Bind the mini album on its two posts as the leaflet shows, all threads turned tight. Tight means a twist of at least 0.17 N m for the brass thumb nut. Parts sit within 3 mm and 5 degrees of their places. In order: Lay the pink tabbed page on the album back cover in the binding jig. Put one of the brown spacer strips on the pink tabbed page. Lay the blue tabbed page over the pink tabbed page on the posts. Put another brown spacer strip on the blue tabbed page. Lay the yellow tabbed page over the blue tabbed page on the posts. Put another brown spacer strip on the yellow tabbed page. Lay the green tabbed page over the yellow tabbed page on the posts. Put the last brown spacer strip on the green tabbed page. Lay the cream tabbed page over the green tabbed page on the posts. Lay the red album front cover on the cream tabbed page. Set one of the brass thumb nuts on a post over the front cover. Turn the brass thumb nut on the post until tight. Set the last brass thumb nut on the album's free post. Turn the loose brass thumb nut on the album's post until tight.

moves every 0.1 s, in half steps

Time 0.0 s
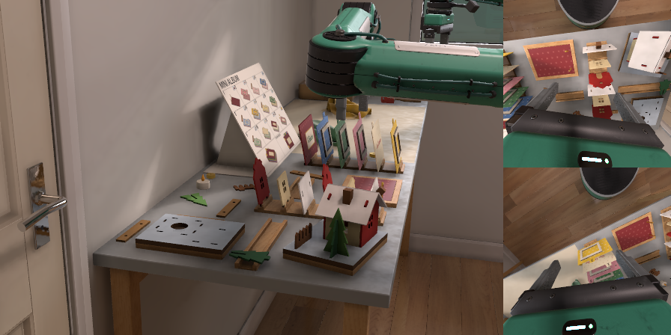C517 R626559686500600500445500416110e714518713 L559581613501600500445500417110e538539523

R501498497 L501498497
R501494497 L501494497
R501482497e496486500 L501484497e501486502
R501468497e496470500 L501468497e501472502
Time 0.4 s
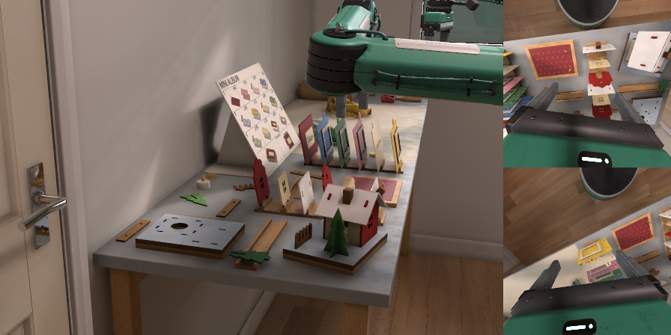C517 R626557686500600500445500416110e714517713 L559579613501600500445500417110e538538523

R503454496e496460500 L501454497e501462502
R503450496e494458501 L503452496e501460502
R501448497e494456501 L503450496e501456502
R501454497e494454501 L501454497e501456502
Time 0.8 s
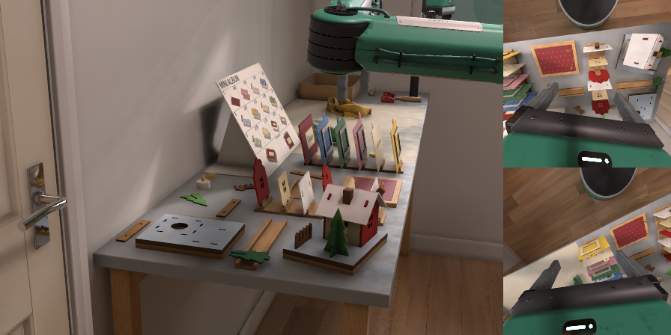C517 R626547686500600500445500416110e714508713 L559569613501600500445500417110e538529523

R501456497e496454500 L501454497e501458502
R501456497e496456500 L501456497e501460502
R500456496e494458501 L501458497e501460502
R500454496e494458501 L501456497e501458502
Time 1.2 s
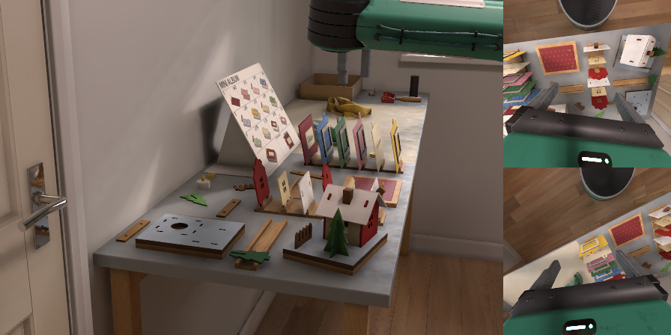C517 R626538686500600500445500416110e714499712 L559560613501600500445500417110e538519523

R501456497e496458500 L501456497e501460502
R501460497e496460500 L501460497e501464502
R503464496e496462500 L501464497e501466502
R501468497e496464502 L501468497e500468500
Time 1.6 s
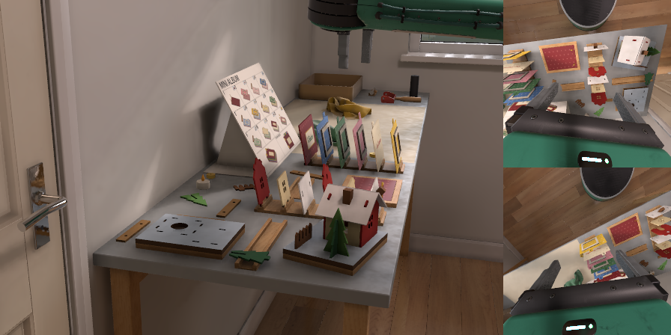C517 R626530686500600500445500416110e714490712 L559552613501600500445500417110e538511523

R501480497e496474502 L501480497e500478500
hold
hold
L501498497
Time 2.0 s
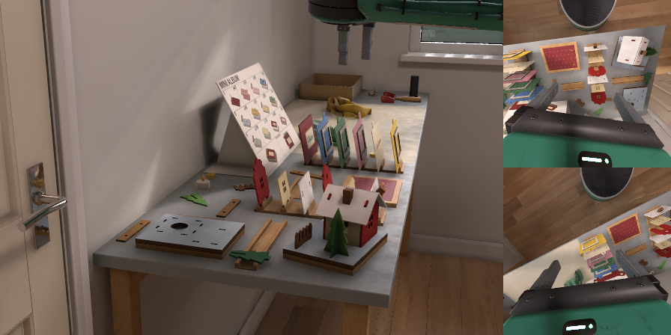C517 R626529686500600500445500416110e714487713 L559550613501600500445500417110e538508523

hold
hold
B502497502
B507489509
B514477518
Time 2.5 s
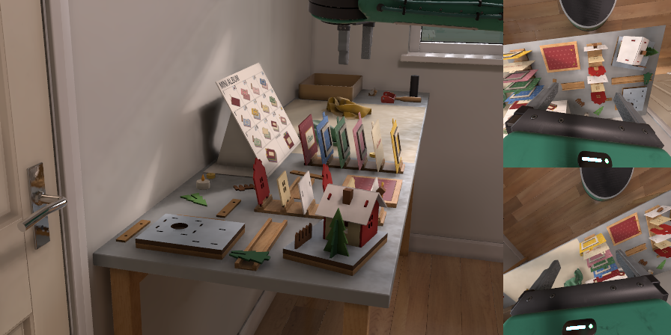C517 R625528686500600500446500416110e713487715 L559550613501600500445500416110e538508524

B520466527
B526458534
B531452539
B534447542
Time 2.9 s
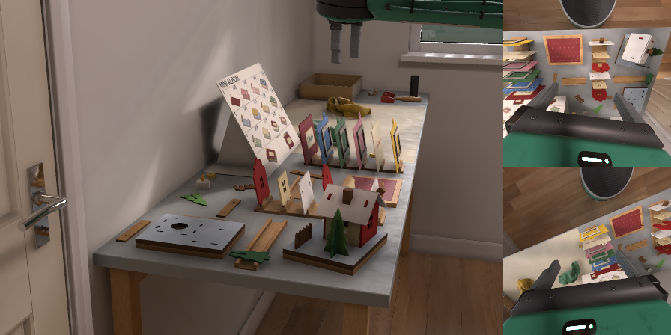C517 R613529701500600500454500411110e698487736 L554550621501600500454500411110e542508530

B535445544
B534447543
B531451540
B528456535
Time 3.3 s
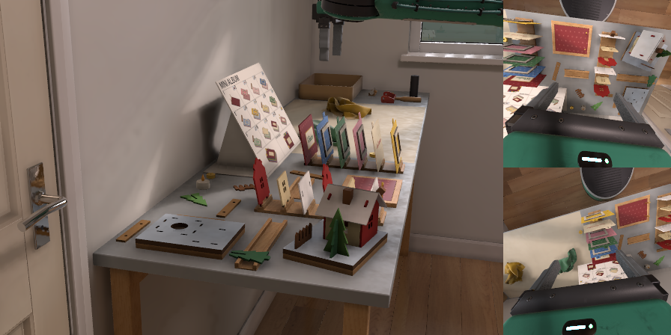C517 R595529718500600500466500406110e675487763 L547550632501600500465500406110e546508538

B523464529
B516475521
B509486512
hold
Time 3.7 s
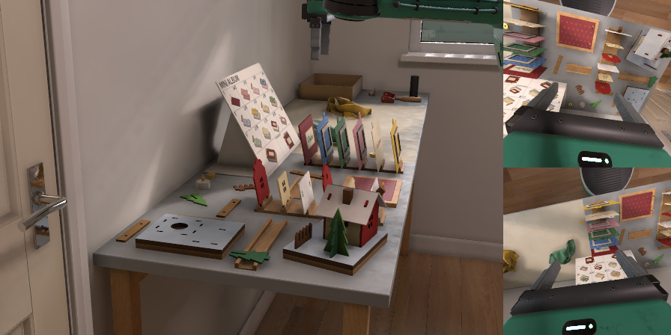C517 R584529725500600500472500404110e661487775 L542551636501600500471500404110e548508542

hold
hold
hold
hold
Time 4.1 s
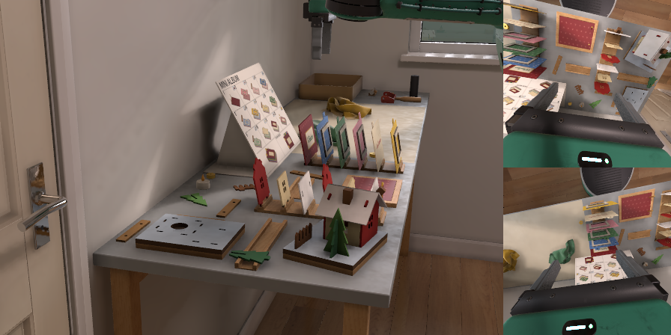C517 R585528723500600500472500404110e661487776 L542550634501600500471500404110e548508543

hold
hold
hold
hold
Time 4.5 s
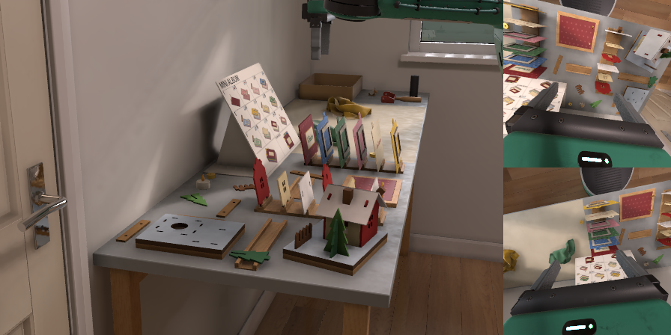C517 R584529724500600500472500404110e661487776 L542550635501600500471500404110e548508543

hold
R502518499496512496495 L508514507506496495496
R504538503491524491485 L518530518513492489492
R506558504484536486500 L525546528518490482500
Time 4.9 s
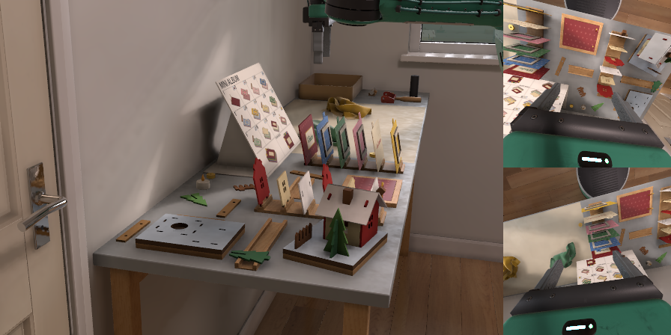C517 R585532724503600497464498407095e661489776 L544553637504600504474505404102e548511543

R508570503480544483491 L533556535525486478496
R508578503479548481500 L537558538526484476500
R505578502479548481490e504532507 L537552538526482476496
R505578502479548481500e505528506 L537546538524482477500
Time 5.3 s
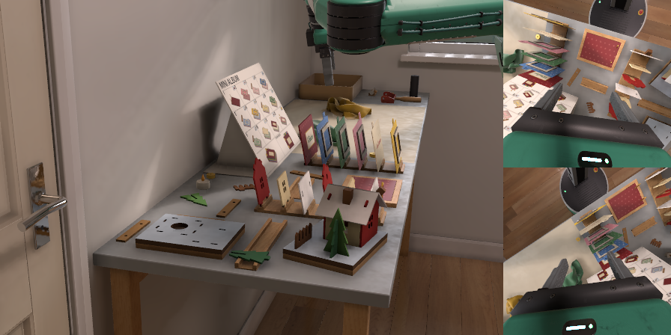C517 R586549726513597479434492425076e663496778 L551565645519595523488525404094e548524541

R505576502480548483491e507528505 L538544535524482477496
R505576502479550481500 L538540535523482475500
R504574503479548481491 L536534536523480475496
R502576504481548480500 L536530536521480476500
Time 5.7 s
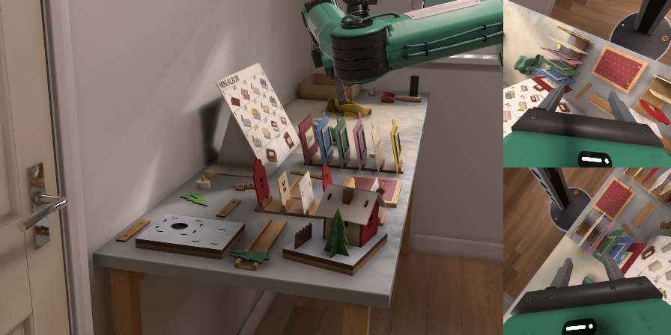C517 R586565726515590460411494454058e666503780 L558574653531586541507541409086e551536538

R502576504481550480490 L535530534521478476496
R502574504480550483500 L532524533521478476500
R500576504480548483491 L531520531521478474495
R500574504480548483500e503528501 L531516531519478475500
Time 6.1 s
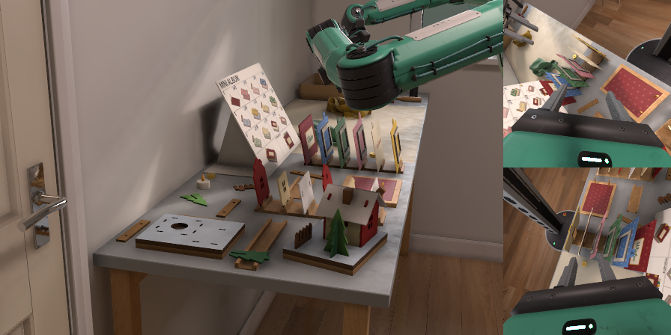C517 R586582728509581442401504489039e669511781 L565580661538572559529551419077e555548536

R499574503480548483492e504524503 L529516530519478475496
R498568505480546483500 L526512529519478475500
R498562505483540484497 L525510528518478473496
R499544503488530490500 L522508527518478473500
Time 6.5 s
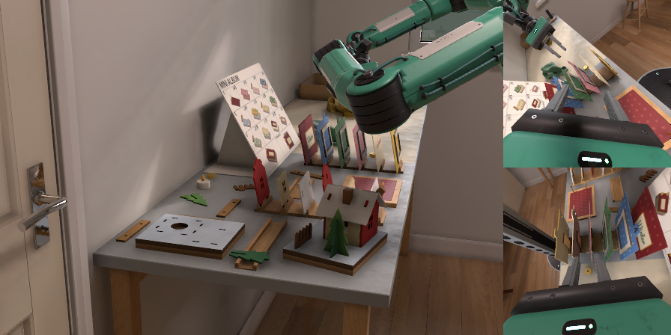C517 R585597729498571430404517520028e670516781 L570583668539556573552553433069e560558535

R500528500495520494500 L522506525516478474496
R502512499498510496500 L521504523516478474500
L520502521516478474496
R501498497500500500500 L517502521516478474500e525536496
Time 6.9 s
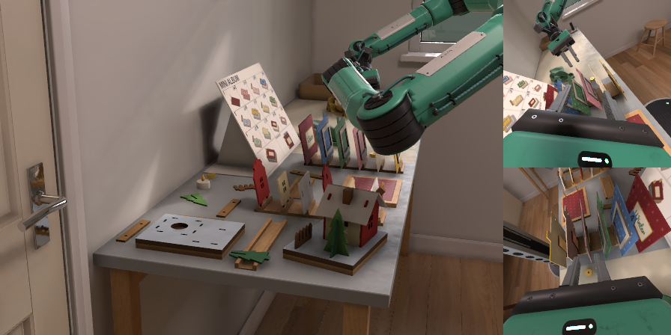C517 R585601730494569428406521528028e670518781 L574584674535539585571547448061e566568534

L516500519515476472496
L513498516515478472500
L512498514515478472496
L510498515515478472500
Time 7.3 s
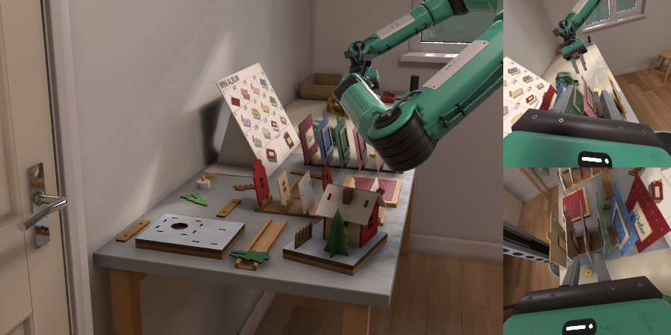C517 R585601730494569428406521528028e670518781 L577584678527523593587536466053e571575534

L511496513515478472496
L510496511515478472500
L507494510515478472496
L505494506515478472500
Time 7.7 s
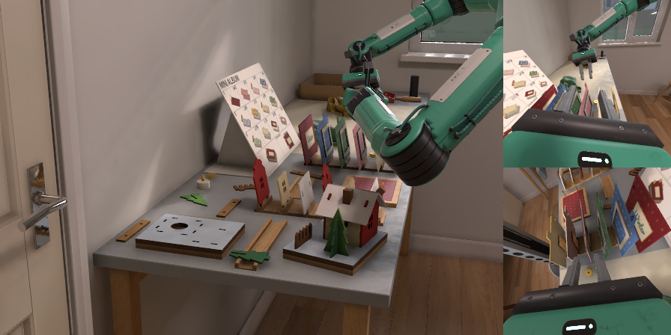C517 R585601730494569428406521528028e670518781 L578584681514509599597519484045e578582534

L504494504515478472496e533532504
L506496504515478472500
L505494502515478472496
L504494500515480472500
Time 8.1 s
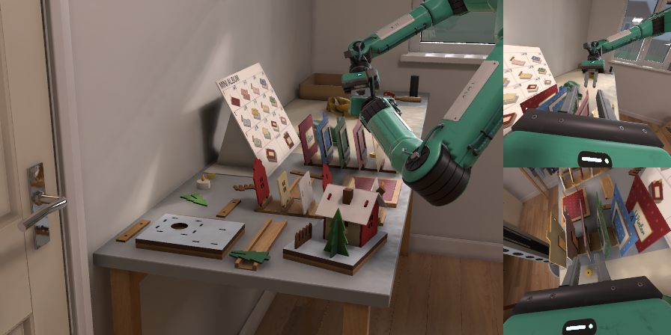C517 R585601730494569428406521528028e670518781 L579583682499497600600500501037e591594535

L502494499515480472496
L501494497515478472500
L501496493514478470496
L500496491517478471500
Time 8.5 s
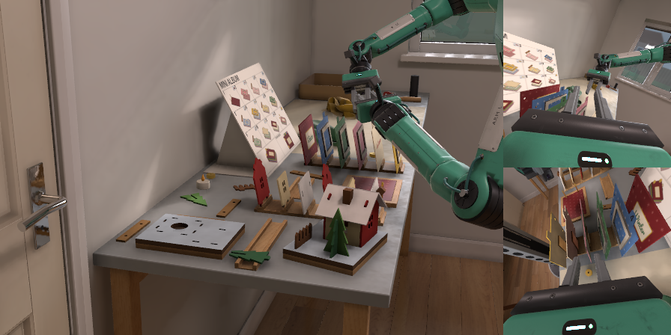C517 R585601730494569428406521528028e670518781 L579583682482488598596478515029e618608542

L500498491518480473496
L501498488517480471500
R501498497 L500498487517480471496
L502496486516480474500
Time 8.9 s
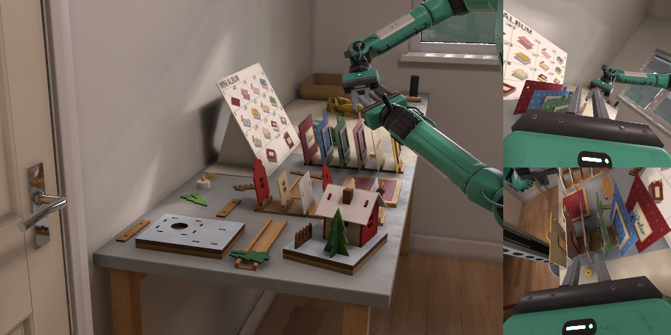C517 R585601730494569428406521528028e670518781 L579583680465482592587456524021e641613550

L502496486515482477500
L501498488512488483500
L500500491506492490500
hold
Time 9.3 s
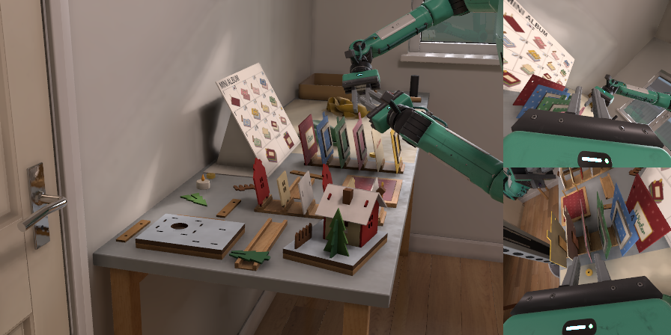C517 R585601730494569428406521528028e670518781 L579583678454480586577443528021e656613556

L503498496502498499500
hold
hold
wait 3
R502496495 L503498496
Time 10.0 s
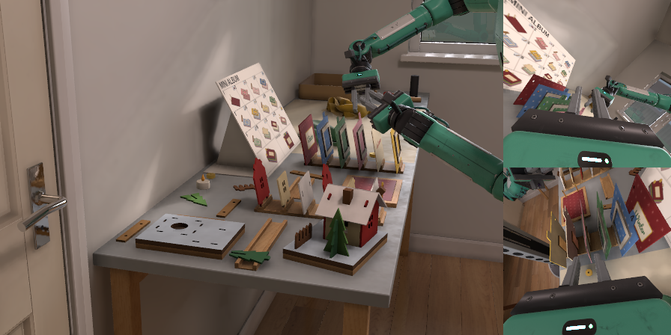C517 R585601730494569428406521528028e670518781 L579582678453480586577443529021e657613556

L503496496
R503496496
hold
hold
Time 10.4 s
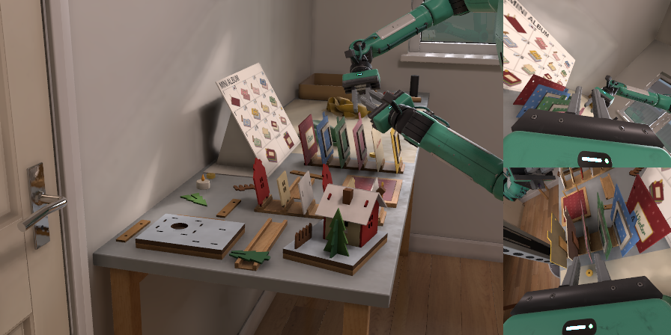C517 R585601729494569428406521528028e670518781 L579582678453480586577443529021e657613556

hold
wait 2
R496512479498498501500
R493528459496496500500
R493542445
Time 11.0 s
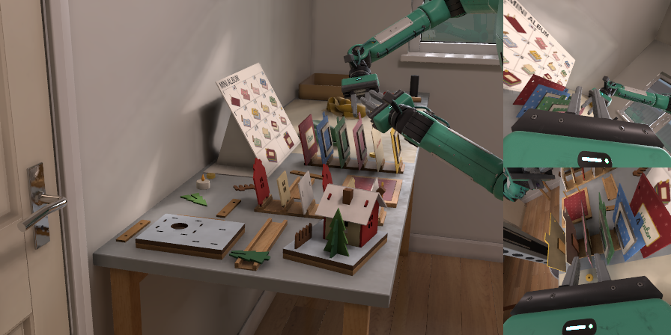C517 R584605724495568427406522526028e667520780 L579582678453480586577443529021e657613556

R495546442
R498540452
R502526468
R501512484e487500497
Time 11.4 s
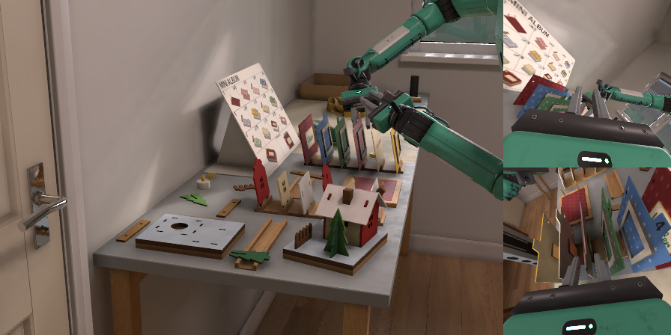C517 R584613716495568427406522526028e661524779 L579582678453480586577443529021e657613556

hold
hold
R503498496500500500472
hold
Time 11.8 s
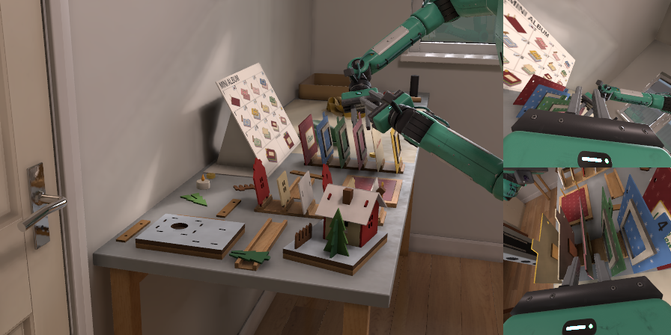C517 R584613716495568427406522526018e660523779 L579582678453480586577443529021e657613556

hold
hold
hold
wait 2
Le516500514
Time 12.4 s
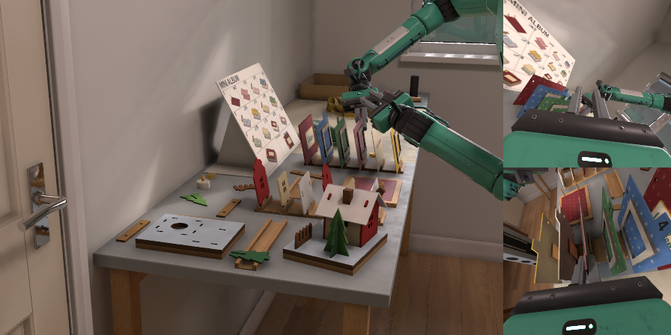C517 R584613716495568427406522526006e660523779 L579582678453480586577443529021e657613556

Le530498525
Le538496530
L503498496503498496500e539494529
L503498492506494490500e539492525
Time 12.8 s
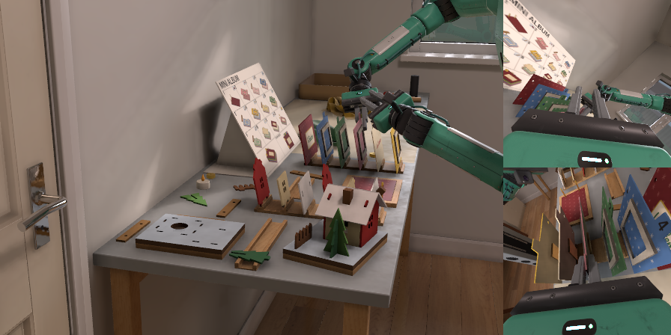C517 R584613716495568427406522526006e660523779 L579582677452480585576441529021e664612561

L502500486511490486500
L502500481514484479500
R499486498 L504502478517482476500
R493464499 L507500479517480476500
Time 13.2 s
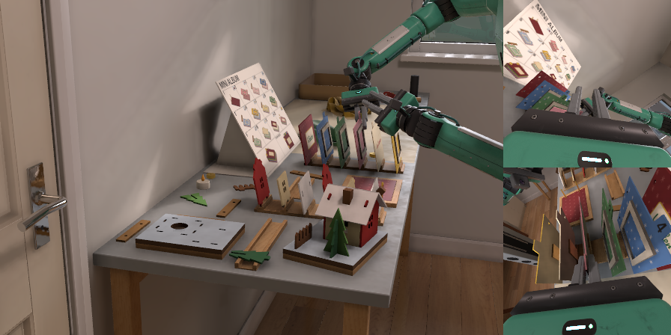C517 R583611716495568427406522526006e661523779 L580583674439480577562428530021e674610565

R487438491499500494500 L508500476519480475500
R478416475496500484500 L507500474519480475500
R473402460493500477500e462466492 L507502474520482477500
R469400451493498472500e449464488 L509502473520482477500
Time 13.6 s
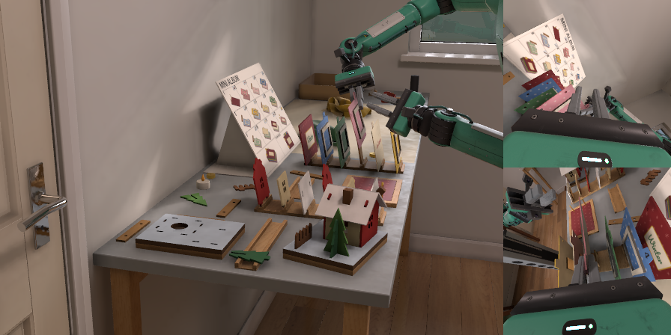C517 R579594710504565424410534525006e657517778 L581583669426482565544414526021e685606567

R470406448491500469500e444470486 L510504470520480477500
R470414448490500467500e438474480 L512502471520478477500e524490499
R473430451489500465500e434482475 L515504472520480477500e513496491
R471454452488500463500e429494471 L515504472520480477500e514494493
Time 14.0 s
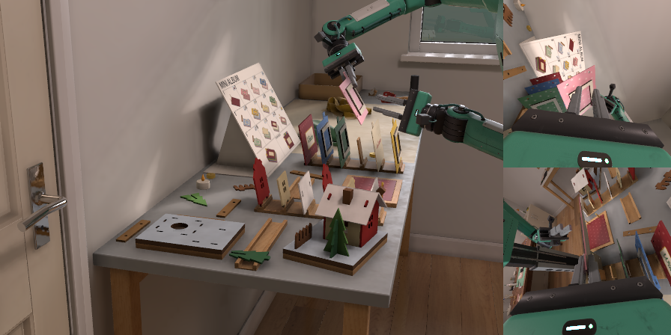C517 R572578700520557420421557522006e644511774 L584584663415488550525405519021e689604566

R472476454488500463500e430506468 L516506470521480478500e516492496
R473492455489500465500 L518504469522480478500e513492496
R474500457491502464500 L519504470521480478500e512494496
R475502459491502464500 L520504472518480482500e513494500
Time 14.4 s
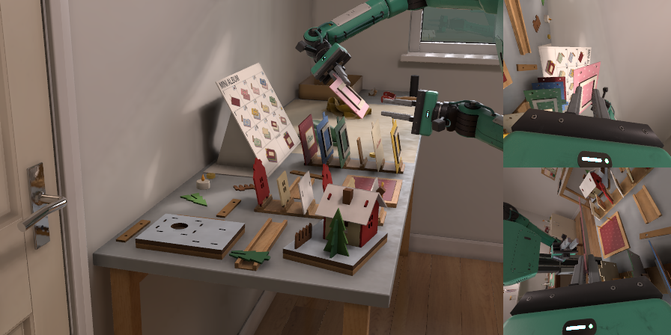C517 R566576691533544416440578517006e630513767 L587586658407496536507400507021e693602564

R475500459489500465500 L517502476515484486500e506496499
R475500459489500465500 L512500483511490490500e498502496
R476502456490500462500 L505500488505494493500e493504499
R478504453490500462500 L504500494503496496500e496502502
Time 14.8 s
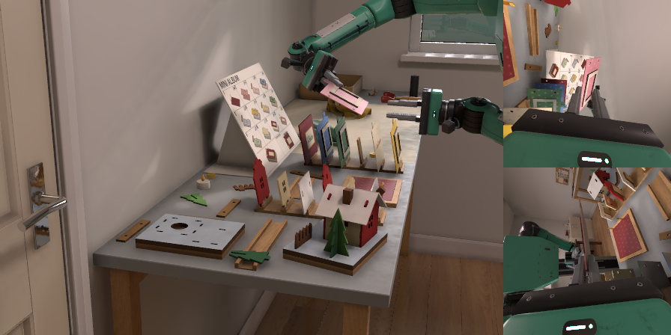C517 R560577683543527414463592510006e618519758 L589586655404500529500400500021e693602563

R486506446489502465500
R495510440489502465500
R504512437491500464500
R509514437491500469500
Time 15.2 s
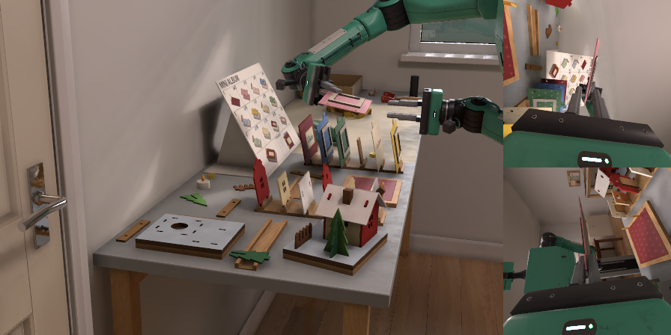C517 R559579671548509412488599503006e610528750 L589586655404500528500400500021e693602563

R512514443492500475500
R510510457495500480500
R505504475498500487500e490510485
Re494502492
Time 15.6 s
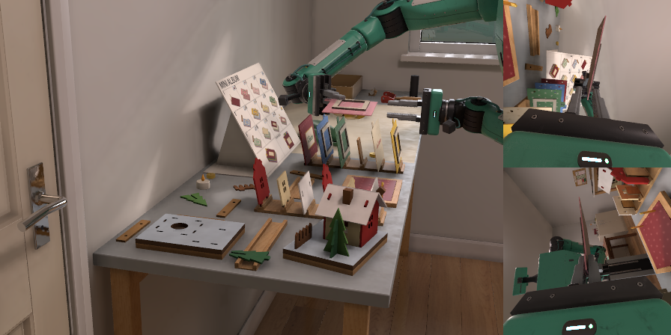C517 R561581663548500412500600500006e607533745 L589586655404500528500400500021e693602563

R502498495
hold
hold
hold
L498494505500508500500
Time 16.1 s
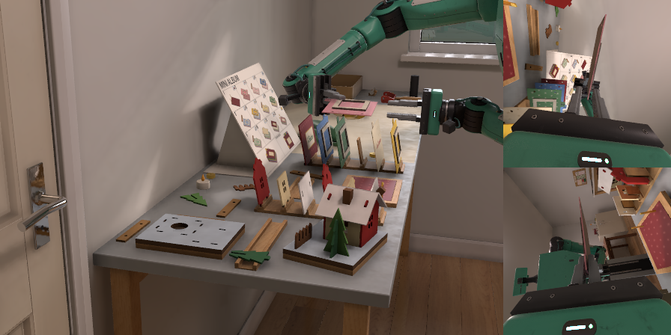C517 R561581663548500412500600500006e607533745 L589586655404500528500400500021e693602563

L495490516500516500500
L488488524501526502500
L479488530503532501500
L474490529501532502500
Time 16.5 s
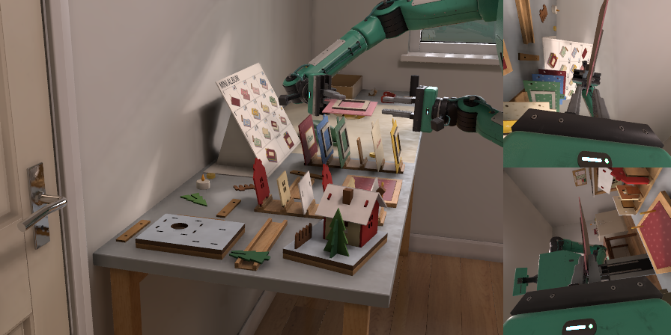C517 R561581663548500412500600500006e607533745 L586584660410500544500400500021e690604563

L477492525501528502500
L482496518500520500500
L490498512500514500500
L496498504
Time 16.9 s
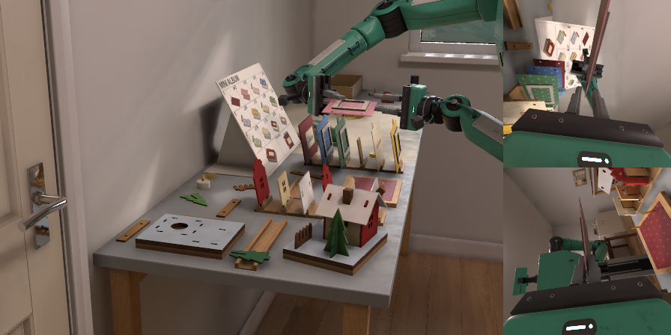C517 R561581663548500412500600500006e607533745 L582584665418500558500400499021e677609559

L500500500
hold
L504500498500500500479
L501498497
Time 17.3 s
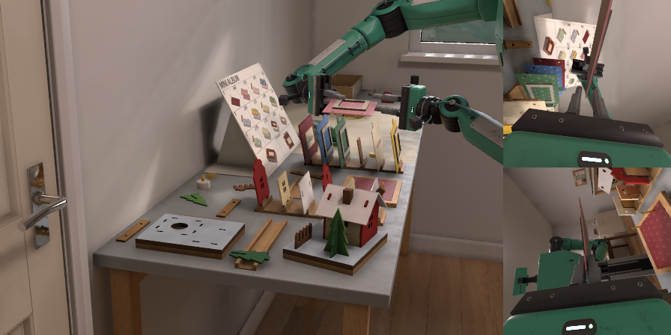C517 R561581663548500412500600500006e607533745 L582584665419499559500400499010e676609559

hold
hold
R504500498500500500520
hold
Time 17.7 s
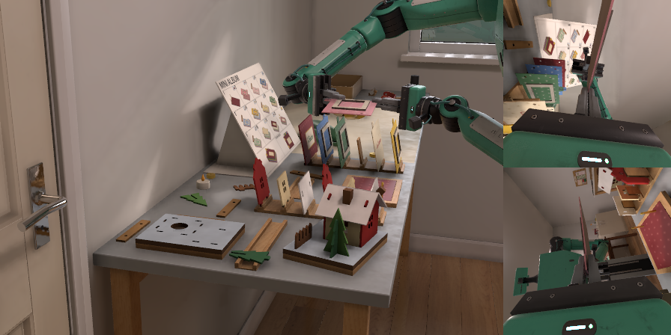C517 R561581663548500412501600500010e607533745 L582584665419500559500400500001e676610558

hold
hold
R498498501
R489498519
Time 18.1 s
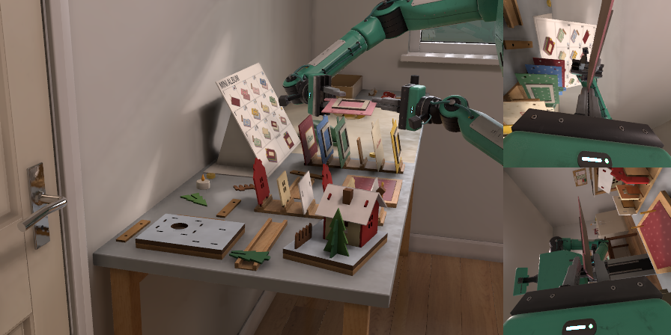C517 R561582664548500412500600500026e607533745 L582584665419500559500400499001e676610559

R478498540
R468498561504500503500
R466498566507500505500 L504502498
R479498542519500511500e493470499 L513516498504500498500
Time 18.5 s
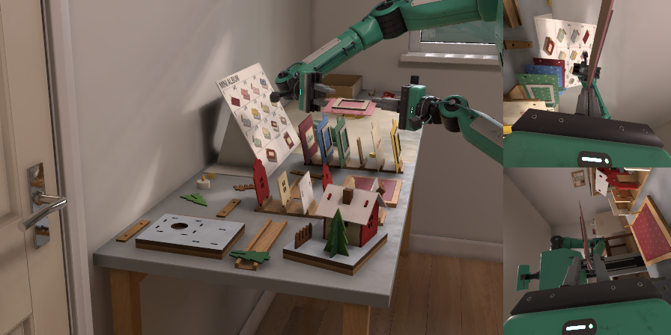C517 R554582675548503412499600502026e607534745 L582584665419500559500400499001e676609559

R493498513528500515500e497450508 L523534497506500499500
R503496496530500516500e502446513 L536552495508500498500
R505498497530500514500 L543566496508502498500e557476498
R504500498530500516500 L549576500507502496500e488504454
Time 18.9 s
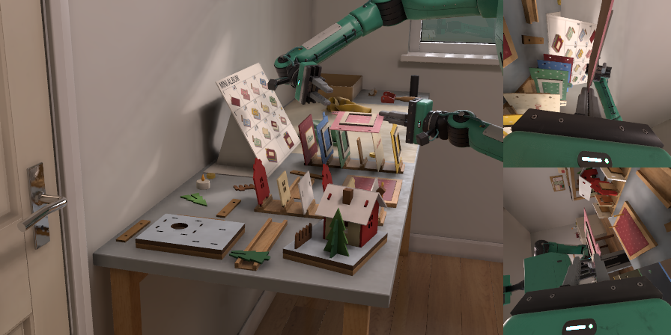C517 R554582677546525415488597523026e607523747 L588594665419498559498400494001e690604560

R502504495531500518500 L548584498510502497500e435524425
R509510482533500517500 L540582495510502497500e427522434
R525518470534500519500 L533574495508502498500
R542528459534500519500 L521558498505500497500
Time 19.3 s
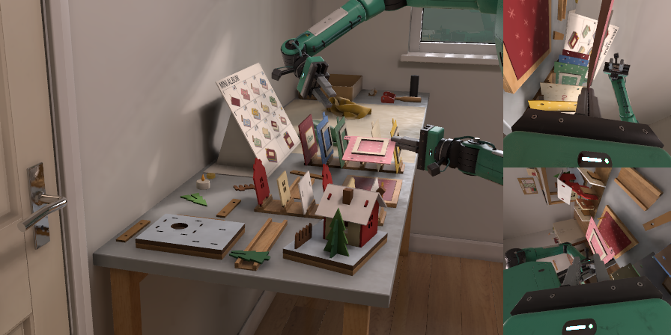C517 R556584674541551424476586545026e608511749 L597611664420496559497401488001e676608546

R550534453531500518500 L511542499
R551536450531500518500e496466493 L504524500
R549538446534500519500e489464483
R549538446536500518500e482462473
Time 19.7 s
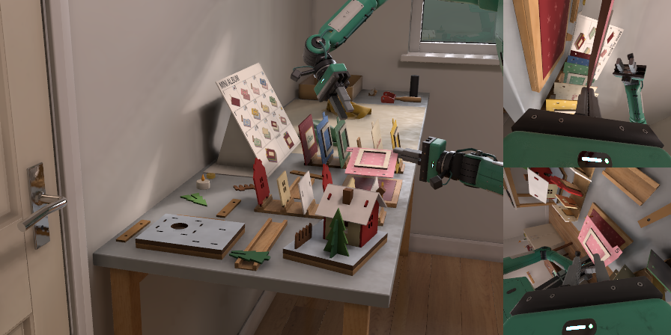C517 R566593664533572439466569563026e608502748 L598617665419496559496401487001e673609545

R549536446533500517500e475468463
R550534448533500517500e473470460
R551534450533500517500e465468444
R549534451533500517500e457464428
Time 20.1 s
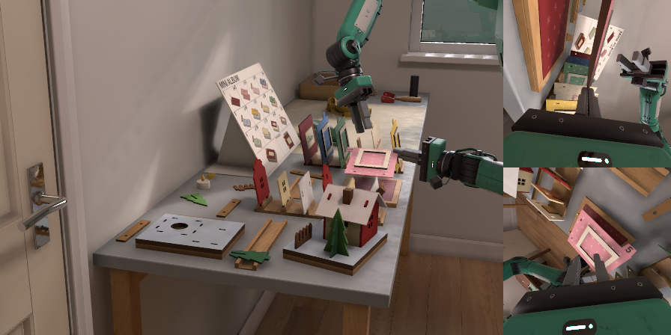C517 R576601653523588459459547578026e602495739 L598617665420496559496401487001e673609545

R548534449534500519500e452464408
R548534449534500519500e450464391
R548534449533500517500e452474381
R546530453530500516500e458498394
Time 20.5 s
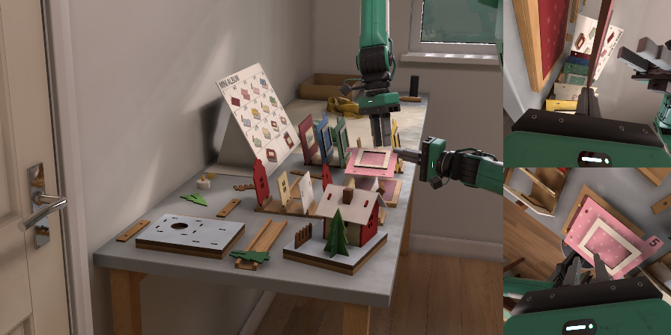C517 R587608643511598482454521586026e592488717 L598617664419496559496401487001e673609545

R542528459529500517500e466526419 L502500499
R535522467522500513500e474538439
R524514477516502510500e482532460
R514506488e492520479
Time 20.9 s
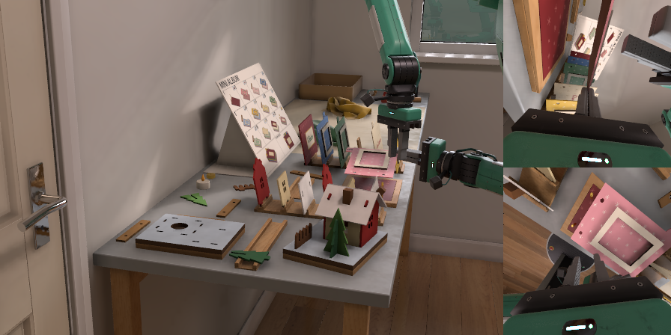C517 R594613636501600498452502588026e586493703 L598617664420496559496401487001e673609545

R506502495504500503500e496510493
hold
hold
hold
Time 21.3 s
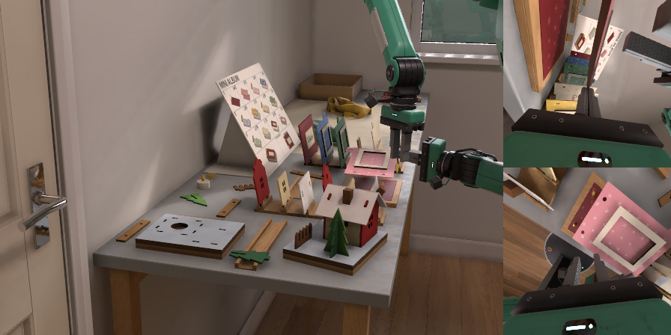C517 R594614635500600500452500588026e586495702 L598617664420496559496401487001e673609545

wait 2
R503500501
R504500503 L503498501
R504500503
L503500501
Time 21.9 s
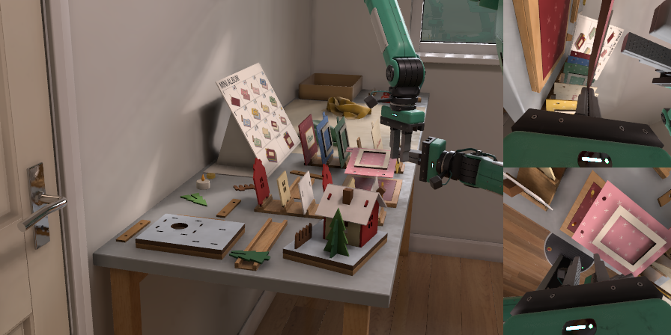C517 R594614635500600500452500588026e586495702 L598617665420496559496401487001e673609545

hold
hold
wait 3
L499498489
L496500479
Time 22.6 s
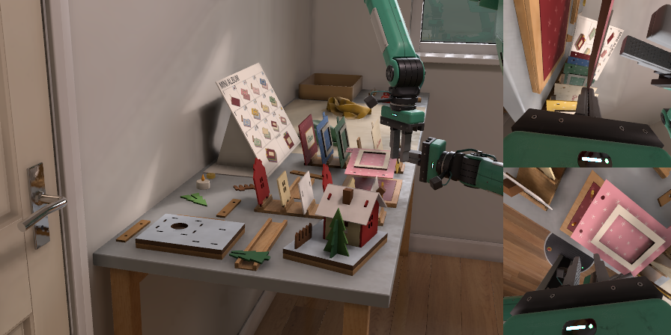C517 R594614636500600500452500588026e586495702 L598618663420496559496401487001e673609545

L495502476
L495502478
L498502483
L500502491
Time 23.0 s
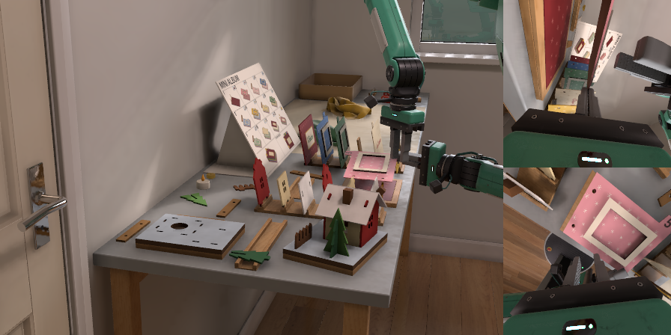C517 R594614635500600500452500588026e586495702 L597618659420496559496401487001e671608540

L500504496
L501506497
L502506499
L503508501
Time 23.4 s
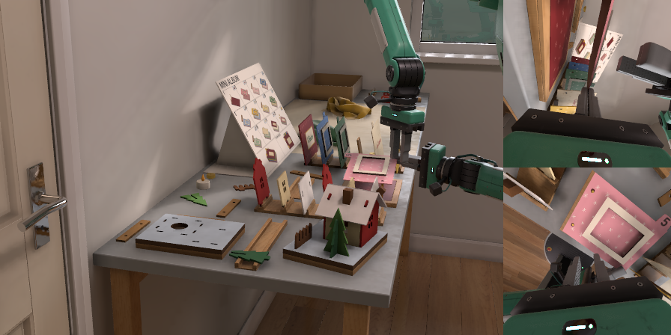C517 R594614635500600500452500588026e586495702 L597620659420496559496401487001e671608540

L503510501
L502510499
L502510499
L502510499
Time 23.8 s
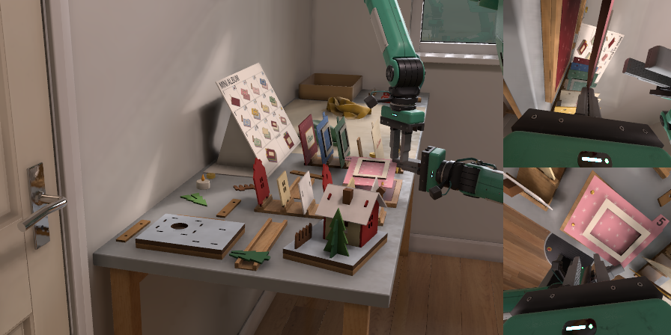C517 R594614635500600500452500588026e586495702 L597622659420496559496401487001e669609539

hold
hold
hold
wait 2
R497484517496496502500 L503510501
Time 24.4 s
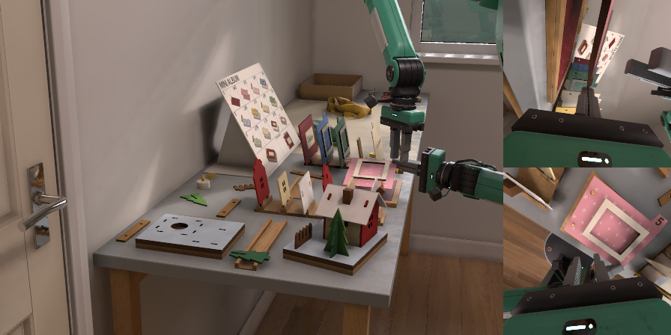C517 R594614636500600500452500588026e586495702 L597623659420496559496401487001e669609539

R488466535491492504500 L503520501
R481448556486488507500e540480612 L503524501498500501500
R479438569481486507500e559486640 L503524501498502501500
R477438579479484508500e578498656 L503524501
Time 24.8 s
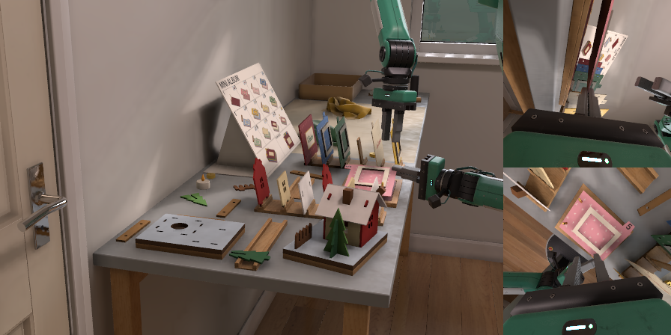C517 R590602648496599488444507583026e594490723 L597628659420496560496401488001e666609539

R474442582480484510500e593508655 L503518501498500501512
R473452585482484509500e604526649 L502510499
R472460588482484509500e610532630 L502502499500500500500
R470470591480482510500
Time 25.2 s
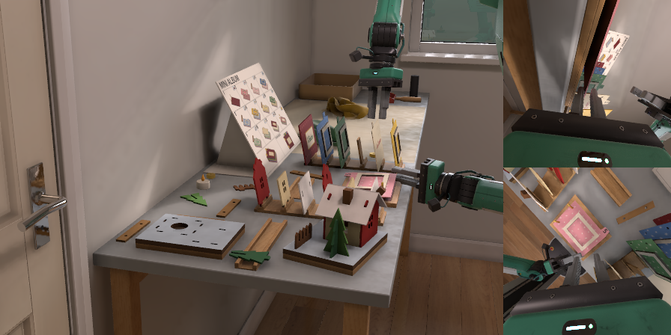C517 R583593667492596474434514574026e615494753 L597630659420496560496401488012e665609539

R471480593480482510500
R469488594482482509500
R470494596482484509500 L503500501
R468496597482484509500 L512498514
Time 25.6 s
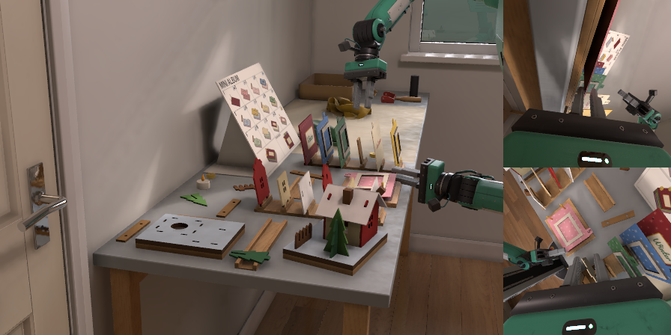C517 R577591687489591459425520563026e637500770 L597630659420496560496401488012e665609539

R470496596482482509500 L523498529500500500503
R470496596483482511500 L531492540497502499500
R470496596483482511503 L531482540493506499505e536500531
R471498593482484509500 L522458527481514498500
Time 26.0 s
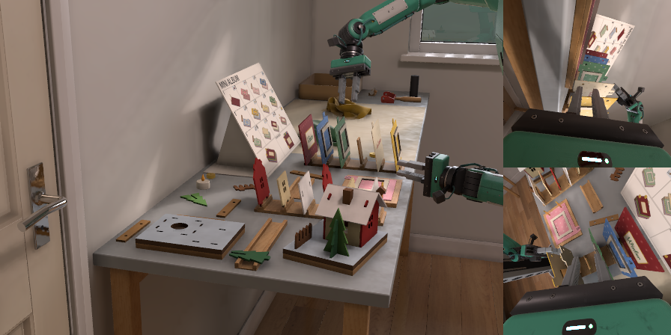C517 R570590708490583446416522550029e652509777 L603628668422500562495400493019e669610545

R473498585482484509500e521528507 L511442508473518496500e547488504
R484498553490490507500 L504454498481514498500e559480506
R493498517497496504500 L503480496e518494500
R501498497 Le465508484
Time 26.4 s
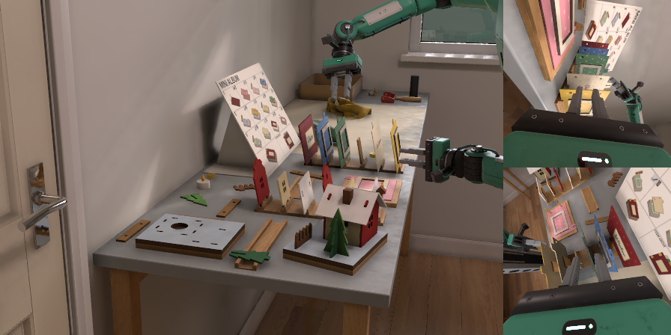C517 R567590718490579440413522543029e655513778 L604621668427508568493400505019e680607546

L498498496501500502506e431518474
R494504514496496502500 L499484498493504499500e447510480
R485514546491490504500 L502460499481512498500e462506481
R480522568486488507500 L504442500474518497505e450506480
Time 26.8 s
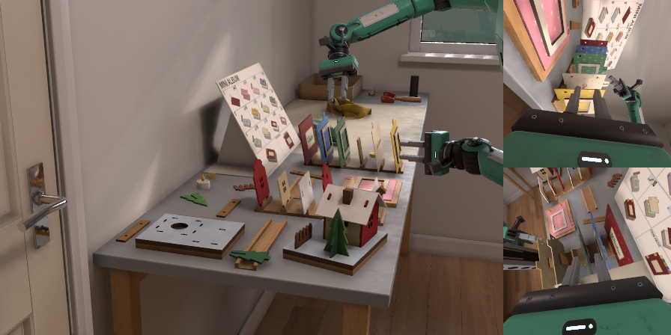C517 R564592724491576436410522538029e654515778 L604615668431515571493401514030e669609541

R481530570484488508500 L505434502470522497500e410512480
R483536560486488507500 L504434503467524496503e377514490
R487532540491490504500 L495440503464526496500e360510507
R492520524495494503500 L486450503464528496500e360504523
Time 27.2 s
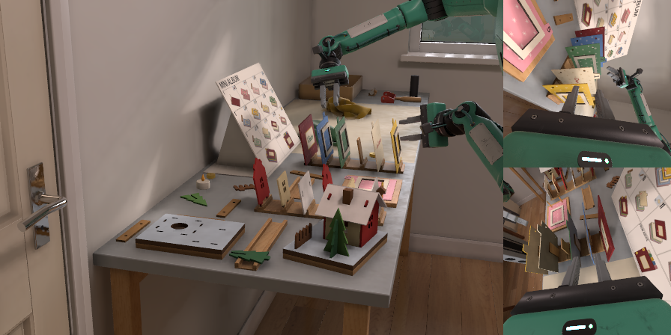C517 R561599736494569428407522529029e650522776 L603602669445535576495408538033e646611539

R498508510 L475462504464528496500
L464474505464526496503
R503496496501500502500 L450484507464524496500
L441492507464524496500
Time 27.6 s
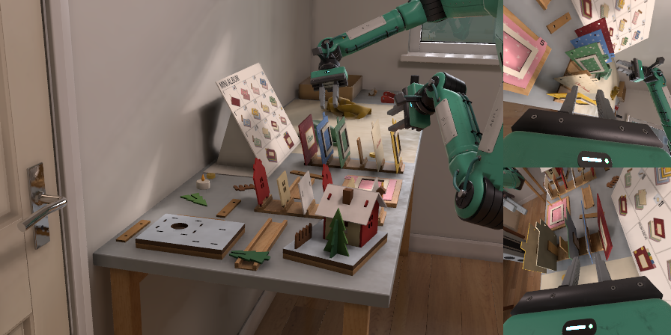C517 R561600737493569428406521528029e650524776 L594598671460556573501421561036e618609546

L435500508464526496500
L428504507463526494500e386450540
L427504505463524494500
L429504506464524496500
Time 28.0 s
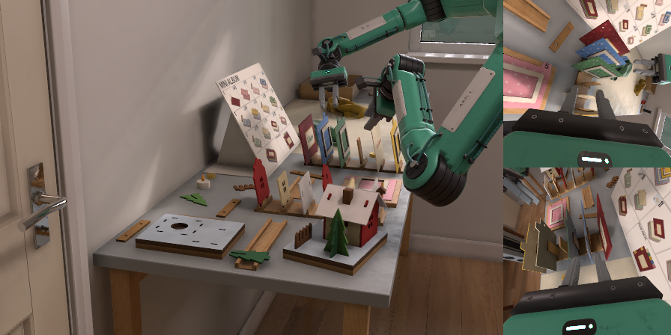C517 R561600737493569428406521529029e650523776 L578599673475575561512440579036e593599554

L429504506464524496500
L427502505464524496500
L428504505466524495500e434442547
L434508502466526495500e446446547
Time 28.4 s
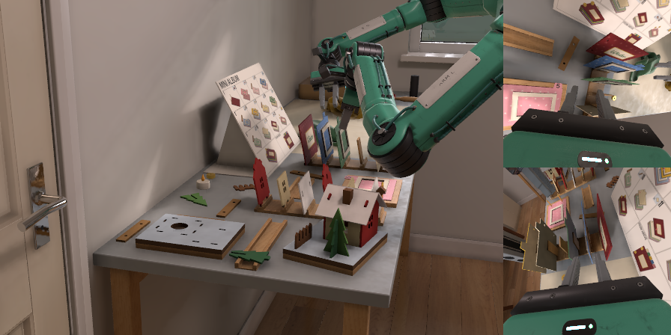C517 R561600737493569428406521529029e650523776 L562601674488589543526461588036e576586563

L444516499465524497500
L453526499465524497500
L465540497464524496500
L475548495467524496500
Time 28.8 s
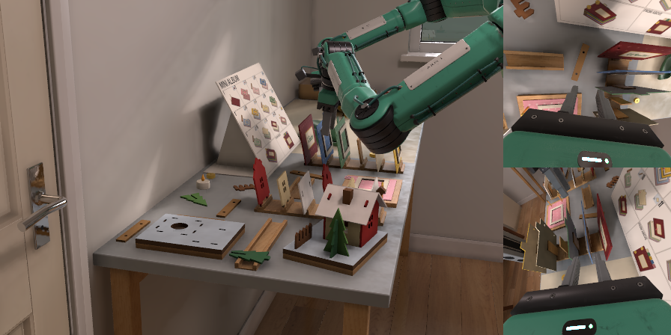C517 R561600737493569428406521529029e650523776 L553608674497598520542483589036e568576573

L485556492468522498500
L493554490471518496500
L499542494479514497500
L501528493487510500500
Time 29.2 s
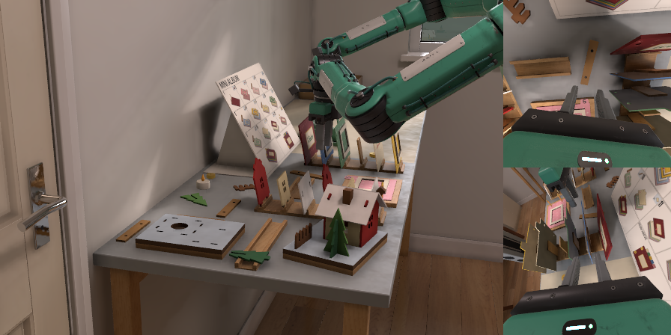C517 R561600737493569428406521529029e650523776 L551618673500600501553499585036e567573581

L503512496
L503502496
hold
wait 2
R502498499
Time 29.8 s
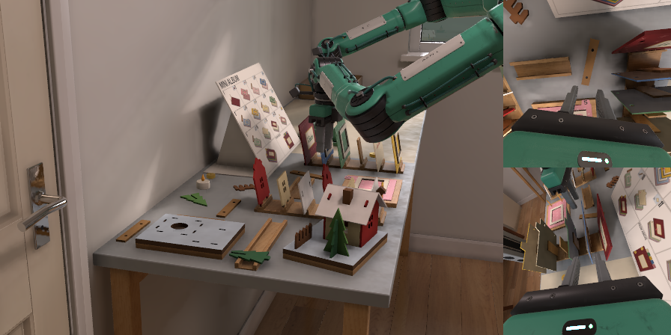C517 R561600737493569428406521529029e650523776 L552619673500600500554500584036e567573581

hold
hold
L500498496
hold
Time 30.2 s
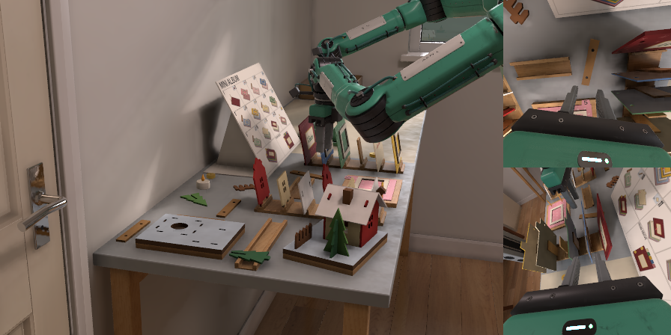C517 R561600737493569428406521529029e650523776 L551619673500600500554500584036e567573581

hold
L503502496
L503524496500502500500
L502552495500504500500
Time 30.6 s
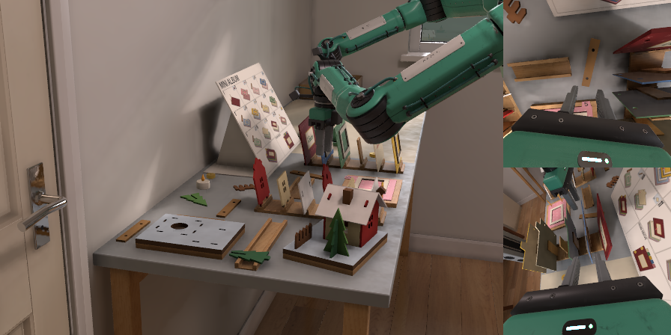C517 R561600737493569428406521529029e650523776 L551623673500600500555500584036e567573581

L502572495500504500500
L502578495500504500500
L501564497
L501544497
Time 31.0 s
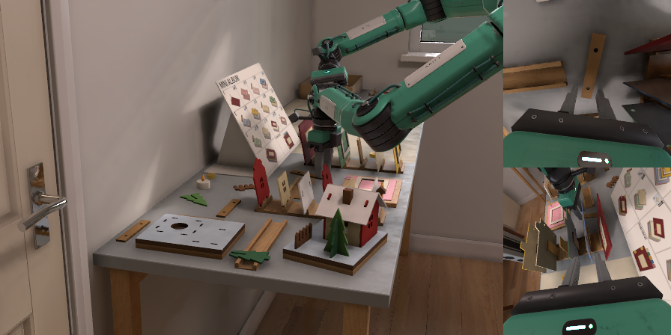C517 R561600737493569428406521529029e650523776 L551638672500600500556500583036e571577581

L501520497
hold
hold
L501498497500500500464
hold
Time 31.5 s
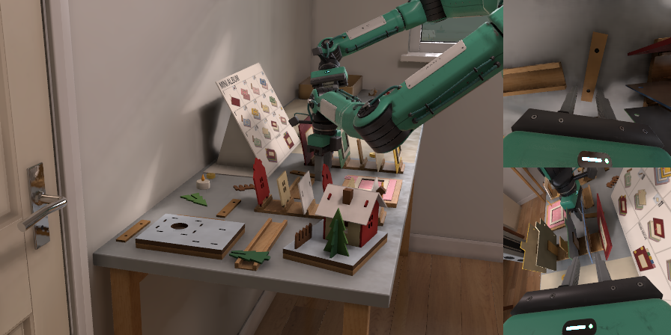C517 R561600737493569428406521529029e650523776 L551640672500600500556500583034e572578581

hold
hold
hold
hold
L504472498
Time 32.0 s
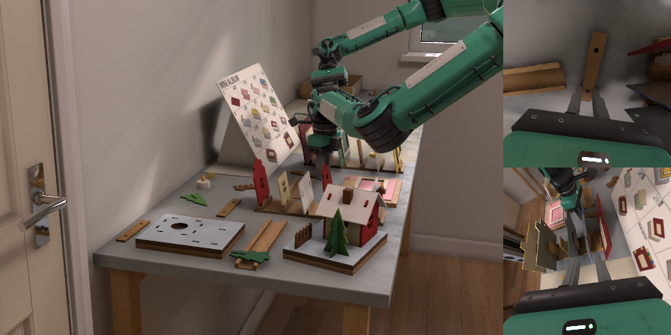C517 R561600737493569428406521529029e650523776 L552639672500600500556500583021e572578581

L507446492500498500500
L524428472500494500500
L541426448500488500500
L559442430500484500500
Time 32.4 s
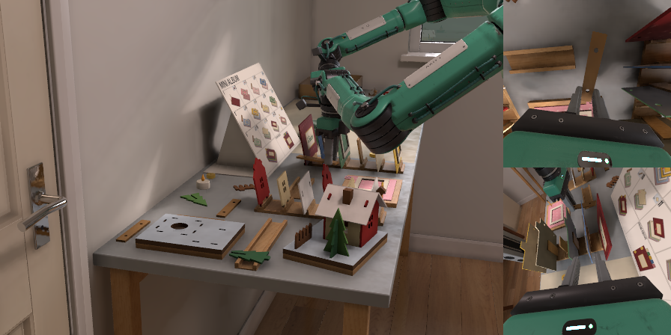C517 R561600737493569428406521529029e650523776 L557625665499600500551500586021e569577575

L569462418499482498500e513526428
L573478414499482498500e523532426
L572482412499482498500e512514422
L574484411499482498500e500494420
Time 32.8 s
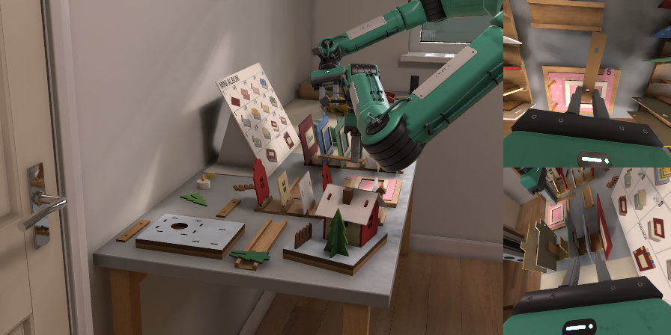C517 R561600737493569428406521529029e650523776 L572620648500600500539500592021e572582558

L575486413499484498500e489478420
L570492420499484498500e498484429
L559500430499486498500
L539516453499490498500
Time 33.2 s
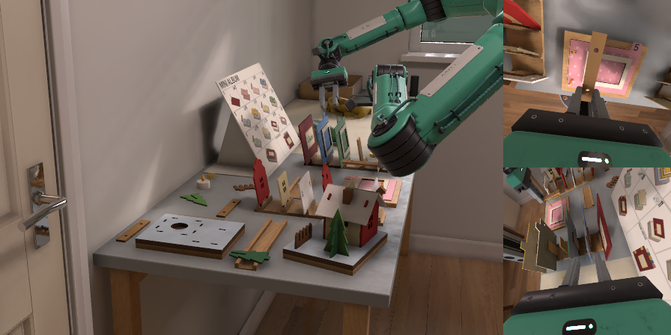C517 R561600737493569428406521529029e650523776 L585619633500600500530500596021e573579543

L516524479500496500500
L505518493
hold
L502500499
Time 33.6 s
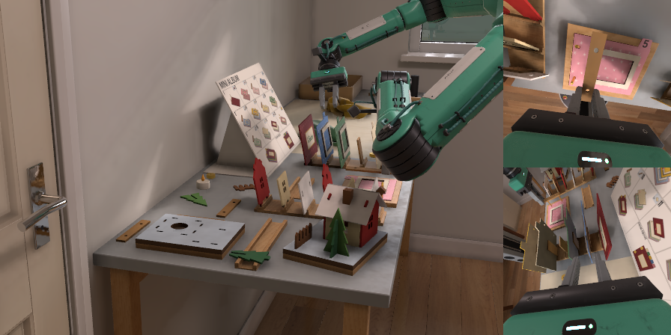C517 R561600737493569428406521529029e650523776 L586622631500600500529500596021e574581540

hold
hold
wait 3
L496500484
L494502470
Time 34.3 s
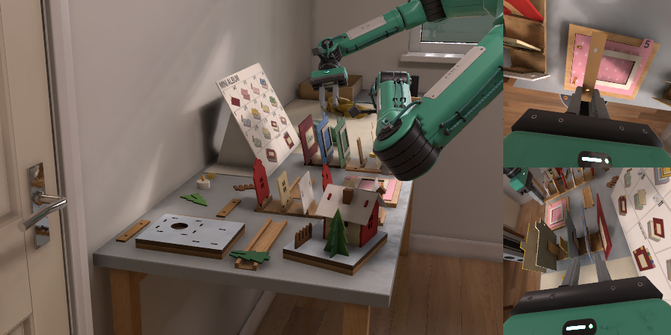C517 R561600737493569428406521529029e650523776 L586622630500600500529500596021e574580539

L493506463
L494508465
L495508473
L497508486
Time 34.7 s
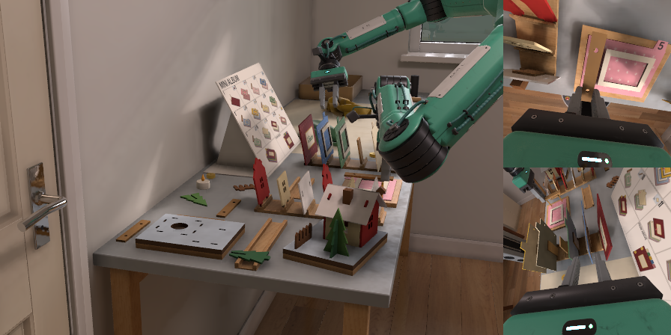C517 R561600737493569428406521529029e650523776 L584624624500600500529500596021e576579532

L499508494
R501498497 L500506496
L500506496
L501510497
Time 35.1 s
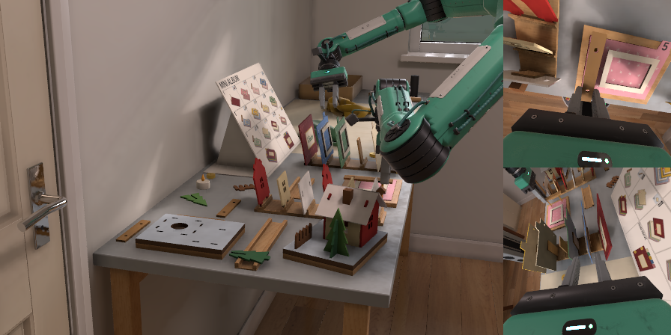C517 R561600737493569428406521529029e650523776 L584626623500600500529500596021e576579531

L501510497
L502508499
L501506497
L503506496
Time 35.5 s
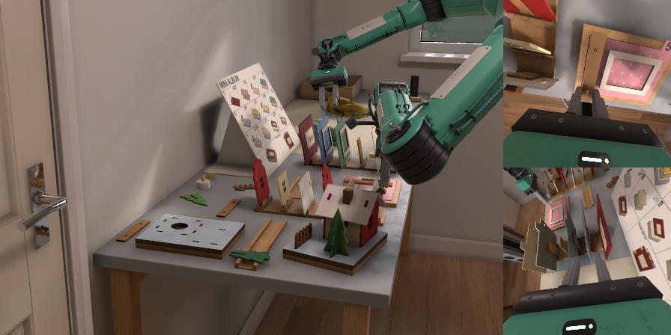C517 R561600737493569428406521529029e650523776 L584628623500600500529500596021e577579531

L503504496
L502504499
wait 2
L501498497
hold
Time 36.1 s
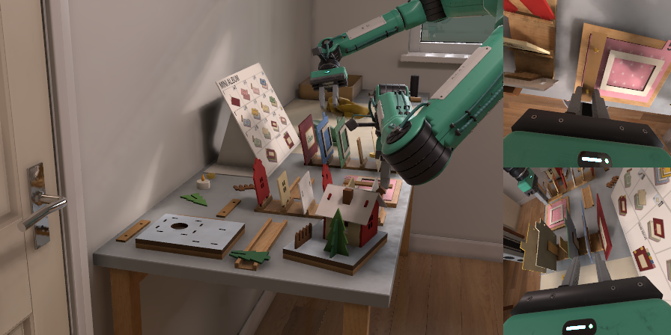C517 R561600737493569428406521529029e650523776 L584628623500600500529500596021e577580531

hold
R497516481498498496500 L501514497
R495536462496498496500 L501530497
R494552443 L501536497
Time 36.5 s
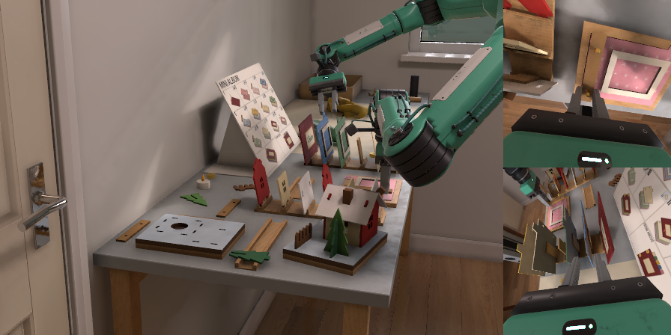C517 R560605732495567426407523527029e647526775 L584633623500600500529500596021e578580530

R496554439499500498500 L501530497500500500510
R499544449 L502516499500500500508
R500528464 L502504499
R502512481
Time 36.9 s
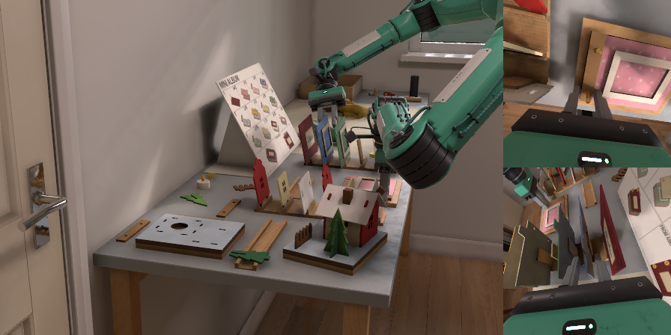C517 R559614723496567426407524527029e643531772 L584636623500600500529500596029e579581530

hold
hold
R501498497500500500471
hold
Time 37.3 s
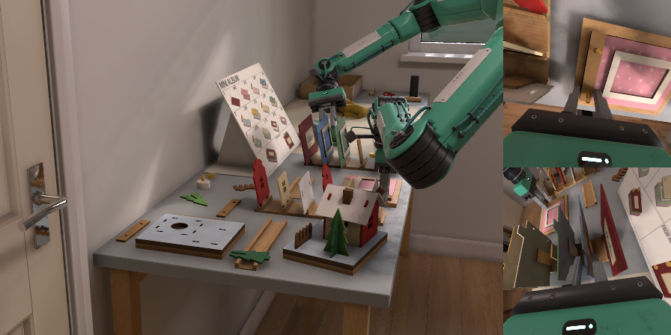C517 R559614723496567426407524527010e643531772 L584636623500600500529500596029e579581530

hold
hold
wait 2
L501496497
L503476496
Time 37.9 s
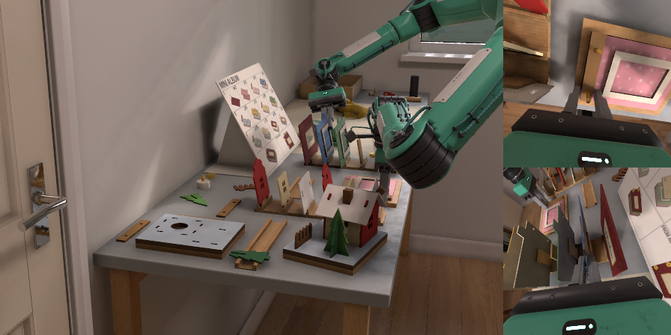C517 R559614723496567426407524527006e643531772 L584635623500600500529500596029e579581530

L503454496
L502450499
L502460499
L502478499
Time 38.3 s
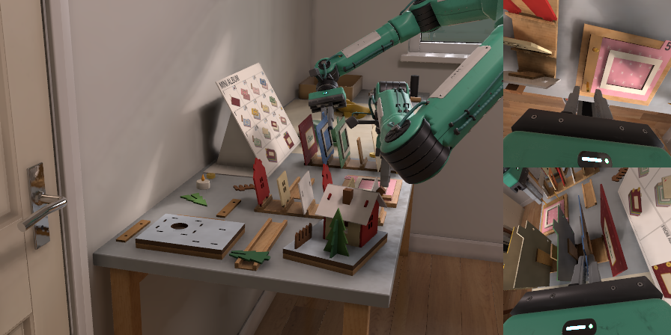C517 R559614723496567426407524527006e643531772 L584626623500600500529500596029e576579531

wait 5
R503496496
hold
hold
R496472497 L502490504509494504500
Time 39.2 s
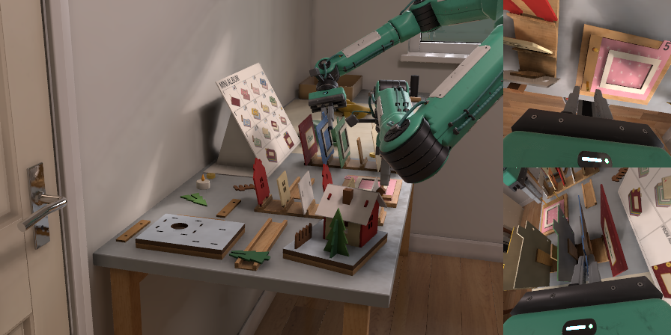C517 R559614723496567426407524527006e643531772 L584626623500600500529500596029e576579531

R488446495499500498500 L502482508516488510500
R479420481496500488500e472466494 L504476512524482512500
R474408466494500479500 L505472518530476514500
R470402457494500474500 L501470520533474517500
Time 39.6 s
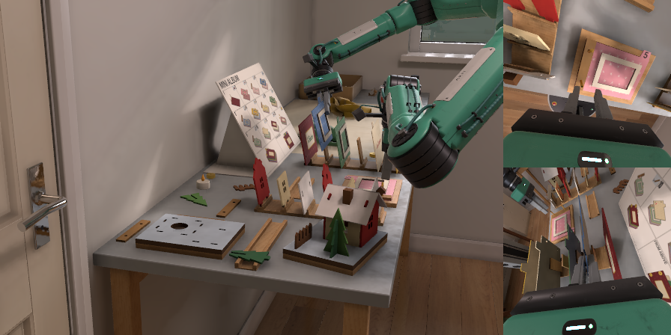C517 R555600719501566425409532527006e639524771 L584622626491598515517486598029e579580526

R470404454492500470500 L502468521533474517500
R475412450491500469500 L505470522531474518500
R483422444489500465500e444476468 L505470524531474518500e539526489
R494442443489500465500 L506470526534474519500e543530492
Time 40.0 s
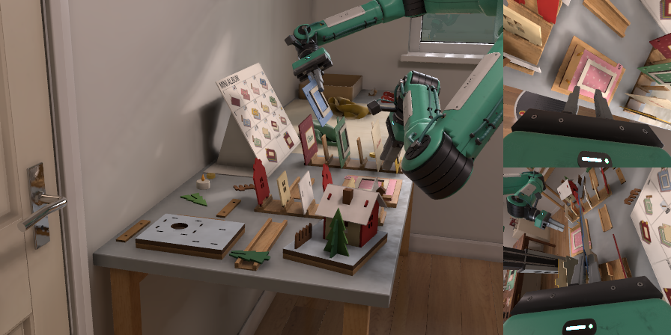C517 R549581709516559421419554524006e629518766 L585615632474590534501465594029e586584523

R505464444489500465500 L506472526534474519497e542530495
R514486444489500465500 L506472526531476518500e541532502
R520494445488500463500 L505470527533476517500
R520500447488500463500 L505470527533474517500
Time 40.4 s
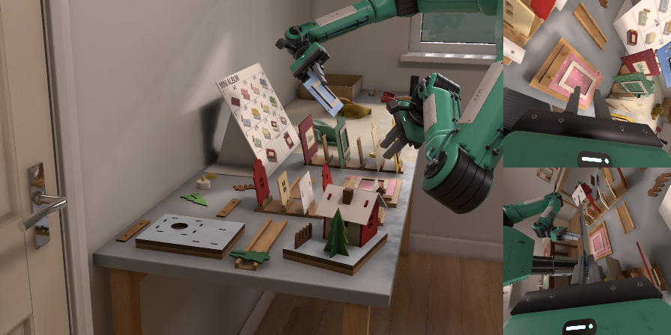C517 R551577698530547417436574519006e622519761 L585609637455576547491443582026e595591523

R520500445489500465500 L505472524531474518500
R521500445489500465500 L507470523531474518500
R521498445489500465500 L506468521534474519500
R519500444489500465500 L506468521534474519497
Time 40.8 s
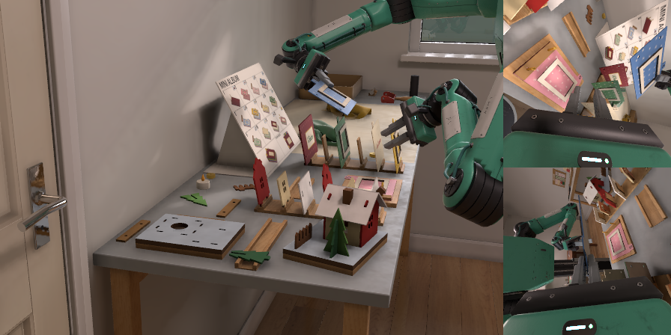C517 R555577687540531414458590513006e617524757 L586603643437557553485424564026e607599526

R519504439488500463500e469526469 L506470521532474520500
R520508436489500465500 L506470521531474518500
R518512433489500465500 L505468520533474517500
R518514433490500467500 L505468520533474517500
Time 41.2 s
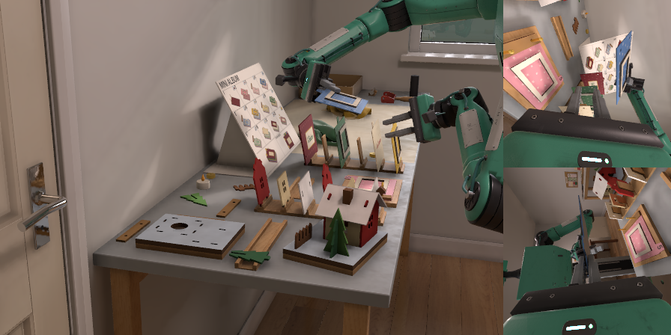C517 R559579673546512412483598505006e612530751 L587597647421536550485410541023e619606532

R514514439492500470500 L507470519531476518500e536522540
R512510453494500479500 L509468518532474520500e533520544
R509508469496500487500 L508468516532474520497
R505504484 L507470514530476516500
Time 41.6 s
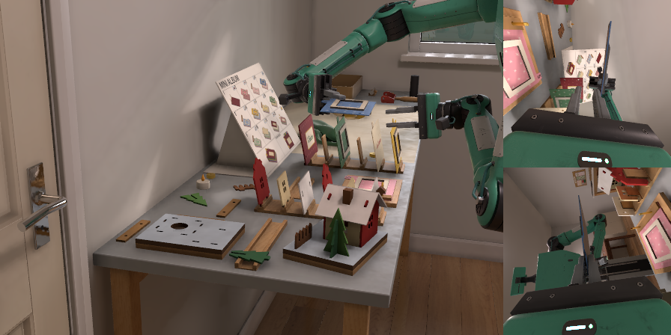C517 R561582663548500412499600500006e609536747 L588591651409514540492402517020e627610542

L506474513527478513500
L507480510521484510500
L507488505513490509500
L503492501
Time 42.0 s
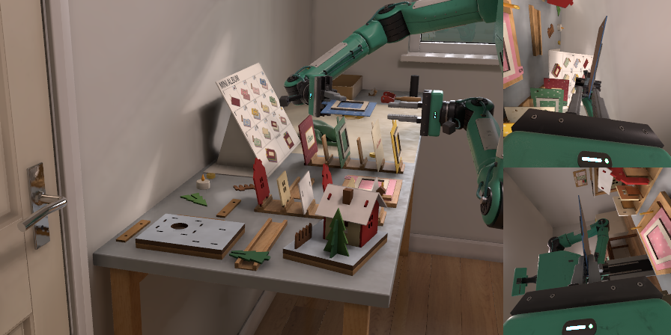C517 R561582663547500412500600500006e609537746 L590587654405501530499400501020e631612549

L501496497
L501498497500500500500
hold
hold
L497494508500508500500
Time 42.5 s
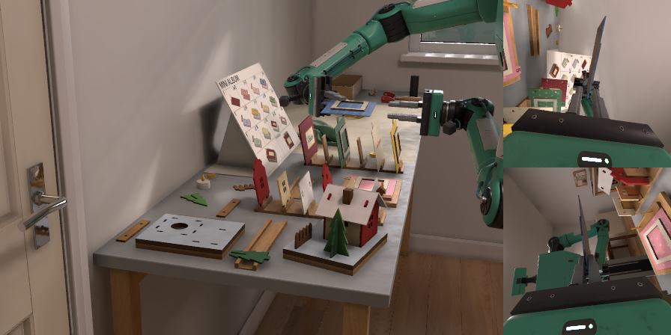C517 R561582663547500412500600500006e609537746 L590586654404500529500400500020e632612550

L491490518500516500500
L481488525500524500500
L476488532500530500500
L473490531501530502500e432482480
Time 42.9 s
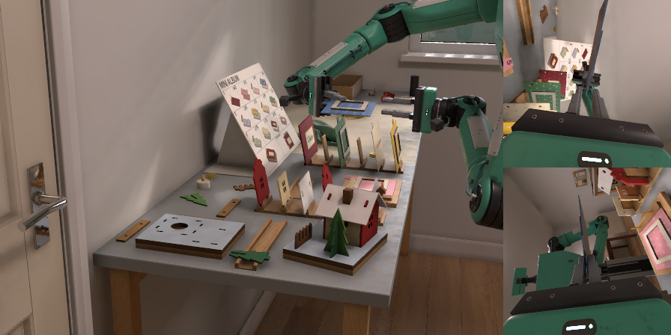C517 R561582663547500412500600500006e609537746 L586584660410500544500400500020e624610547

L475496526501528502500
L482498518500522500500
L490496512500514500500
L496496506
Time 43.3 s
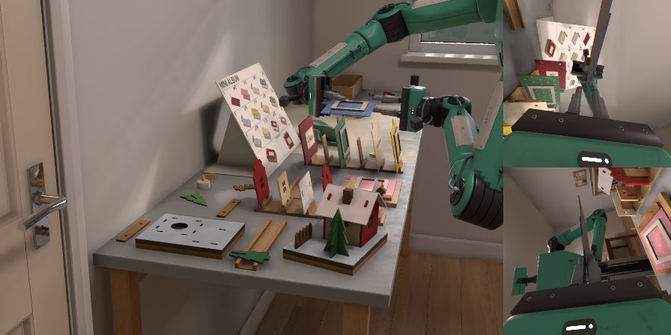C517 R561582663547500412500600500006e609537747 L581584664418500558500400500020e614607544

hold
L502500499
L501500497500500500480
hold
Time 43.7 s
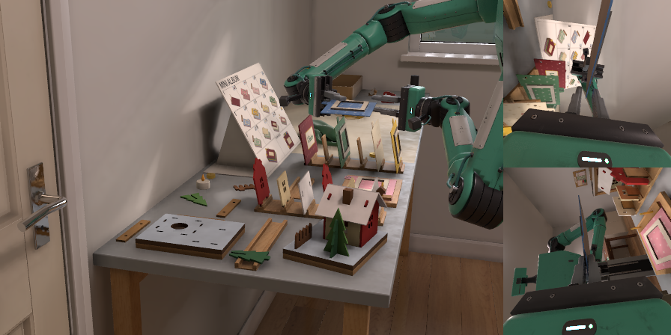C517 R561582663547500412500600500006e609537747 L581584665419499558501400500018e613607544

hold
hold
R502498499500500500520
hold
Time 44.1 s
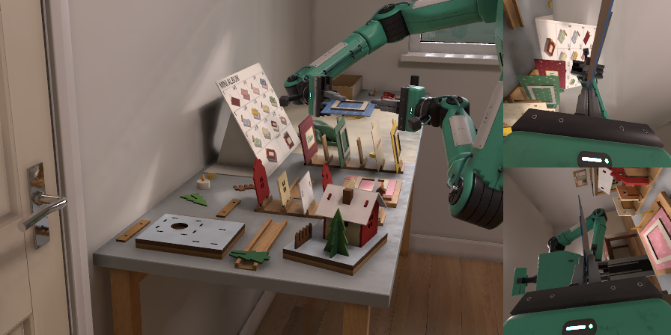C517 R561582663547500412500600500010e609537747 L581584665419500558500400500001e613607544

hold
hold
R500498500
R491498518
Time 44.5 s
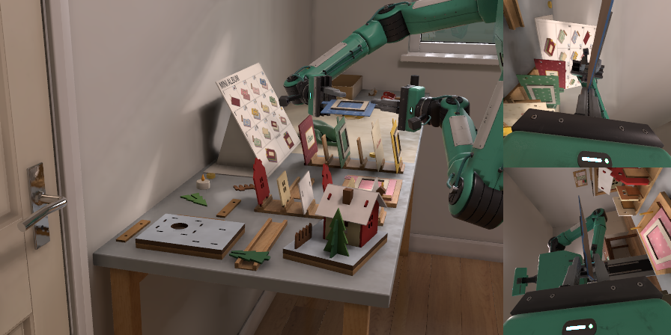C517 R561582663547500412500600500026e609537747 L581584665419500558500400500001e613607544

R480498541
R469498563504500503500
R465498569509500504500 L504502500
R478498545518500509500e490470498 L515518499502502499500
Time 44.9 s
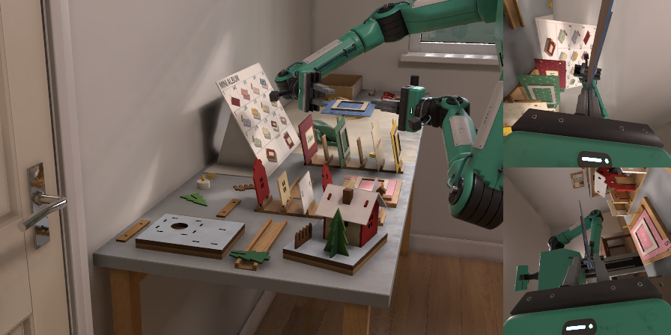C517 R554582676547505412498600504026e608536746 L581585665419500558500400500001e614607544

R496500513528500515500 L526538498504502498500
R503498496533500517500 L540560495506500499500
R503498496534500519500 L551576495508500498500e534506487
R504500498534500519500 L555586497510502497500
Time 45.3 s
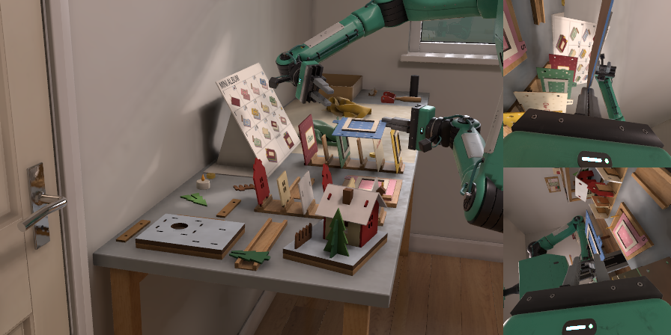C517 R554582677545531416485595527026e609525749 L590598664419498559499400495001e620609541

R505504493533500517500 L551588499510502497500
R519514479533498517500 L544584498505502497500
R532524466534500519500 L532574497504502498500
R545532455534500519500 L519554497e502502504
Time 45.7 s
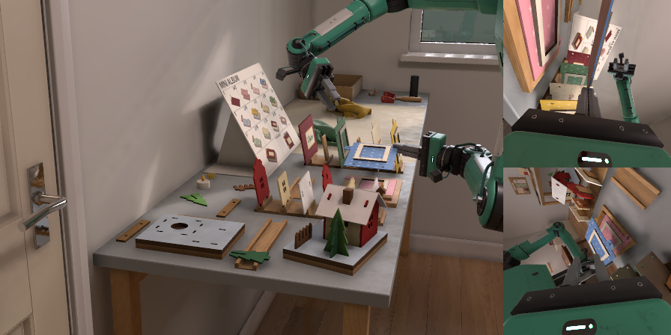C517 R558586672539556427474583549026e610514751 L598616664420496560497401490001e626610540

R548536449533500517500 L508536498
R549536446533500517500e487450482 L499516498
R549538446534500519500e478440469 L499506498
R550536448534500519500e474442462
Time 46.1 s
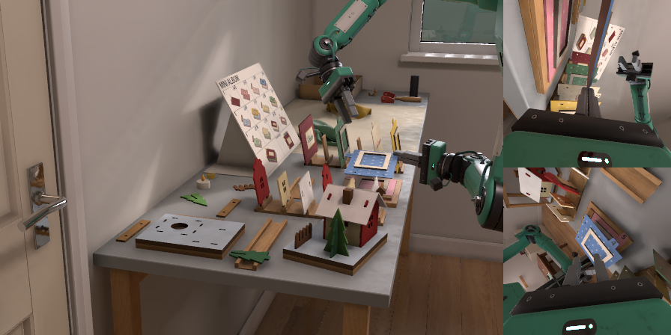C517 R569595661531576443464565567026e608503748 L598619664420496560497401490001e626610541

R550536448533500517500e468458454
R550536448533500517500e464468446
R548534449533500517500e461464435
R548534449534500519500e454462418
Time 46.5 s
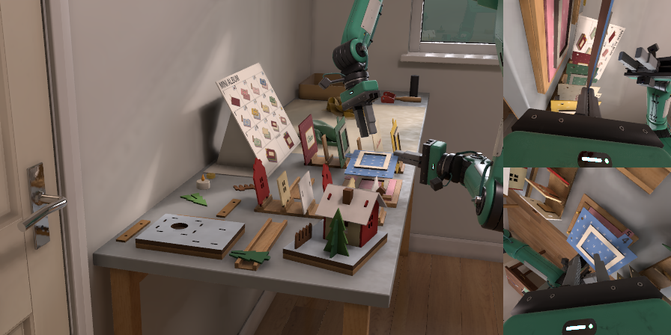C517 R579603651520591464457541580026e601494737 L598619664420497560497401490001e626610541

R549532451534498519500e451460397
R549532451533500517500e451470384
R549532451533500517500e455484384
R545530455530500516500e462508403
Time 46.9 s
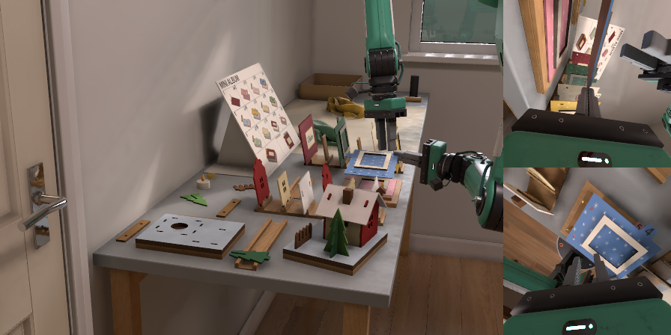C517 R589610640508599487452515587026e591488714 L598619664420496560497401490001e626610541

R540526460526500516500e469528421
R529518472520502512500e478526439
R520512481513502507500
R509506491506500504500
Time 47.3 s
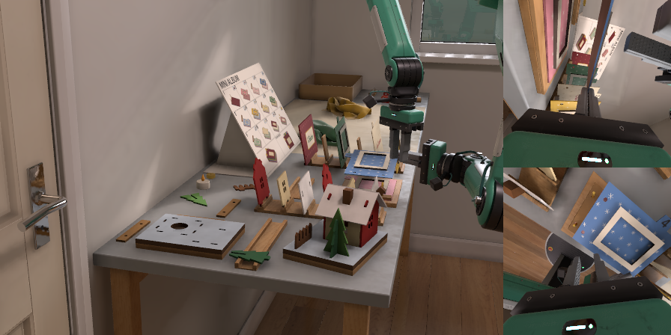C517 R594614635501600500452501588026e586492699 L598619664420496560497401490001e626610541

R505502497
hold
hold
hold
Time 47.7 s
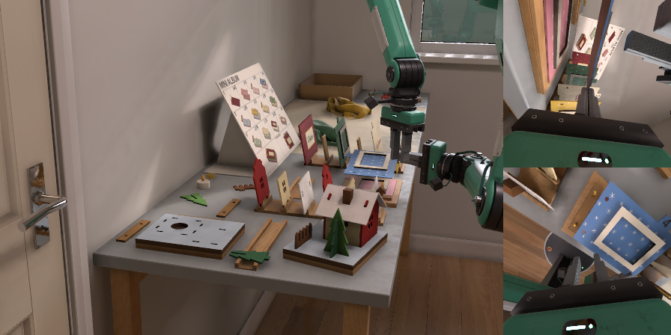C517 R594614635500600500452500588026e585492698 L598619664420496560497401490001e626610541

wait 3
R504500503
L503500501
hold
L503498501
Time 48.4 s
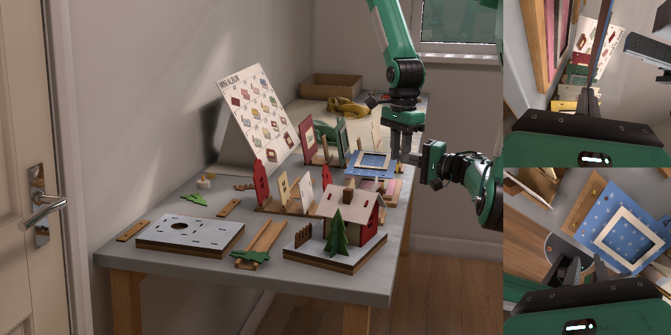C517 R594614635500600500452500588026e585492698 L598619664420496560497401490001e626610541

hold
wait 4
L500500491500498500500
L496502479499498498500
L495502476499498498500
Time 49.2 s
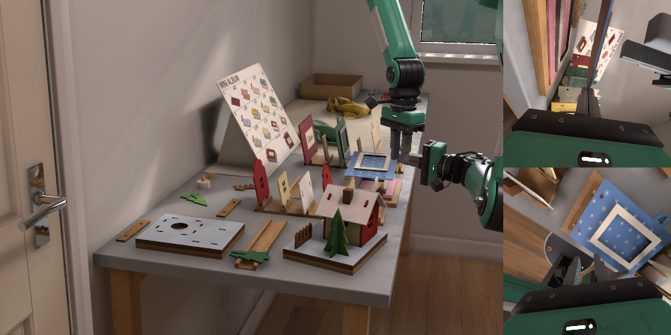C517 R594614635500600500452500588026e585492698 L598619661419498559496401490001e626610539

L494500479
L496500484
L498502492
L501504497
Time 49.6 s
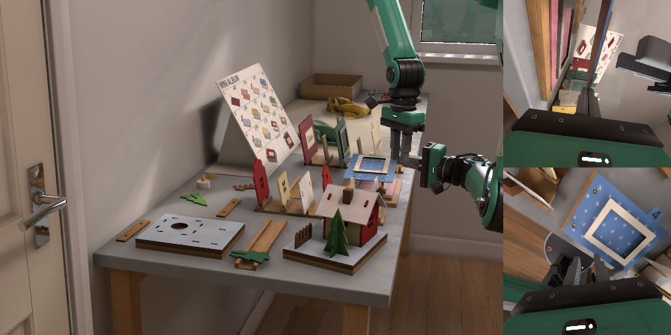C517 R594614635500600500452500588026e585492698 L597620659419498559496401490001e626609536

L502504499
L502506499
L502508499
L502510499
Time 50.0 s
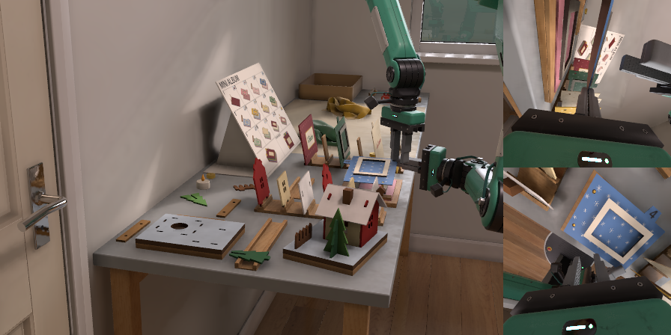C517 R594614635500600500452500588026e585492698 L597622658419497559496401490001e626609536

L503510501
L501512502
L501510502
L502506499
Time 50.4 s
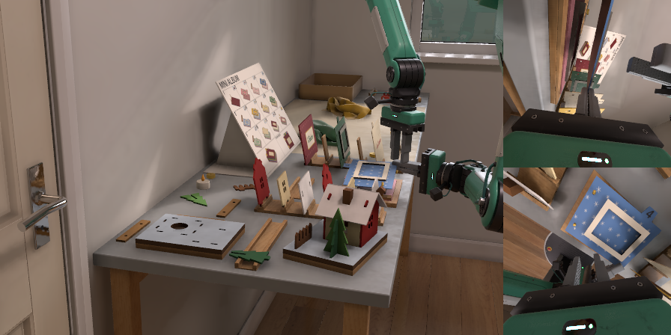C517 R594614635500600500452500588026e585492698 L597624659419498559496401490001e626609536

hold
hold
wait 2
R507482519497496495500 L501510502
R513464540494488487500 L501520502
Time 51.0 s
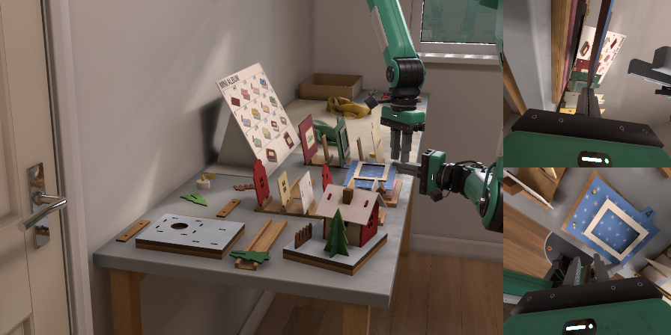C517 R595613636502600500451501587026e586491700 L597625658419498559496401490001e626609537

R519444564486482480500 L502524504
R523434578482478478500 L504520503498500501512
R526434588476476479500 L504512503
R527440589472476480500
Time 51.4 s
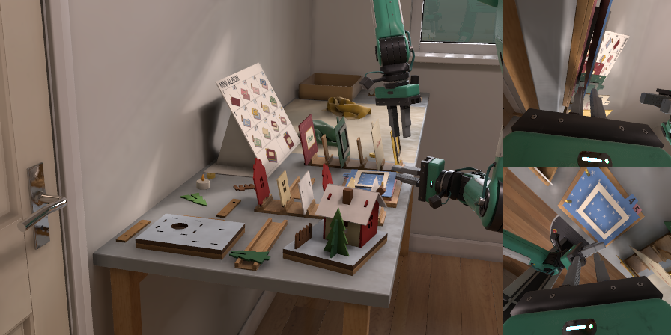C517 R599600651517598488440520578026e598486728 L597630659419498559496400491013e626609537

R526452592469478487500
R526460597464478491500
R525472599462480496500
R524482602462482504500e651552619 L503498501
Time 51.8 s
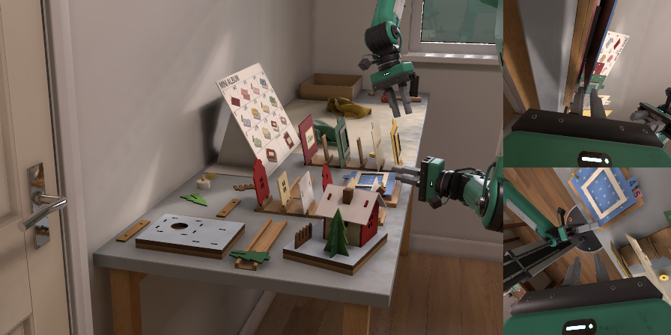C517 R604592672527591467432542560026e624494761 L597630659419498559496400491013e626609537

R522490601462484510500e659566599 L512498514
R519494600462488514500e669576583 L523498529
R518500603463490521500 L530490538
R517504601467492528500 L530474538498500496500e515508535
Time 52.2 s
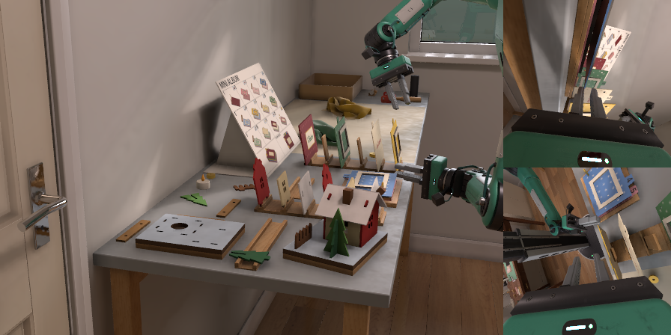C517 R607591694522581445422548540026e660508779 L601629664419498559496400491013e629611543

R514514596471494532500 L520442521494498487500e514506515
R512522590476496537500 L508410503491498482500e517502498
R510532578480498537500 L502394495489498479500e518502500
R508538565487498536500 L497392495489496479503e516504514
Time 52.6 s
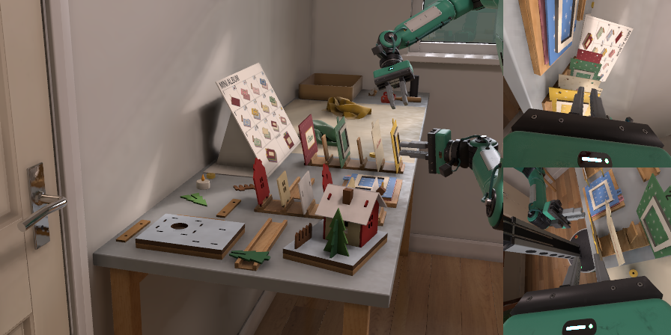C517 R610595714504572431411534530026e686514781 L603613667419511557485401497013e632612544

R505534547491500527500 L487396491488496477500e510506529
R502524530496500518500 L472402485486496476504e500506536
R502510513498500510500 L448420472485496474500e482502536
L427440463485496474505e464498531
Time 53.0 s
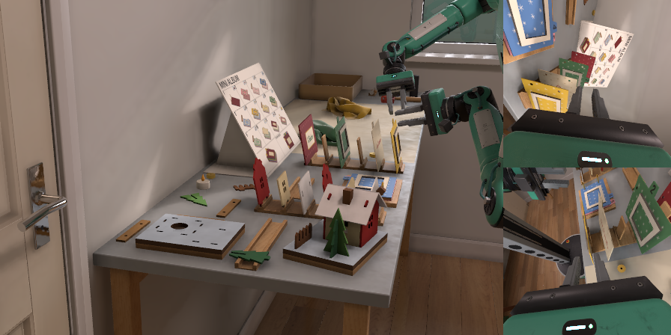C517 R611601721494569427406522528026e692516781 L597593665421532553467406507019e632612550

R501498497 L413464456487496473500e450494516
L406484455487496475505
L402496453487496478500
L402502453487498479505
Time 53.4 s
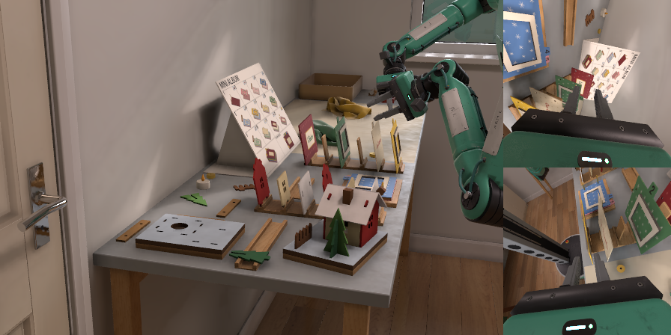C517 R610601721494569428406521528026e692516781 L577589656428551547450415515029e621610552

L402504451489498479500
L402502453489496479505
L402502453487496479500
L402502453487496479505
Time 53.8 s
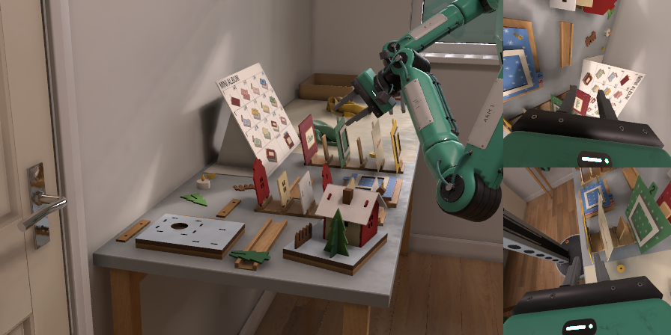C517 R611601721494569428406521528026e693516781 L556590646436566540437425521039e608606549

L402502453487496479500
L402502451489498479505
L404502452489498479500
L403502450487496479506
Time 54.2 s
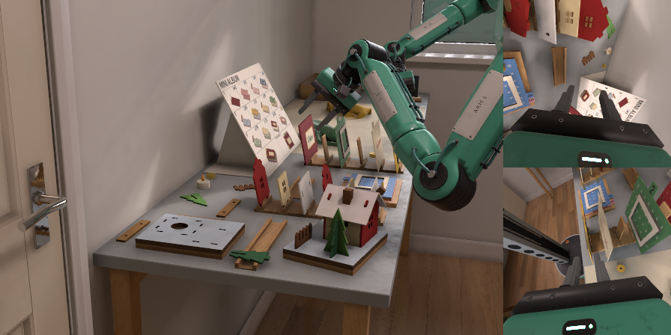C517 R611601721494569428406521528026e693516781 L534591636447578533425438525049e595599547

L404502452487496479500
L402500453490496480505
L402500453490496480500e444460513
L404500452487498479505e444456517
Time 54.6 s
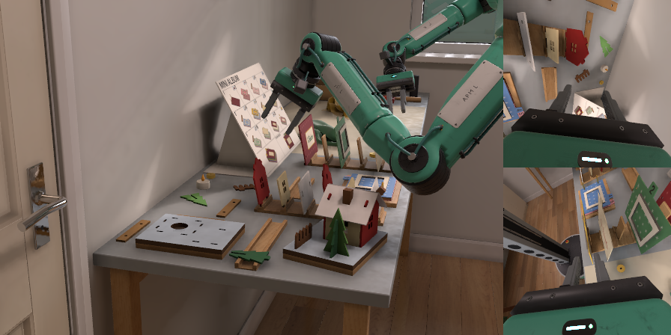C517 R611601721494569428406521528026e693516781 L513592627459588525416453528060e582590548

L404502452487498479500
L406504451487496479505
L409518452487496478500
L414534454485496474500
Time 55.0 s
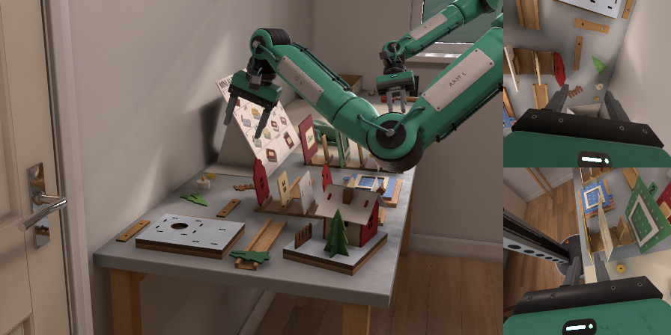C517 R611601721494569428406521528026e693516781 L493594617474595515409470530070e570579552

L431562461485496474500
L452582471485496474500
L474594479486496476500
L490588489488496481503
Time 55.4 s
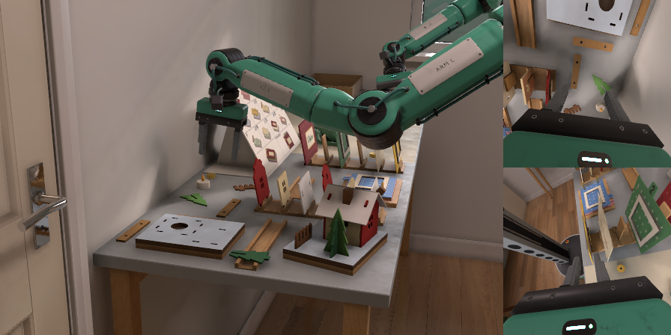C517 R610601721494569428406521528026e693516781 L482610611494600504405493529070e563570560

L502568495492498488500
L504544496495498494500
L505522497496500497500
hold
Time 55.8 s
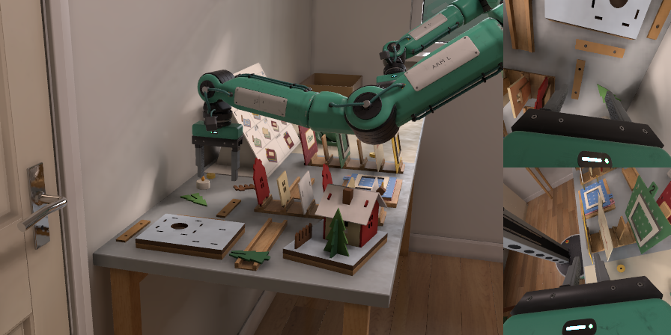C517 R611601721494569428406521528026e693516781 L482620610500600500404500528073e563570564

hold
L501498497
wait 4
R500496496
R501496493 L502498495
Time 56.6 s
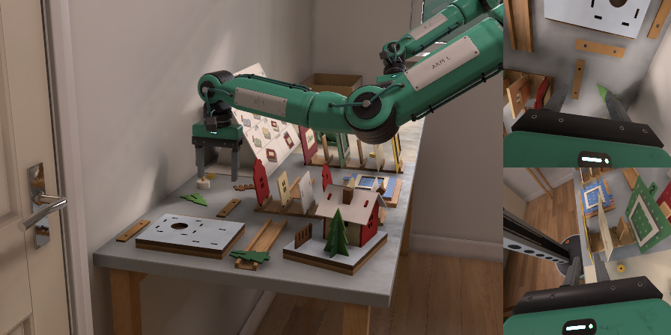C517 R610601721494569428406521528026e693516781 L482620610500600500404500529073e563570564

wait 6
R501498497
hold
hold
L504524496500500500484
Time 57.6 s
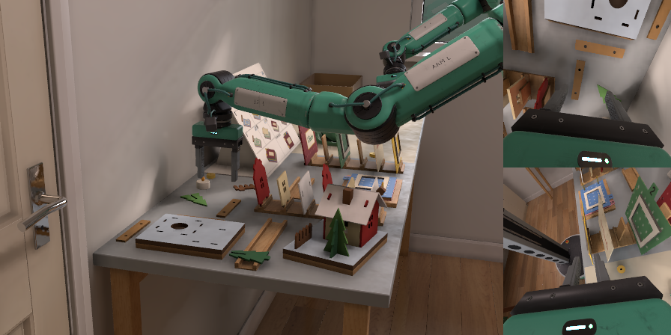C517 R610601721494569428406521528026e693516781 L482620610500600500404500529073e563570564

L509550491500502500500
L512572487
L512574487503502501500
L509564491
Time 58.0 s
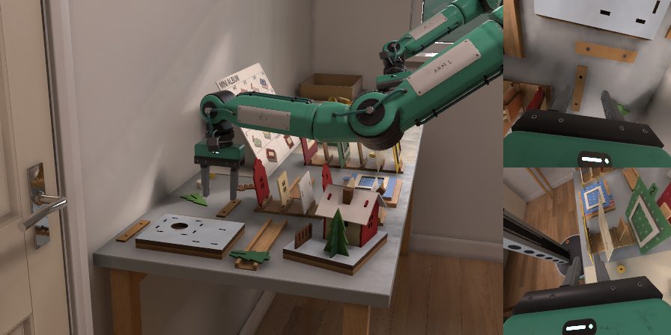C517 R610601721494569428406521528026e693516781 L484634608500600500405500530057e565573564

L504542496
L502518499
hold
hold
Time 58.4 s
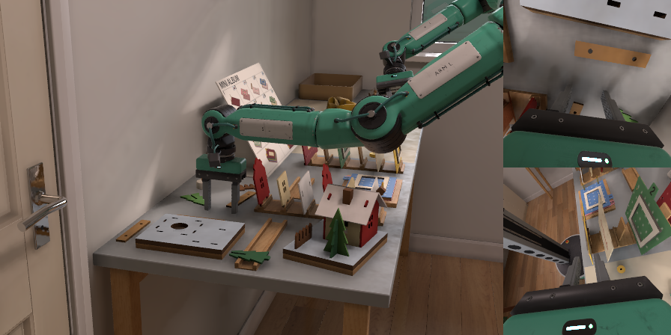C517 R610601721494569428406521528026e693516781 L484640608500600500405500530057e566575565

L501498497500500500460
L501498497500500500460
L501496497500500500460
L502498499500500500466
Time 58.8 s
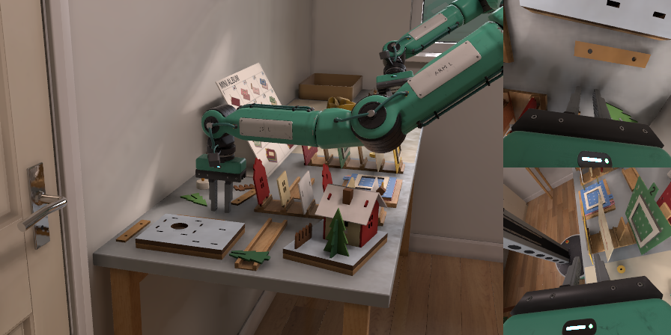C517 R610601721494569428406521528026e693516781 L484640608500600500405500530016e566574565

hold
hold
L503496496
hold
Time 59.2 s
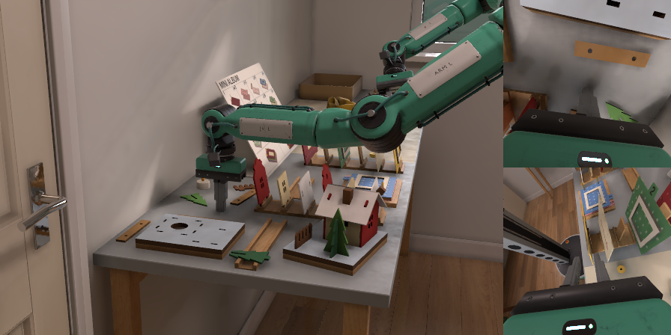C517 R610601721494569428406521528026e693516781 L484640608500600500405500530000e566574565

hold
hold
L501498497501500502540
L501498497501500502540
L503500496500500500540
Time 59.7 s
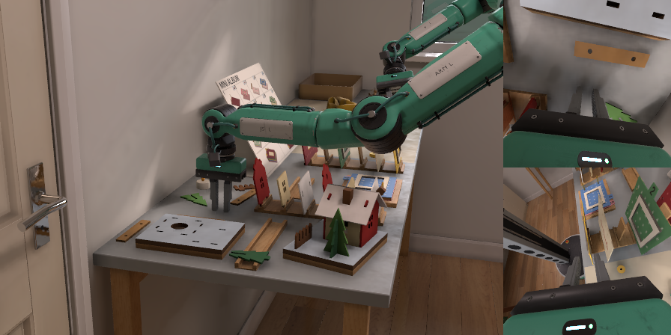C517 R610601721494569428406521528026e693516781 L484640608500600500405500530030e566575564

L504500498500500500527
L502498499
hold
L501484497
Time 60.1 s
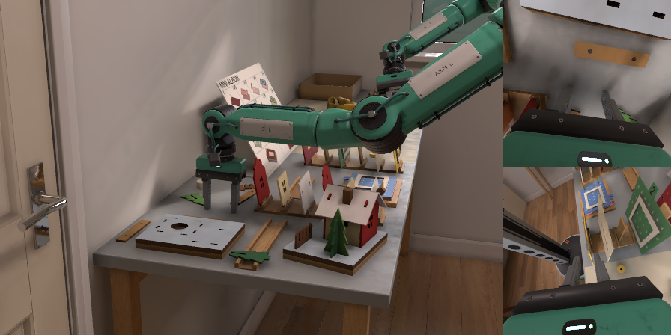C517 R610601721494569428406521528026e693516781 L484640608500600500405500530057e566575565

L503462496
L503440496
L503424496
L504426498
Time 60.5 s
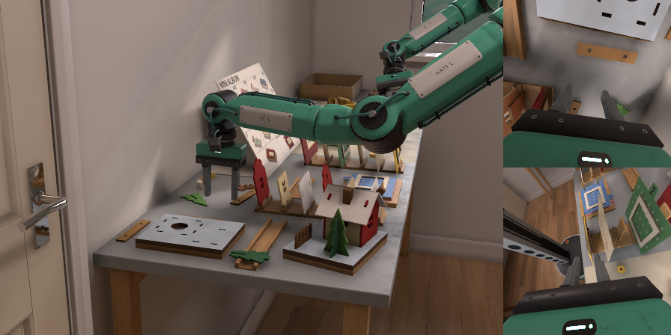C517 R610601721494569428406521528026e693516781 L484629608499600500405499530057e565574562

L502444499
L501468497
L501486497
L503496496
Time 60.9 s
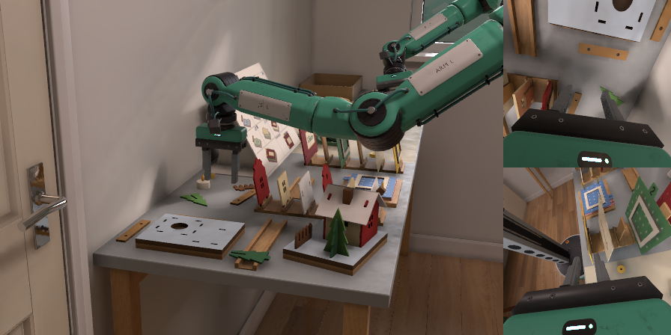C517 R610601721494569428406521528026e693516781 L484621608500600500405500530057e564572561

hold
hold
hold
L502474499
L503446501500502500497
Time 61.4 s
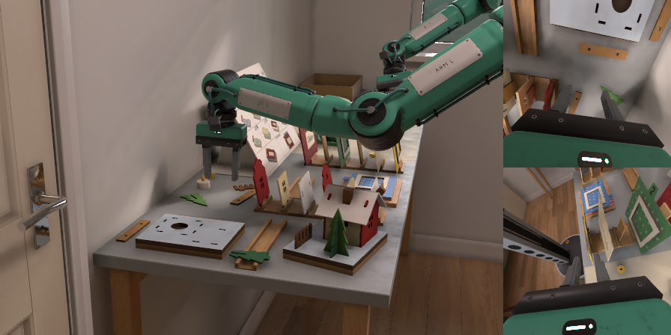C517 R610601721494569428406521528026e693516781 L484618608500600500405500530057e564572560

L511420513500506500500
L522412529500508500492
L535424556500508500500
L548450577499506498492
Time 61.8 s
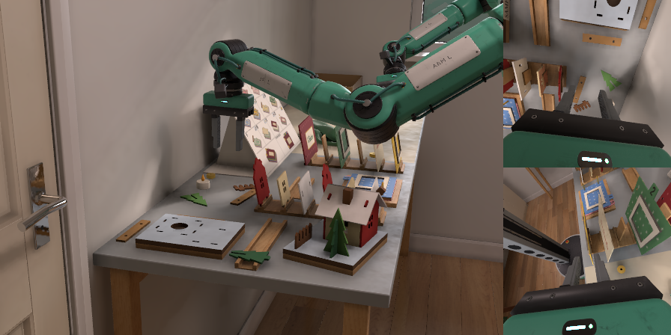C517 R610601721494569428406521528026e693516781 L489602617500600500406500535038e562569562

L554482589499506498500
L552506590500506500494
L547538580502508499500
L539562565502508499500
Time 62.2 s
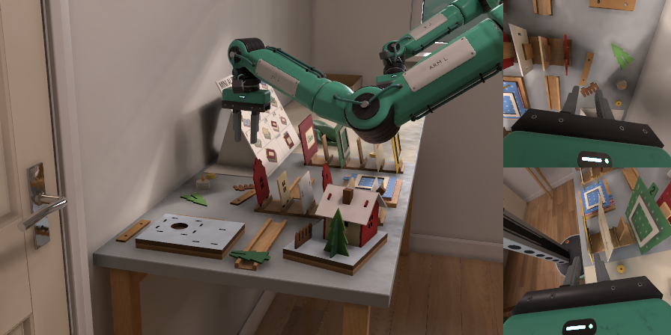C517 R610601721494569428406521528026e693516781 L499606635500600500408500540032e564571572

L527580540500506500500
L512580519500504500500
L504566504500504500500
L502542499
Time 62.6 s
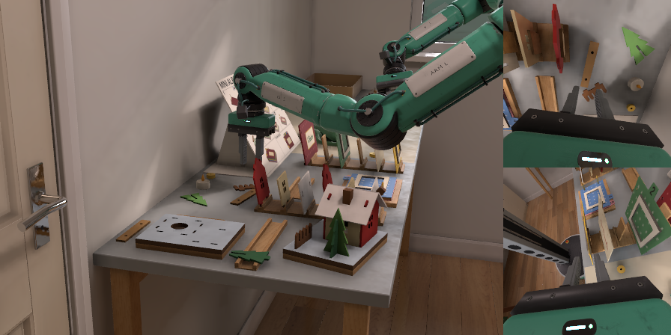C517 R610601721494569428406521528026e693516781 L502621639500600499410501543032e568576576

L503518496
hold
hold
hold
hold
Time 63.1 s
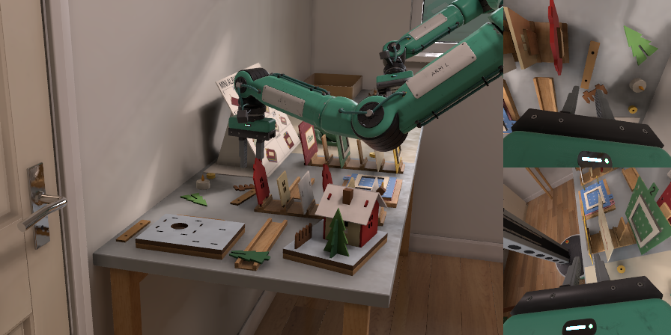C517 R610601721494569428406521528026e693516781 L502623639500600499410500543032e569577576

L502522495
L501546493503500501500
L502562495
L500562496
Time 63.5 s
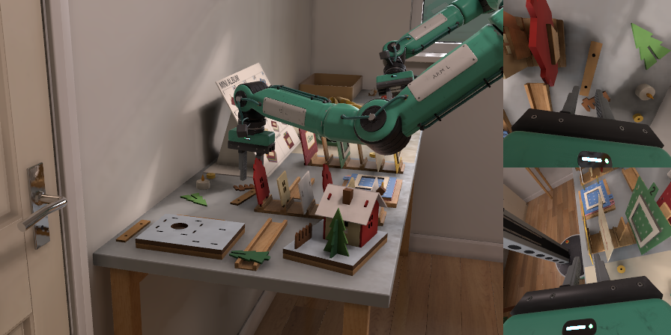C517 R610601721494569428406521528026e693516781 L502633639500600501410500543032e571579576

L503554496
L504538498
L502518499
hold
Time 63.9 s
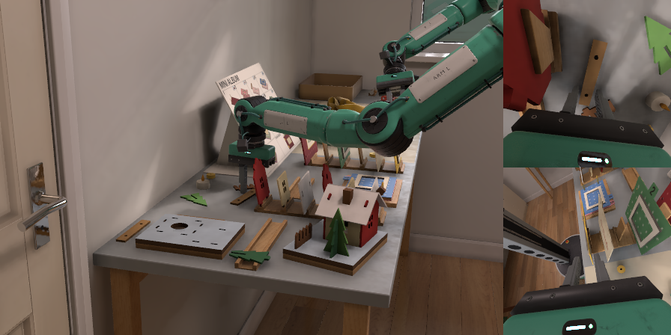C517 R610601721494569428406521528026e693516781 L502640639500600500410500543032e572580577

hold
L501498497500500500468
hold
hold
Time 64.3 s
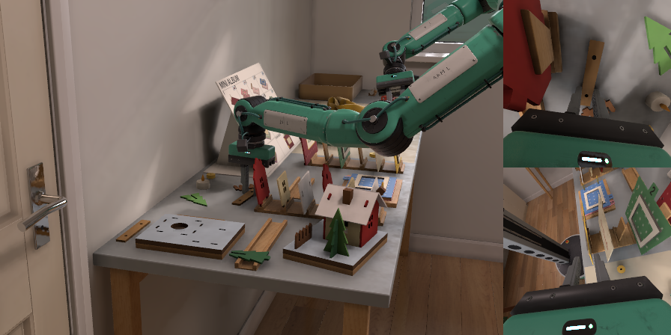C517 R610601721494569428406521528026e693516781 L502640639500600500410500543021e572580577

hold
hold
hold
L501472497
L503442501500504500500
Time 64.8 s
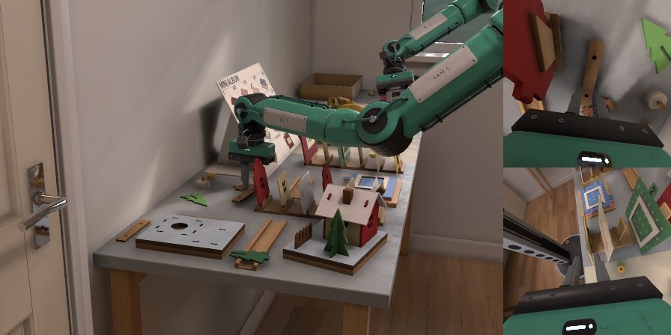C517 R610601721494569428406521528026e693516781 L502636639500600500410500543021e572580577

L508414512500516500500
L517400521500528500500
L530396528500540500500
L543404528500546500500
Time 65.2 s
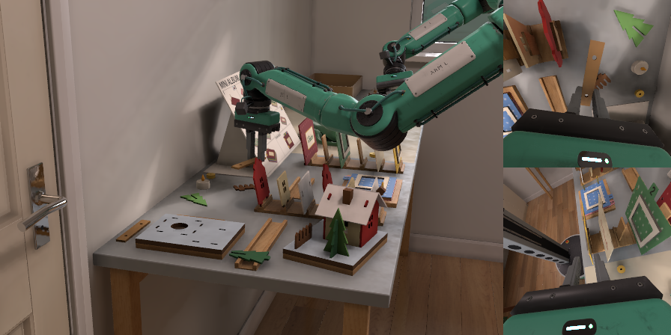C517 R610601721494569428406521528026e693516781 L506616644500600501422499563021e569576576

L572432518499550498500
L596462503499550498500
L611484494500546500500
L615494489500544500500e506514441
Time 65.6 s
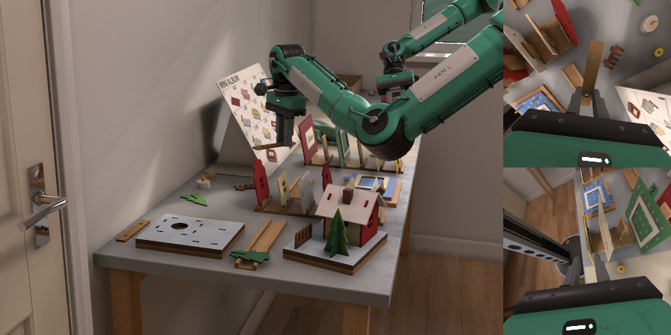C517 R610601721494569428406521528026e693516781 L526608645499600501448499586021e571580570

L617500488499542498500e487488430
L614502487499542498500e478472433
L617504488499542498500e473464442
L617504488499542498500e470456453
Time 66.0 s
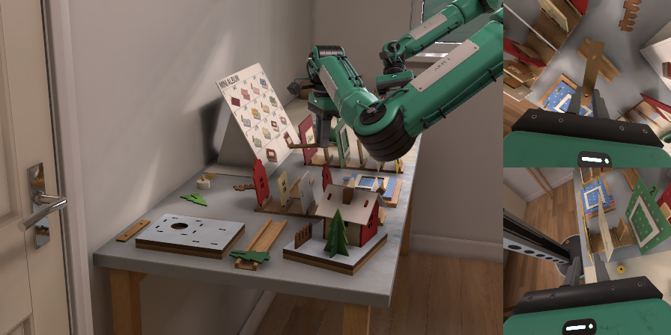C517 R610601721494569428406521528026e693516781 L550608643499600500477500597021e567575555

L617502488501544497500e473460464
L615506485500544496500e478464475
L609520472499544498500e492482475
L598534460499542498500
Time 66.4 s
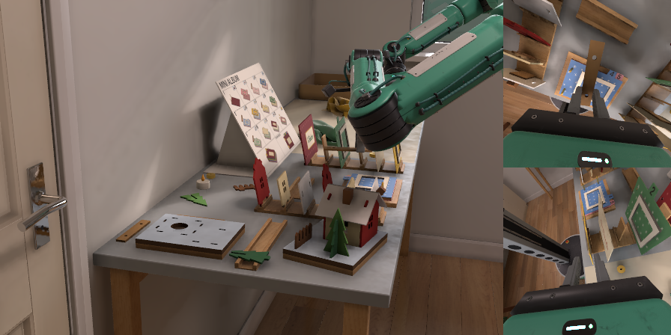C517 R610601721494569428406521528026e693516781 L573611639499600500509500600021e563569548

L583548456499538498500
L565554456499532498500
L539548471500520500500
L516536487502508499500
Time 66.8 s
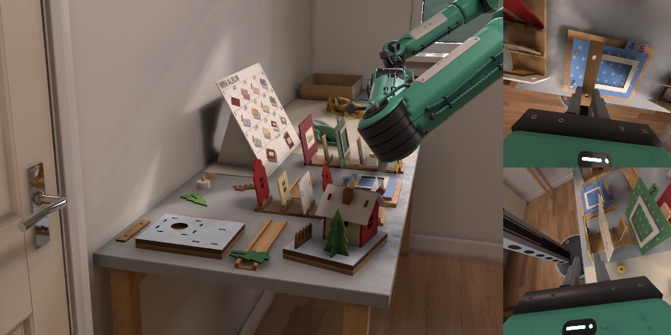C517 R610601721494569428406521528026e693516781 L584621632500600500529500596021e567572541

L503520496
L499506498500500500500
L501500497
hold
hold
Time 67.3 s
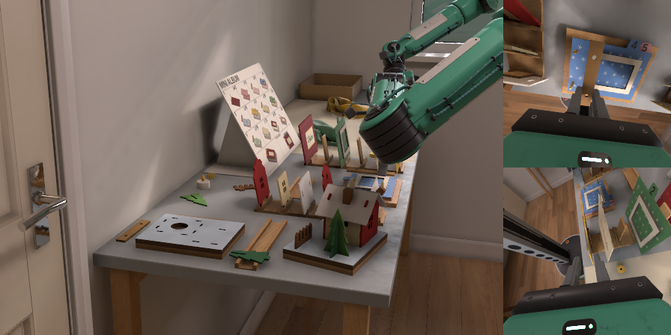C517 R610601721494569428406521528026e693516781 L584623632500600500529500596021e568573541

hold
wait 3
L496500484
L492500470
L491502464
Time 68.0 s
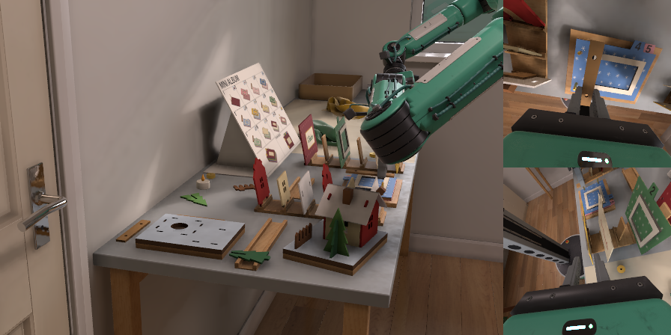C517 R610601721494569428406521528026e693516781 L583623629500600500529500596021e568572537

L492504466
L495504476
L496504487
L499504494
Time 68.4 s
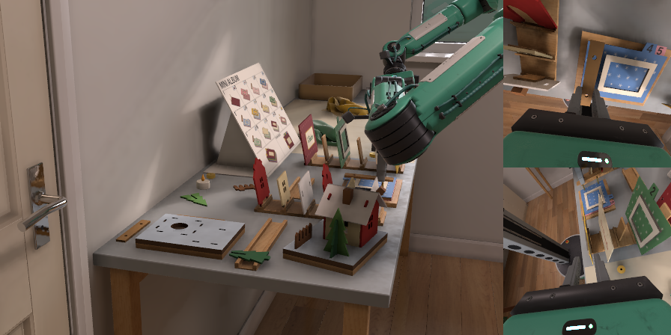C517 R610601721494569428406521528026e693516781 L582624624500600500529500596021e569571532

L500504496
L500506496
L500510496
L501510497
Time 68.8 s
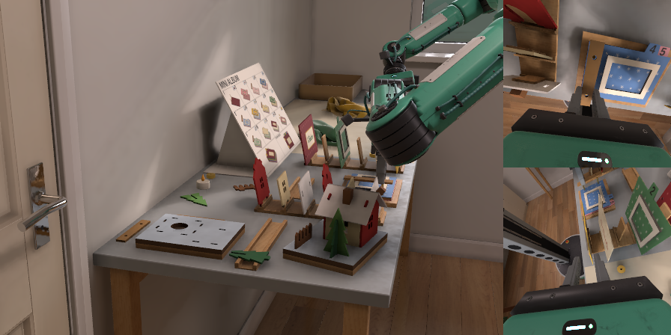C517 R610601721494569428406521528026e693516781 L581626624500600500529500596021e569571532

L501510497
L502506499
L501504497
L501504497
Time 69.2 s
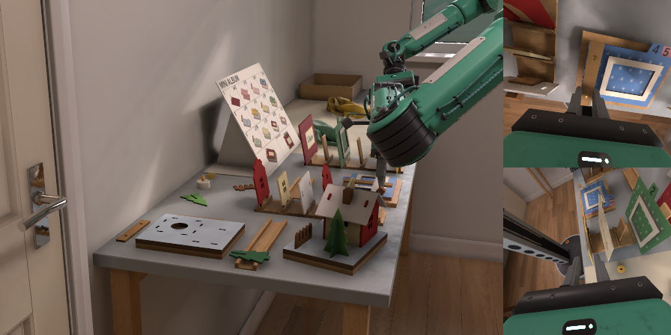C517 R610601721494569428406521528026e693516781 L581628624500600500529500596021e570572532

L501504497
hold
hold
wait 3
R495514482502498499500 L504512498
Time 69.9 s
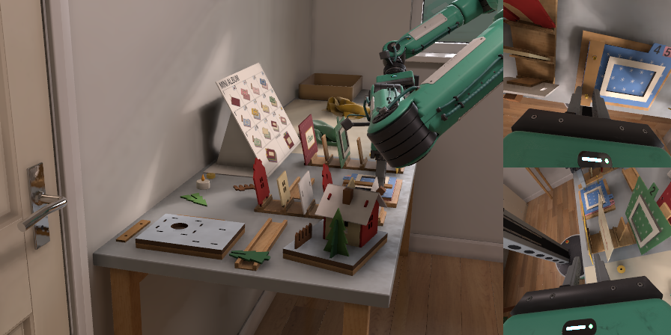C517 R610601721494569428406521528026e693516781 L581628624500600500529500596021e570572532

R492530466 L502524499
R491544451501498497500 L501528497
R495546449 L501522497500500500510
R500538455 L501512497500500500508
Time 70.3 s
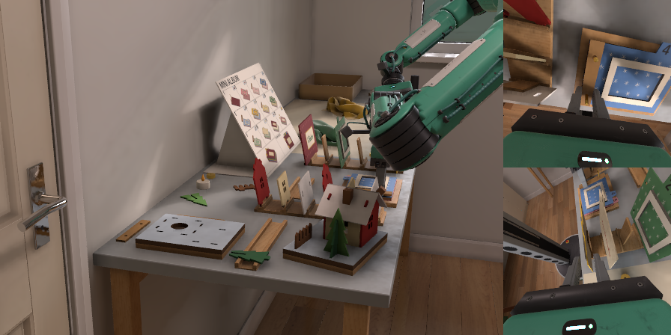C517 R608609712496569428406523527026e682519781 L581634624500600500529500596024e571573532

R502526468
R501512484
hold
hold
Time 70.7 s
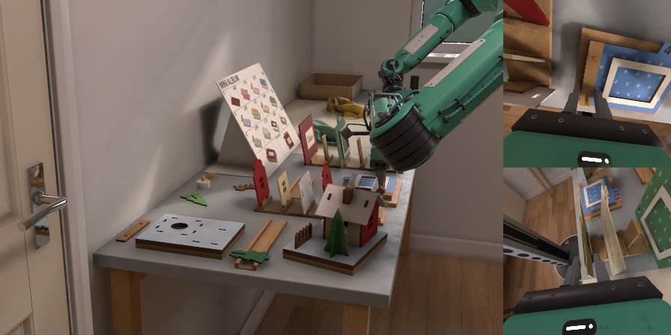C517 R608613708496569428406523527026e679520781 L581634624500600500529500596029e571574532

R501496497501500502474
hold
hold
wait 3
L501496497
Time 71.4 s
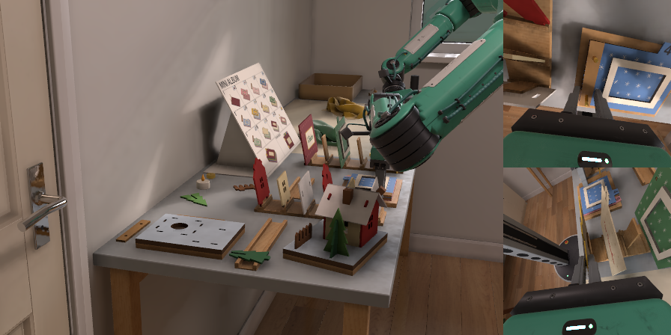C517 R608613708495569428406522527006e679520781 L581634624500600500529500596029e571574532

L501476497
L502454499
L502450499
L503460496
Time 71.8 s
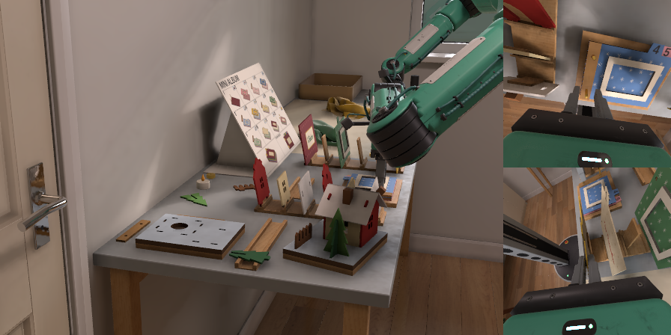C517 R608613708496569428406522527006e679520781 L581627624500600500529500596029e569571532

L503476496
hold
hold
hold
hold
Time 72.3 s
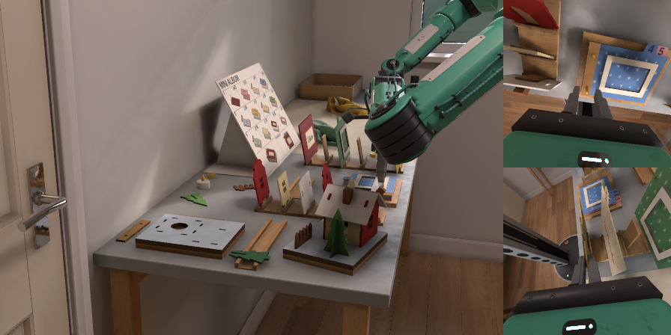C517 R608613708496569428406522527006e679520781 L581624624500600500529500596029e569570532

R496472500501500497500 L503494505509494504500
R491448500499500494500 L504488513518488509500
R490440498495500482500 L507480519524480512500
R494444496490502471500 L506476521530476514500
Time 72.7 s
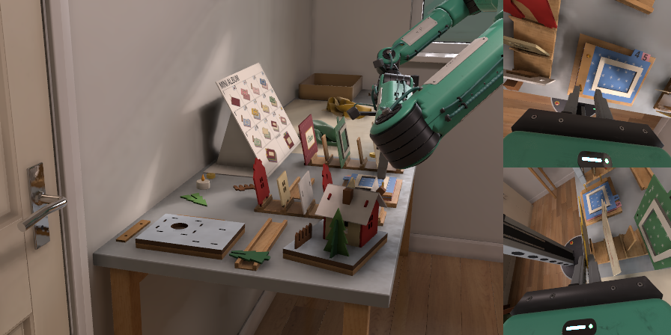C517 R607603709502568427409531526006e680518781 L582621627493599512519489598029e570572529

R490450494488500463500 L506476526533476517500
R483454488487500462500 L506474526532474520497
R466460477487500462500 L506474526531474518500
R450462467487500462500 L506472526533474517500
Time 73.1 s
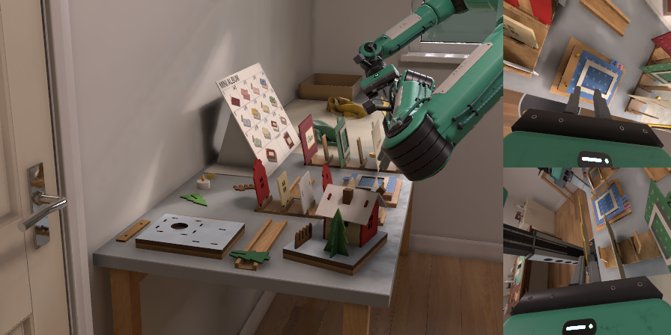C517 R601594706519558421421557523006e669517781 L583616633476592532503468595026e576576526

R433464455490500462500e383496476 L505472524533474517500
R419464446490500462500e376500466 L506472521533474517500
R412464441490502462500e373506456 L506472521533474517500
R414466440488502463500e384514451 L506470521534476519500
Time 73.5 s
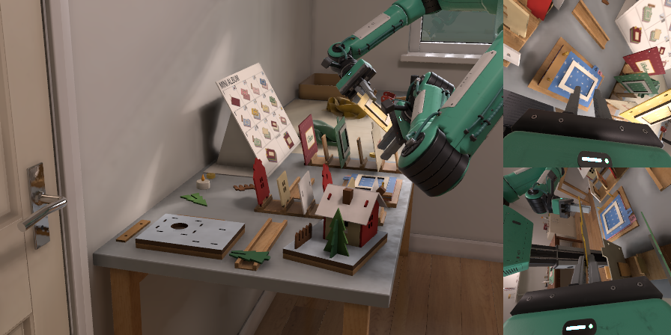C517 R584587695534544417441579518006e644517774 L584610638458578546491446584026e583583525

R412464441488502463500e386516443 L507470523532474520500e547544508
R413464443488500463500 L509468522533474517497e550538511
R419468440488500463500 L506468521533474517497
R431478438488502463500 L507472519531474518500
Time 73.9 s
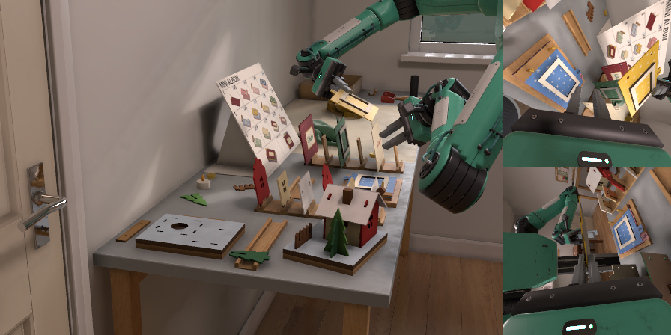C517 R566580683544526414465593510006e621521761 L585604643439560552485427566023e593592527

R449484434488502463500 L507470519532474520500
R468496431489502465500 L508470521532474520500
R490506431490500467500e453538447 L507468519531476518500
R503512436491500469500 L506468517533476517500
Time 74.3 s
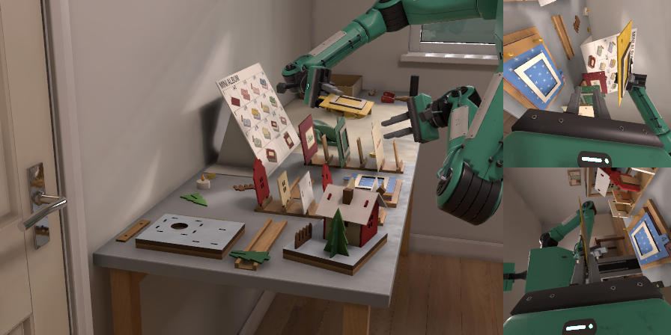C517 R560580669548507413490599503006e609529749 L586598648423539551485412545023e604600533

R508512449493502477500 L508468516534474519500
R508508467495502485500 L511468517532474520497
R505502484498500492500 L511468517531474518497e532524546
L510470515531474518500
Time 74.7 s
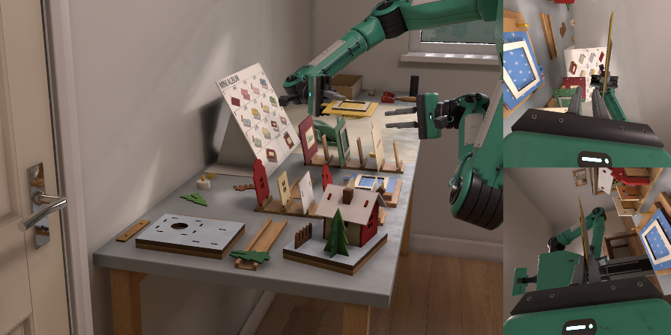C517 R561582662548500412500600500006e607533745 L588591651411517541491402520020e613606541

R502500499500500500500 L507472514530476516500
L508474512527478513500
L508478507521484512500
L506486504513490507500
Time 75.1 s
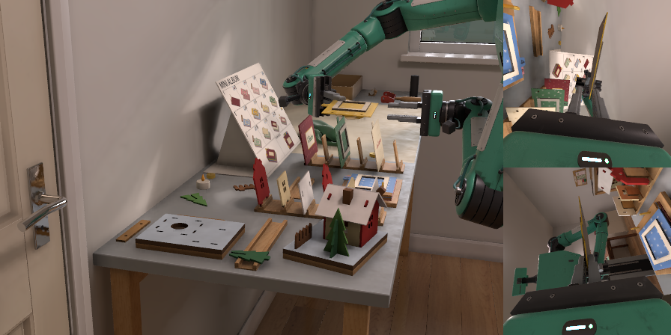C517 R561582663548500412500600500006e607534745 L589587654405501530499400501020e619610550

L503494501506494504500
hold
hold
hold
hold
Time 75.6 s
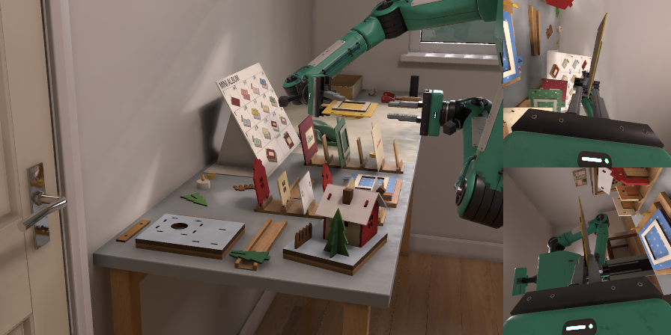C517 R561582663548500412500600500006e607534745 L589586654404500528500400500020e620610552

L499494503500508500500
L496490511500518500500
L488488520501528502500
L479488526501532502500e436474471
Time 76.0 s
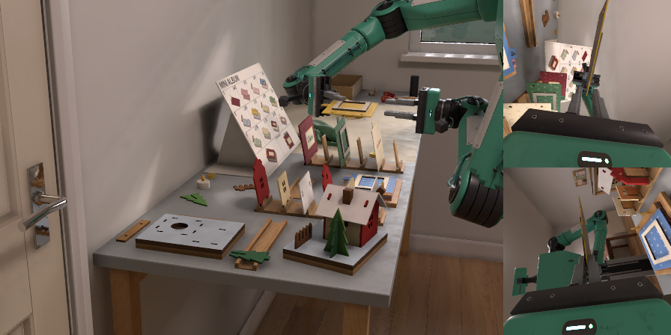C517 R561582663548500412500600500006e607534745 L587585657409500542500400499020e615608549

L474492529500532500500
L476494528500528500500
L483498520500522500500
L491498513500514500500
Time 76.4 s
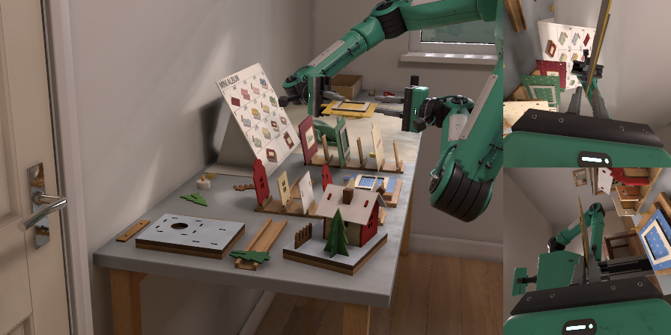C517 R561582663548500412500600500006e607534745 L582584663418500558500400500020e604603544

L496498504500508500500
hold
hold
L502500499501500502480
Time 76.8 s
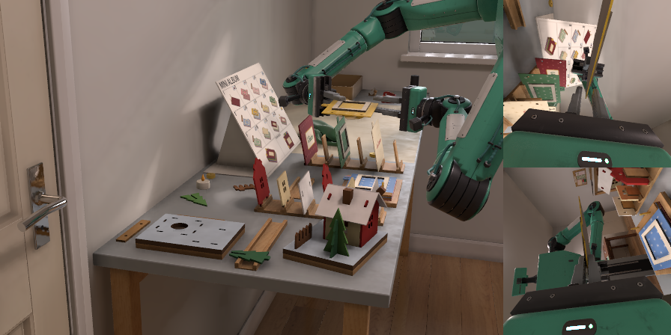C517 R561582663548500412500600500006e607533745 L582584663420500560500400499020e602602543

hold
hold
hold
R504498498500500500520
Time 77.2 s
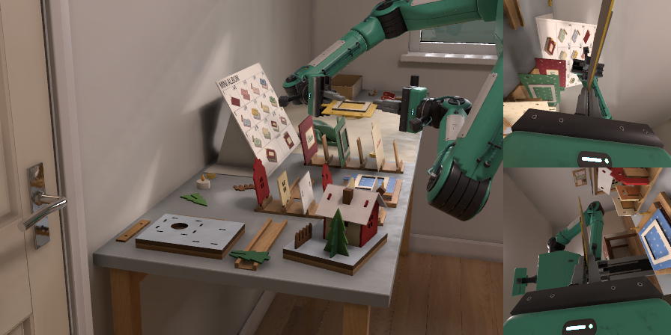C517 R561582663548500412500600500006e607533745 L582584663420499560501400499001e602602543

hold
hold
R502498499
R499498503
R490498521
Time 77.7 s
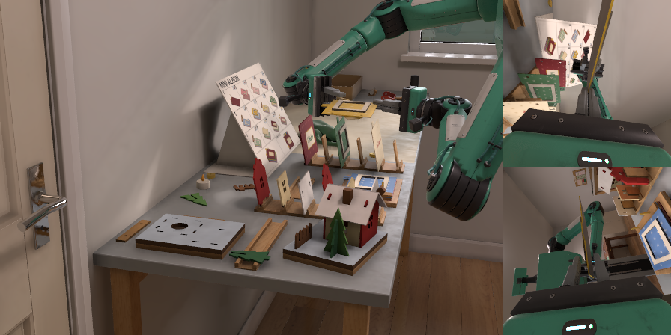C517 R561582663548500412500600500026e607533745 L582584663420499560500400499001e602602543

R479498542
R468498561504500503500
R466498566509500504500 L504500498
R479498542519500511500e493472499 L513516500502500499500
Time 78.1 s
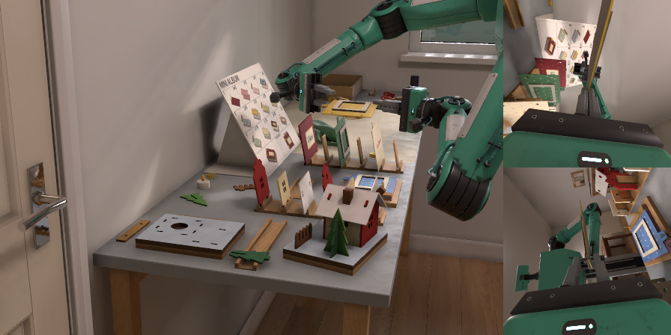C517 R554582675548503412499600503026e607533745 L582584663420499560500400499001e602602543

R496498513528500515500e495450507 L524538499504500498500
R504498498531500518500 L540562500506500499500
R503498496533500517500 L549578500508500498500e535514498
R503500496534500519500 L552586501509500496500e535516503
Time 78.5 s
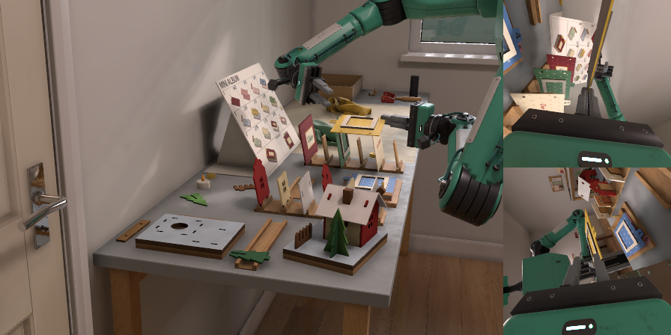C517 R554582676546527415487596524026e607522747 L589597664420498559499400495001e608605542

R505504493534500519500 L548586503507500496500e534514505
R520514481534500519500 L541582502505500497500e530512505
R533524468534500519500 L530574498504500498500
R545532455533500517500 L517554498
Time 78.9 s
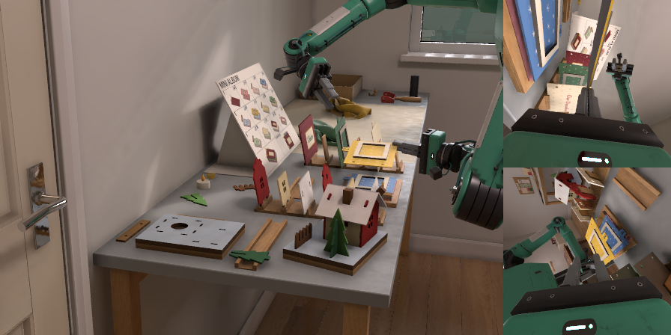C517 R557586673540553425475585547026e608510749 L598614664419497559497401490001e615607543

R548536449533500517500e496462493 L506536499502500499500
R549538446533500517500e496468491 L500516500
R549536446534500519500e487462479 L499506498
R550536448534500519500e481462471
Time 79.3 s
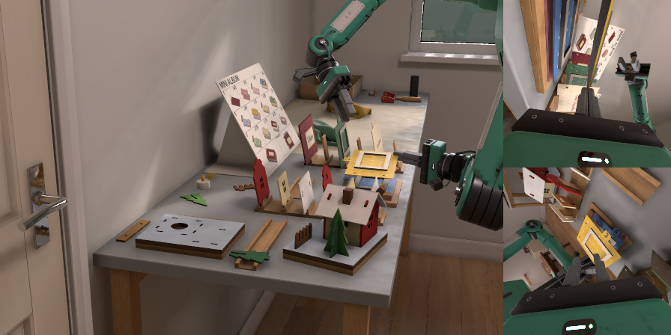C517 R567594662532574441465567565026e607502747 L598619664419496559497401489001e616608544

R550536448533500517500e475470463
R550534448533500517500e466474450
R548534449533498517500e459470436 L502498499
R548534449532500520500e454464418
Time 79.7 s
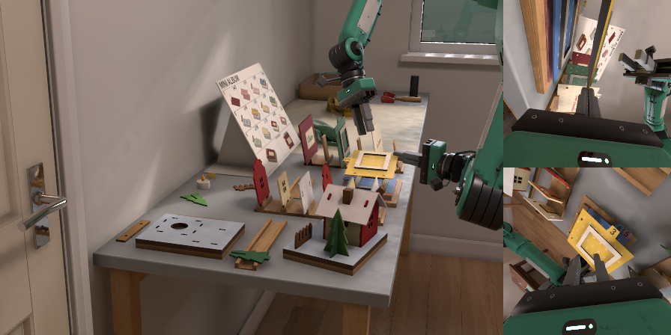C517 R577602652522590461457545579026e601495737 L598619664419497559497401489001e616607544

R550534448534500519500e451462397
R551532450533500517500e451466384
R547532452533500517500e454482382
R546530457530500516500e462510403
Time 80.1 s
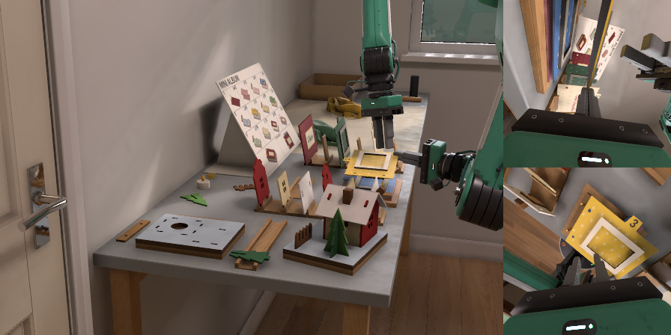C517 R588609641510598484453519586026e590488714 L598619664419497559497401489001e616608544

R541526461526502516500e470532428
R530520471520502512500e478536446
R520512481513500507500e486528467
R509504491506500504500e494516487
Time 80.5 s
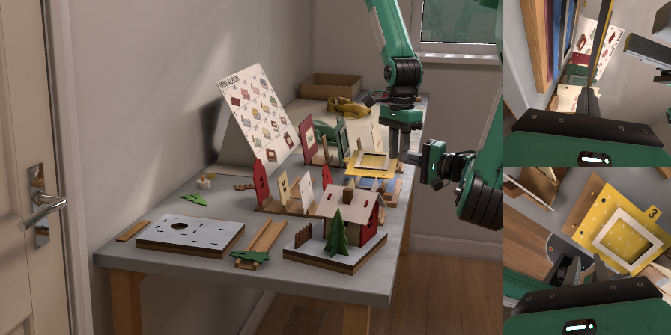C517 R594614635501600499452501588026e586494701 L598619664419497559496401489001e616608544

hold
hold
hold
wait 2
R503500501
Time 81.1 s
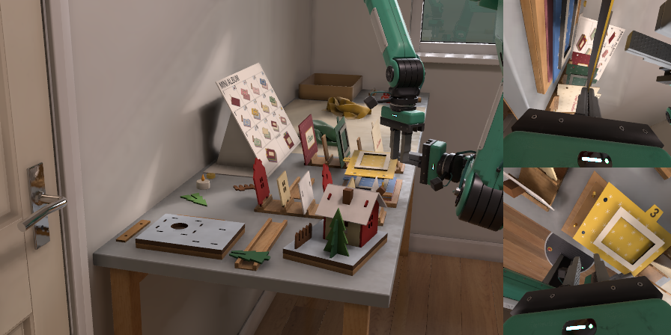C517 R594614634500600500452500588026e585494701 L598619664419497559496401489001e616608544

R504500503
R504500503
hold
R503500501 L501498502
hold
L503498501
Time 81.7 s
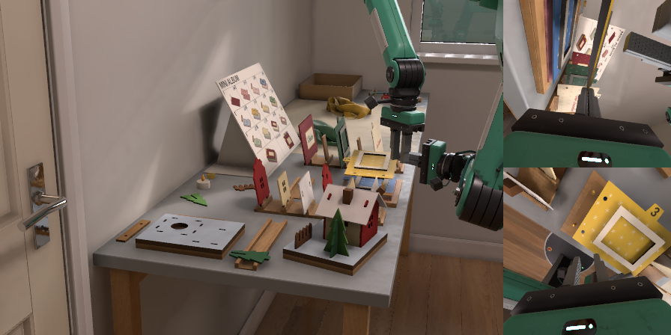C517 R594614635500600500452500588026e585495701 L598619664419497559496401489001e616608544

hold
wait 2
L499500489
L496500479
L496500475
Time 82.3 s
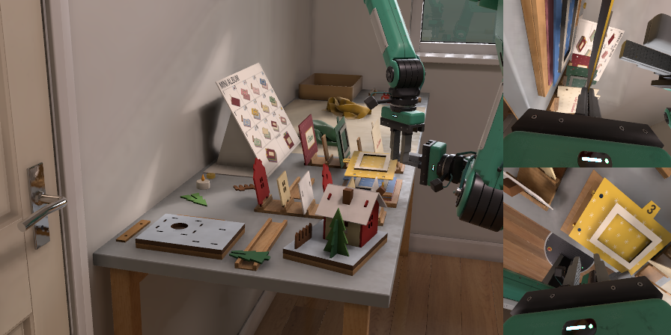C517 R594614635500600500452500588026e585495701 L598619661419497559496401489001e616607542

L497500477
L498502483
L500502491
L501504497
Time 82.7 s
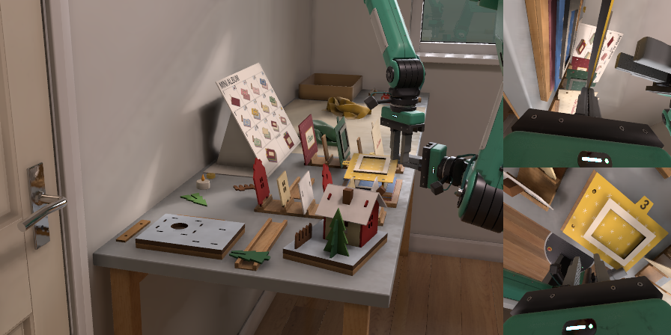C517 R594614635500600500452500588026e585495701 L597620658419497559496401489001e615606538

L502504499
L502506499
L502508499
L503510501
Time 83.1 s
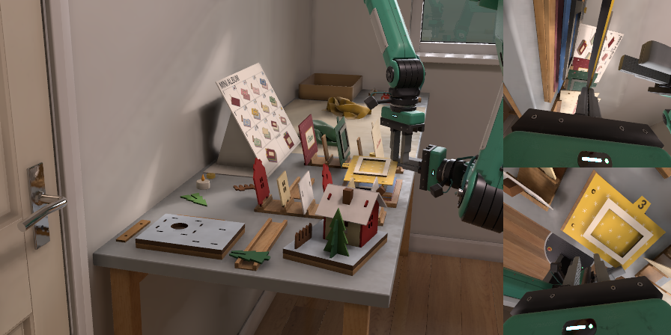C517 R594614635500600500452500588026e585495701 L597621658419496559497401489001e616606538

L503512501
L502512499
L502510499
hold
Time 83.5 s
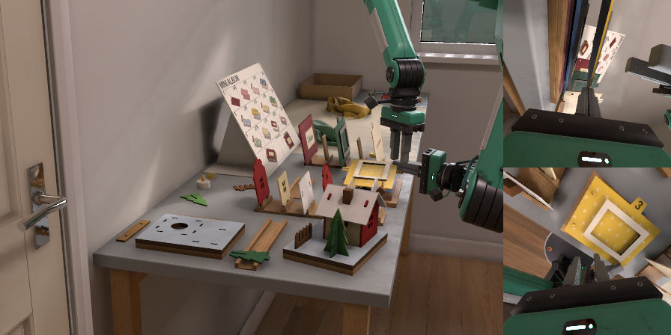C517 R594614635500600500452500588026e585495701 L597624658420496559497401489001e616607538

hold
hold
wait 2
R498482519496496502500 L503508501498500501500
R492464538491492504500 L501516502e495500507
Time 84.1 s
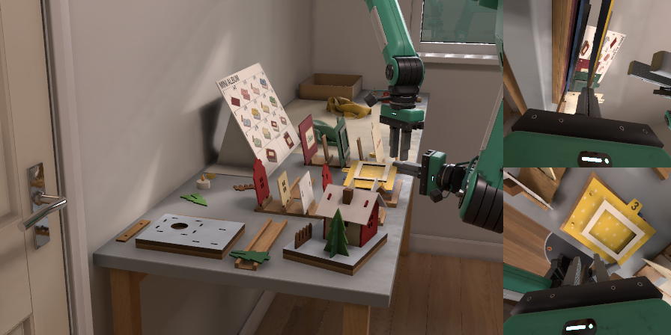C517 R594612637500600498451501587026e586493703 L597625658420497559497401490001e616607539

R488446560484488508500e542476620 L501518502e495500507
R486436574480484510500e566494662 L501514502498498501512e498502505
R483436587478482509500e589512677
R480440590478480509500e609522676 L503502501
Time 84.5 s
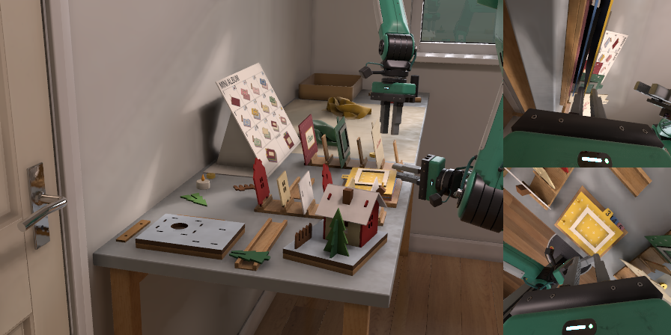C517 R590599653494598483440510580026e599491733 L597628658419497559497400491013e616607540

R481452592479480511500e619526653
R479460596479482511500e628528635
R480472598479482511500e631532613
R479480600479482511500e635550600 L503498501
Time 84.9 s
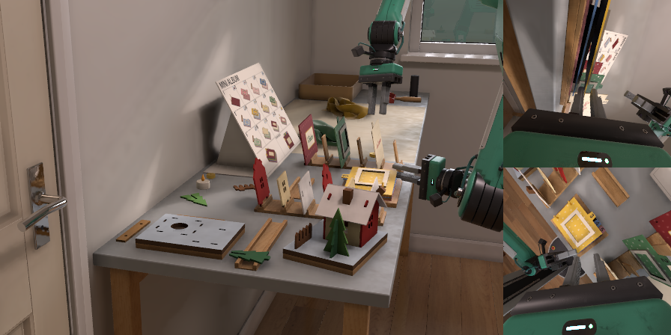C517 R585592674490594466429517568026e626496763 L597628658419497559497400491013e616607540

R480492602480480510500e624554577 L513500516
R479494605480480510500e611546556 L522496529502500499500
R478496603480482510500e597542541 L520488530502498495500
R480496602480482510500e581542528 L505478520504492489505
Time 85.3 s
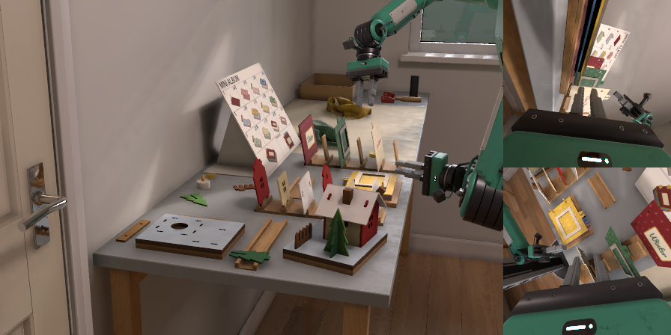C517 R580591696490587451420522555026e651507776 L600627664418499558494401490013e618609544

R480498602480480510500e569538521 L471460492505484479500
R478500598480480510503e547534512 L441442463508476471505e502498495
R478510598480482510500e530532507 L423432445510472466500e498496474
R480522593480482510500e513534503 L425432444512474465504e498498479
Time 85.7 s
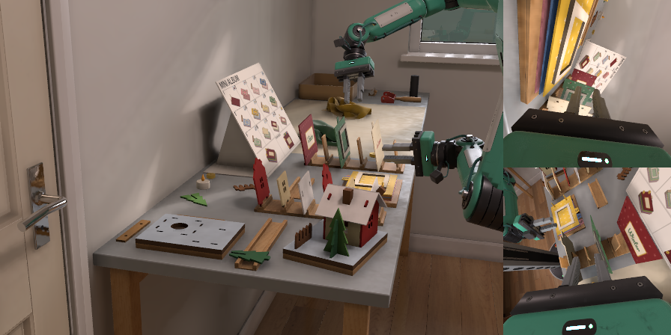C517 R575592718491577437412523541029e662514780 L587615657411515543476405482026e619609543

R484532584480482510500e495536498 L425430444512474465500e496496488
R487538572482484509500e484536495 L427432445510472466503e494498501
R492534551488488508500e479528495 L426438446510472466500e489500510
R495524530494492505500 L425444444511472468500e484500517
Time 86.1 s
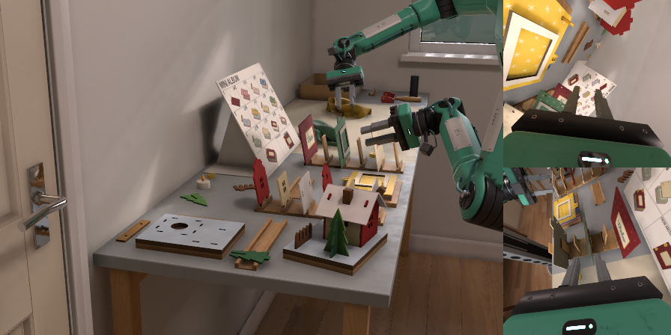C517 R573600732494569428407522528029e661521779 L571602646410535527457415468029e618608541

R499510512 L420454439511470468500e480498519
L418464438510472466500e477496521
R503498496500500500500 L415476438510472466500e473494518
R501498497 L414488436510472466503e471492517
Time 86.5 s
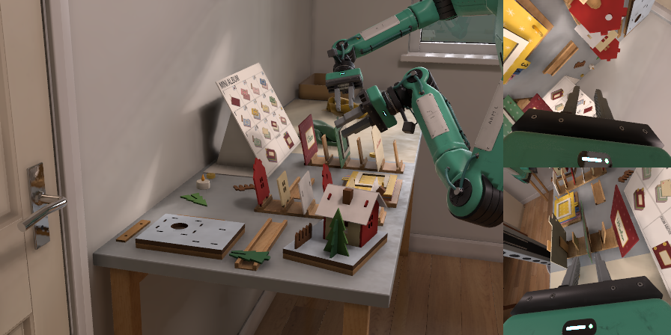C517 R573601733495568427406522527029e660522779 L553595633418556512446430453030e613607545

L411498435510472466500
L410502436510472466500
L409504434510472466500
L411504435510472466500
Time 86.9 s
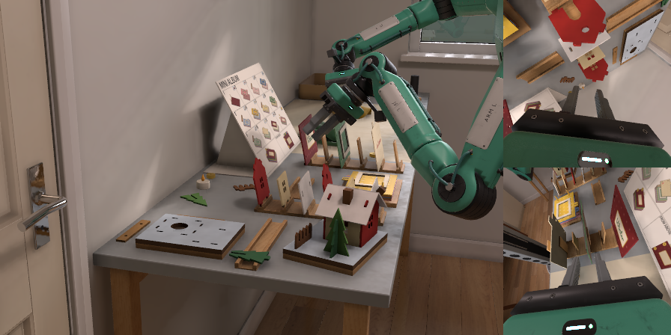C517 R572601733495568427406522527029e660522779 L534596620433574502442449437032e607605548

L411502435510472466500
L412504437510472466500
L415510438510472466500
L415518438510472466500
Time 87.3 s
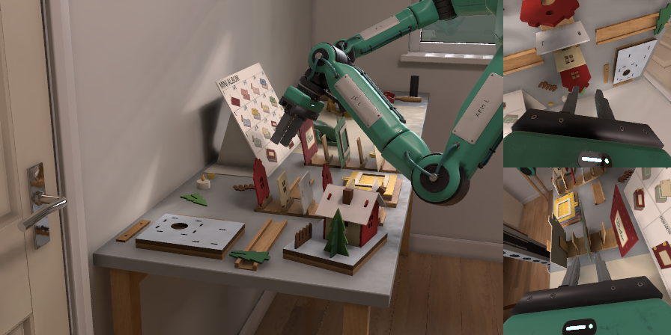C517 R572601733495568427406522527029e660522779 L515599607455589496446469422032e597601554

L419528442510472466500
L422538443510472466500
L428550446511472468500
L432558449509472469500
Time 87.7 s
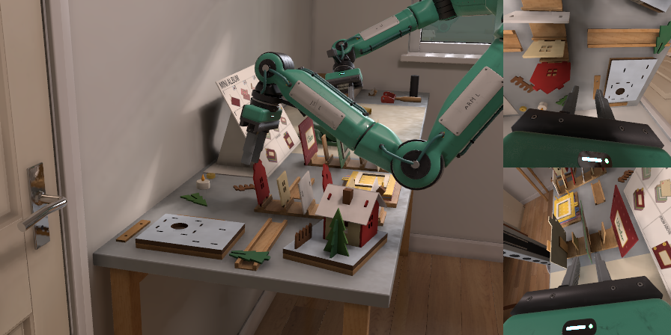C517 R572601733495568427406522527029e660522779 L499608596480598496457488410032e586594559

L439562454509474469500
L444558459508478471500
L460546469505484479500
L474528479503488487500
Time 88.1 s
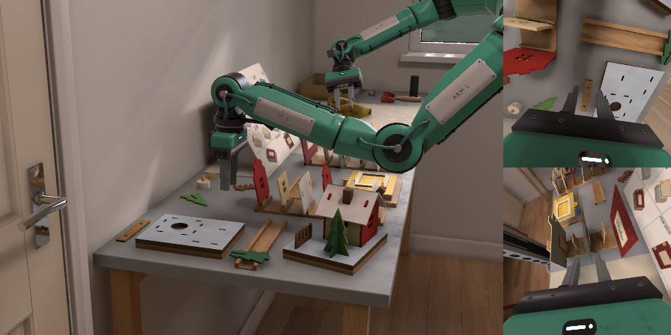C517 R572601733495568427406522527029e660522779 L488619589500600500470500405032e576586562

L490512489
L497502495
hold
hold
hold
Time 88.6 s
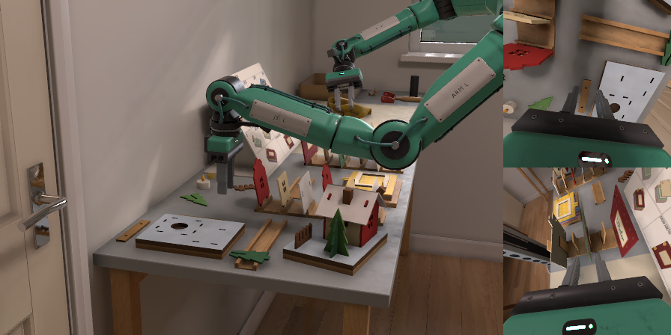C517 R572601733495568427406522527029e660522779 L487620588500600500471500404032e575584563

hold
hold
R502496495 L500498496
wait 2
R501498497
hold
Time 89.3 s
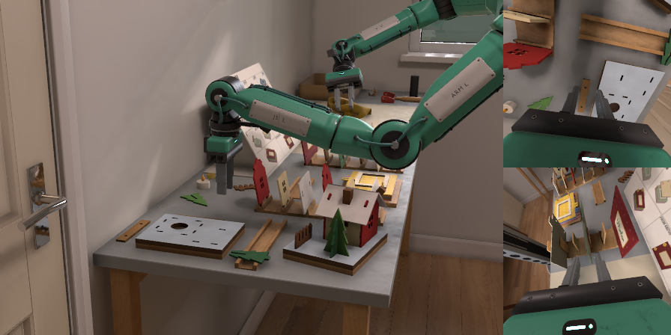C517 R572601733495568427406522527029e660522779 L487620588500600500471500404032e575584563

B504500500
B514500500
B526500500
L496504500 B533500500
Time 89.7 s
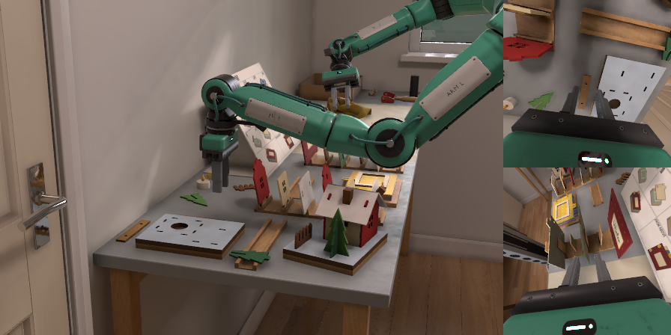C517 R568600734494568427406521528029e654522780 L483620589500600500471500404032e569584564

B533500500
B525500500
hold
hold
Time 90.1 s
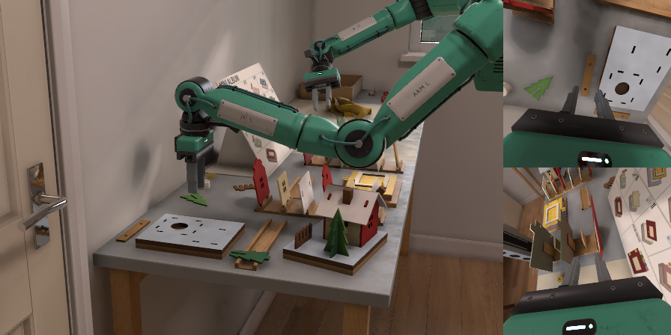C517 R555601738495568427406523527029e645522783 L471621593501600499471500404032e560585567

hold
hold
hold
hold
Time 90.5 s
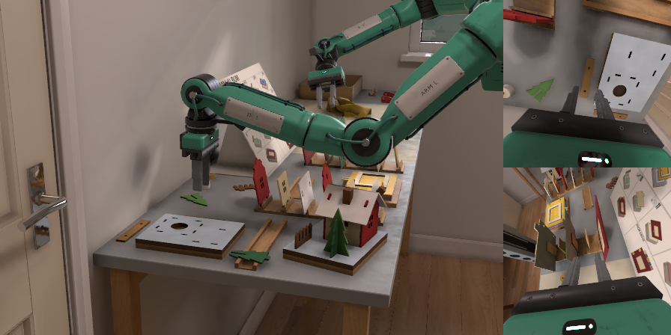C517 R558600737494568427406522528029e645522783 L473620592500600500471500404032e560584567

hold
hold
hold
hold
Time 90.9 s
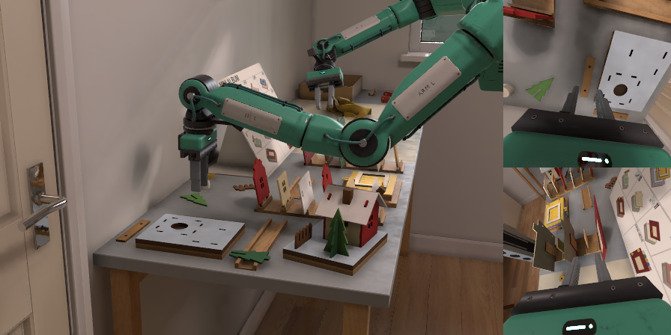C517 R558600737495568427406522527029e645522783 L473620592500600500471500404032e560584567

hold
hold
hold
hold
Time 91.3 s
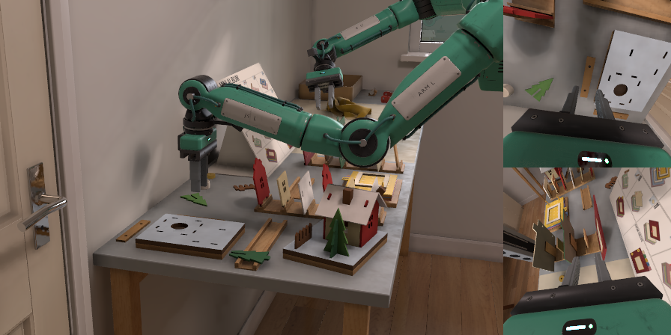C517 R557601737495568427406522527029e645522783 L472620592500600500471500404032e560584567

hold
hold
hold
hold
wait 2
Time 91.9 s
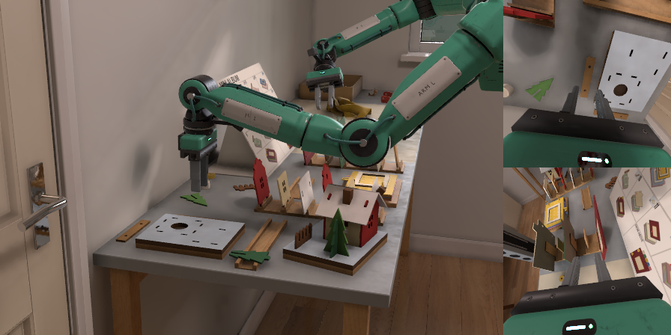C517 R557601737495568427406522527029e645522783 L473620592500600500471500404032e560584567

L501524497500500500497
L499554498500500500494
L497576499
L496576497
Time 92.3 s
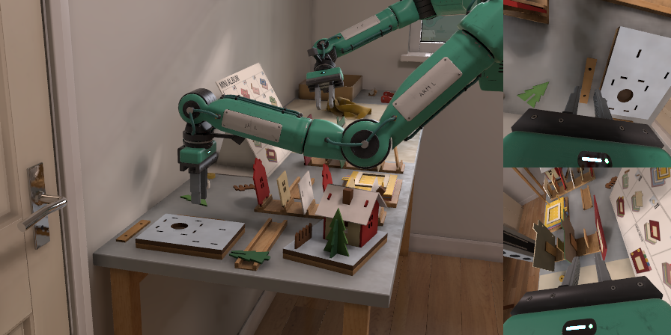C517 R558601737495568427406522527029e645522783 L472630592500600500471500404026e561585568

L499564498
L501544497
L502520499
hold
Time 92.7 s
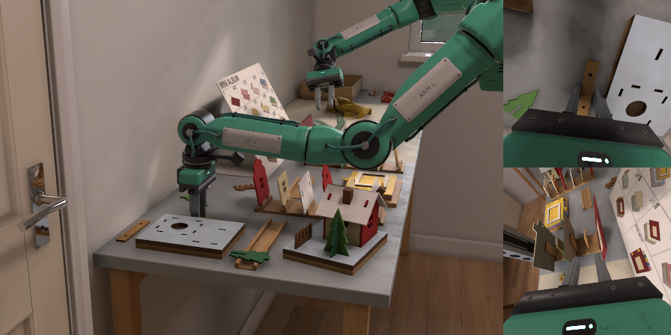C517 R558601737495568427406522527029e645522783 L472640592500600500471500404026e561586568

hold
L504502498500500500474
hold
L503502496
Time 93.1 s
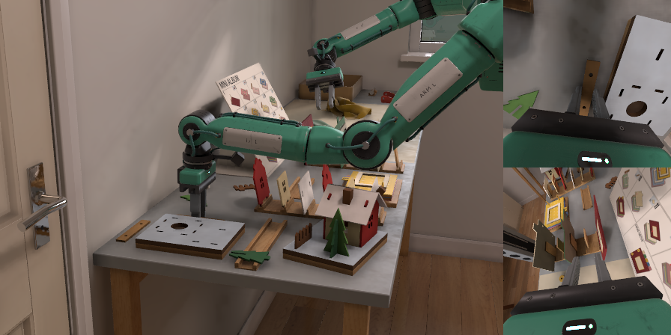C517 R558601737495568427406522527029e645522783 L472640592500600500471500404021e562586568

hold
hold
hold
L503476496
L503448501500506500500
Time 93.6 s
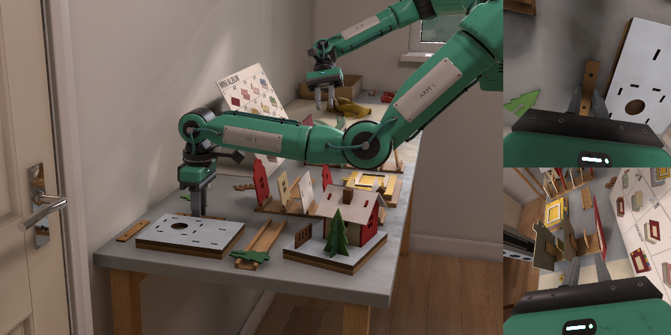C517 R557601737495568427406522527029e645522783 L472637592500600500471500404021e562586568

L499422521500524500500
L497410544500544500500
L497406560500556500500
L497410566500564500500
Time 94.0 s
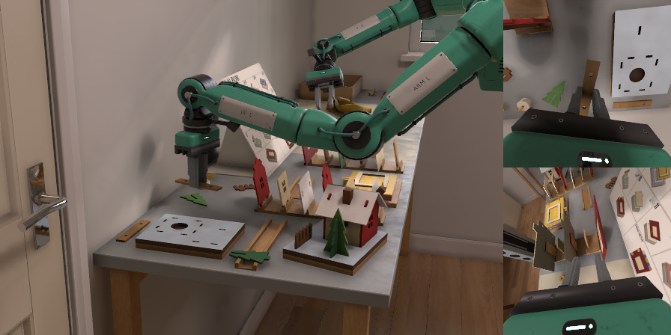C517 R558601737495568427406522527029e645522783 L471619602500600500441500419021e557582570

L501414569500568500500
L509420567500568500500
L532434564500570500500
L556454559500572500500
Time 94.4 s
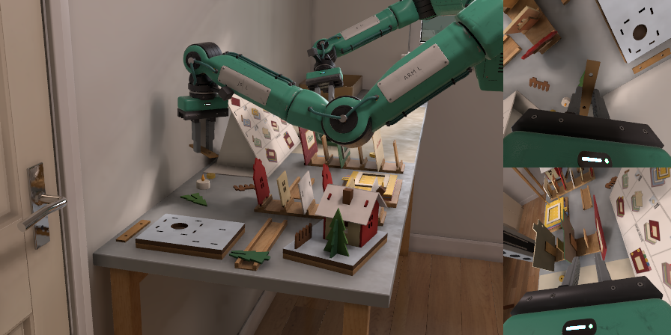C517 R557601737495568427406522527029e645522783 L475604617500600500409500459021e552575574

L581476551500570500500
L598490543500568500500
L605498539499568498500e521526465
L607500538499566498500e506510450
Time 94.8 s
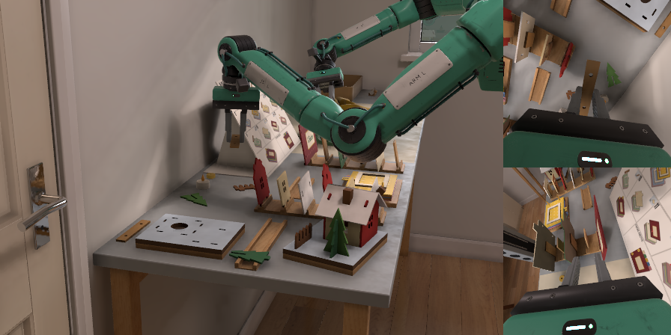C517 R558601737495568427406522527029e645522783 L494601627499600499400499508021e557582570

L607502538501566497500e503502452
L608504537501566497500e502500459
L607504536499566498500e492488457
L609508530500568500500e481474449
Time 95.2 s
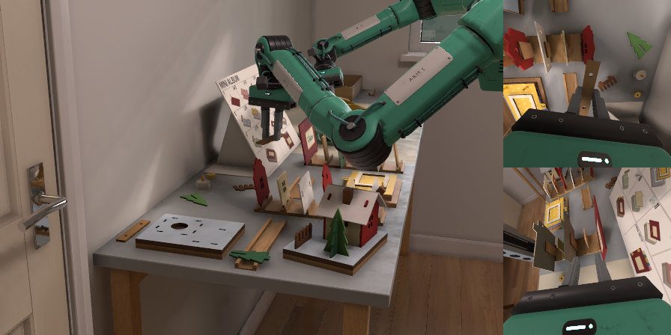C517 R558601737495568427406522527029e645522783 L517602635499600499416500554021e557581560

L612516518501568497500e476464443
L610522505501566497500e474458444
L609528499501566497500e474452448
L611532494501566497500e474450457
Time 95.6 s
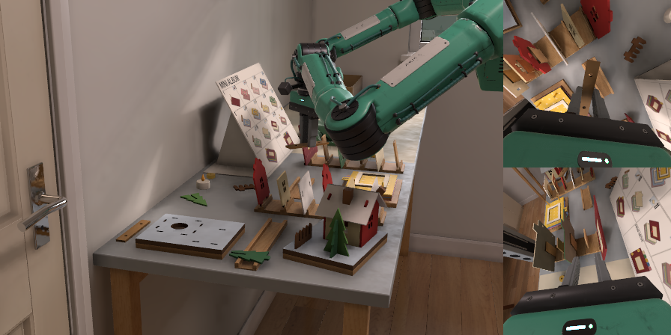C517 R558600737495568427406522527029e645522783 L540607637499600500452500588021e552573548

L609532490501566497500e487472471
L609532490500566500500
L610532492500566500500
L606534492500564500500
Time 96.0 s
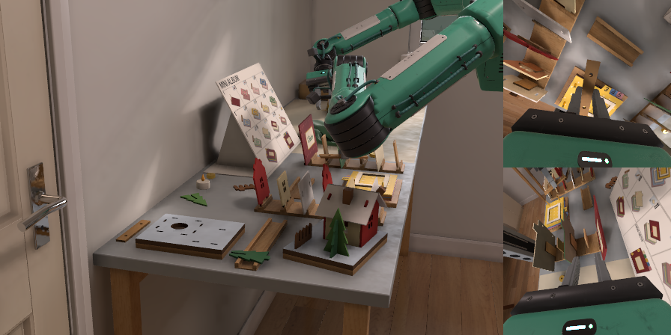C517 R558601737495568427406522527029e645522783 L563614635499600500499500600021e551570544

L597534492499558498500
L581534493499548498500
L551536495502530499500
L521532496502512499500
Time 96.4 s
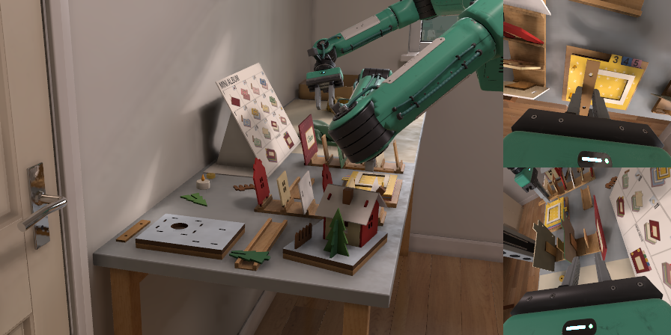C517 R558601737495568427406522527029e645522783 L577622634500600500528500596021e553574545

L504520498
hold
hold
hold
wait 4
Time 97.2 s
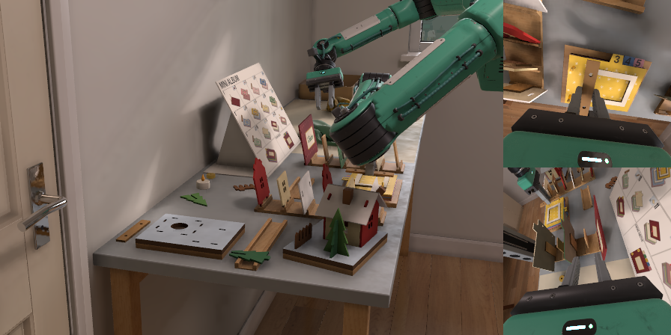C517 R558601737495568427406522527029e645522783 L577623635500600500529500596021e554574544

L497500481
L495500467
L495502460
L497504463
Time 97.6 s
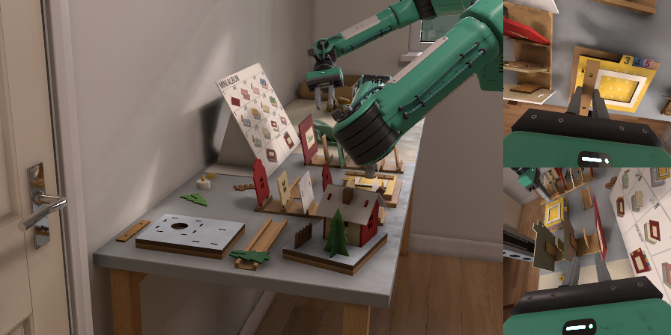C517 R558601737495568427406522527029e645522783 L575624628500600500529500596021e555573539

L498504474
L499502485
L499504494
L500506496
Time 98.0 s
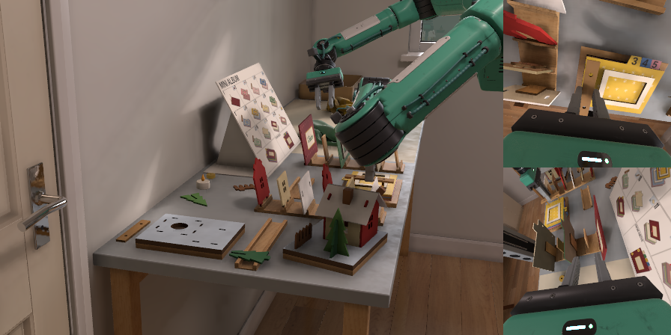C517 R558601737495568427406522527029e645522783 L575625626500600500529500596021e556572535

L501508497
L503508496
L503512496
L503514496
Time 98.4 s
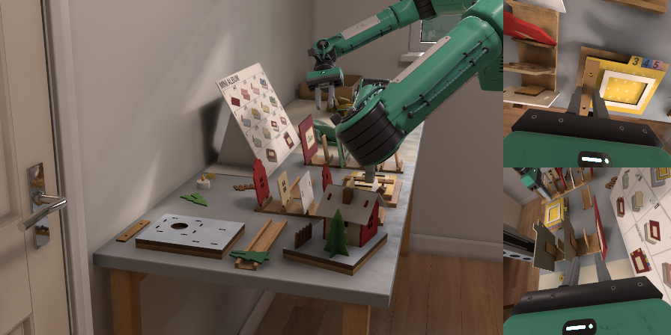C517 R558601737495568427406522527029e645522783 L575626626500600500529500596021e556572535

L503516496
L503518496
L503520496
L503522496
hold
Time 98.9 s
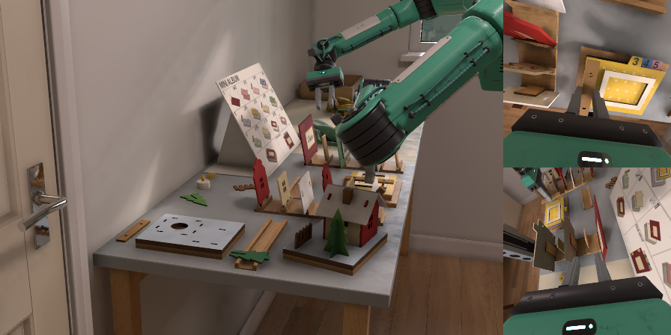C517 R558601737495568427406522527029e645522783 L575626626500600500529500596021e556572535

hold
L503520496
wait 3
L503502496
L502488499
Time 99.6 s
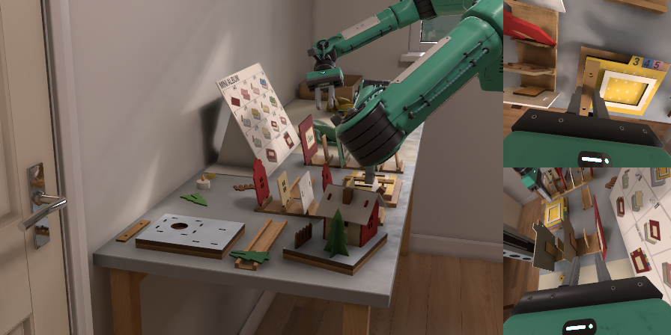C517 R558601737495568427406522527029e645522783 L575626626500600500529500596021e556572535

L506482517
L510482538
L512490541
L507496532
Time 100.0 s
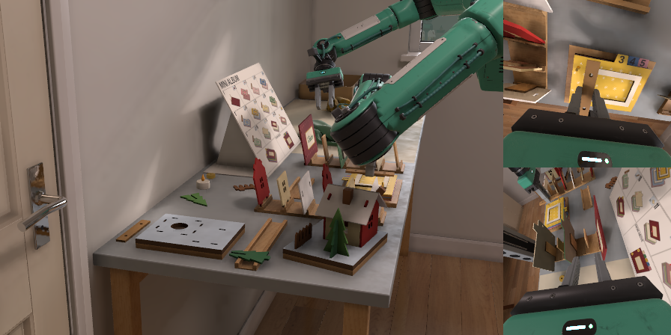C517 R558601737495568427406522527029e645522783 L576623633500600500529500596021e554574542

L504498516
hold
hold
hold
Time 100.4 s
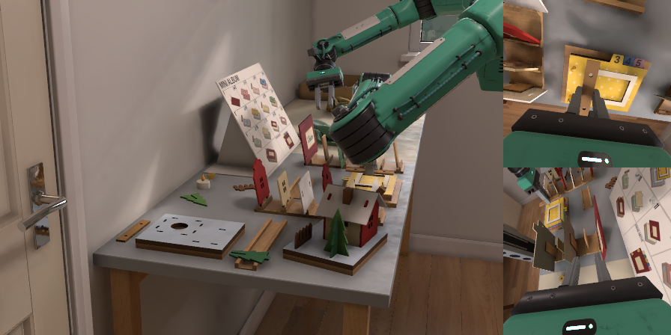C517 R558600737495568427406522527029e645522783 L577623634500600500529500596021e554574544

hold
hold
hold
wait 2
L498500483
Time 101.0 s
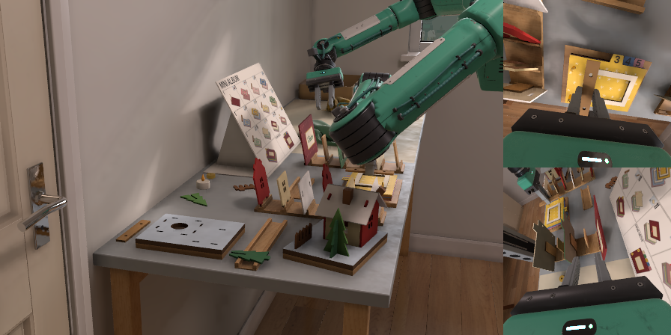C517 R558601737495568427406522527029e645522783 L577623634500600500529500596021e554574544

L495502469
L496504462
L496506462
L497508472
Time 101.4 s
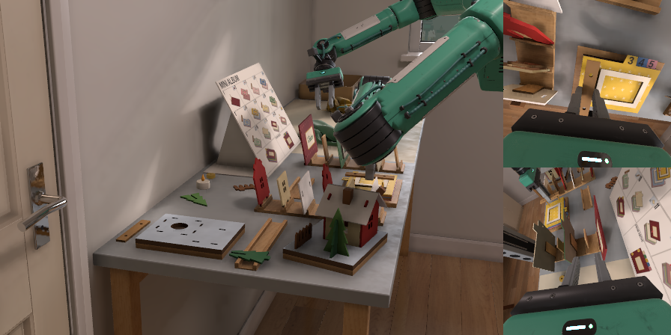C517 R558600737495568427406522527029e645522783 L575624627500600500529500596021e555572537

L499506485
L499506494
L500506496
L501508497
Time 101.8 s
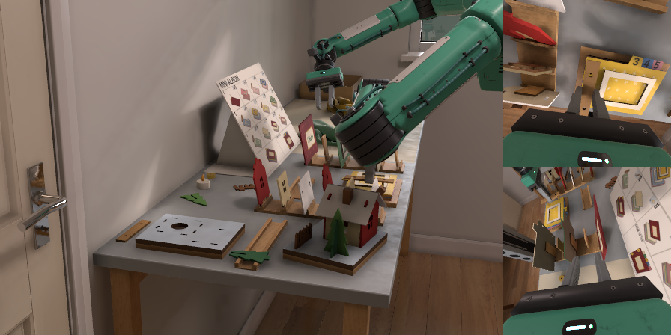C517 R558601737495568427406522527029e645522783 L575626626500600500529500596021e556572535

L503508496
L501510497
L501514497
L501516497
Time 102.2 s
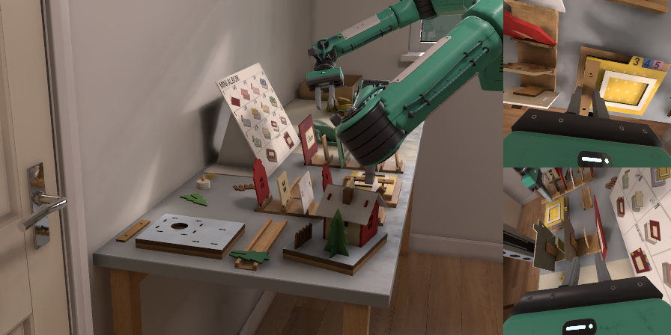C517 R558600737495568427406522527029e645522783 L575626626500600500529500596021e556572535

L501518497
L501522497
hold
L503522496
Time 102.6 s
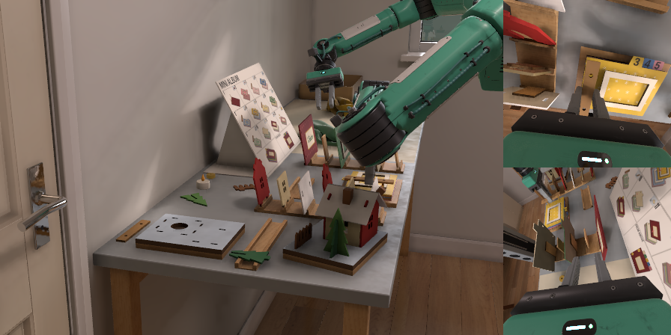C517 R558601737495568427406522527029e645522783 L575627626500600500529500596021e556572535

hold
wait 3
L503502496
L502486499
L506478517
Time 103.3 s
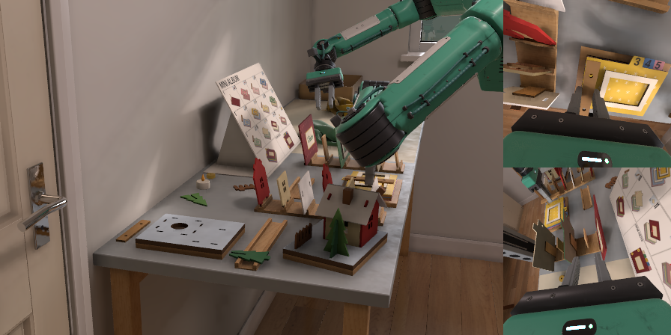C517 R557601737495568427406522527029e645522783 L575626626500600500529500596021e556572535

L509478536
L511488539
L508494534
L505498518
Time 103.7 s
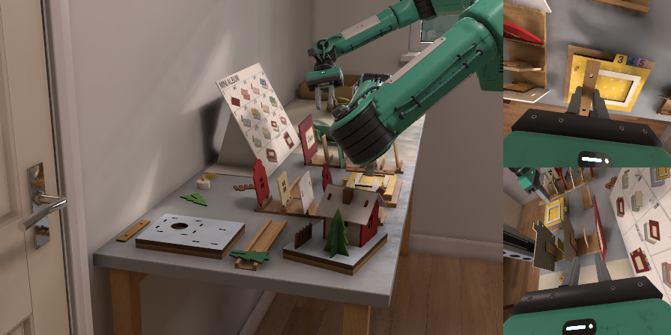C517 R558601738495568427406522527029e645522783 L576623634500600500529500596021e554574543

hold
hold
hold
hold
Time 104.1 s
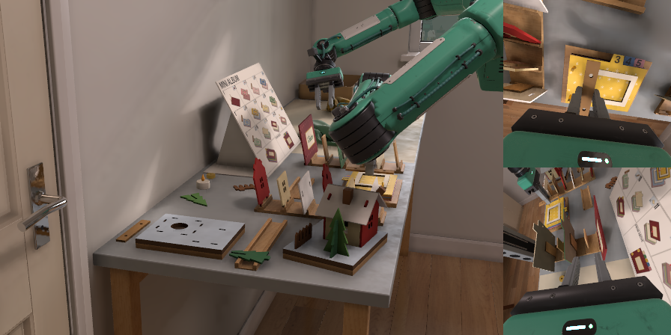C517 R558601737495568427406522527029e645522783 L577623634500600500529500596021e554574544

hold
hold
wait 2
L498500483
L495502469
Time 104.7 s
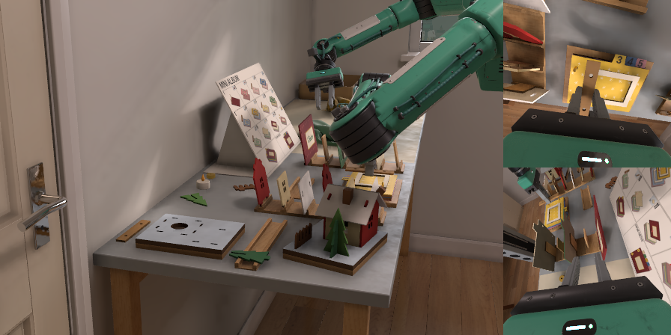C517 R558601737495568427406522527029e645522783 L576623632500600500529500596021e554574543

L496504462
L497508463
L497510472
L499508485
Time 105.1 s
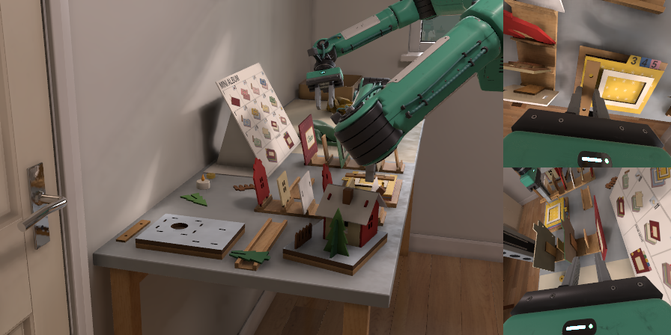C517 R558600737495568427406522527029e645522783 L575625626500600500529500596021e555572536

L499506494
L500506496
L500508496
L501510497
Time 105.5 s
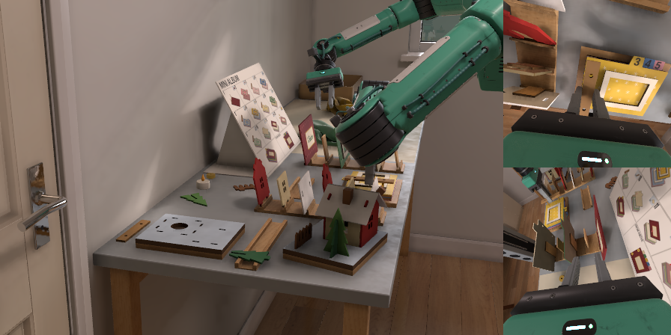C517 R558601737495568427406522527029e645522783 L575627626500600500529500596021e556572535

L501510497
L501512497
L501516497
hold
L501520497
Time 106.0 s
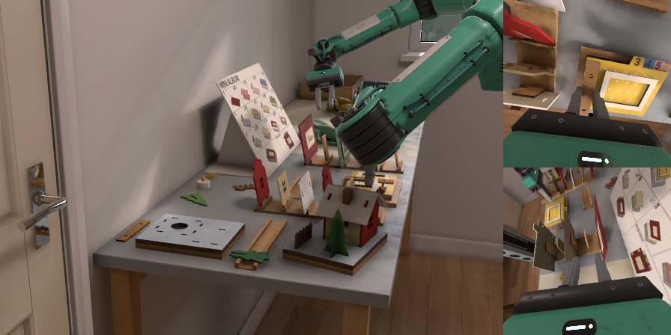C517 R558601737495568427406522527029e645522783 L575627626500600500529500596021e556572535

L501522497
hold
hold
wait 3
L503506496
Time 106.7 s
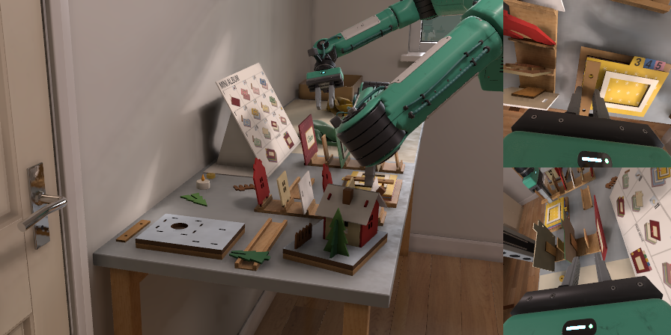C517 R558601737495568427406522527029e645522783 L575627626500600500529500596021e556572535

L503498496
L501496497
L499496498
hold
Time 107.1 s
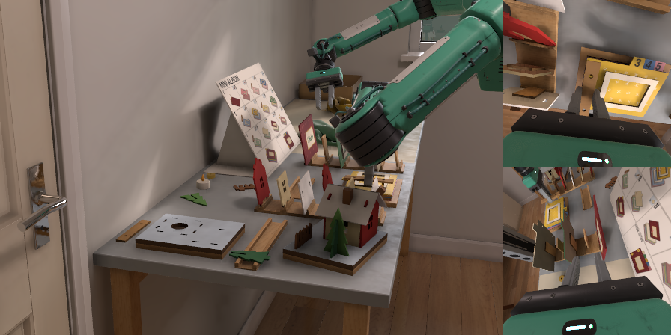C517 R557601737495568427406522527029e645522783 L575627626500600500529500596021e556572535

hold
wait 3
L502500499
L502502499
L502504499
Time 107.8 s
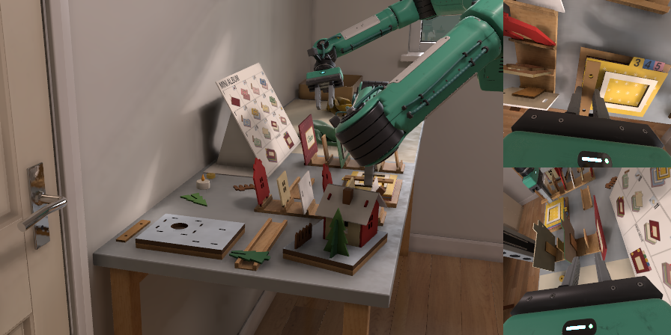C517 R558601737495568427406522527029e645522783 L575627626500600500529500596021e556572535

L501508497
L501510497
L501508497
L501506497
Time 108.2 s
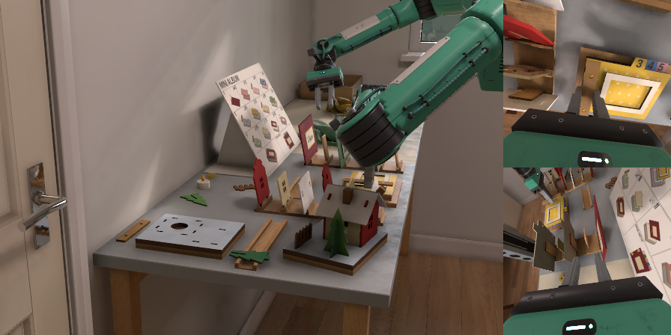C517 R558601737495568427406522527029e645522783 L575629626500600500529500596021e556573535

L501506497
L501504497
hold
hold
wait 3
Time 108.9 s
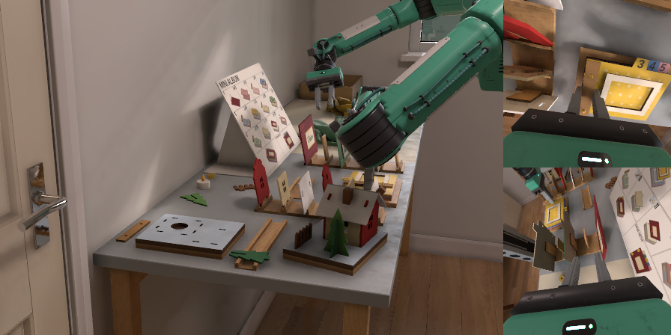C517 R558601737495568427406522527029e645522783 L575630626500600500529500596021e557573535

R503498501 L502508499
R504498503 L502514499500500500510
R504498503 L501510497500500500508
hold
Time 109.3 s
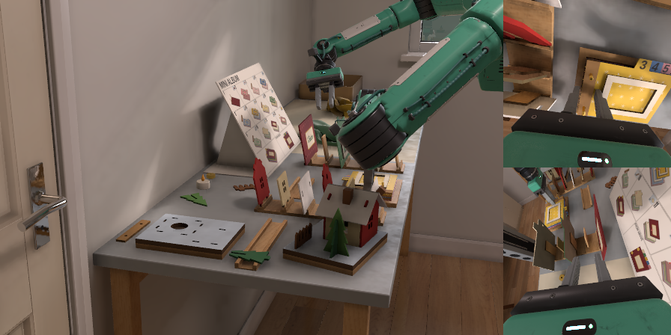C517 R558601738495568427406522527029e645522783 L574632626500600500529500596029e557574535

R501498497 L501500497
L502496499
L502478499
L501454497
L501434497e488486504
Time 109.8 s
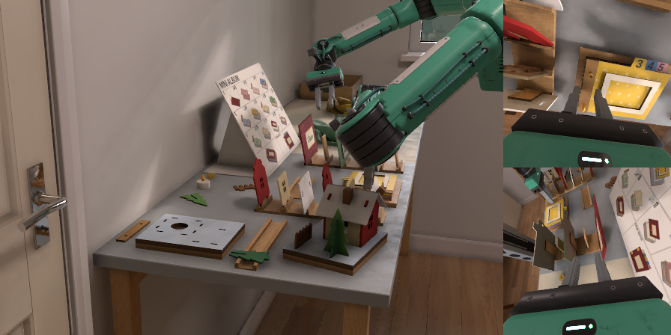C517 R558601738495568427406522527029e645522783 L574628626500600500529500596029e556572535

L503428496
L504442498
L501460497
L501480497
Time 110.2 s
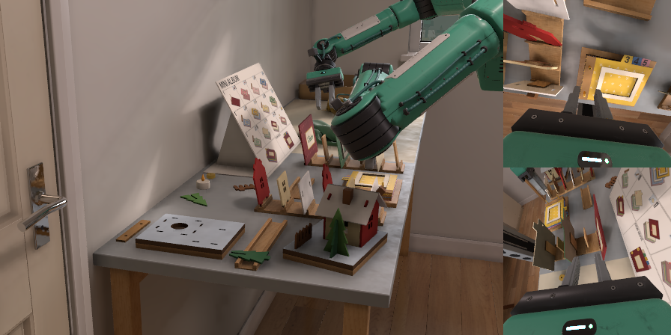C517 R558601738495568427406522527029e645522783 L575616626500600500529500596029e553569536

hold
hold
hold
B496500500
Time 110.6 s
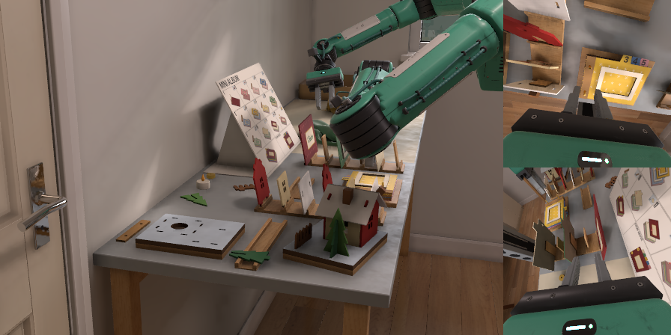C517 R558601738495568427406522527029e645522783 L574615626500600500529500596029e553569536

B484500500
B469500501
B462500501
B467500501
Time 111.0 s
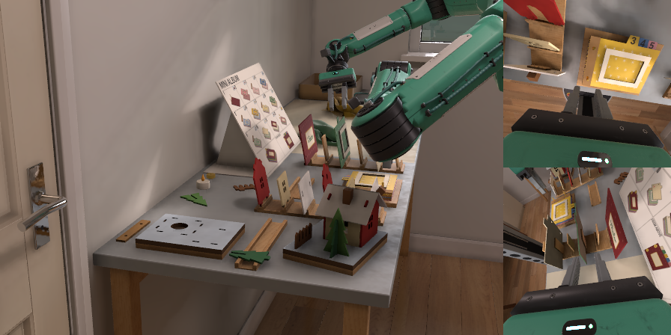C517 R570600734495568427406522527029e656522780 L587614622500600500529500596029e563569533

B482500500
hold
hold
hold
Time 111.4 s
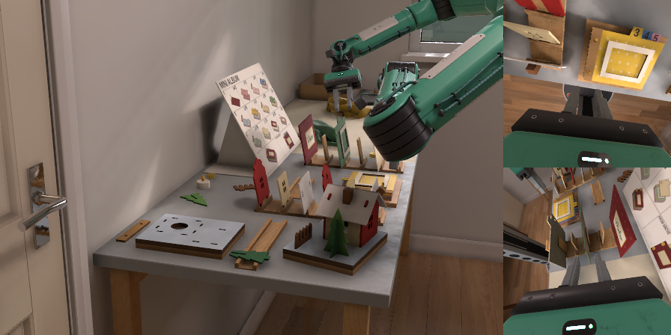C517 R571602734495568427406522527029e659522779 L587615622501600500528500596029e568569531

L507496496
hold
hold
hold
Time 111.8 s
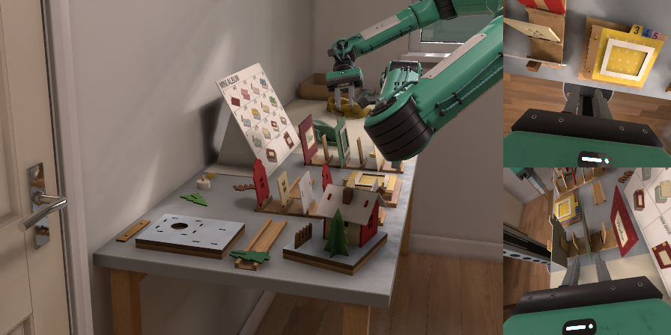C517 R573600733495568427406522527029e660522779 L590614621500600500529500596029e568569532

hold
R497500499
hold
hold
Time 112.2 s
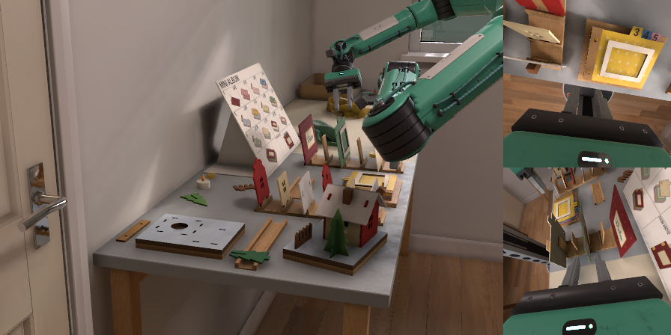C517 R572601734495568427406522527029e659522779 L589615622500600500528500596029e568569531

hold
hold
hold
hold
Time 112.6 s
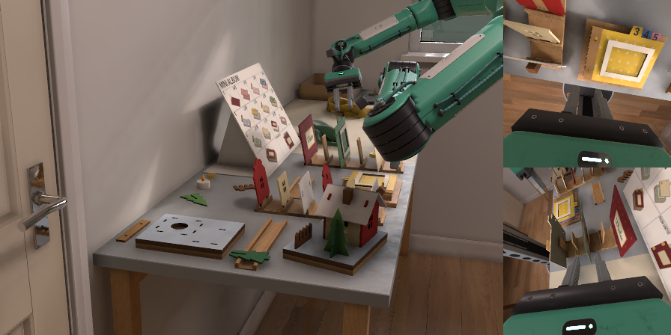C517 R572601734495568427406522527029e659522779 L589615622500600500528500596029e568569531

hold
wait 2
R504512476
R504528455499502503500
R503542443
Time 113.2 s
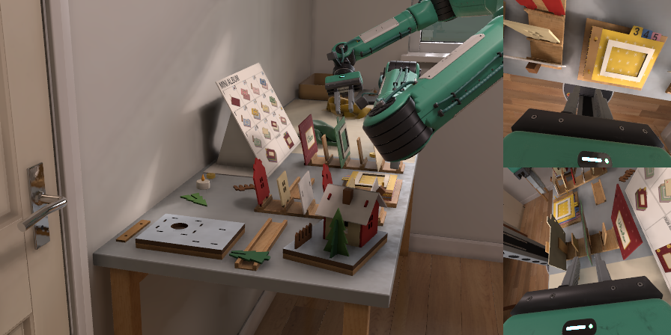C517 R572604729494568427406521528029e659523779 L589615622500600500528500596029e568569531

R500548442
R498542452
R498528465
R500512482
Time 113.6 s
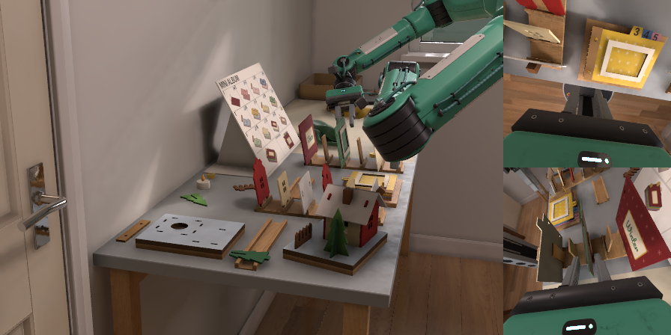C517 R572613720494568427406521528029e654528777 L589615621500600500528500596029e568569532

hold
hold
R502498499501500502471
hold
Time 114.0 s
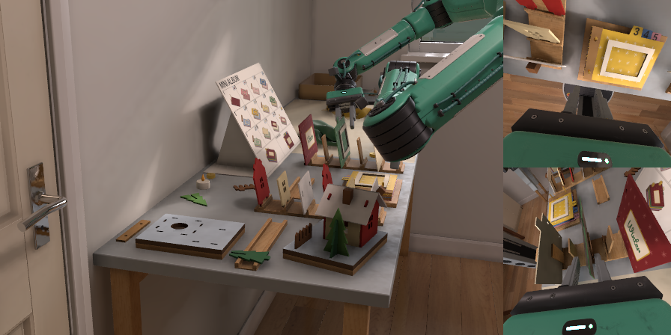C517 R572613719493568427406521528023e654528777 L589615622500600500528500596029e568569532

R501498497
hold
hold
hold
R496472496499500498500 L503496505507494505500
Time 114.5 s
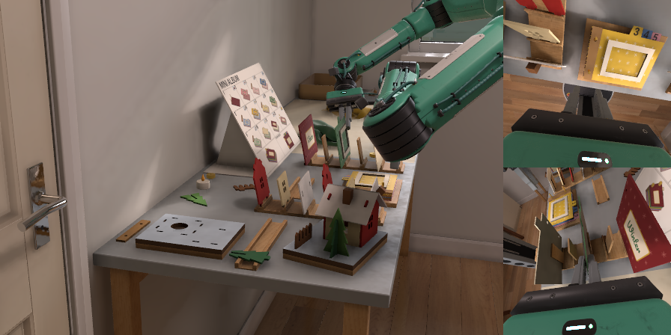C517 R572613719493568427406520528006e654528777 L589615622500600500528500596029e568569532

R488444490498500496500e487474500 L502490513516488510500
R477428462496500488500e468470494 L501486520524482512500
R470428432495498480500e445474485 L503484523530476514500
R465428412493498477500 L502482526533474517500
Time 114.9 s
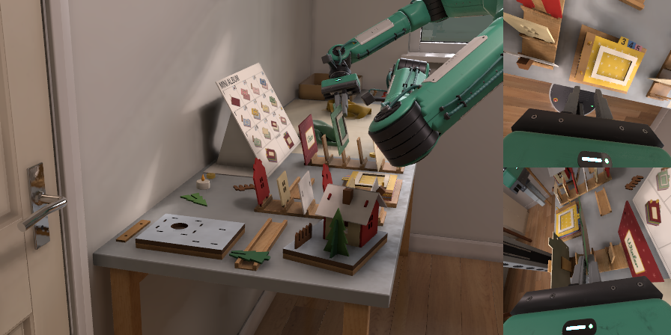C517 R567601712499567425408529527006e649522776 L589612626491598515517487598029e570571529

R464428411492500475500 L501482529533474517497
R466430410493500472500 L501480529533474517500
R470436414491500469500 L503480528533476517500
R478448420490500467500 L502478526534474519500
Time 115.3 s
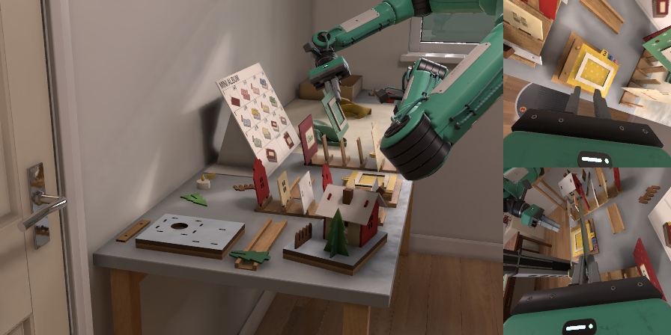C517 R560586694512561422416548525006e634519770 L589609632474590534501465594026e576577526

R487464430489500465500e433498460 L501478524532474520500
R497480445488500463500 L502478526531474518500
R504492458487500462500 L502478526533474517500
R509500464487500462500 L502478526533474517500
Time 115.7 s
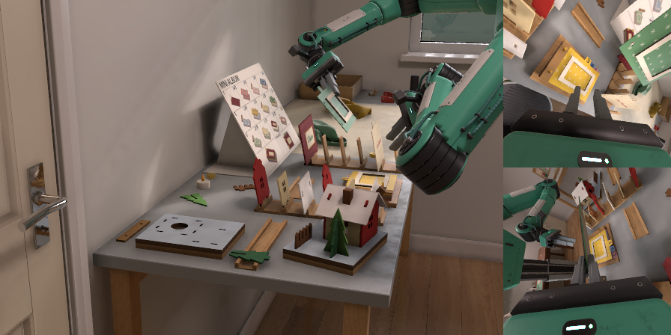C517 R558582682528549417432571520006e623520763 L589604638455576547490444582026e584583527

R509500464488500463500 L501476524532476520497
R509500464490500462500 L501476524532476520497
R509500464490500462500 L500476522534474519500
R507498465488500463500e469526469 L501476520533474517500e539544525
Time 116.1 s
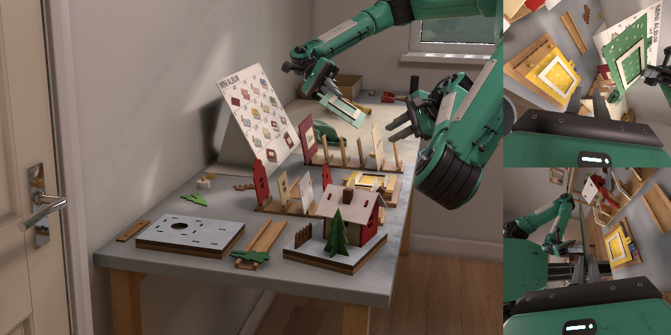C517 R560582674539533414455588513006e616526757 L588599643437557553485424564023e593592530

R507498465488500463500 L501476520531474518500e537542529
R505498466488500463500 L501476520531474518500e539536532
R505498466488500463500 L502474521532474520500e539530532
R506500468489500465500 L504476521532474520500
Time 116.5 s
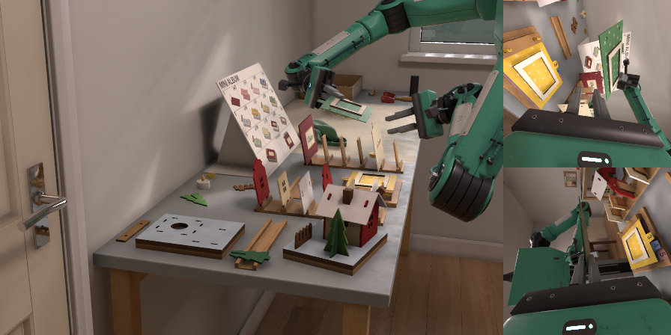C517 R561582667546514412481598505006e611532751 L588595647421536550486410541023e601600536

R505498470491500469500 L505476518533474517497
R504498478493500477500 L504476516533474517497
R504498485496500484500 L504476516531474518500
R504498494498500492500 L503476514529476517500
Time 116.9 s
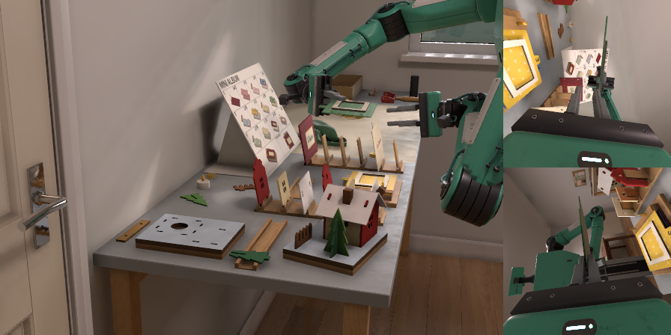C517 R561582663548501412499600500006e609536747 L589590651409514539492402517023e610606545

L504478513528480515500
L504484509521484512500
R501498497 L503490505513490507500e503504523
L501494502506494504500e496500513
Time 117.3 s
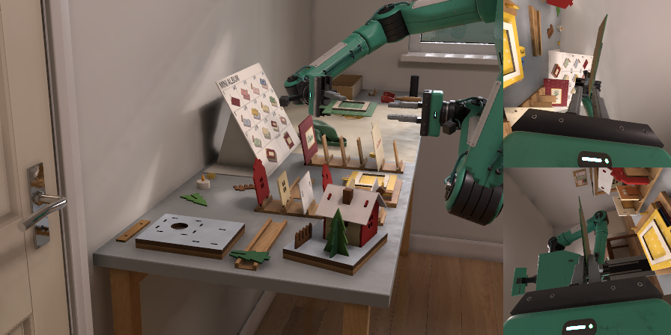C517 R561582663548500412500600500006e609537747 L589587654404501529500400501020e614608552

L501498497
L503500496500500500500
hold
hold
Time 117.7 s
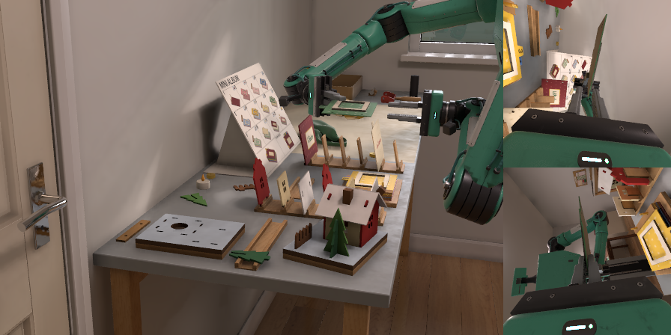C517 R561582663548500412500600500006e609537747 L589586654404500529500400500020e613608553

hold
hold
L496494506500508500500
L492490515500516500500
L486488525500526500500
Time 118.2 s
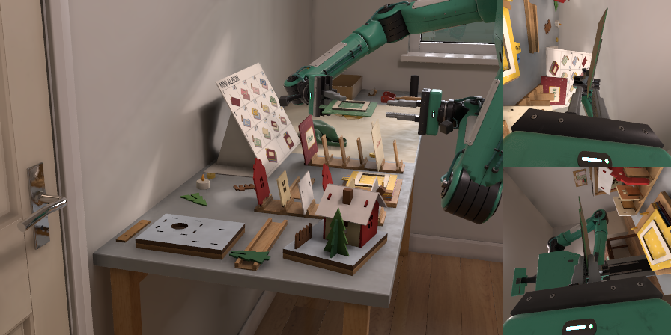C517 R561582663548500412500600500006e609537747 L588586656406500534500400500020e611607552

L479488530501530502500
L475492530501530502500
L475496526500528500500
L480496519500522500500e453474481
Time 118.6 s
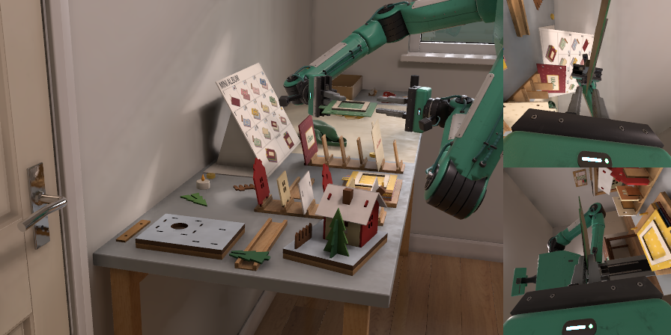C517 R561582663548500412500600500006e609537747 L583584662415499553501400500020e601602547

L488496513500514500500
hold
hold
hold
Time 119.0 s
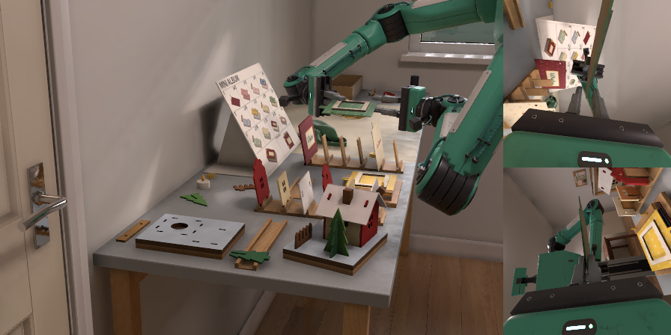C517 R561582663548500412500600500006e609537747 L581584664419500558500400500020e597600546

L502500499501500502480
hold
hold
hold
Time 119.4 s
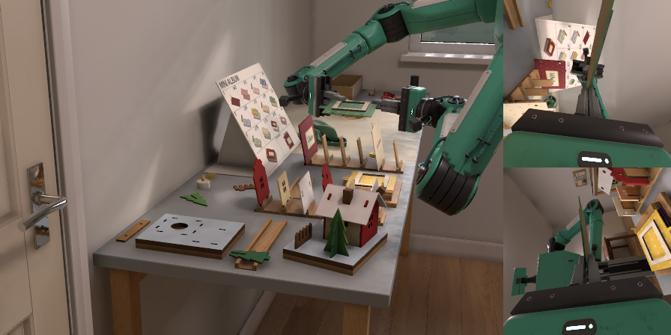C517 R561582663548500412500600500006e609537747 L581584664419499558501400499001e597600546

R502498499500500500520
hold
hold
hold
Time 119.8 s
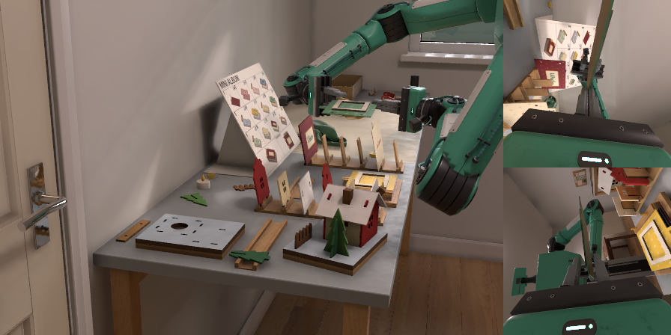C517 R561582663548500412500600500026e609537747 L581584664419499558501400499001e597600546

R496498509
R486498530
R474498551503500501500
R465498569505500502500
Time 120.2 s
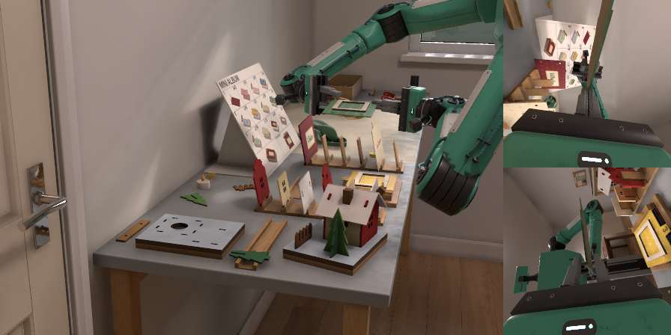C517 R558582669548501412500600500026e609537747 L581584664419499558501400499001e597600546

R469498558513500507500 L508508498502502499500
R487498527522500513500e493462504 L519526497
R501498502530500516500e494446510 L532550497504500498500
R504498496534500519500 L546570497508500498500
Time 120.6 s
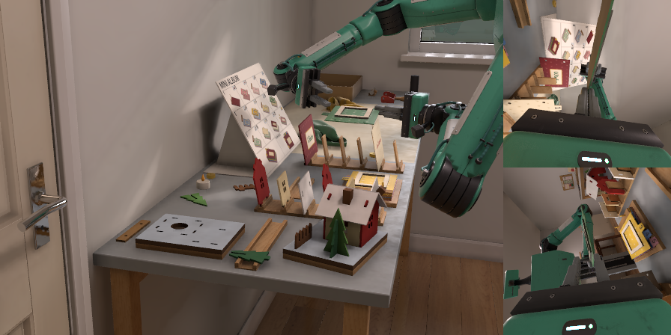C517 R553582677547517413492599515026e608530748 L585590664419499558500400498001e600601545

R504500498534500519500 L553582498510502497500e537518497
R504502498534500519500 L554588500507502496500e533516499
R512508487534500519500 L545586500507502496500e532514502
R527518473533500517500 L535578498505502497500e529512504
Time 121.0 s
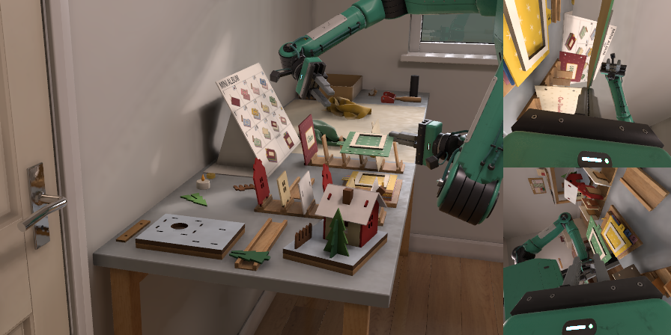C517 R554583676542544421479590538026e609518751 L595608664419497559498400491001e608605544

R539528458533500517500 L524564499e518508504
R546534450533500517500 L513546498502500499500e510504506
R548536449533500517500 L504526498
R550538448534498519500
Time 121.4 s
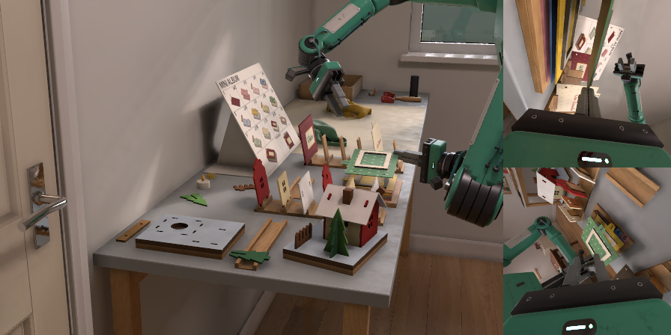C517 R563590666536566434469575559026e609507751 L598619664420496559497401489001e611606545

R550538448534498519500
R550536448533500517500e473450460
R548534449533500517500e467464452
R550534448534500519500e462468443
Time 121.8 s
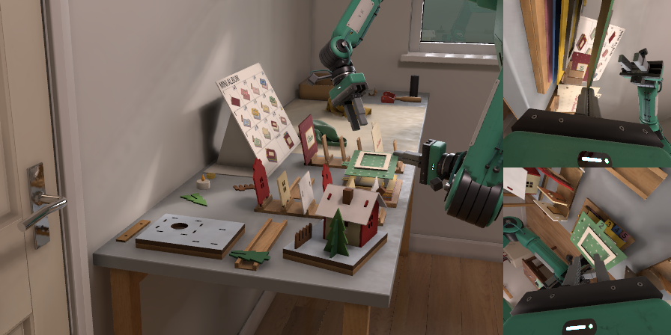C517 R574599656526584453460554574026e604497743 L598619664420496559497401490001e611607545

R548534449532500520500e456464426
R550534448531500518500e452464408
R549532451533500517500e451466393
R549534451533500517500e452476381
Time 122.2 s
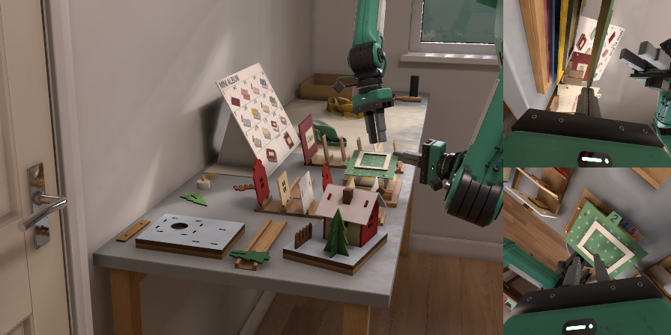C517 R584607645514596475454529584026e594489724 L598619664420496559497401490001e611606545

R546532453531502518500e458496389
R544528458529502517500e465524412
R535522467525502514500e473534433
R526516476516500510500
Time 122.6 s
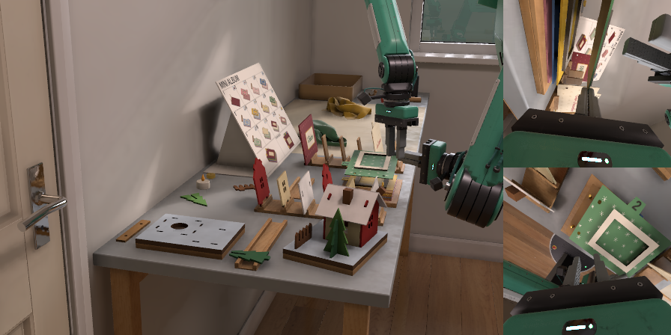C517 R593613636502600496452505588026e586492704 L598619664420496559497401490001e611606545

R513508487510500506500
R508502494
hold
hold
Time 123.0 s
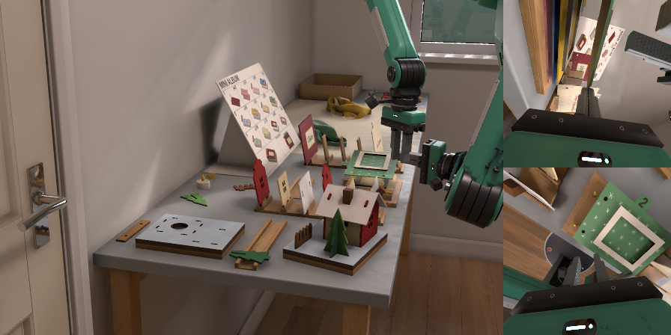C517 R594614634500600500452500588026e585493699 L598619664420496559497401490001e611607545

hold
hold
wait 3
R504500503 L504498503
hold
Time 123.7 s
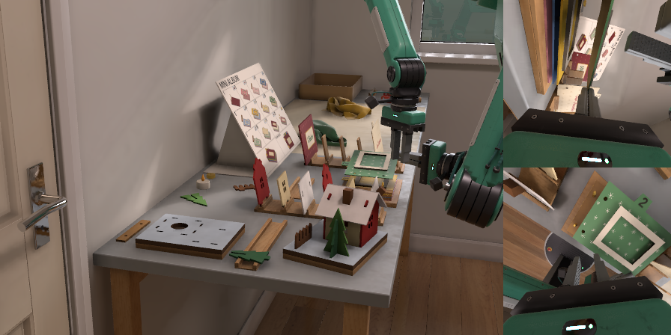C517 R594614635500600500452500588026e585493699 L598619664420496559497401490001e611607545

hold
R503498501
hold
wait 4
L499500489
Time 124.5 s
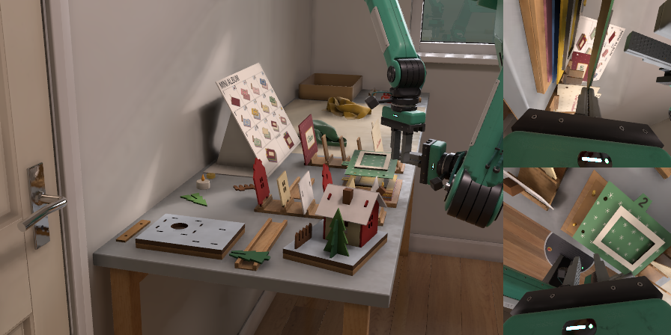C517 R595614635500600500452500588026e585493699 L598619664420496559497401490001e611607545

L496500479
L496500475
L498500479
L499502485
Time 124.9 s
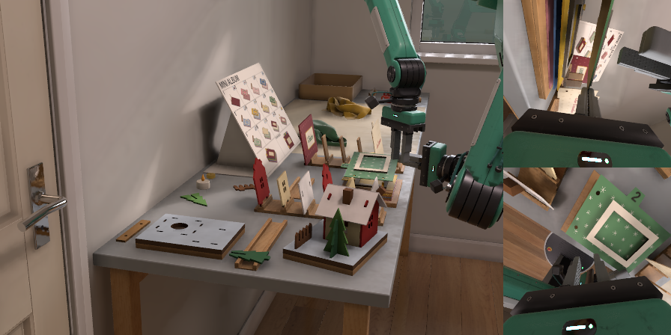C517 R595614635500600500452500588026e585493699 L597619660420497559497401490001e611606541

L501502493
L501502497
L501504497
L502506499
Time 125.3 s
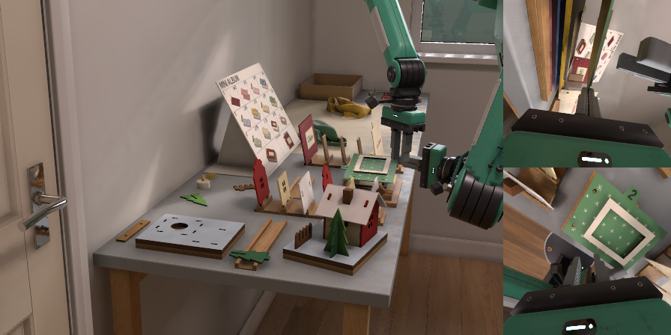C517 R595614635500600500452500588026e585493699 L597620659420496559497401490001e611605540

L502510499
L503510501
L503510501
L503510501
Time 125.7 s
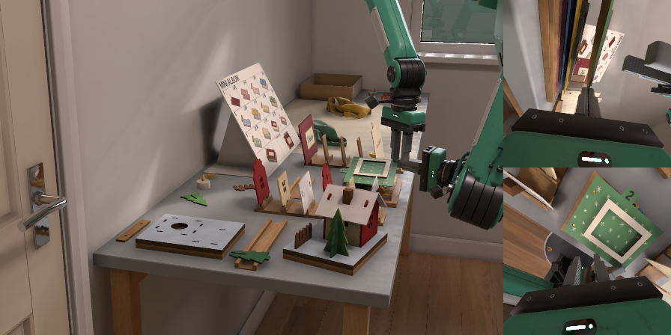C517 R595614635500600500452500588026e585493699 L597622658420496559497401490001e611605540

L502510499
L502506499
hold
hold
hold
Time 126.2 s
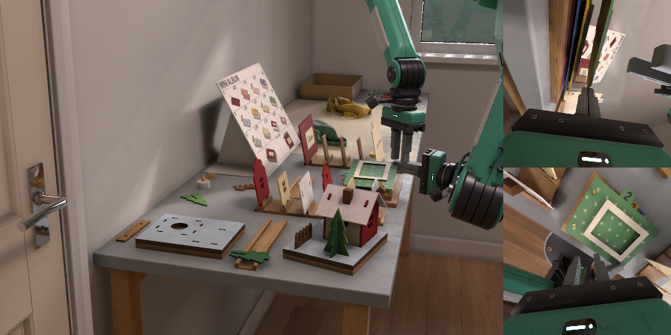C517 R595614635500600500452500588026e585493699 L597624658420496559497401490001e611606540

hold
R503482519495496503500e510494542 L501506502498500501500
R502464539488490504500e524494593 L499514503497500499512
R503444563483486506500e546496640 L500512504
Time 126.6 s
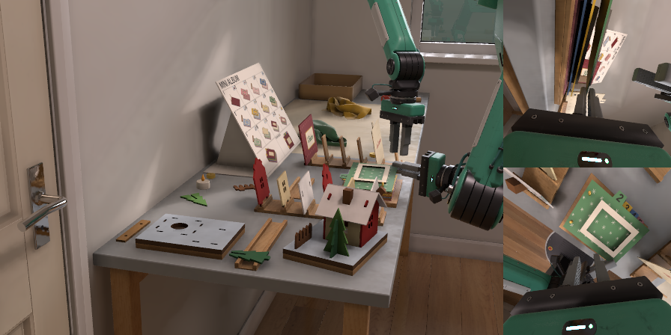C517 R594609640498600494448504585026e587492708 L597626658420497560496401491012e611606541

R504436579479482511500e570498666
R504436588477480512500e596502682
R506440591477478512500e616494668
R504450597476478510500e629482646
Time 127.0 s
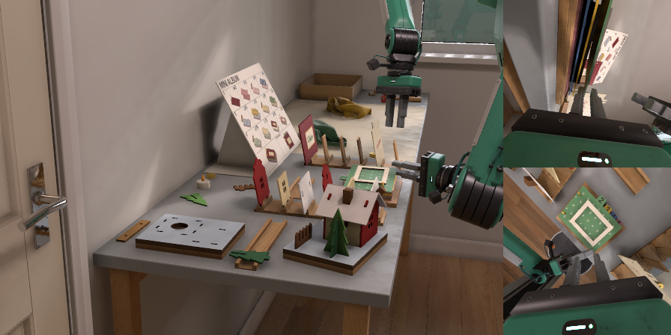C517 R595596659492597477435513575026e606491744 L597626659420498560496400491013e612606541

R504462597476480510500 L504498500
R501472596477480512500e654522624 L513498512
R504482597477480512500e667562615 L521498528
R505490603477480512500e680590600 L521490532497498499500
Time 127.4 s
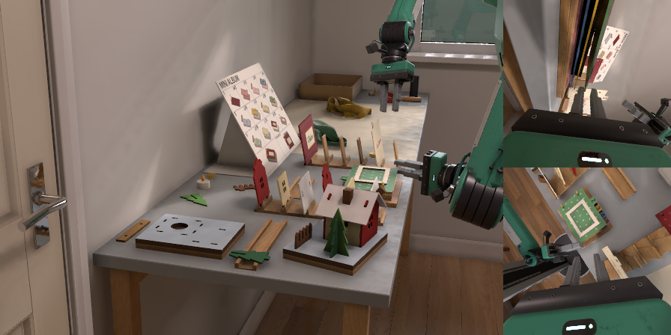C517 R595591680489590459424519562026e639495770 L599626663420498559496400491013e613607544

R505494607479480511500e673590572 L510478524496498497497
R505498607479478511500e651574543 L480458492496498491500e484492490
R504498606479478511500e623548523 L449440461493496486500e463478458
R503508599477478512500e590532511 L433434442490496485500e458470443
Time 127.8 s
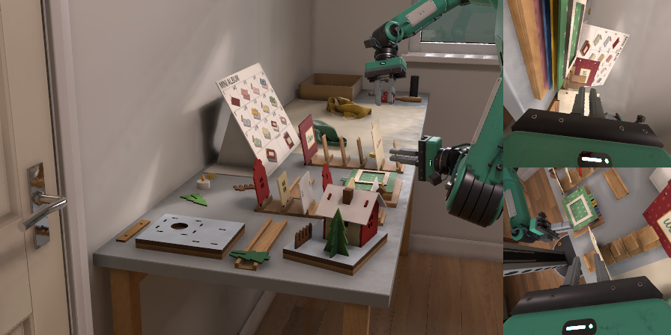C517 R596591703490581443414522546026e671510781 L593617660418507557489401496009e611606542

R503520599477478512500 L432432440490496485500e458468443
R506532591479480511500 L431430443493494486500e458466447
R505538578480482510500 L435432446493494486491e458462452
R505534554486486507500 L431436443490496485500e455458451
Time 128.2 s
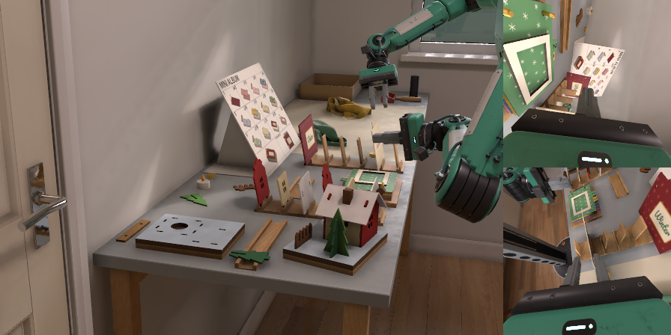C517 R596598722493570429407522531026e680515782 L579603649418520554477403502000e602598530

R504526534492490506500 L427442438490496485500e452452448
R502512513 L424452433492494484500e453446447
R501502502 L420460430492494484500e454438445
R503498496500500500500 L419472429490494485500e459432440
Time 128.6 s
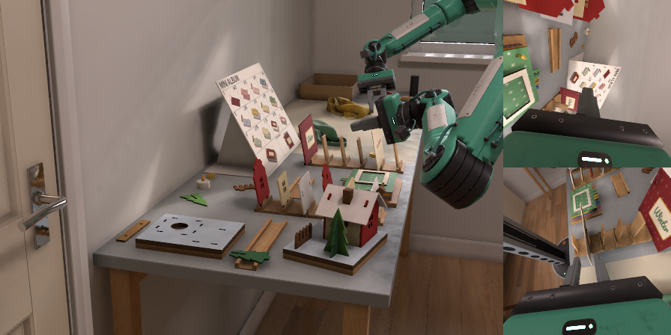C517 R596600725494568427406521527026e680517782 L562593635420534549466406508000e592587518

L417482428489494483500
L415492429489496483500
L415498429490496485500
R501498497 L414502427490494485500
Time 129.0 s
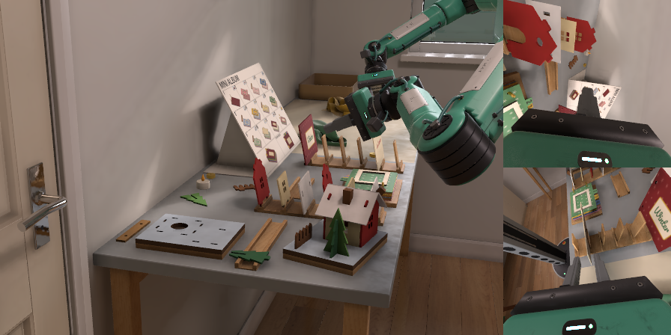C517 R597600725494568427406521527026e680517782 L543592620423547543455412514000e586571505

L414502427492494484500
L414502427492496484500
L414502427490496485500e491430460
L417502428490496485500e491436469
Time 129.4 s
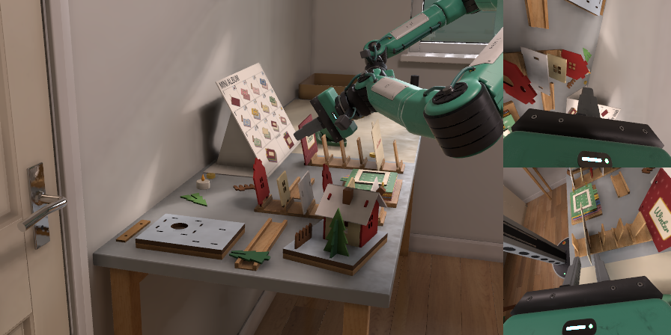C517 R597600725494568427406521527026e680517782 L525593605427558537444419518000e585556495

L414502427490494485500e492444475
L417508428490494485500
L417514428489496483500
L418524429489496483500
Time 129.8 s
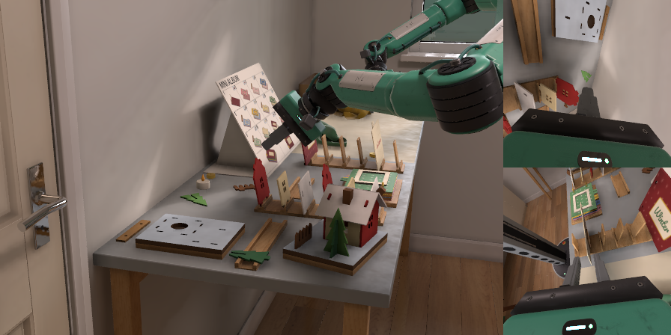C517 R596600725494568427406521527026e680517781 L506596590434569530434428521000e583546490

L420532430492494484500
L424544433492494484500
L427552436489496483500
L429560439489496483500
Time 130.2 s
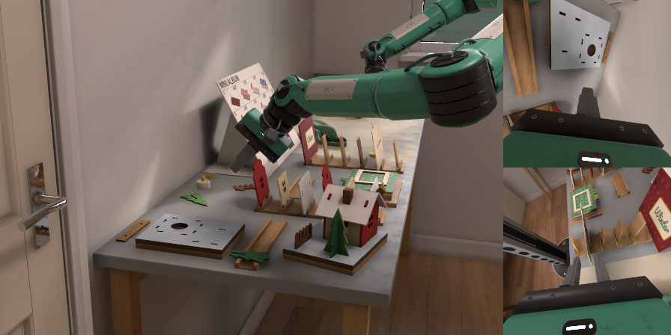C517 R596600725494568427406521527026e680517781 L490606576443579523425438524000e580544492

L436566443490494485500
L440566447491494487500
L447560453491496487500
L461546462493498490500
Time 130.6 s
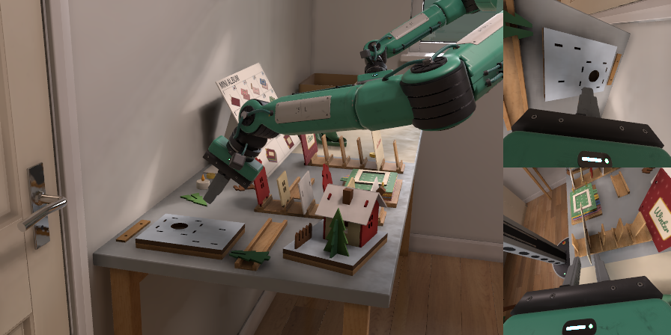C517 R596600725494568427406521527026e680517782 L477620565451586516418448525000e575547499

L476530474495498494500
L489514487
hold
hold
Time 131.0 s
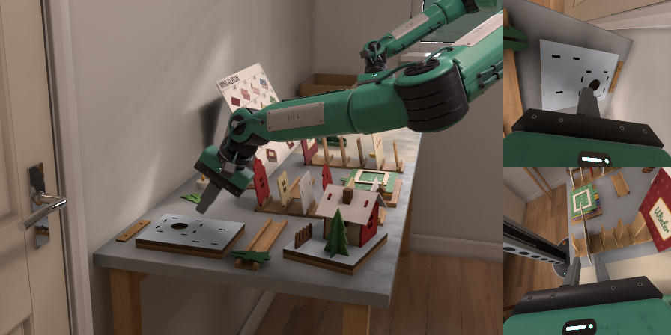C517 R597600725494568427406521527026e680517782 L475623563452587514417450525000e573548502

hold
hold
B507500500
B519500500
B533500500
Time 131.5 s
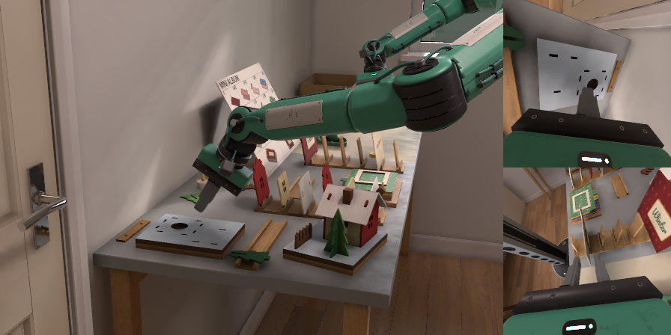C517 R595600725494568427406521527026e677517782 L473622563452586514417450525000e570548503

B541500500
B544500500
B540500500
B530499500
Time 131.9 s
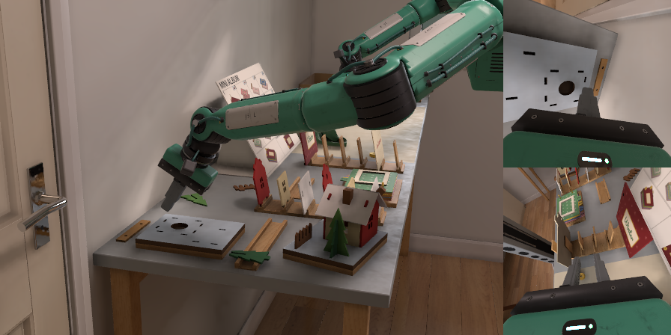C517 R575601731495568427406522527026e660517787 L454624569453587514417450525000e553548508

B515499500
hold
hold
hold
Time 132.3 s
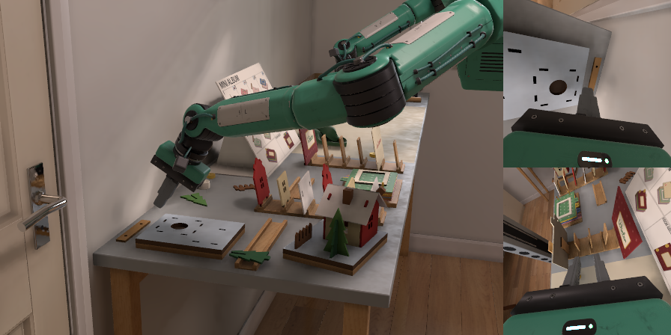C517 R574600732494568427406521527026e657517789 L452622570452586514417450525000e550548508

hold
hold
hold
hold
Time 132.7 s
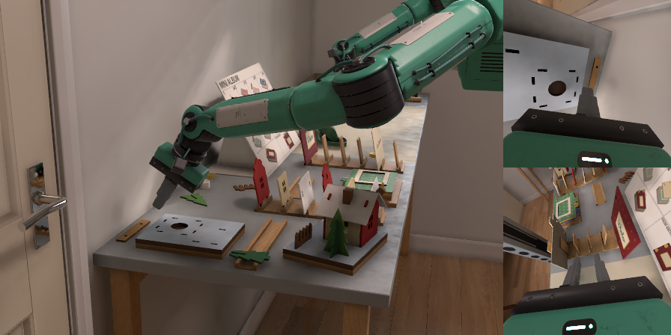C517 R573601732494568427406521527026e656517789 L451623570452587514417450525000e550548509

L505494497
hold
hold
hold
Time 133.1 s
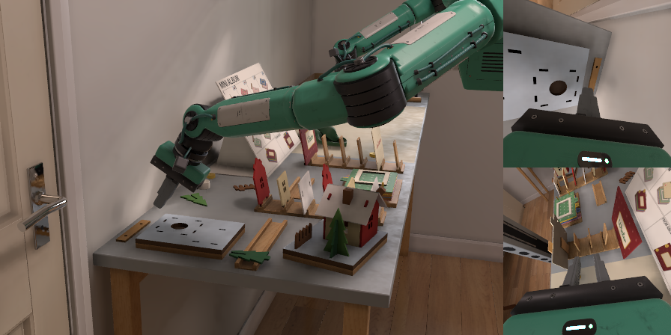C517 R573600732494568427406521527026e657517789 L452623570452587514417450525000e550548509

hold
hold
hold
hold
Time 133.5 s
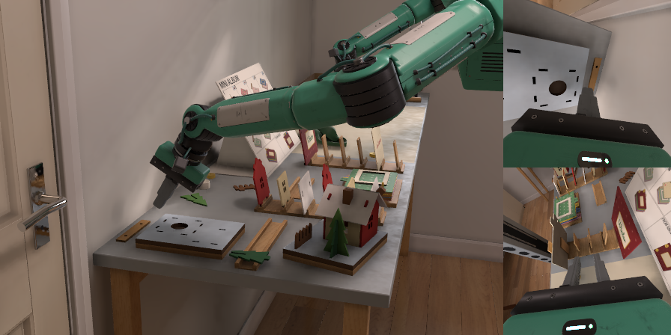C517 R573600732494568427406521527026e657517789 L452623570452587514417450525000e550548509

hold
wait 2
L485510505
L466522513
L446536518
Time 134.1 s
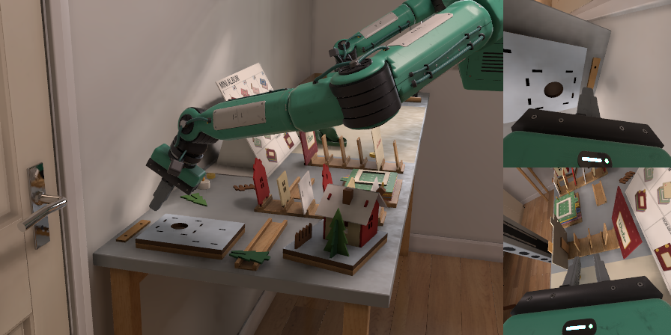C517 R573600732494568427406521527026e657517789 L448625571452587514417450525000e548550513

L437544521
L446546518
L466542513
L484534504
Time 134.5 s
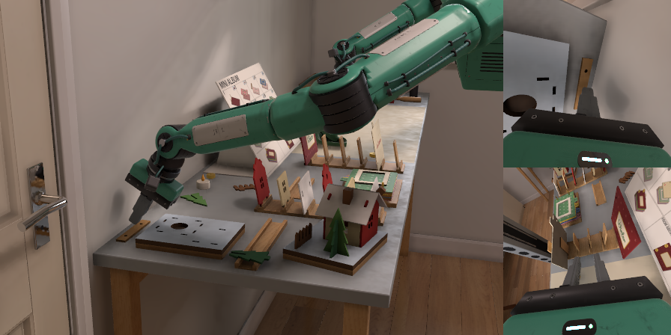C517 R573601732494568427406521527026e657517789 L437635575453587515417450525000e541556527

L496524500
L499512498
hold
hold
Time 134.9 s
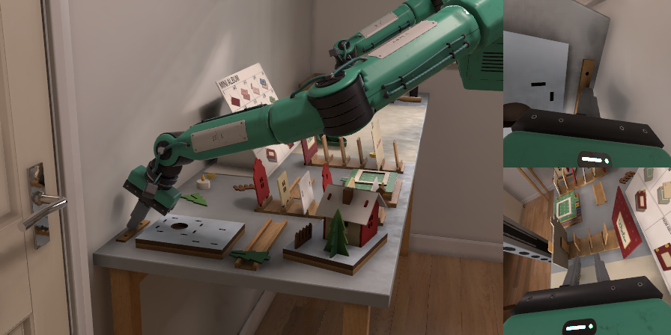C517 R573600732494568427406521527026e657517789 L436638576452587514417450525000e541557530

hold
hold
hold
L510504515
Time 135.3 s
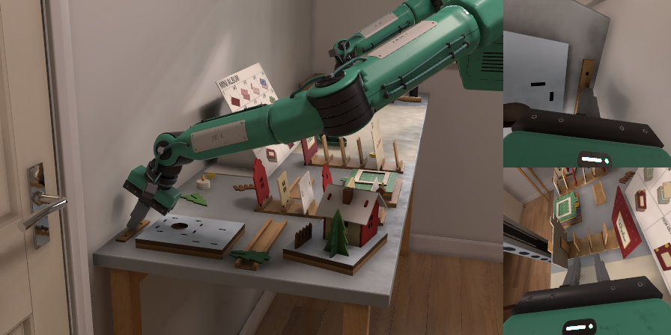C517 R573600732494568427406521527026e656517789 L436638576452587514417450525000e541557530

L519504533
L525506546
L527506549
L529506553
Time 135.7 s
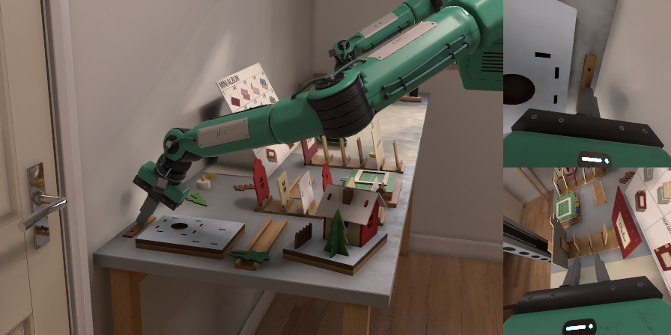C517 R573600732494568427406521527026e656517789 L440638585452586514417450525000e541558530

L528506551
L528506551e495504516
L527506549
L526506552
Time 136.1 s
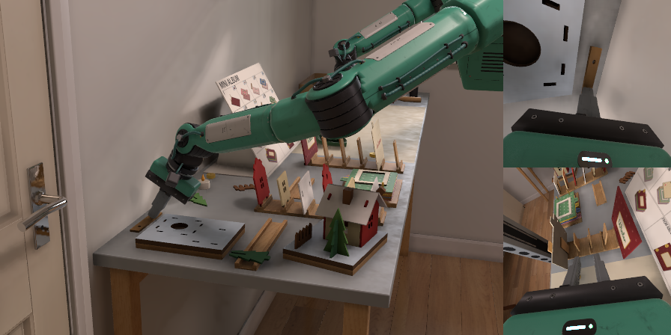C517 R573600732494568427406521527026e656517789 L445638595451586514417450525000e541559532

L528506551
L528504546
L529500539
L531496527
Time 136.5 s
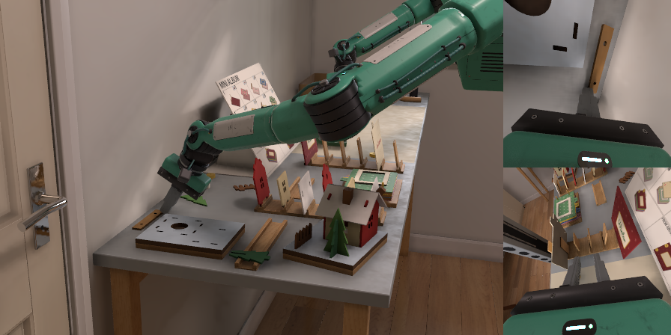C517 R573601732494568427406521527026e657517789 L451639604452587514417450525000e541561535

L535496516
L534498505
L529498504
L519498502
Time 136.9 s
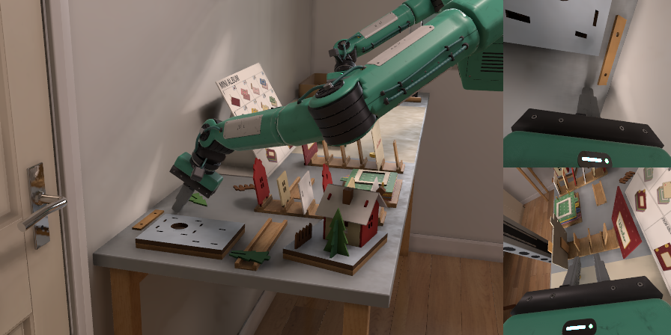C517 R573600732494568427406521527026e657517789 L457639606452586514417450525000e542562532

L506494499
L501480497501500497500
L499464498499500494510
L499466498495500485500
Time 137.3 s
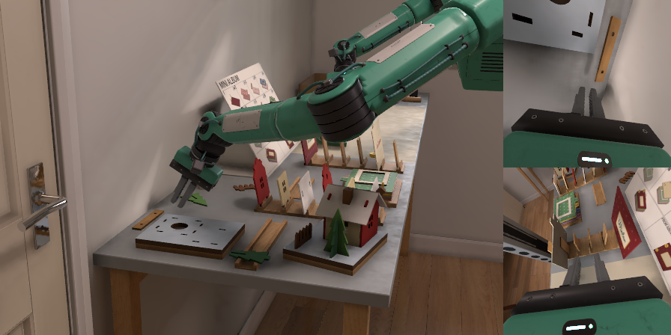C517 R573600732494568427406521527026e657517789 L457634606455588514416453525010e542560531

L501478497491500473509
L504486500490500467500
L504486500490500467509
L504486498490500467500
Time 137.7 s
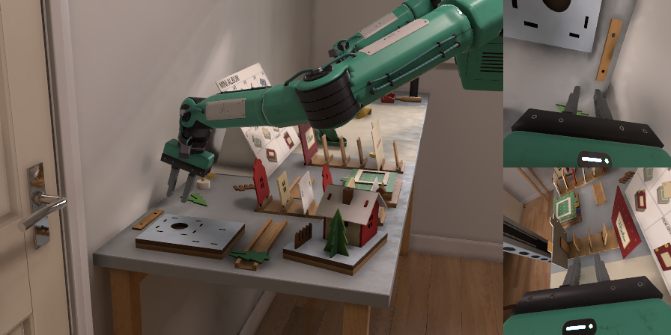C517 R573601732494568427406521527026e657517789 L457631606476597507407475528027e537556538

L505484497491500469506
L506486499492500470500
L504486498492500475500
L504490498493500481500
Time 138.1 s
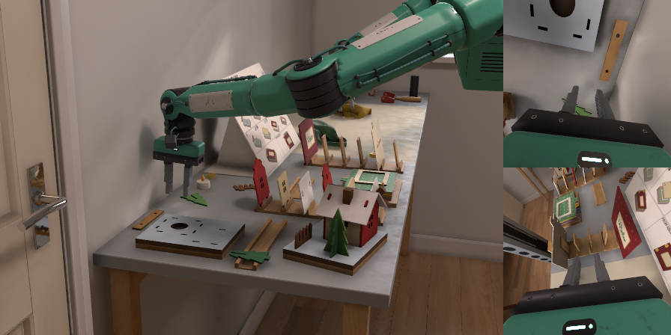C517 R573600732494568427406521527026e657517789 L458628606496600501404496529033e532553548

L504492498496500488500
hold
L503496496499500498503
hold
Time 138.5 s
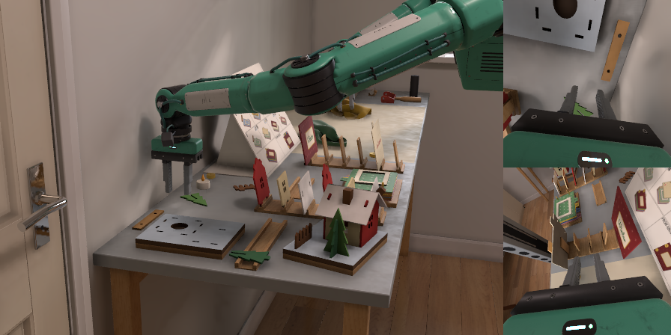C517 R573600732494568427406521527026e657517789 L458628606501600500404501529036e531552551

hold
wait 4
L501500497
L500500496
hold
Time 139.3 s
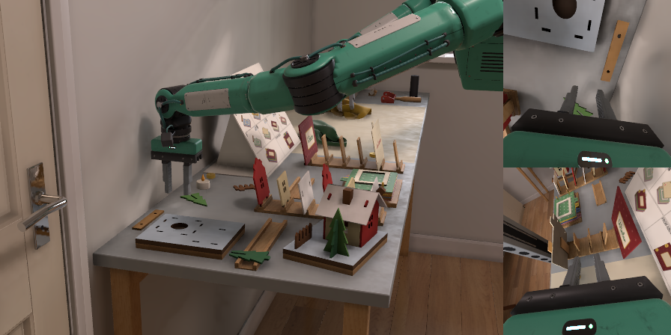C517 R573600732494568427406521527026e657517789 L458628606501600500404501529036e531552552

hold
hold
L496498493500500509495e499494494
L491500491497500517486
L487502487496502524500
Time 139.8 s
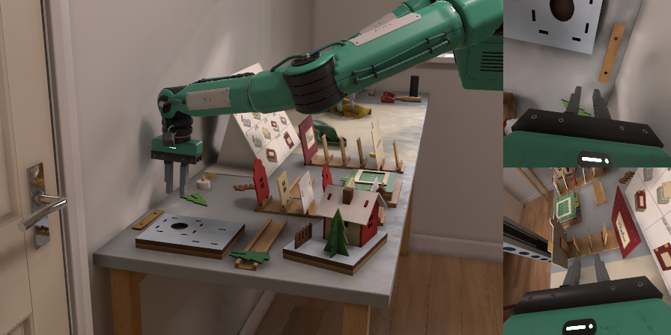C517 R573600732494568427406521527026e657517789 L457628605494600499404495529022e531551549

L485504488495504530491
L482504482495504534500
L481502485495504534495
L478504482495504534500
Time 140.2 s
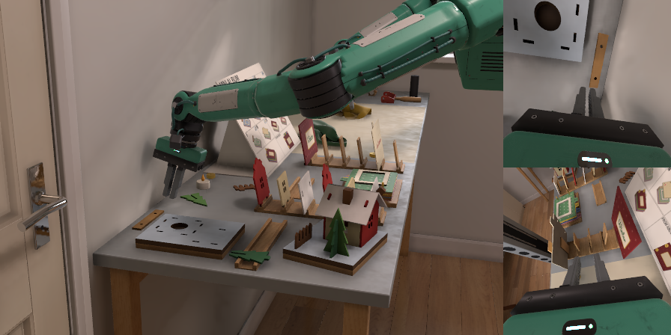C517 R573600732494568427406521527026e657517789 L453629602472596495409475532007e534552542

L472506485495504534493
L467510483496504531500
L464512487496504527500
L470510488496502520500
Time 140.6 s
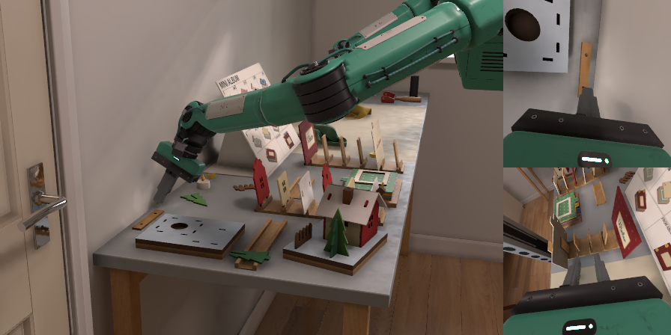C517 R573600732494568427406521527026e657517789 L446632599451587493418456536000e535554540

L480504492499502512500
L493500495499500507500
hold
hold
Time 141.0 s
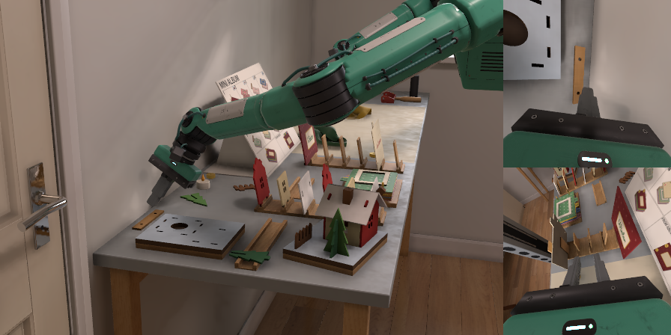C517 R573600732494568427406521527026e657517789 L443632599446584492421452537000e536555541

hold
hold
L500508500
L498516501
L500520500
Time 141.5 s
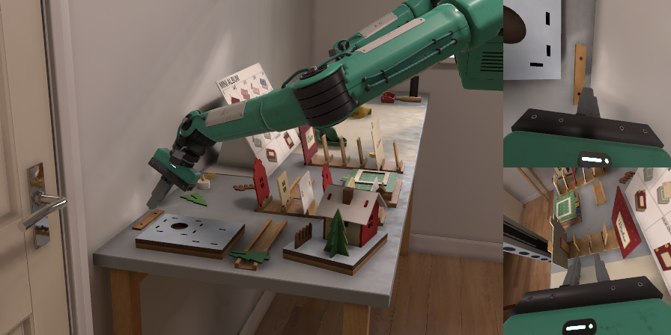C517 R573600732494568427406521527026e657517789 L443635599446584492420452537000e536556542

L502516499
L502512499
L502508499
L502506499
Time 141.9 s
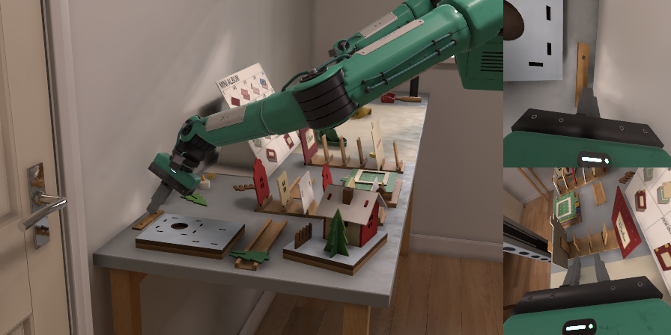C517 R573600732494568427406521527026e657517789 L443637599446584492420452537000e536557543

hold
hold
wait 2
L510504511
L519504524
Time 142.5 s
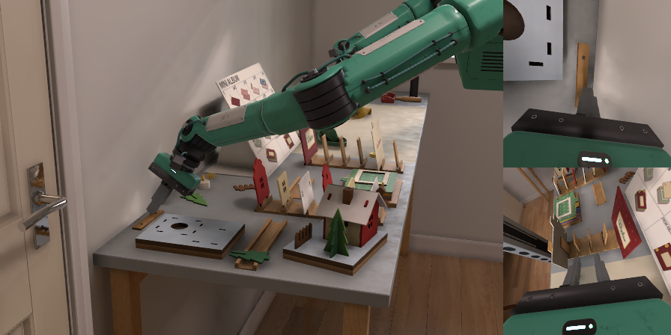C517 R573600732494568427406521527026e656517789 L443637600446583492421452537000e536558544

L526504534e496502515
L525504537
L524504535
L526504534
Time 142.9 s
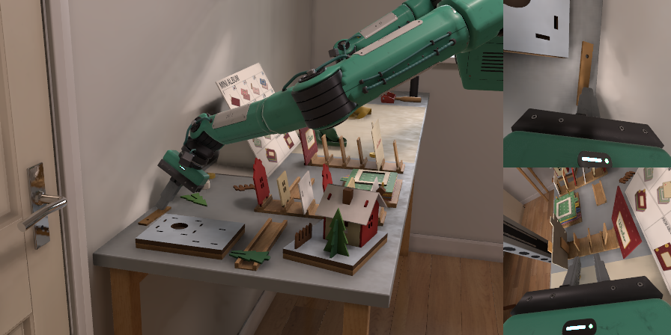C517 R573600732494568427406521527026e656517789 L448638607445583492421452537000e535558546

L529504530
L530504525
L533504517
L534504510
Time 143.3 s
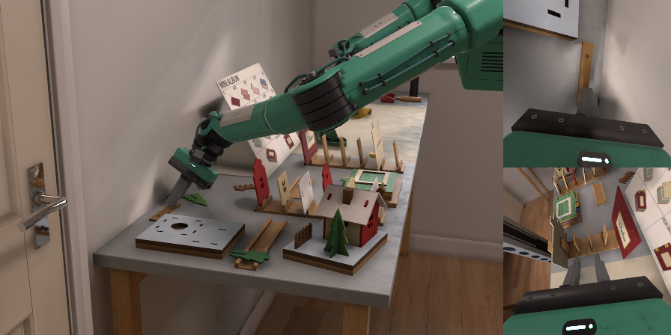C517 R573600732494568427406521527026e656517789 L453637613445583492421451537000e536559547

L534504505
L530504503
L520504499
hold
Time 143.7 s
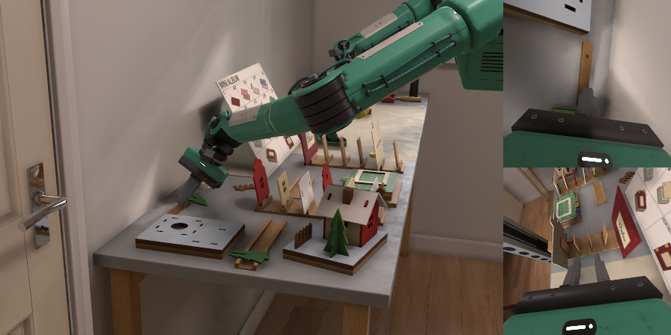C517 R573600732494568427406521527026e657517789 L458637614445583492421451537000e537560545

hold
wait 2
L504484496502500495500
L504464496502500490510
L501462493502500481500
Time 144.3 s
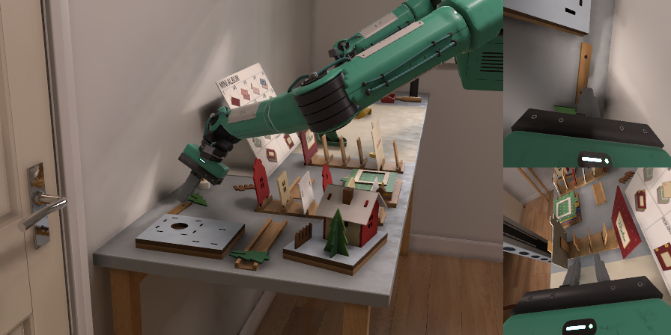C517 R573601732494568427406521527026e657517789 L459634614448585493419454537006e536558543

L503480492504500471512
L502488495505500466500
L502490495506500463509
L502488495506500463500
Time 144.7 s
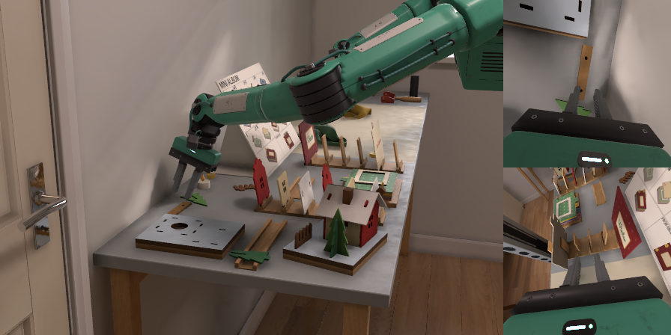C517 R573600732494568427406521527026e657517789 L459631613469595496411473536027e534555546

L504490494504500464506
L504488496504500467500
L504488496505500470503
L504492496504500478500
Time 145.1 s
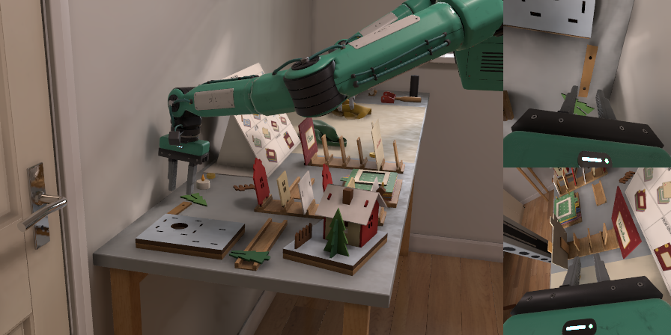C517 R573600732494568427406521527026e657517789 L459629612494600499406494535036e532553552

L503494496502500486500
hold
hold
L503498496500500500500
hold
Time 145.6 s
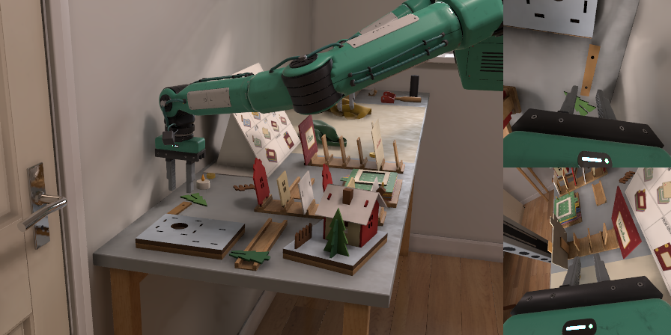C517 R573600732494568427406521527026e657517789 L460629612500600500406500535036e531552555

hold
L501514497
L501530497501502502500e498508519
L503542496
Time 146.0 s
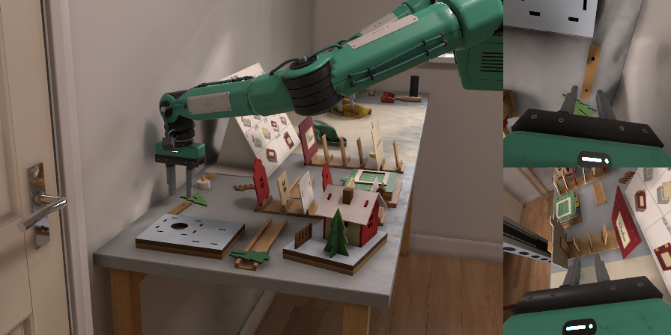C517 R573600732494568427406521527026e657517789 L459633612500600500407500536036e531553556

L501542497
L504536498
L504524498
L502510499
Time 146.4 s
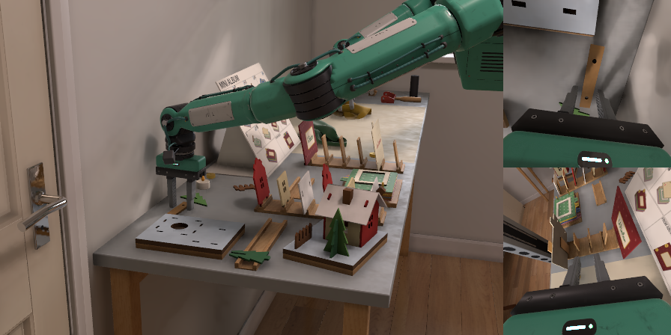C517 R573600732494568427406521527026e657517789 L460640612500600500407500536036e532556559

hold
hold
L501500497500500500464
hold
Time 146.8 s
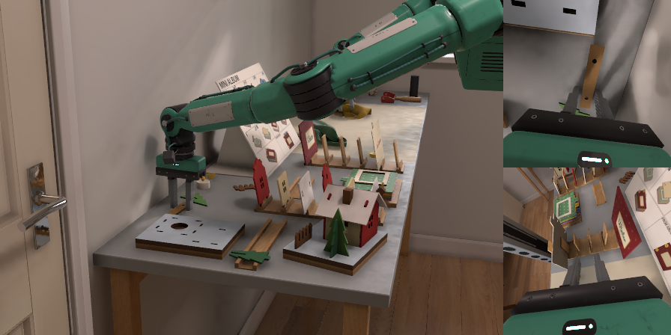C517 R573600732494568427406521527026e657517789 L460640612500600500407500536021e532556559

hold
hold
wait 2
L503474496
L505446497500502500500
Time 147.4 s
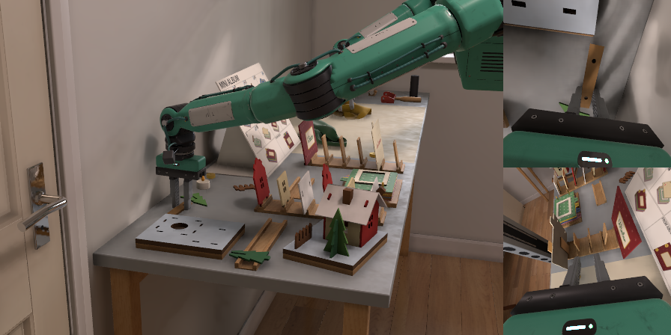C517 R573601732494568427406521527026e657517789 L460639612500600500407500536021e532556558

L518416500500512500500
L535402503500520500500e494460447
L547396505500526500500
L556400505499532498500
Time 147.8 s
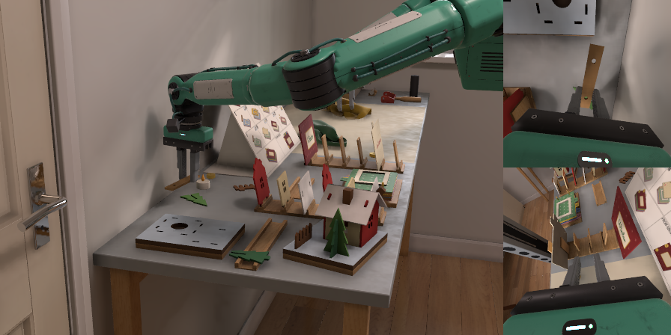C517 R573600732494568427406521527026e657517789 L465619613499600500412499547021e531548547

L567412509501534497500
L580424511501534497500
L594444513499536498500
L606462514499536498500
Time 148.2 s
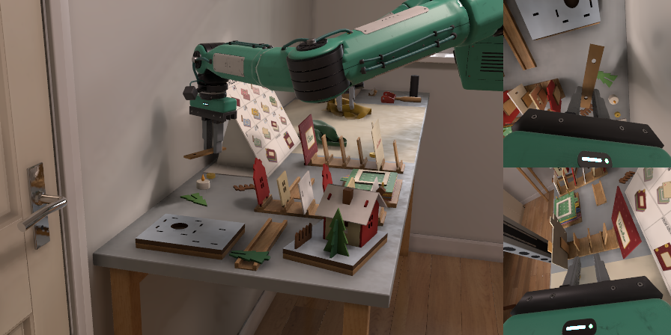C517 R573600732494568427406521527026e657517789 L481603615499600500426500568021e532543537

L611482516499534498500e510496470
L614494517499532498500e509500478
L614500517501532497500e509504482
L615502519501532497500
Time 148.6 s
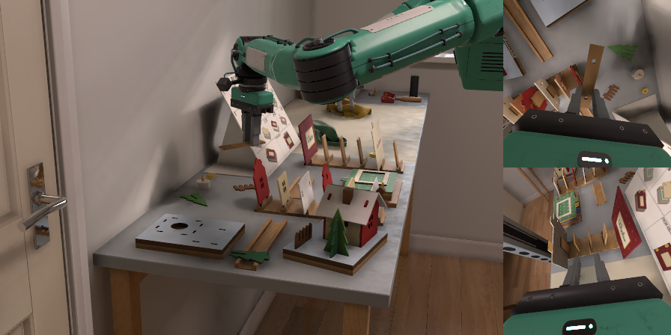C517 R573600732494568427406521527026e657517789 L504601619499600500445500583021e534543531

L616502518499532498500
L614500517500532500500
L612500518500532500500
L614500517499532498500
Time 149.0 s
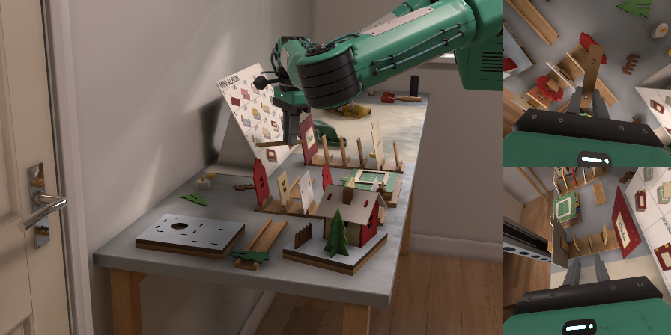C517 R573600732494568427406521527026e656517789 L527601623499600500465500594021e535546530

L613500515499532498500
L613500515501530497500
L611500516501530497500
L611500516500532500500
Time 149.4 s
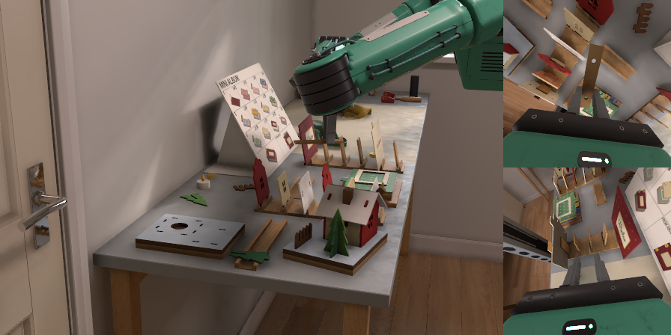C517 R573600732494568427406521527026e656517789 L551601627500600500488500599021e535550535

L609504517500532500500
L608514515500532500500
L597538514499532498500
L580562511499532498500
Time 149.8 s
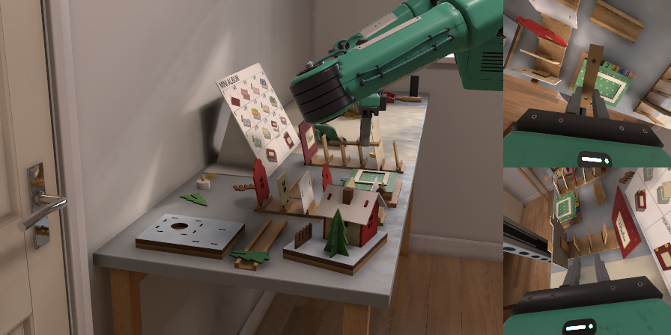C517 R573600732494568427406521527026e656517789 L573605631500600500511500599021e534556547

L559578506500528500500
L540578504502524499500
L521562501502514499500
L509542500
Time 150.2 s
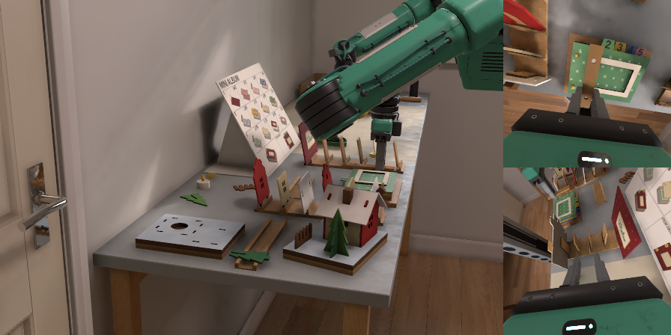C517 R573600732494568427406521527026e656517789 L582620632500600500528500596021e538565551

L504520498
hold
hold
hold
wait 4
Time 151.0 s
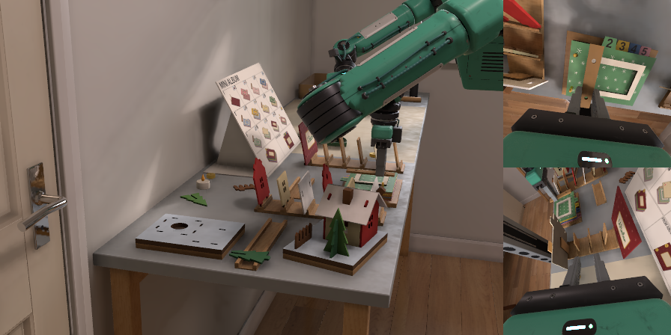C517 R573600732494568427406521527026e656517789 L583623632501600500528500596021e539566550

L496500484
L492500470
L490502462
L492502466
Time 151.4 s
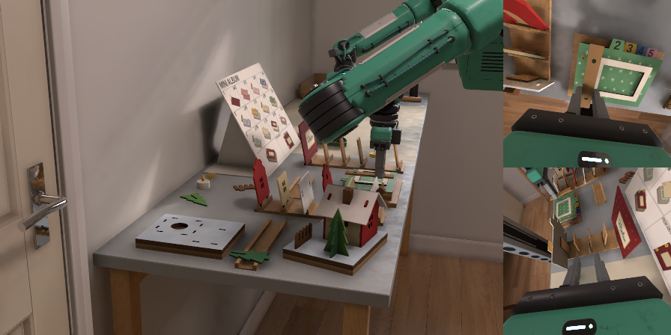C517 R573600732494568427406521527026e656517789 L581623628501600500528500596021e539564545

L495502476
L497502486
L499504494
L500504496
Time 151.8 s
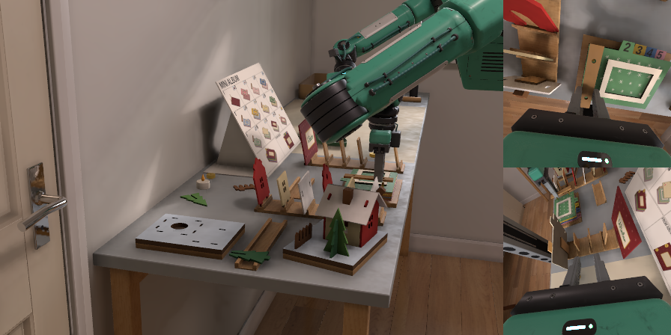C517 R573600732494568427406521527026e656517789 L580624624501600500528500596021e540563541

L501508497
L503510496
L503510496
L501510497
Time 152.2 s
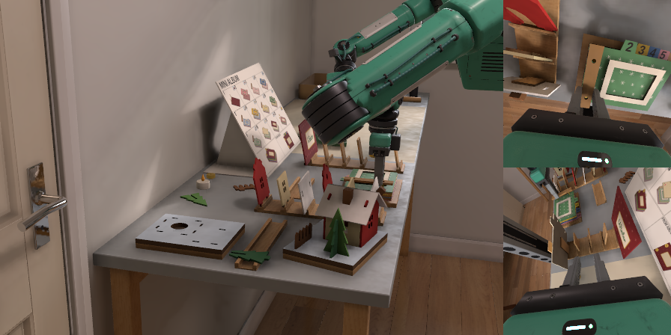C517 R573600732494568427406521527026e656517789 L580626624501600500528500596021e540564540

L501508497
L501504497
L501502497
L501504497
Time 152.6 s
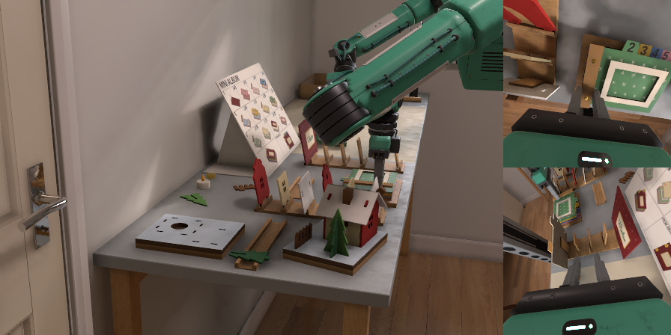C517 R573600732494568427406521527026e656517789 L580628624501600500528500596021e541564540

hold
hold
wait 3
R497498499 L501508497
R495498498 L501514497500500500510
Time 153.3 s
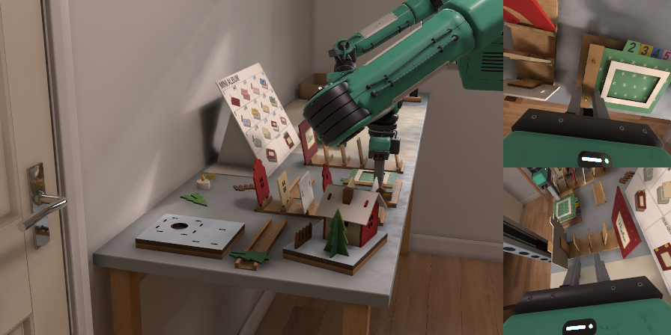C517 R573600732494568427406521527026e656517789 L580629624500600500528500596021e541565540

L501512497500500500508
R499498498
hold
L502494499
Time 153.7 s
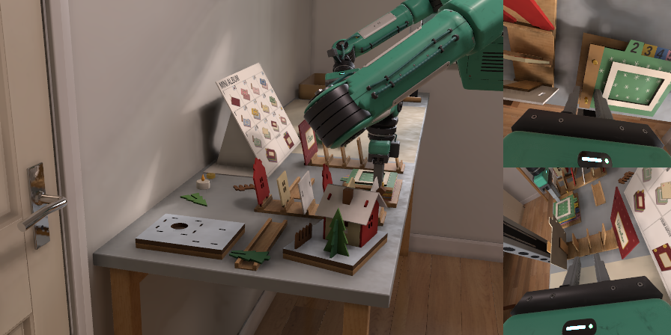C517 R572601732494568427406521527026e655517789 L580630624501600500528500596029e541565540

L502476499
L501454497
L503436496
L503428496
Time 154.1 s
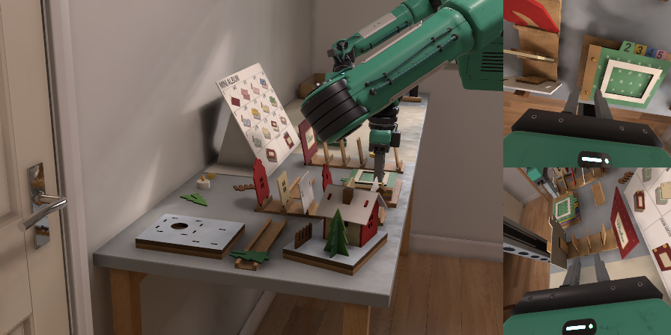C517 R572601732494568427406521527026e655517789 L580622624501600500528500596029e539562541

L502440499
L502460499
L501480497
hold
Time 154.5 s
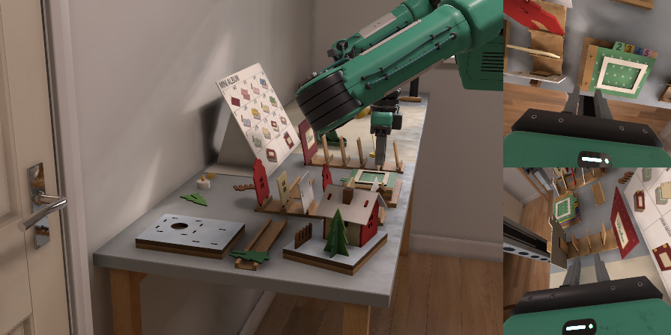C517 R572601732494568427406521527026e655517789 L580613624501600500528500596029e537559542

hold
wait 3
R500498496
hold
hold
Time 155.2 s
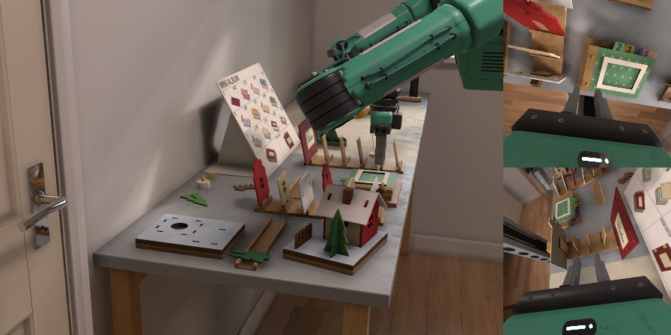C517 R572601732494568427406521527026e655517789 L580613624501600500528500596029e537558542

hold
B496500500
B484500500
B467499499
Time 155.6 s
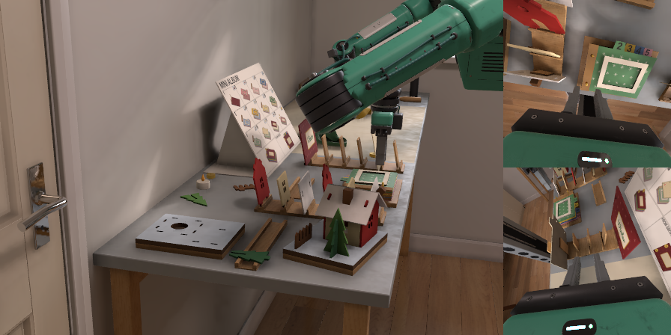C517 R573601732495568427406522527026e658517788 L581613624501600500528500596029e539558541

B455499499
B451499499
B455500499
B467500500
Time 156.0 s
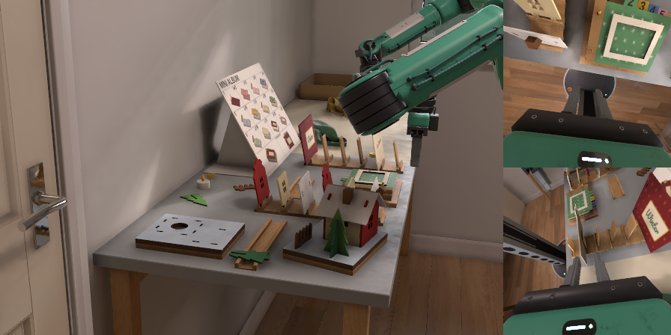C517 R595600726493568427406521528026e677517783 L603612618500600500529500596029e557559536

L487504502500500500500 B485500500
hold
hold
hold
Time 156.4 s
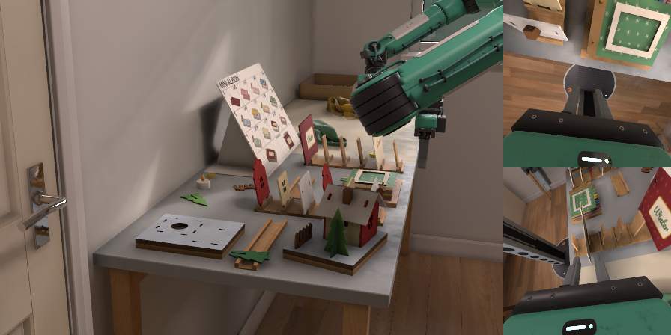C517 R596601726494568427406522528026e680517782 L603613618500600500529500596029e561558535

hold
hold
hold
hold
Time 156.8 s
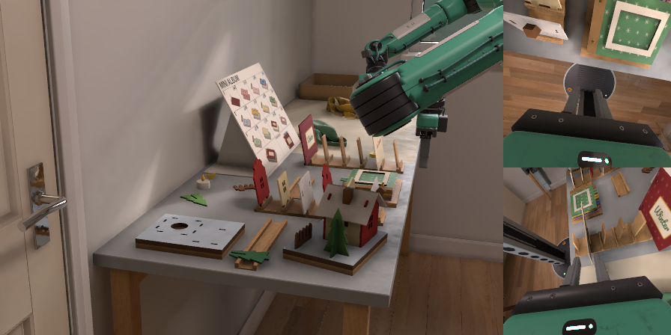C517 R597600725494568427406521528026e680517782 L605613617500600500529500596029e561559536

hold
hold
L503498496
hold
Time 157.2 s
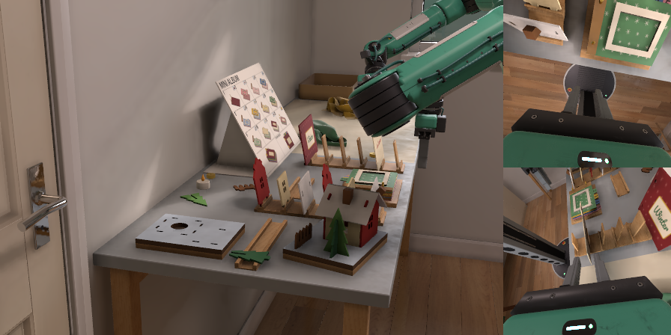C517 R597601726494568427406521528026e680517782 L604613618500600500529500596029e561559535

hold
hold
hold
hold
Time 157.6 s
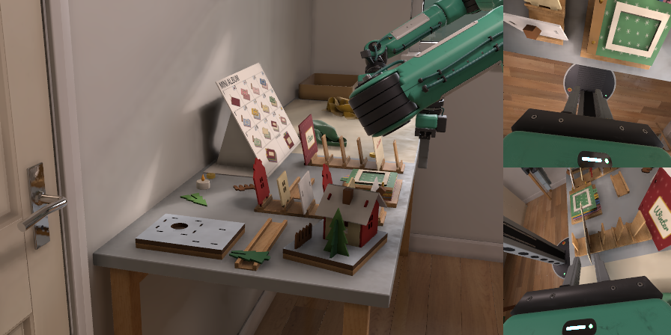C517 R597601726494568427406521528026e680517782 L604613618500600500529500596029e561559535

hold
hold
R497514481
R495532464500498500500
R495546449
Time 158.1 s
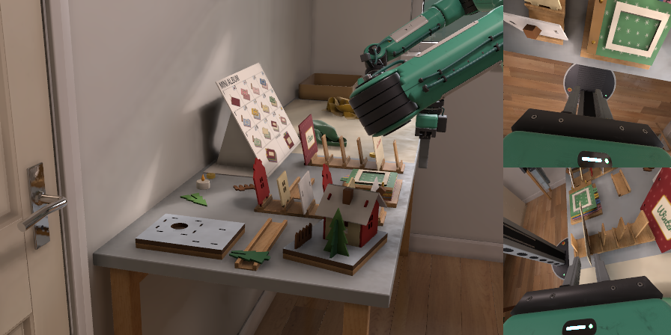C517 R596604722495568427406521527026e677518782 L605613618500600500529500596029e561559535

R495548446
R498538452
R501526466
R503512483
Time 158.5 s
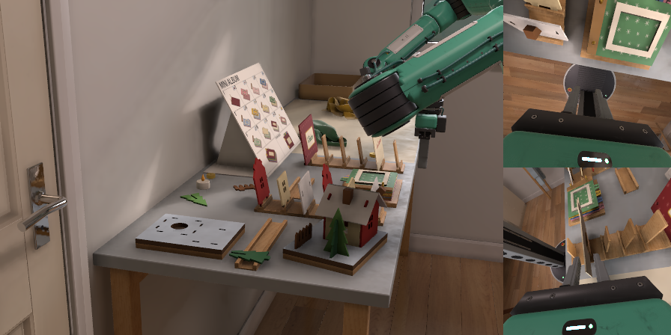C517 R595613713495568427406522527026e670522781 L604613618500600500529500596029e561559535

hold
hold
R501498497500500500474
hold
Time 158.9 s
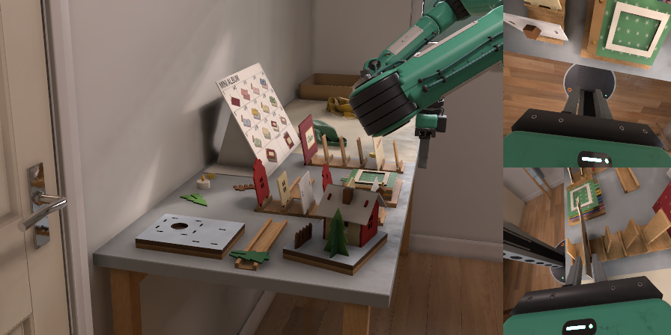C517 R595613712495568427406521527009e670522781 L604613618500600500529500596029e561559535

hold
hold
hold
hold
R495472498 L496496506509494504500
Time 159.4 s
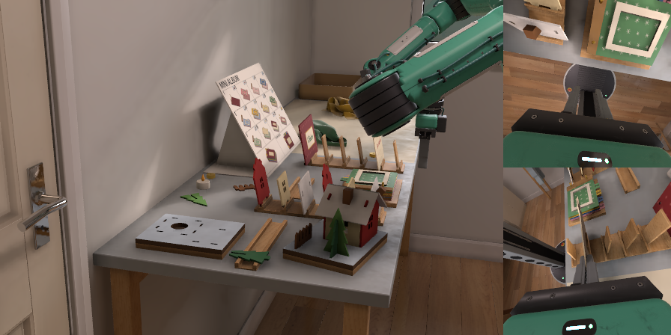C517 R595613712495568427406522527001e670522781 L604613618500600500528500596029e561559535

R488448490501500497500 L492494515515488508497
R478434462498500492500e472472498 L487490522524482512500
R470434432495500485500 L484486526530476516500
R461438421492500475500 L480486528533474517500
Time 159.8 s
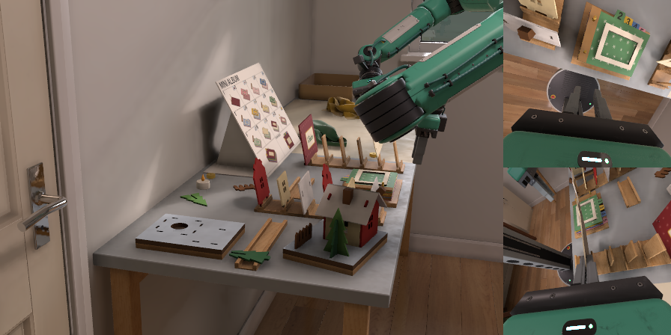C517 R590600703501567425408530526001e665518780 L601611623489598518514484598026e563561532

R458446425491500469500 L479486529533474517500
R459458445490500467500 L481484530531476518500
R461468462489500465500 L481482530533474517497
R461474471489500465500 L483484529533474517500
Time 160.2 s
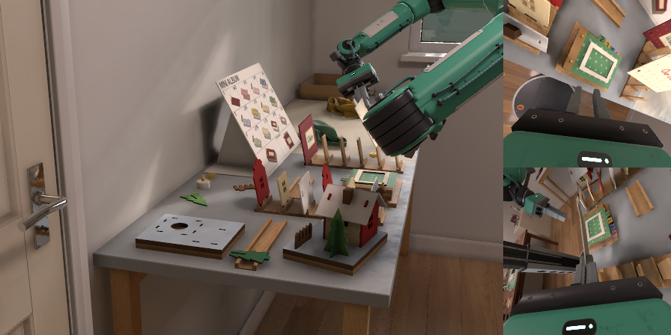C517 R581592693517559421419554523001e648516776 L596608630472589536499462593023e567566529

R461474472488500463500 L480484528534474519500
R461474472488502463500e423504463 L480482528532476520500
R460474473491502464500e427506461 L482480527531476518500
R460472473491500464500e433512460 L484480526533474517500
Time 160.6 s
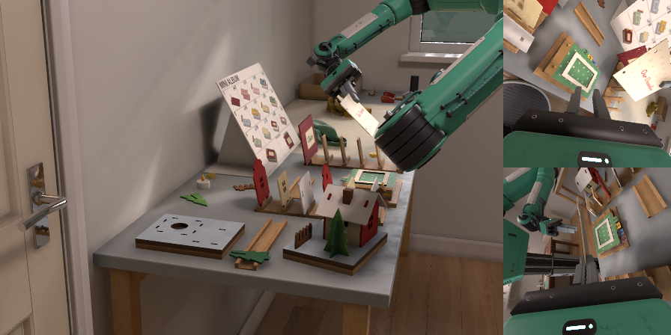C517 R572587687531546417437575518001e633517768 L592604636453574548490441580023e573572528

R460474473489500465500e436520458 L487480527533474517497
R460472473489500465500e440518456 L488476526532474520500
R461474472488500463500e444522454 L490476525532474520500
R464476469488502463500e445526454 L492476524533474517500
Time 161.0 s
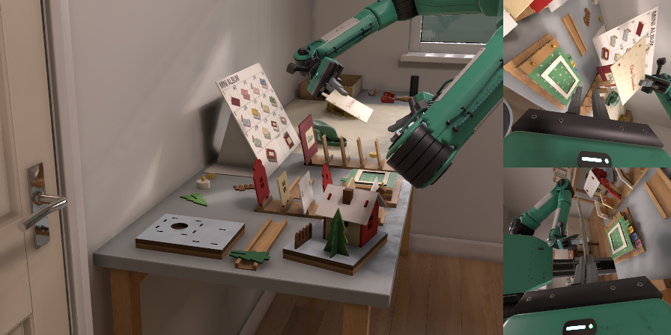C517 R563581682541529414459591511001e620521760 L589600642435555553485423561020e579581532

R470484463491502464500e450528454 L492474524533476517500
R481490454491500464500e454532454 L495472525534476519500
R492498444488500463500e461538454 L494474523532474520500
R503508438489500465500e468540458 L496476522531474518500
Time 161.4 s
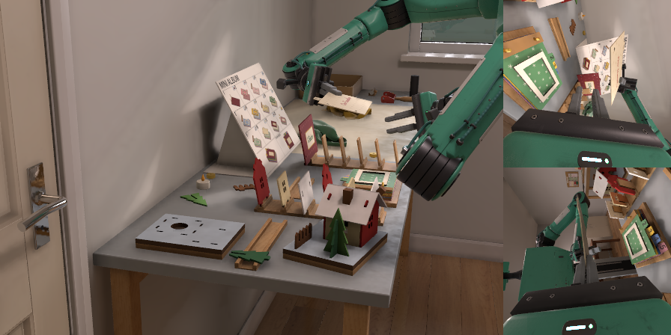C517 R559580672546511412485599504001e611527751 L587594647420533550487409538020e586590539

R511512441492500470500 L496474522533474517500
R512512453494500479500 L496474520533474517500
R509506469496502487500 L496474520531476518500
R505502484 L498476519529476517500e537528542
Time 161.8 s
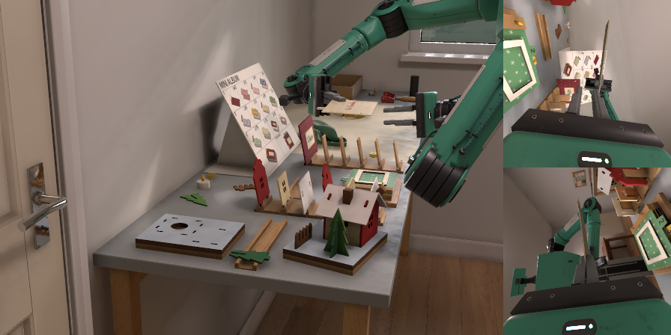C517 R561582663547500412499600500001e608533746 L586589651409511539494401514020e592597548

R504500494499500498500 L499478516528478515500e547532535
L499482512521484512500e538524526
L499490507513490507500
L498494501
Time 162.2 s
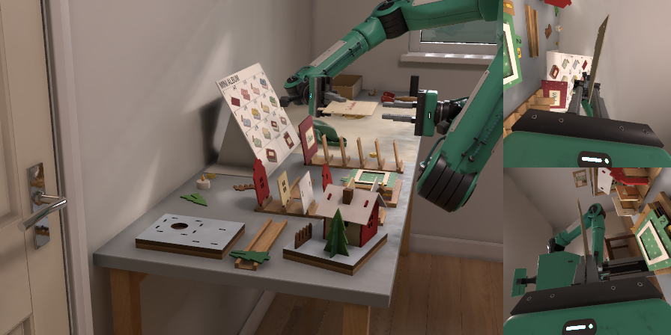C517 R561582663547500412500600500001e608534745 L586587654404500529500400501020e600602555

L502498499503498501500
hold
hold
hold
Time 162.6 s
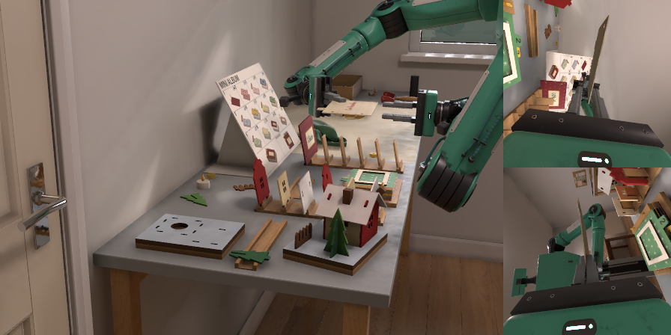C517 R561582663547500412500600500001e608534745 L586586654404500529500400500020e600602555

L498492505500508500500
L494488514500516500500
L487486522500526500500
L481488530500532500500
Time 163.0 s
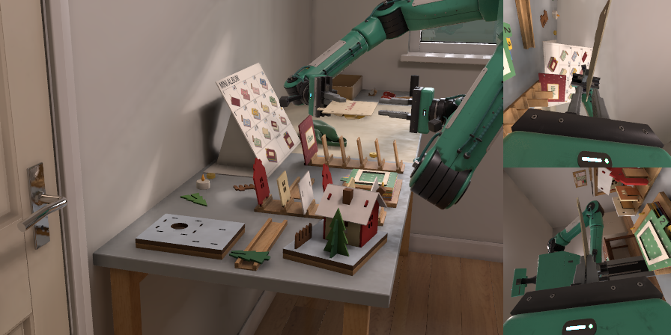C517 R561582663547500412500600500001e608534745 L584584658409500542500400500020e596600553

L475492530500530500500
L475496526500528500500e450464476
L483496520500520500500e460468482
L488498513500514500500e474478488
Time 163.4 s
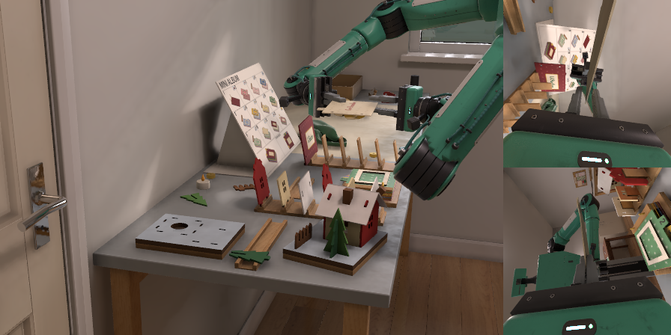C517 R561582663547500412500600500001e608534745 L579584663418500557500400500020e587593548

L496498506
hold
hold
L501498497501500502480
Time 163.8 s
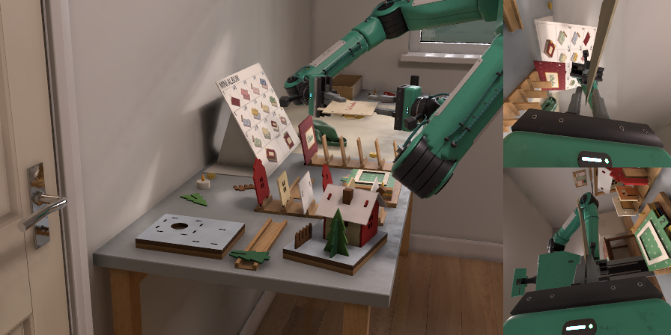C517 R561582663547500412500600500001e608534745 L578584664419500558500400500019e585592547

hold
hold
hold
R502498499500500500525 L502498499502500499500
hold
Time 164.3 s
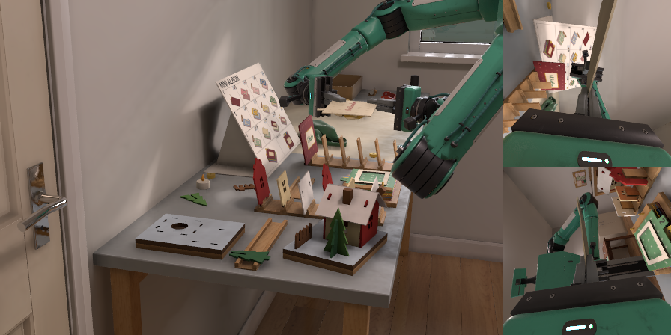C517 R561582663547500412500600500007e608533745 L578584664419500558500400499001e585592547

hold
hold
R501498502
R492498520
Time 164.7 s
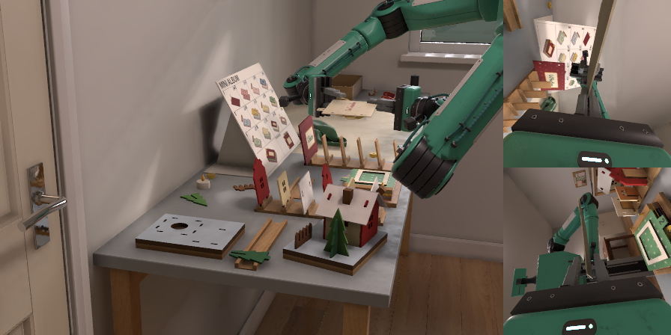C517 R561582664547500412500600500026e608534745 L578584664419499558500400499001e585592547

R479498542
R469498563503500501500
R466498566509500504500 L504502500
R480498544519500511500 L513518500502500499500
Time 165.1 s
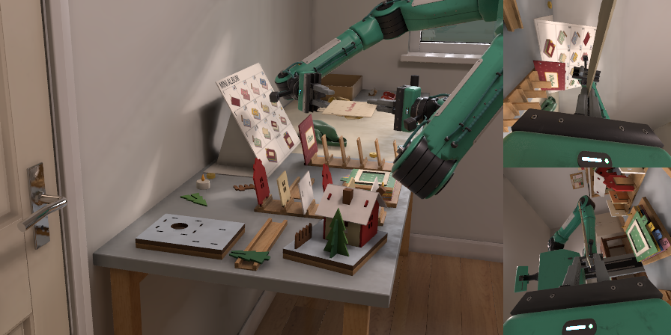C517 R554583676547505412497600505026e607534745 L579584664419499558500400499001e586592547

R496498513528500515500e495452507 L526538498504502500500
R504498498533500517500 L538560496508502498500
R503498496533500517500 L547576496510502497500e535524498
R504502496533500517500 L553584498510502497500e538526504
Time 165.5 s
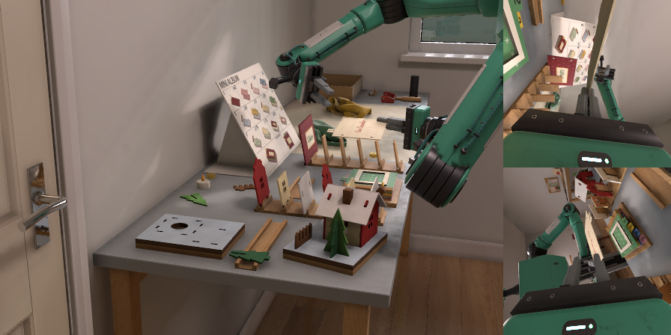C517 R554583677545531416486595527026e608522748 L587598664420497559498400493001e592596547

R505504493534500519500 L551586499510502497500e538526505
R517512480534500519500 L540580500508502498500e535522507
R532522466534498519500 L530572498505500497500e528516506
R545530455533498517500 L517552498504500498500
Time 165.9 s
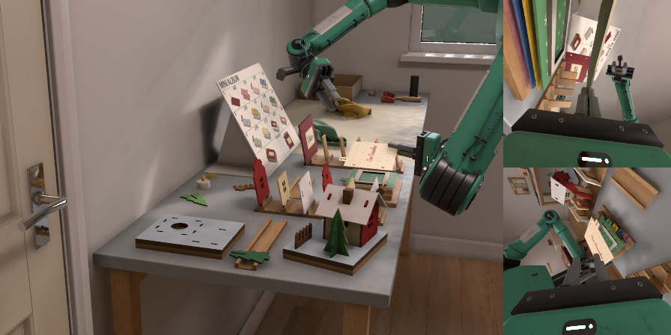C517 R558587672539556427473583549026e609510749 L595615664420495560497401487001e600601548

R548536449533500517500e496460493 L506536499
R549538446533500517500e496468491 L501518497
R549536446534500519500e487462479
R548536449534500519500e481464471
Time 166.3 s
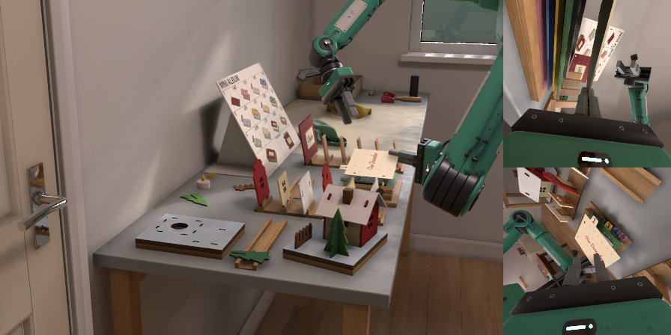C517 R569595661531577443464564567026e608502747 L595618664420495560496401487001e601602548

R548534449533500517500e475470463
R548534449533500517500e470468453 L500498500
R548534449533500517500e461466435
R548534449533500517500e454462418
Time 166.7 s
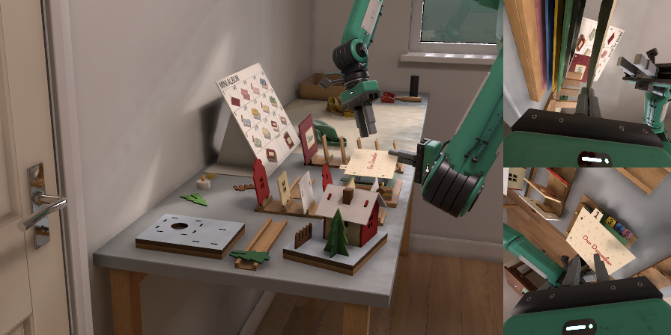C517 R579603651520591464457541580026e601494737 L595618664420495560496401487001e601602548

R549532451533500517500e452460399
R551532450534500519500e452468386
R549532451533500517500e456482381
R545530455530500516500e463508400
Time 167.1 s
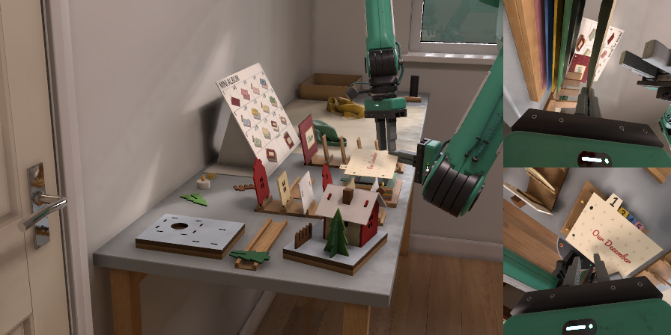C517 R589610640508599487453515587026e591487713 L595618664420495560496401487001e601602548

R538526461526500516500e470530423
R530518471520500512500e478534448
R520510481513502509500e487528469
R510504493
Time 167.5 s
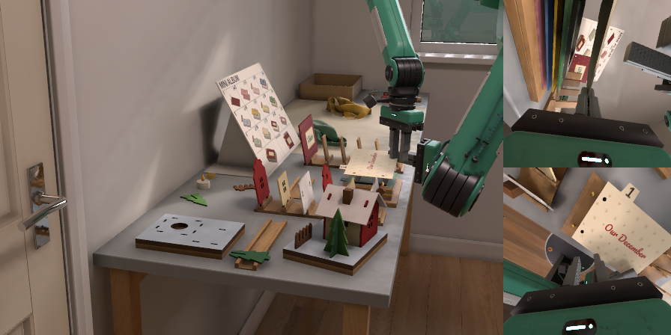C517 R594614635500600500453500588026e586493701 L595618664420495560496401487001e601602548

hold
hold
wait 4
R504500500 L504498503
R505500502
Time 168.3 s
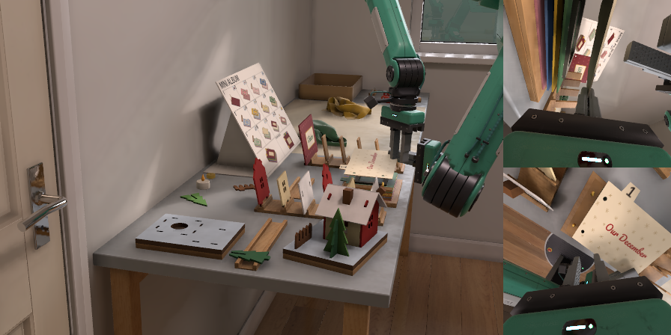C517 R594614635500600500453500588026e586494700 L595618664420495560496401487001e601602548

hold
hold
hold
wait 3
L499500489497500499500
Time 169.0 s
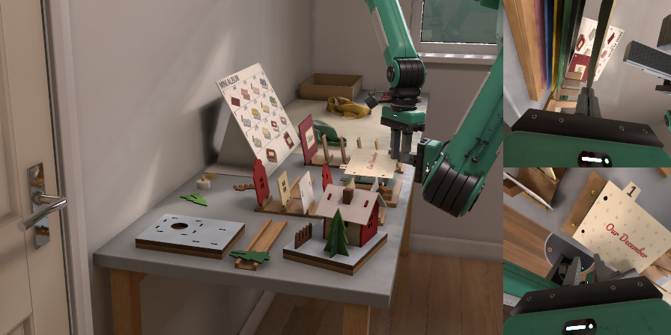C517 R594614635500600500453500588026e586494700 L595618664420495560496401487001e601602549

L496502479497498499500
L495502476
L495502478
L496502484
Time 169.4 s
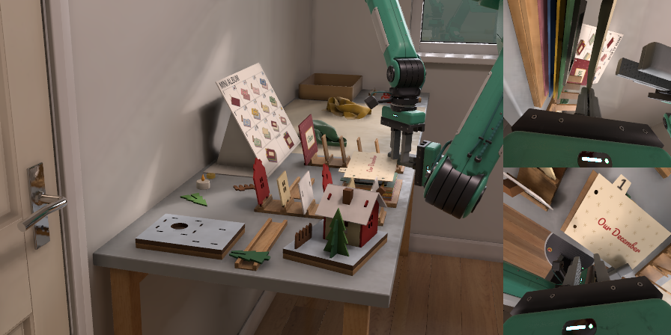C517 R594614635500600500453500588026e586494700 L593619659419496559496401488001e601601544

L500502491
L502502495
L502504499
L502506499
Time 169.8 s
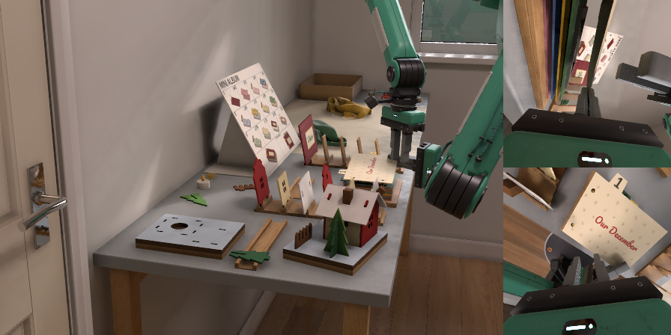C517 R594614635500600500453500588026e586494700 L593620658419496559496401488001e601601543

L503508501
L502510499
L503510501
L502512499
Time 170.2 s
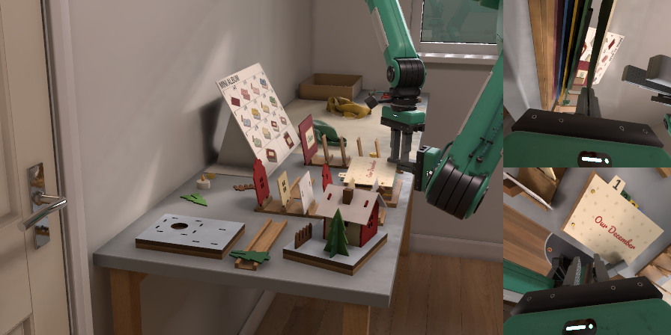C517 R594614635500600500453500588026e586494700 L593622658419496559496401488001e601601543

L502512499
Le494498505
hold
hold
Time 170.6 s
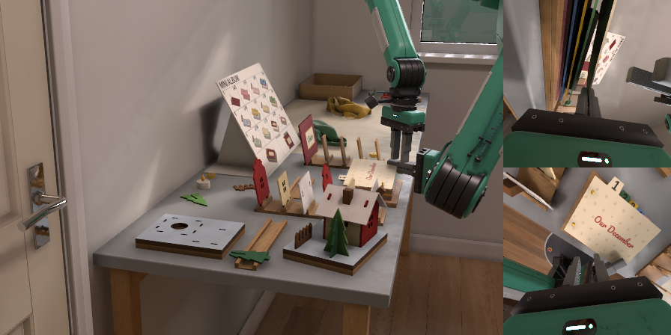C517 R594614635500600500453500588026e586494700 L593623658419496559496401488001e601601544

hold
hold
R493482517496496502500
R485464537491492504500 L501498502500500500512
R474452560486488507500e539484617 L501500502
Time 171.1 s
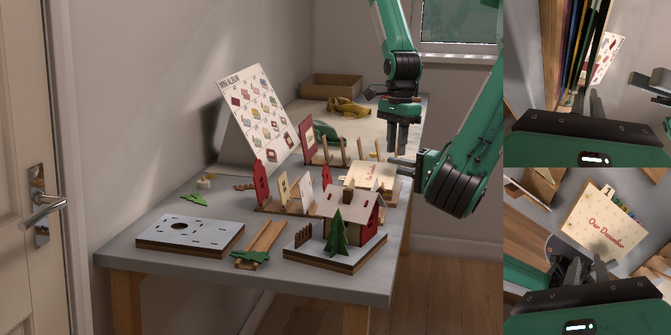C517 R592609640498600496449503586026e588490706 L593623658419496559496401488013e601601544

R468448574481484507500e558506655
R463452586479482508500e576518670
R461460591480482510500e590530656
R462474593482484509500e598546646
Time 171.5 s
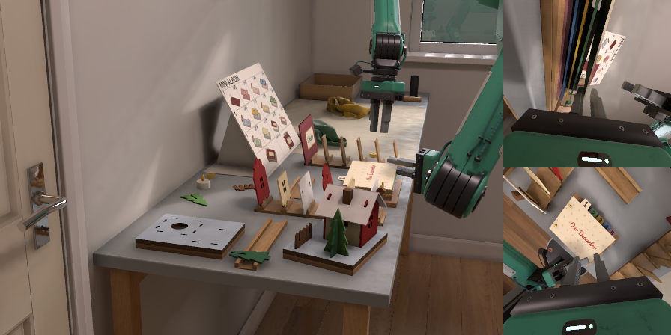C517 R583600658493598481438511578026e603493740 L593624659419497559496401488013e601601544

R460484594482484509500e601550626 L504498500
R458492595482484509500 L513498512
R459498597482484509500 L522498525
R456496596480482510500 L527498536
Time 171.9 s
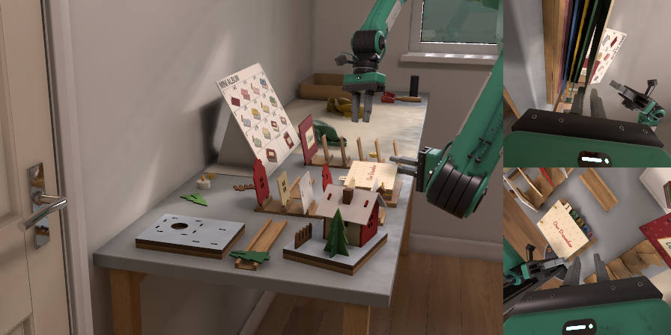C517 R574599679491594467429517568026e624501762 L596623662419496559496401488013e602602547

R457498598480482510500 L530498537
R459498597482482509500 L526498534
R460496594482484509500 L519498524
R457496593482484509500 L510500511
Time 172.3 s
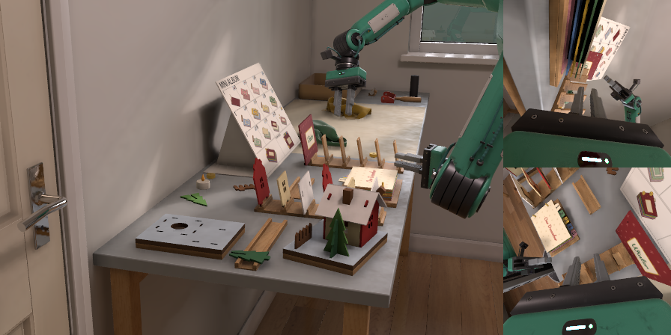C517 R565598700490587452420522556026e640510772 L601623669419496559496401488013e606605554

R457496593483482511500
R458496595483482511500 L501498497
R460496594480482510503
R460496594480482510500e493532495
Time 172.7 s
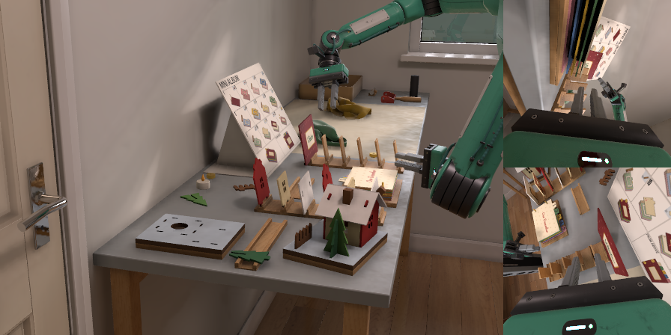C517 R556598720491579439412523542029e646519775 L601623669419496559496401488013e607605554

R460496594482484509500
R462500584485484510500
R470508573486486507500
R479514551489490505500
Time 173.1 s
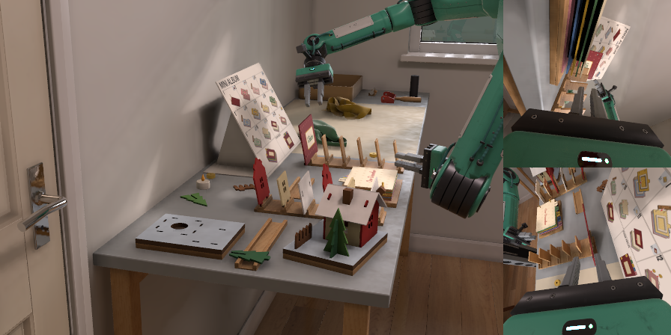C517 R548599738494570429407522530029e640526772 L601623669419496559496401488013e607605554

R488516530494494505500
R495510512
hold
hold
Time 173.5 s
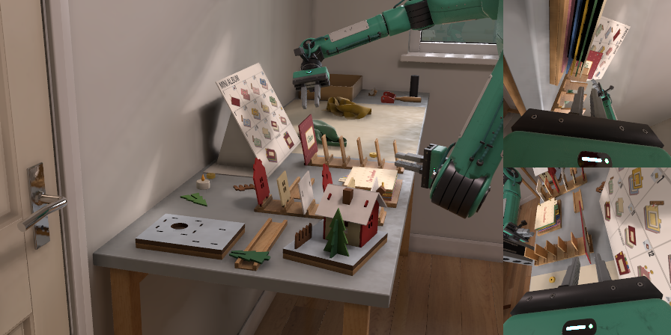C517 R547601741494568427406521528029e637529770 L601623669419496559496401488013e607605554

hold
R502498499
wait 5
R500496496 L502498495
hold
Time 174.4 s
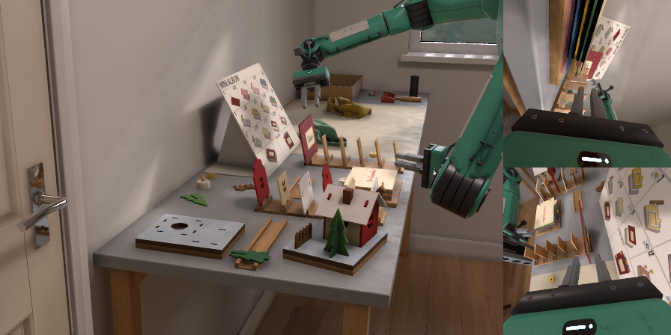C517 R547601741494569428406521528029e637529770 L601623669419496559496401488013e607605554

R502496495
hold
hold
R503512479
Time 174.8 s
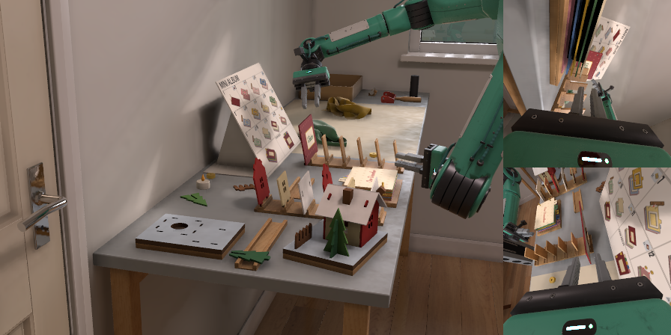C517 R547601741494569428406521528029e637529770 L601623669419496559496401488013e607605554

R504530458
R503544443
R498548443
R498540452
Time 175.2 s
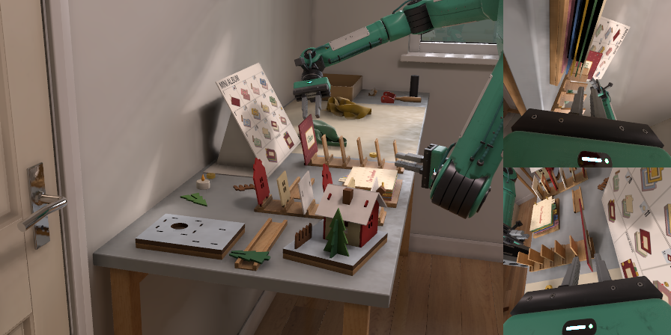C517 R547609731494569428406521528029e636533768 L601623669419496559496401488013e607605554

R498528465
R500512482
hold
hold
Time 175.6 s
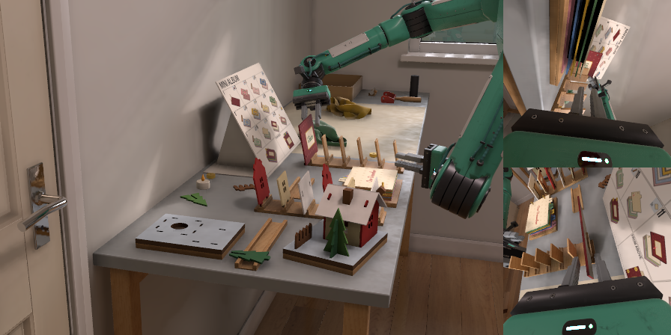C517 R546613727494569428406521528029e635535767 L601623669419496559496401488013e607605554

R504496498500500500471
hold
R501498497
hold
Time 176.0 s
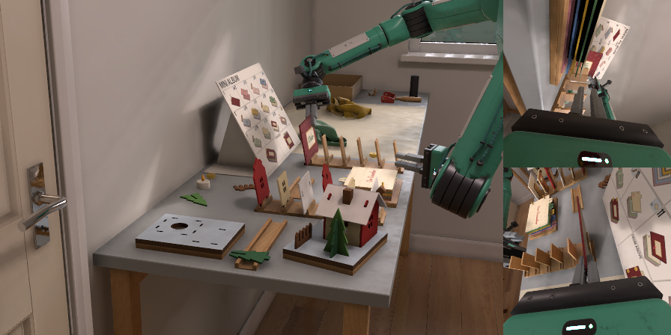C517 R546613727494569428406521528003e635535767 L601623669419496559496401488013e607605554

hold
hold
R496472496e496484500
R489444492499500498500e492470502
R478422471496500493500e479464495
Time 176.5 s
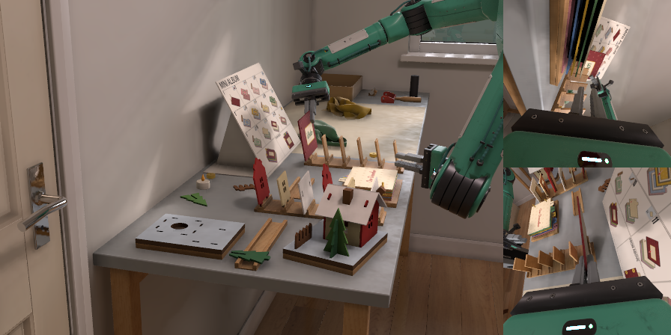C517 R545608726494569427406521528003e634532768 L601623669419496559496401488013e607605554

R471416443496500487500
R471416425494500479500
R479424419491500473500
R497446423489500470500
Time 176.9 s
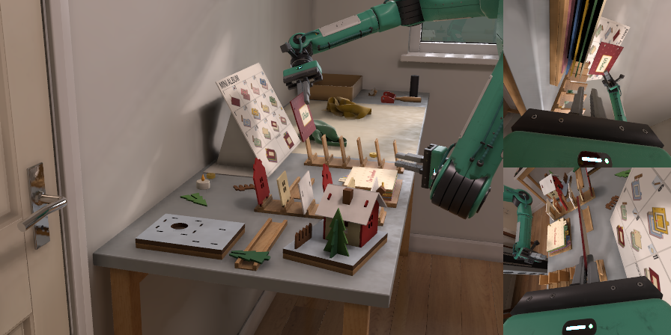C517 R540591713504565424411536527003e626525764 L601623669419496559496401488013e607605554

R513468433489500465500
R525484438488500463500
R529490441488500463500 L502500499
R529492443490500462500e470508475
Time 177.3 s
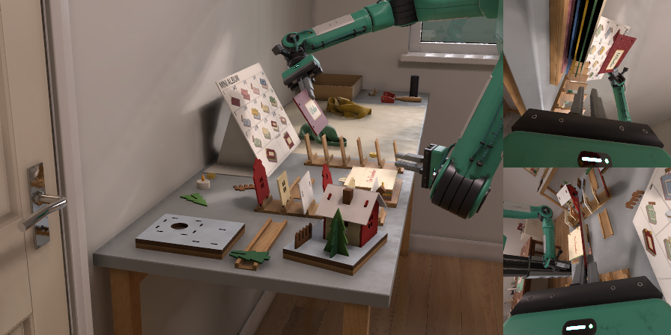C517 R544587700520556420423560523003e620526759 L601623669419496559496401488013e607605554

R529490443489500461500e471508474
R527490442488500463500
R529492443488500463500 L500494496500498500500
R529490443488500463500 L493476490498494501500e491498500
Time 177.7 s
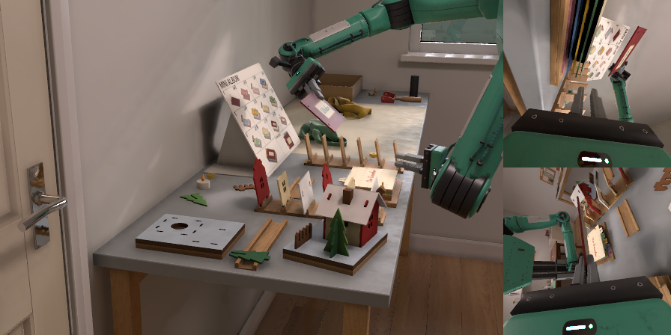C517 R549586688534542416443580517003e616528755 L601623669419496559496401488013e607605554

R528490444487500462500 L484454481496488502504e488496495
R527490442487498462500 L472428471494482501500e490496489
R527490442488500463500 L466410463492478502505e492496488
R528490444490500462500 L461400459492474502500e490496494
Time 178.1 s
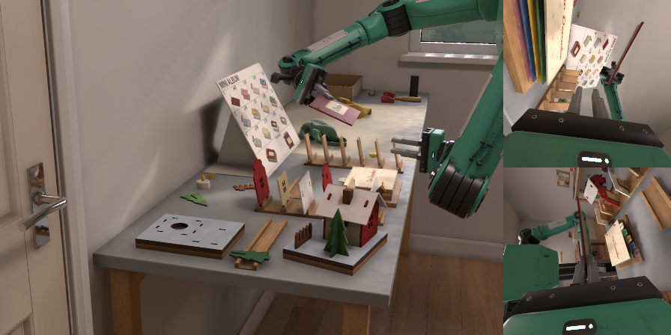C517 R555584676544524413468594509003e613533751 L595610664413498549498400493019e605604552

R524488445490500462500 L464402460492474502500e489496501
R523490448489500465500 L466408463492476502500e490496507
R521492453489500470500 L470420468493480504500e489496510
R518492464493500477500 L478438475495484503500e490496512
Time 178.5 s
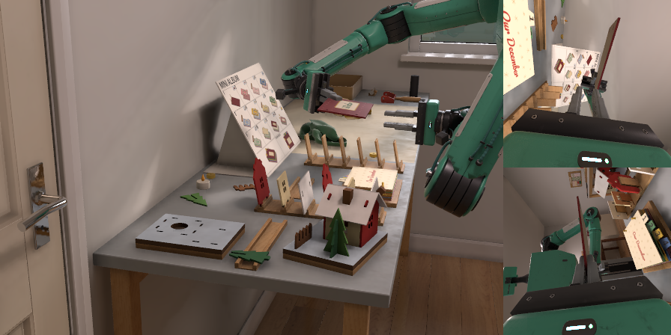C517 R559582666547505412493600502003e611538747 L587591656406500534499400499019e603604553

R511494477495500485500 L487460484496490502500
R507496487 L496480491
R504498496499500498500 L500494496501498502500
hold
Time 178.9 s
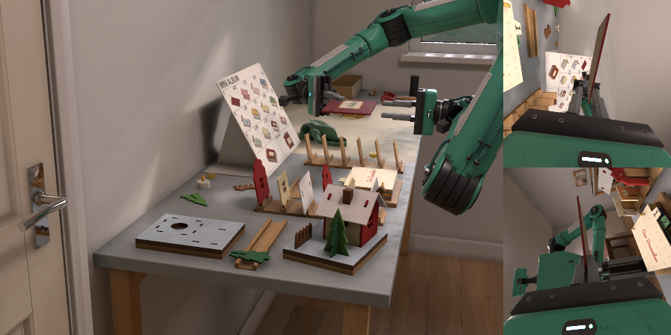C517 R561582663548500412500600500003e611540746 L585586654404500529500400501019e602603554

hold
hold
hold
L498492505500508500500
L494486514500516500500
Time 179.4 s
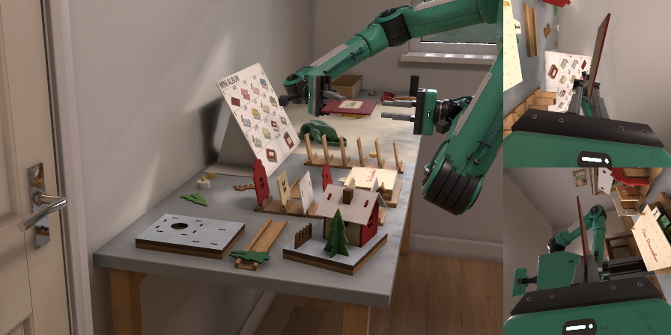C517 R561582663548500412500600500003e611540746 L585585655405500531500400500019e602603554

L487484522500524500500
L479488530500532500500
L475492530500532500500
L475496526500528500500
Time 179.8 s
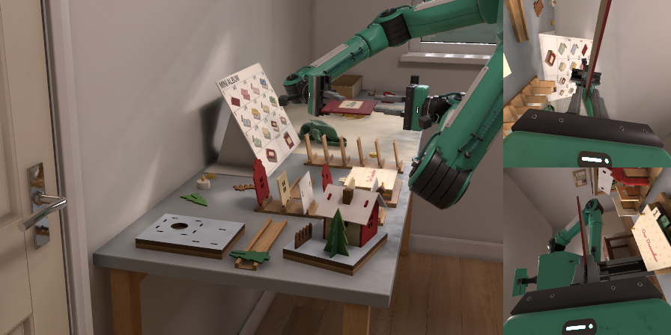C517 R561582663548500412500600500003e611540746 L581583661413500550500400500019e593597549

L483498520500522500500e460470482
L490498512502514499500e470478488
L496498504e486488494
L500498500499502498500
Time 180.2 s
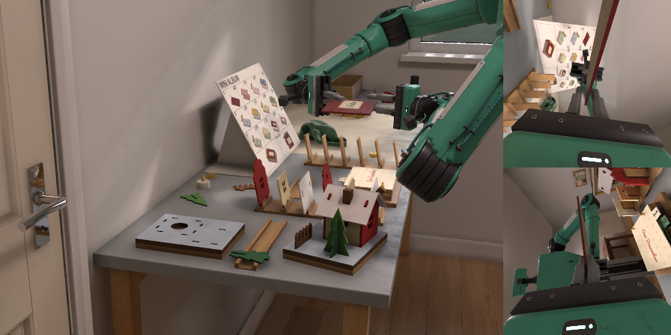C517 R561582663548500412500600500003e611540746 L578583664419500559500400500019e588593546

L502498499
L502498499500500500480
hold
hold
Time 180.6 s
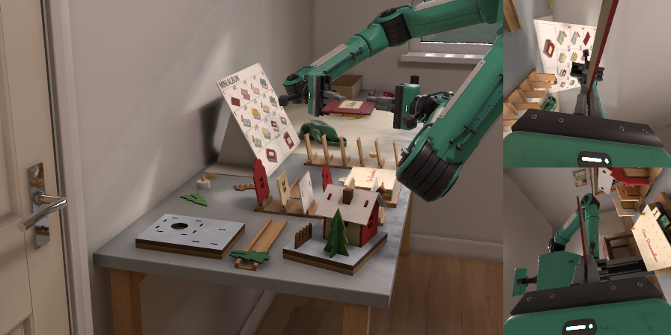C517 R561582663548500412500600500003e611540746 L578583664419501559499400500003e587593546

hold
R503498496500500500523
hold
hold
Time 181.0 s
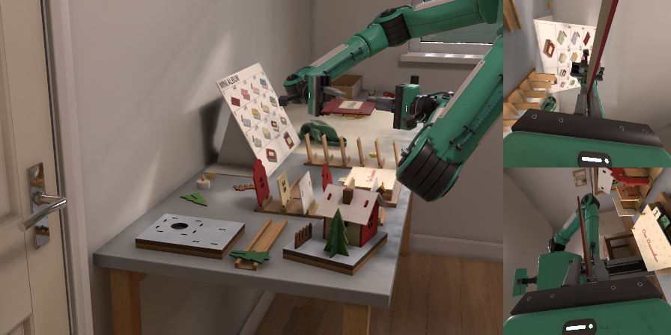C517 R561582663548500412500600500026e611540746 L578583664419501559499400500003e588593546

R502498499
R499498503
R490498521
R480498541
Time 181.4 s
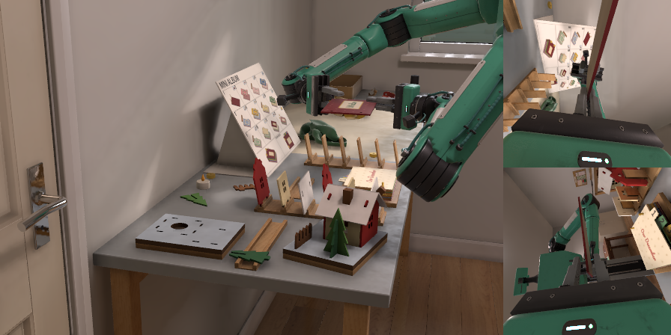C517 R559582666548500412500600500026e611540746 L578583664419501559499400500003e588593546

R469500563504500503500
R464500567509500504500 L504502500
R478498545519500511500e488468499 L513518500503500501500
R496498513528500515500 L526536498504502500500
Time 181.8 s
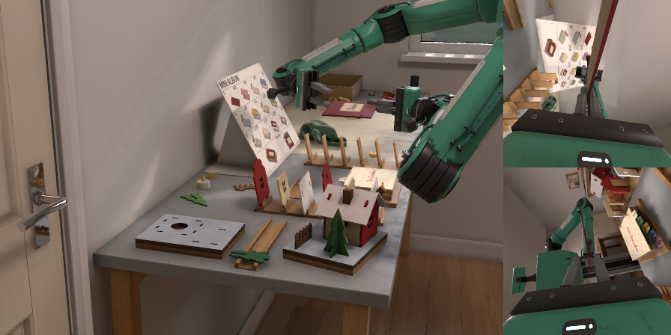C517 R553582677547511413495599509026e609537746 L579586664419500559499400499003e588594546

R504496498533500517500 L540558495508502498500
R504498496534500519500 L547574496510500497500e538524496
R504500498534500519500 L553584498513500498500e541526502
R506504495533500517500 L551584499510502497500e538524505
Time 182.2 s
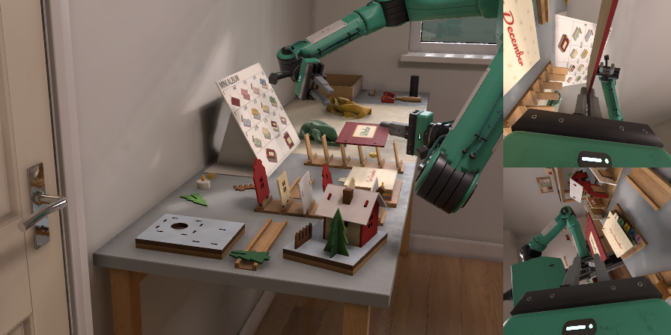C517 R554582676544538418482593533026e610525750 L589602664420497559498400491003e597599545

R518514482533500517500 L542580499507502496500e534520505
R532522466534500519500 L529572499506500499500e526514507
R544530453534500519500 L517554498
R548536449533500517500 L508534498
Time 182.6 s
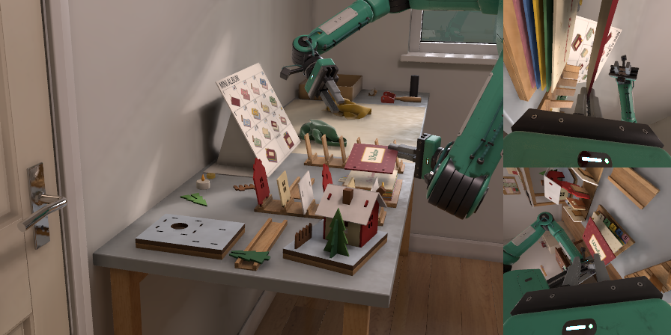C517 R561588669537562431471579554026e611515752 L595615664420495559497401487003e603602547

R550536448531500518500 L502516499
R548536449531500518500
R547536447534500519500e469442460
R549534446534500519500e461430444
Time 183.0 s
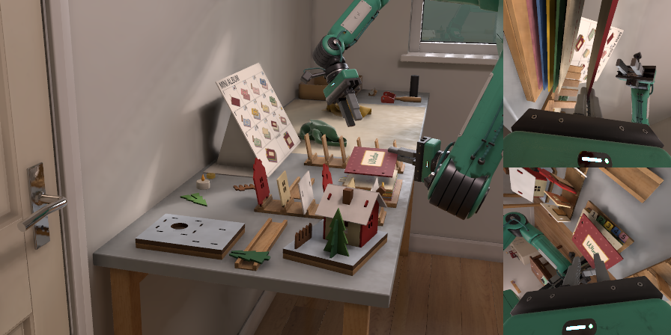C517 R571596658528581448462559571026e608504748 L594617664420495559497401487003e604603547

R550532448533500517500e457432432
R549534451533500517500e455448424
R549534451534500519500e453460416
R549532451533500517500e452464401
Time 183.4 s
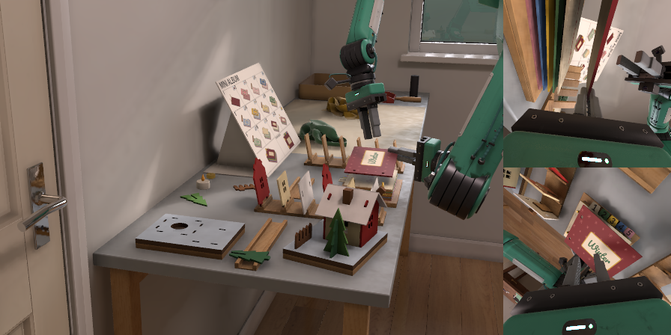C517 R581604648517594470456535583026e599492732 L594617664420495559497401487003e603603547

R551532450533500517500e452470387
R547530452533500517500e457486387
R544528453530500516500e462508403
R540526460528500515500e468530422
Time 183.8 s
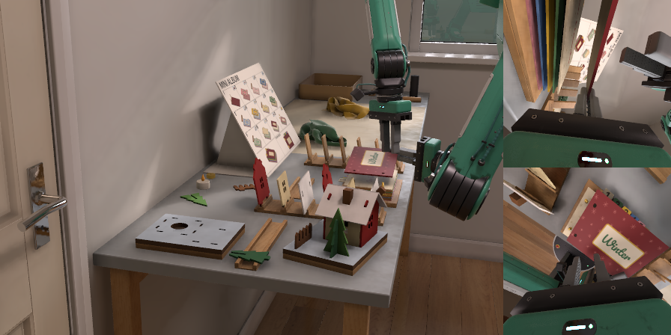C517 R591611638505600492452510587026e590488709 L594617664420495559497401487003e603603547

R530518471520500512500e478536451
R521510483513502509500e487528469
R512504492
hold
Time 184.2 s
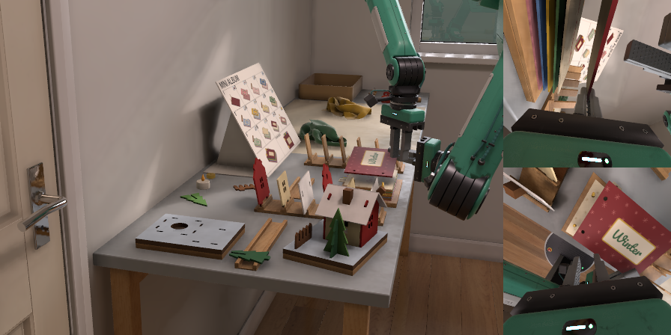C517 R594613634500600500453500588026e586494701 L594617664420495559496401487003e603603547

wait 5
R504500503 L503498501
hold
hold
R503500501
hold
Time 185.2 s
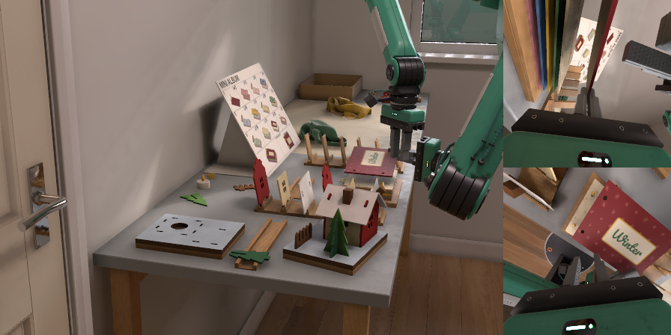C517 R594613635500600500453500588026e586494701 L594617664420495559497401487003e603603547

hold
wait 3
L500500491
L499502480
L498504474
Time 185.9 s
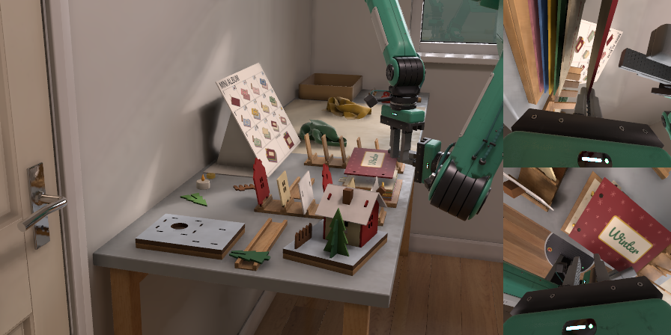C517 R594613635500600500453500588026e586494701 L594617661420495560497401487003e603602545

L497506477
L499506485
L500506491500500500500
L500504496
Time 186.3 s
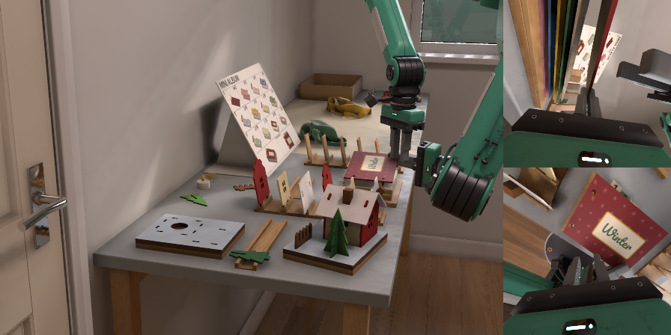C517 R594613635500600500453500588026e586494701 L593619658420495560496401487003e603602542

L502504499
L502506499
L503508501
L503510501
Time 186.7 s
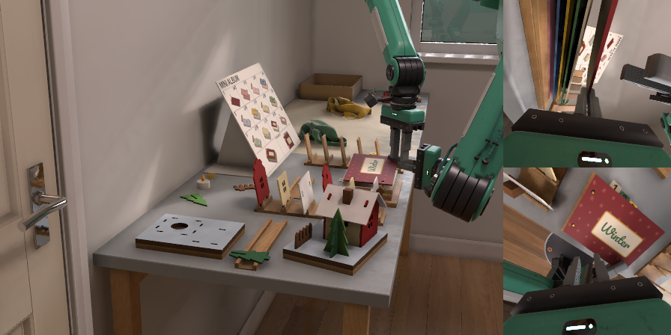C517 R594613635500600500453500588026e586494701 L593620658420495560496401487003e603602542

L503510501
L502510499
L502508499
hold
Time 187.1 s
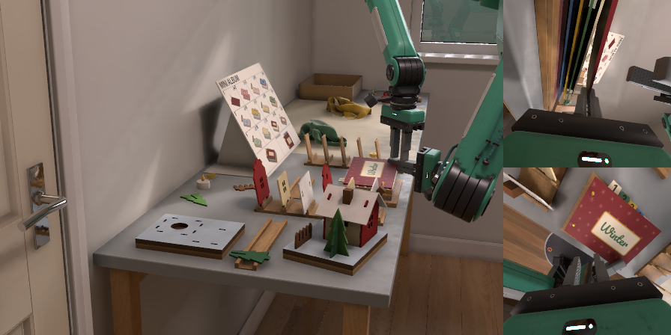C517 R594613635500600500453500588026e586494701 L593623658420495560496401487003e604602542

hold
L500500500
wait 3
R486484516500494500500 L502498499
R466470535500488500500 L503496501499500498512
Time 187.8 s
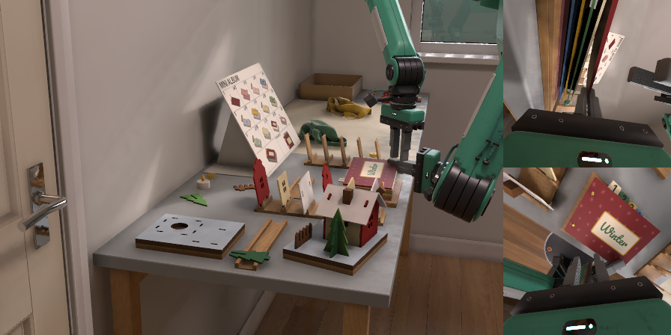C517 R593612636500600500451500587026e587493703 L593623658420495560496401487003e604602542

R454460561500482500500
R456460582500476500503e536478594
R467466599500474500500e547506624
R483480609500474500500e557530635
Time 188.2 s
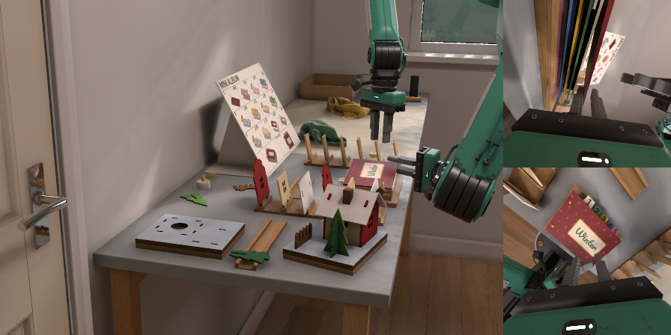C517 R584604652500600500438500579029e594489722 L593622658420496560495401488015e604602542

R495492614500476500500e569544638 Le493496504
R502496615501476502505e578546629 L504498503
R506498615501476502500e590548621 L513498516
R506500615500476500500e593538605 L524498530
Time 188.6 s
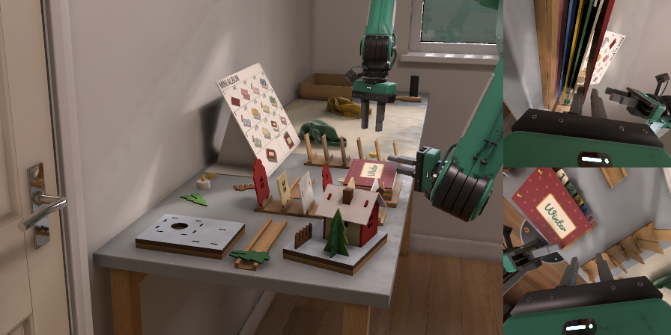C517 R583603676500600500425500566034e611498750 L594623660420496560495401488015e604603543

R508502614500478500500e595536591 L533498539
R510504614502476499504e592528577 L531494536500498500500
R517512610502476499500e598538570 L510472497500488500500
R522518606501476502500e600536562 L481448449500476500503
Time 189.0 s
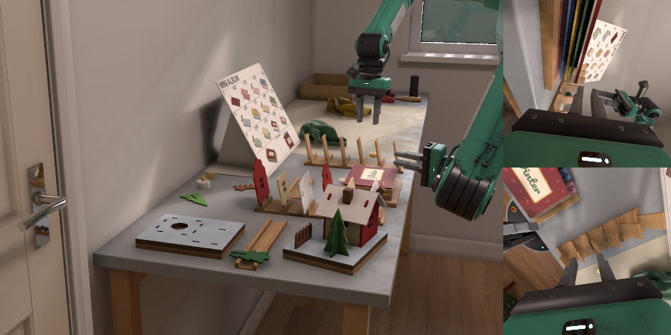C517 R585605701500600500415500552038e632505768 L599620665418496557496401488015e608605550

R529530602501474502500e600542553 L462446412500470500500
R535536597502474499500e593534543 L455456397501468502506
R542544584502476499500e583538532 L452464390501468502500
R542544571500480500500e573540521 L449464389501466502508
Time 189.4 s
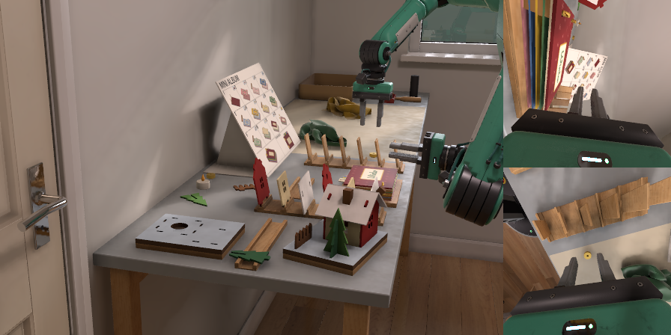C517 R592612722500600500407500536038e652513777 L590611645407497537499401488015e609603538

R532536551500486500500 L451466388500466500500
R521522532503490501500 L452464390503468501503e500478442
R513510512 L452466387503468501500e502478441
R505502502 L452466387501466502503e525484438
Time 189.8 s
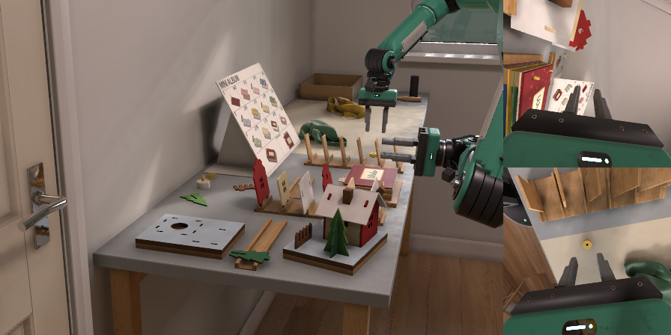C517 R597618730500600501404500528038e661517779 L579603623401496515502401487026e609599525

R501498497 L455466388500466500500e546488436
L456466390500468500503e550488439
L456466390501468502500e550486444
L456466390501468502503e551486450
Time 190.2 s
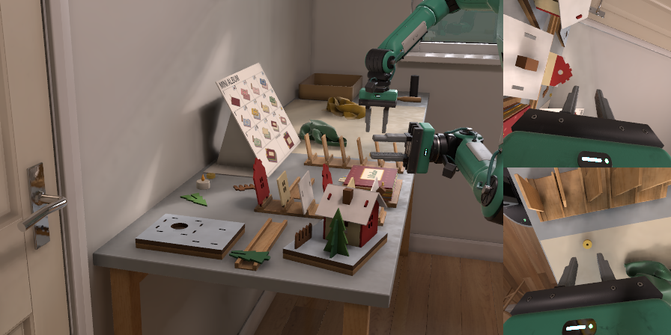C517 R597618730500600501404500529038e661517779 L569597600400497491504401488032e619596512

L455466388500466500500e554488457
L457466387500466500503e546486463
L459466391501468502500e542486468
L459466391501468502503e538488472
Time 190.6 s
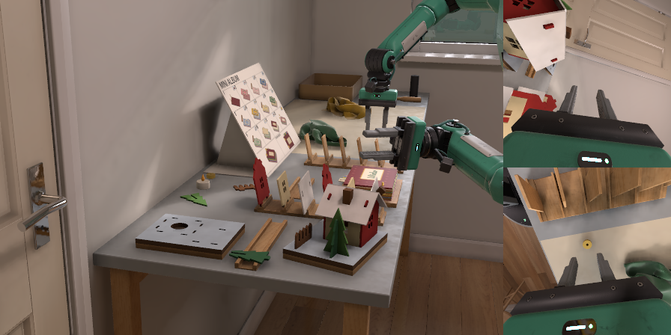C517 R597618730500600501404500529038e661517779 L560589576405496468507401490038e629592503

L459466391500468500500e538494481
L458466389500466500500e528492484
L459466391500466500500e527498491
L460468393500468500505e517498494
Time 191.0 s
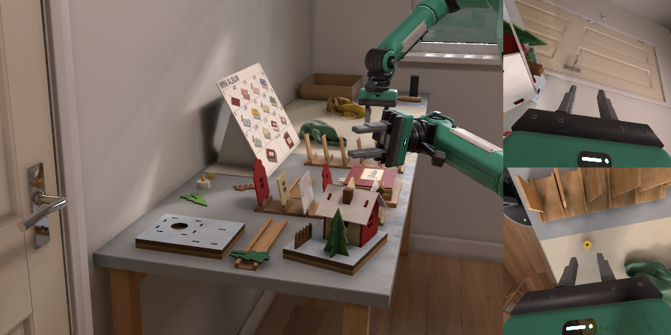C517 R597618730500600501404500529038e661517779 L550582554415496447510401492041e635590499

L460468393500468500500e520506504
L460466393501468502503e506502504
L464470397501470502500e489494496
L468472409500472500500e487500502
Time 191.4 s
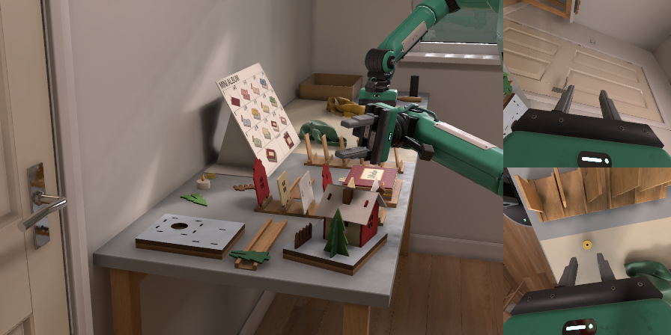C517 R597618730500600501404500529038e660517779 L542576532429496430512401494049e637590498

L476478429502478499500e491506509
L485486456502486499500
L494494479
hold
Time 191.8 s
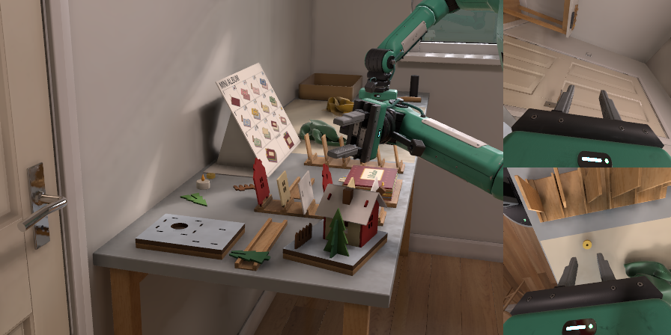C517 R597618730500600501404500529038e660517779 L538572521437497422512401495049e635590498

hold
hold
L502498499
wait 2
R501524497498500501500
R500550496
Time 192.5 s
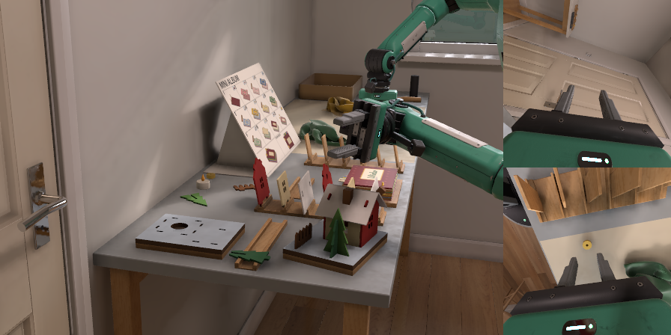C517 R597620730500600500404500529038e660517779 L538572521437497422512401495049e635590498

R499570494
R497574495
R500562496
R501540497500500500500e479514493
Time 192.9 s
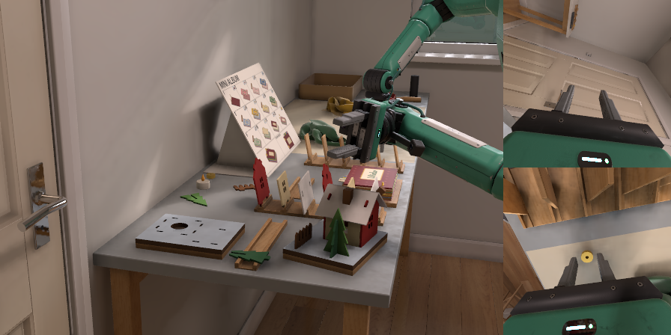C517 R596635729500600500404500529038e654524777 L538573521437497422512401495049e635590498

R502518499
R502504499
hold
R502498499500500500462
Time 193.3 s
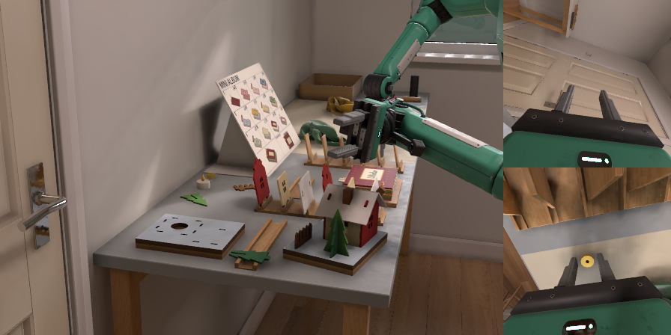C517 R596638729500600500404500529038e652525776 L538572521437497422512401495049e635590498

hold
hold
hold
hold
hold
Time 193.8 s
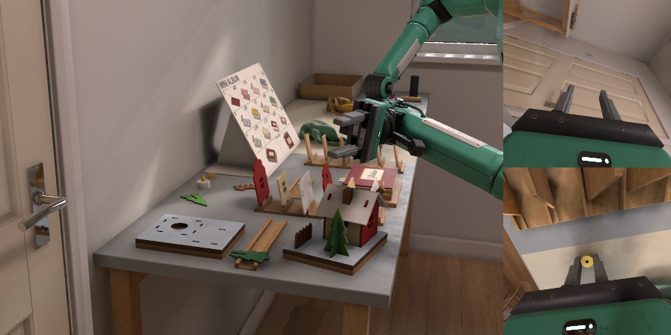C517 R596637729500600500404500529022e652525776 L538572521437497422512401495049e635590498

R502472499
R500444496500496500500
R497416481500476500500
R497402463500456500500
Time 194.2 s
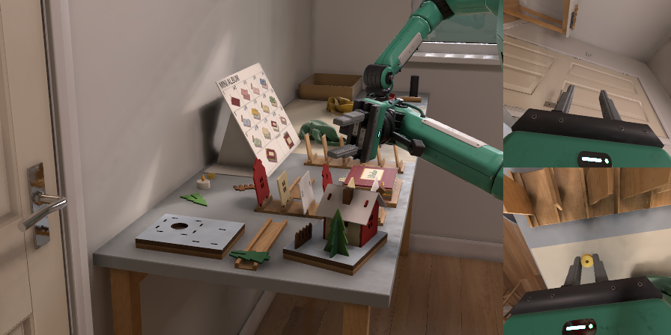C517 R596627727500600500402500522022e655521778 L538572521437496422512401495049e635590498

R494400447500442500500e488456499
R490410436500434500500e469456491 Le497500499
R486432420500430500500e444466481
R486454404500428500500e419474469
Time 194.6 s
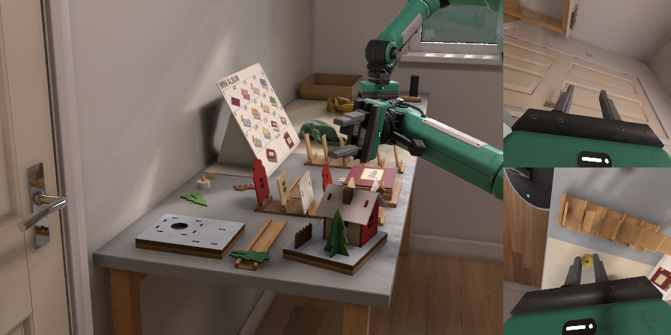C517 R594609714500600500403500476022e649512776 L538572521437496422512401495049e635590498

R485478394500430500500
R484492387500432500500
R484498387499436498500
R485498389500436500500
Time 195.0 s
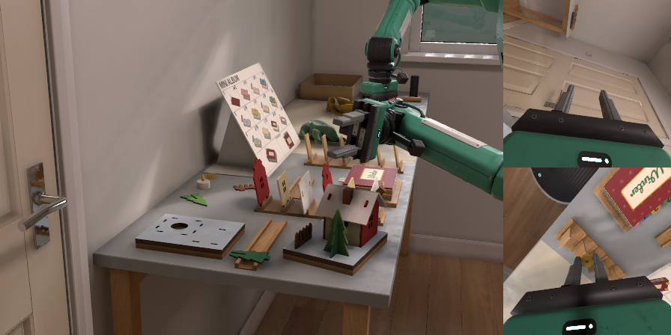C517 R590606691500600500427500432022e628511766 L538573521437497422512401495049e635590498

R484498387498436501500e401500424
R484498387498436501500e404498416 Le498502505
R484498387498434501500e411498412
R485496389498434501500 Le500496504
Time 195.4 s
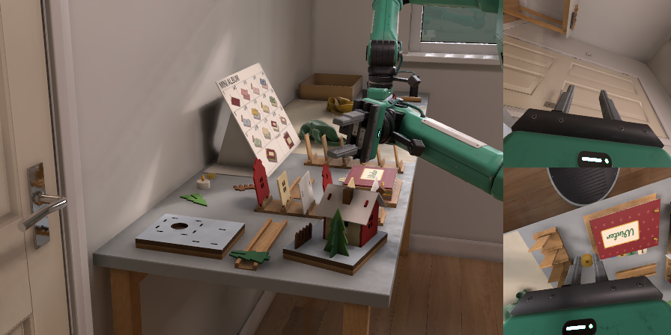C517 R586606667500600500467500406022e608510748 L538572521437497422512401495049e636590498

R485500389500436500500
R483500390500436500500
R483496390498436501500
R485500389498434501500
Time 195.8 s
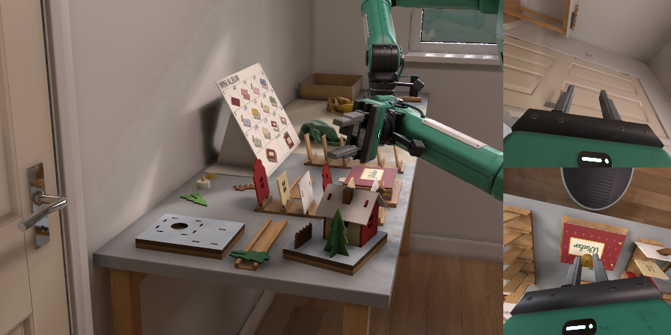C517 R582606643501600500514500401022e593512727 L538573521437497422512401495049e636590498

R486506391499434503500e455508397
R486518400499434503500e464516397
R489544425498440501500e476532416
R494566452498450501500e486546442
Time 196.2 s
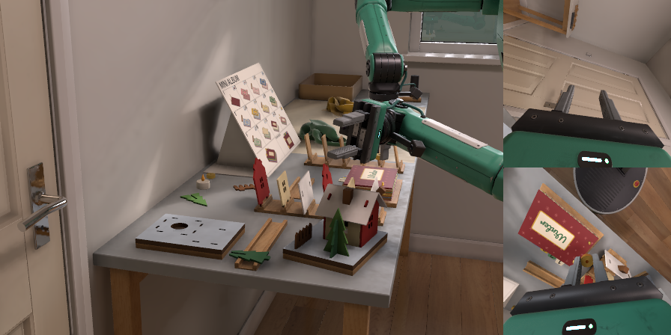C517 R579611622500600500558500418022e586516706 L538573521437497422512401495049e636590498

R498562479498470501500
R502542495500488500500
R504520503
hold
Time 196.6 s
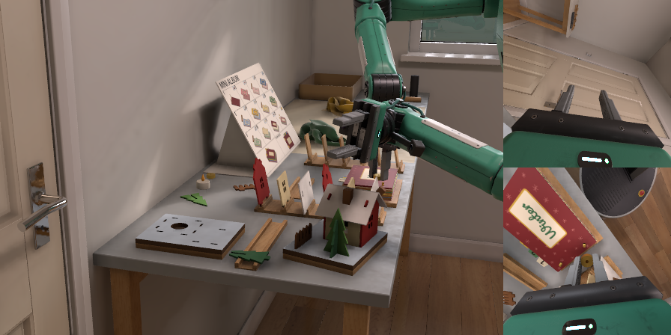C517 R579621619501600500569499427022e585523702 L538573521437497422512401495049e636590498

hold
hold
hold
hold
R503498501
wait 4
R508500507
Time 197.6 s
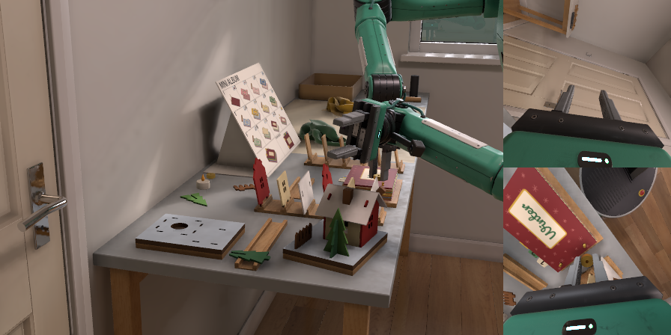C517 R579621619500600500568500427022e585523702 L538573521437497422512401495049e636590498

R514500515
R518502518
R517506516
R513506509
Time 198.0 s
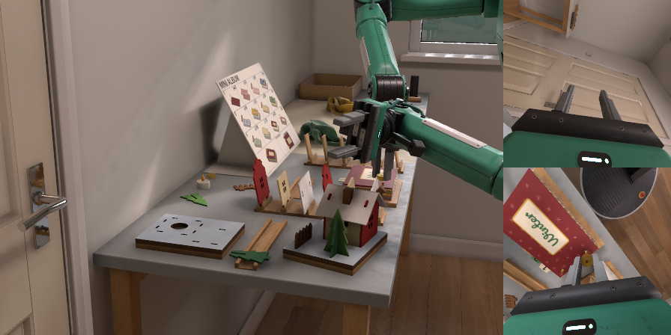C517 R581622622500600500568500427022e585523704 L538573521437497422512401495049e636590498

R509504504
R504504504
R504504503
R504504503
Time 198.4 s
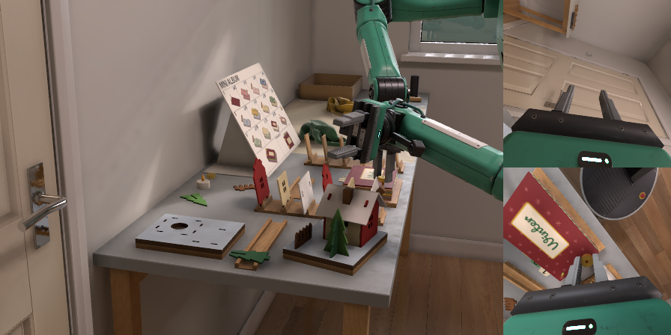C517 R582623623501600500568500427022e586523705 L538573521437497422512401495049e636590498

R503504501
R501506502
R501506502
hold
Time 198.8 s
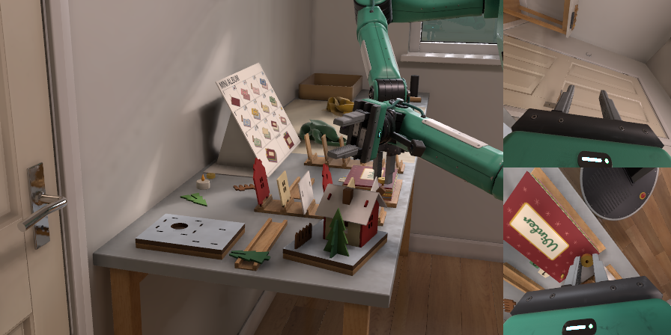C517 R582625623501600500568500427022e586524704 L538573521437497422512401495049e636590498

hold
hold
R502498499
hold
hold
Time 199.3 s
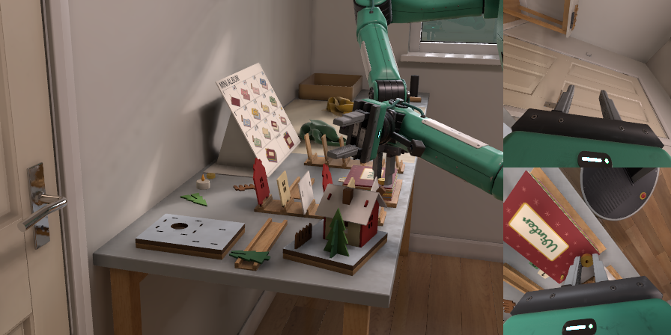C517 R582625623501600500568500427022e586525704 L538573521437497422512401495049e636590498

R502498499498520501500
R502500499498558501500
R502500499498586501500
R502502499498596501500
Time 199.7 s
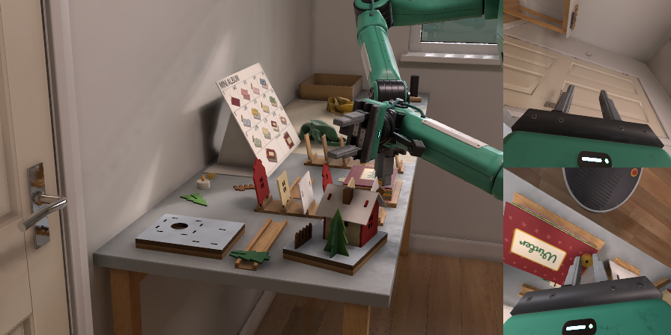C517 R582625623500600500531500405022e586527706 L538573521437497422512401495049e636590498

R502500499498598501500
R502500499500598500500
R502500499500598500500
R502500499499598503500
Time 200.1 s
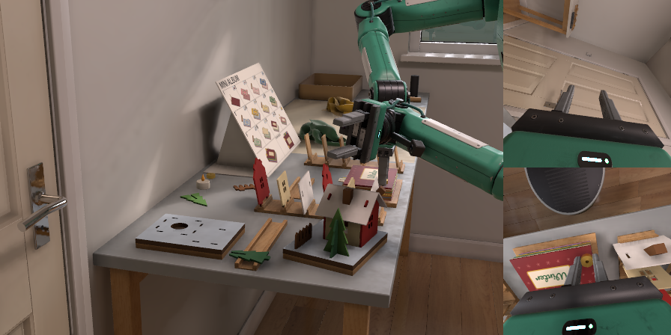C517 R582625623500600500462500408022e588533708 L538573521437497422512401495049e636590498

R502500499499600503500
R502500499500598500500
R502500499500598500500
R502500499498598501500
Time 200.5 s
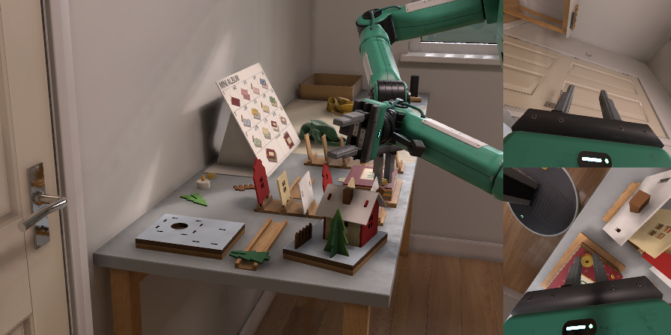C517 R582625623500600501411500455022e590539710 L538573521437497422512401495049e636590498

R502500499498598501500
R502500499500598500500
R502500499500598500500
R502500499501598502500
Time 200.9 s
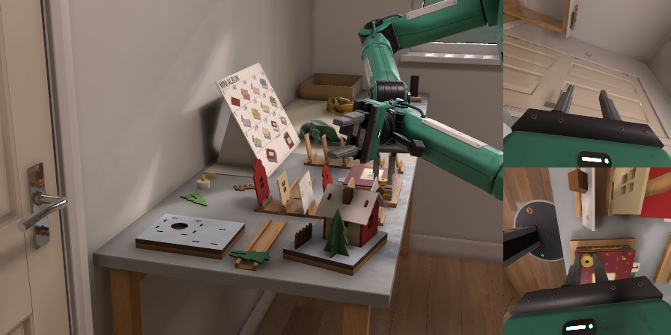C517 R582625623500600501403500523022e593546712 L538573521437497422512401495049e636590498

R502500499501598502500
R502500499498598501500
R502500499499598503500
R502500499501598502500
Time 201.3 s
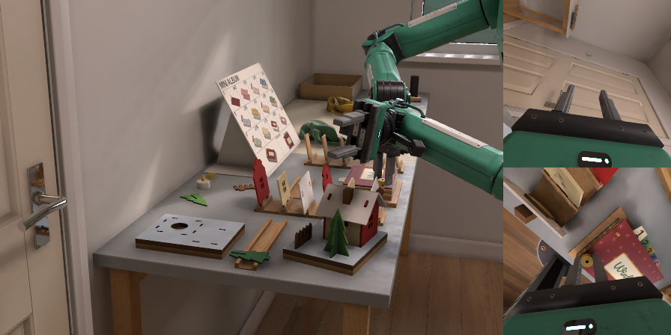C517 R582625623500600501441500581022e596554713 L538573521437497422512401495049e636590498

R502500499500598500500
R502500499500598500500
R502500499501598502500
R504500498501598502500
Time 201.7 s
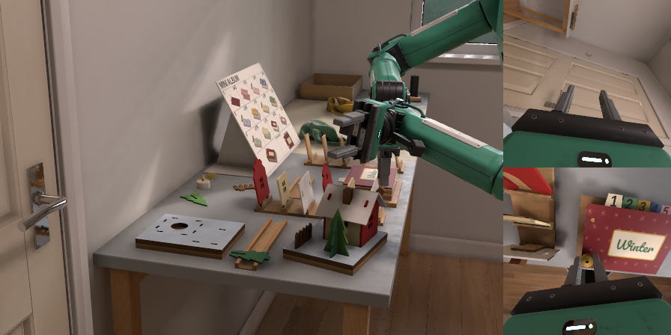C517 R582625623501600501508499600022e601562714 L538573521437497422512401495049e636590498

R504500498500598500500
R504500498500598500500
R504500498500598500500
R504500500500594500500
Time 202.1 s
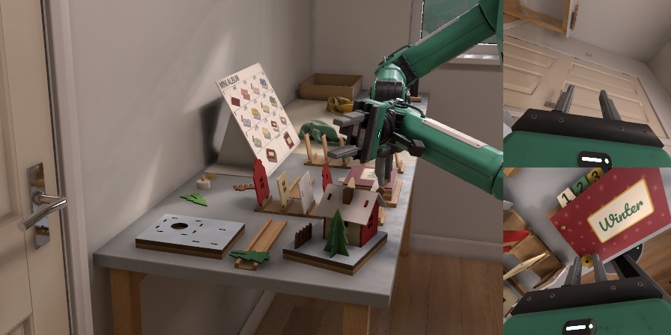C517 R582625623501600500571499571022e607571713 L538573521437497422512401495049e636590498

R504500500500562500500
hold
hold
hold
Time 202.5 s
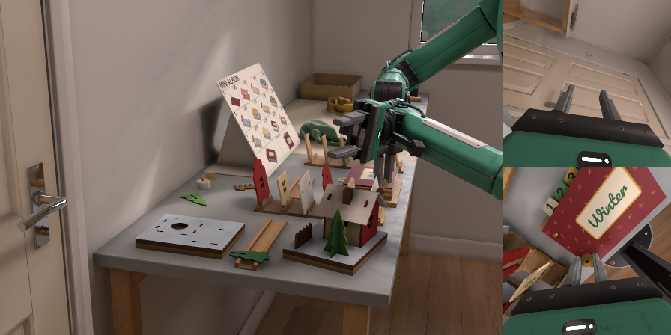C517 R582625623501600500583499556022e609574712 L538573521437497422512401495049e636590498

R503498501500500500511
hold
hold
hold
R501500502500478500500
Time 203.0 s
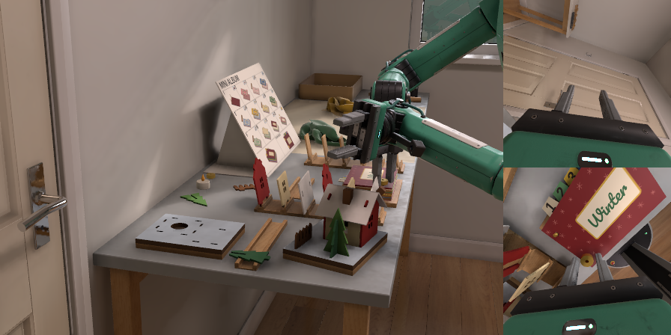C517 R582625623501600500583499556033e609574712 L538573521437497422512401495049e636590498

R503500501498432501500
R503500501498394501500
R503498501500380500500
R503498501500378500500
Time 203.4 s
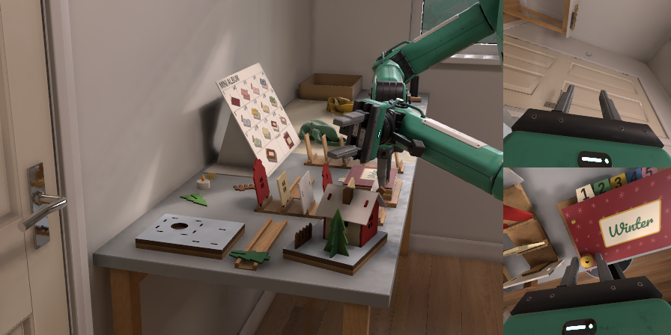C517 R582625623500600500531500595033e604566714 L538573521437497422512401495049e636590498

R503498501497378499500
R503498501497378499500
R501496502500378500500
R501496502500378500500
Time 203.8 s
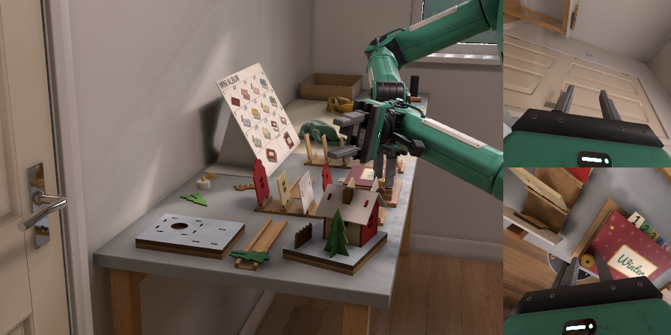C517 R582625623501600500445500584033e598556714 L538573521437497422512401495049e636590498

R503498501499378498500
R503498501497378499500
R501496502498378501500
R501496502498378501500
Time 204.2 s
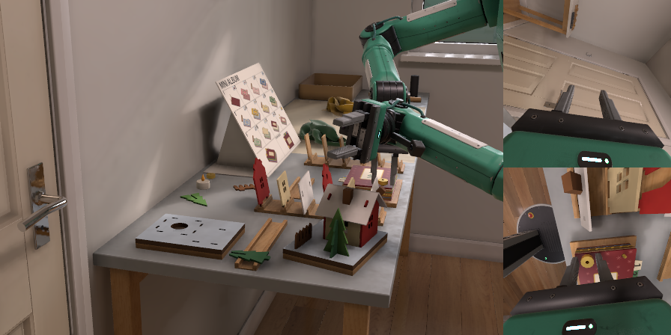C517 R582625623501600500401501510033e593547713 L538573521437497422512401495049e636590498

R503498501500376500500
R503498501499376498500
R503498501499376498500
R503498501498378501500
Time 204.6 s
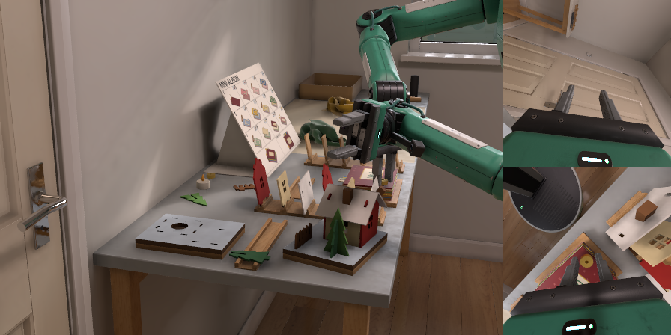C517 R582625623501600500431501428033e590538710 L538573521437497422512401495049e636590498

R503498501498380501500
R504498503500380500500
R501498502500376500500
R503498501500378500500
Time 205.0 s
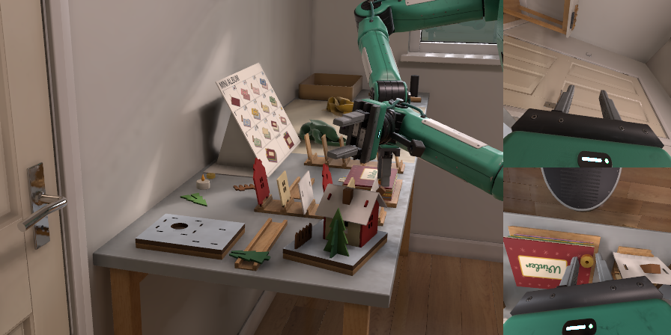C517 R582625623500600500512500401033e587531707 L538573521437497422512401495049e636590498

R501496502500378500500
R503498501500400500467
R503498501499446498500
hold
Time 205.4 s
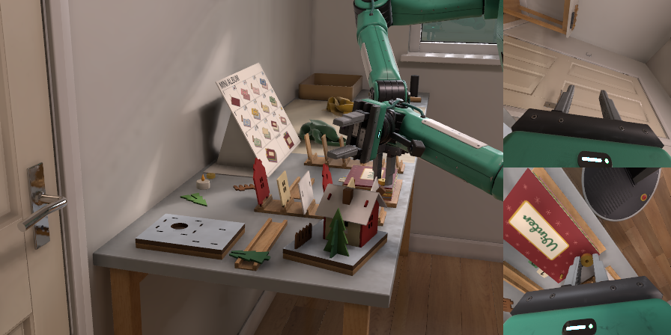C517 R582625623501600500572500430023e586526705 L538573521437497422512401495049e636590498

hold
hold
hold
R503500501500550500500
R503500501501598502500
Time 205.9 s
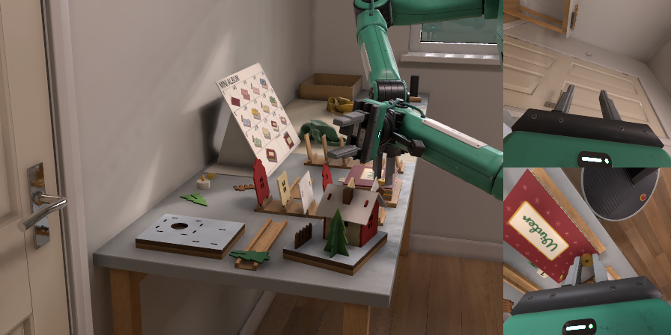C517 R582625623501600500563500422022e586527706 L538573521437497422512401495049e636590498

R503500501501620502500
R503500501500620500500e508528512
R503500501500620500500
R504500500500622500500
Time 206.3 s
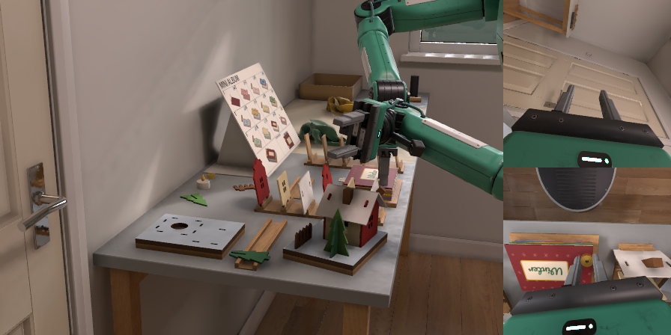C517 R582625623500600500480500402022e588533708 L538573521437497422512401495049e636590498

R504500500500620500500
R504500500500620500500
R504500498500620500500
R504500498502622499500
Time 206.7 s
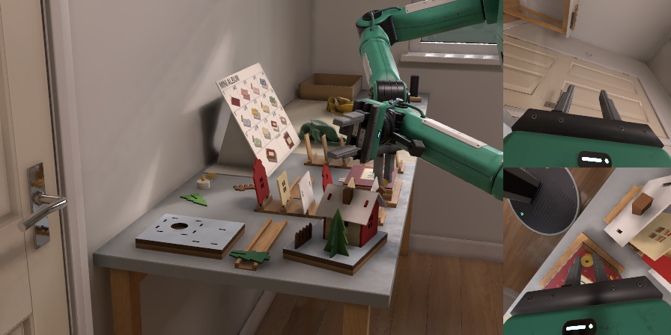C517 R582625623500600500412500453022e591541711 L538573521437497422512401495049e636590498

R504500498500620500500
R504500498500620500500
R502502499500622500500
R502502499500622500500
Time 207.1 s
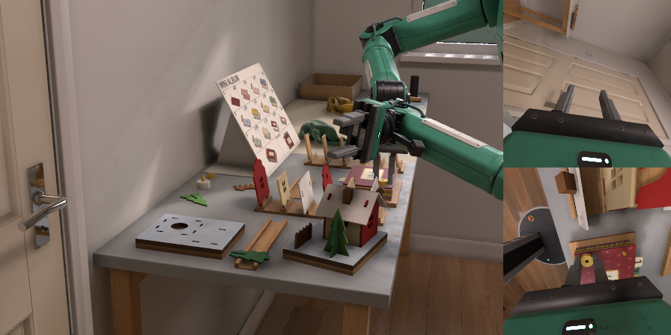C517 R582625623501600500407501538022e595550713 L538573521437497422512401495049e636590498

R502502499500622500500
R502502499501622502500
R502502499501620502500e522542500
R502502499500620500500
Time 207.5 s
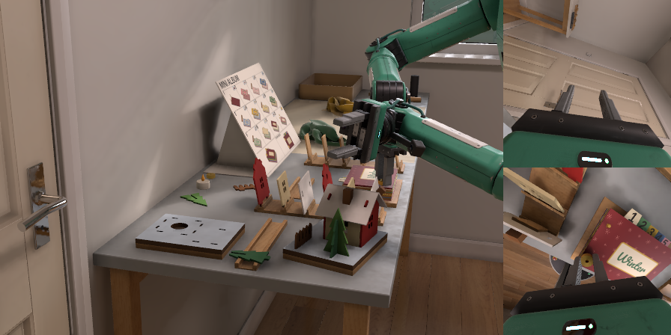C517 R582625623501600500471500596022e599559714 L538573521437497422512401495049e636590498

R502502499501620502500
R502502499501622502500
R502502499500620500500
R502502499500612500511
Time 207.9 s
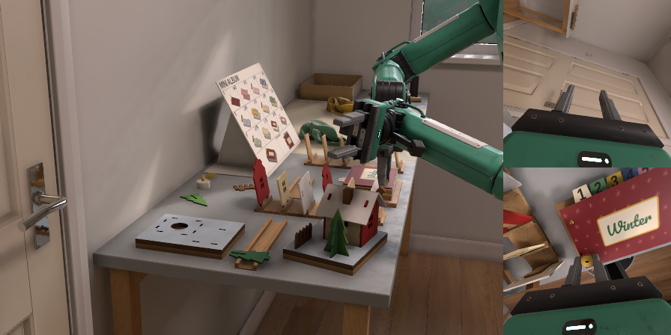C517 R582625623501600500555500583022e606569713 L538573521437497422512401495049e636590498

R503502501500572500500
R503502501500528500500
hold
R503498501500492500500
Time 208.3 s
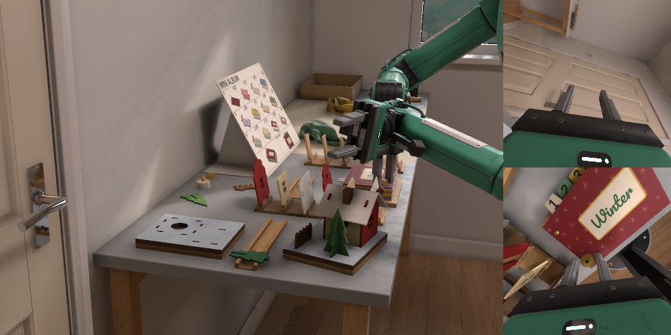C517 R582626623501600500579500562033e609574713 L538573521437497422512401495049e636590498

R503498501500452500500
R503498501500408500500
R501496502498386501500
R503496501497382499500
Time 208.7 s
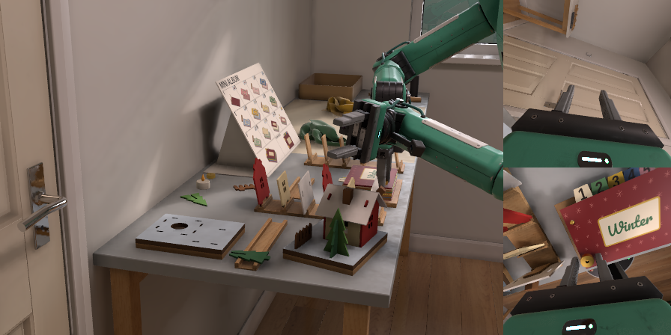C517 R582626623500600500535500594033e604567714 L538573521437497422512401495049e636590498

R503498501499380498500
R503498501500382500500
R501498502498384501500
R503496501497382499500
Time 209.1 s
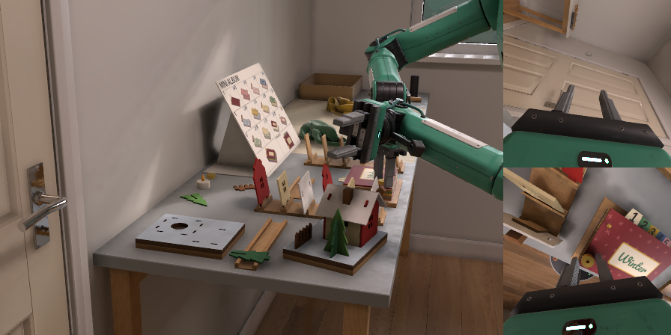C517 R582626623501600500452500587033e598557714 L538573521437497422512401495049e636590498

R501496502497380499500
R501498502498382501500
R503498501500382500500
R503498501500382500500
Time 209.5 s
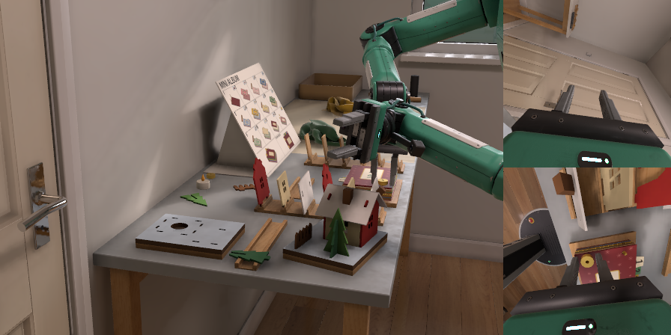C517 R582625623501600500402501519033e594548713 L538573521437497422512401495049e636590498

R503498501499382498500
R503498501497382499500
R501496502498382501500
R503498501500382500500
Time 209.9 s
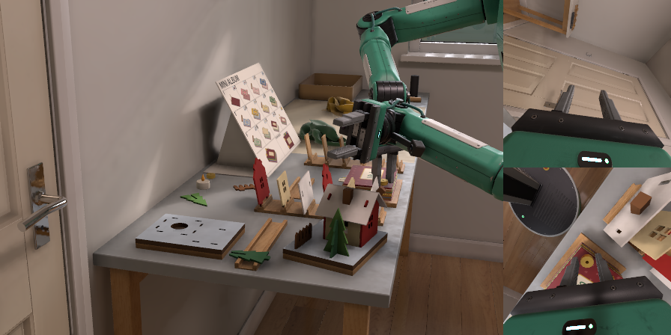C517 R582625623501600500422500437033e590540711 L538573521437497422512401495049e636590498

R503498501500382500500e485460483
R503498501498382501500
R503498501499382498500
R503498501499382498500
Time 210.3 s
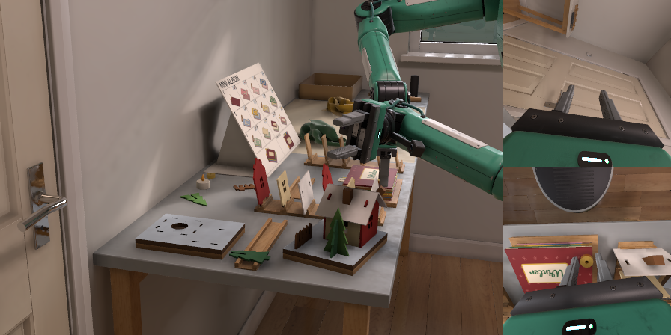C517 R582625623501600500497500400033e588532708 L538573521437497422512401495049e636590498

R501496502500382500500
R502498504498388501467
R503498501498428501500
R503498501500474500500
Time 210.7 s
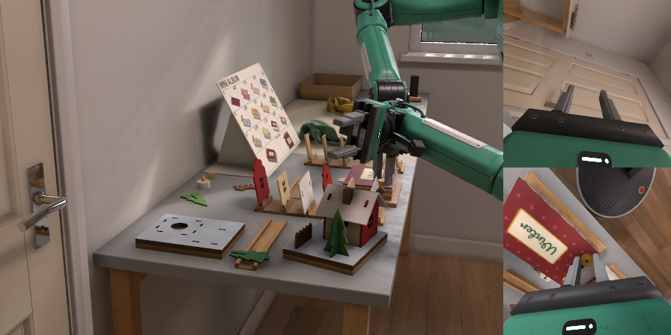C517 R582625623500600500564500423023e586527706 L538573521437497422512401495049e636590498

hold
R503498501500500500500
hold
hold
R503498501500550500500
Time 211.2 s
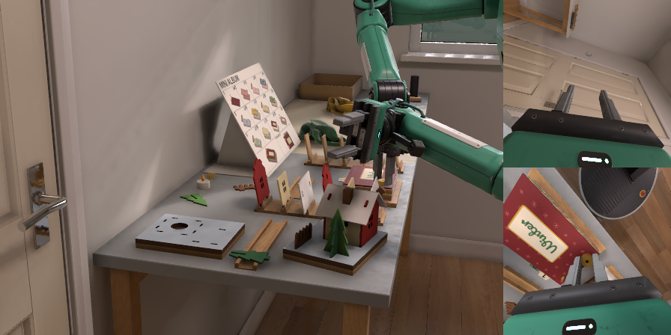C517 R582625623501600500564500423022e586526705 L538573521437497422512401495049e636590498

R503500501500598500500
R503500501500620500500
R503500501502620499500
R503500501502620499500
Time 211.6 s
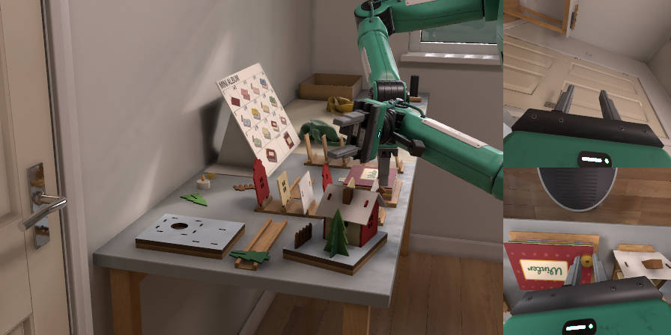C517 R582625623501600500483500401022e588533708 L538573521437497422512401495049e636590498

R503500501501620502500
R504500500501622502500
R504500500500620500500e511532508
R504500498500622500500
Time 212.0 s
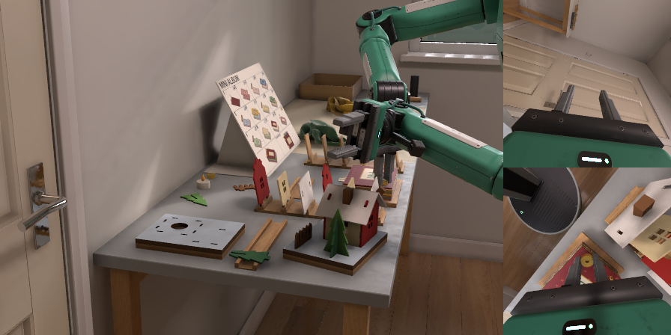C517 R582625623500600500413500451022e590539711 L538573521437497422512401495049e636590498

R504500498500620500500
R504500498500620500500
R504500498500622500500
R504500498500620500500
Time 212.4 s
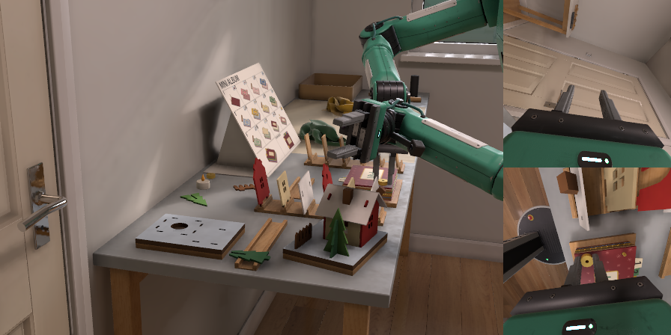C517 R582625623501600500407500536022e594548713 L538573521437497422512401495049e636590498

R504500498500620500500
R502500499500622500500
R502500499500622500500
R502502499500620500500
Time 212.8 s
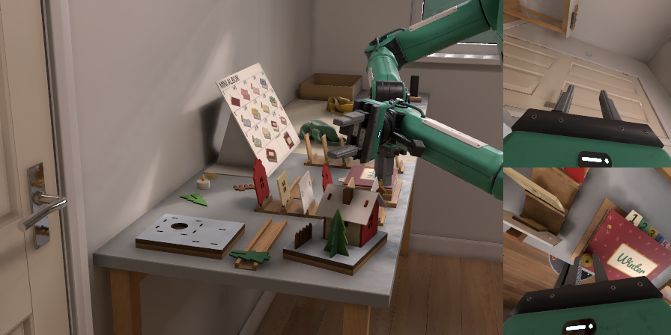C517 R582625623501600500469500595022e599558714 L538573521437497422512401495049e636590498

R504502498500620500500
R504502498500620500500
R504502498500622500500e529546495
R504502500502620499500
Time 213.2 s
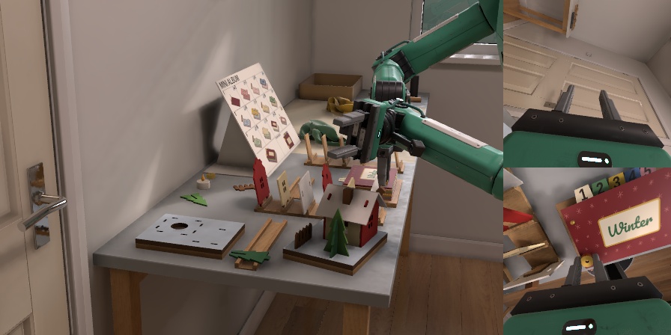C517 R582625623501600499553500585022e605568714 L538573521437497422512401495049e636590498

R504502500502612499511
R504502500502572499500
R504502500500528500500
R501498502
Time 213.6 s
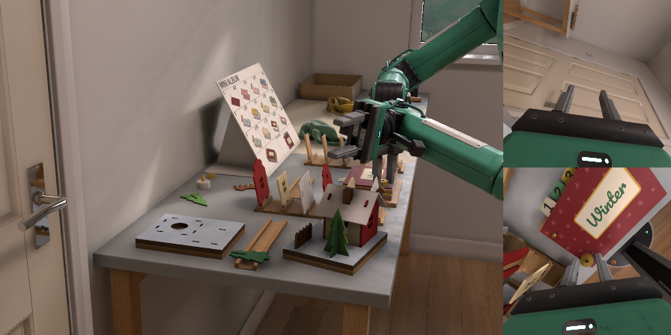C517 R582626623501600500584500554033e609574712 L538573521437497422512401495049e636590498

hold
hold
R503498501500492500500
R503498501500450500500
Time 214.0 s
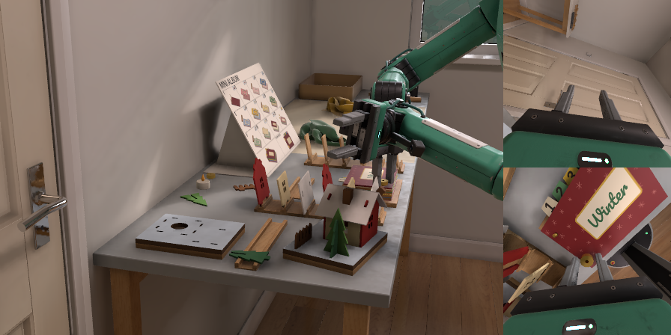C517 R582626623501600500580500560033e609574713 L538573521437497422512401495049e636590498

R503498501500406500500
R501498502498384501500
R501498502498380501500
R503496501500380500500
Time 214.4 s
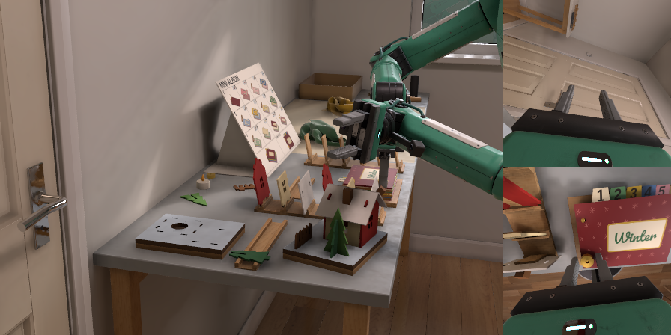C517 R582626623500600500510500600033e603565714 L538573521437497422512401495049e636590498

R503496501499380498500
R503498501499380498500
R501498502497378499500
R503496501498378501500
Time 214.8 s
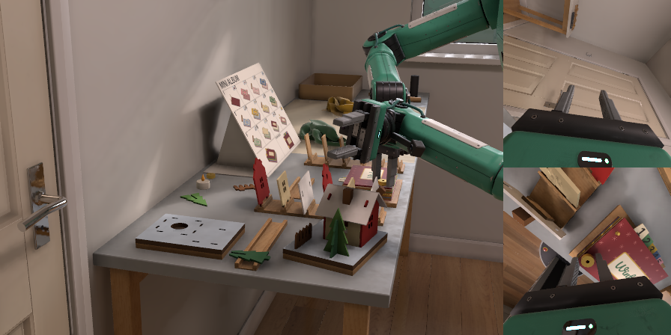C517 R582626623501600500429501570033e597554714 L538573521437497422512401495049e636590498

R501496502498380501500
R503498501499380498500
R503498501499378498500
R503498501498380501500
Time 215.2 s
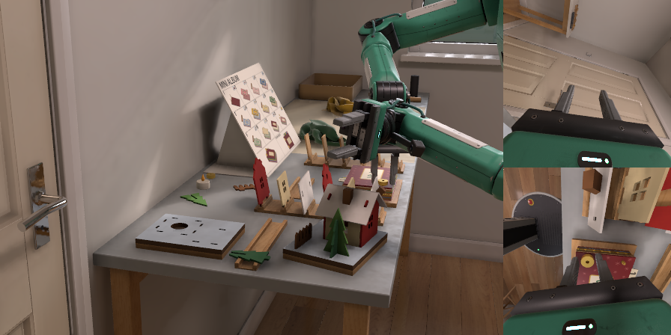C517 R582625623501600500400501490033e593545712 L538573521437497422512401495049e636590498

R501498502498378501500
R501498502500378500500
R503498501499380498500
R503498501499380498500
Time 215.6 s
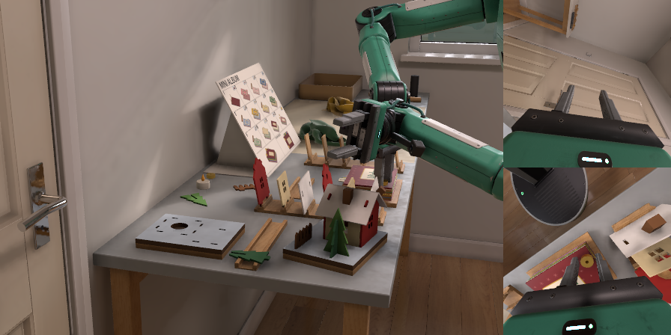C517 R582625623501600500445501417033e589537710 L538573521437497422512401495049e636590498

R501496502498380501500
R503498501498380501500
R503498501500378500500
R503498501500380500500
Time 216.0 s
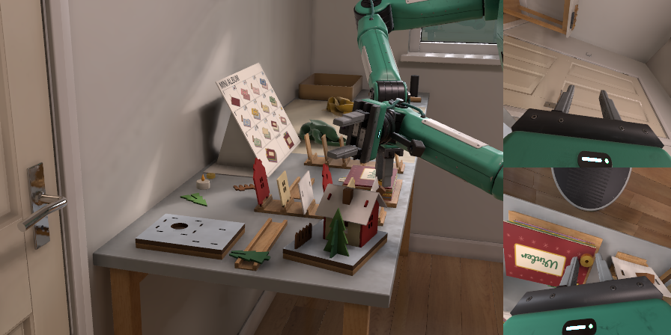C517 R582625623500600500530500404033e587530707 L538573521437497422512401495049e636590498

R503498501500388500467
R503496501500430500500
R503498501500474500500
R503498501500496500500
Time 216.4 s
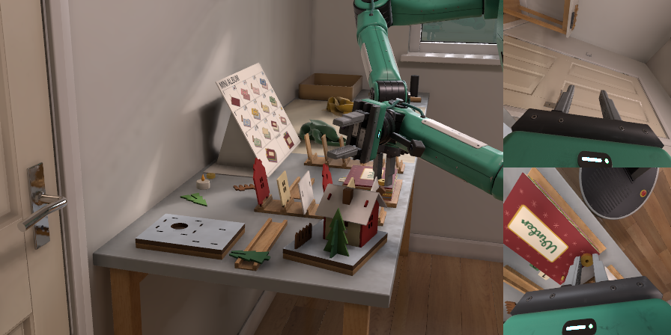C517 R582625623500600500566500425022e586527705 L538573521437497422512401495049e636590498

hold
hold
R503498501500548500500
R503500501500598500500e505520511
R503500501500620500500
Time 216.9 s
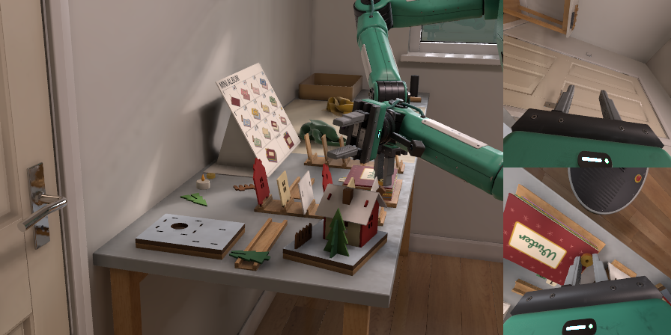C517 R582625623500600500537500407022e587529706 L538573521437497422512401495049e636590498

R503500501500620500500
R503500501500620500500
R503500501500622500500
R504500500500620500500
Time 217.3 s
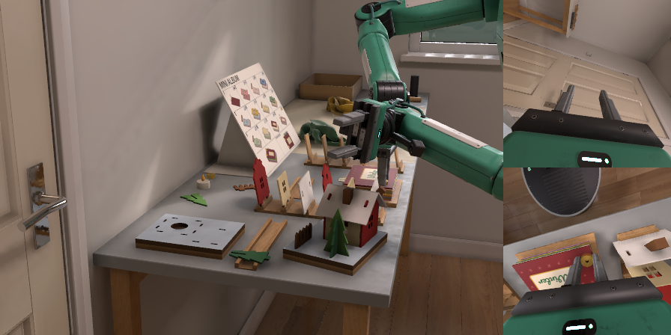C517 R582625623501600500453501412022e589535709 L538573521437497422512401495049e636590498

R504500498500622500500
R504500498500622500500
R504500498500622500500
R504500498500620500500
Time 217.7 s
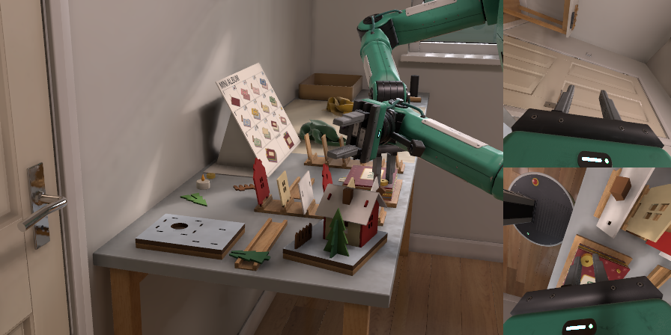C517 R582625623501600500402501481022e592544712 L538573521437497422512401495049e636590498

R502500499500620500500
R502500499500620500500e516538505
R502500499500620500500
R502500499500620500500
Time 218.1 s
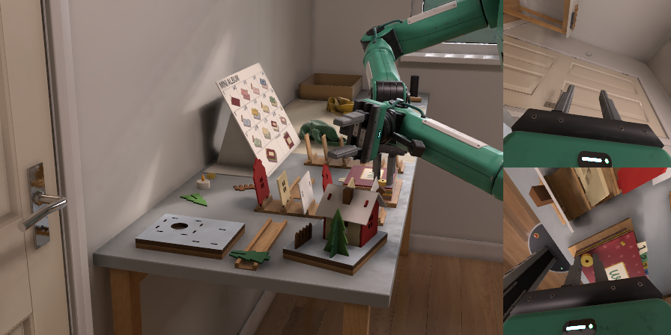C517 R582625623501600500423501564022e596552714 L538573521437497422512401495049e636590498

R502500499500620500500
R502500499500620500500
R502500499500622500500
R502500499501622502500
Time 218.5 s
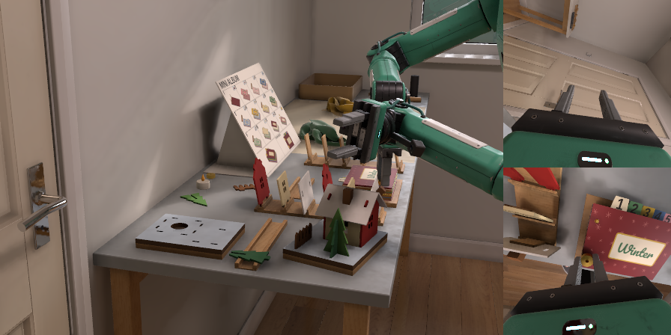C517 R582625623501600500500500600022e601562714 L538573521437497422512401495049e636590498

R504500498501620502500
R504500498500622500500
R504500500500614500511
R504500500500572500500
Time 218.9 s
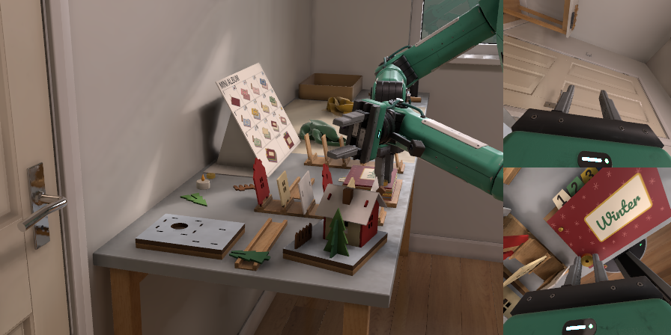C517 R582625623500600500576500565028e608573713 L538573521437497422512401495049e636590498

hold
R501500502500504500500
R501500502500492500500
R503498501500450500500
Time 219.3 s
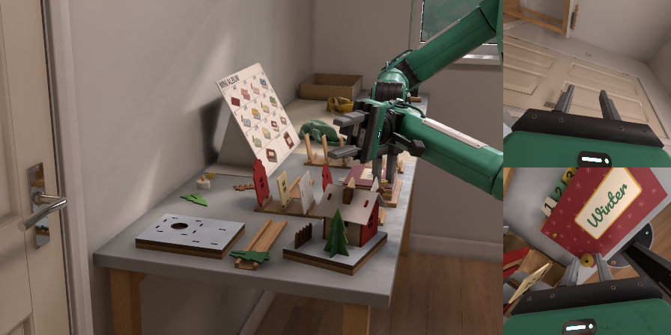C517 R582626623500600500582500557033e609574713 L538573521437497422512401495049e636590498

R503498501500406500500
R501496502499384498500
R501498502499380498500e464442505
R503498501497378499500
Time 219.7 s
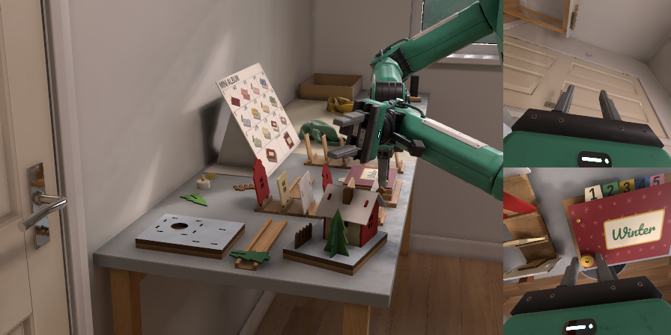C517 R582626623501600500520500598033e602564714 L538573521437497422512401495049e636590498

R503498501498380501500
R503496501498380501500
R503496501499378498500
R503498501499378498500
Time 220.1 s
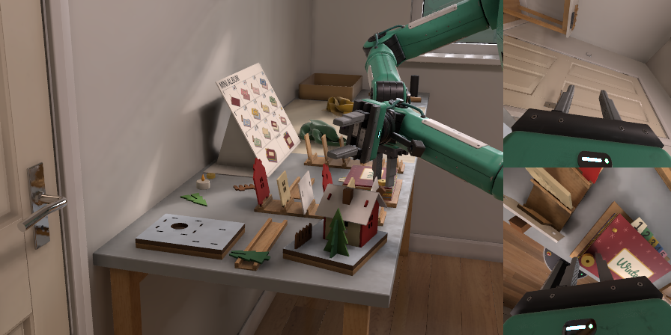C517 R583626623501600500437501578033e597554713 L538573521437497422512401495049e636590498

R501498502498378501500
R501496502498378501500
R503496501499380498500
R503498501499380498500
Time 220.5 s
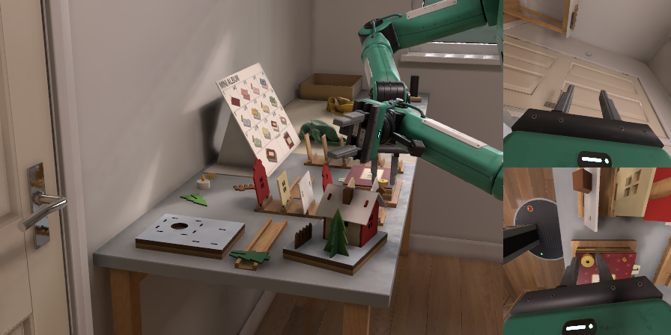C517 R582625623501600500400501500033e592545712 L538573521437497422512401495049e636590498

R503498501498380501500
R501498502498380501500
R503498501500378500500
R503498501499378498500
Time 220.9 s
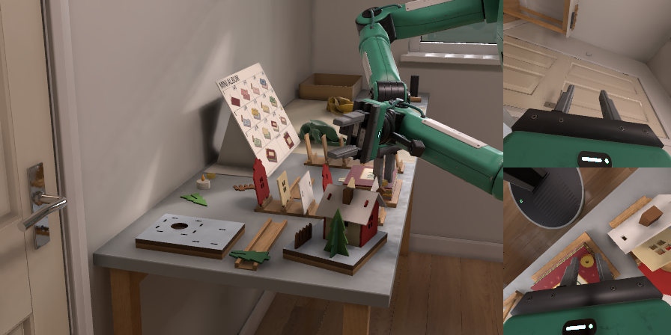C517 R582625623500600501437501423033e589537709 L538573521437497422512401495049e636590498

R503498501499380498500
R501496502498380501500
R503498501498380501500
R501498502500380500500
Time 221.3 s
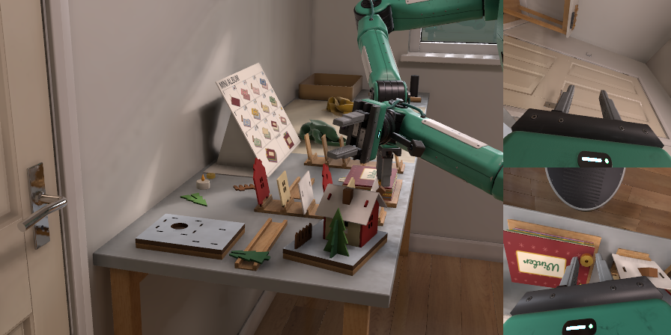C517 R582625623500600500519500402033e587530707 L538573521437497422512401495049e636590498

R503498501500388500467
R503496501500428500500
R503498501500472500500
R503498501
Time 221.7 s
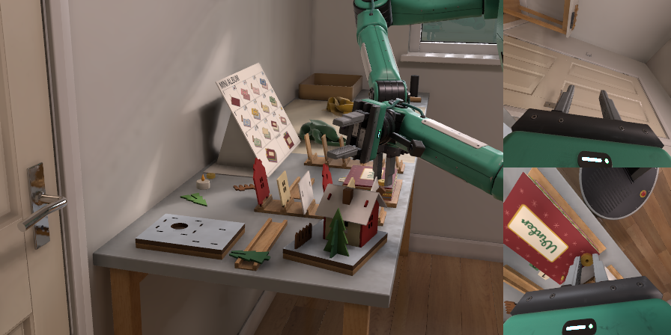C517 R582625623500600500567500426022e586526705 L538573521437497422512401495049e636590498

hold
hold
R503500501500550500500
R503500501500600500500
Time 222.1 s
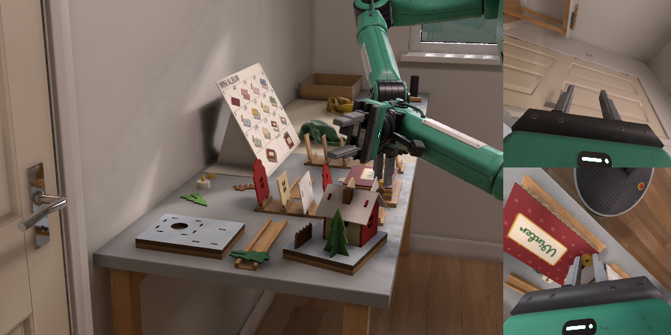C517 R582625623500600500548500412022e586527705 L538573521437497422512401495049e636590498

R503500501500620500500e507528510
R503500501500620500500
R504500500500620500500
R504500500500620500500
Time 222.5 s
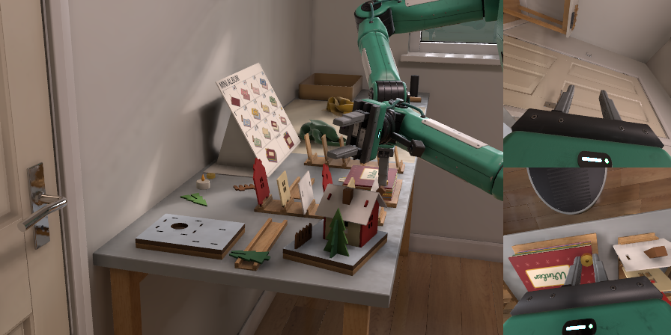C517 R582625623501600500463500407022e588533708 L538573521437497422512401495049e636590498

R504500500500622500500
R504500500502620499500
R504500498502622499500
R504500498500620500500
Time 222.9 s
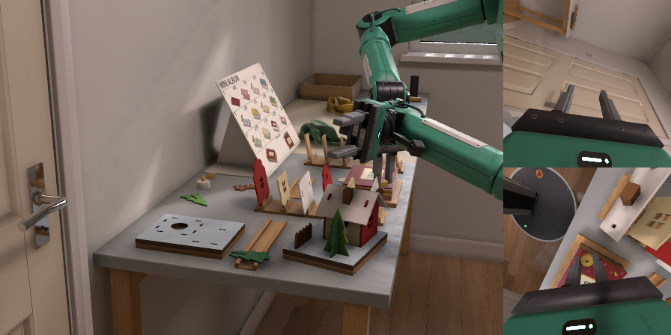C517 R582625623501600501405501470022e591541711 L538573521437497422512401495049e636590498

R504500498500620500500
R504500498500622500500
R504500498500620500500
R502500499500620500500e519540506
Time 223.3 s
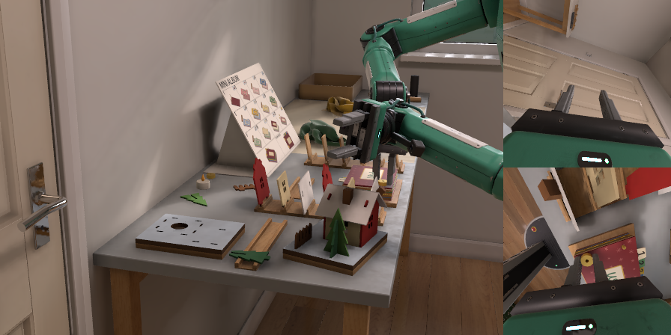C517 R582625623501600500416501554022e595550713 L538573521437497422512401495049e636590498

R502502499500620500500
R502502499500622500500
R502502499501620502500
R502502499501622502500
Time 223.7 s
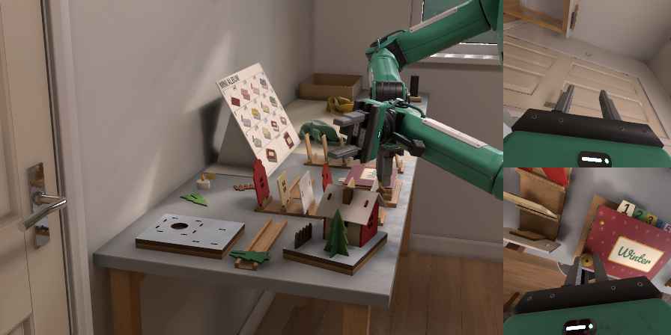C517 R582625623501600500488500599022e599559714 L538573521437497422512401495049e636590498

R502502499500622500500
R502502499500622500500
R502502499500620500500
R503502501500612500511
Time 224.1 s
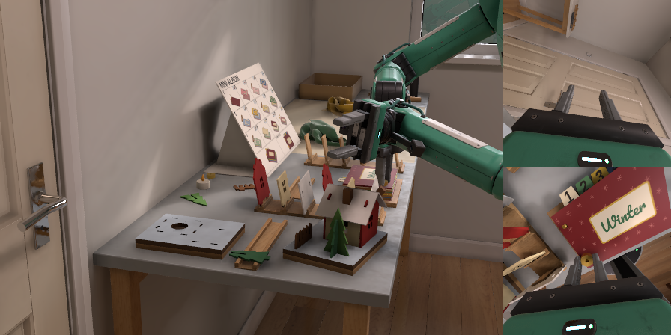C517 R582625623500600499569500573022e606569714 L538573521437497422512401495049e636590498

R503502501502572499500e517526494
R503502501500528500500
hold
R503498501500492500500
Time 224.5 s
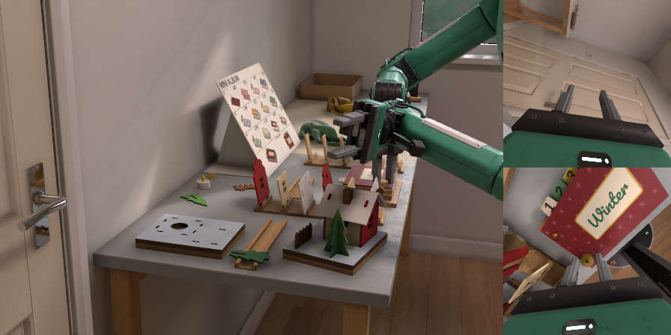C517 R582626623501600499583500556033e608573713 L538573521437497422512401495049e636590498

R503496501500450500500
R503498501500406500500
R503498501498384501500
R503498501498380501500
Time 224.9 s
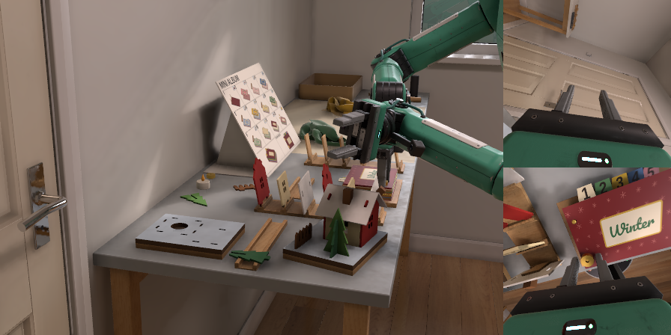C517 R582626623501600500530500595033e604566714 L538573521437497422512401495049e636590498

R503498501499380498500
R503498501499380498500
R503496501498378501500
R503496501498378501500
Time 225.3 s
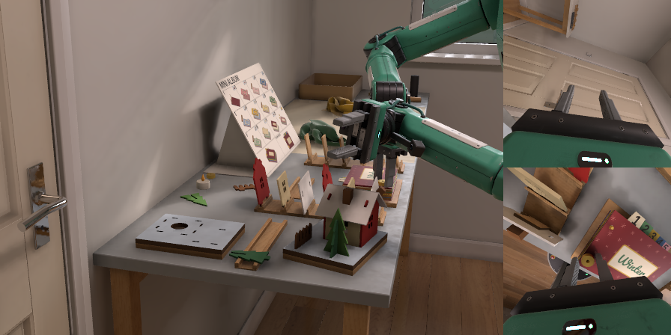C517 R582626623501600500445500584033e598556714 L538573521437497422512401495049e636590498

R503498501500380500500
R501498502500380500500
R501498502499378498500
R501498502499380498500
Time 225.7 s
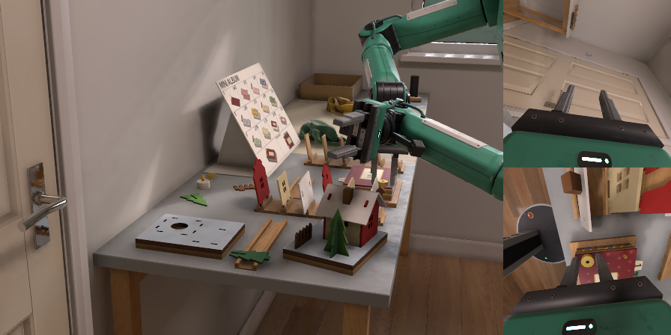C517 R582626623501600501401501511033e593547712 L538573521437497422512401495049e636590498

R503498501497380499500
R504498503497378499500
R503496501498378501500
R503496501498380501500
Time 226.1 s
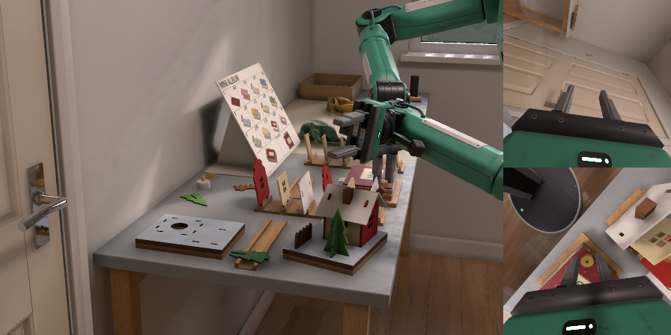C517 R582625623501600500428501430033e590539710 L538573521437497422512401495049e636590498

R503498501500380500500
R501498502500380500500
R501498502500380500500
R503498501500380500500
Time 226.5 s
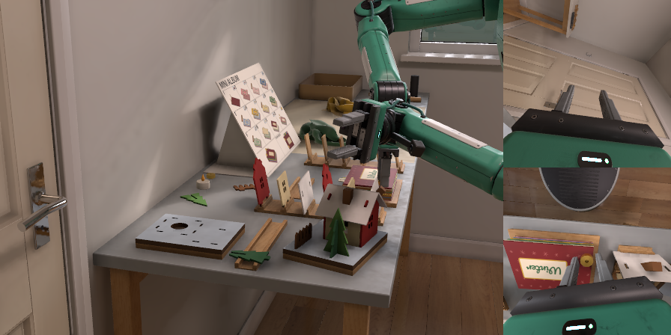C517 R582625623500600501507501400033e587532707 L538573521437497422512401495049e636590498

R503498501499380498500
R503498501499386498467
R501498502500428500500
R503498501498474501500
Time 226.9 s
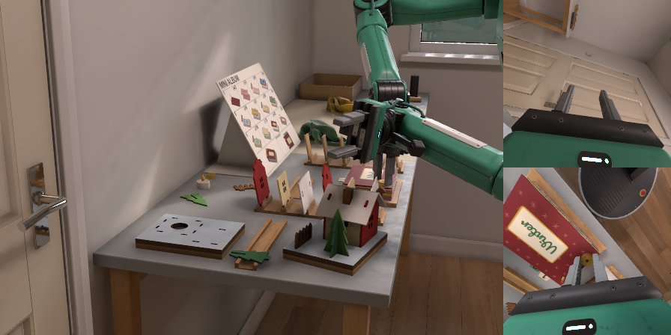C517 R582625623501600500566500425022e586526705 L538573521437497422512401495049e636590498

hold
R503498501500500500500
hold
hold
R503498501500548500500e501504502
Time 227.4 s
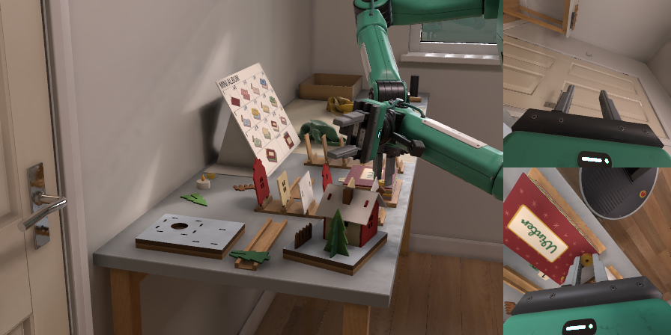C517 R582625623501600500564500423022e586526705 L538573521437497422512401495049e636590498

R503500501501598502500
R503500501501620502500
R503500501500620500500
R504500500500622500500
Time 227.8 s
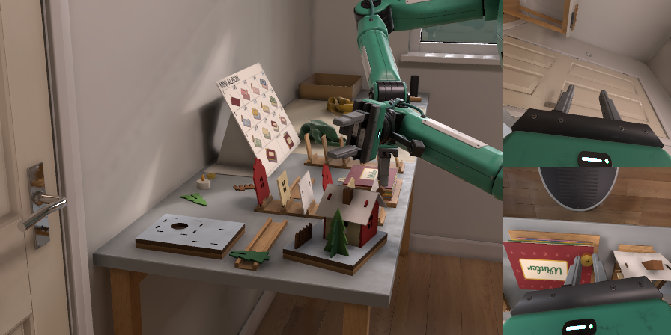C517 R582625623500600501484501401022e587531707 L538573521437497422512401495049e636590498

R504500500500616500500
R504500500500588500500
R504500500500558500500
R504500500500544500500
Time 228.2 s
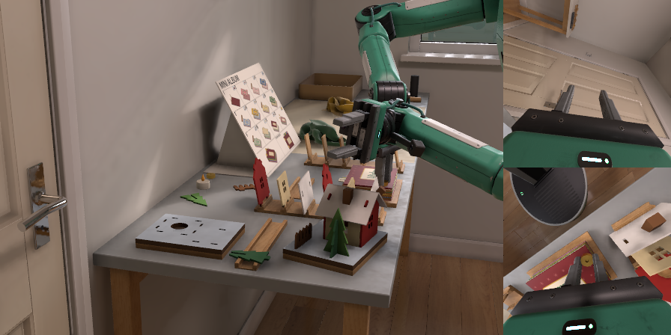C517 R582625623501600501433501426022e589536709 L538573521437497422512401495049e636590498

R502500499500542500500
R503498501500488500500
hold
hold
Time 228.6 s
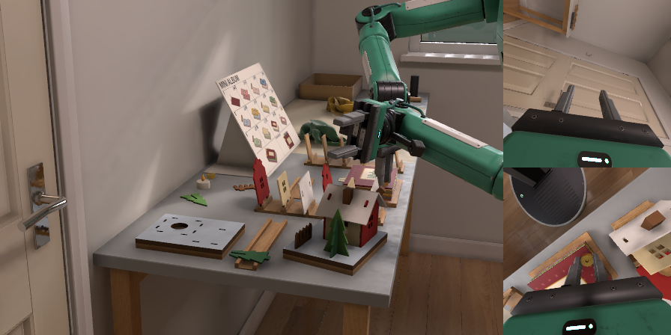C517 R582625623501600501433501425022e589537710 L538573521437497422512401495049e636590498

hold
hold
R503498501500514500500
R503498501500530500500
R503498501500538500500
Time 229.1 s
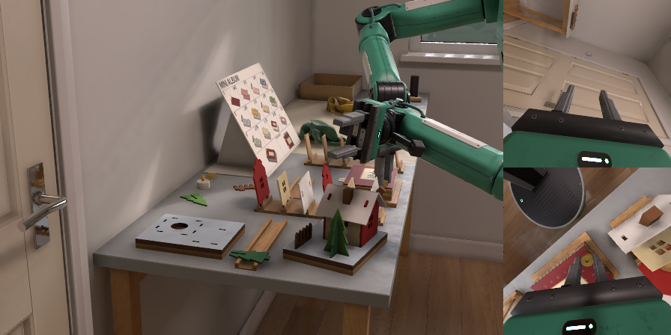C517 R582625623501600501426501432022e589538710 L538573521437497422512401495049e636590498

R503498501500540500500
R503498501500540500500
R503498501500538500500
R503498501501524502500
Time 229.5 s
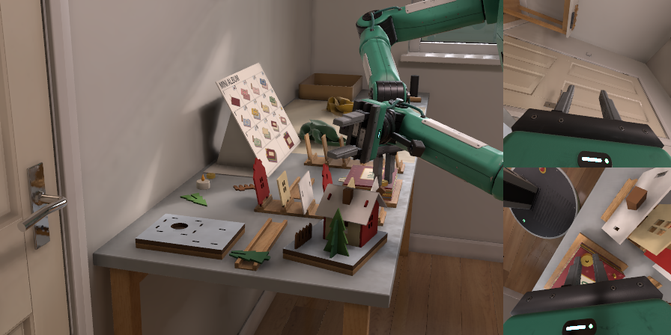C517 R582625623501600501411501455022e590540711 L538573521437497422512401495049e636590498

hold
hold
R503498501500502500514 L497502513504506496500
L490506525511514490500
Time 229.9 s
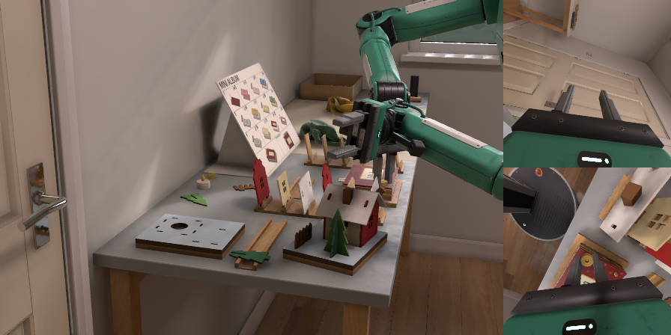C517 R582625623500600501409501458026e591540711 L537573522436498423510401494049e636590498

L481510538516522487500
L477512547520526486500
L476514550521528483500
R503496501 L477514552521528480497
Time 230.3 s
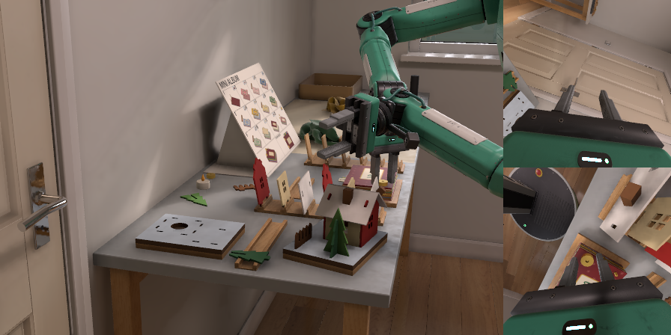C517 R582625623500600501409501459036e591540711 L532576531425516436497402479049e634591499

R503476501 L478514554521528480500
R501454506 L476514555520528481500
R494442532498508501500 L477514556519528479500
R487444563498516501504 L478514558519528479500e469494500
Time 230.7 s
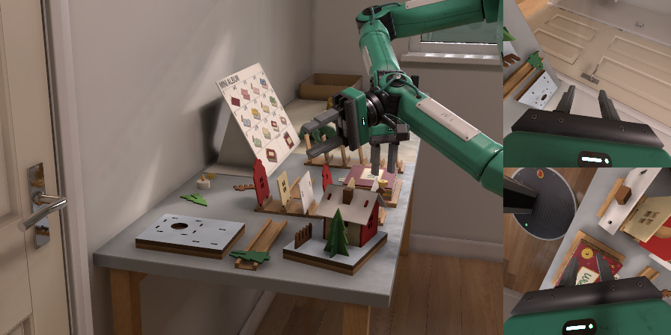C517 R582618626500600501408500461036e591536714 L527580542418536456477408468046e630591501

R480456586500522500500 L477514561519528479500
R479468596500524500500 L475514562518528478500
R479474600500526500500 L475514562517528476500
R477474601500526500505 L478516563516526474497
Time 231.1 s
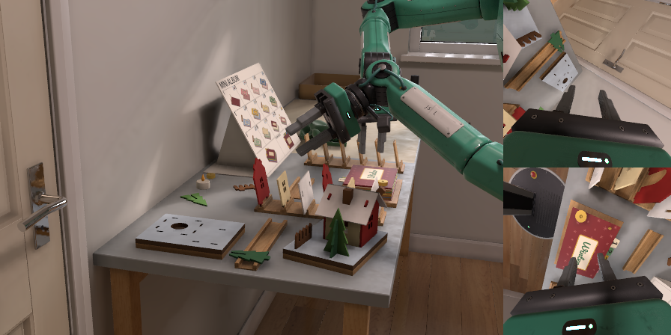C517 R577610645500600500403500477040e597530732 L521583555418554478456418463046e622590502

R477474601502526499500 L477518565516526474500
R477476601502526499500 L476516568518524473500
R478476598500526500500e548470565 L476516568517522471500
R478474598500526500504e551474562 L475518571515520468500
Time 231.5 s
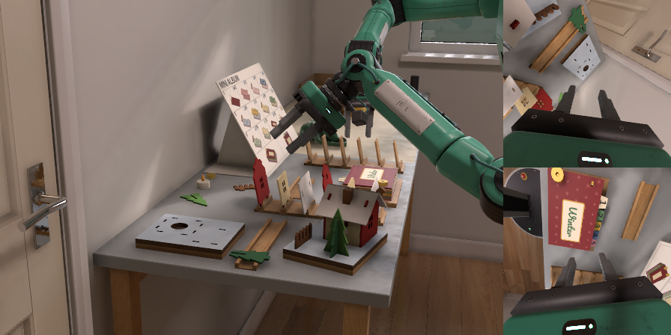C517 R571605666501600500400501496045e608524748 L515588568429571499435434463043e611590508

R479476591500524500500e549482554 L474518573515516468500
R482480581500520500500e540484540 L473518576515514468497
R488484560500514500500 L472518579514512466500
R494488537500510500500 L471518580515508463500
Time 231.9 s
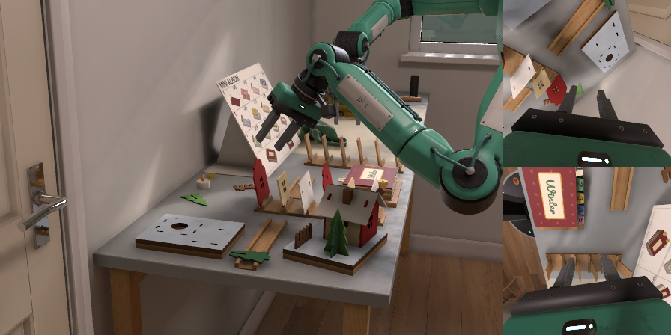C517 R567601683501600500401501511049e617520757 L509592585449585514417457465040e596590522

R497494517 L470518582517502462500
L469518585518496464497
L469516585519490466500
L469516581517488467500
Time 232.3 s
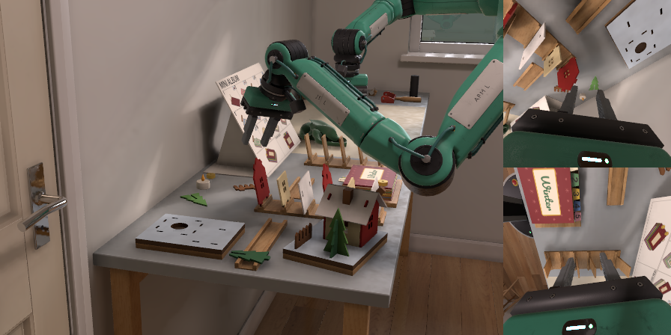C517 R566600685501600500401501513049e618520758 L502597603473593525410485459037e583588541

L477510561512488476500
L487506540508492485500e481492552
L496502518505496493500
hold
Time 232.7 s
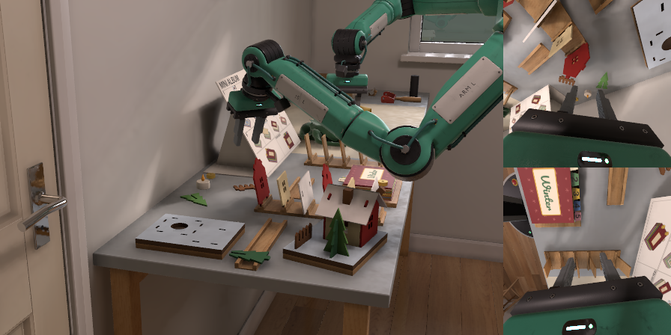C517 R566600685501600500401501513049e618520758 L498599613485594530412501453037e579586552

hold
hold
hold
hold
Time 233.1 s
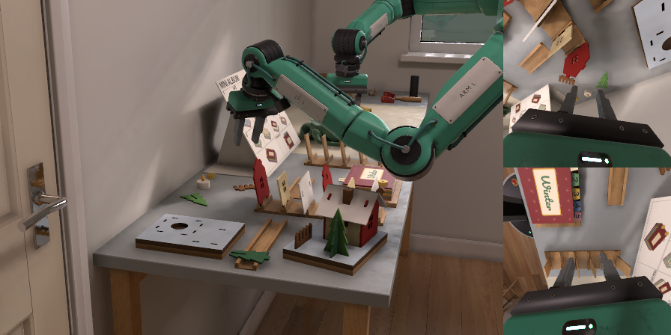C517 R566600685501600500401501513049e618520758 L498599612484594531412501453037e579586552

B503497495
B513490482
B525481466
R498504510500500500500 B534473454
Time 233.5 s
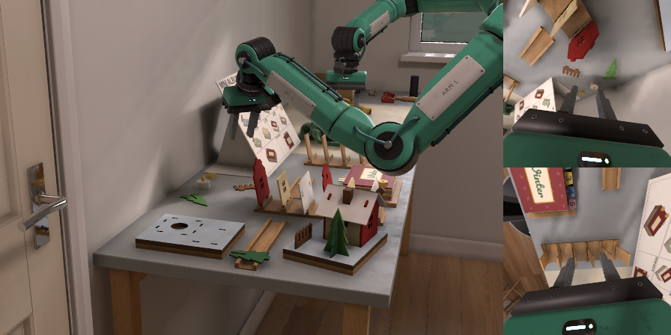C517 R567600698501600501402500520049e622520766 L494598631486594532409501459037e572586563

B536471451
B532476458
B521484472
hold
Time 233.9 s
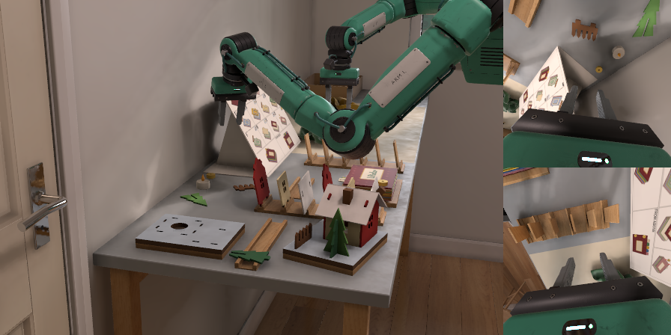C517 R567601725501600499405501530049e631520786 L487599666490594532405500469037e557586590

hold
hold
hold
hold
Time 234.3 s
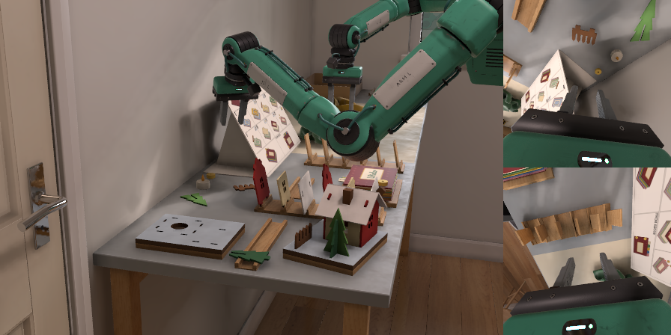C517 R568600722501600501405500530049e631520786 L488599662490594533405500469037e557586590

hold
hold
hold
hold
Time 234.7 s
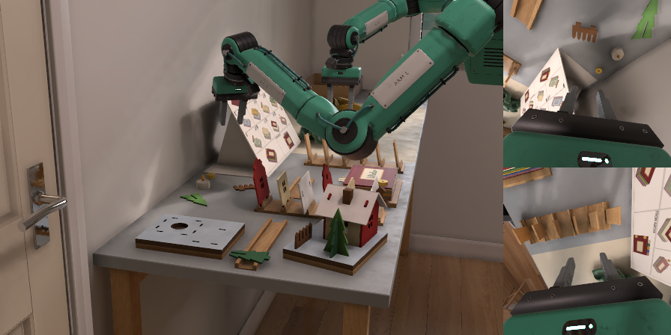C517 R568600723501600500405501530049e631520786 L488599663490594533405500469037e557586590

hold
hold
hold
hold
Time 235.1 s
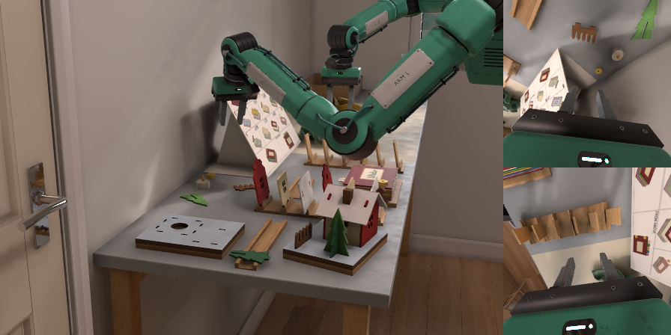C517 R568601723501600500405501530049e631520786 L488599663490594533405500469037e557586590

hold
hold
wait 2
Le489490487
Le475474463
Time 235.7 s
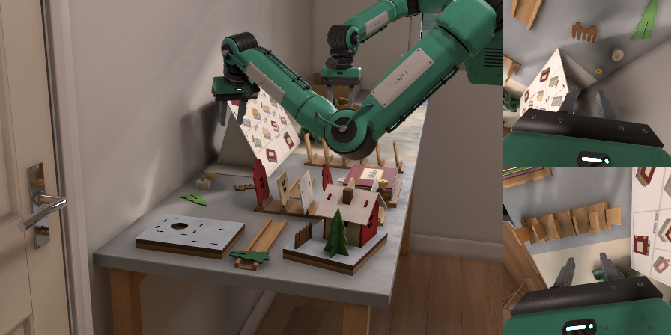C517 R568601723501600500405501530049e631520786 L488599663490594533405500469037e556586589

Le464460446
L504498498e460452442
Le460448446
Le462446452
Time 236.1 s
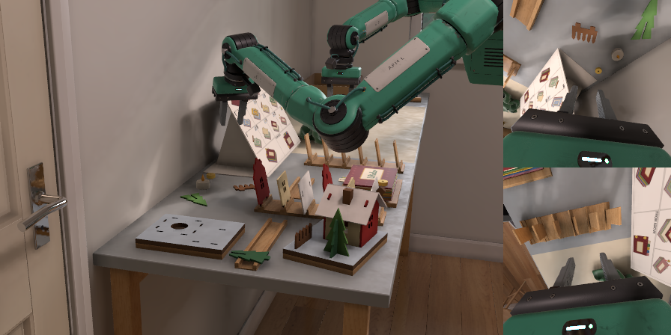C517 R568600723501600500405501530049e631520786 L488599663489594532405500469037e549577577

Le464442455
Le465438462
Le467436465
Le475450477
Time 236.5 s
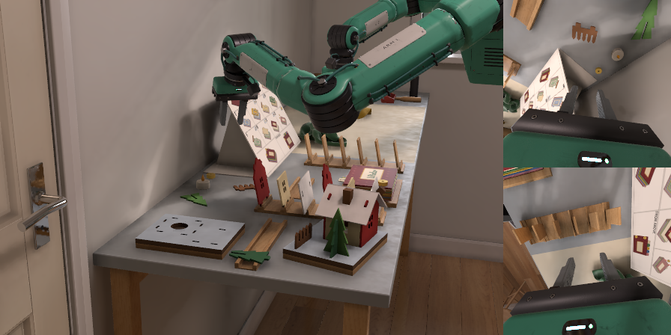C517 R568600723501600500405501530049e631520786 L488599663489594533405500469037e542564567

hold
hold
L501500502
L492512506
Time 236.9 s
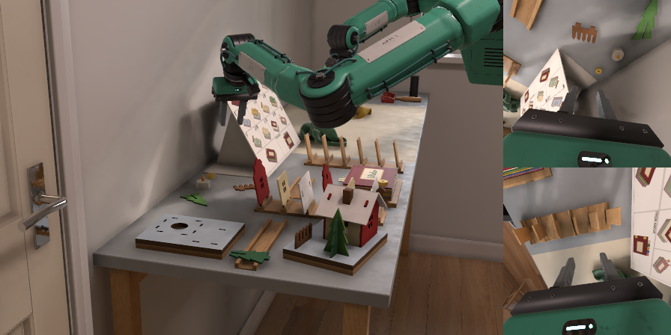C517 R568600723501600500405501530049e631520786 L487599663489594533405500469037e540561566

L479526513
L465544520
L456558524500500500500
L461568524
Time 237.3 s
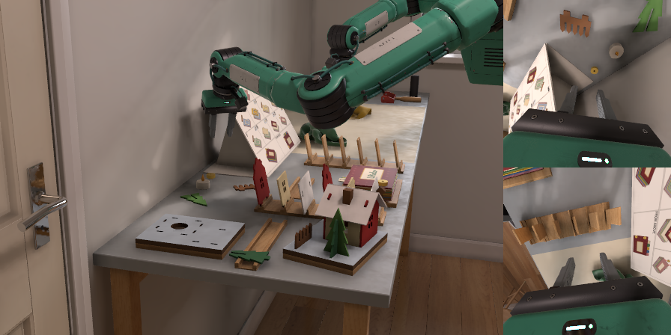C517 R568600723501600500405501530049e631520786 L480610668490594533405501469037e540563573

L468570521
L479566515
L487560511
L494544505
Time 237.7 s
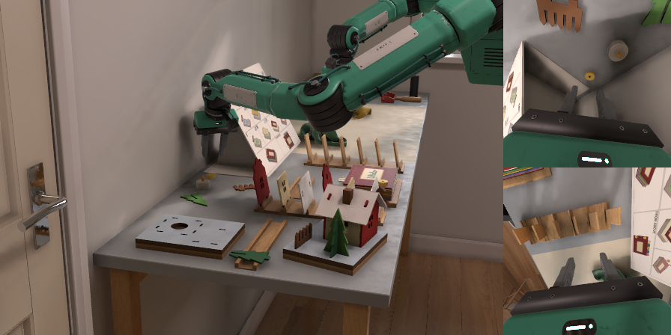C517 R568600723501600500405501530049e631520786 L475624671490594533405501469037e541567581

L496528504
L499512503
L503504501
hold
hold
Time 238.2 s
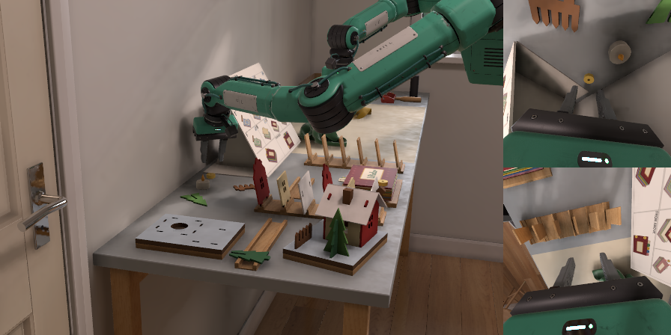C517 R568600723501600500405501530049e631520786 L475627671490594533405500469037e542568583

hold
L499512503
L496530504
L497544504498500501500
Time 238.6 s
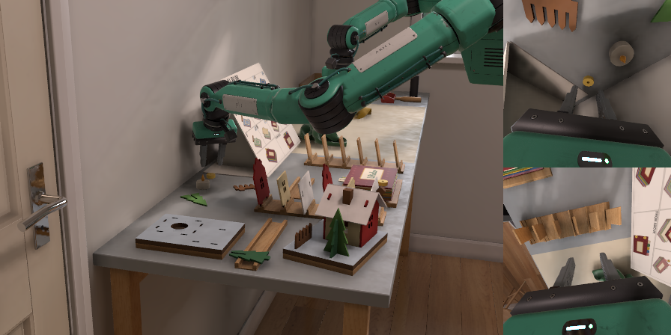C517 R568600723501600500405501530049e631520786 L474631672490594533405501469037e542569585

L499546503
L501538502e502504521
L502524499
L501508497501498502500
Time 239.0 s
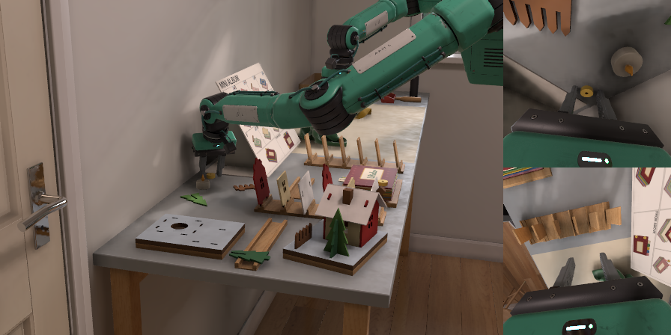C517 R568600723501600500405501530049e631520786 L474639672489594532405500469037e543570588

L502502499
L502498499
L502498499500500500463
L502498499
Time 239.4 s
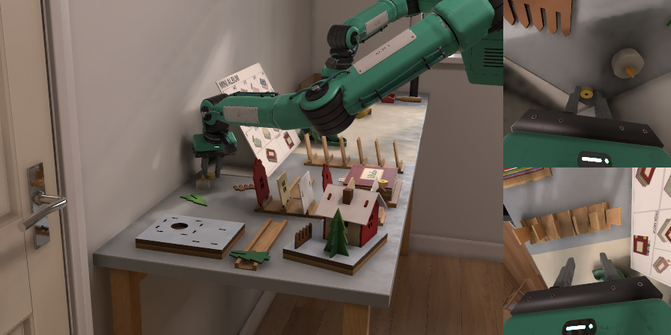C517 R568600723501600500405501530049e631520786 L473639672489594532405500468022e543570588

hold
hold
hold
hold
L509496487500508500500
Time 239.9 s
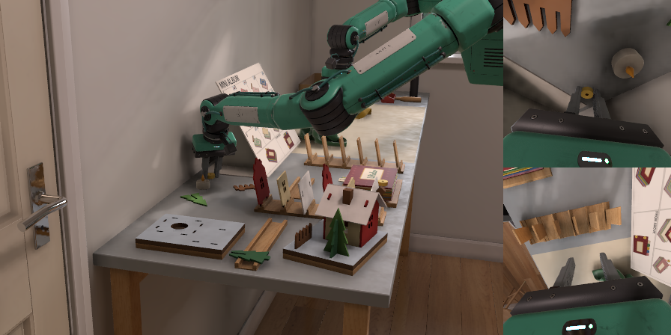C517 R568600723501600500405501530049e631520786 L474639672489594532405500469022e543570588

L516496474500514500500
L522498464500518500500
L523498462500520500500
L520498468500516500500
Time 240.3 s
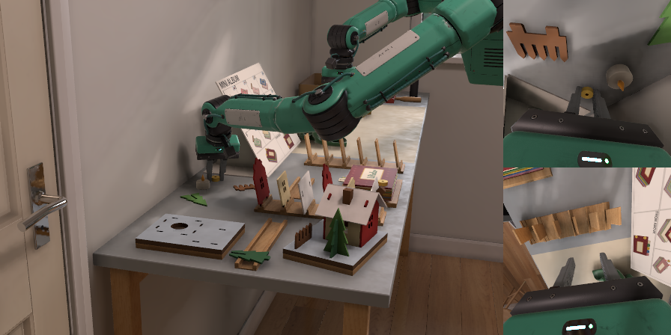C517 R568600723501600500405501530049e631520786 L478639665494594533402500482022e544571580

L514498479500512500510
L507498492
L503498496
hold
hold
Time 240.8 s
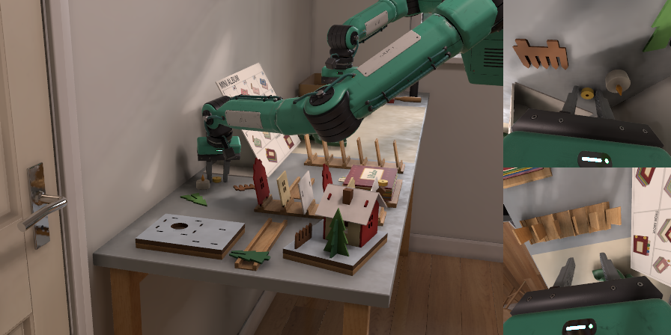C517 R568600723501600500405501530049e631520786 L479639663495594534401500485032e544571577

L502498499493500499500
L502498499483500497500
L503500501474500497500
L505500502469500496500
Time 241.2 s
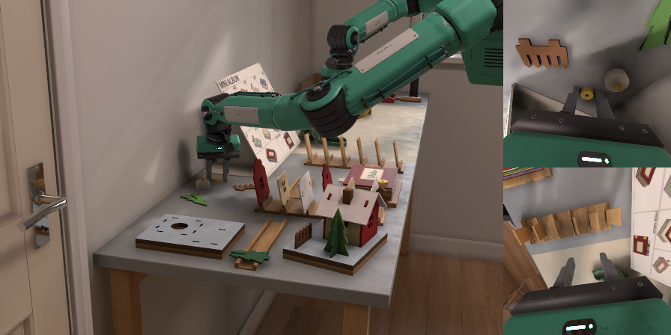C517 R568600723501600500405501530049e631520786 L479639663496597523401500485032e543569582

L503498501469500496500
L502498499470500495500
L504498498478500496500
L504496498486500498500
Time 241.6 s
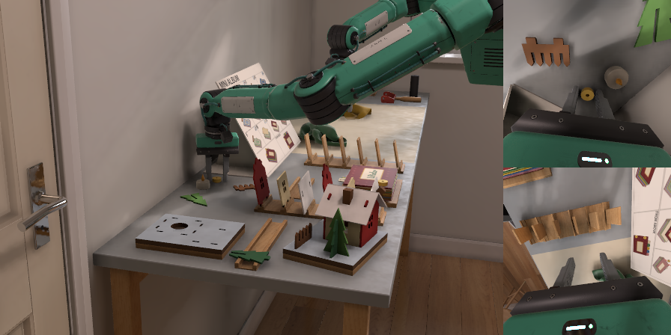C517 R568601723501600500405501530049e631520786 L479639663500600503401501486032e540565593

hold
hold
hold
L502498499500500500468
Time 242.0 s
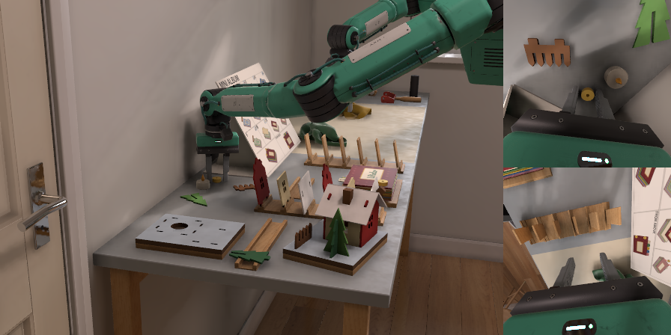C517 R568600723501600500405501530049e631520786 L479639663500600500401500486032e540565594

hold
hold
hold
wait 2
L504474498
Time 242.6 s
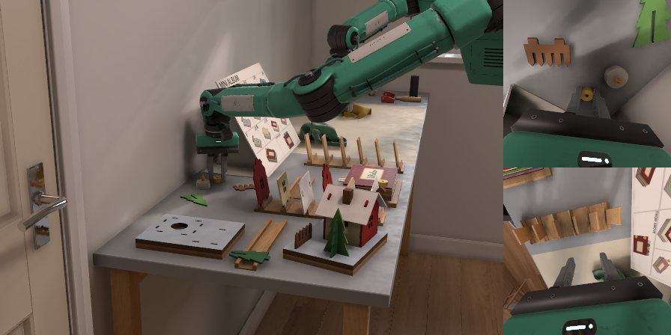C517 R568600723501600500405501530049e631520786 L479639663500600500401500486022e540565595

L512450496500496500500
L540446482500478500500
L573458468500458500500e509512424
L593470458502448499500
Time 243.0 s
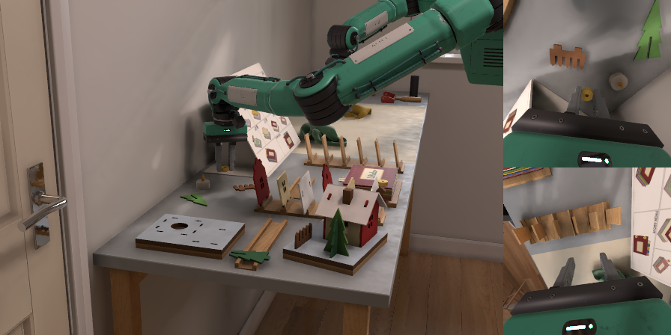C517 R568601723501600500405501530049e631520786 L486630660499600500404499471022e540565583

L602478453501444497500
L605484454501442497500
L602484458501442497500
L604484457501440497500
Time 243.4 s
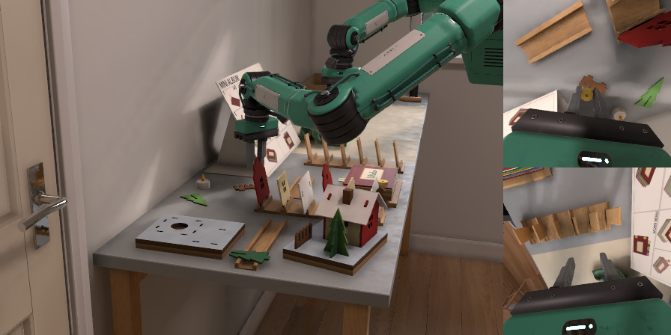C517 R568600723501600500405501530049e631520786 L507626651499600501424500435022e547571566

L605484454501440497500
L603484455499442498500
L603484455499440498500e538516447
L604486457501440497500
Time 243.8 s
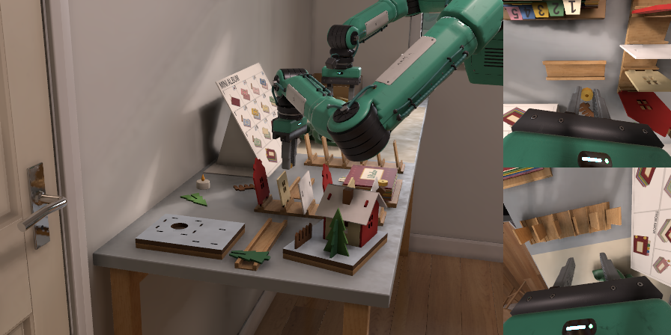C517 R568600723501600500405501530049e631520786 L528622642499600500459500409022e555575553

L603486455501440497500
L603484455501442497500
L603484455499444498500
L594490460499448498500
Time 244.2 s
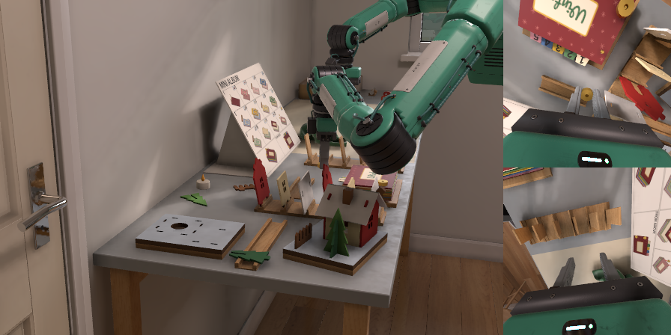C517 R568600723501600500405501530049e631520786 L549619632499600500500500400022e566579542

L578500468499454498500
L548514480500472500500
L521524492500488500500
L505518497
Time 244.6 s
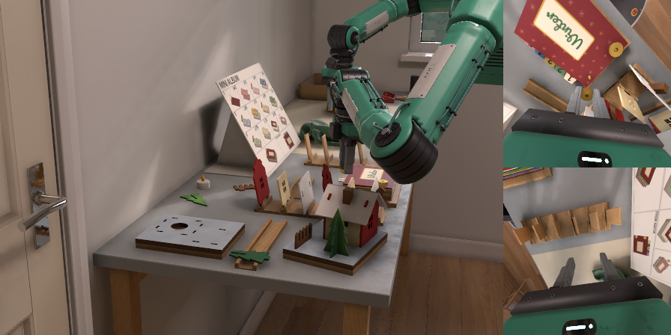C517 R568600723501600500405501530049e631520786 L560621627500600500522500403022e573581537

hold
hold
L503498501
hold
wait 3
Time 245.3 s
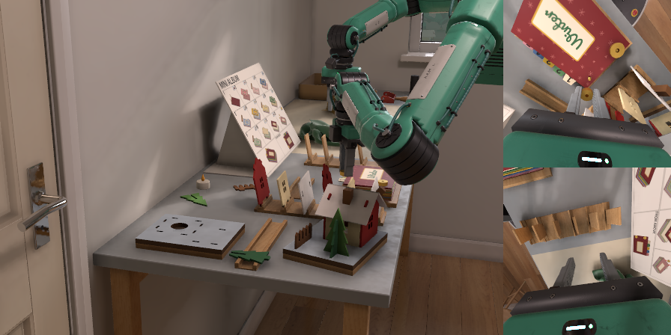C517 R568600723501600500405501530049e631520786 L560622628500600500523500403022e573581537

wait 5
L512500501
L521500503
L527502504
L526504503
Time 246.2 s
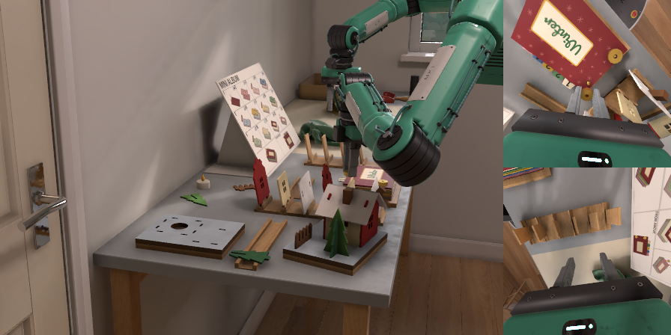C517 R568600723501600500405501530049e631520786 L563623628500600500523500403022e574582537

L519506502
L512506501
L507504501
L504504500
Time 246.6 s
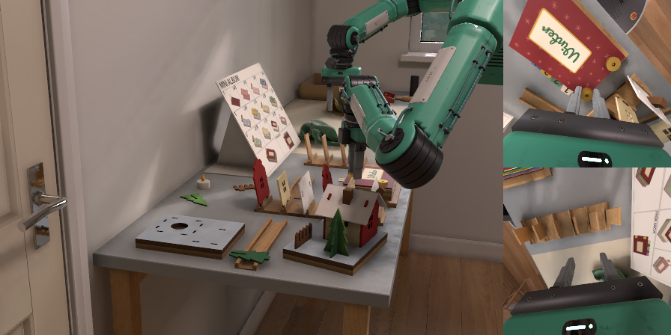C517 R568600723501600500405501530049e631520786 L566624628500600500523500403022e575583537

L503504501
L502506499
L502504499
L502504499
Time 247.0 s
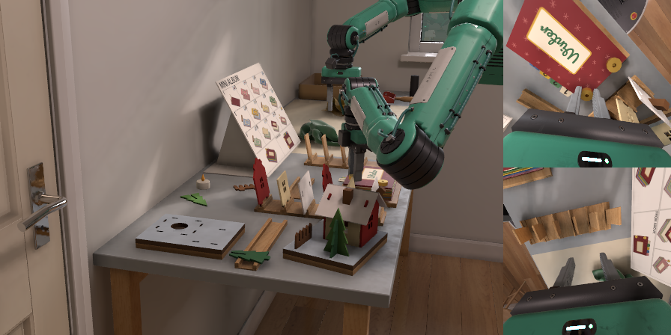C517 R568600723501600500405501530049e631520786 L566625628500600500523500403022e576584537

hold
hold
hold
hold
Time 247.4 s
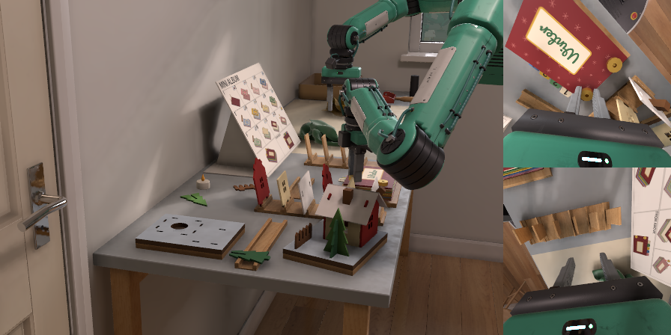C517 R568600723501600500405501530049e631520786 L566626628500600500523500403022e576584537

L502500499500522500500
L502500499500558500500
L501500497500586500500
L501500497500596500500
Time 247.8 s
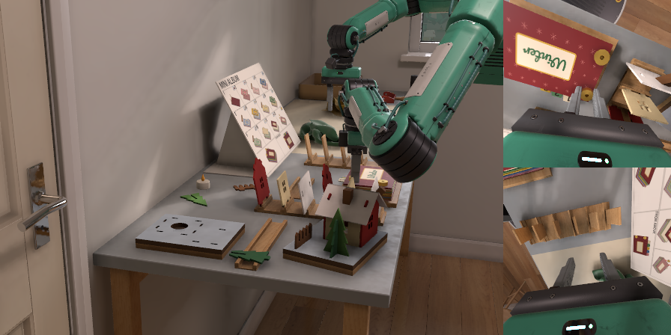C517 R568600723501600500405501530049e631520786 L566626628500600500478500403022e572580536

L501502497501596502500
L501502497501596502500
L501504497500596500500
L501502497500596500500
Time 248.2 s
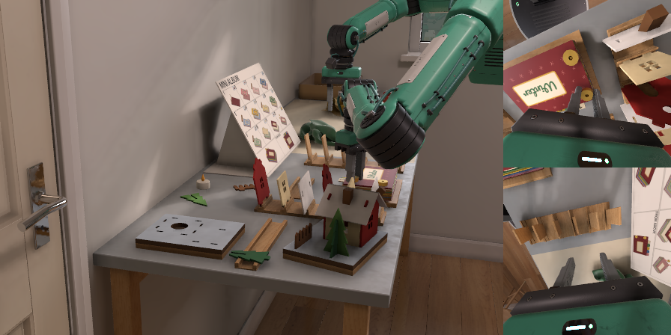C517 R568600723501600500405501530049e631520786 L566626628501600500420501440022e565573535

L501502497498596501500
L501502497498596501500
L499502498501596502500
L499502498501598502500
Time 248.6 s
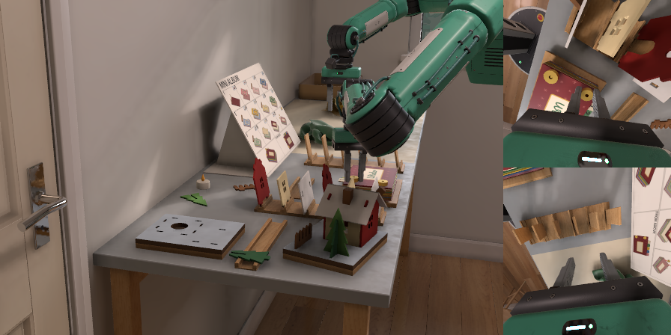C517 R568600723501600500405501530049e631520786 L565626628501600501400501506022e560567535

L499500498499596503500
L499502498499596503500
L500502500499596503500
L500502500499596503500
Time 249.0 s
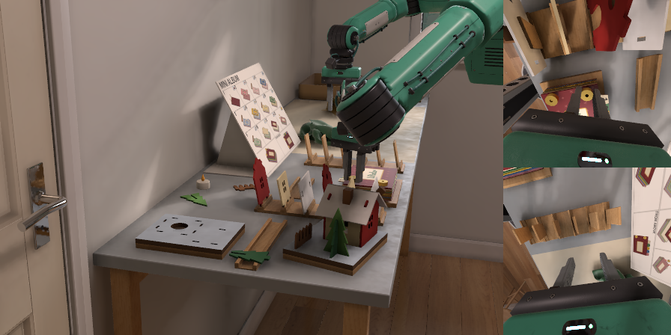C517 R568600723501600500405501530049e631520786 L565626628501600500428501569022e556562536

L500500500499596503500
L500502500499596503500
L501502502499596503500
L501502502499596503500
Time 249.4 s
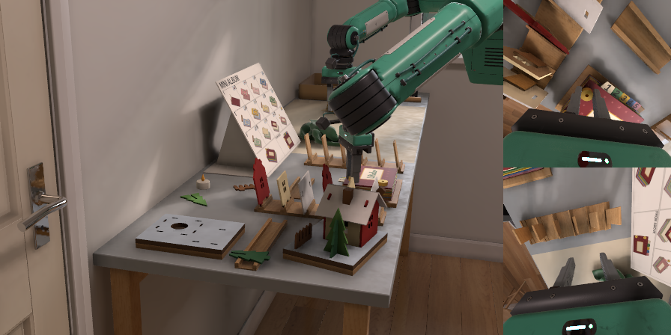C517 R568600723501600500405501530049e631520786 L565626628500600500490500600022e552558537

L501502502500596500500
L503500501500596500500
L503500501499596503500
L503502501499596503500
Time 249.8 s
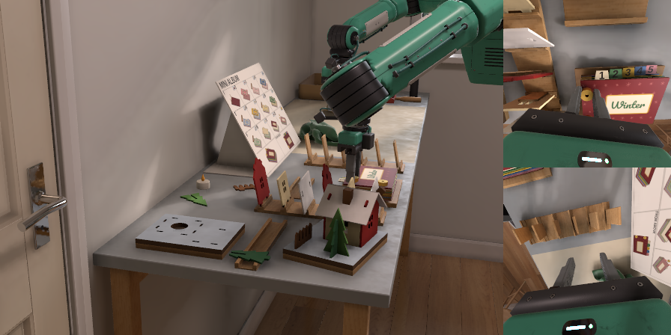C517 R568600723501600500405501530049e631520786 L565626629500600500556500583022e548554539

L503502501501582502500
L503502501500546500500
hold
L502502499500502500500
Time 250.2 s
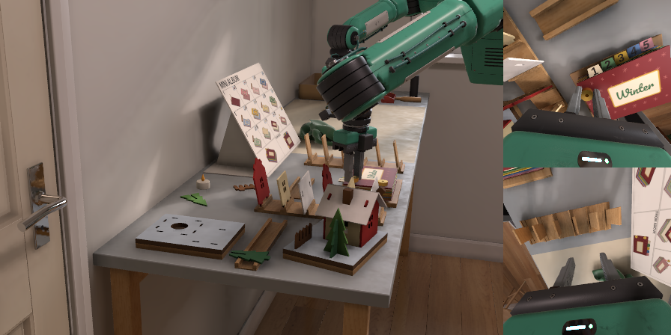C517 R568600723501600500405501530049e631520786 L565626629500600500578500563022e547552540

hold
hold
L502498499500500500500
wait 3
L502498499500500500511
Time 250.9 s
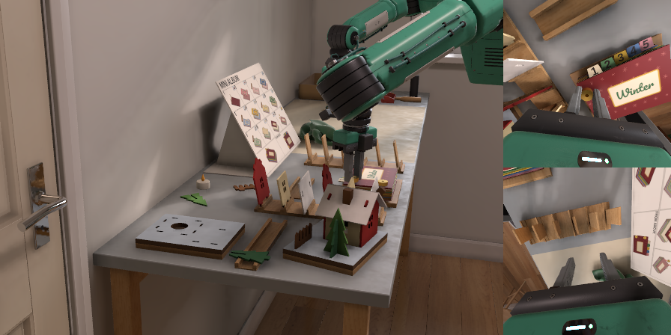C517 R568600723501600500405501530049e631520786 L565626629500600500578500562022e547552540

hold
hold
hold
L503500501500488500500
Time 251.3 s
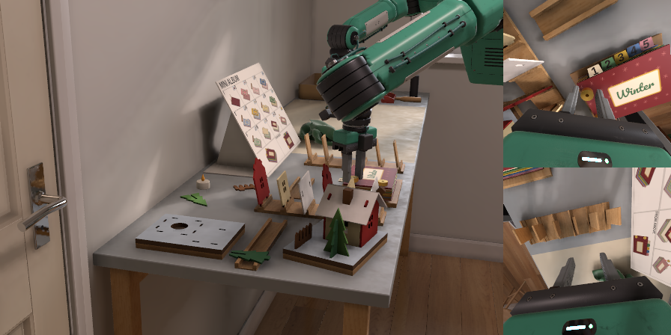C517 R568600723501600500405501530049e631520786 L565626629500600500578500563033e547552540

L504500498500444500500
L506502495500400500500
L505500497500382500500
L504500498500380500500
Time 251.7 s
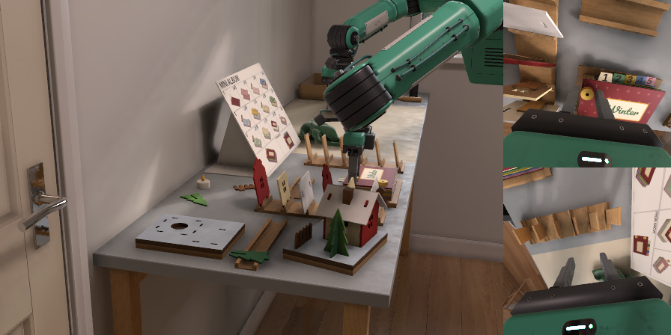C517 R568600723501600500405501530049e631520786 L565627628500600500519500598033e550556538

L502498499500378500500
L502498499500378500500
L503498501500378500500
L503500501500376500500
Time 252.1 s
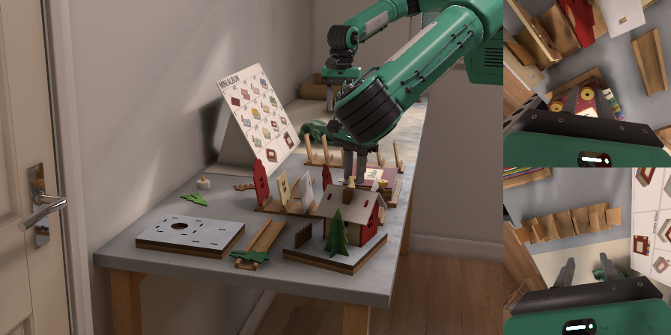C517 R568600723501600500405501530049e631520786 L565627628500600500435501576033e555562537

L503500501500378500500
L502498499500380500500
L502498499500378500500
L502498499500376500500
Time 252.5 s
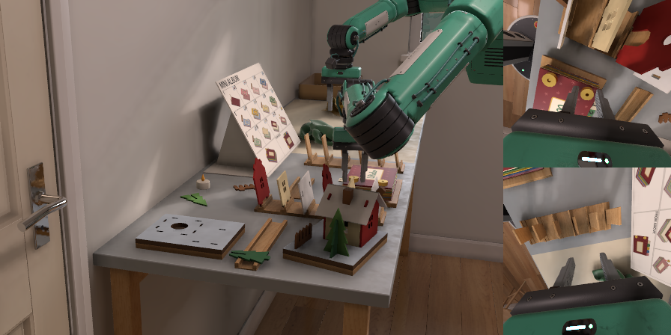C517 R568600723501600500405501530049e631520786 L565627628500600500400500497033e561569536

L503498501500378500500e526530503
L501498502502380499500
L501500502502378499500
L502500499500378500500
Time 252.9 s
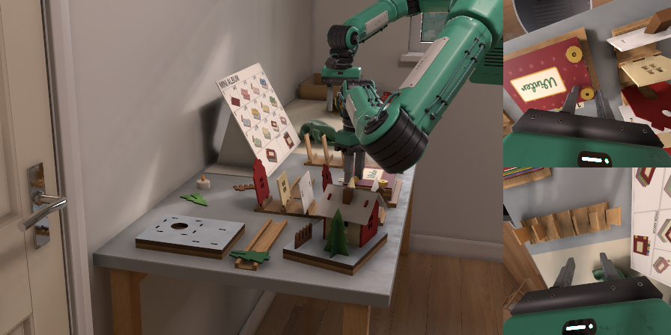C517 R568600723501600500405501530049e631520786 L565627628501600500439501421033e567575536

L502498499500380500500
L502498499500378500500
L503498501502378499500
L503498501502376499500
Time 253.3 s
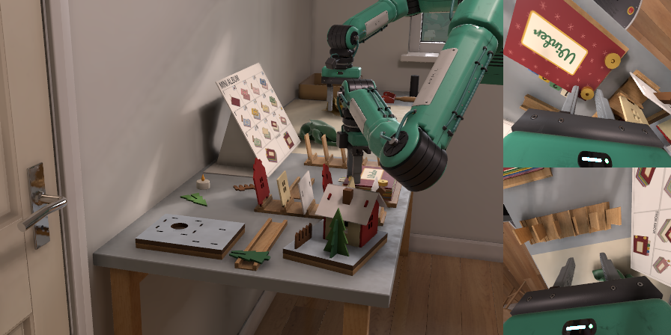C517 R568600723501600500405501530049e631520786 L565626628501600501523500403033e577585537

L502498499500378500500
L502500499500390500467e551544526
L502500499500434500500
L500498500500476500500
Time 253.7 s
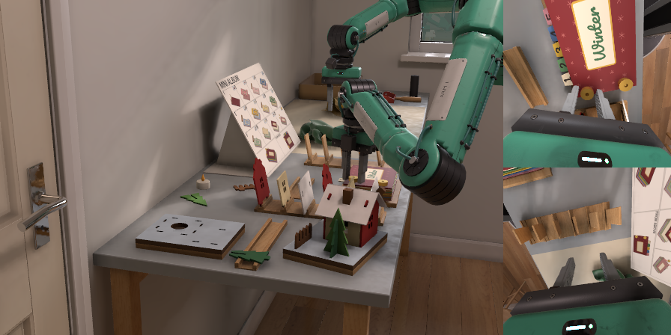C517 R568600723501600500405501530049e631520786 L566626628501600500576500435033e588593541

L500498500
hold
hold
hold
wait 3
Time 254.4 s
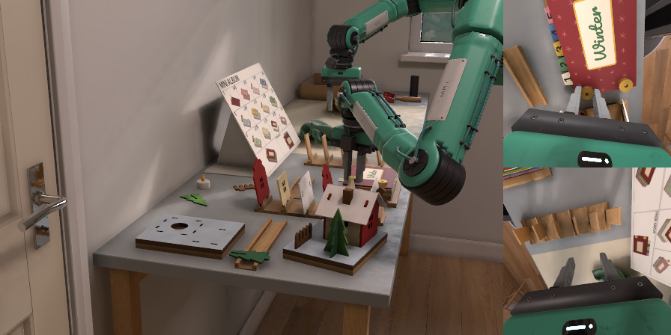C517 R568600723501600500405501530049e631520786 L565626628501600500576500436023e588593541

L502500499498550501500
L503500501499598503500
L502500499500622500500
L504500498500622500500
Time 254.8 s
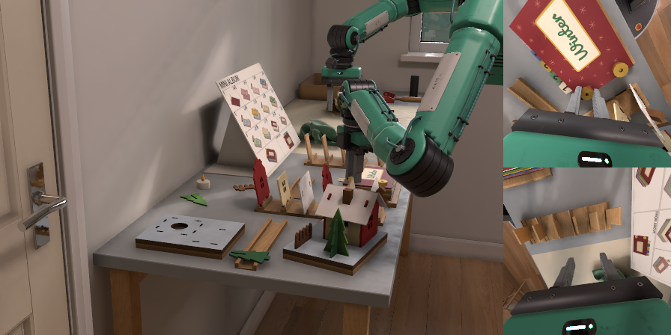C517 R568600723501600500405501530049e631520786 L565626629500600500530500404022e579587538

L504500498500622500500
L504500498498622501500
L504500498498624501500
L504500498500622500500
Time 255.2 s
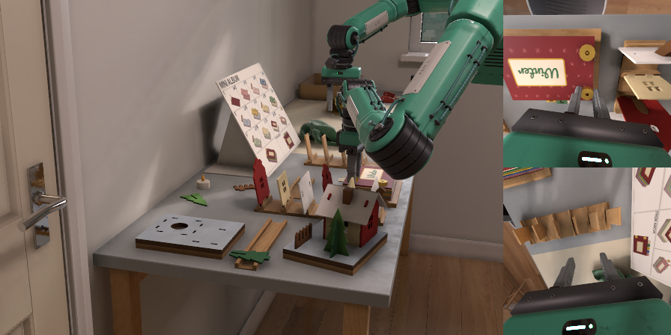C517 R568600723501600500405501530049e631520786 L565626629501600500444500417022e569577536

L504500498500622500500
L504500498499624503500
L502500499499622503500
L502500499498622501500
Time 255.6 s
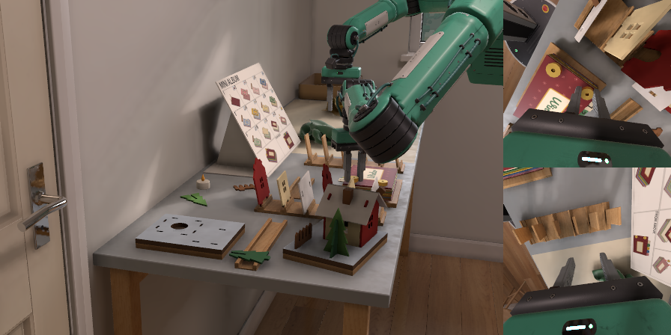C517 R568600723501600500405501530049e631520786 L565627628501600500400501492022e561570536

L502500499498622501500
L502500499498624501500
L502500499501622502500e471466505
L502500499501622502500
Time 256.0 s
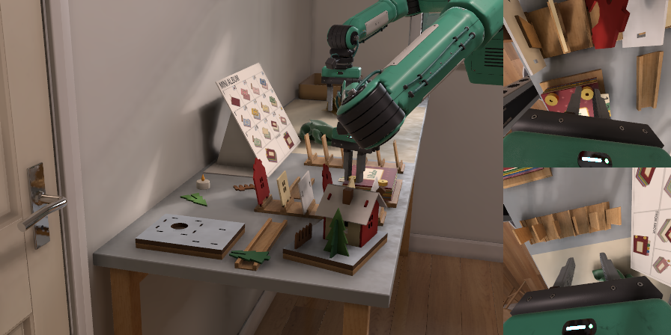C517 R568600723501600500405501530049e631520786 L565627628501600499431501572022e555563537

L502500499501622502500
L502500499501622502500
L502500499499624503500
L502500499499622503500
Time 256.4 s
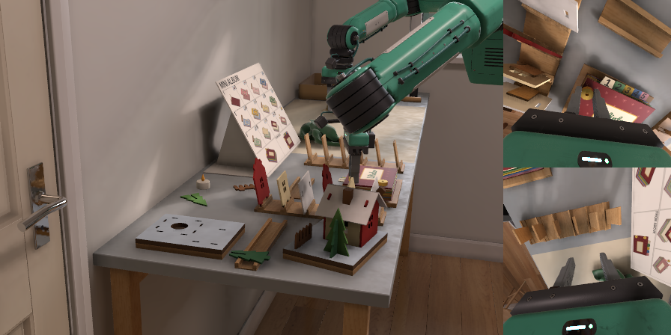C517 R568600723501600500405501530049e631520786 L565627628500600499514501599022e551557538

L502500499501622502500
L502500499500616500511
L502500499500572500500
L502500499500528500500
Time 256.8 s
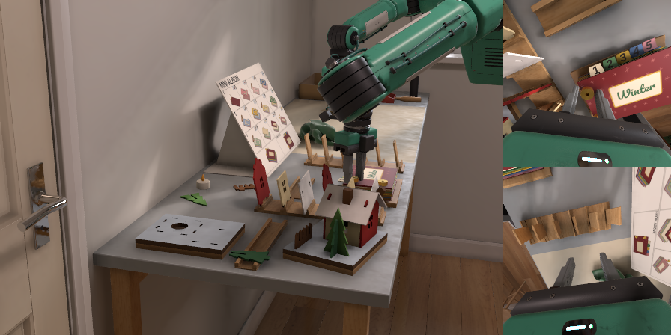C517 R568601723501600500405501530049e631520786 L565627628500600500578500563033e547552539

hold
L503498501501492502500
L503498501501450502500
L503498501500406500500
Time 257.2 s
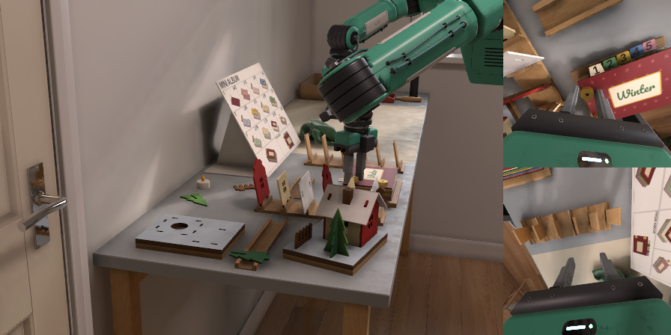C517 R568600723501600500405501530049e631520786 L565627628500600500569500572033e548553539

L502498499500382500500
L502498499500378500500
L503498501500378500500e514522497
L503498501500376500500
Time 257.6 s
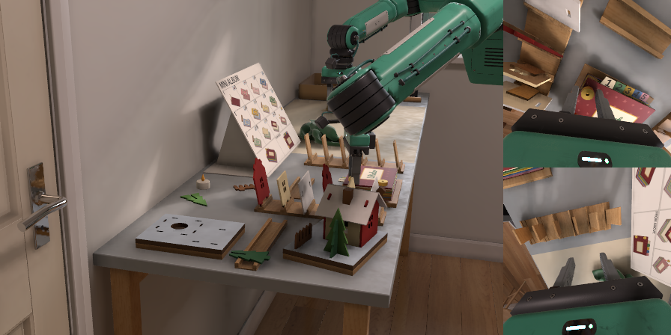C517 R568600723501600500405501530049e631520786 L565627628500600499490501599033e552559538

L501498502500376500500
L502498499500378500500
L502498499500378500500
L502500499502378499500
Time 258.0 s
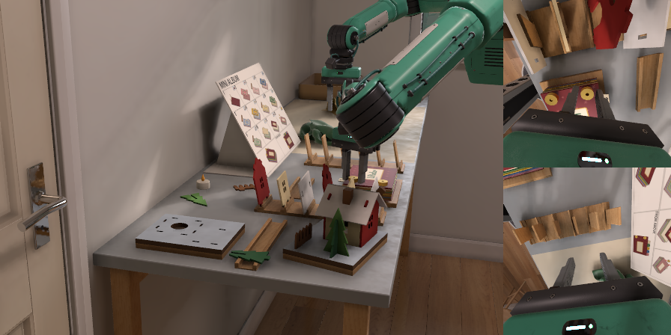C517 R568600723501600500405501530049e631520786 L565627628500600499416501554033e557564537

L502500499502376499500
L502498499500378500500
L503498501500380500500
L503498501500378500500
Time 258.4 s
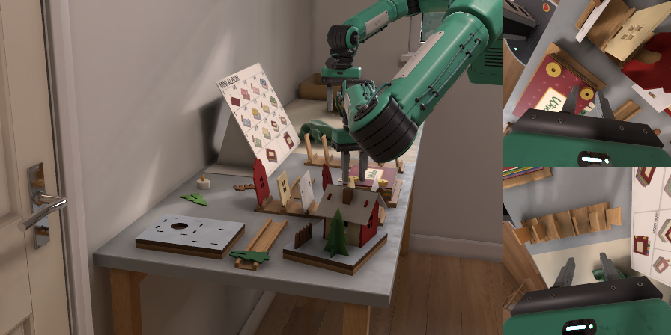C517 R568600723501600500405501530049e631520786 L565627628501600500405501468033e563571536

L503498501500376500500
L502498499500376500500
L502500499500378500500
L500498500500380500500e538538510
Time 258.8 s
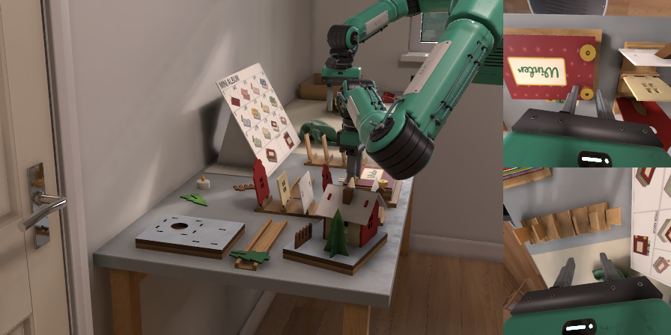C517 R568600723501600500405501530049e631520786 L565627628500600500466500406033e572580536

L501498502502378499500
L502498499502378499500
L504500500500378500500
L503498501500386500467
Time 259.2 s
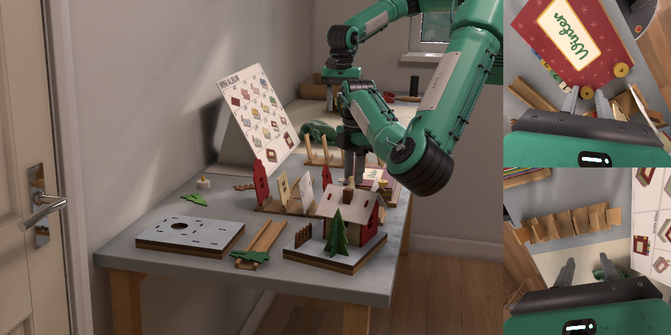C517 R568600723501600500405501530049e631520786 L565626628501600500552500415033e583589539

L500498500500428500500
hold
hold
hold
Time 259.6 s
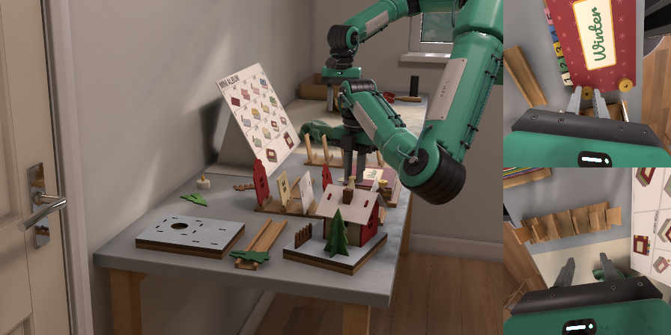C517 R568600723501600500405501530049e631520786 L566626628501600500576500435022e588593541

hold
L502500499499548503500e465478488
L502502499499596503500
L502502499500618500500
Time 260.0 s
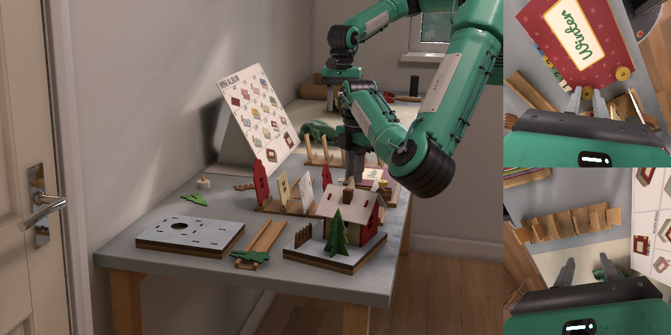C517 R568600723501600500405501530049e631520786 L565626628500600500542500409022e582589539

L502502499500618500500
L502502499498620501500
L502502499498620501500
L502502499500622500500
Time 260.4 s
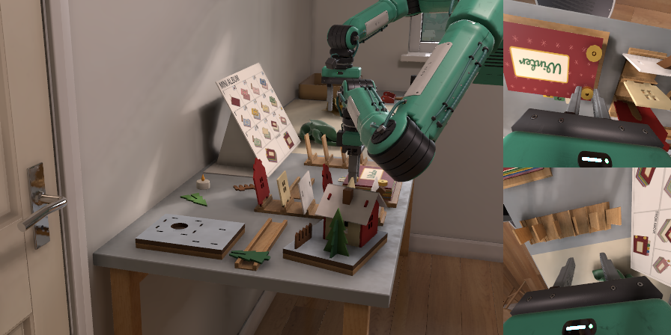C517 R568600723501600500405501530049e631520786 L565626628501600500457500410022e571580536

L502502499500620500500
L502502499500620500500
L502502499499620503500
L502502499501620502500
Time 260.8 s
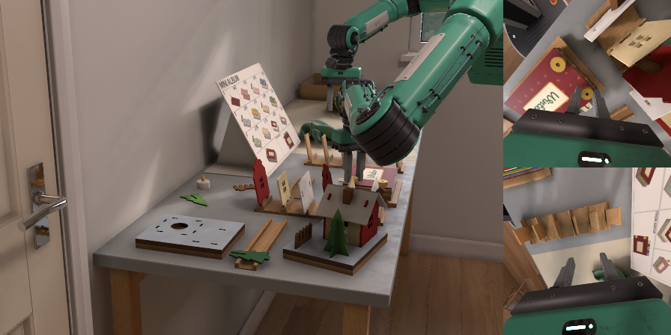C517 R568600723501600500405501530049e631520786 L565626628501600500403501474022e563572536

L504502498500620500500
L504502498498622501500e467464505
L504502498499620503500
L504502498499620503500
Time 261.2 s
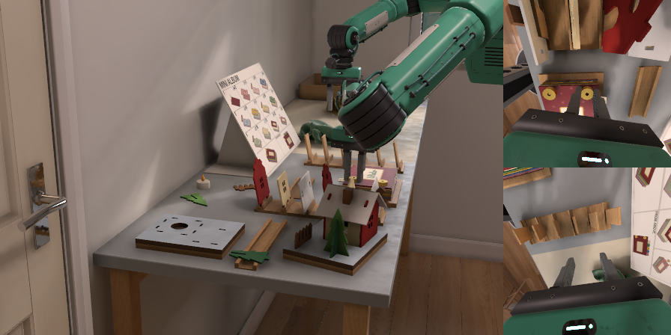C517 R568600723501600500405501530049e631520786 L565627628500600499418500558022e557564537

L504502498500618500500
L504502498500618500500
L504502498498620501500
L504502498498620501500
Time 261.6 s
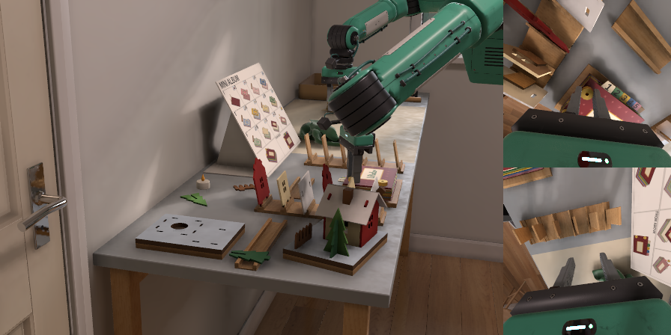C517 R568600723501600500405501530049e631520786 L565627628500600499491501600022e552559538

L504502498500620500500
L504502498500620500500
L504502498500612500511
L504502498500572500500
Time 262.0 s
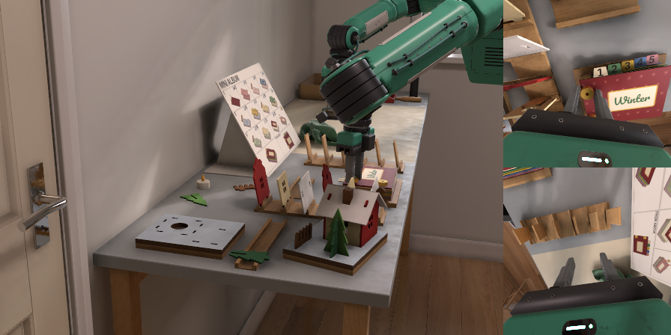C517 R568600723501600500405501530049e631520786 L565627628500600500566500575033e548553539

hold
L503498501501504502500
L503496501501492502500
L503498501500450500500
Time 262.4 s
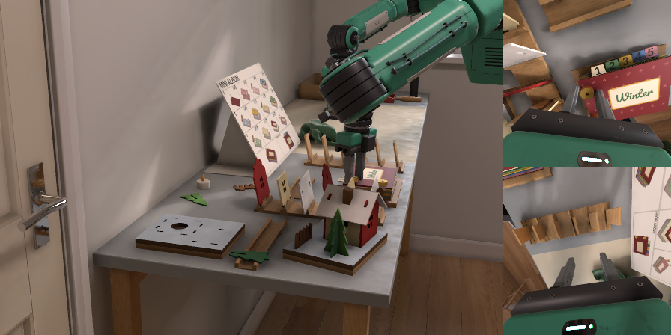C517 R568600723501600500405501530049e631520786 L565627628500600500566500576033e548553539

L502498499500404500500
L502500499500382500500
L502498499500380500500
L503498501500378500500e514524497
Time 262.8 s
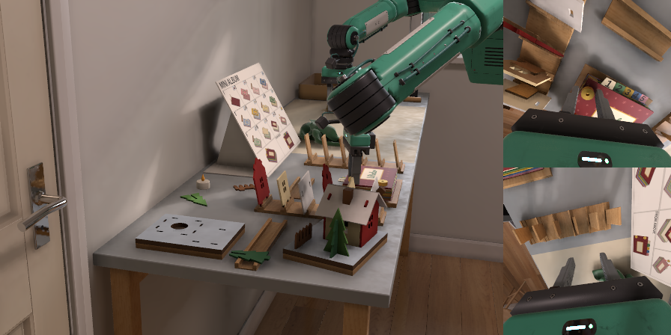C517 R568600723501600500405501530049e631520786 L565627628500600499487501599033e552558538

L503498501500378500500
L501498502500378500500
L502498499500378500500
L502500499500378500500
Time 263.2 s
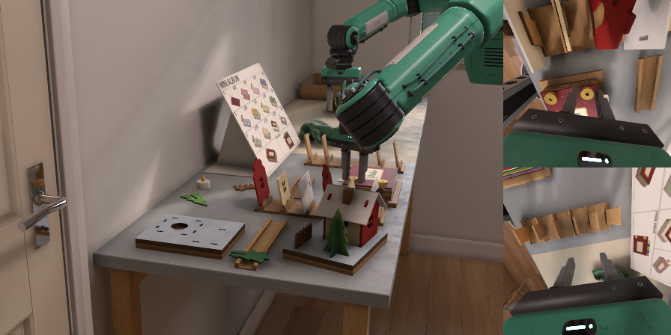C517 R568600723501600500405501530049e631520786 L565627628500600499414501552033e556564537

L502500499502378499500
L502498499502378499500
L503498501500378500500
L503498501500376500500
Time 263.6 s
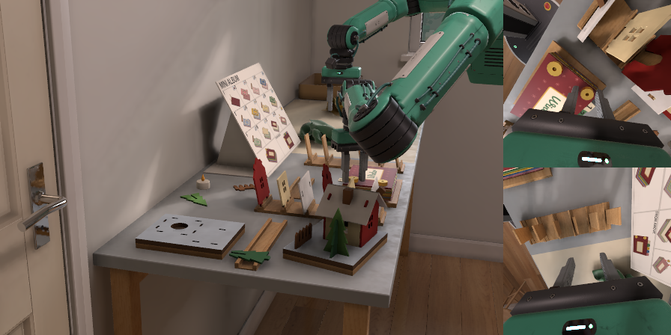C517 R568600723501600500405501530049e631520786 L565627628501600500406500466033e562570536

L502498499500378500500
L502498499500378500500
L503500501500378500500e534536505
L503500501502378499500
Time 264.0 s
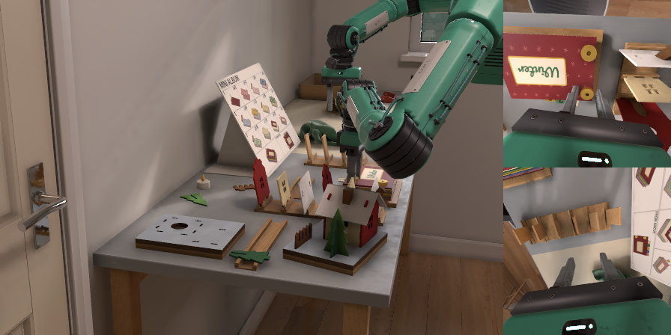C517 R568600723501600500405501530049e631520786 L566627628501600500468500405033e570578536

L500498500500376500500
L502498499500378500500
L503498501500378500500
L503498501500378500500
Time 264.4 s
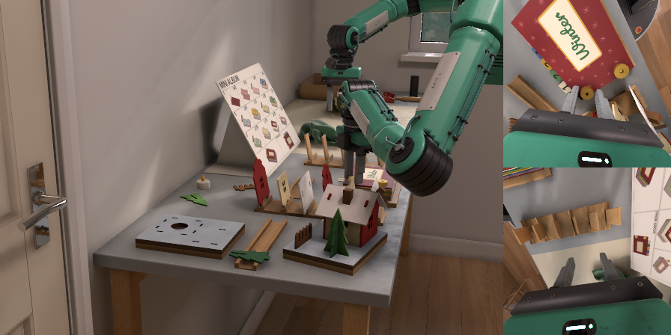C517 R568600723501600500405501530049e631520786 L565626628501600500554500416033e581588538

L502500499500386500467
L502500499500428500500e535528516
hold
L500498500501496502500
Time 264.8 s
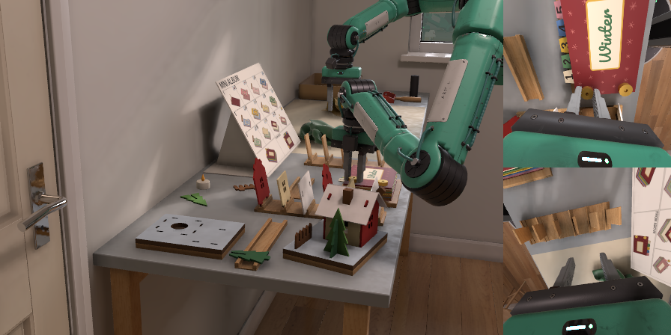C517 R568600723501600500405501530049e631520786 L566627628501600500585499447022e589594542

hold
hold
L500500500501550502500
L502500499499600503500
L502500499499622503500
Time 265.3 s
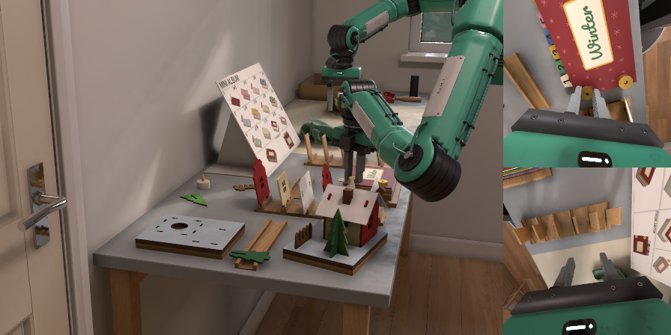C517 R568600723501600500405501530049e631520786 L565627628500600500562500421022e583590539

L502500499500622500500
L502500499500622500500
L502500499498622501500
L504500498498624501500
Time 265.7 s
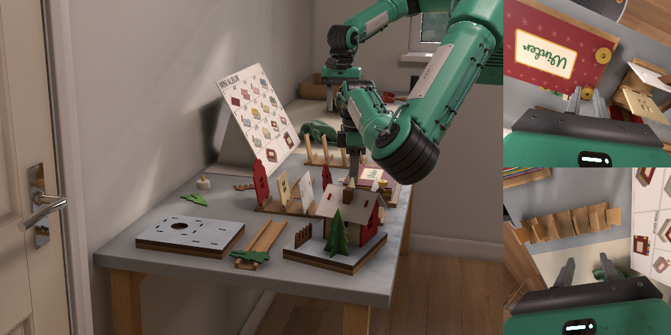C517 R568600723501600500405501530049e631520786 L565627629501600500477500403022e572580536

L504500498498622501500
L504500498499624503500
L504500498501622502500
L504500498498622501500
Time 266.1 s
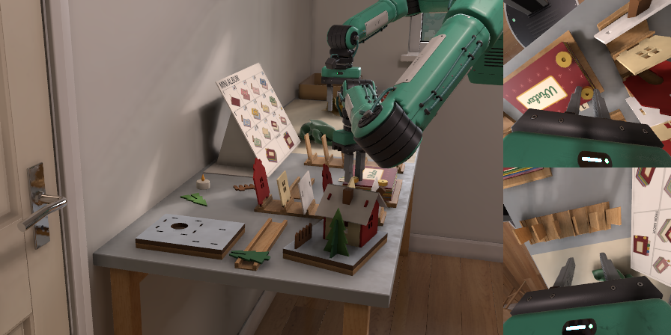C517 R568601723501600500405501530049e631520786 L565627629501600500410500457022e564572536

L502500499498622501500e462462505
L502500499498622501500
L502500499500624500500
L502500499501624502500
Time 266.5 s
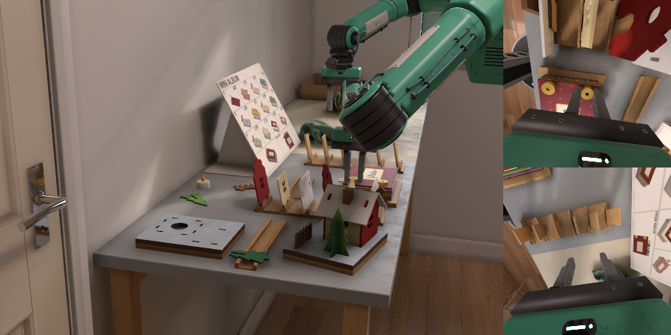C517 R568600723501600500405501530049e631520786 L565627628501600499410501544022e557564537

L502500499501622502500
L502500499501622502500
L502500499501622502500
L502500499501622502500
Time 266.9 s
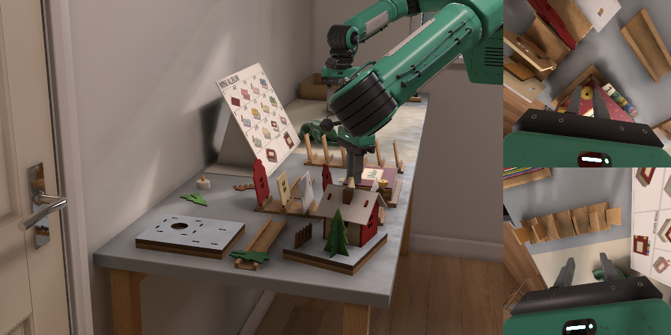C517 R568600723501600500405501530049e631520786 L565627628501600500478501598022e552558538

L502500499501622502500
L502500499501624502500
L502500499501614502511
L502500499501572502500
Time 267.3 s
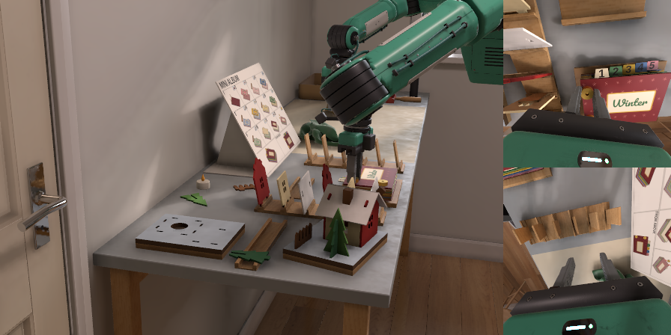C517 R568600723501600500405501530049e631520786 L565627628500600500561500579030e548553539

L502500499501528502500
hold
L503498501500492500500
L501498502500450500500
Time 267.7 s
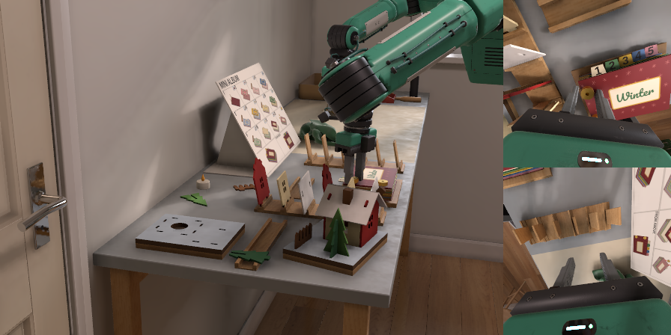C517 R568600723501600500405501530049e631520786 L565627628500600500569500573033e548553539

L501498502500404500500
L502498499500382500500
L504498498500378500500e514524497
L502498499500376500500
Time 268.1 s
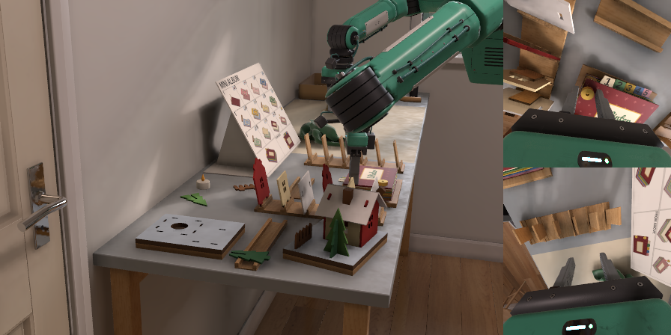C517 R568600723501600500405501530049e631520786 L565627628500600500498500600033e551557538

L503498501500378500500
L503500501500378500500
L503500501500378500500
L502498499502378499500
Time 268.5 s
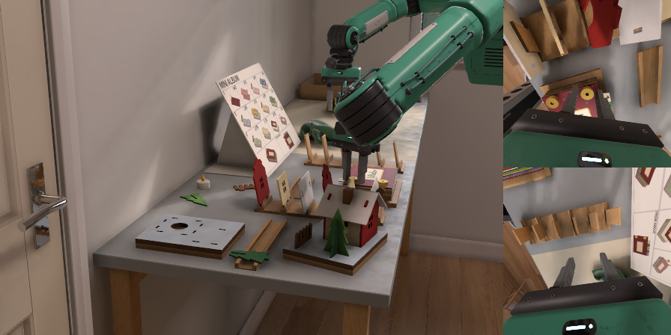C517 R568600723501600500405501530049e631520786 L565627629500600499421501562033e556564537

L502498499502376499500
L502498499500378500500
L502498499500376500500
L503498501500378500500
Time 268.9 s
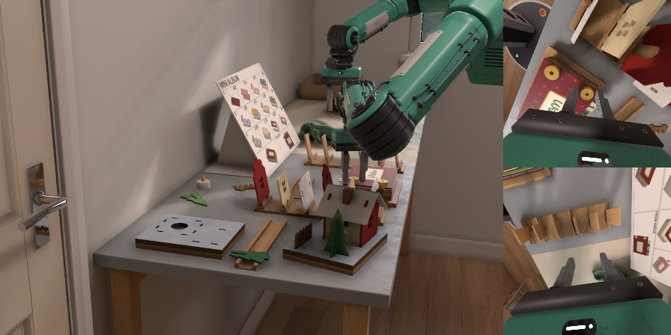C517 R568600723501600500405501530049e631520786 L565627628500600500403500477033e562570536

L503500501499378498500
L500500500500378500500e531532504
L500498500500378500500
L502498499500378500500
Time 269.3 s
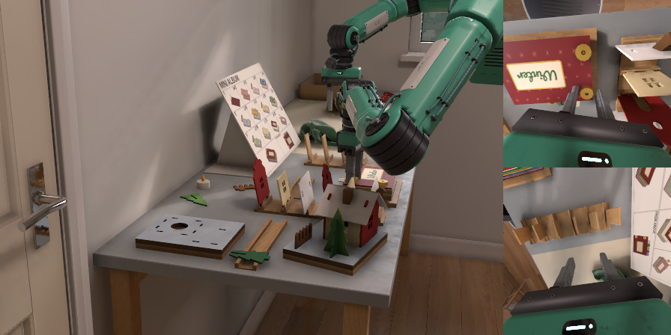C517 R568600723501600500405501530049e631520786 L565627628501600499458500409033e569577536

L503498501500378500500
L503498501502380499500
L503498501503378501500
L502498499500378500500
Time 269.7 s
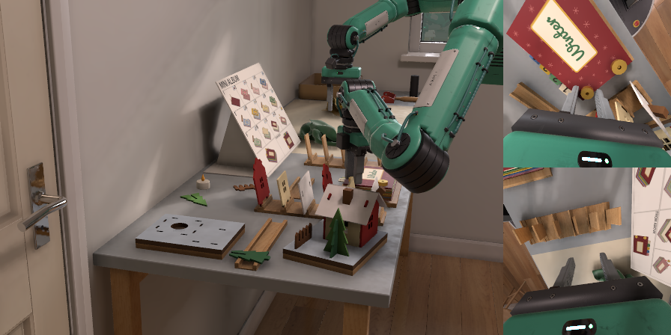C517 R568600723501600500405501530049e631520786 L565627628501600501544500410033e580587538

L502498499500386500467e555546526
L502500499500428500500
L502500499498474501500
hold
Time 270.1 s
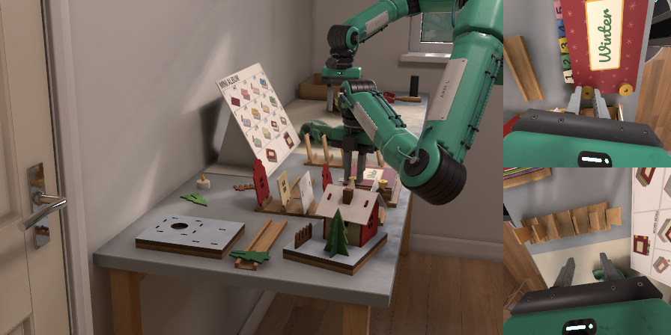C517 R568600723501600500405501530049e631520786 L565627628501600500584500446022e588593541

L502500499500500500500
hold
hold
L502500499500550500500
L502502499501600502500
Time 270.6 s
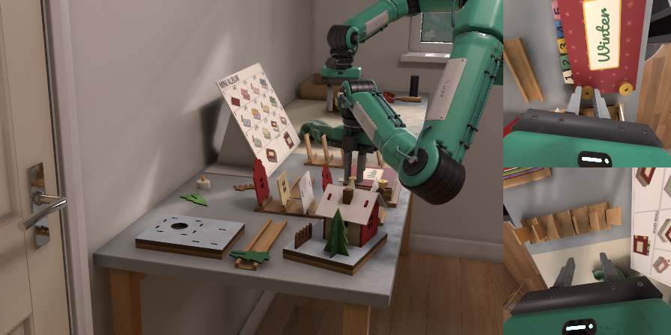C517 R568600723501600500405501530049e631520786 L565627628501600500577500436022e586592540

L502502499501622502500
L502502499498622501500
L502502499498622501500
L502502499498624501500e443452493
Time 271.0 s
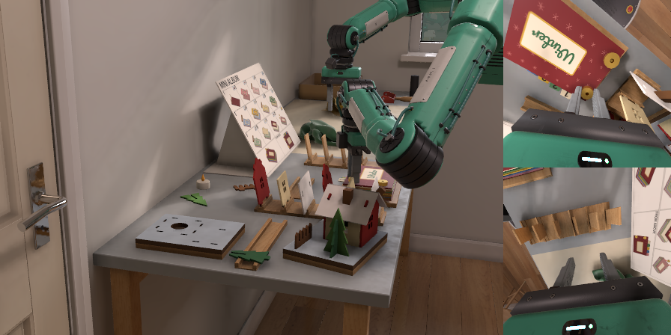C517 R568600723501600500405501530049e631520786 L565627628501600500499500400022e574582537

L502502499498624501500
L502502499498624501500
L504502498501622502500
L504502498501624502500
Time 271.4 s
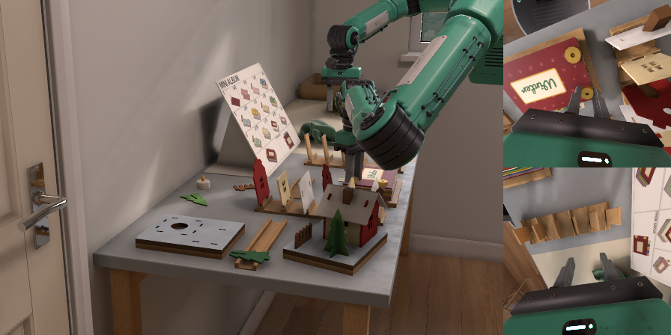C517 R568600723501600500405501530049e631520786 L565627629501600500421500438022e565573536

L504502498498624501500
L504502498498622501500
L502502499498624501500
L502502499499624503500
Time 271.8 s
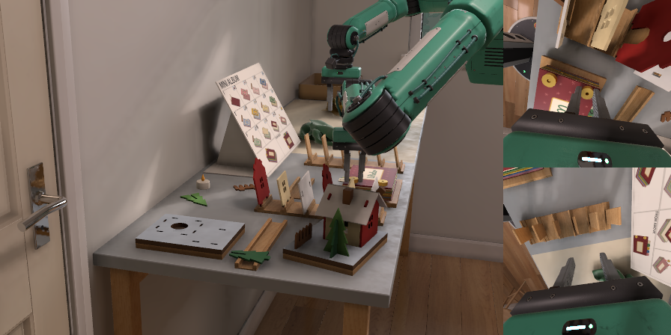C517 R568600723501600500405501530049e631520786 L565627629501600499403501523022e558566536

L502502499501624502500
L502502499501624502500
L502502499499622503500
L502502499499624503500
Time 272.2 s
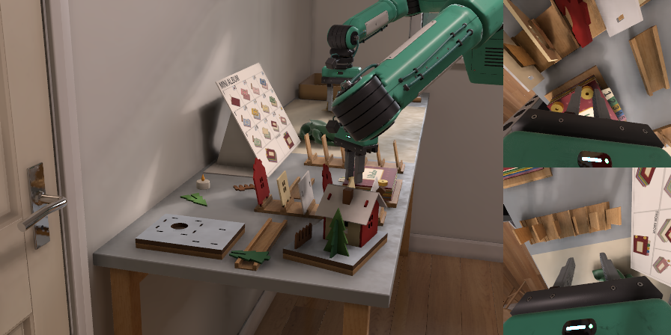C517 R568600723501600500405501530049e631520786 L565627629500600500457500590022e553560537

L502502499500624500500
L502502499500624500500
L502502499501622502500
L502502499501614502511e477470512
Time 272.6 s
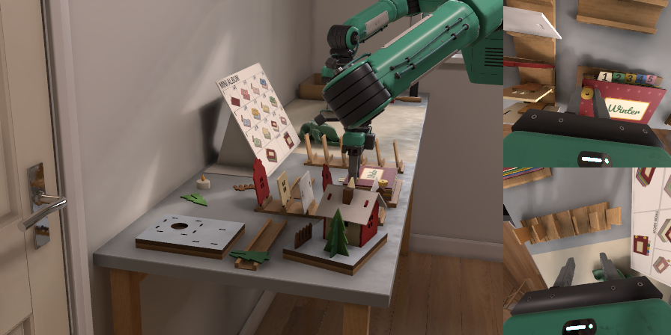C517 R568600723501600500405501530049e631520786 L565627628500600500543500590022e549554539

L502502499500574500500
L502498499500530500500
hold
L503498501501492502500
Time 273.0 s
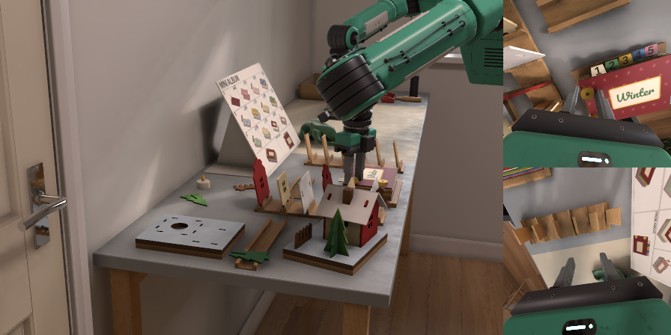C517 R568600723501600500405501530049e631520786 L565627628500600500571500571033e547551540

L503498501500450500500
L502498499500404500500
L502500499500382500500
L502500499500378500500
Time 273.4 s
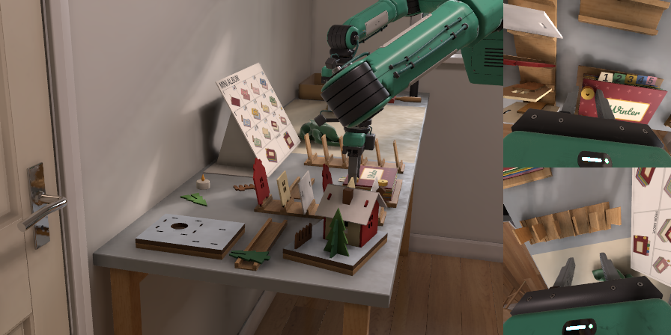C517 R568600723501600500405501530049e631520786 L565627628500600500521500598033e549555538

L502498499500378500500
L503498501500378500500
L503498501500378500500
L503500501500378500500
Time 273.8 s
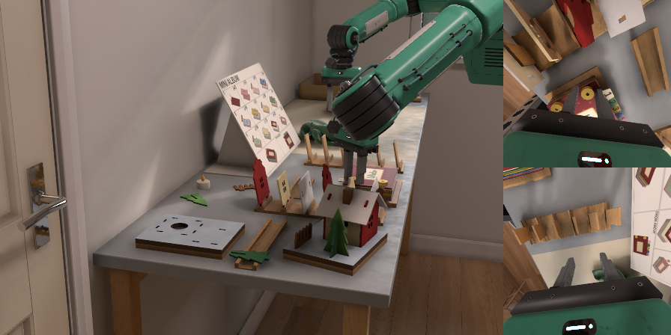C517 R568600723501600500405501530049e631520786 L565627628500600499437500577033e554562537

L502500499500378500500
L502498499500378500500
L502498499502378499500
L503498501502380499500
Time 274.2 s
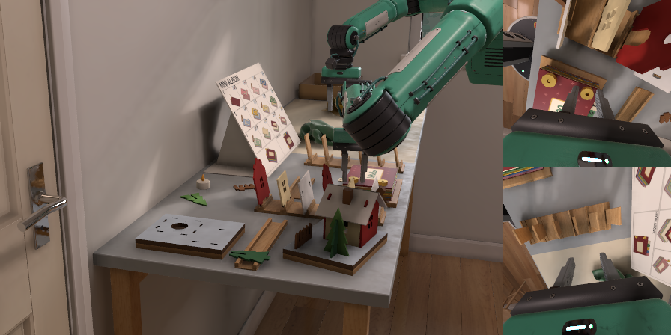C517 R568600723501600500405501530049e631520786 L565627628500600500400500499033e560568536

L503498501500378500500e526530503
L502498499499378498500
L500500500500378500500
L502500499500378500500
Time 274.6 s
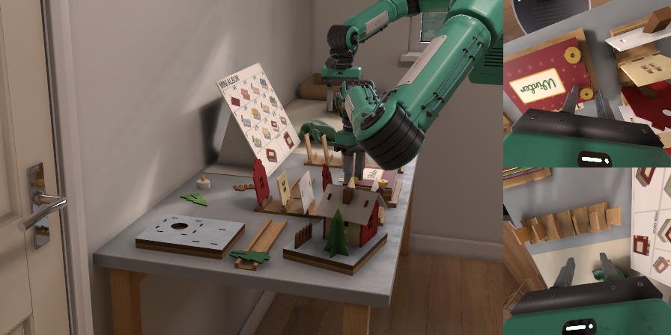C517 R568600723501600500405501530049e631520786 L565627628501600500438500421033e567575536

L503498501500380500500
L503498501500378500500
L503498501500378500500
L502498499500378500500
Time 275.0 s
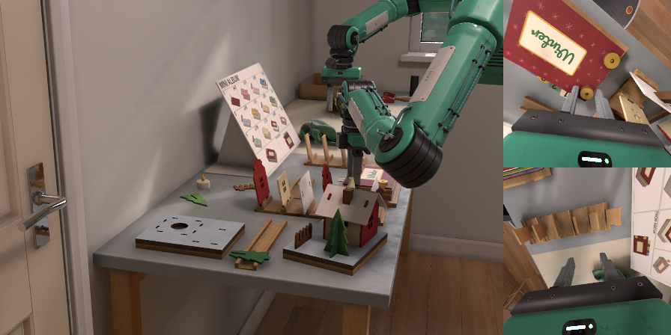C517 R568600723501600500405501530049e631520786 L565627628501600500522499402033e576584537

L502498499500378500500e554546518
L502500499500386500467
L500500500501426502500
hold
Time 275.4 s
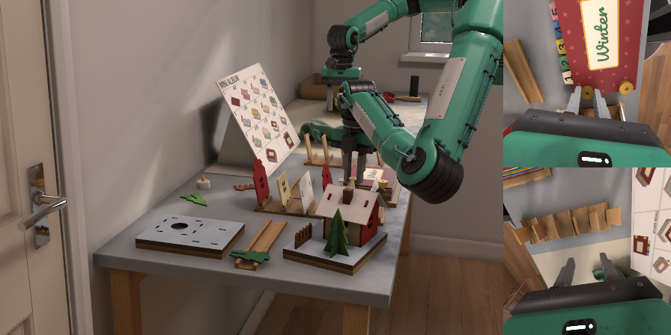C517 R568600723501600500405501530049e631520786 L565627628501600500583499444022e587593541

hold
hold
hold
L503500501500550500500
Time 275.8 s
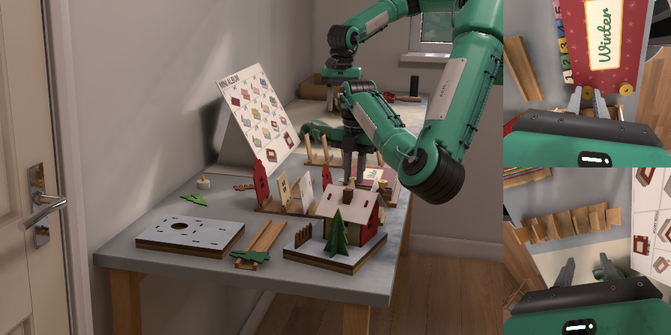C517 R568600723501600500405501530049e631520786 L565627628501600500582499443022e588593541

L503500501501600502500
L502500499501622502500
L502500499500622500500e436448485
L502500499498620501500
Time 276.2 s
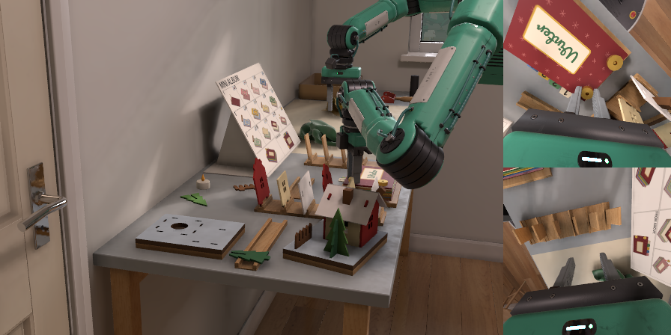C517 R568600723501600500405501530049e631520786 L565627629501600500509500400022e576583537

L502500499499622503500
L502500499499622503500
L504500498498622501500
L504500498498622501500
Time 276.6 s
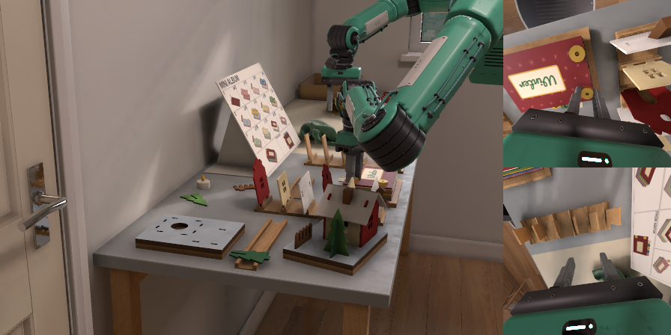C517 R568600723501600500405501530049e631520786 L565627629501600500428500431022e566575536

L503500496498622501500
L503500496498624501500
L501500497498622501500
L502500499498622501500
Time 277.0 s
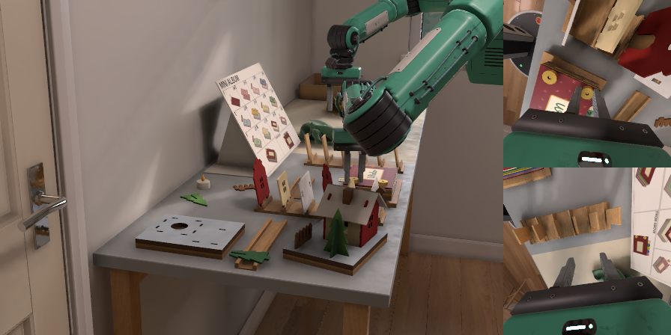C517 R568600723501600500405501530049e631520786 L565627629501600499401501513022e559567536

L502500499500618500500
L502500499500590500500
L502498499500456500500
hold
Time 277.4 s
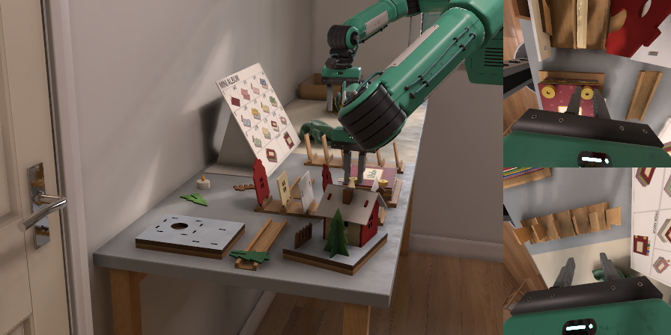C517 R568601723501600500405501530049e631520786 L565627628501600499405501531022e557565537

hold
hold
hold
L502498499500516500500
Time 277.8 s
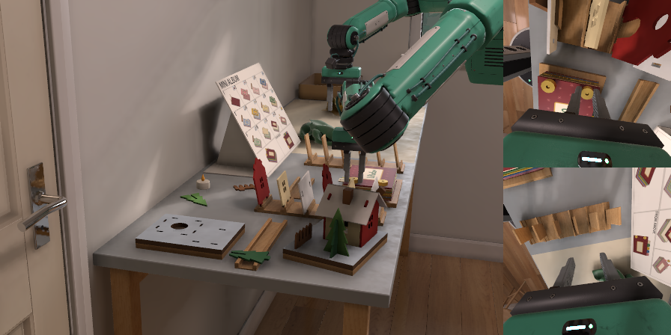C517 R568600723501600500405501530049e631520786 L565627628501600499404501527022e558566536

L502498499500532500500
L502498499500538500500
L502498499500538500500
L502498499500530500500
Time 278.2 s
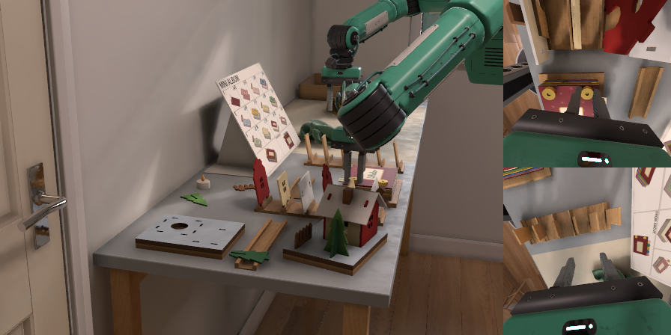C517 R568600723501600500405501530049e631520786 L565627628501600499413501550022e557564537

L502498499501520502500
L503498501501516502500
L503498501500516500500
L502498499500516500500
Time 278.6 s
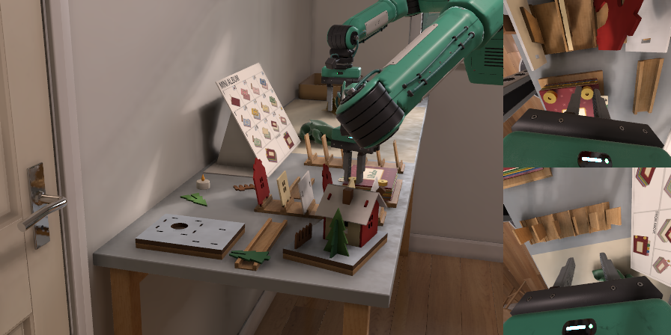C517 R568600723501600500405501530049e631520786 L565627629501600500419501558022e556564537

L504498498500514500500
L504498498500510500500
hold
hold
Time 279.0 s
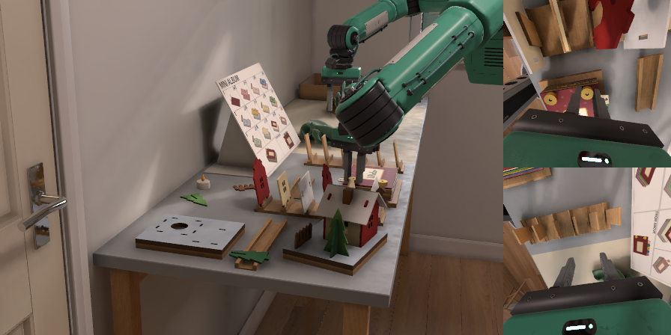C517 R568600723501600500405501530049e631520786 L565627629501600500421501562022e556563537

L504498498498504501514
hold
L502498499500502500500
hold
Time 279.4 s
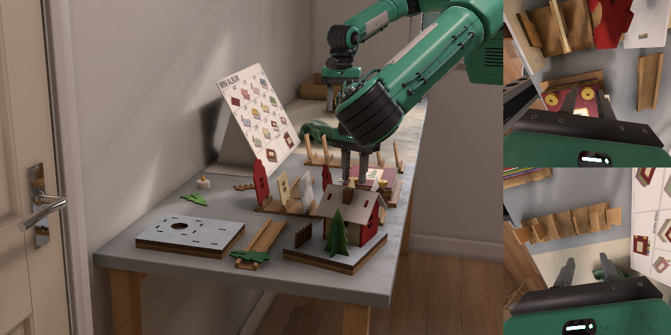C517 R568600723501600500405501530049e631520786 L565627628500600499422501563036e555563537

L500496500
L503476501
L501452497500500500508
L494430483
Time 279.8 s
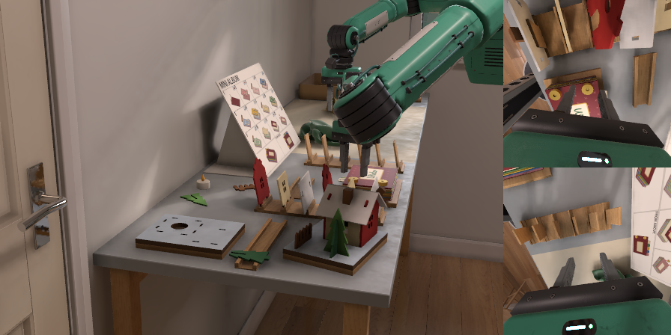C517 R568600723501600500405501530049e631520786 L565620628501600499422501563044e555561537

L487418466500500500512
L480416452
L475420441500500500510
L474428444
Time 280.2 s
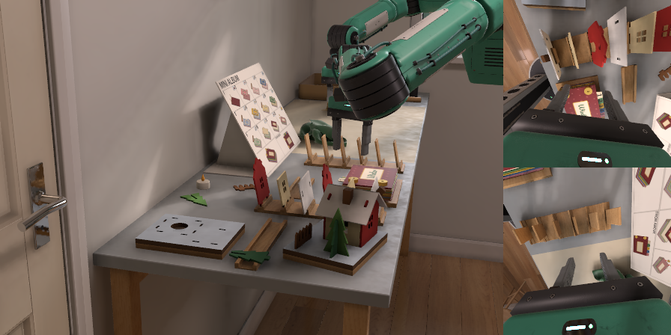C517 R568600723501600500405501530049e631520786 L560603617500600500422501563066e555549526

L478438451500500500504
L485454465
L491470478
L496484491
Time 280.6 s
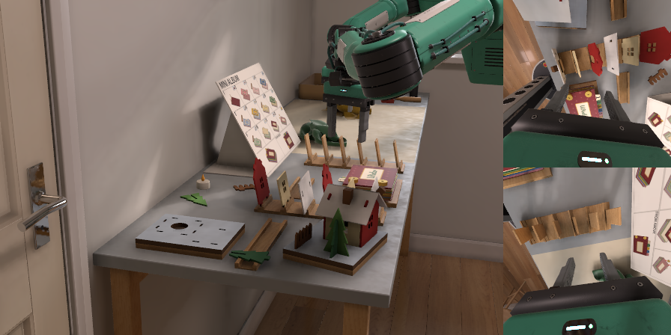C517 R568600723501600500405501530049e631520786 L556595611501600500422501563070e558538518

hold
hold
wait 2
L504498498
hold
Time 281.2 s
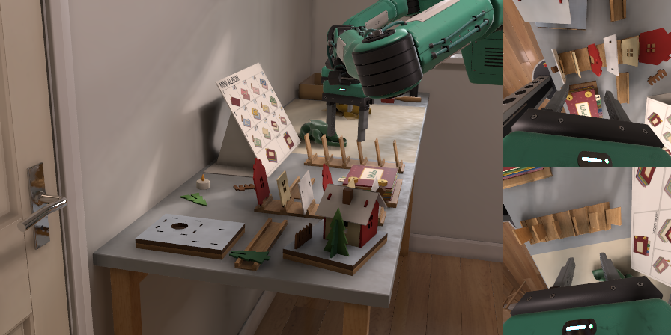C517 R568600723501600500405501530049e631520786 L556594611501600500422501563070e559538518

hold
hold
hold
hold
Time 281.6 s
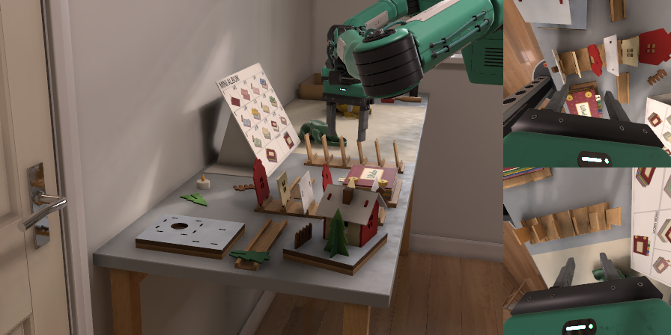C517 R568600723501600500405501530049e631520786 L556594610501600500422501563070e559538518

hold
hold
hold
hold
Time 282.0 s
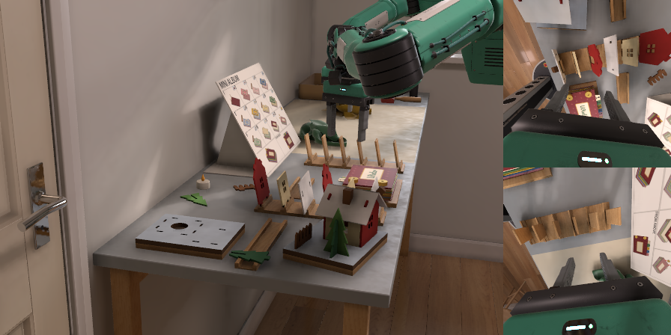C517 R568600723501600500405501530049e631520786 L556594610501600500422501563070e559538518

done
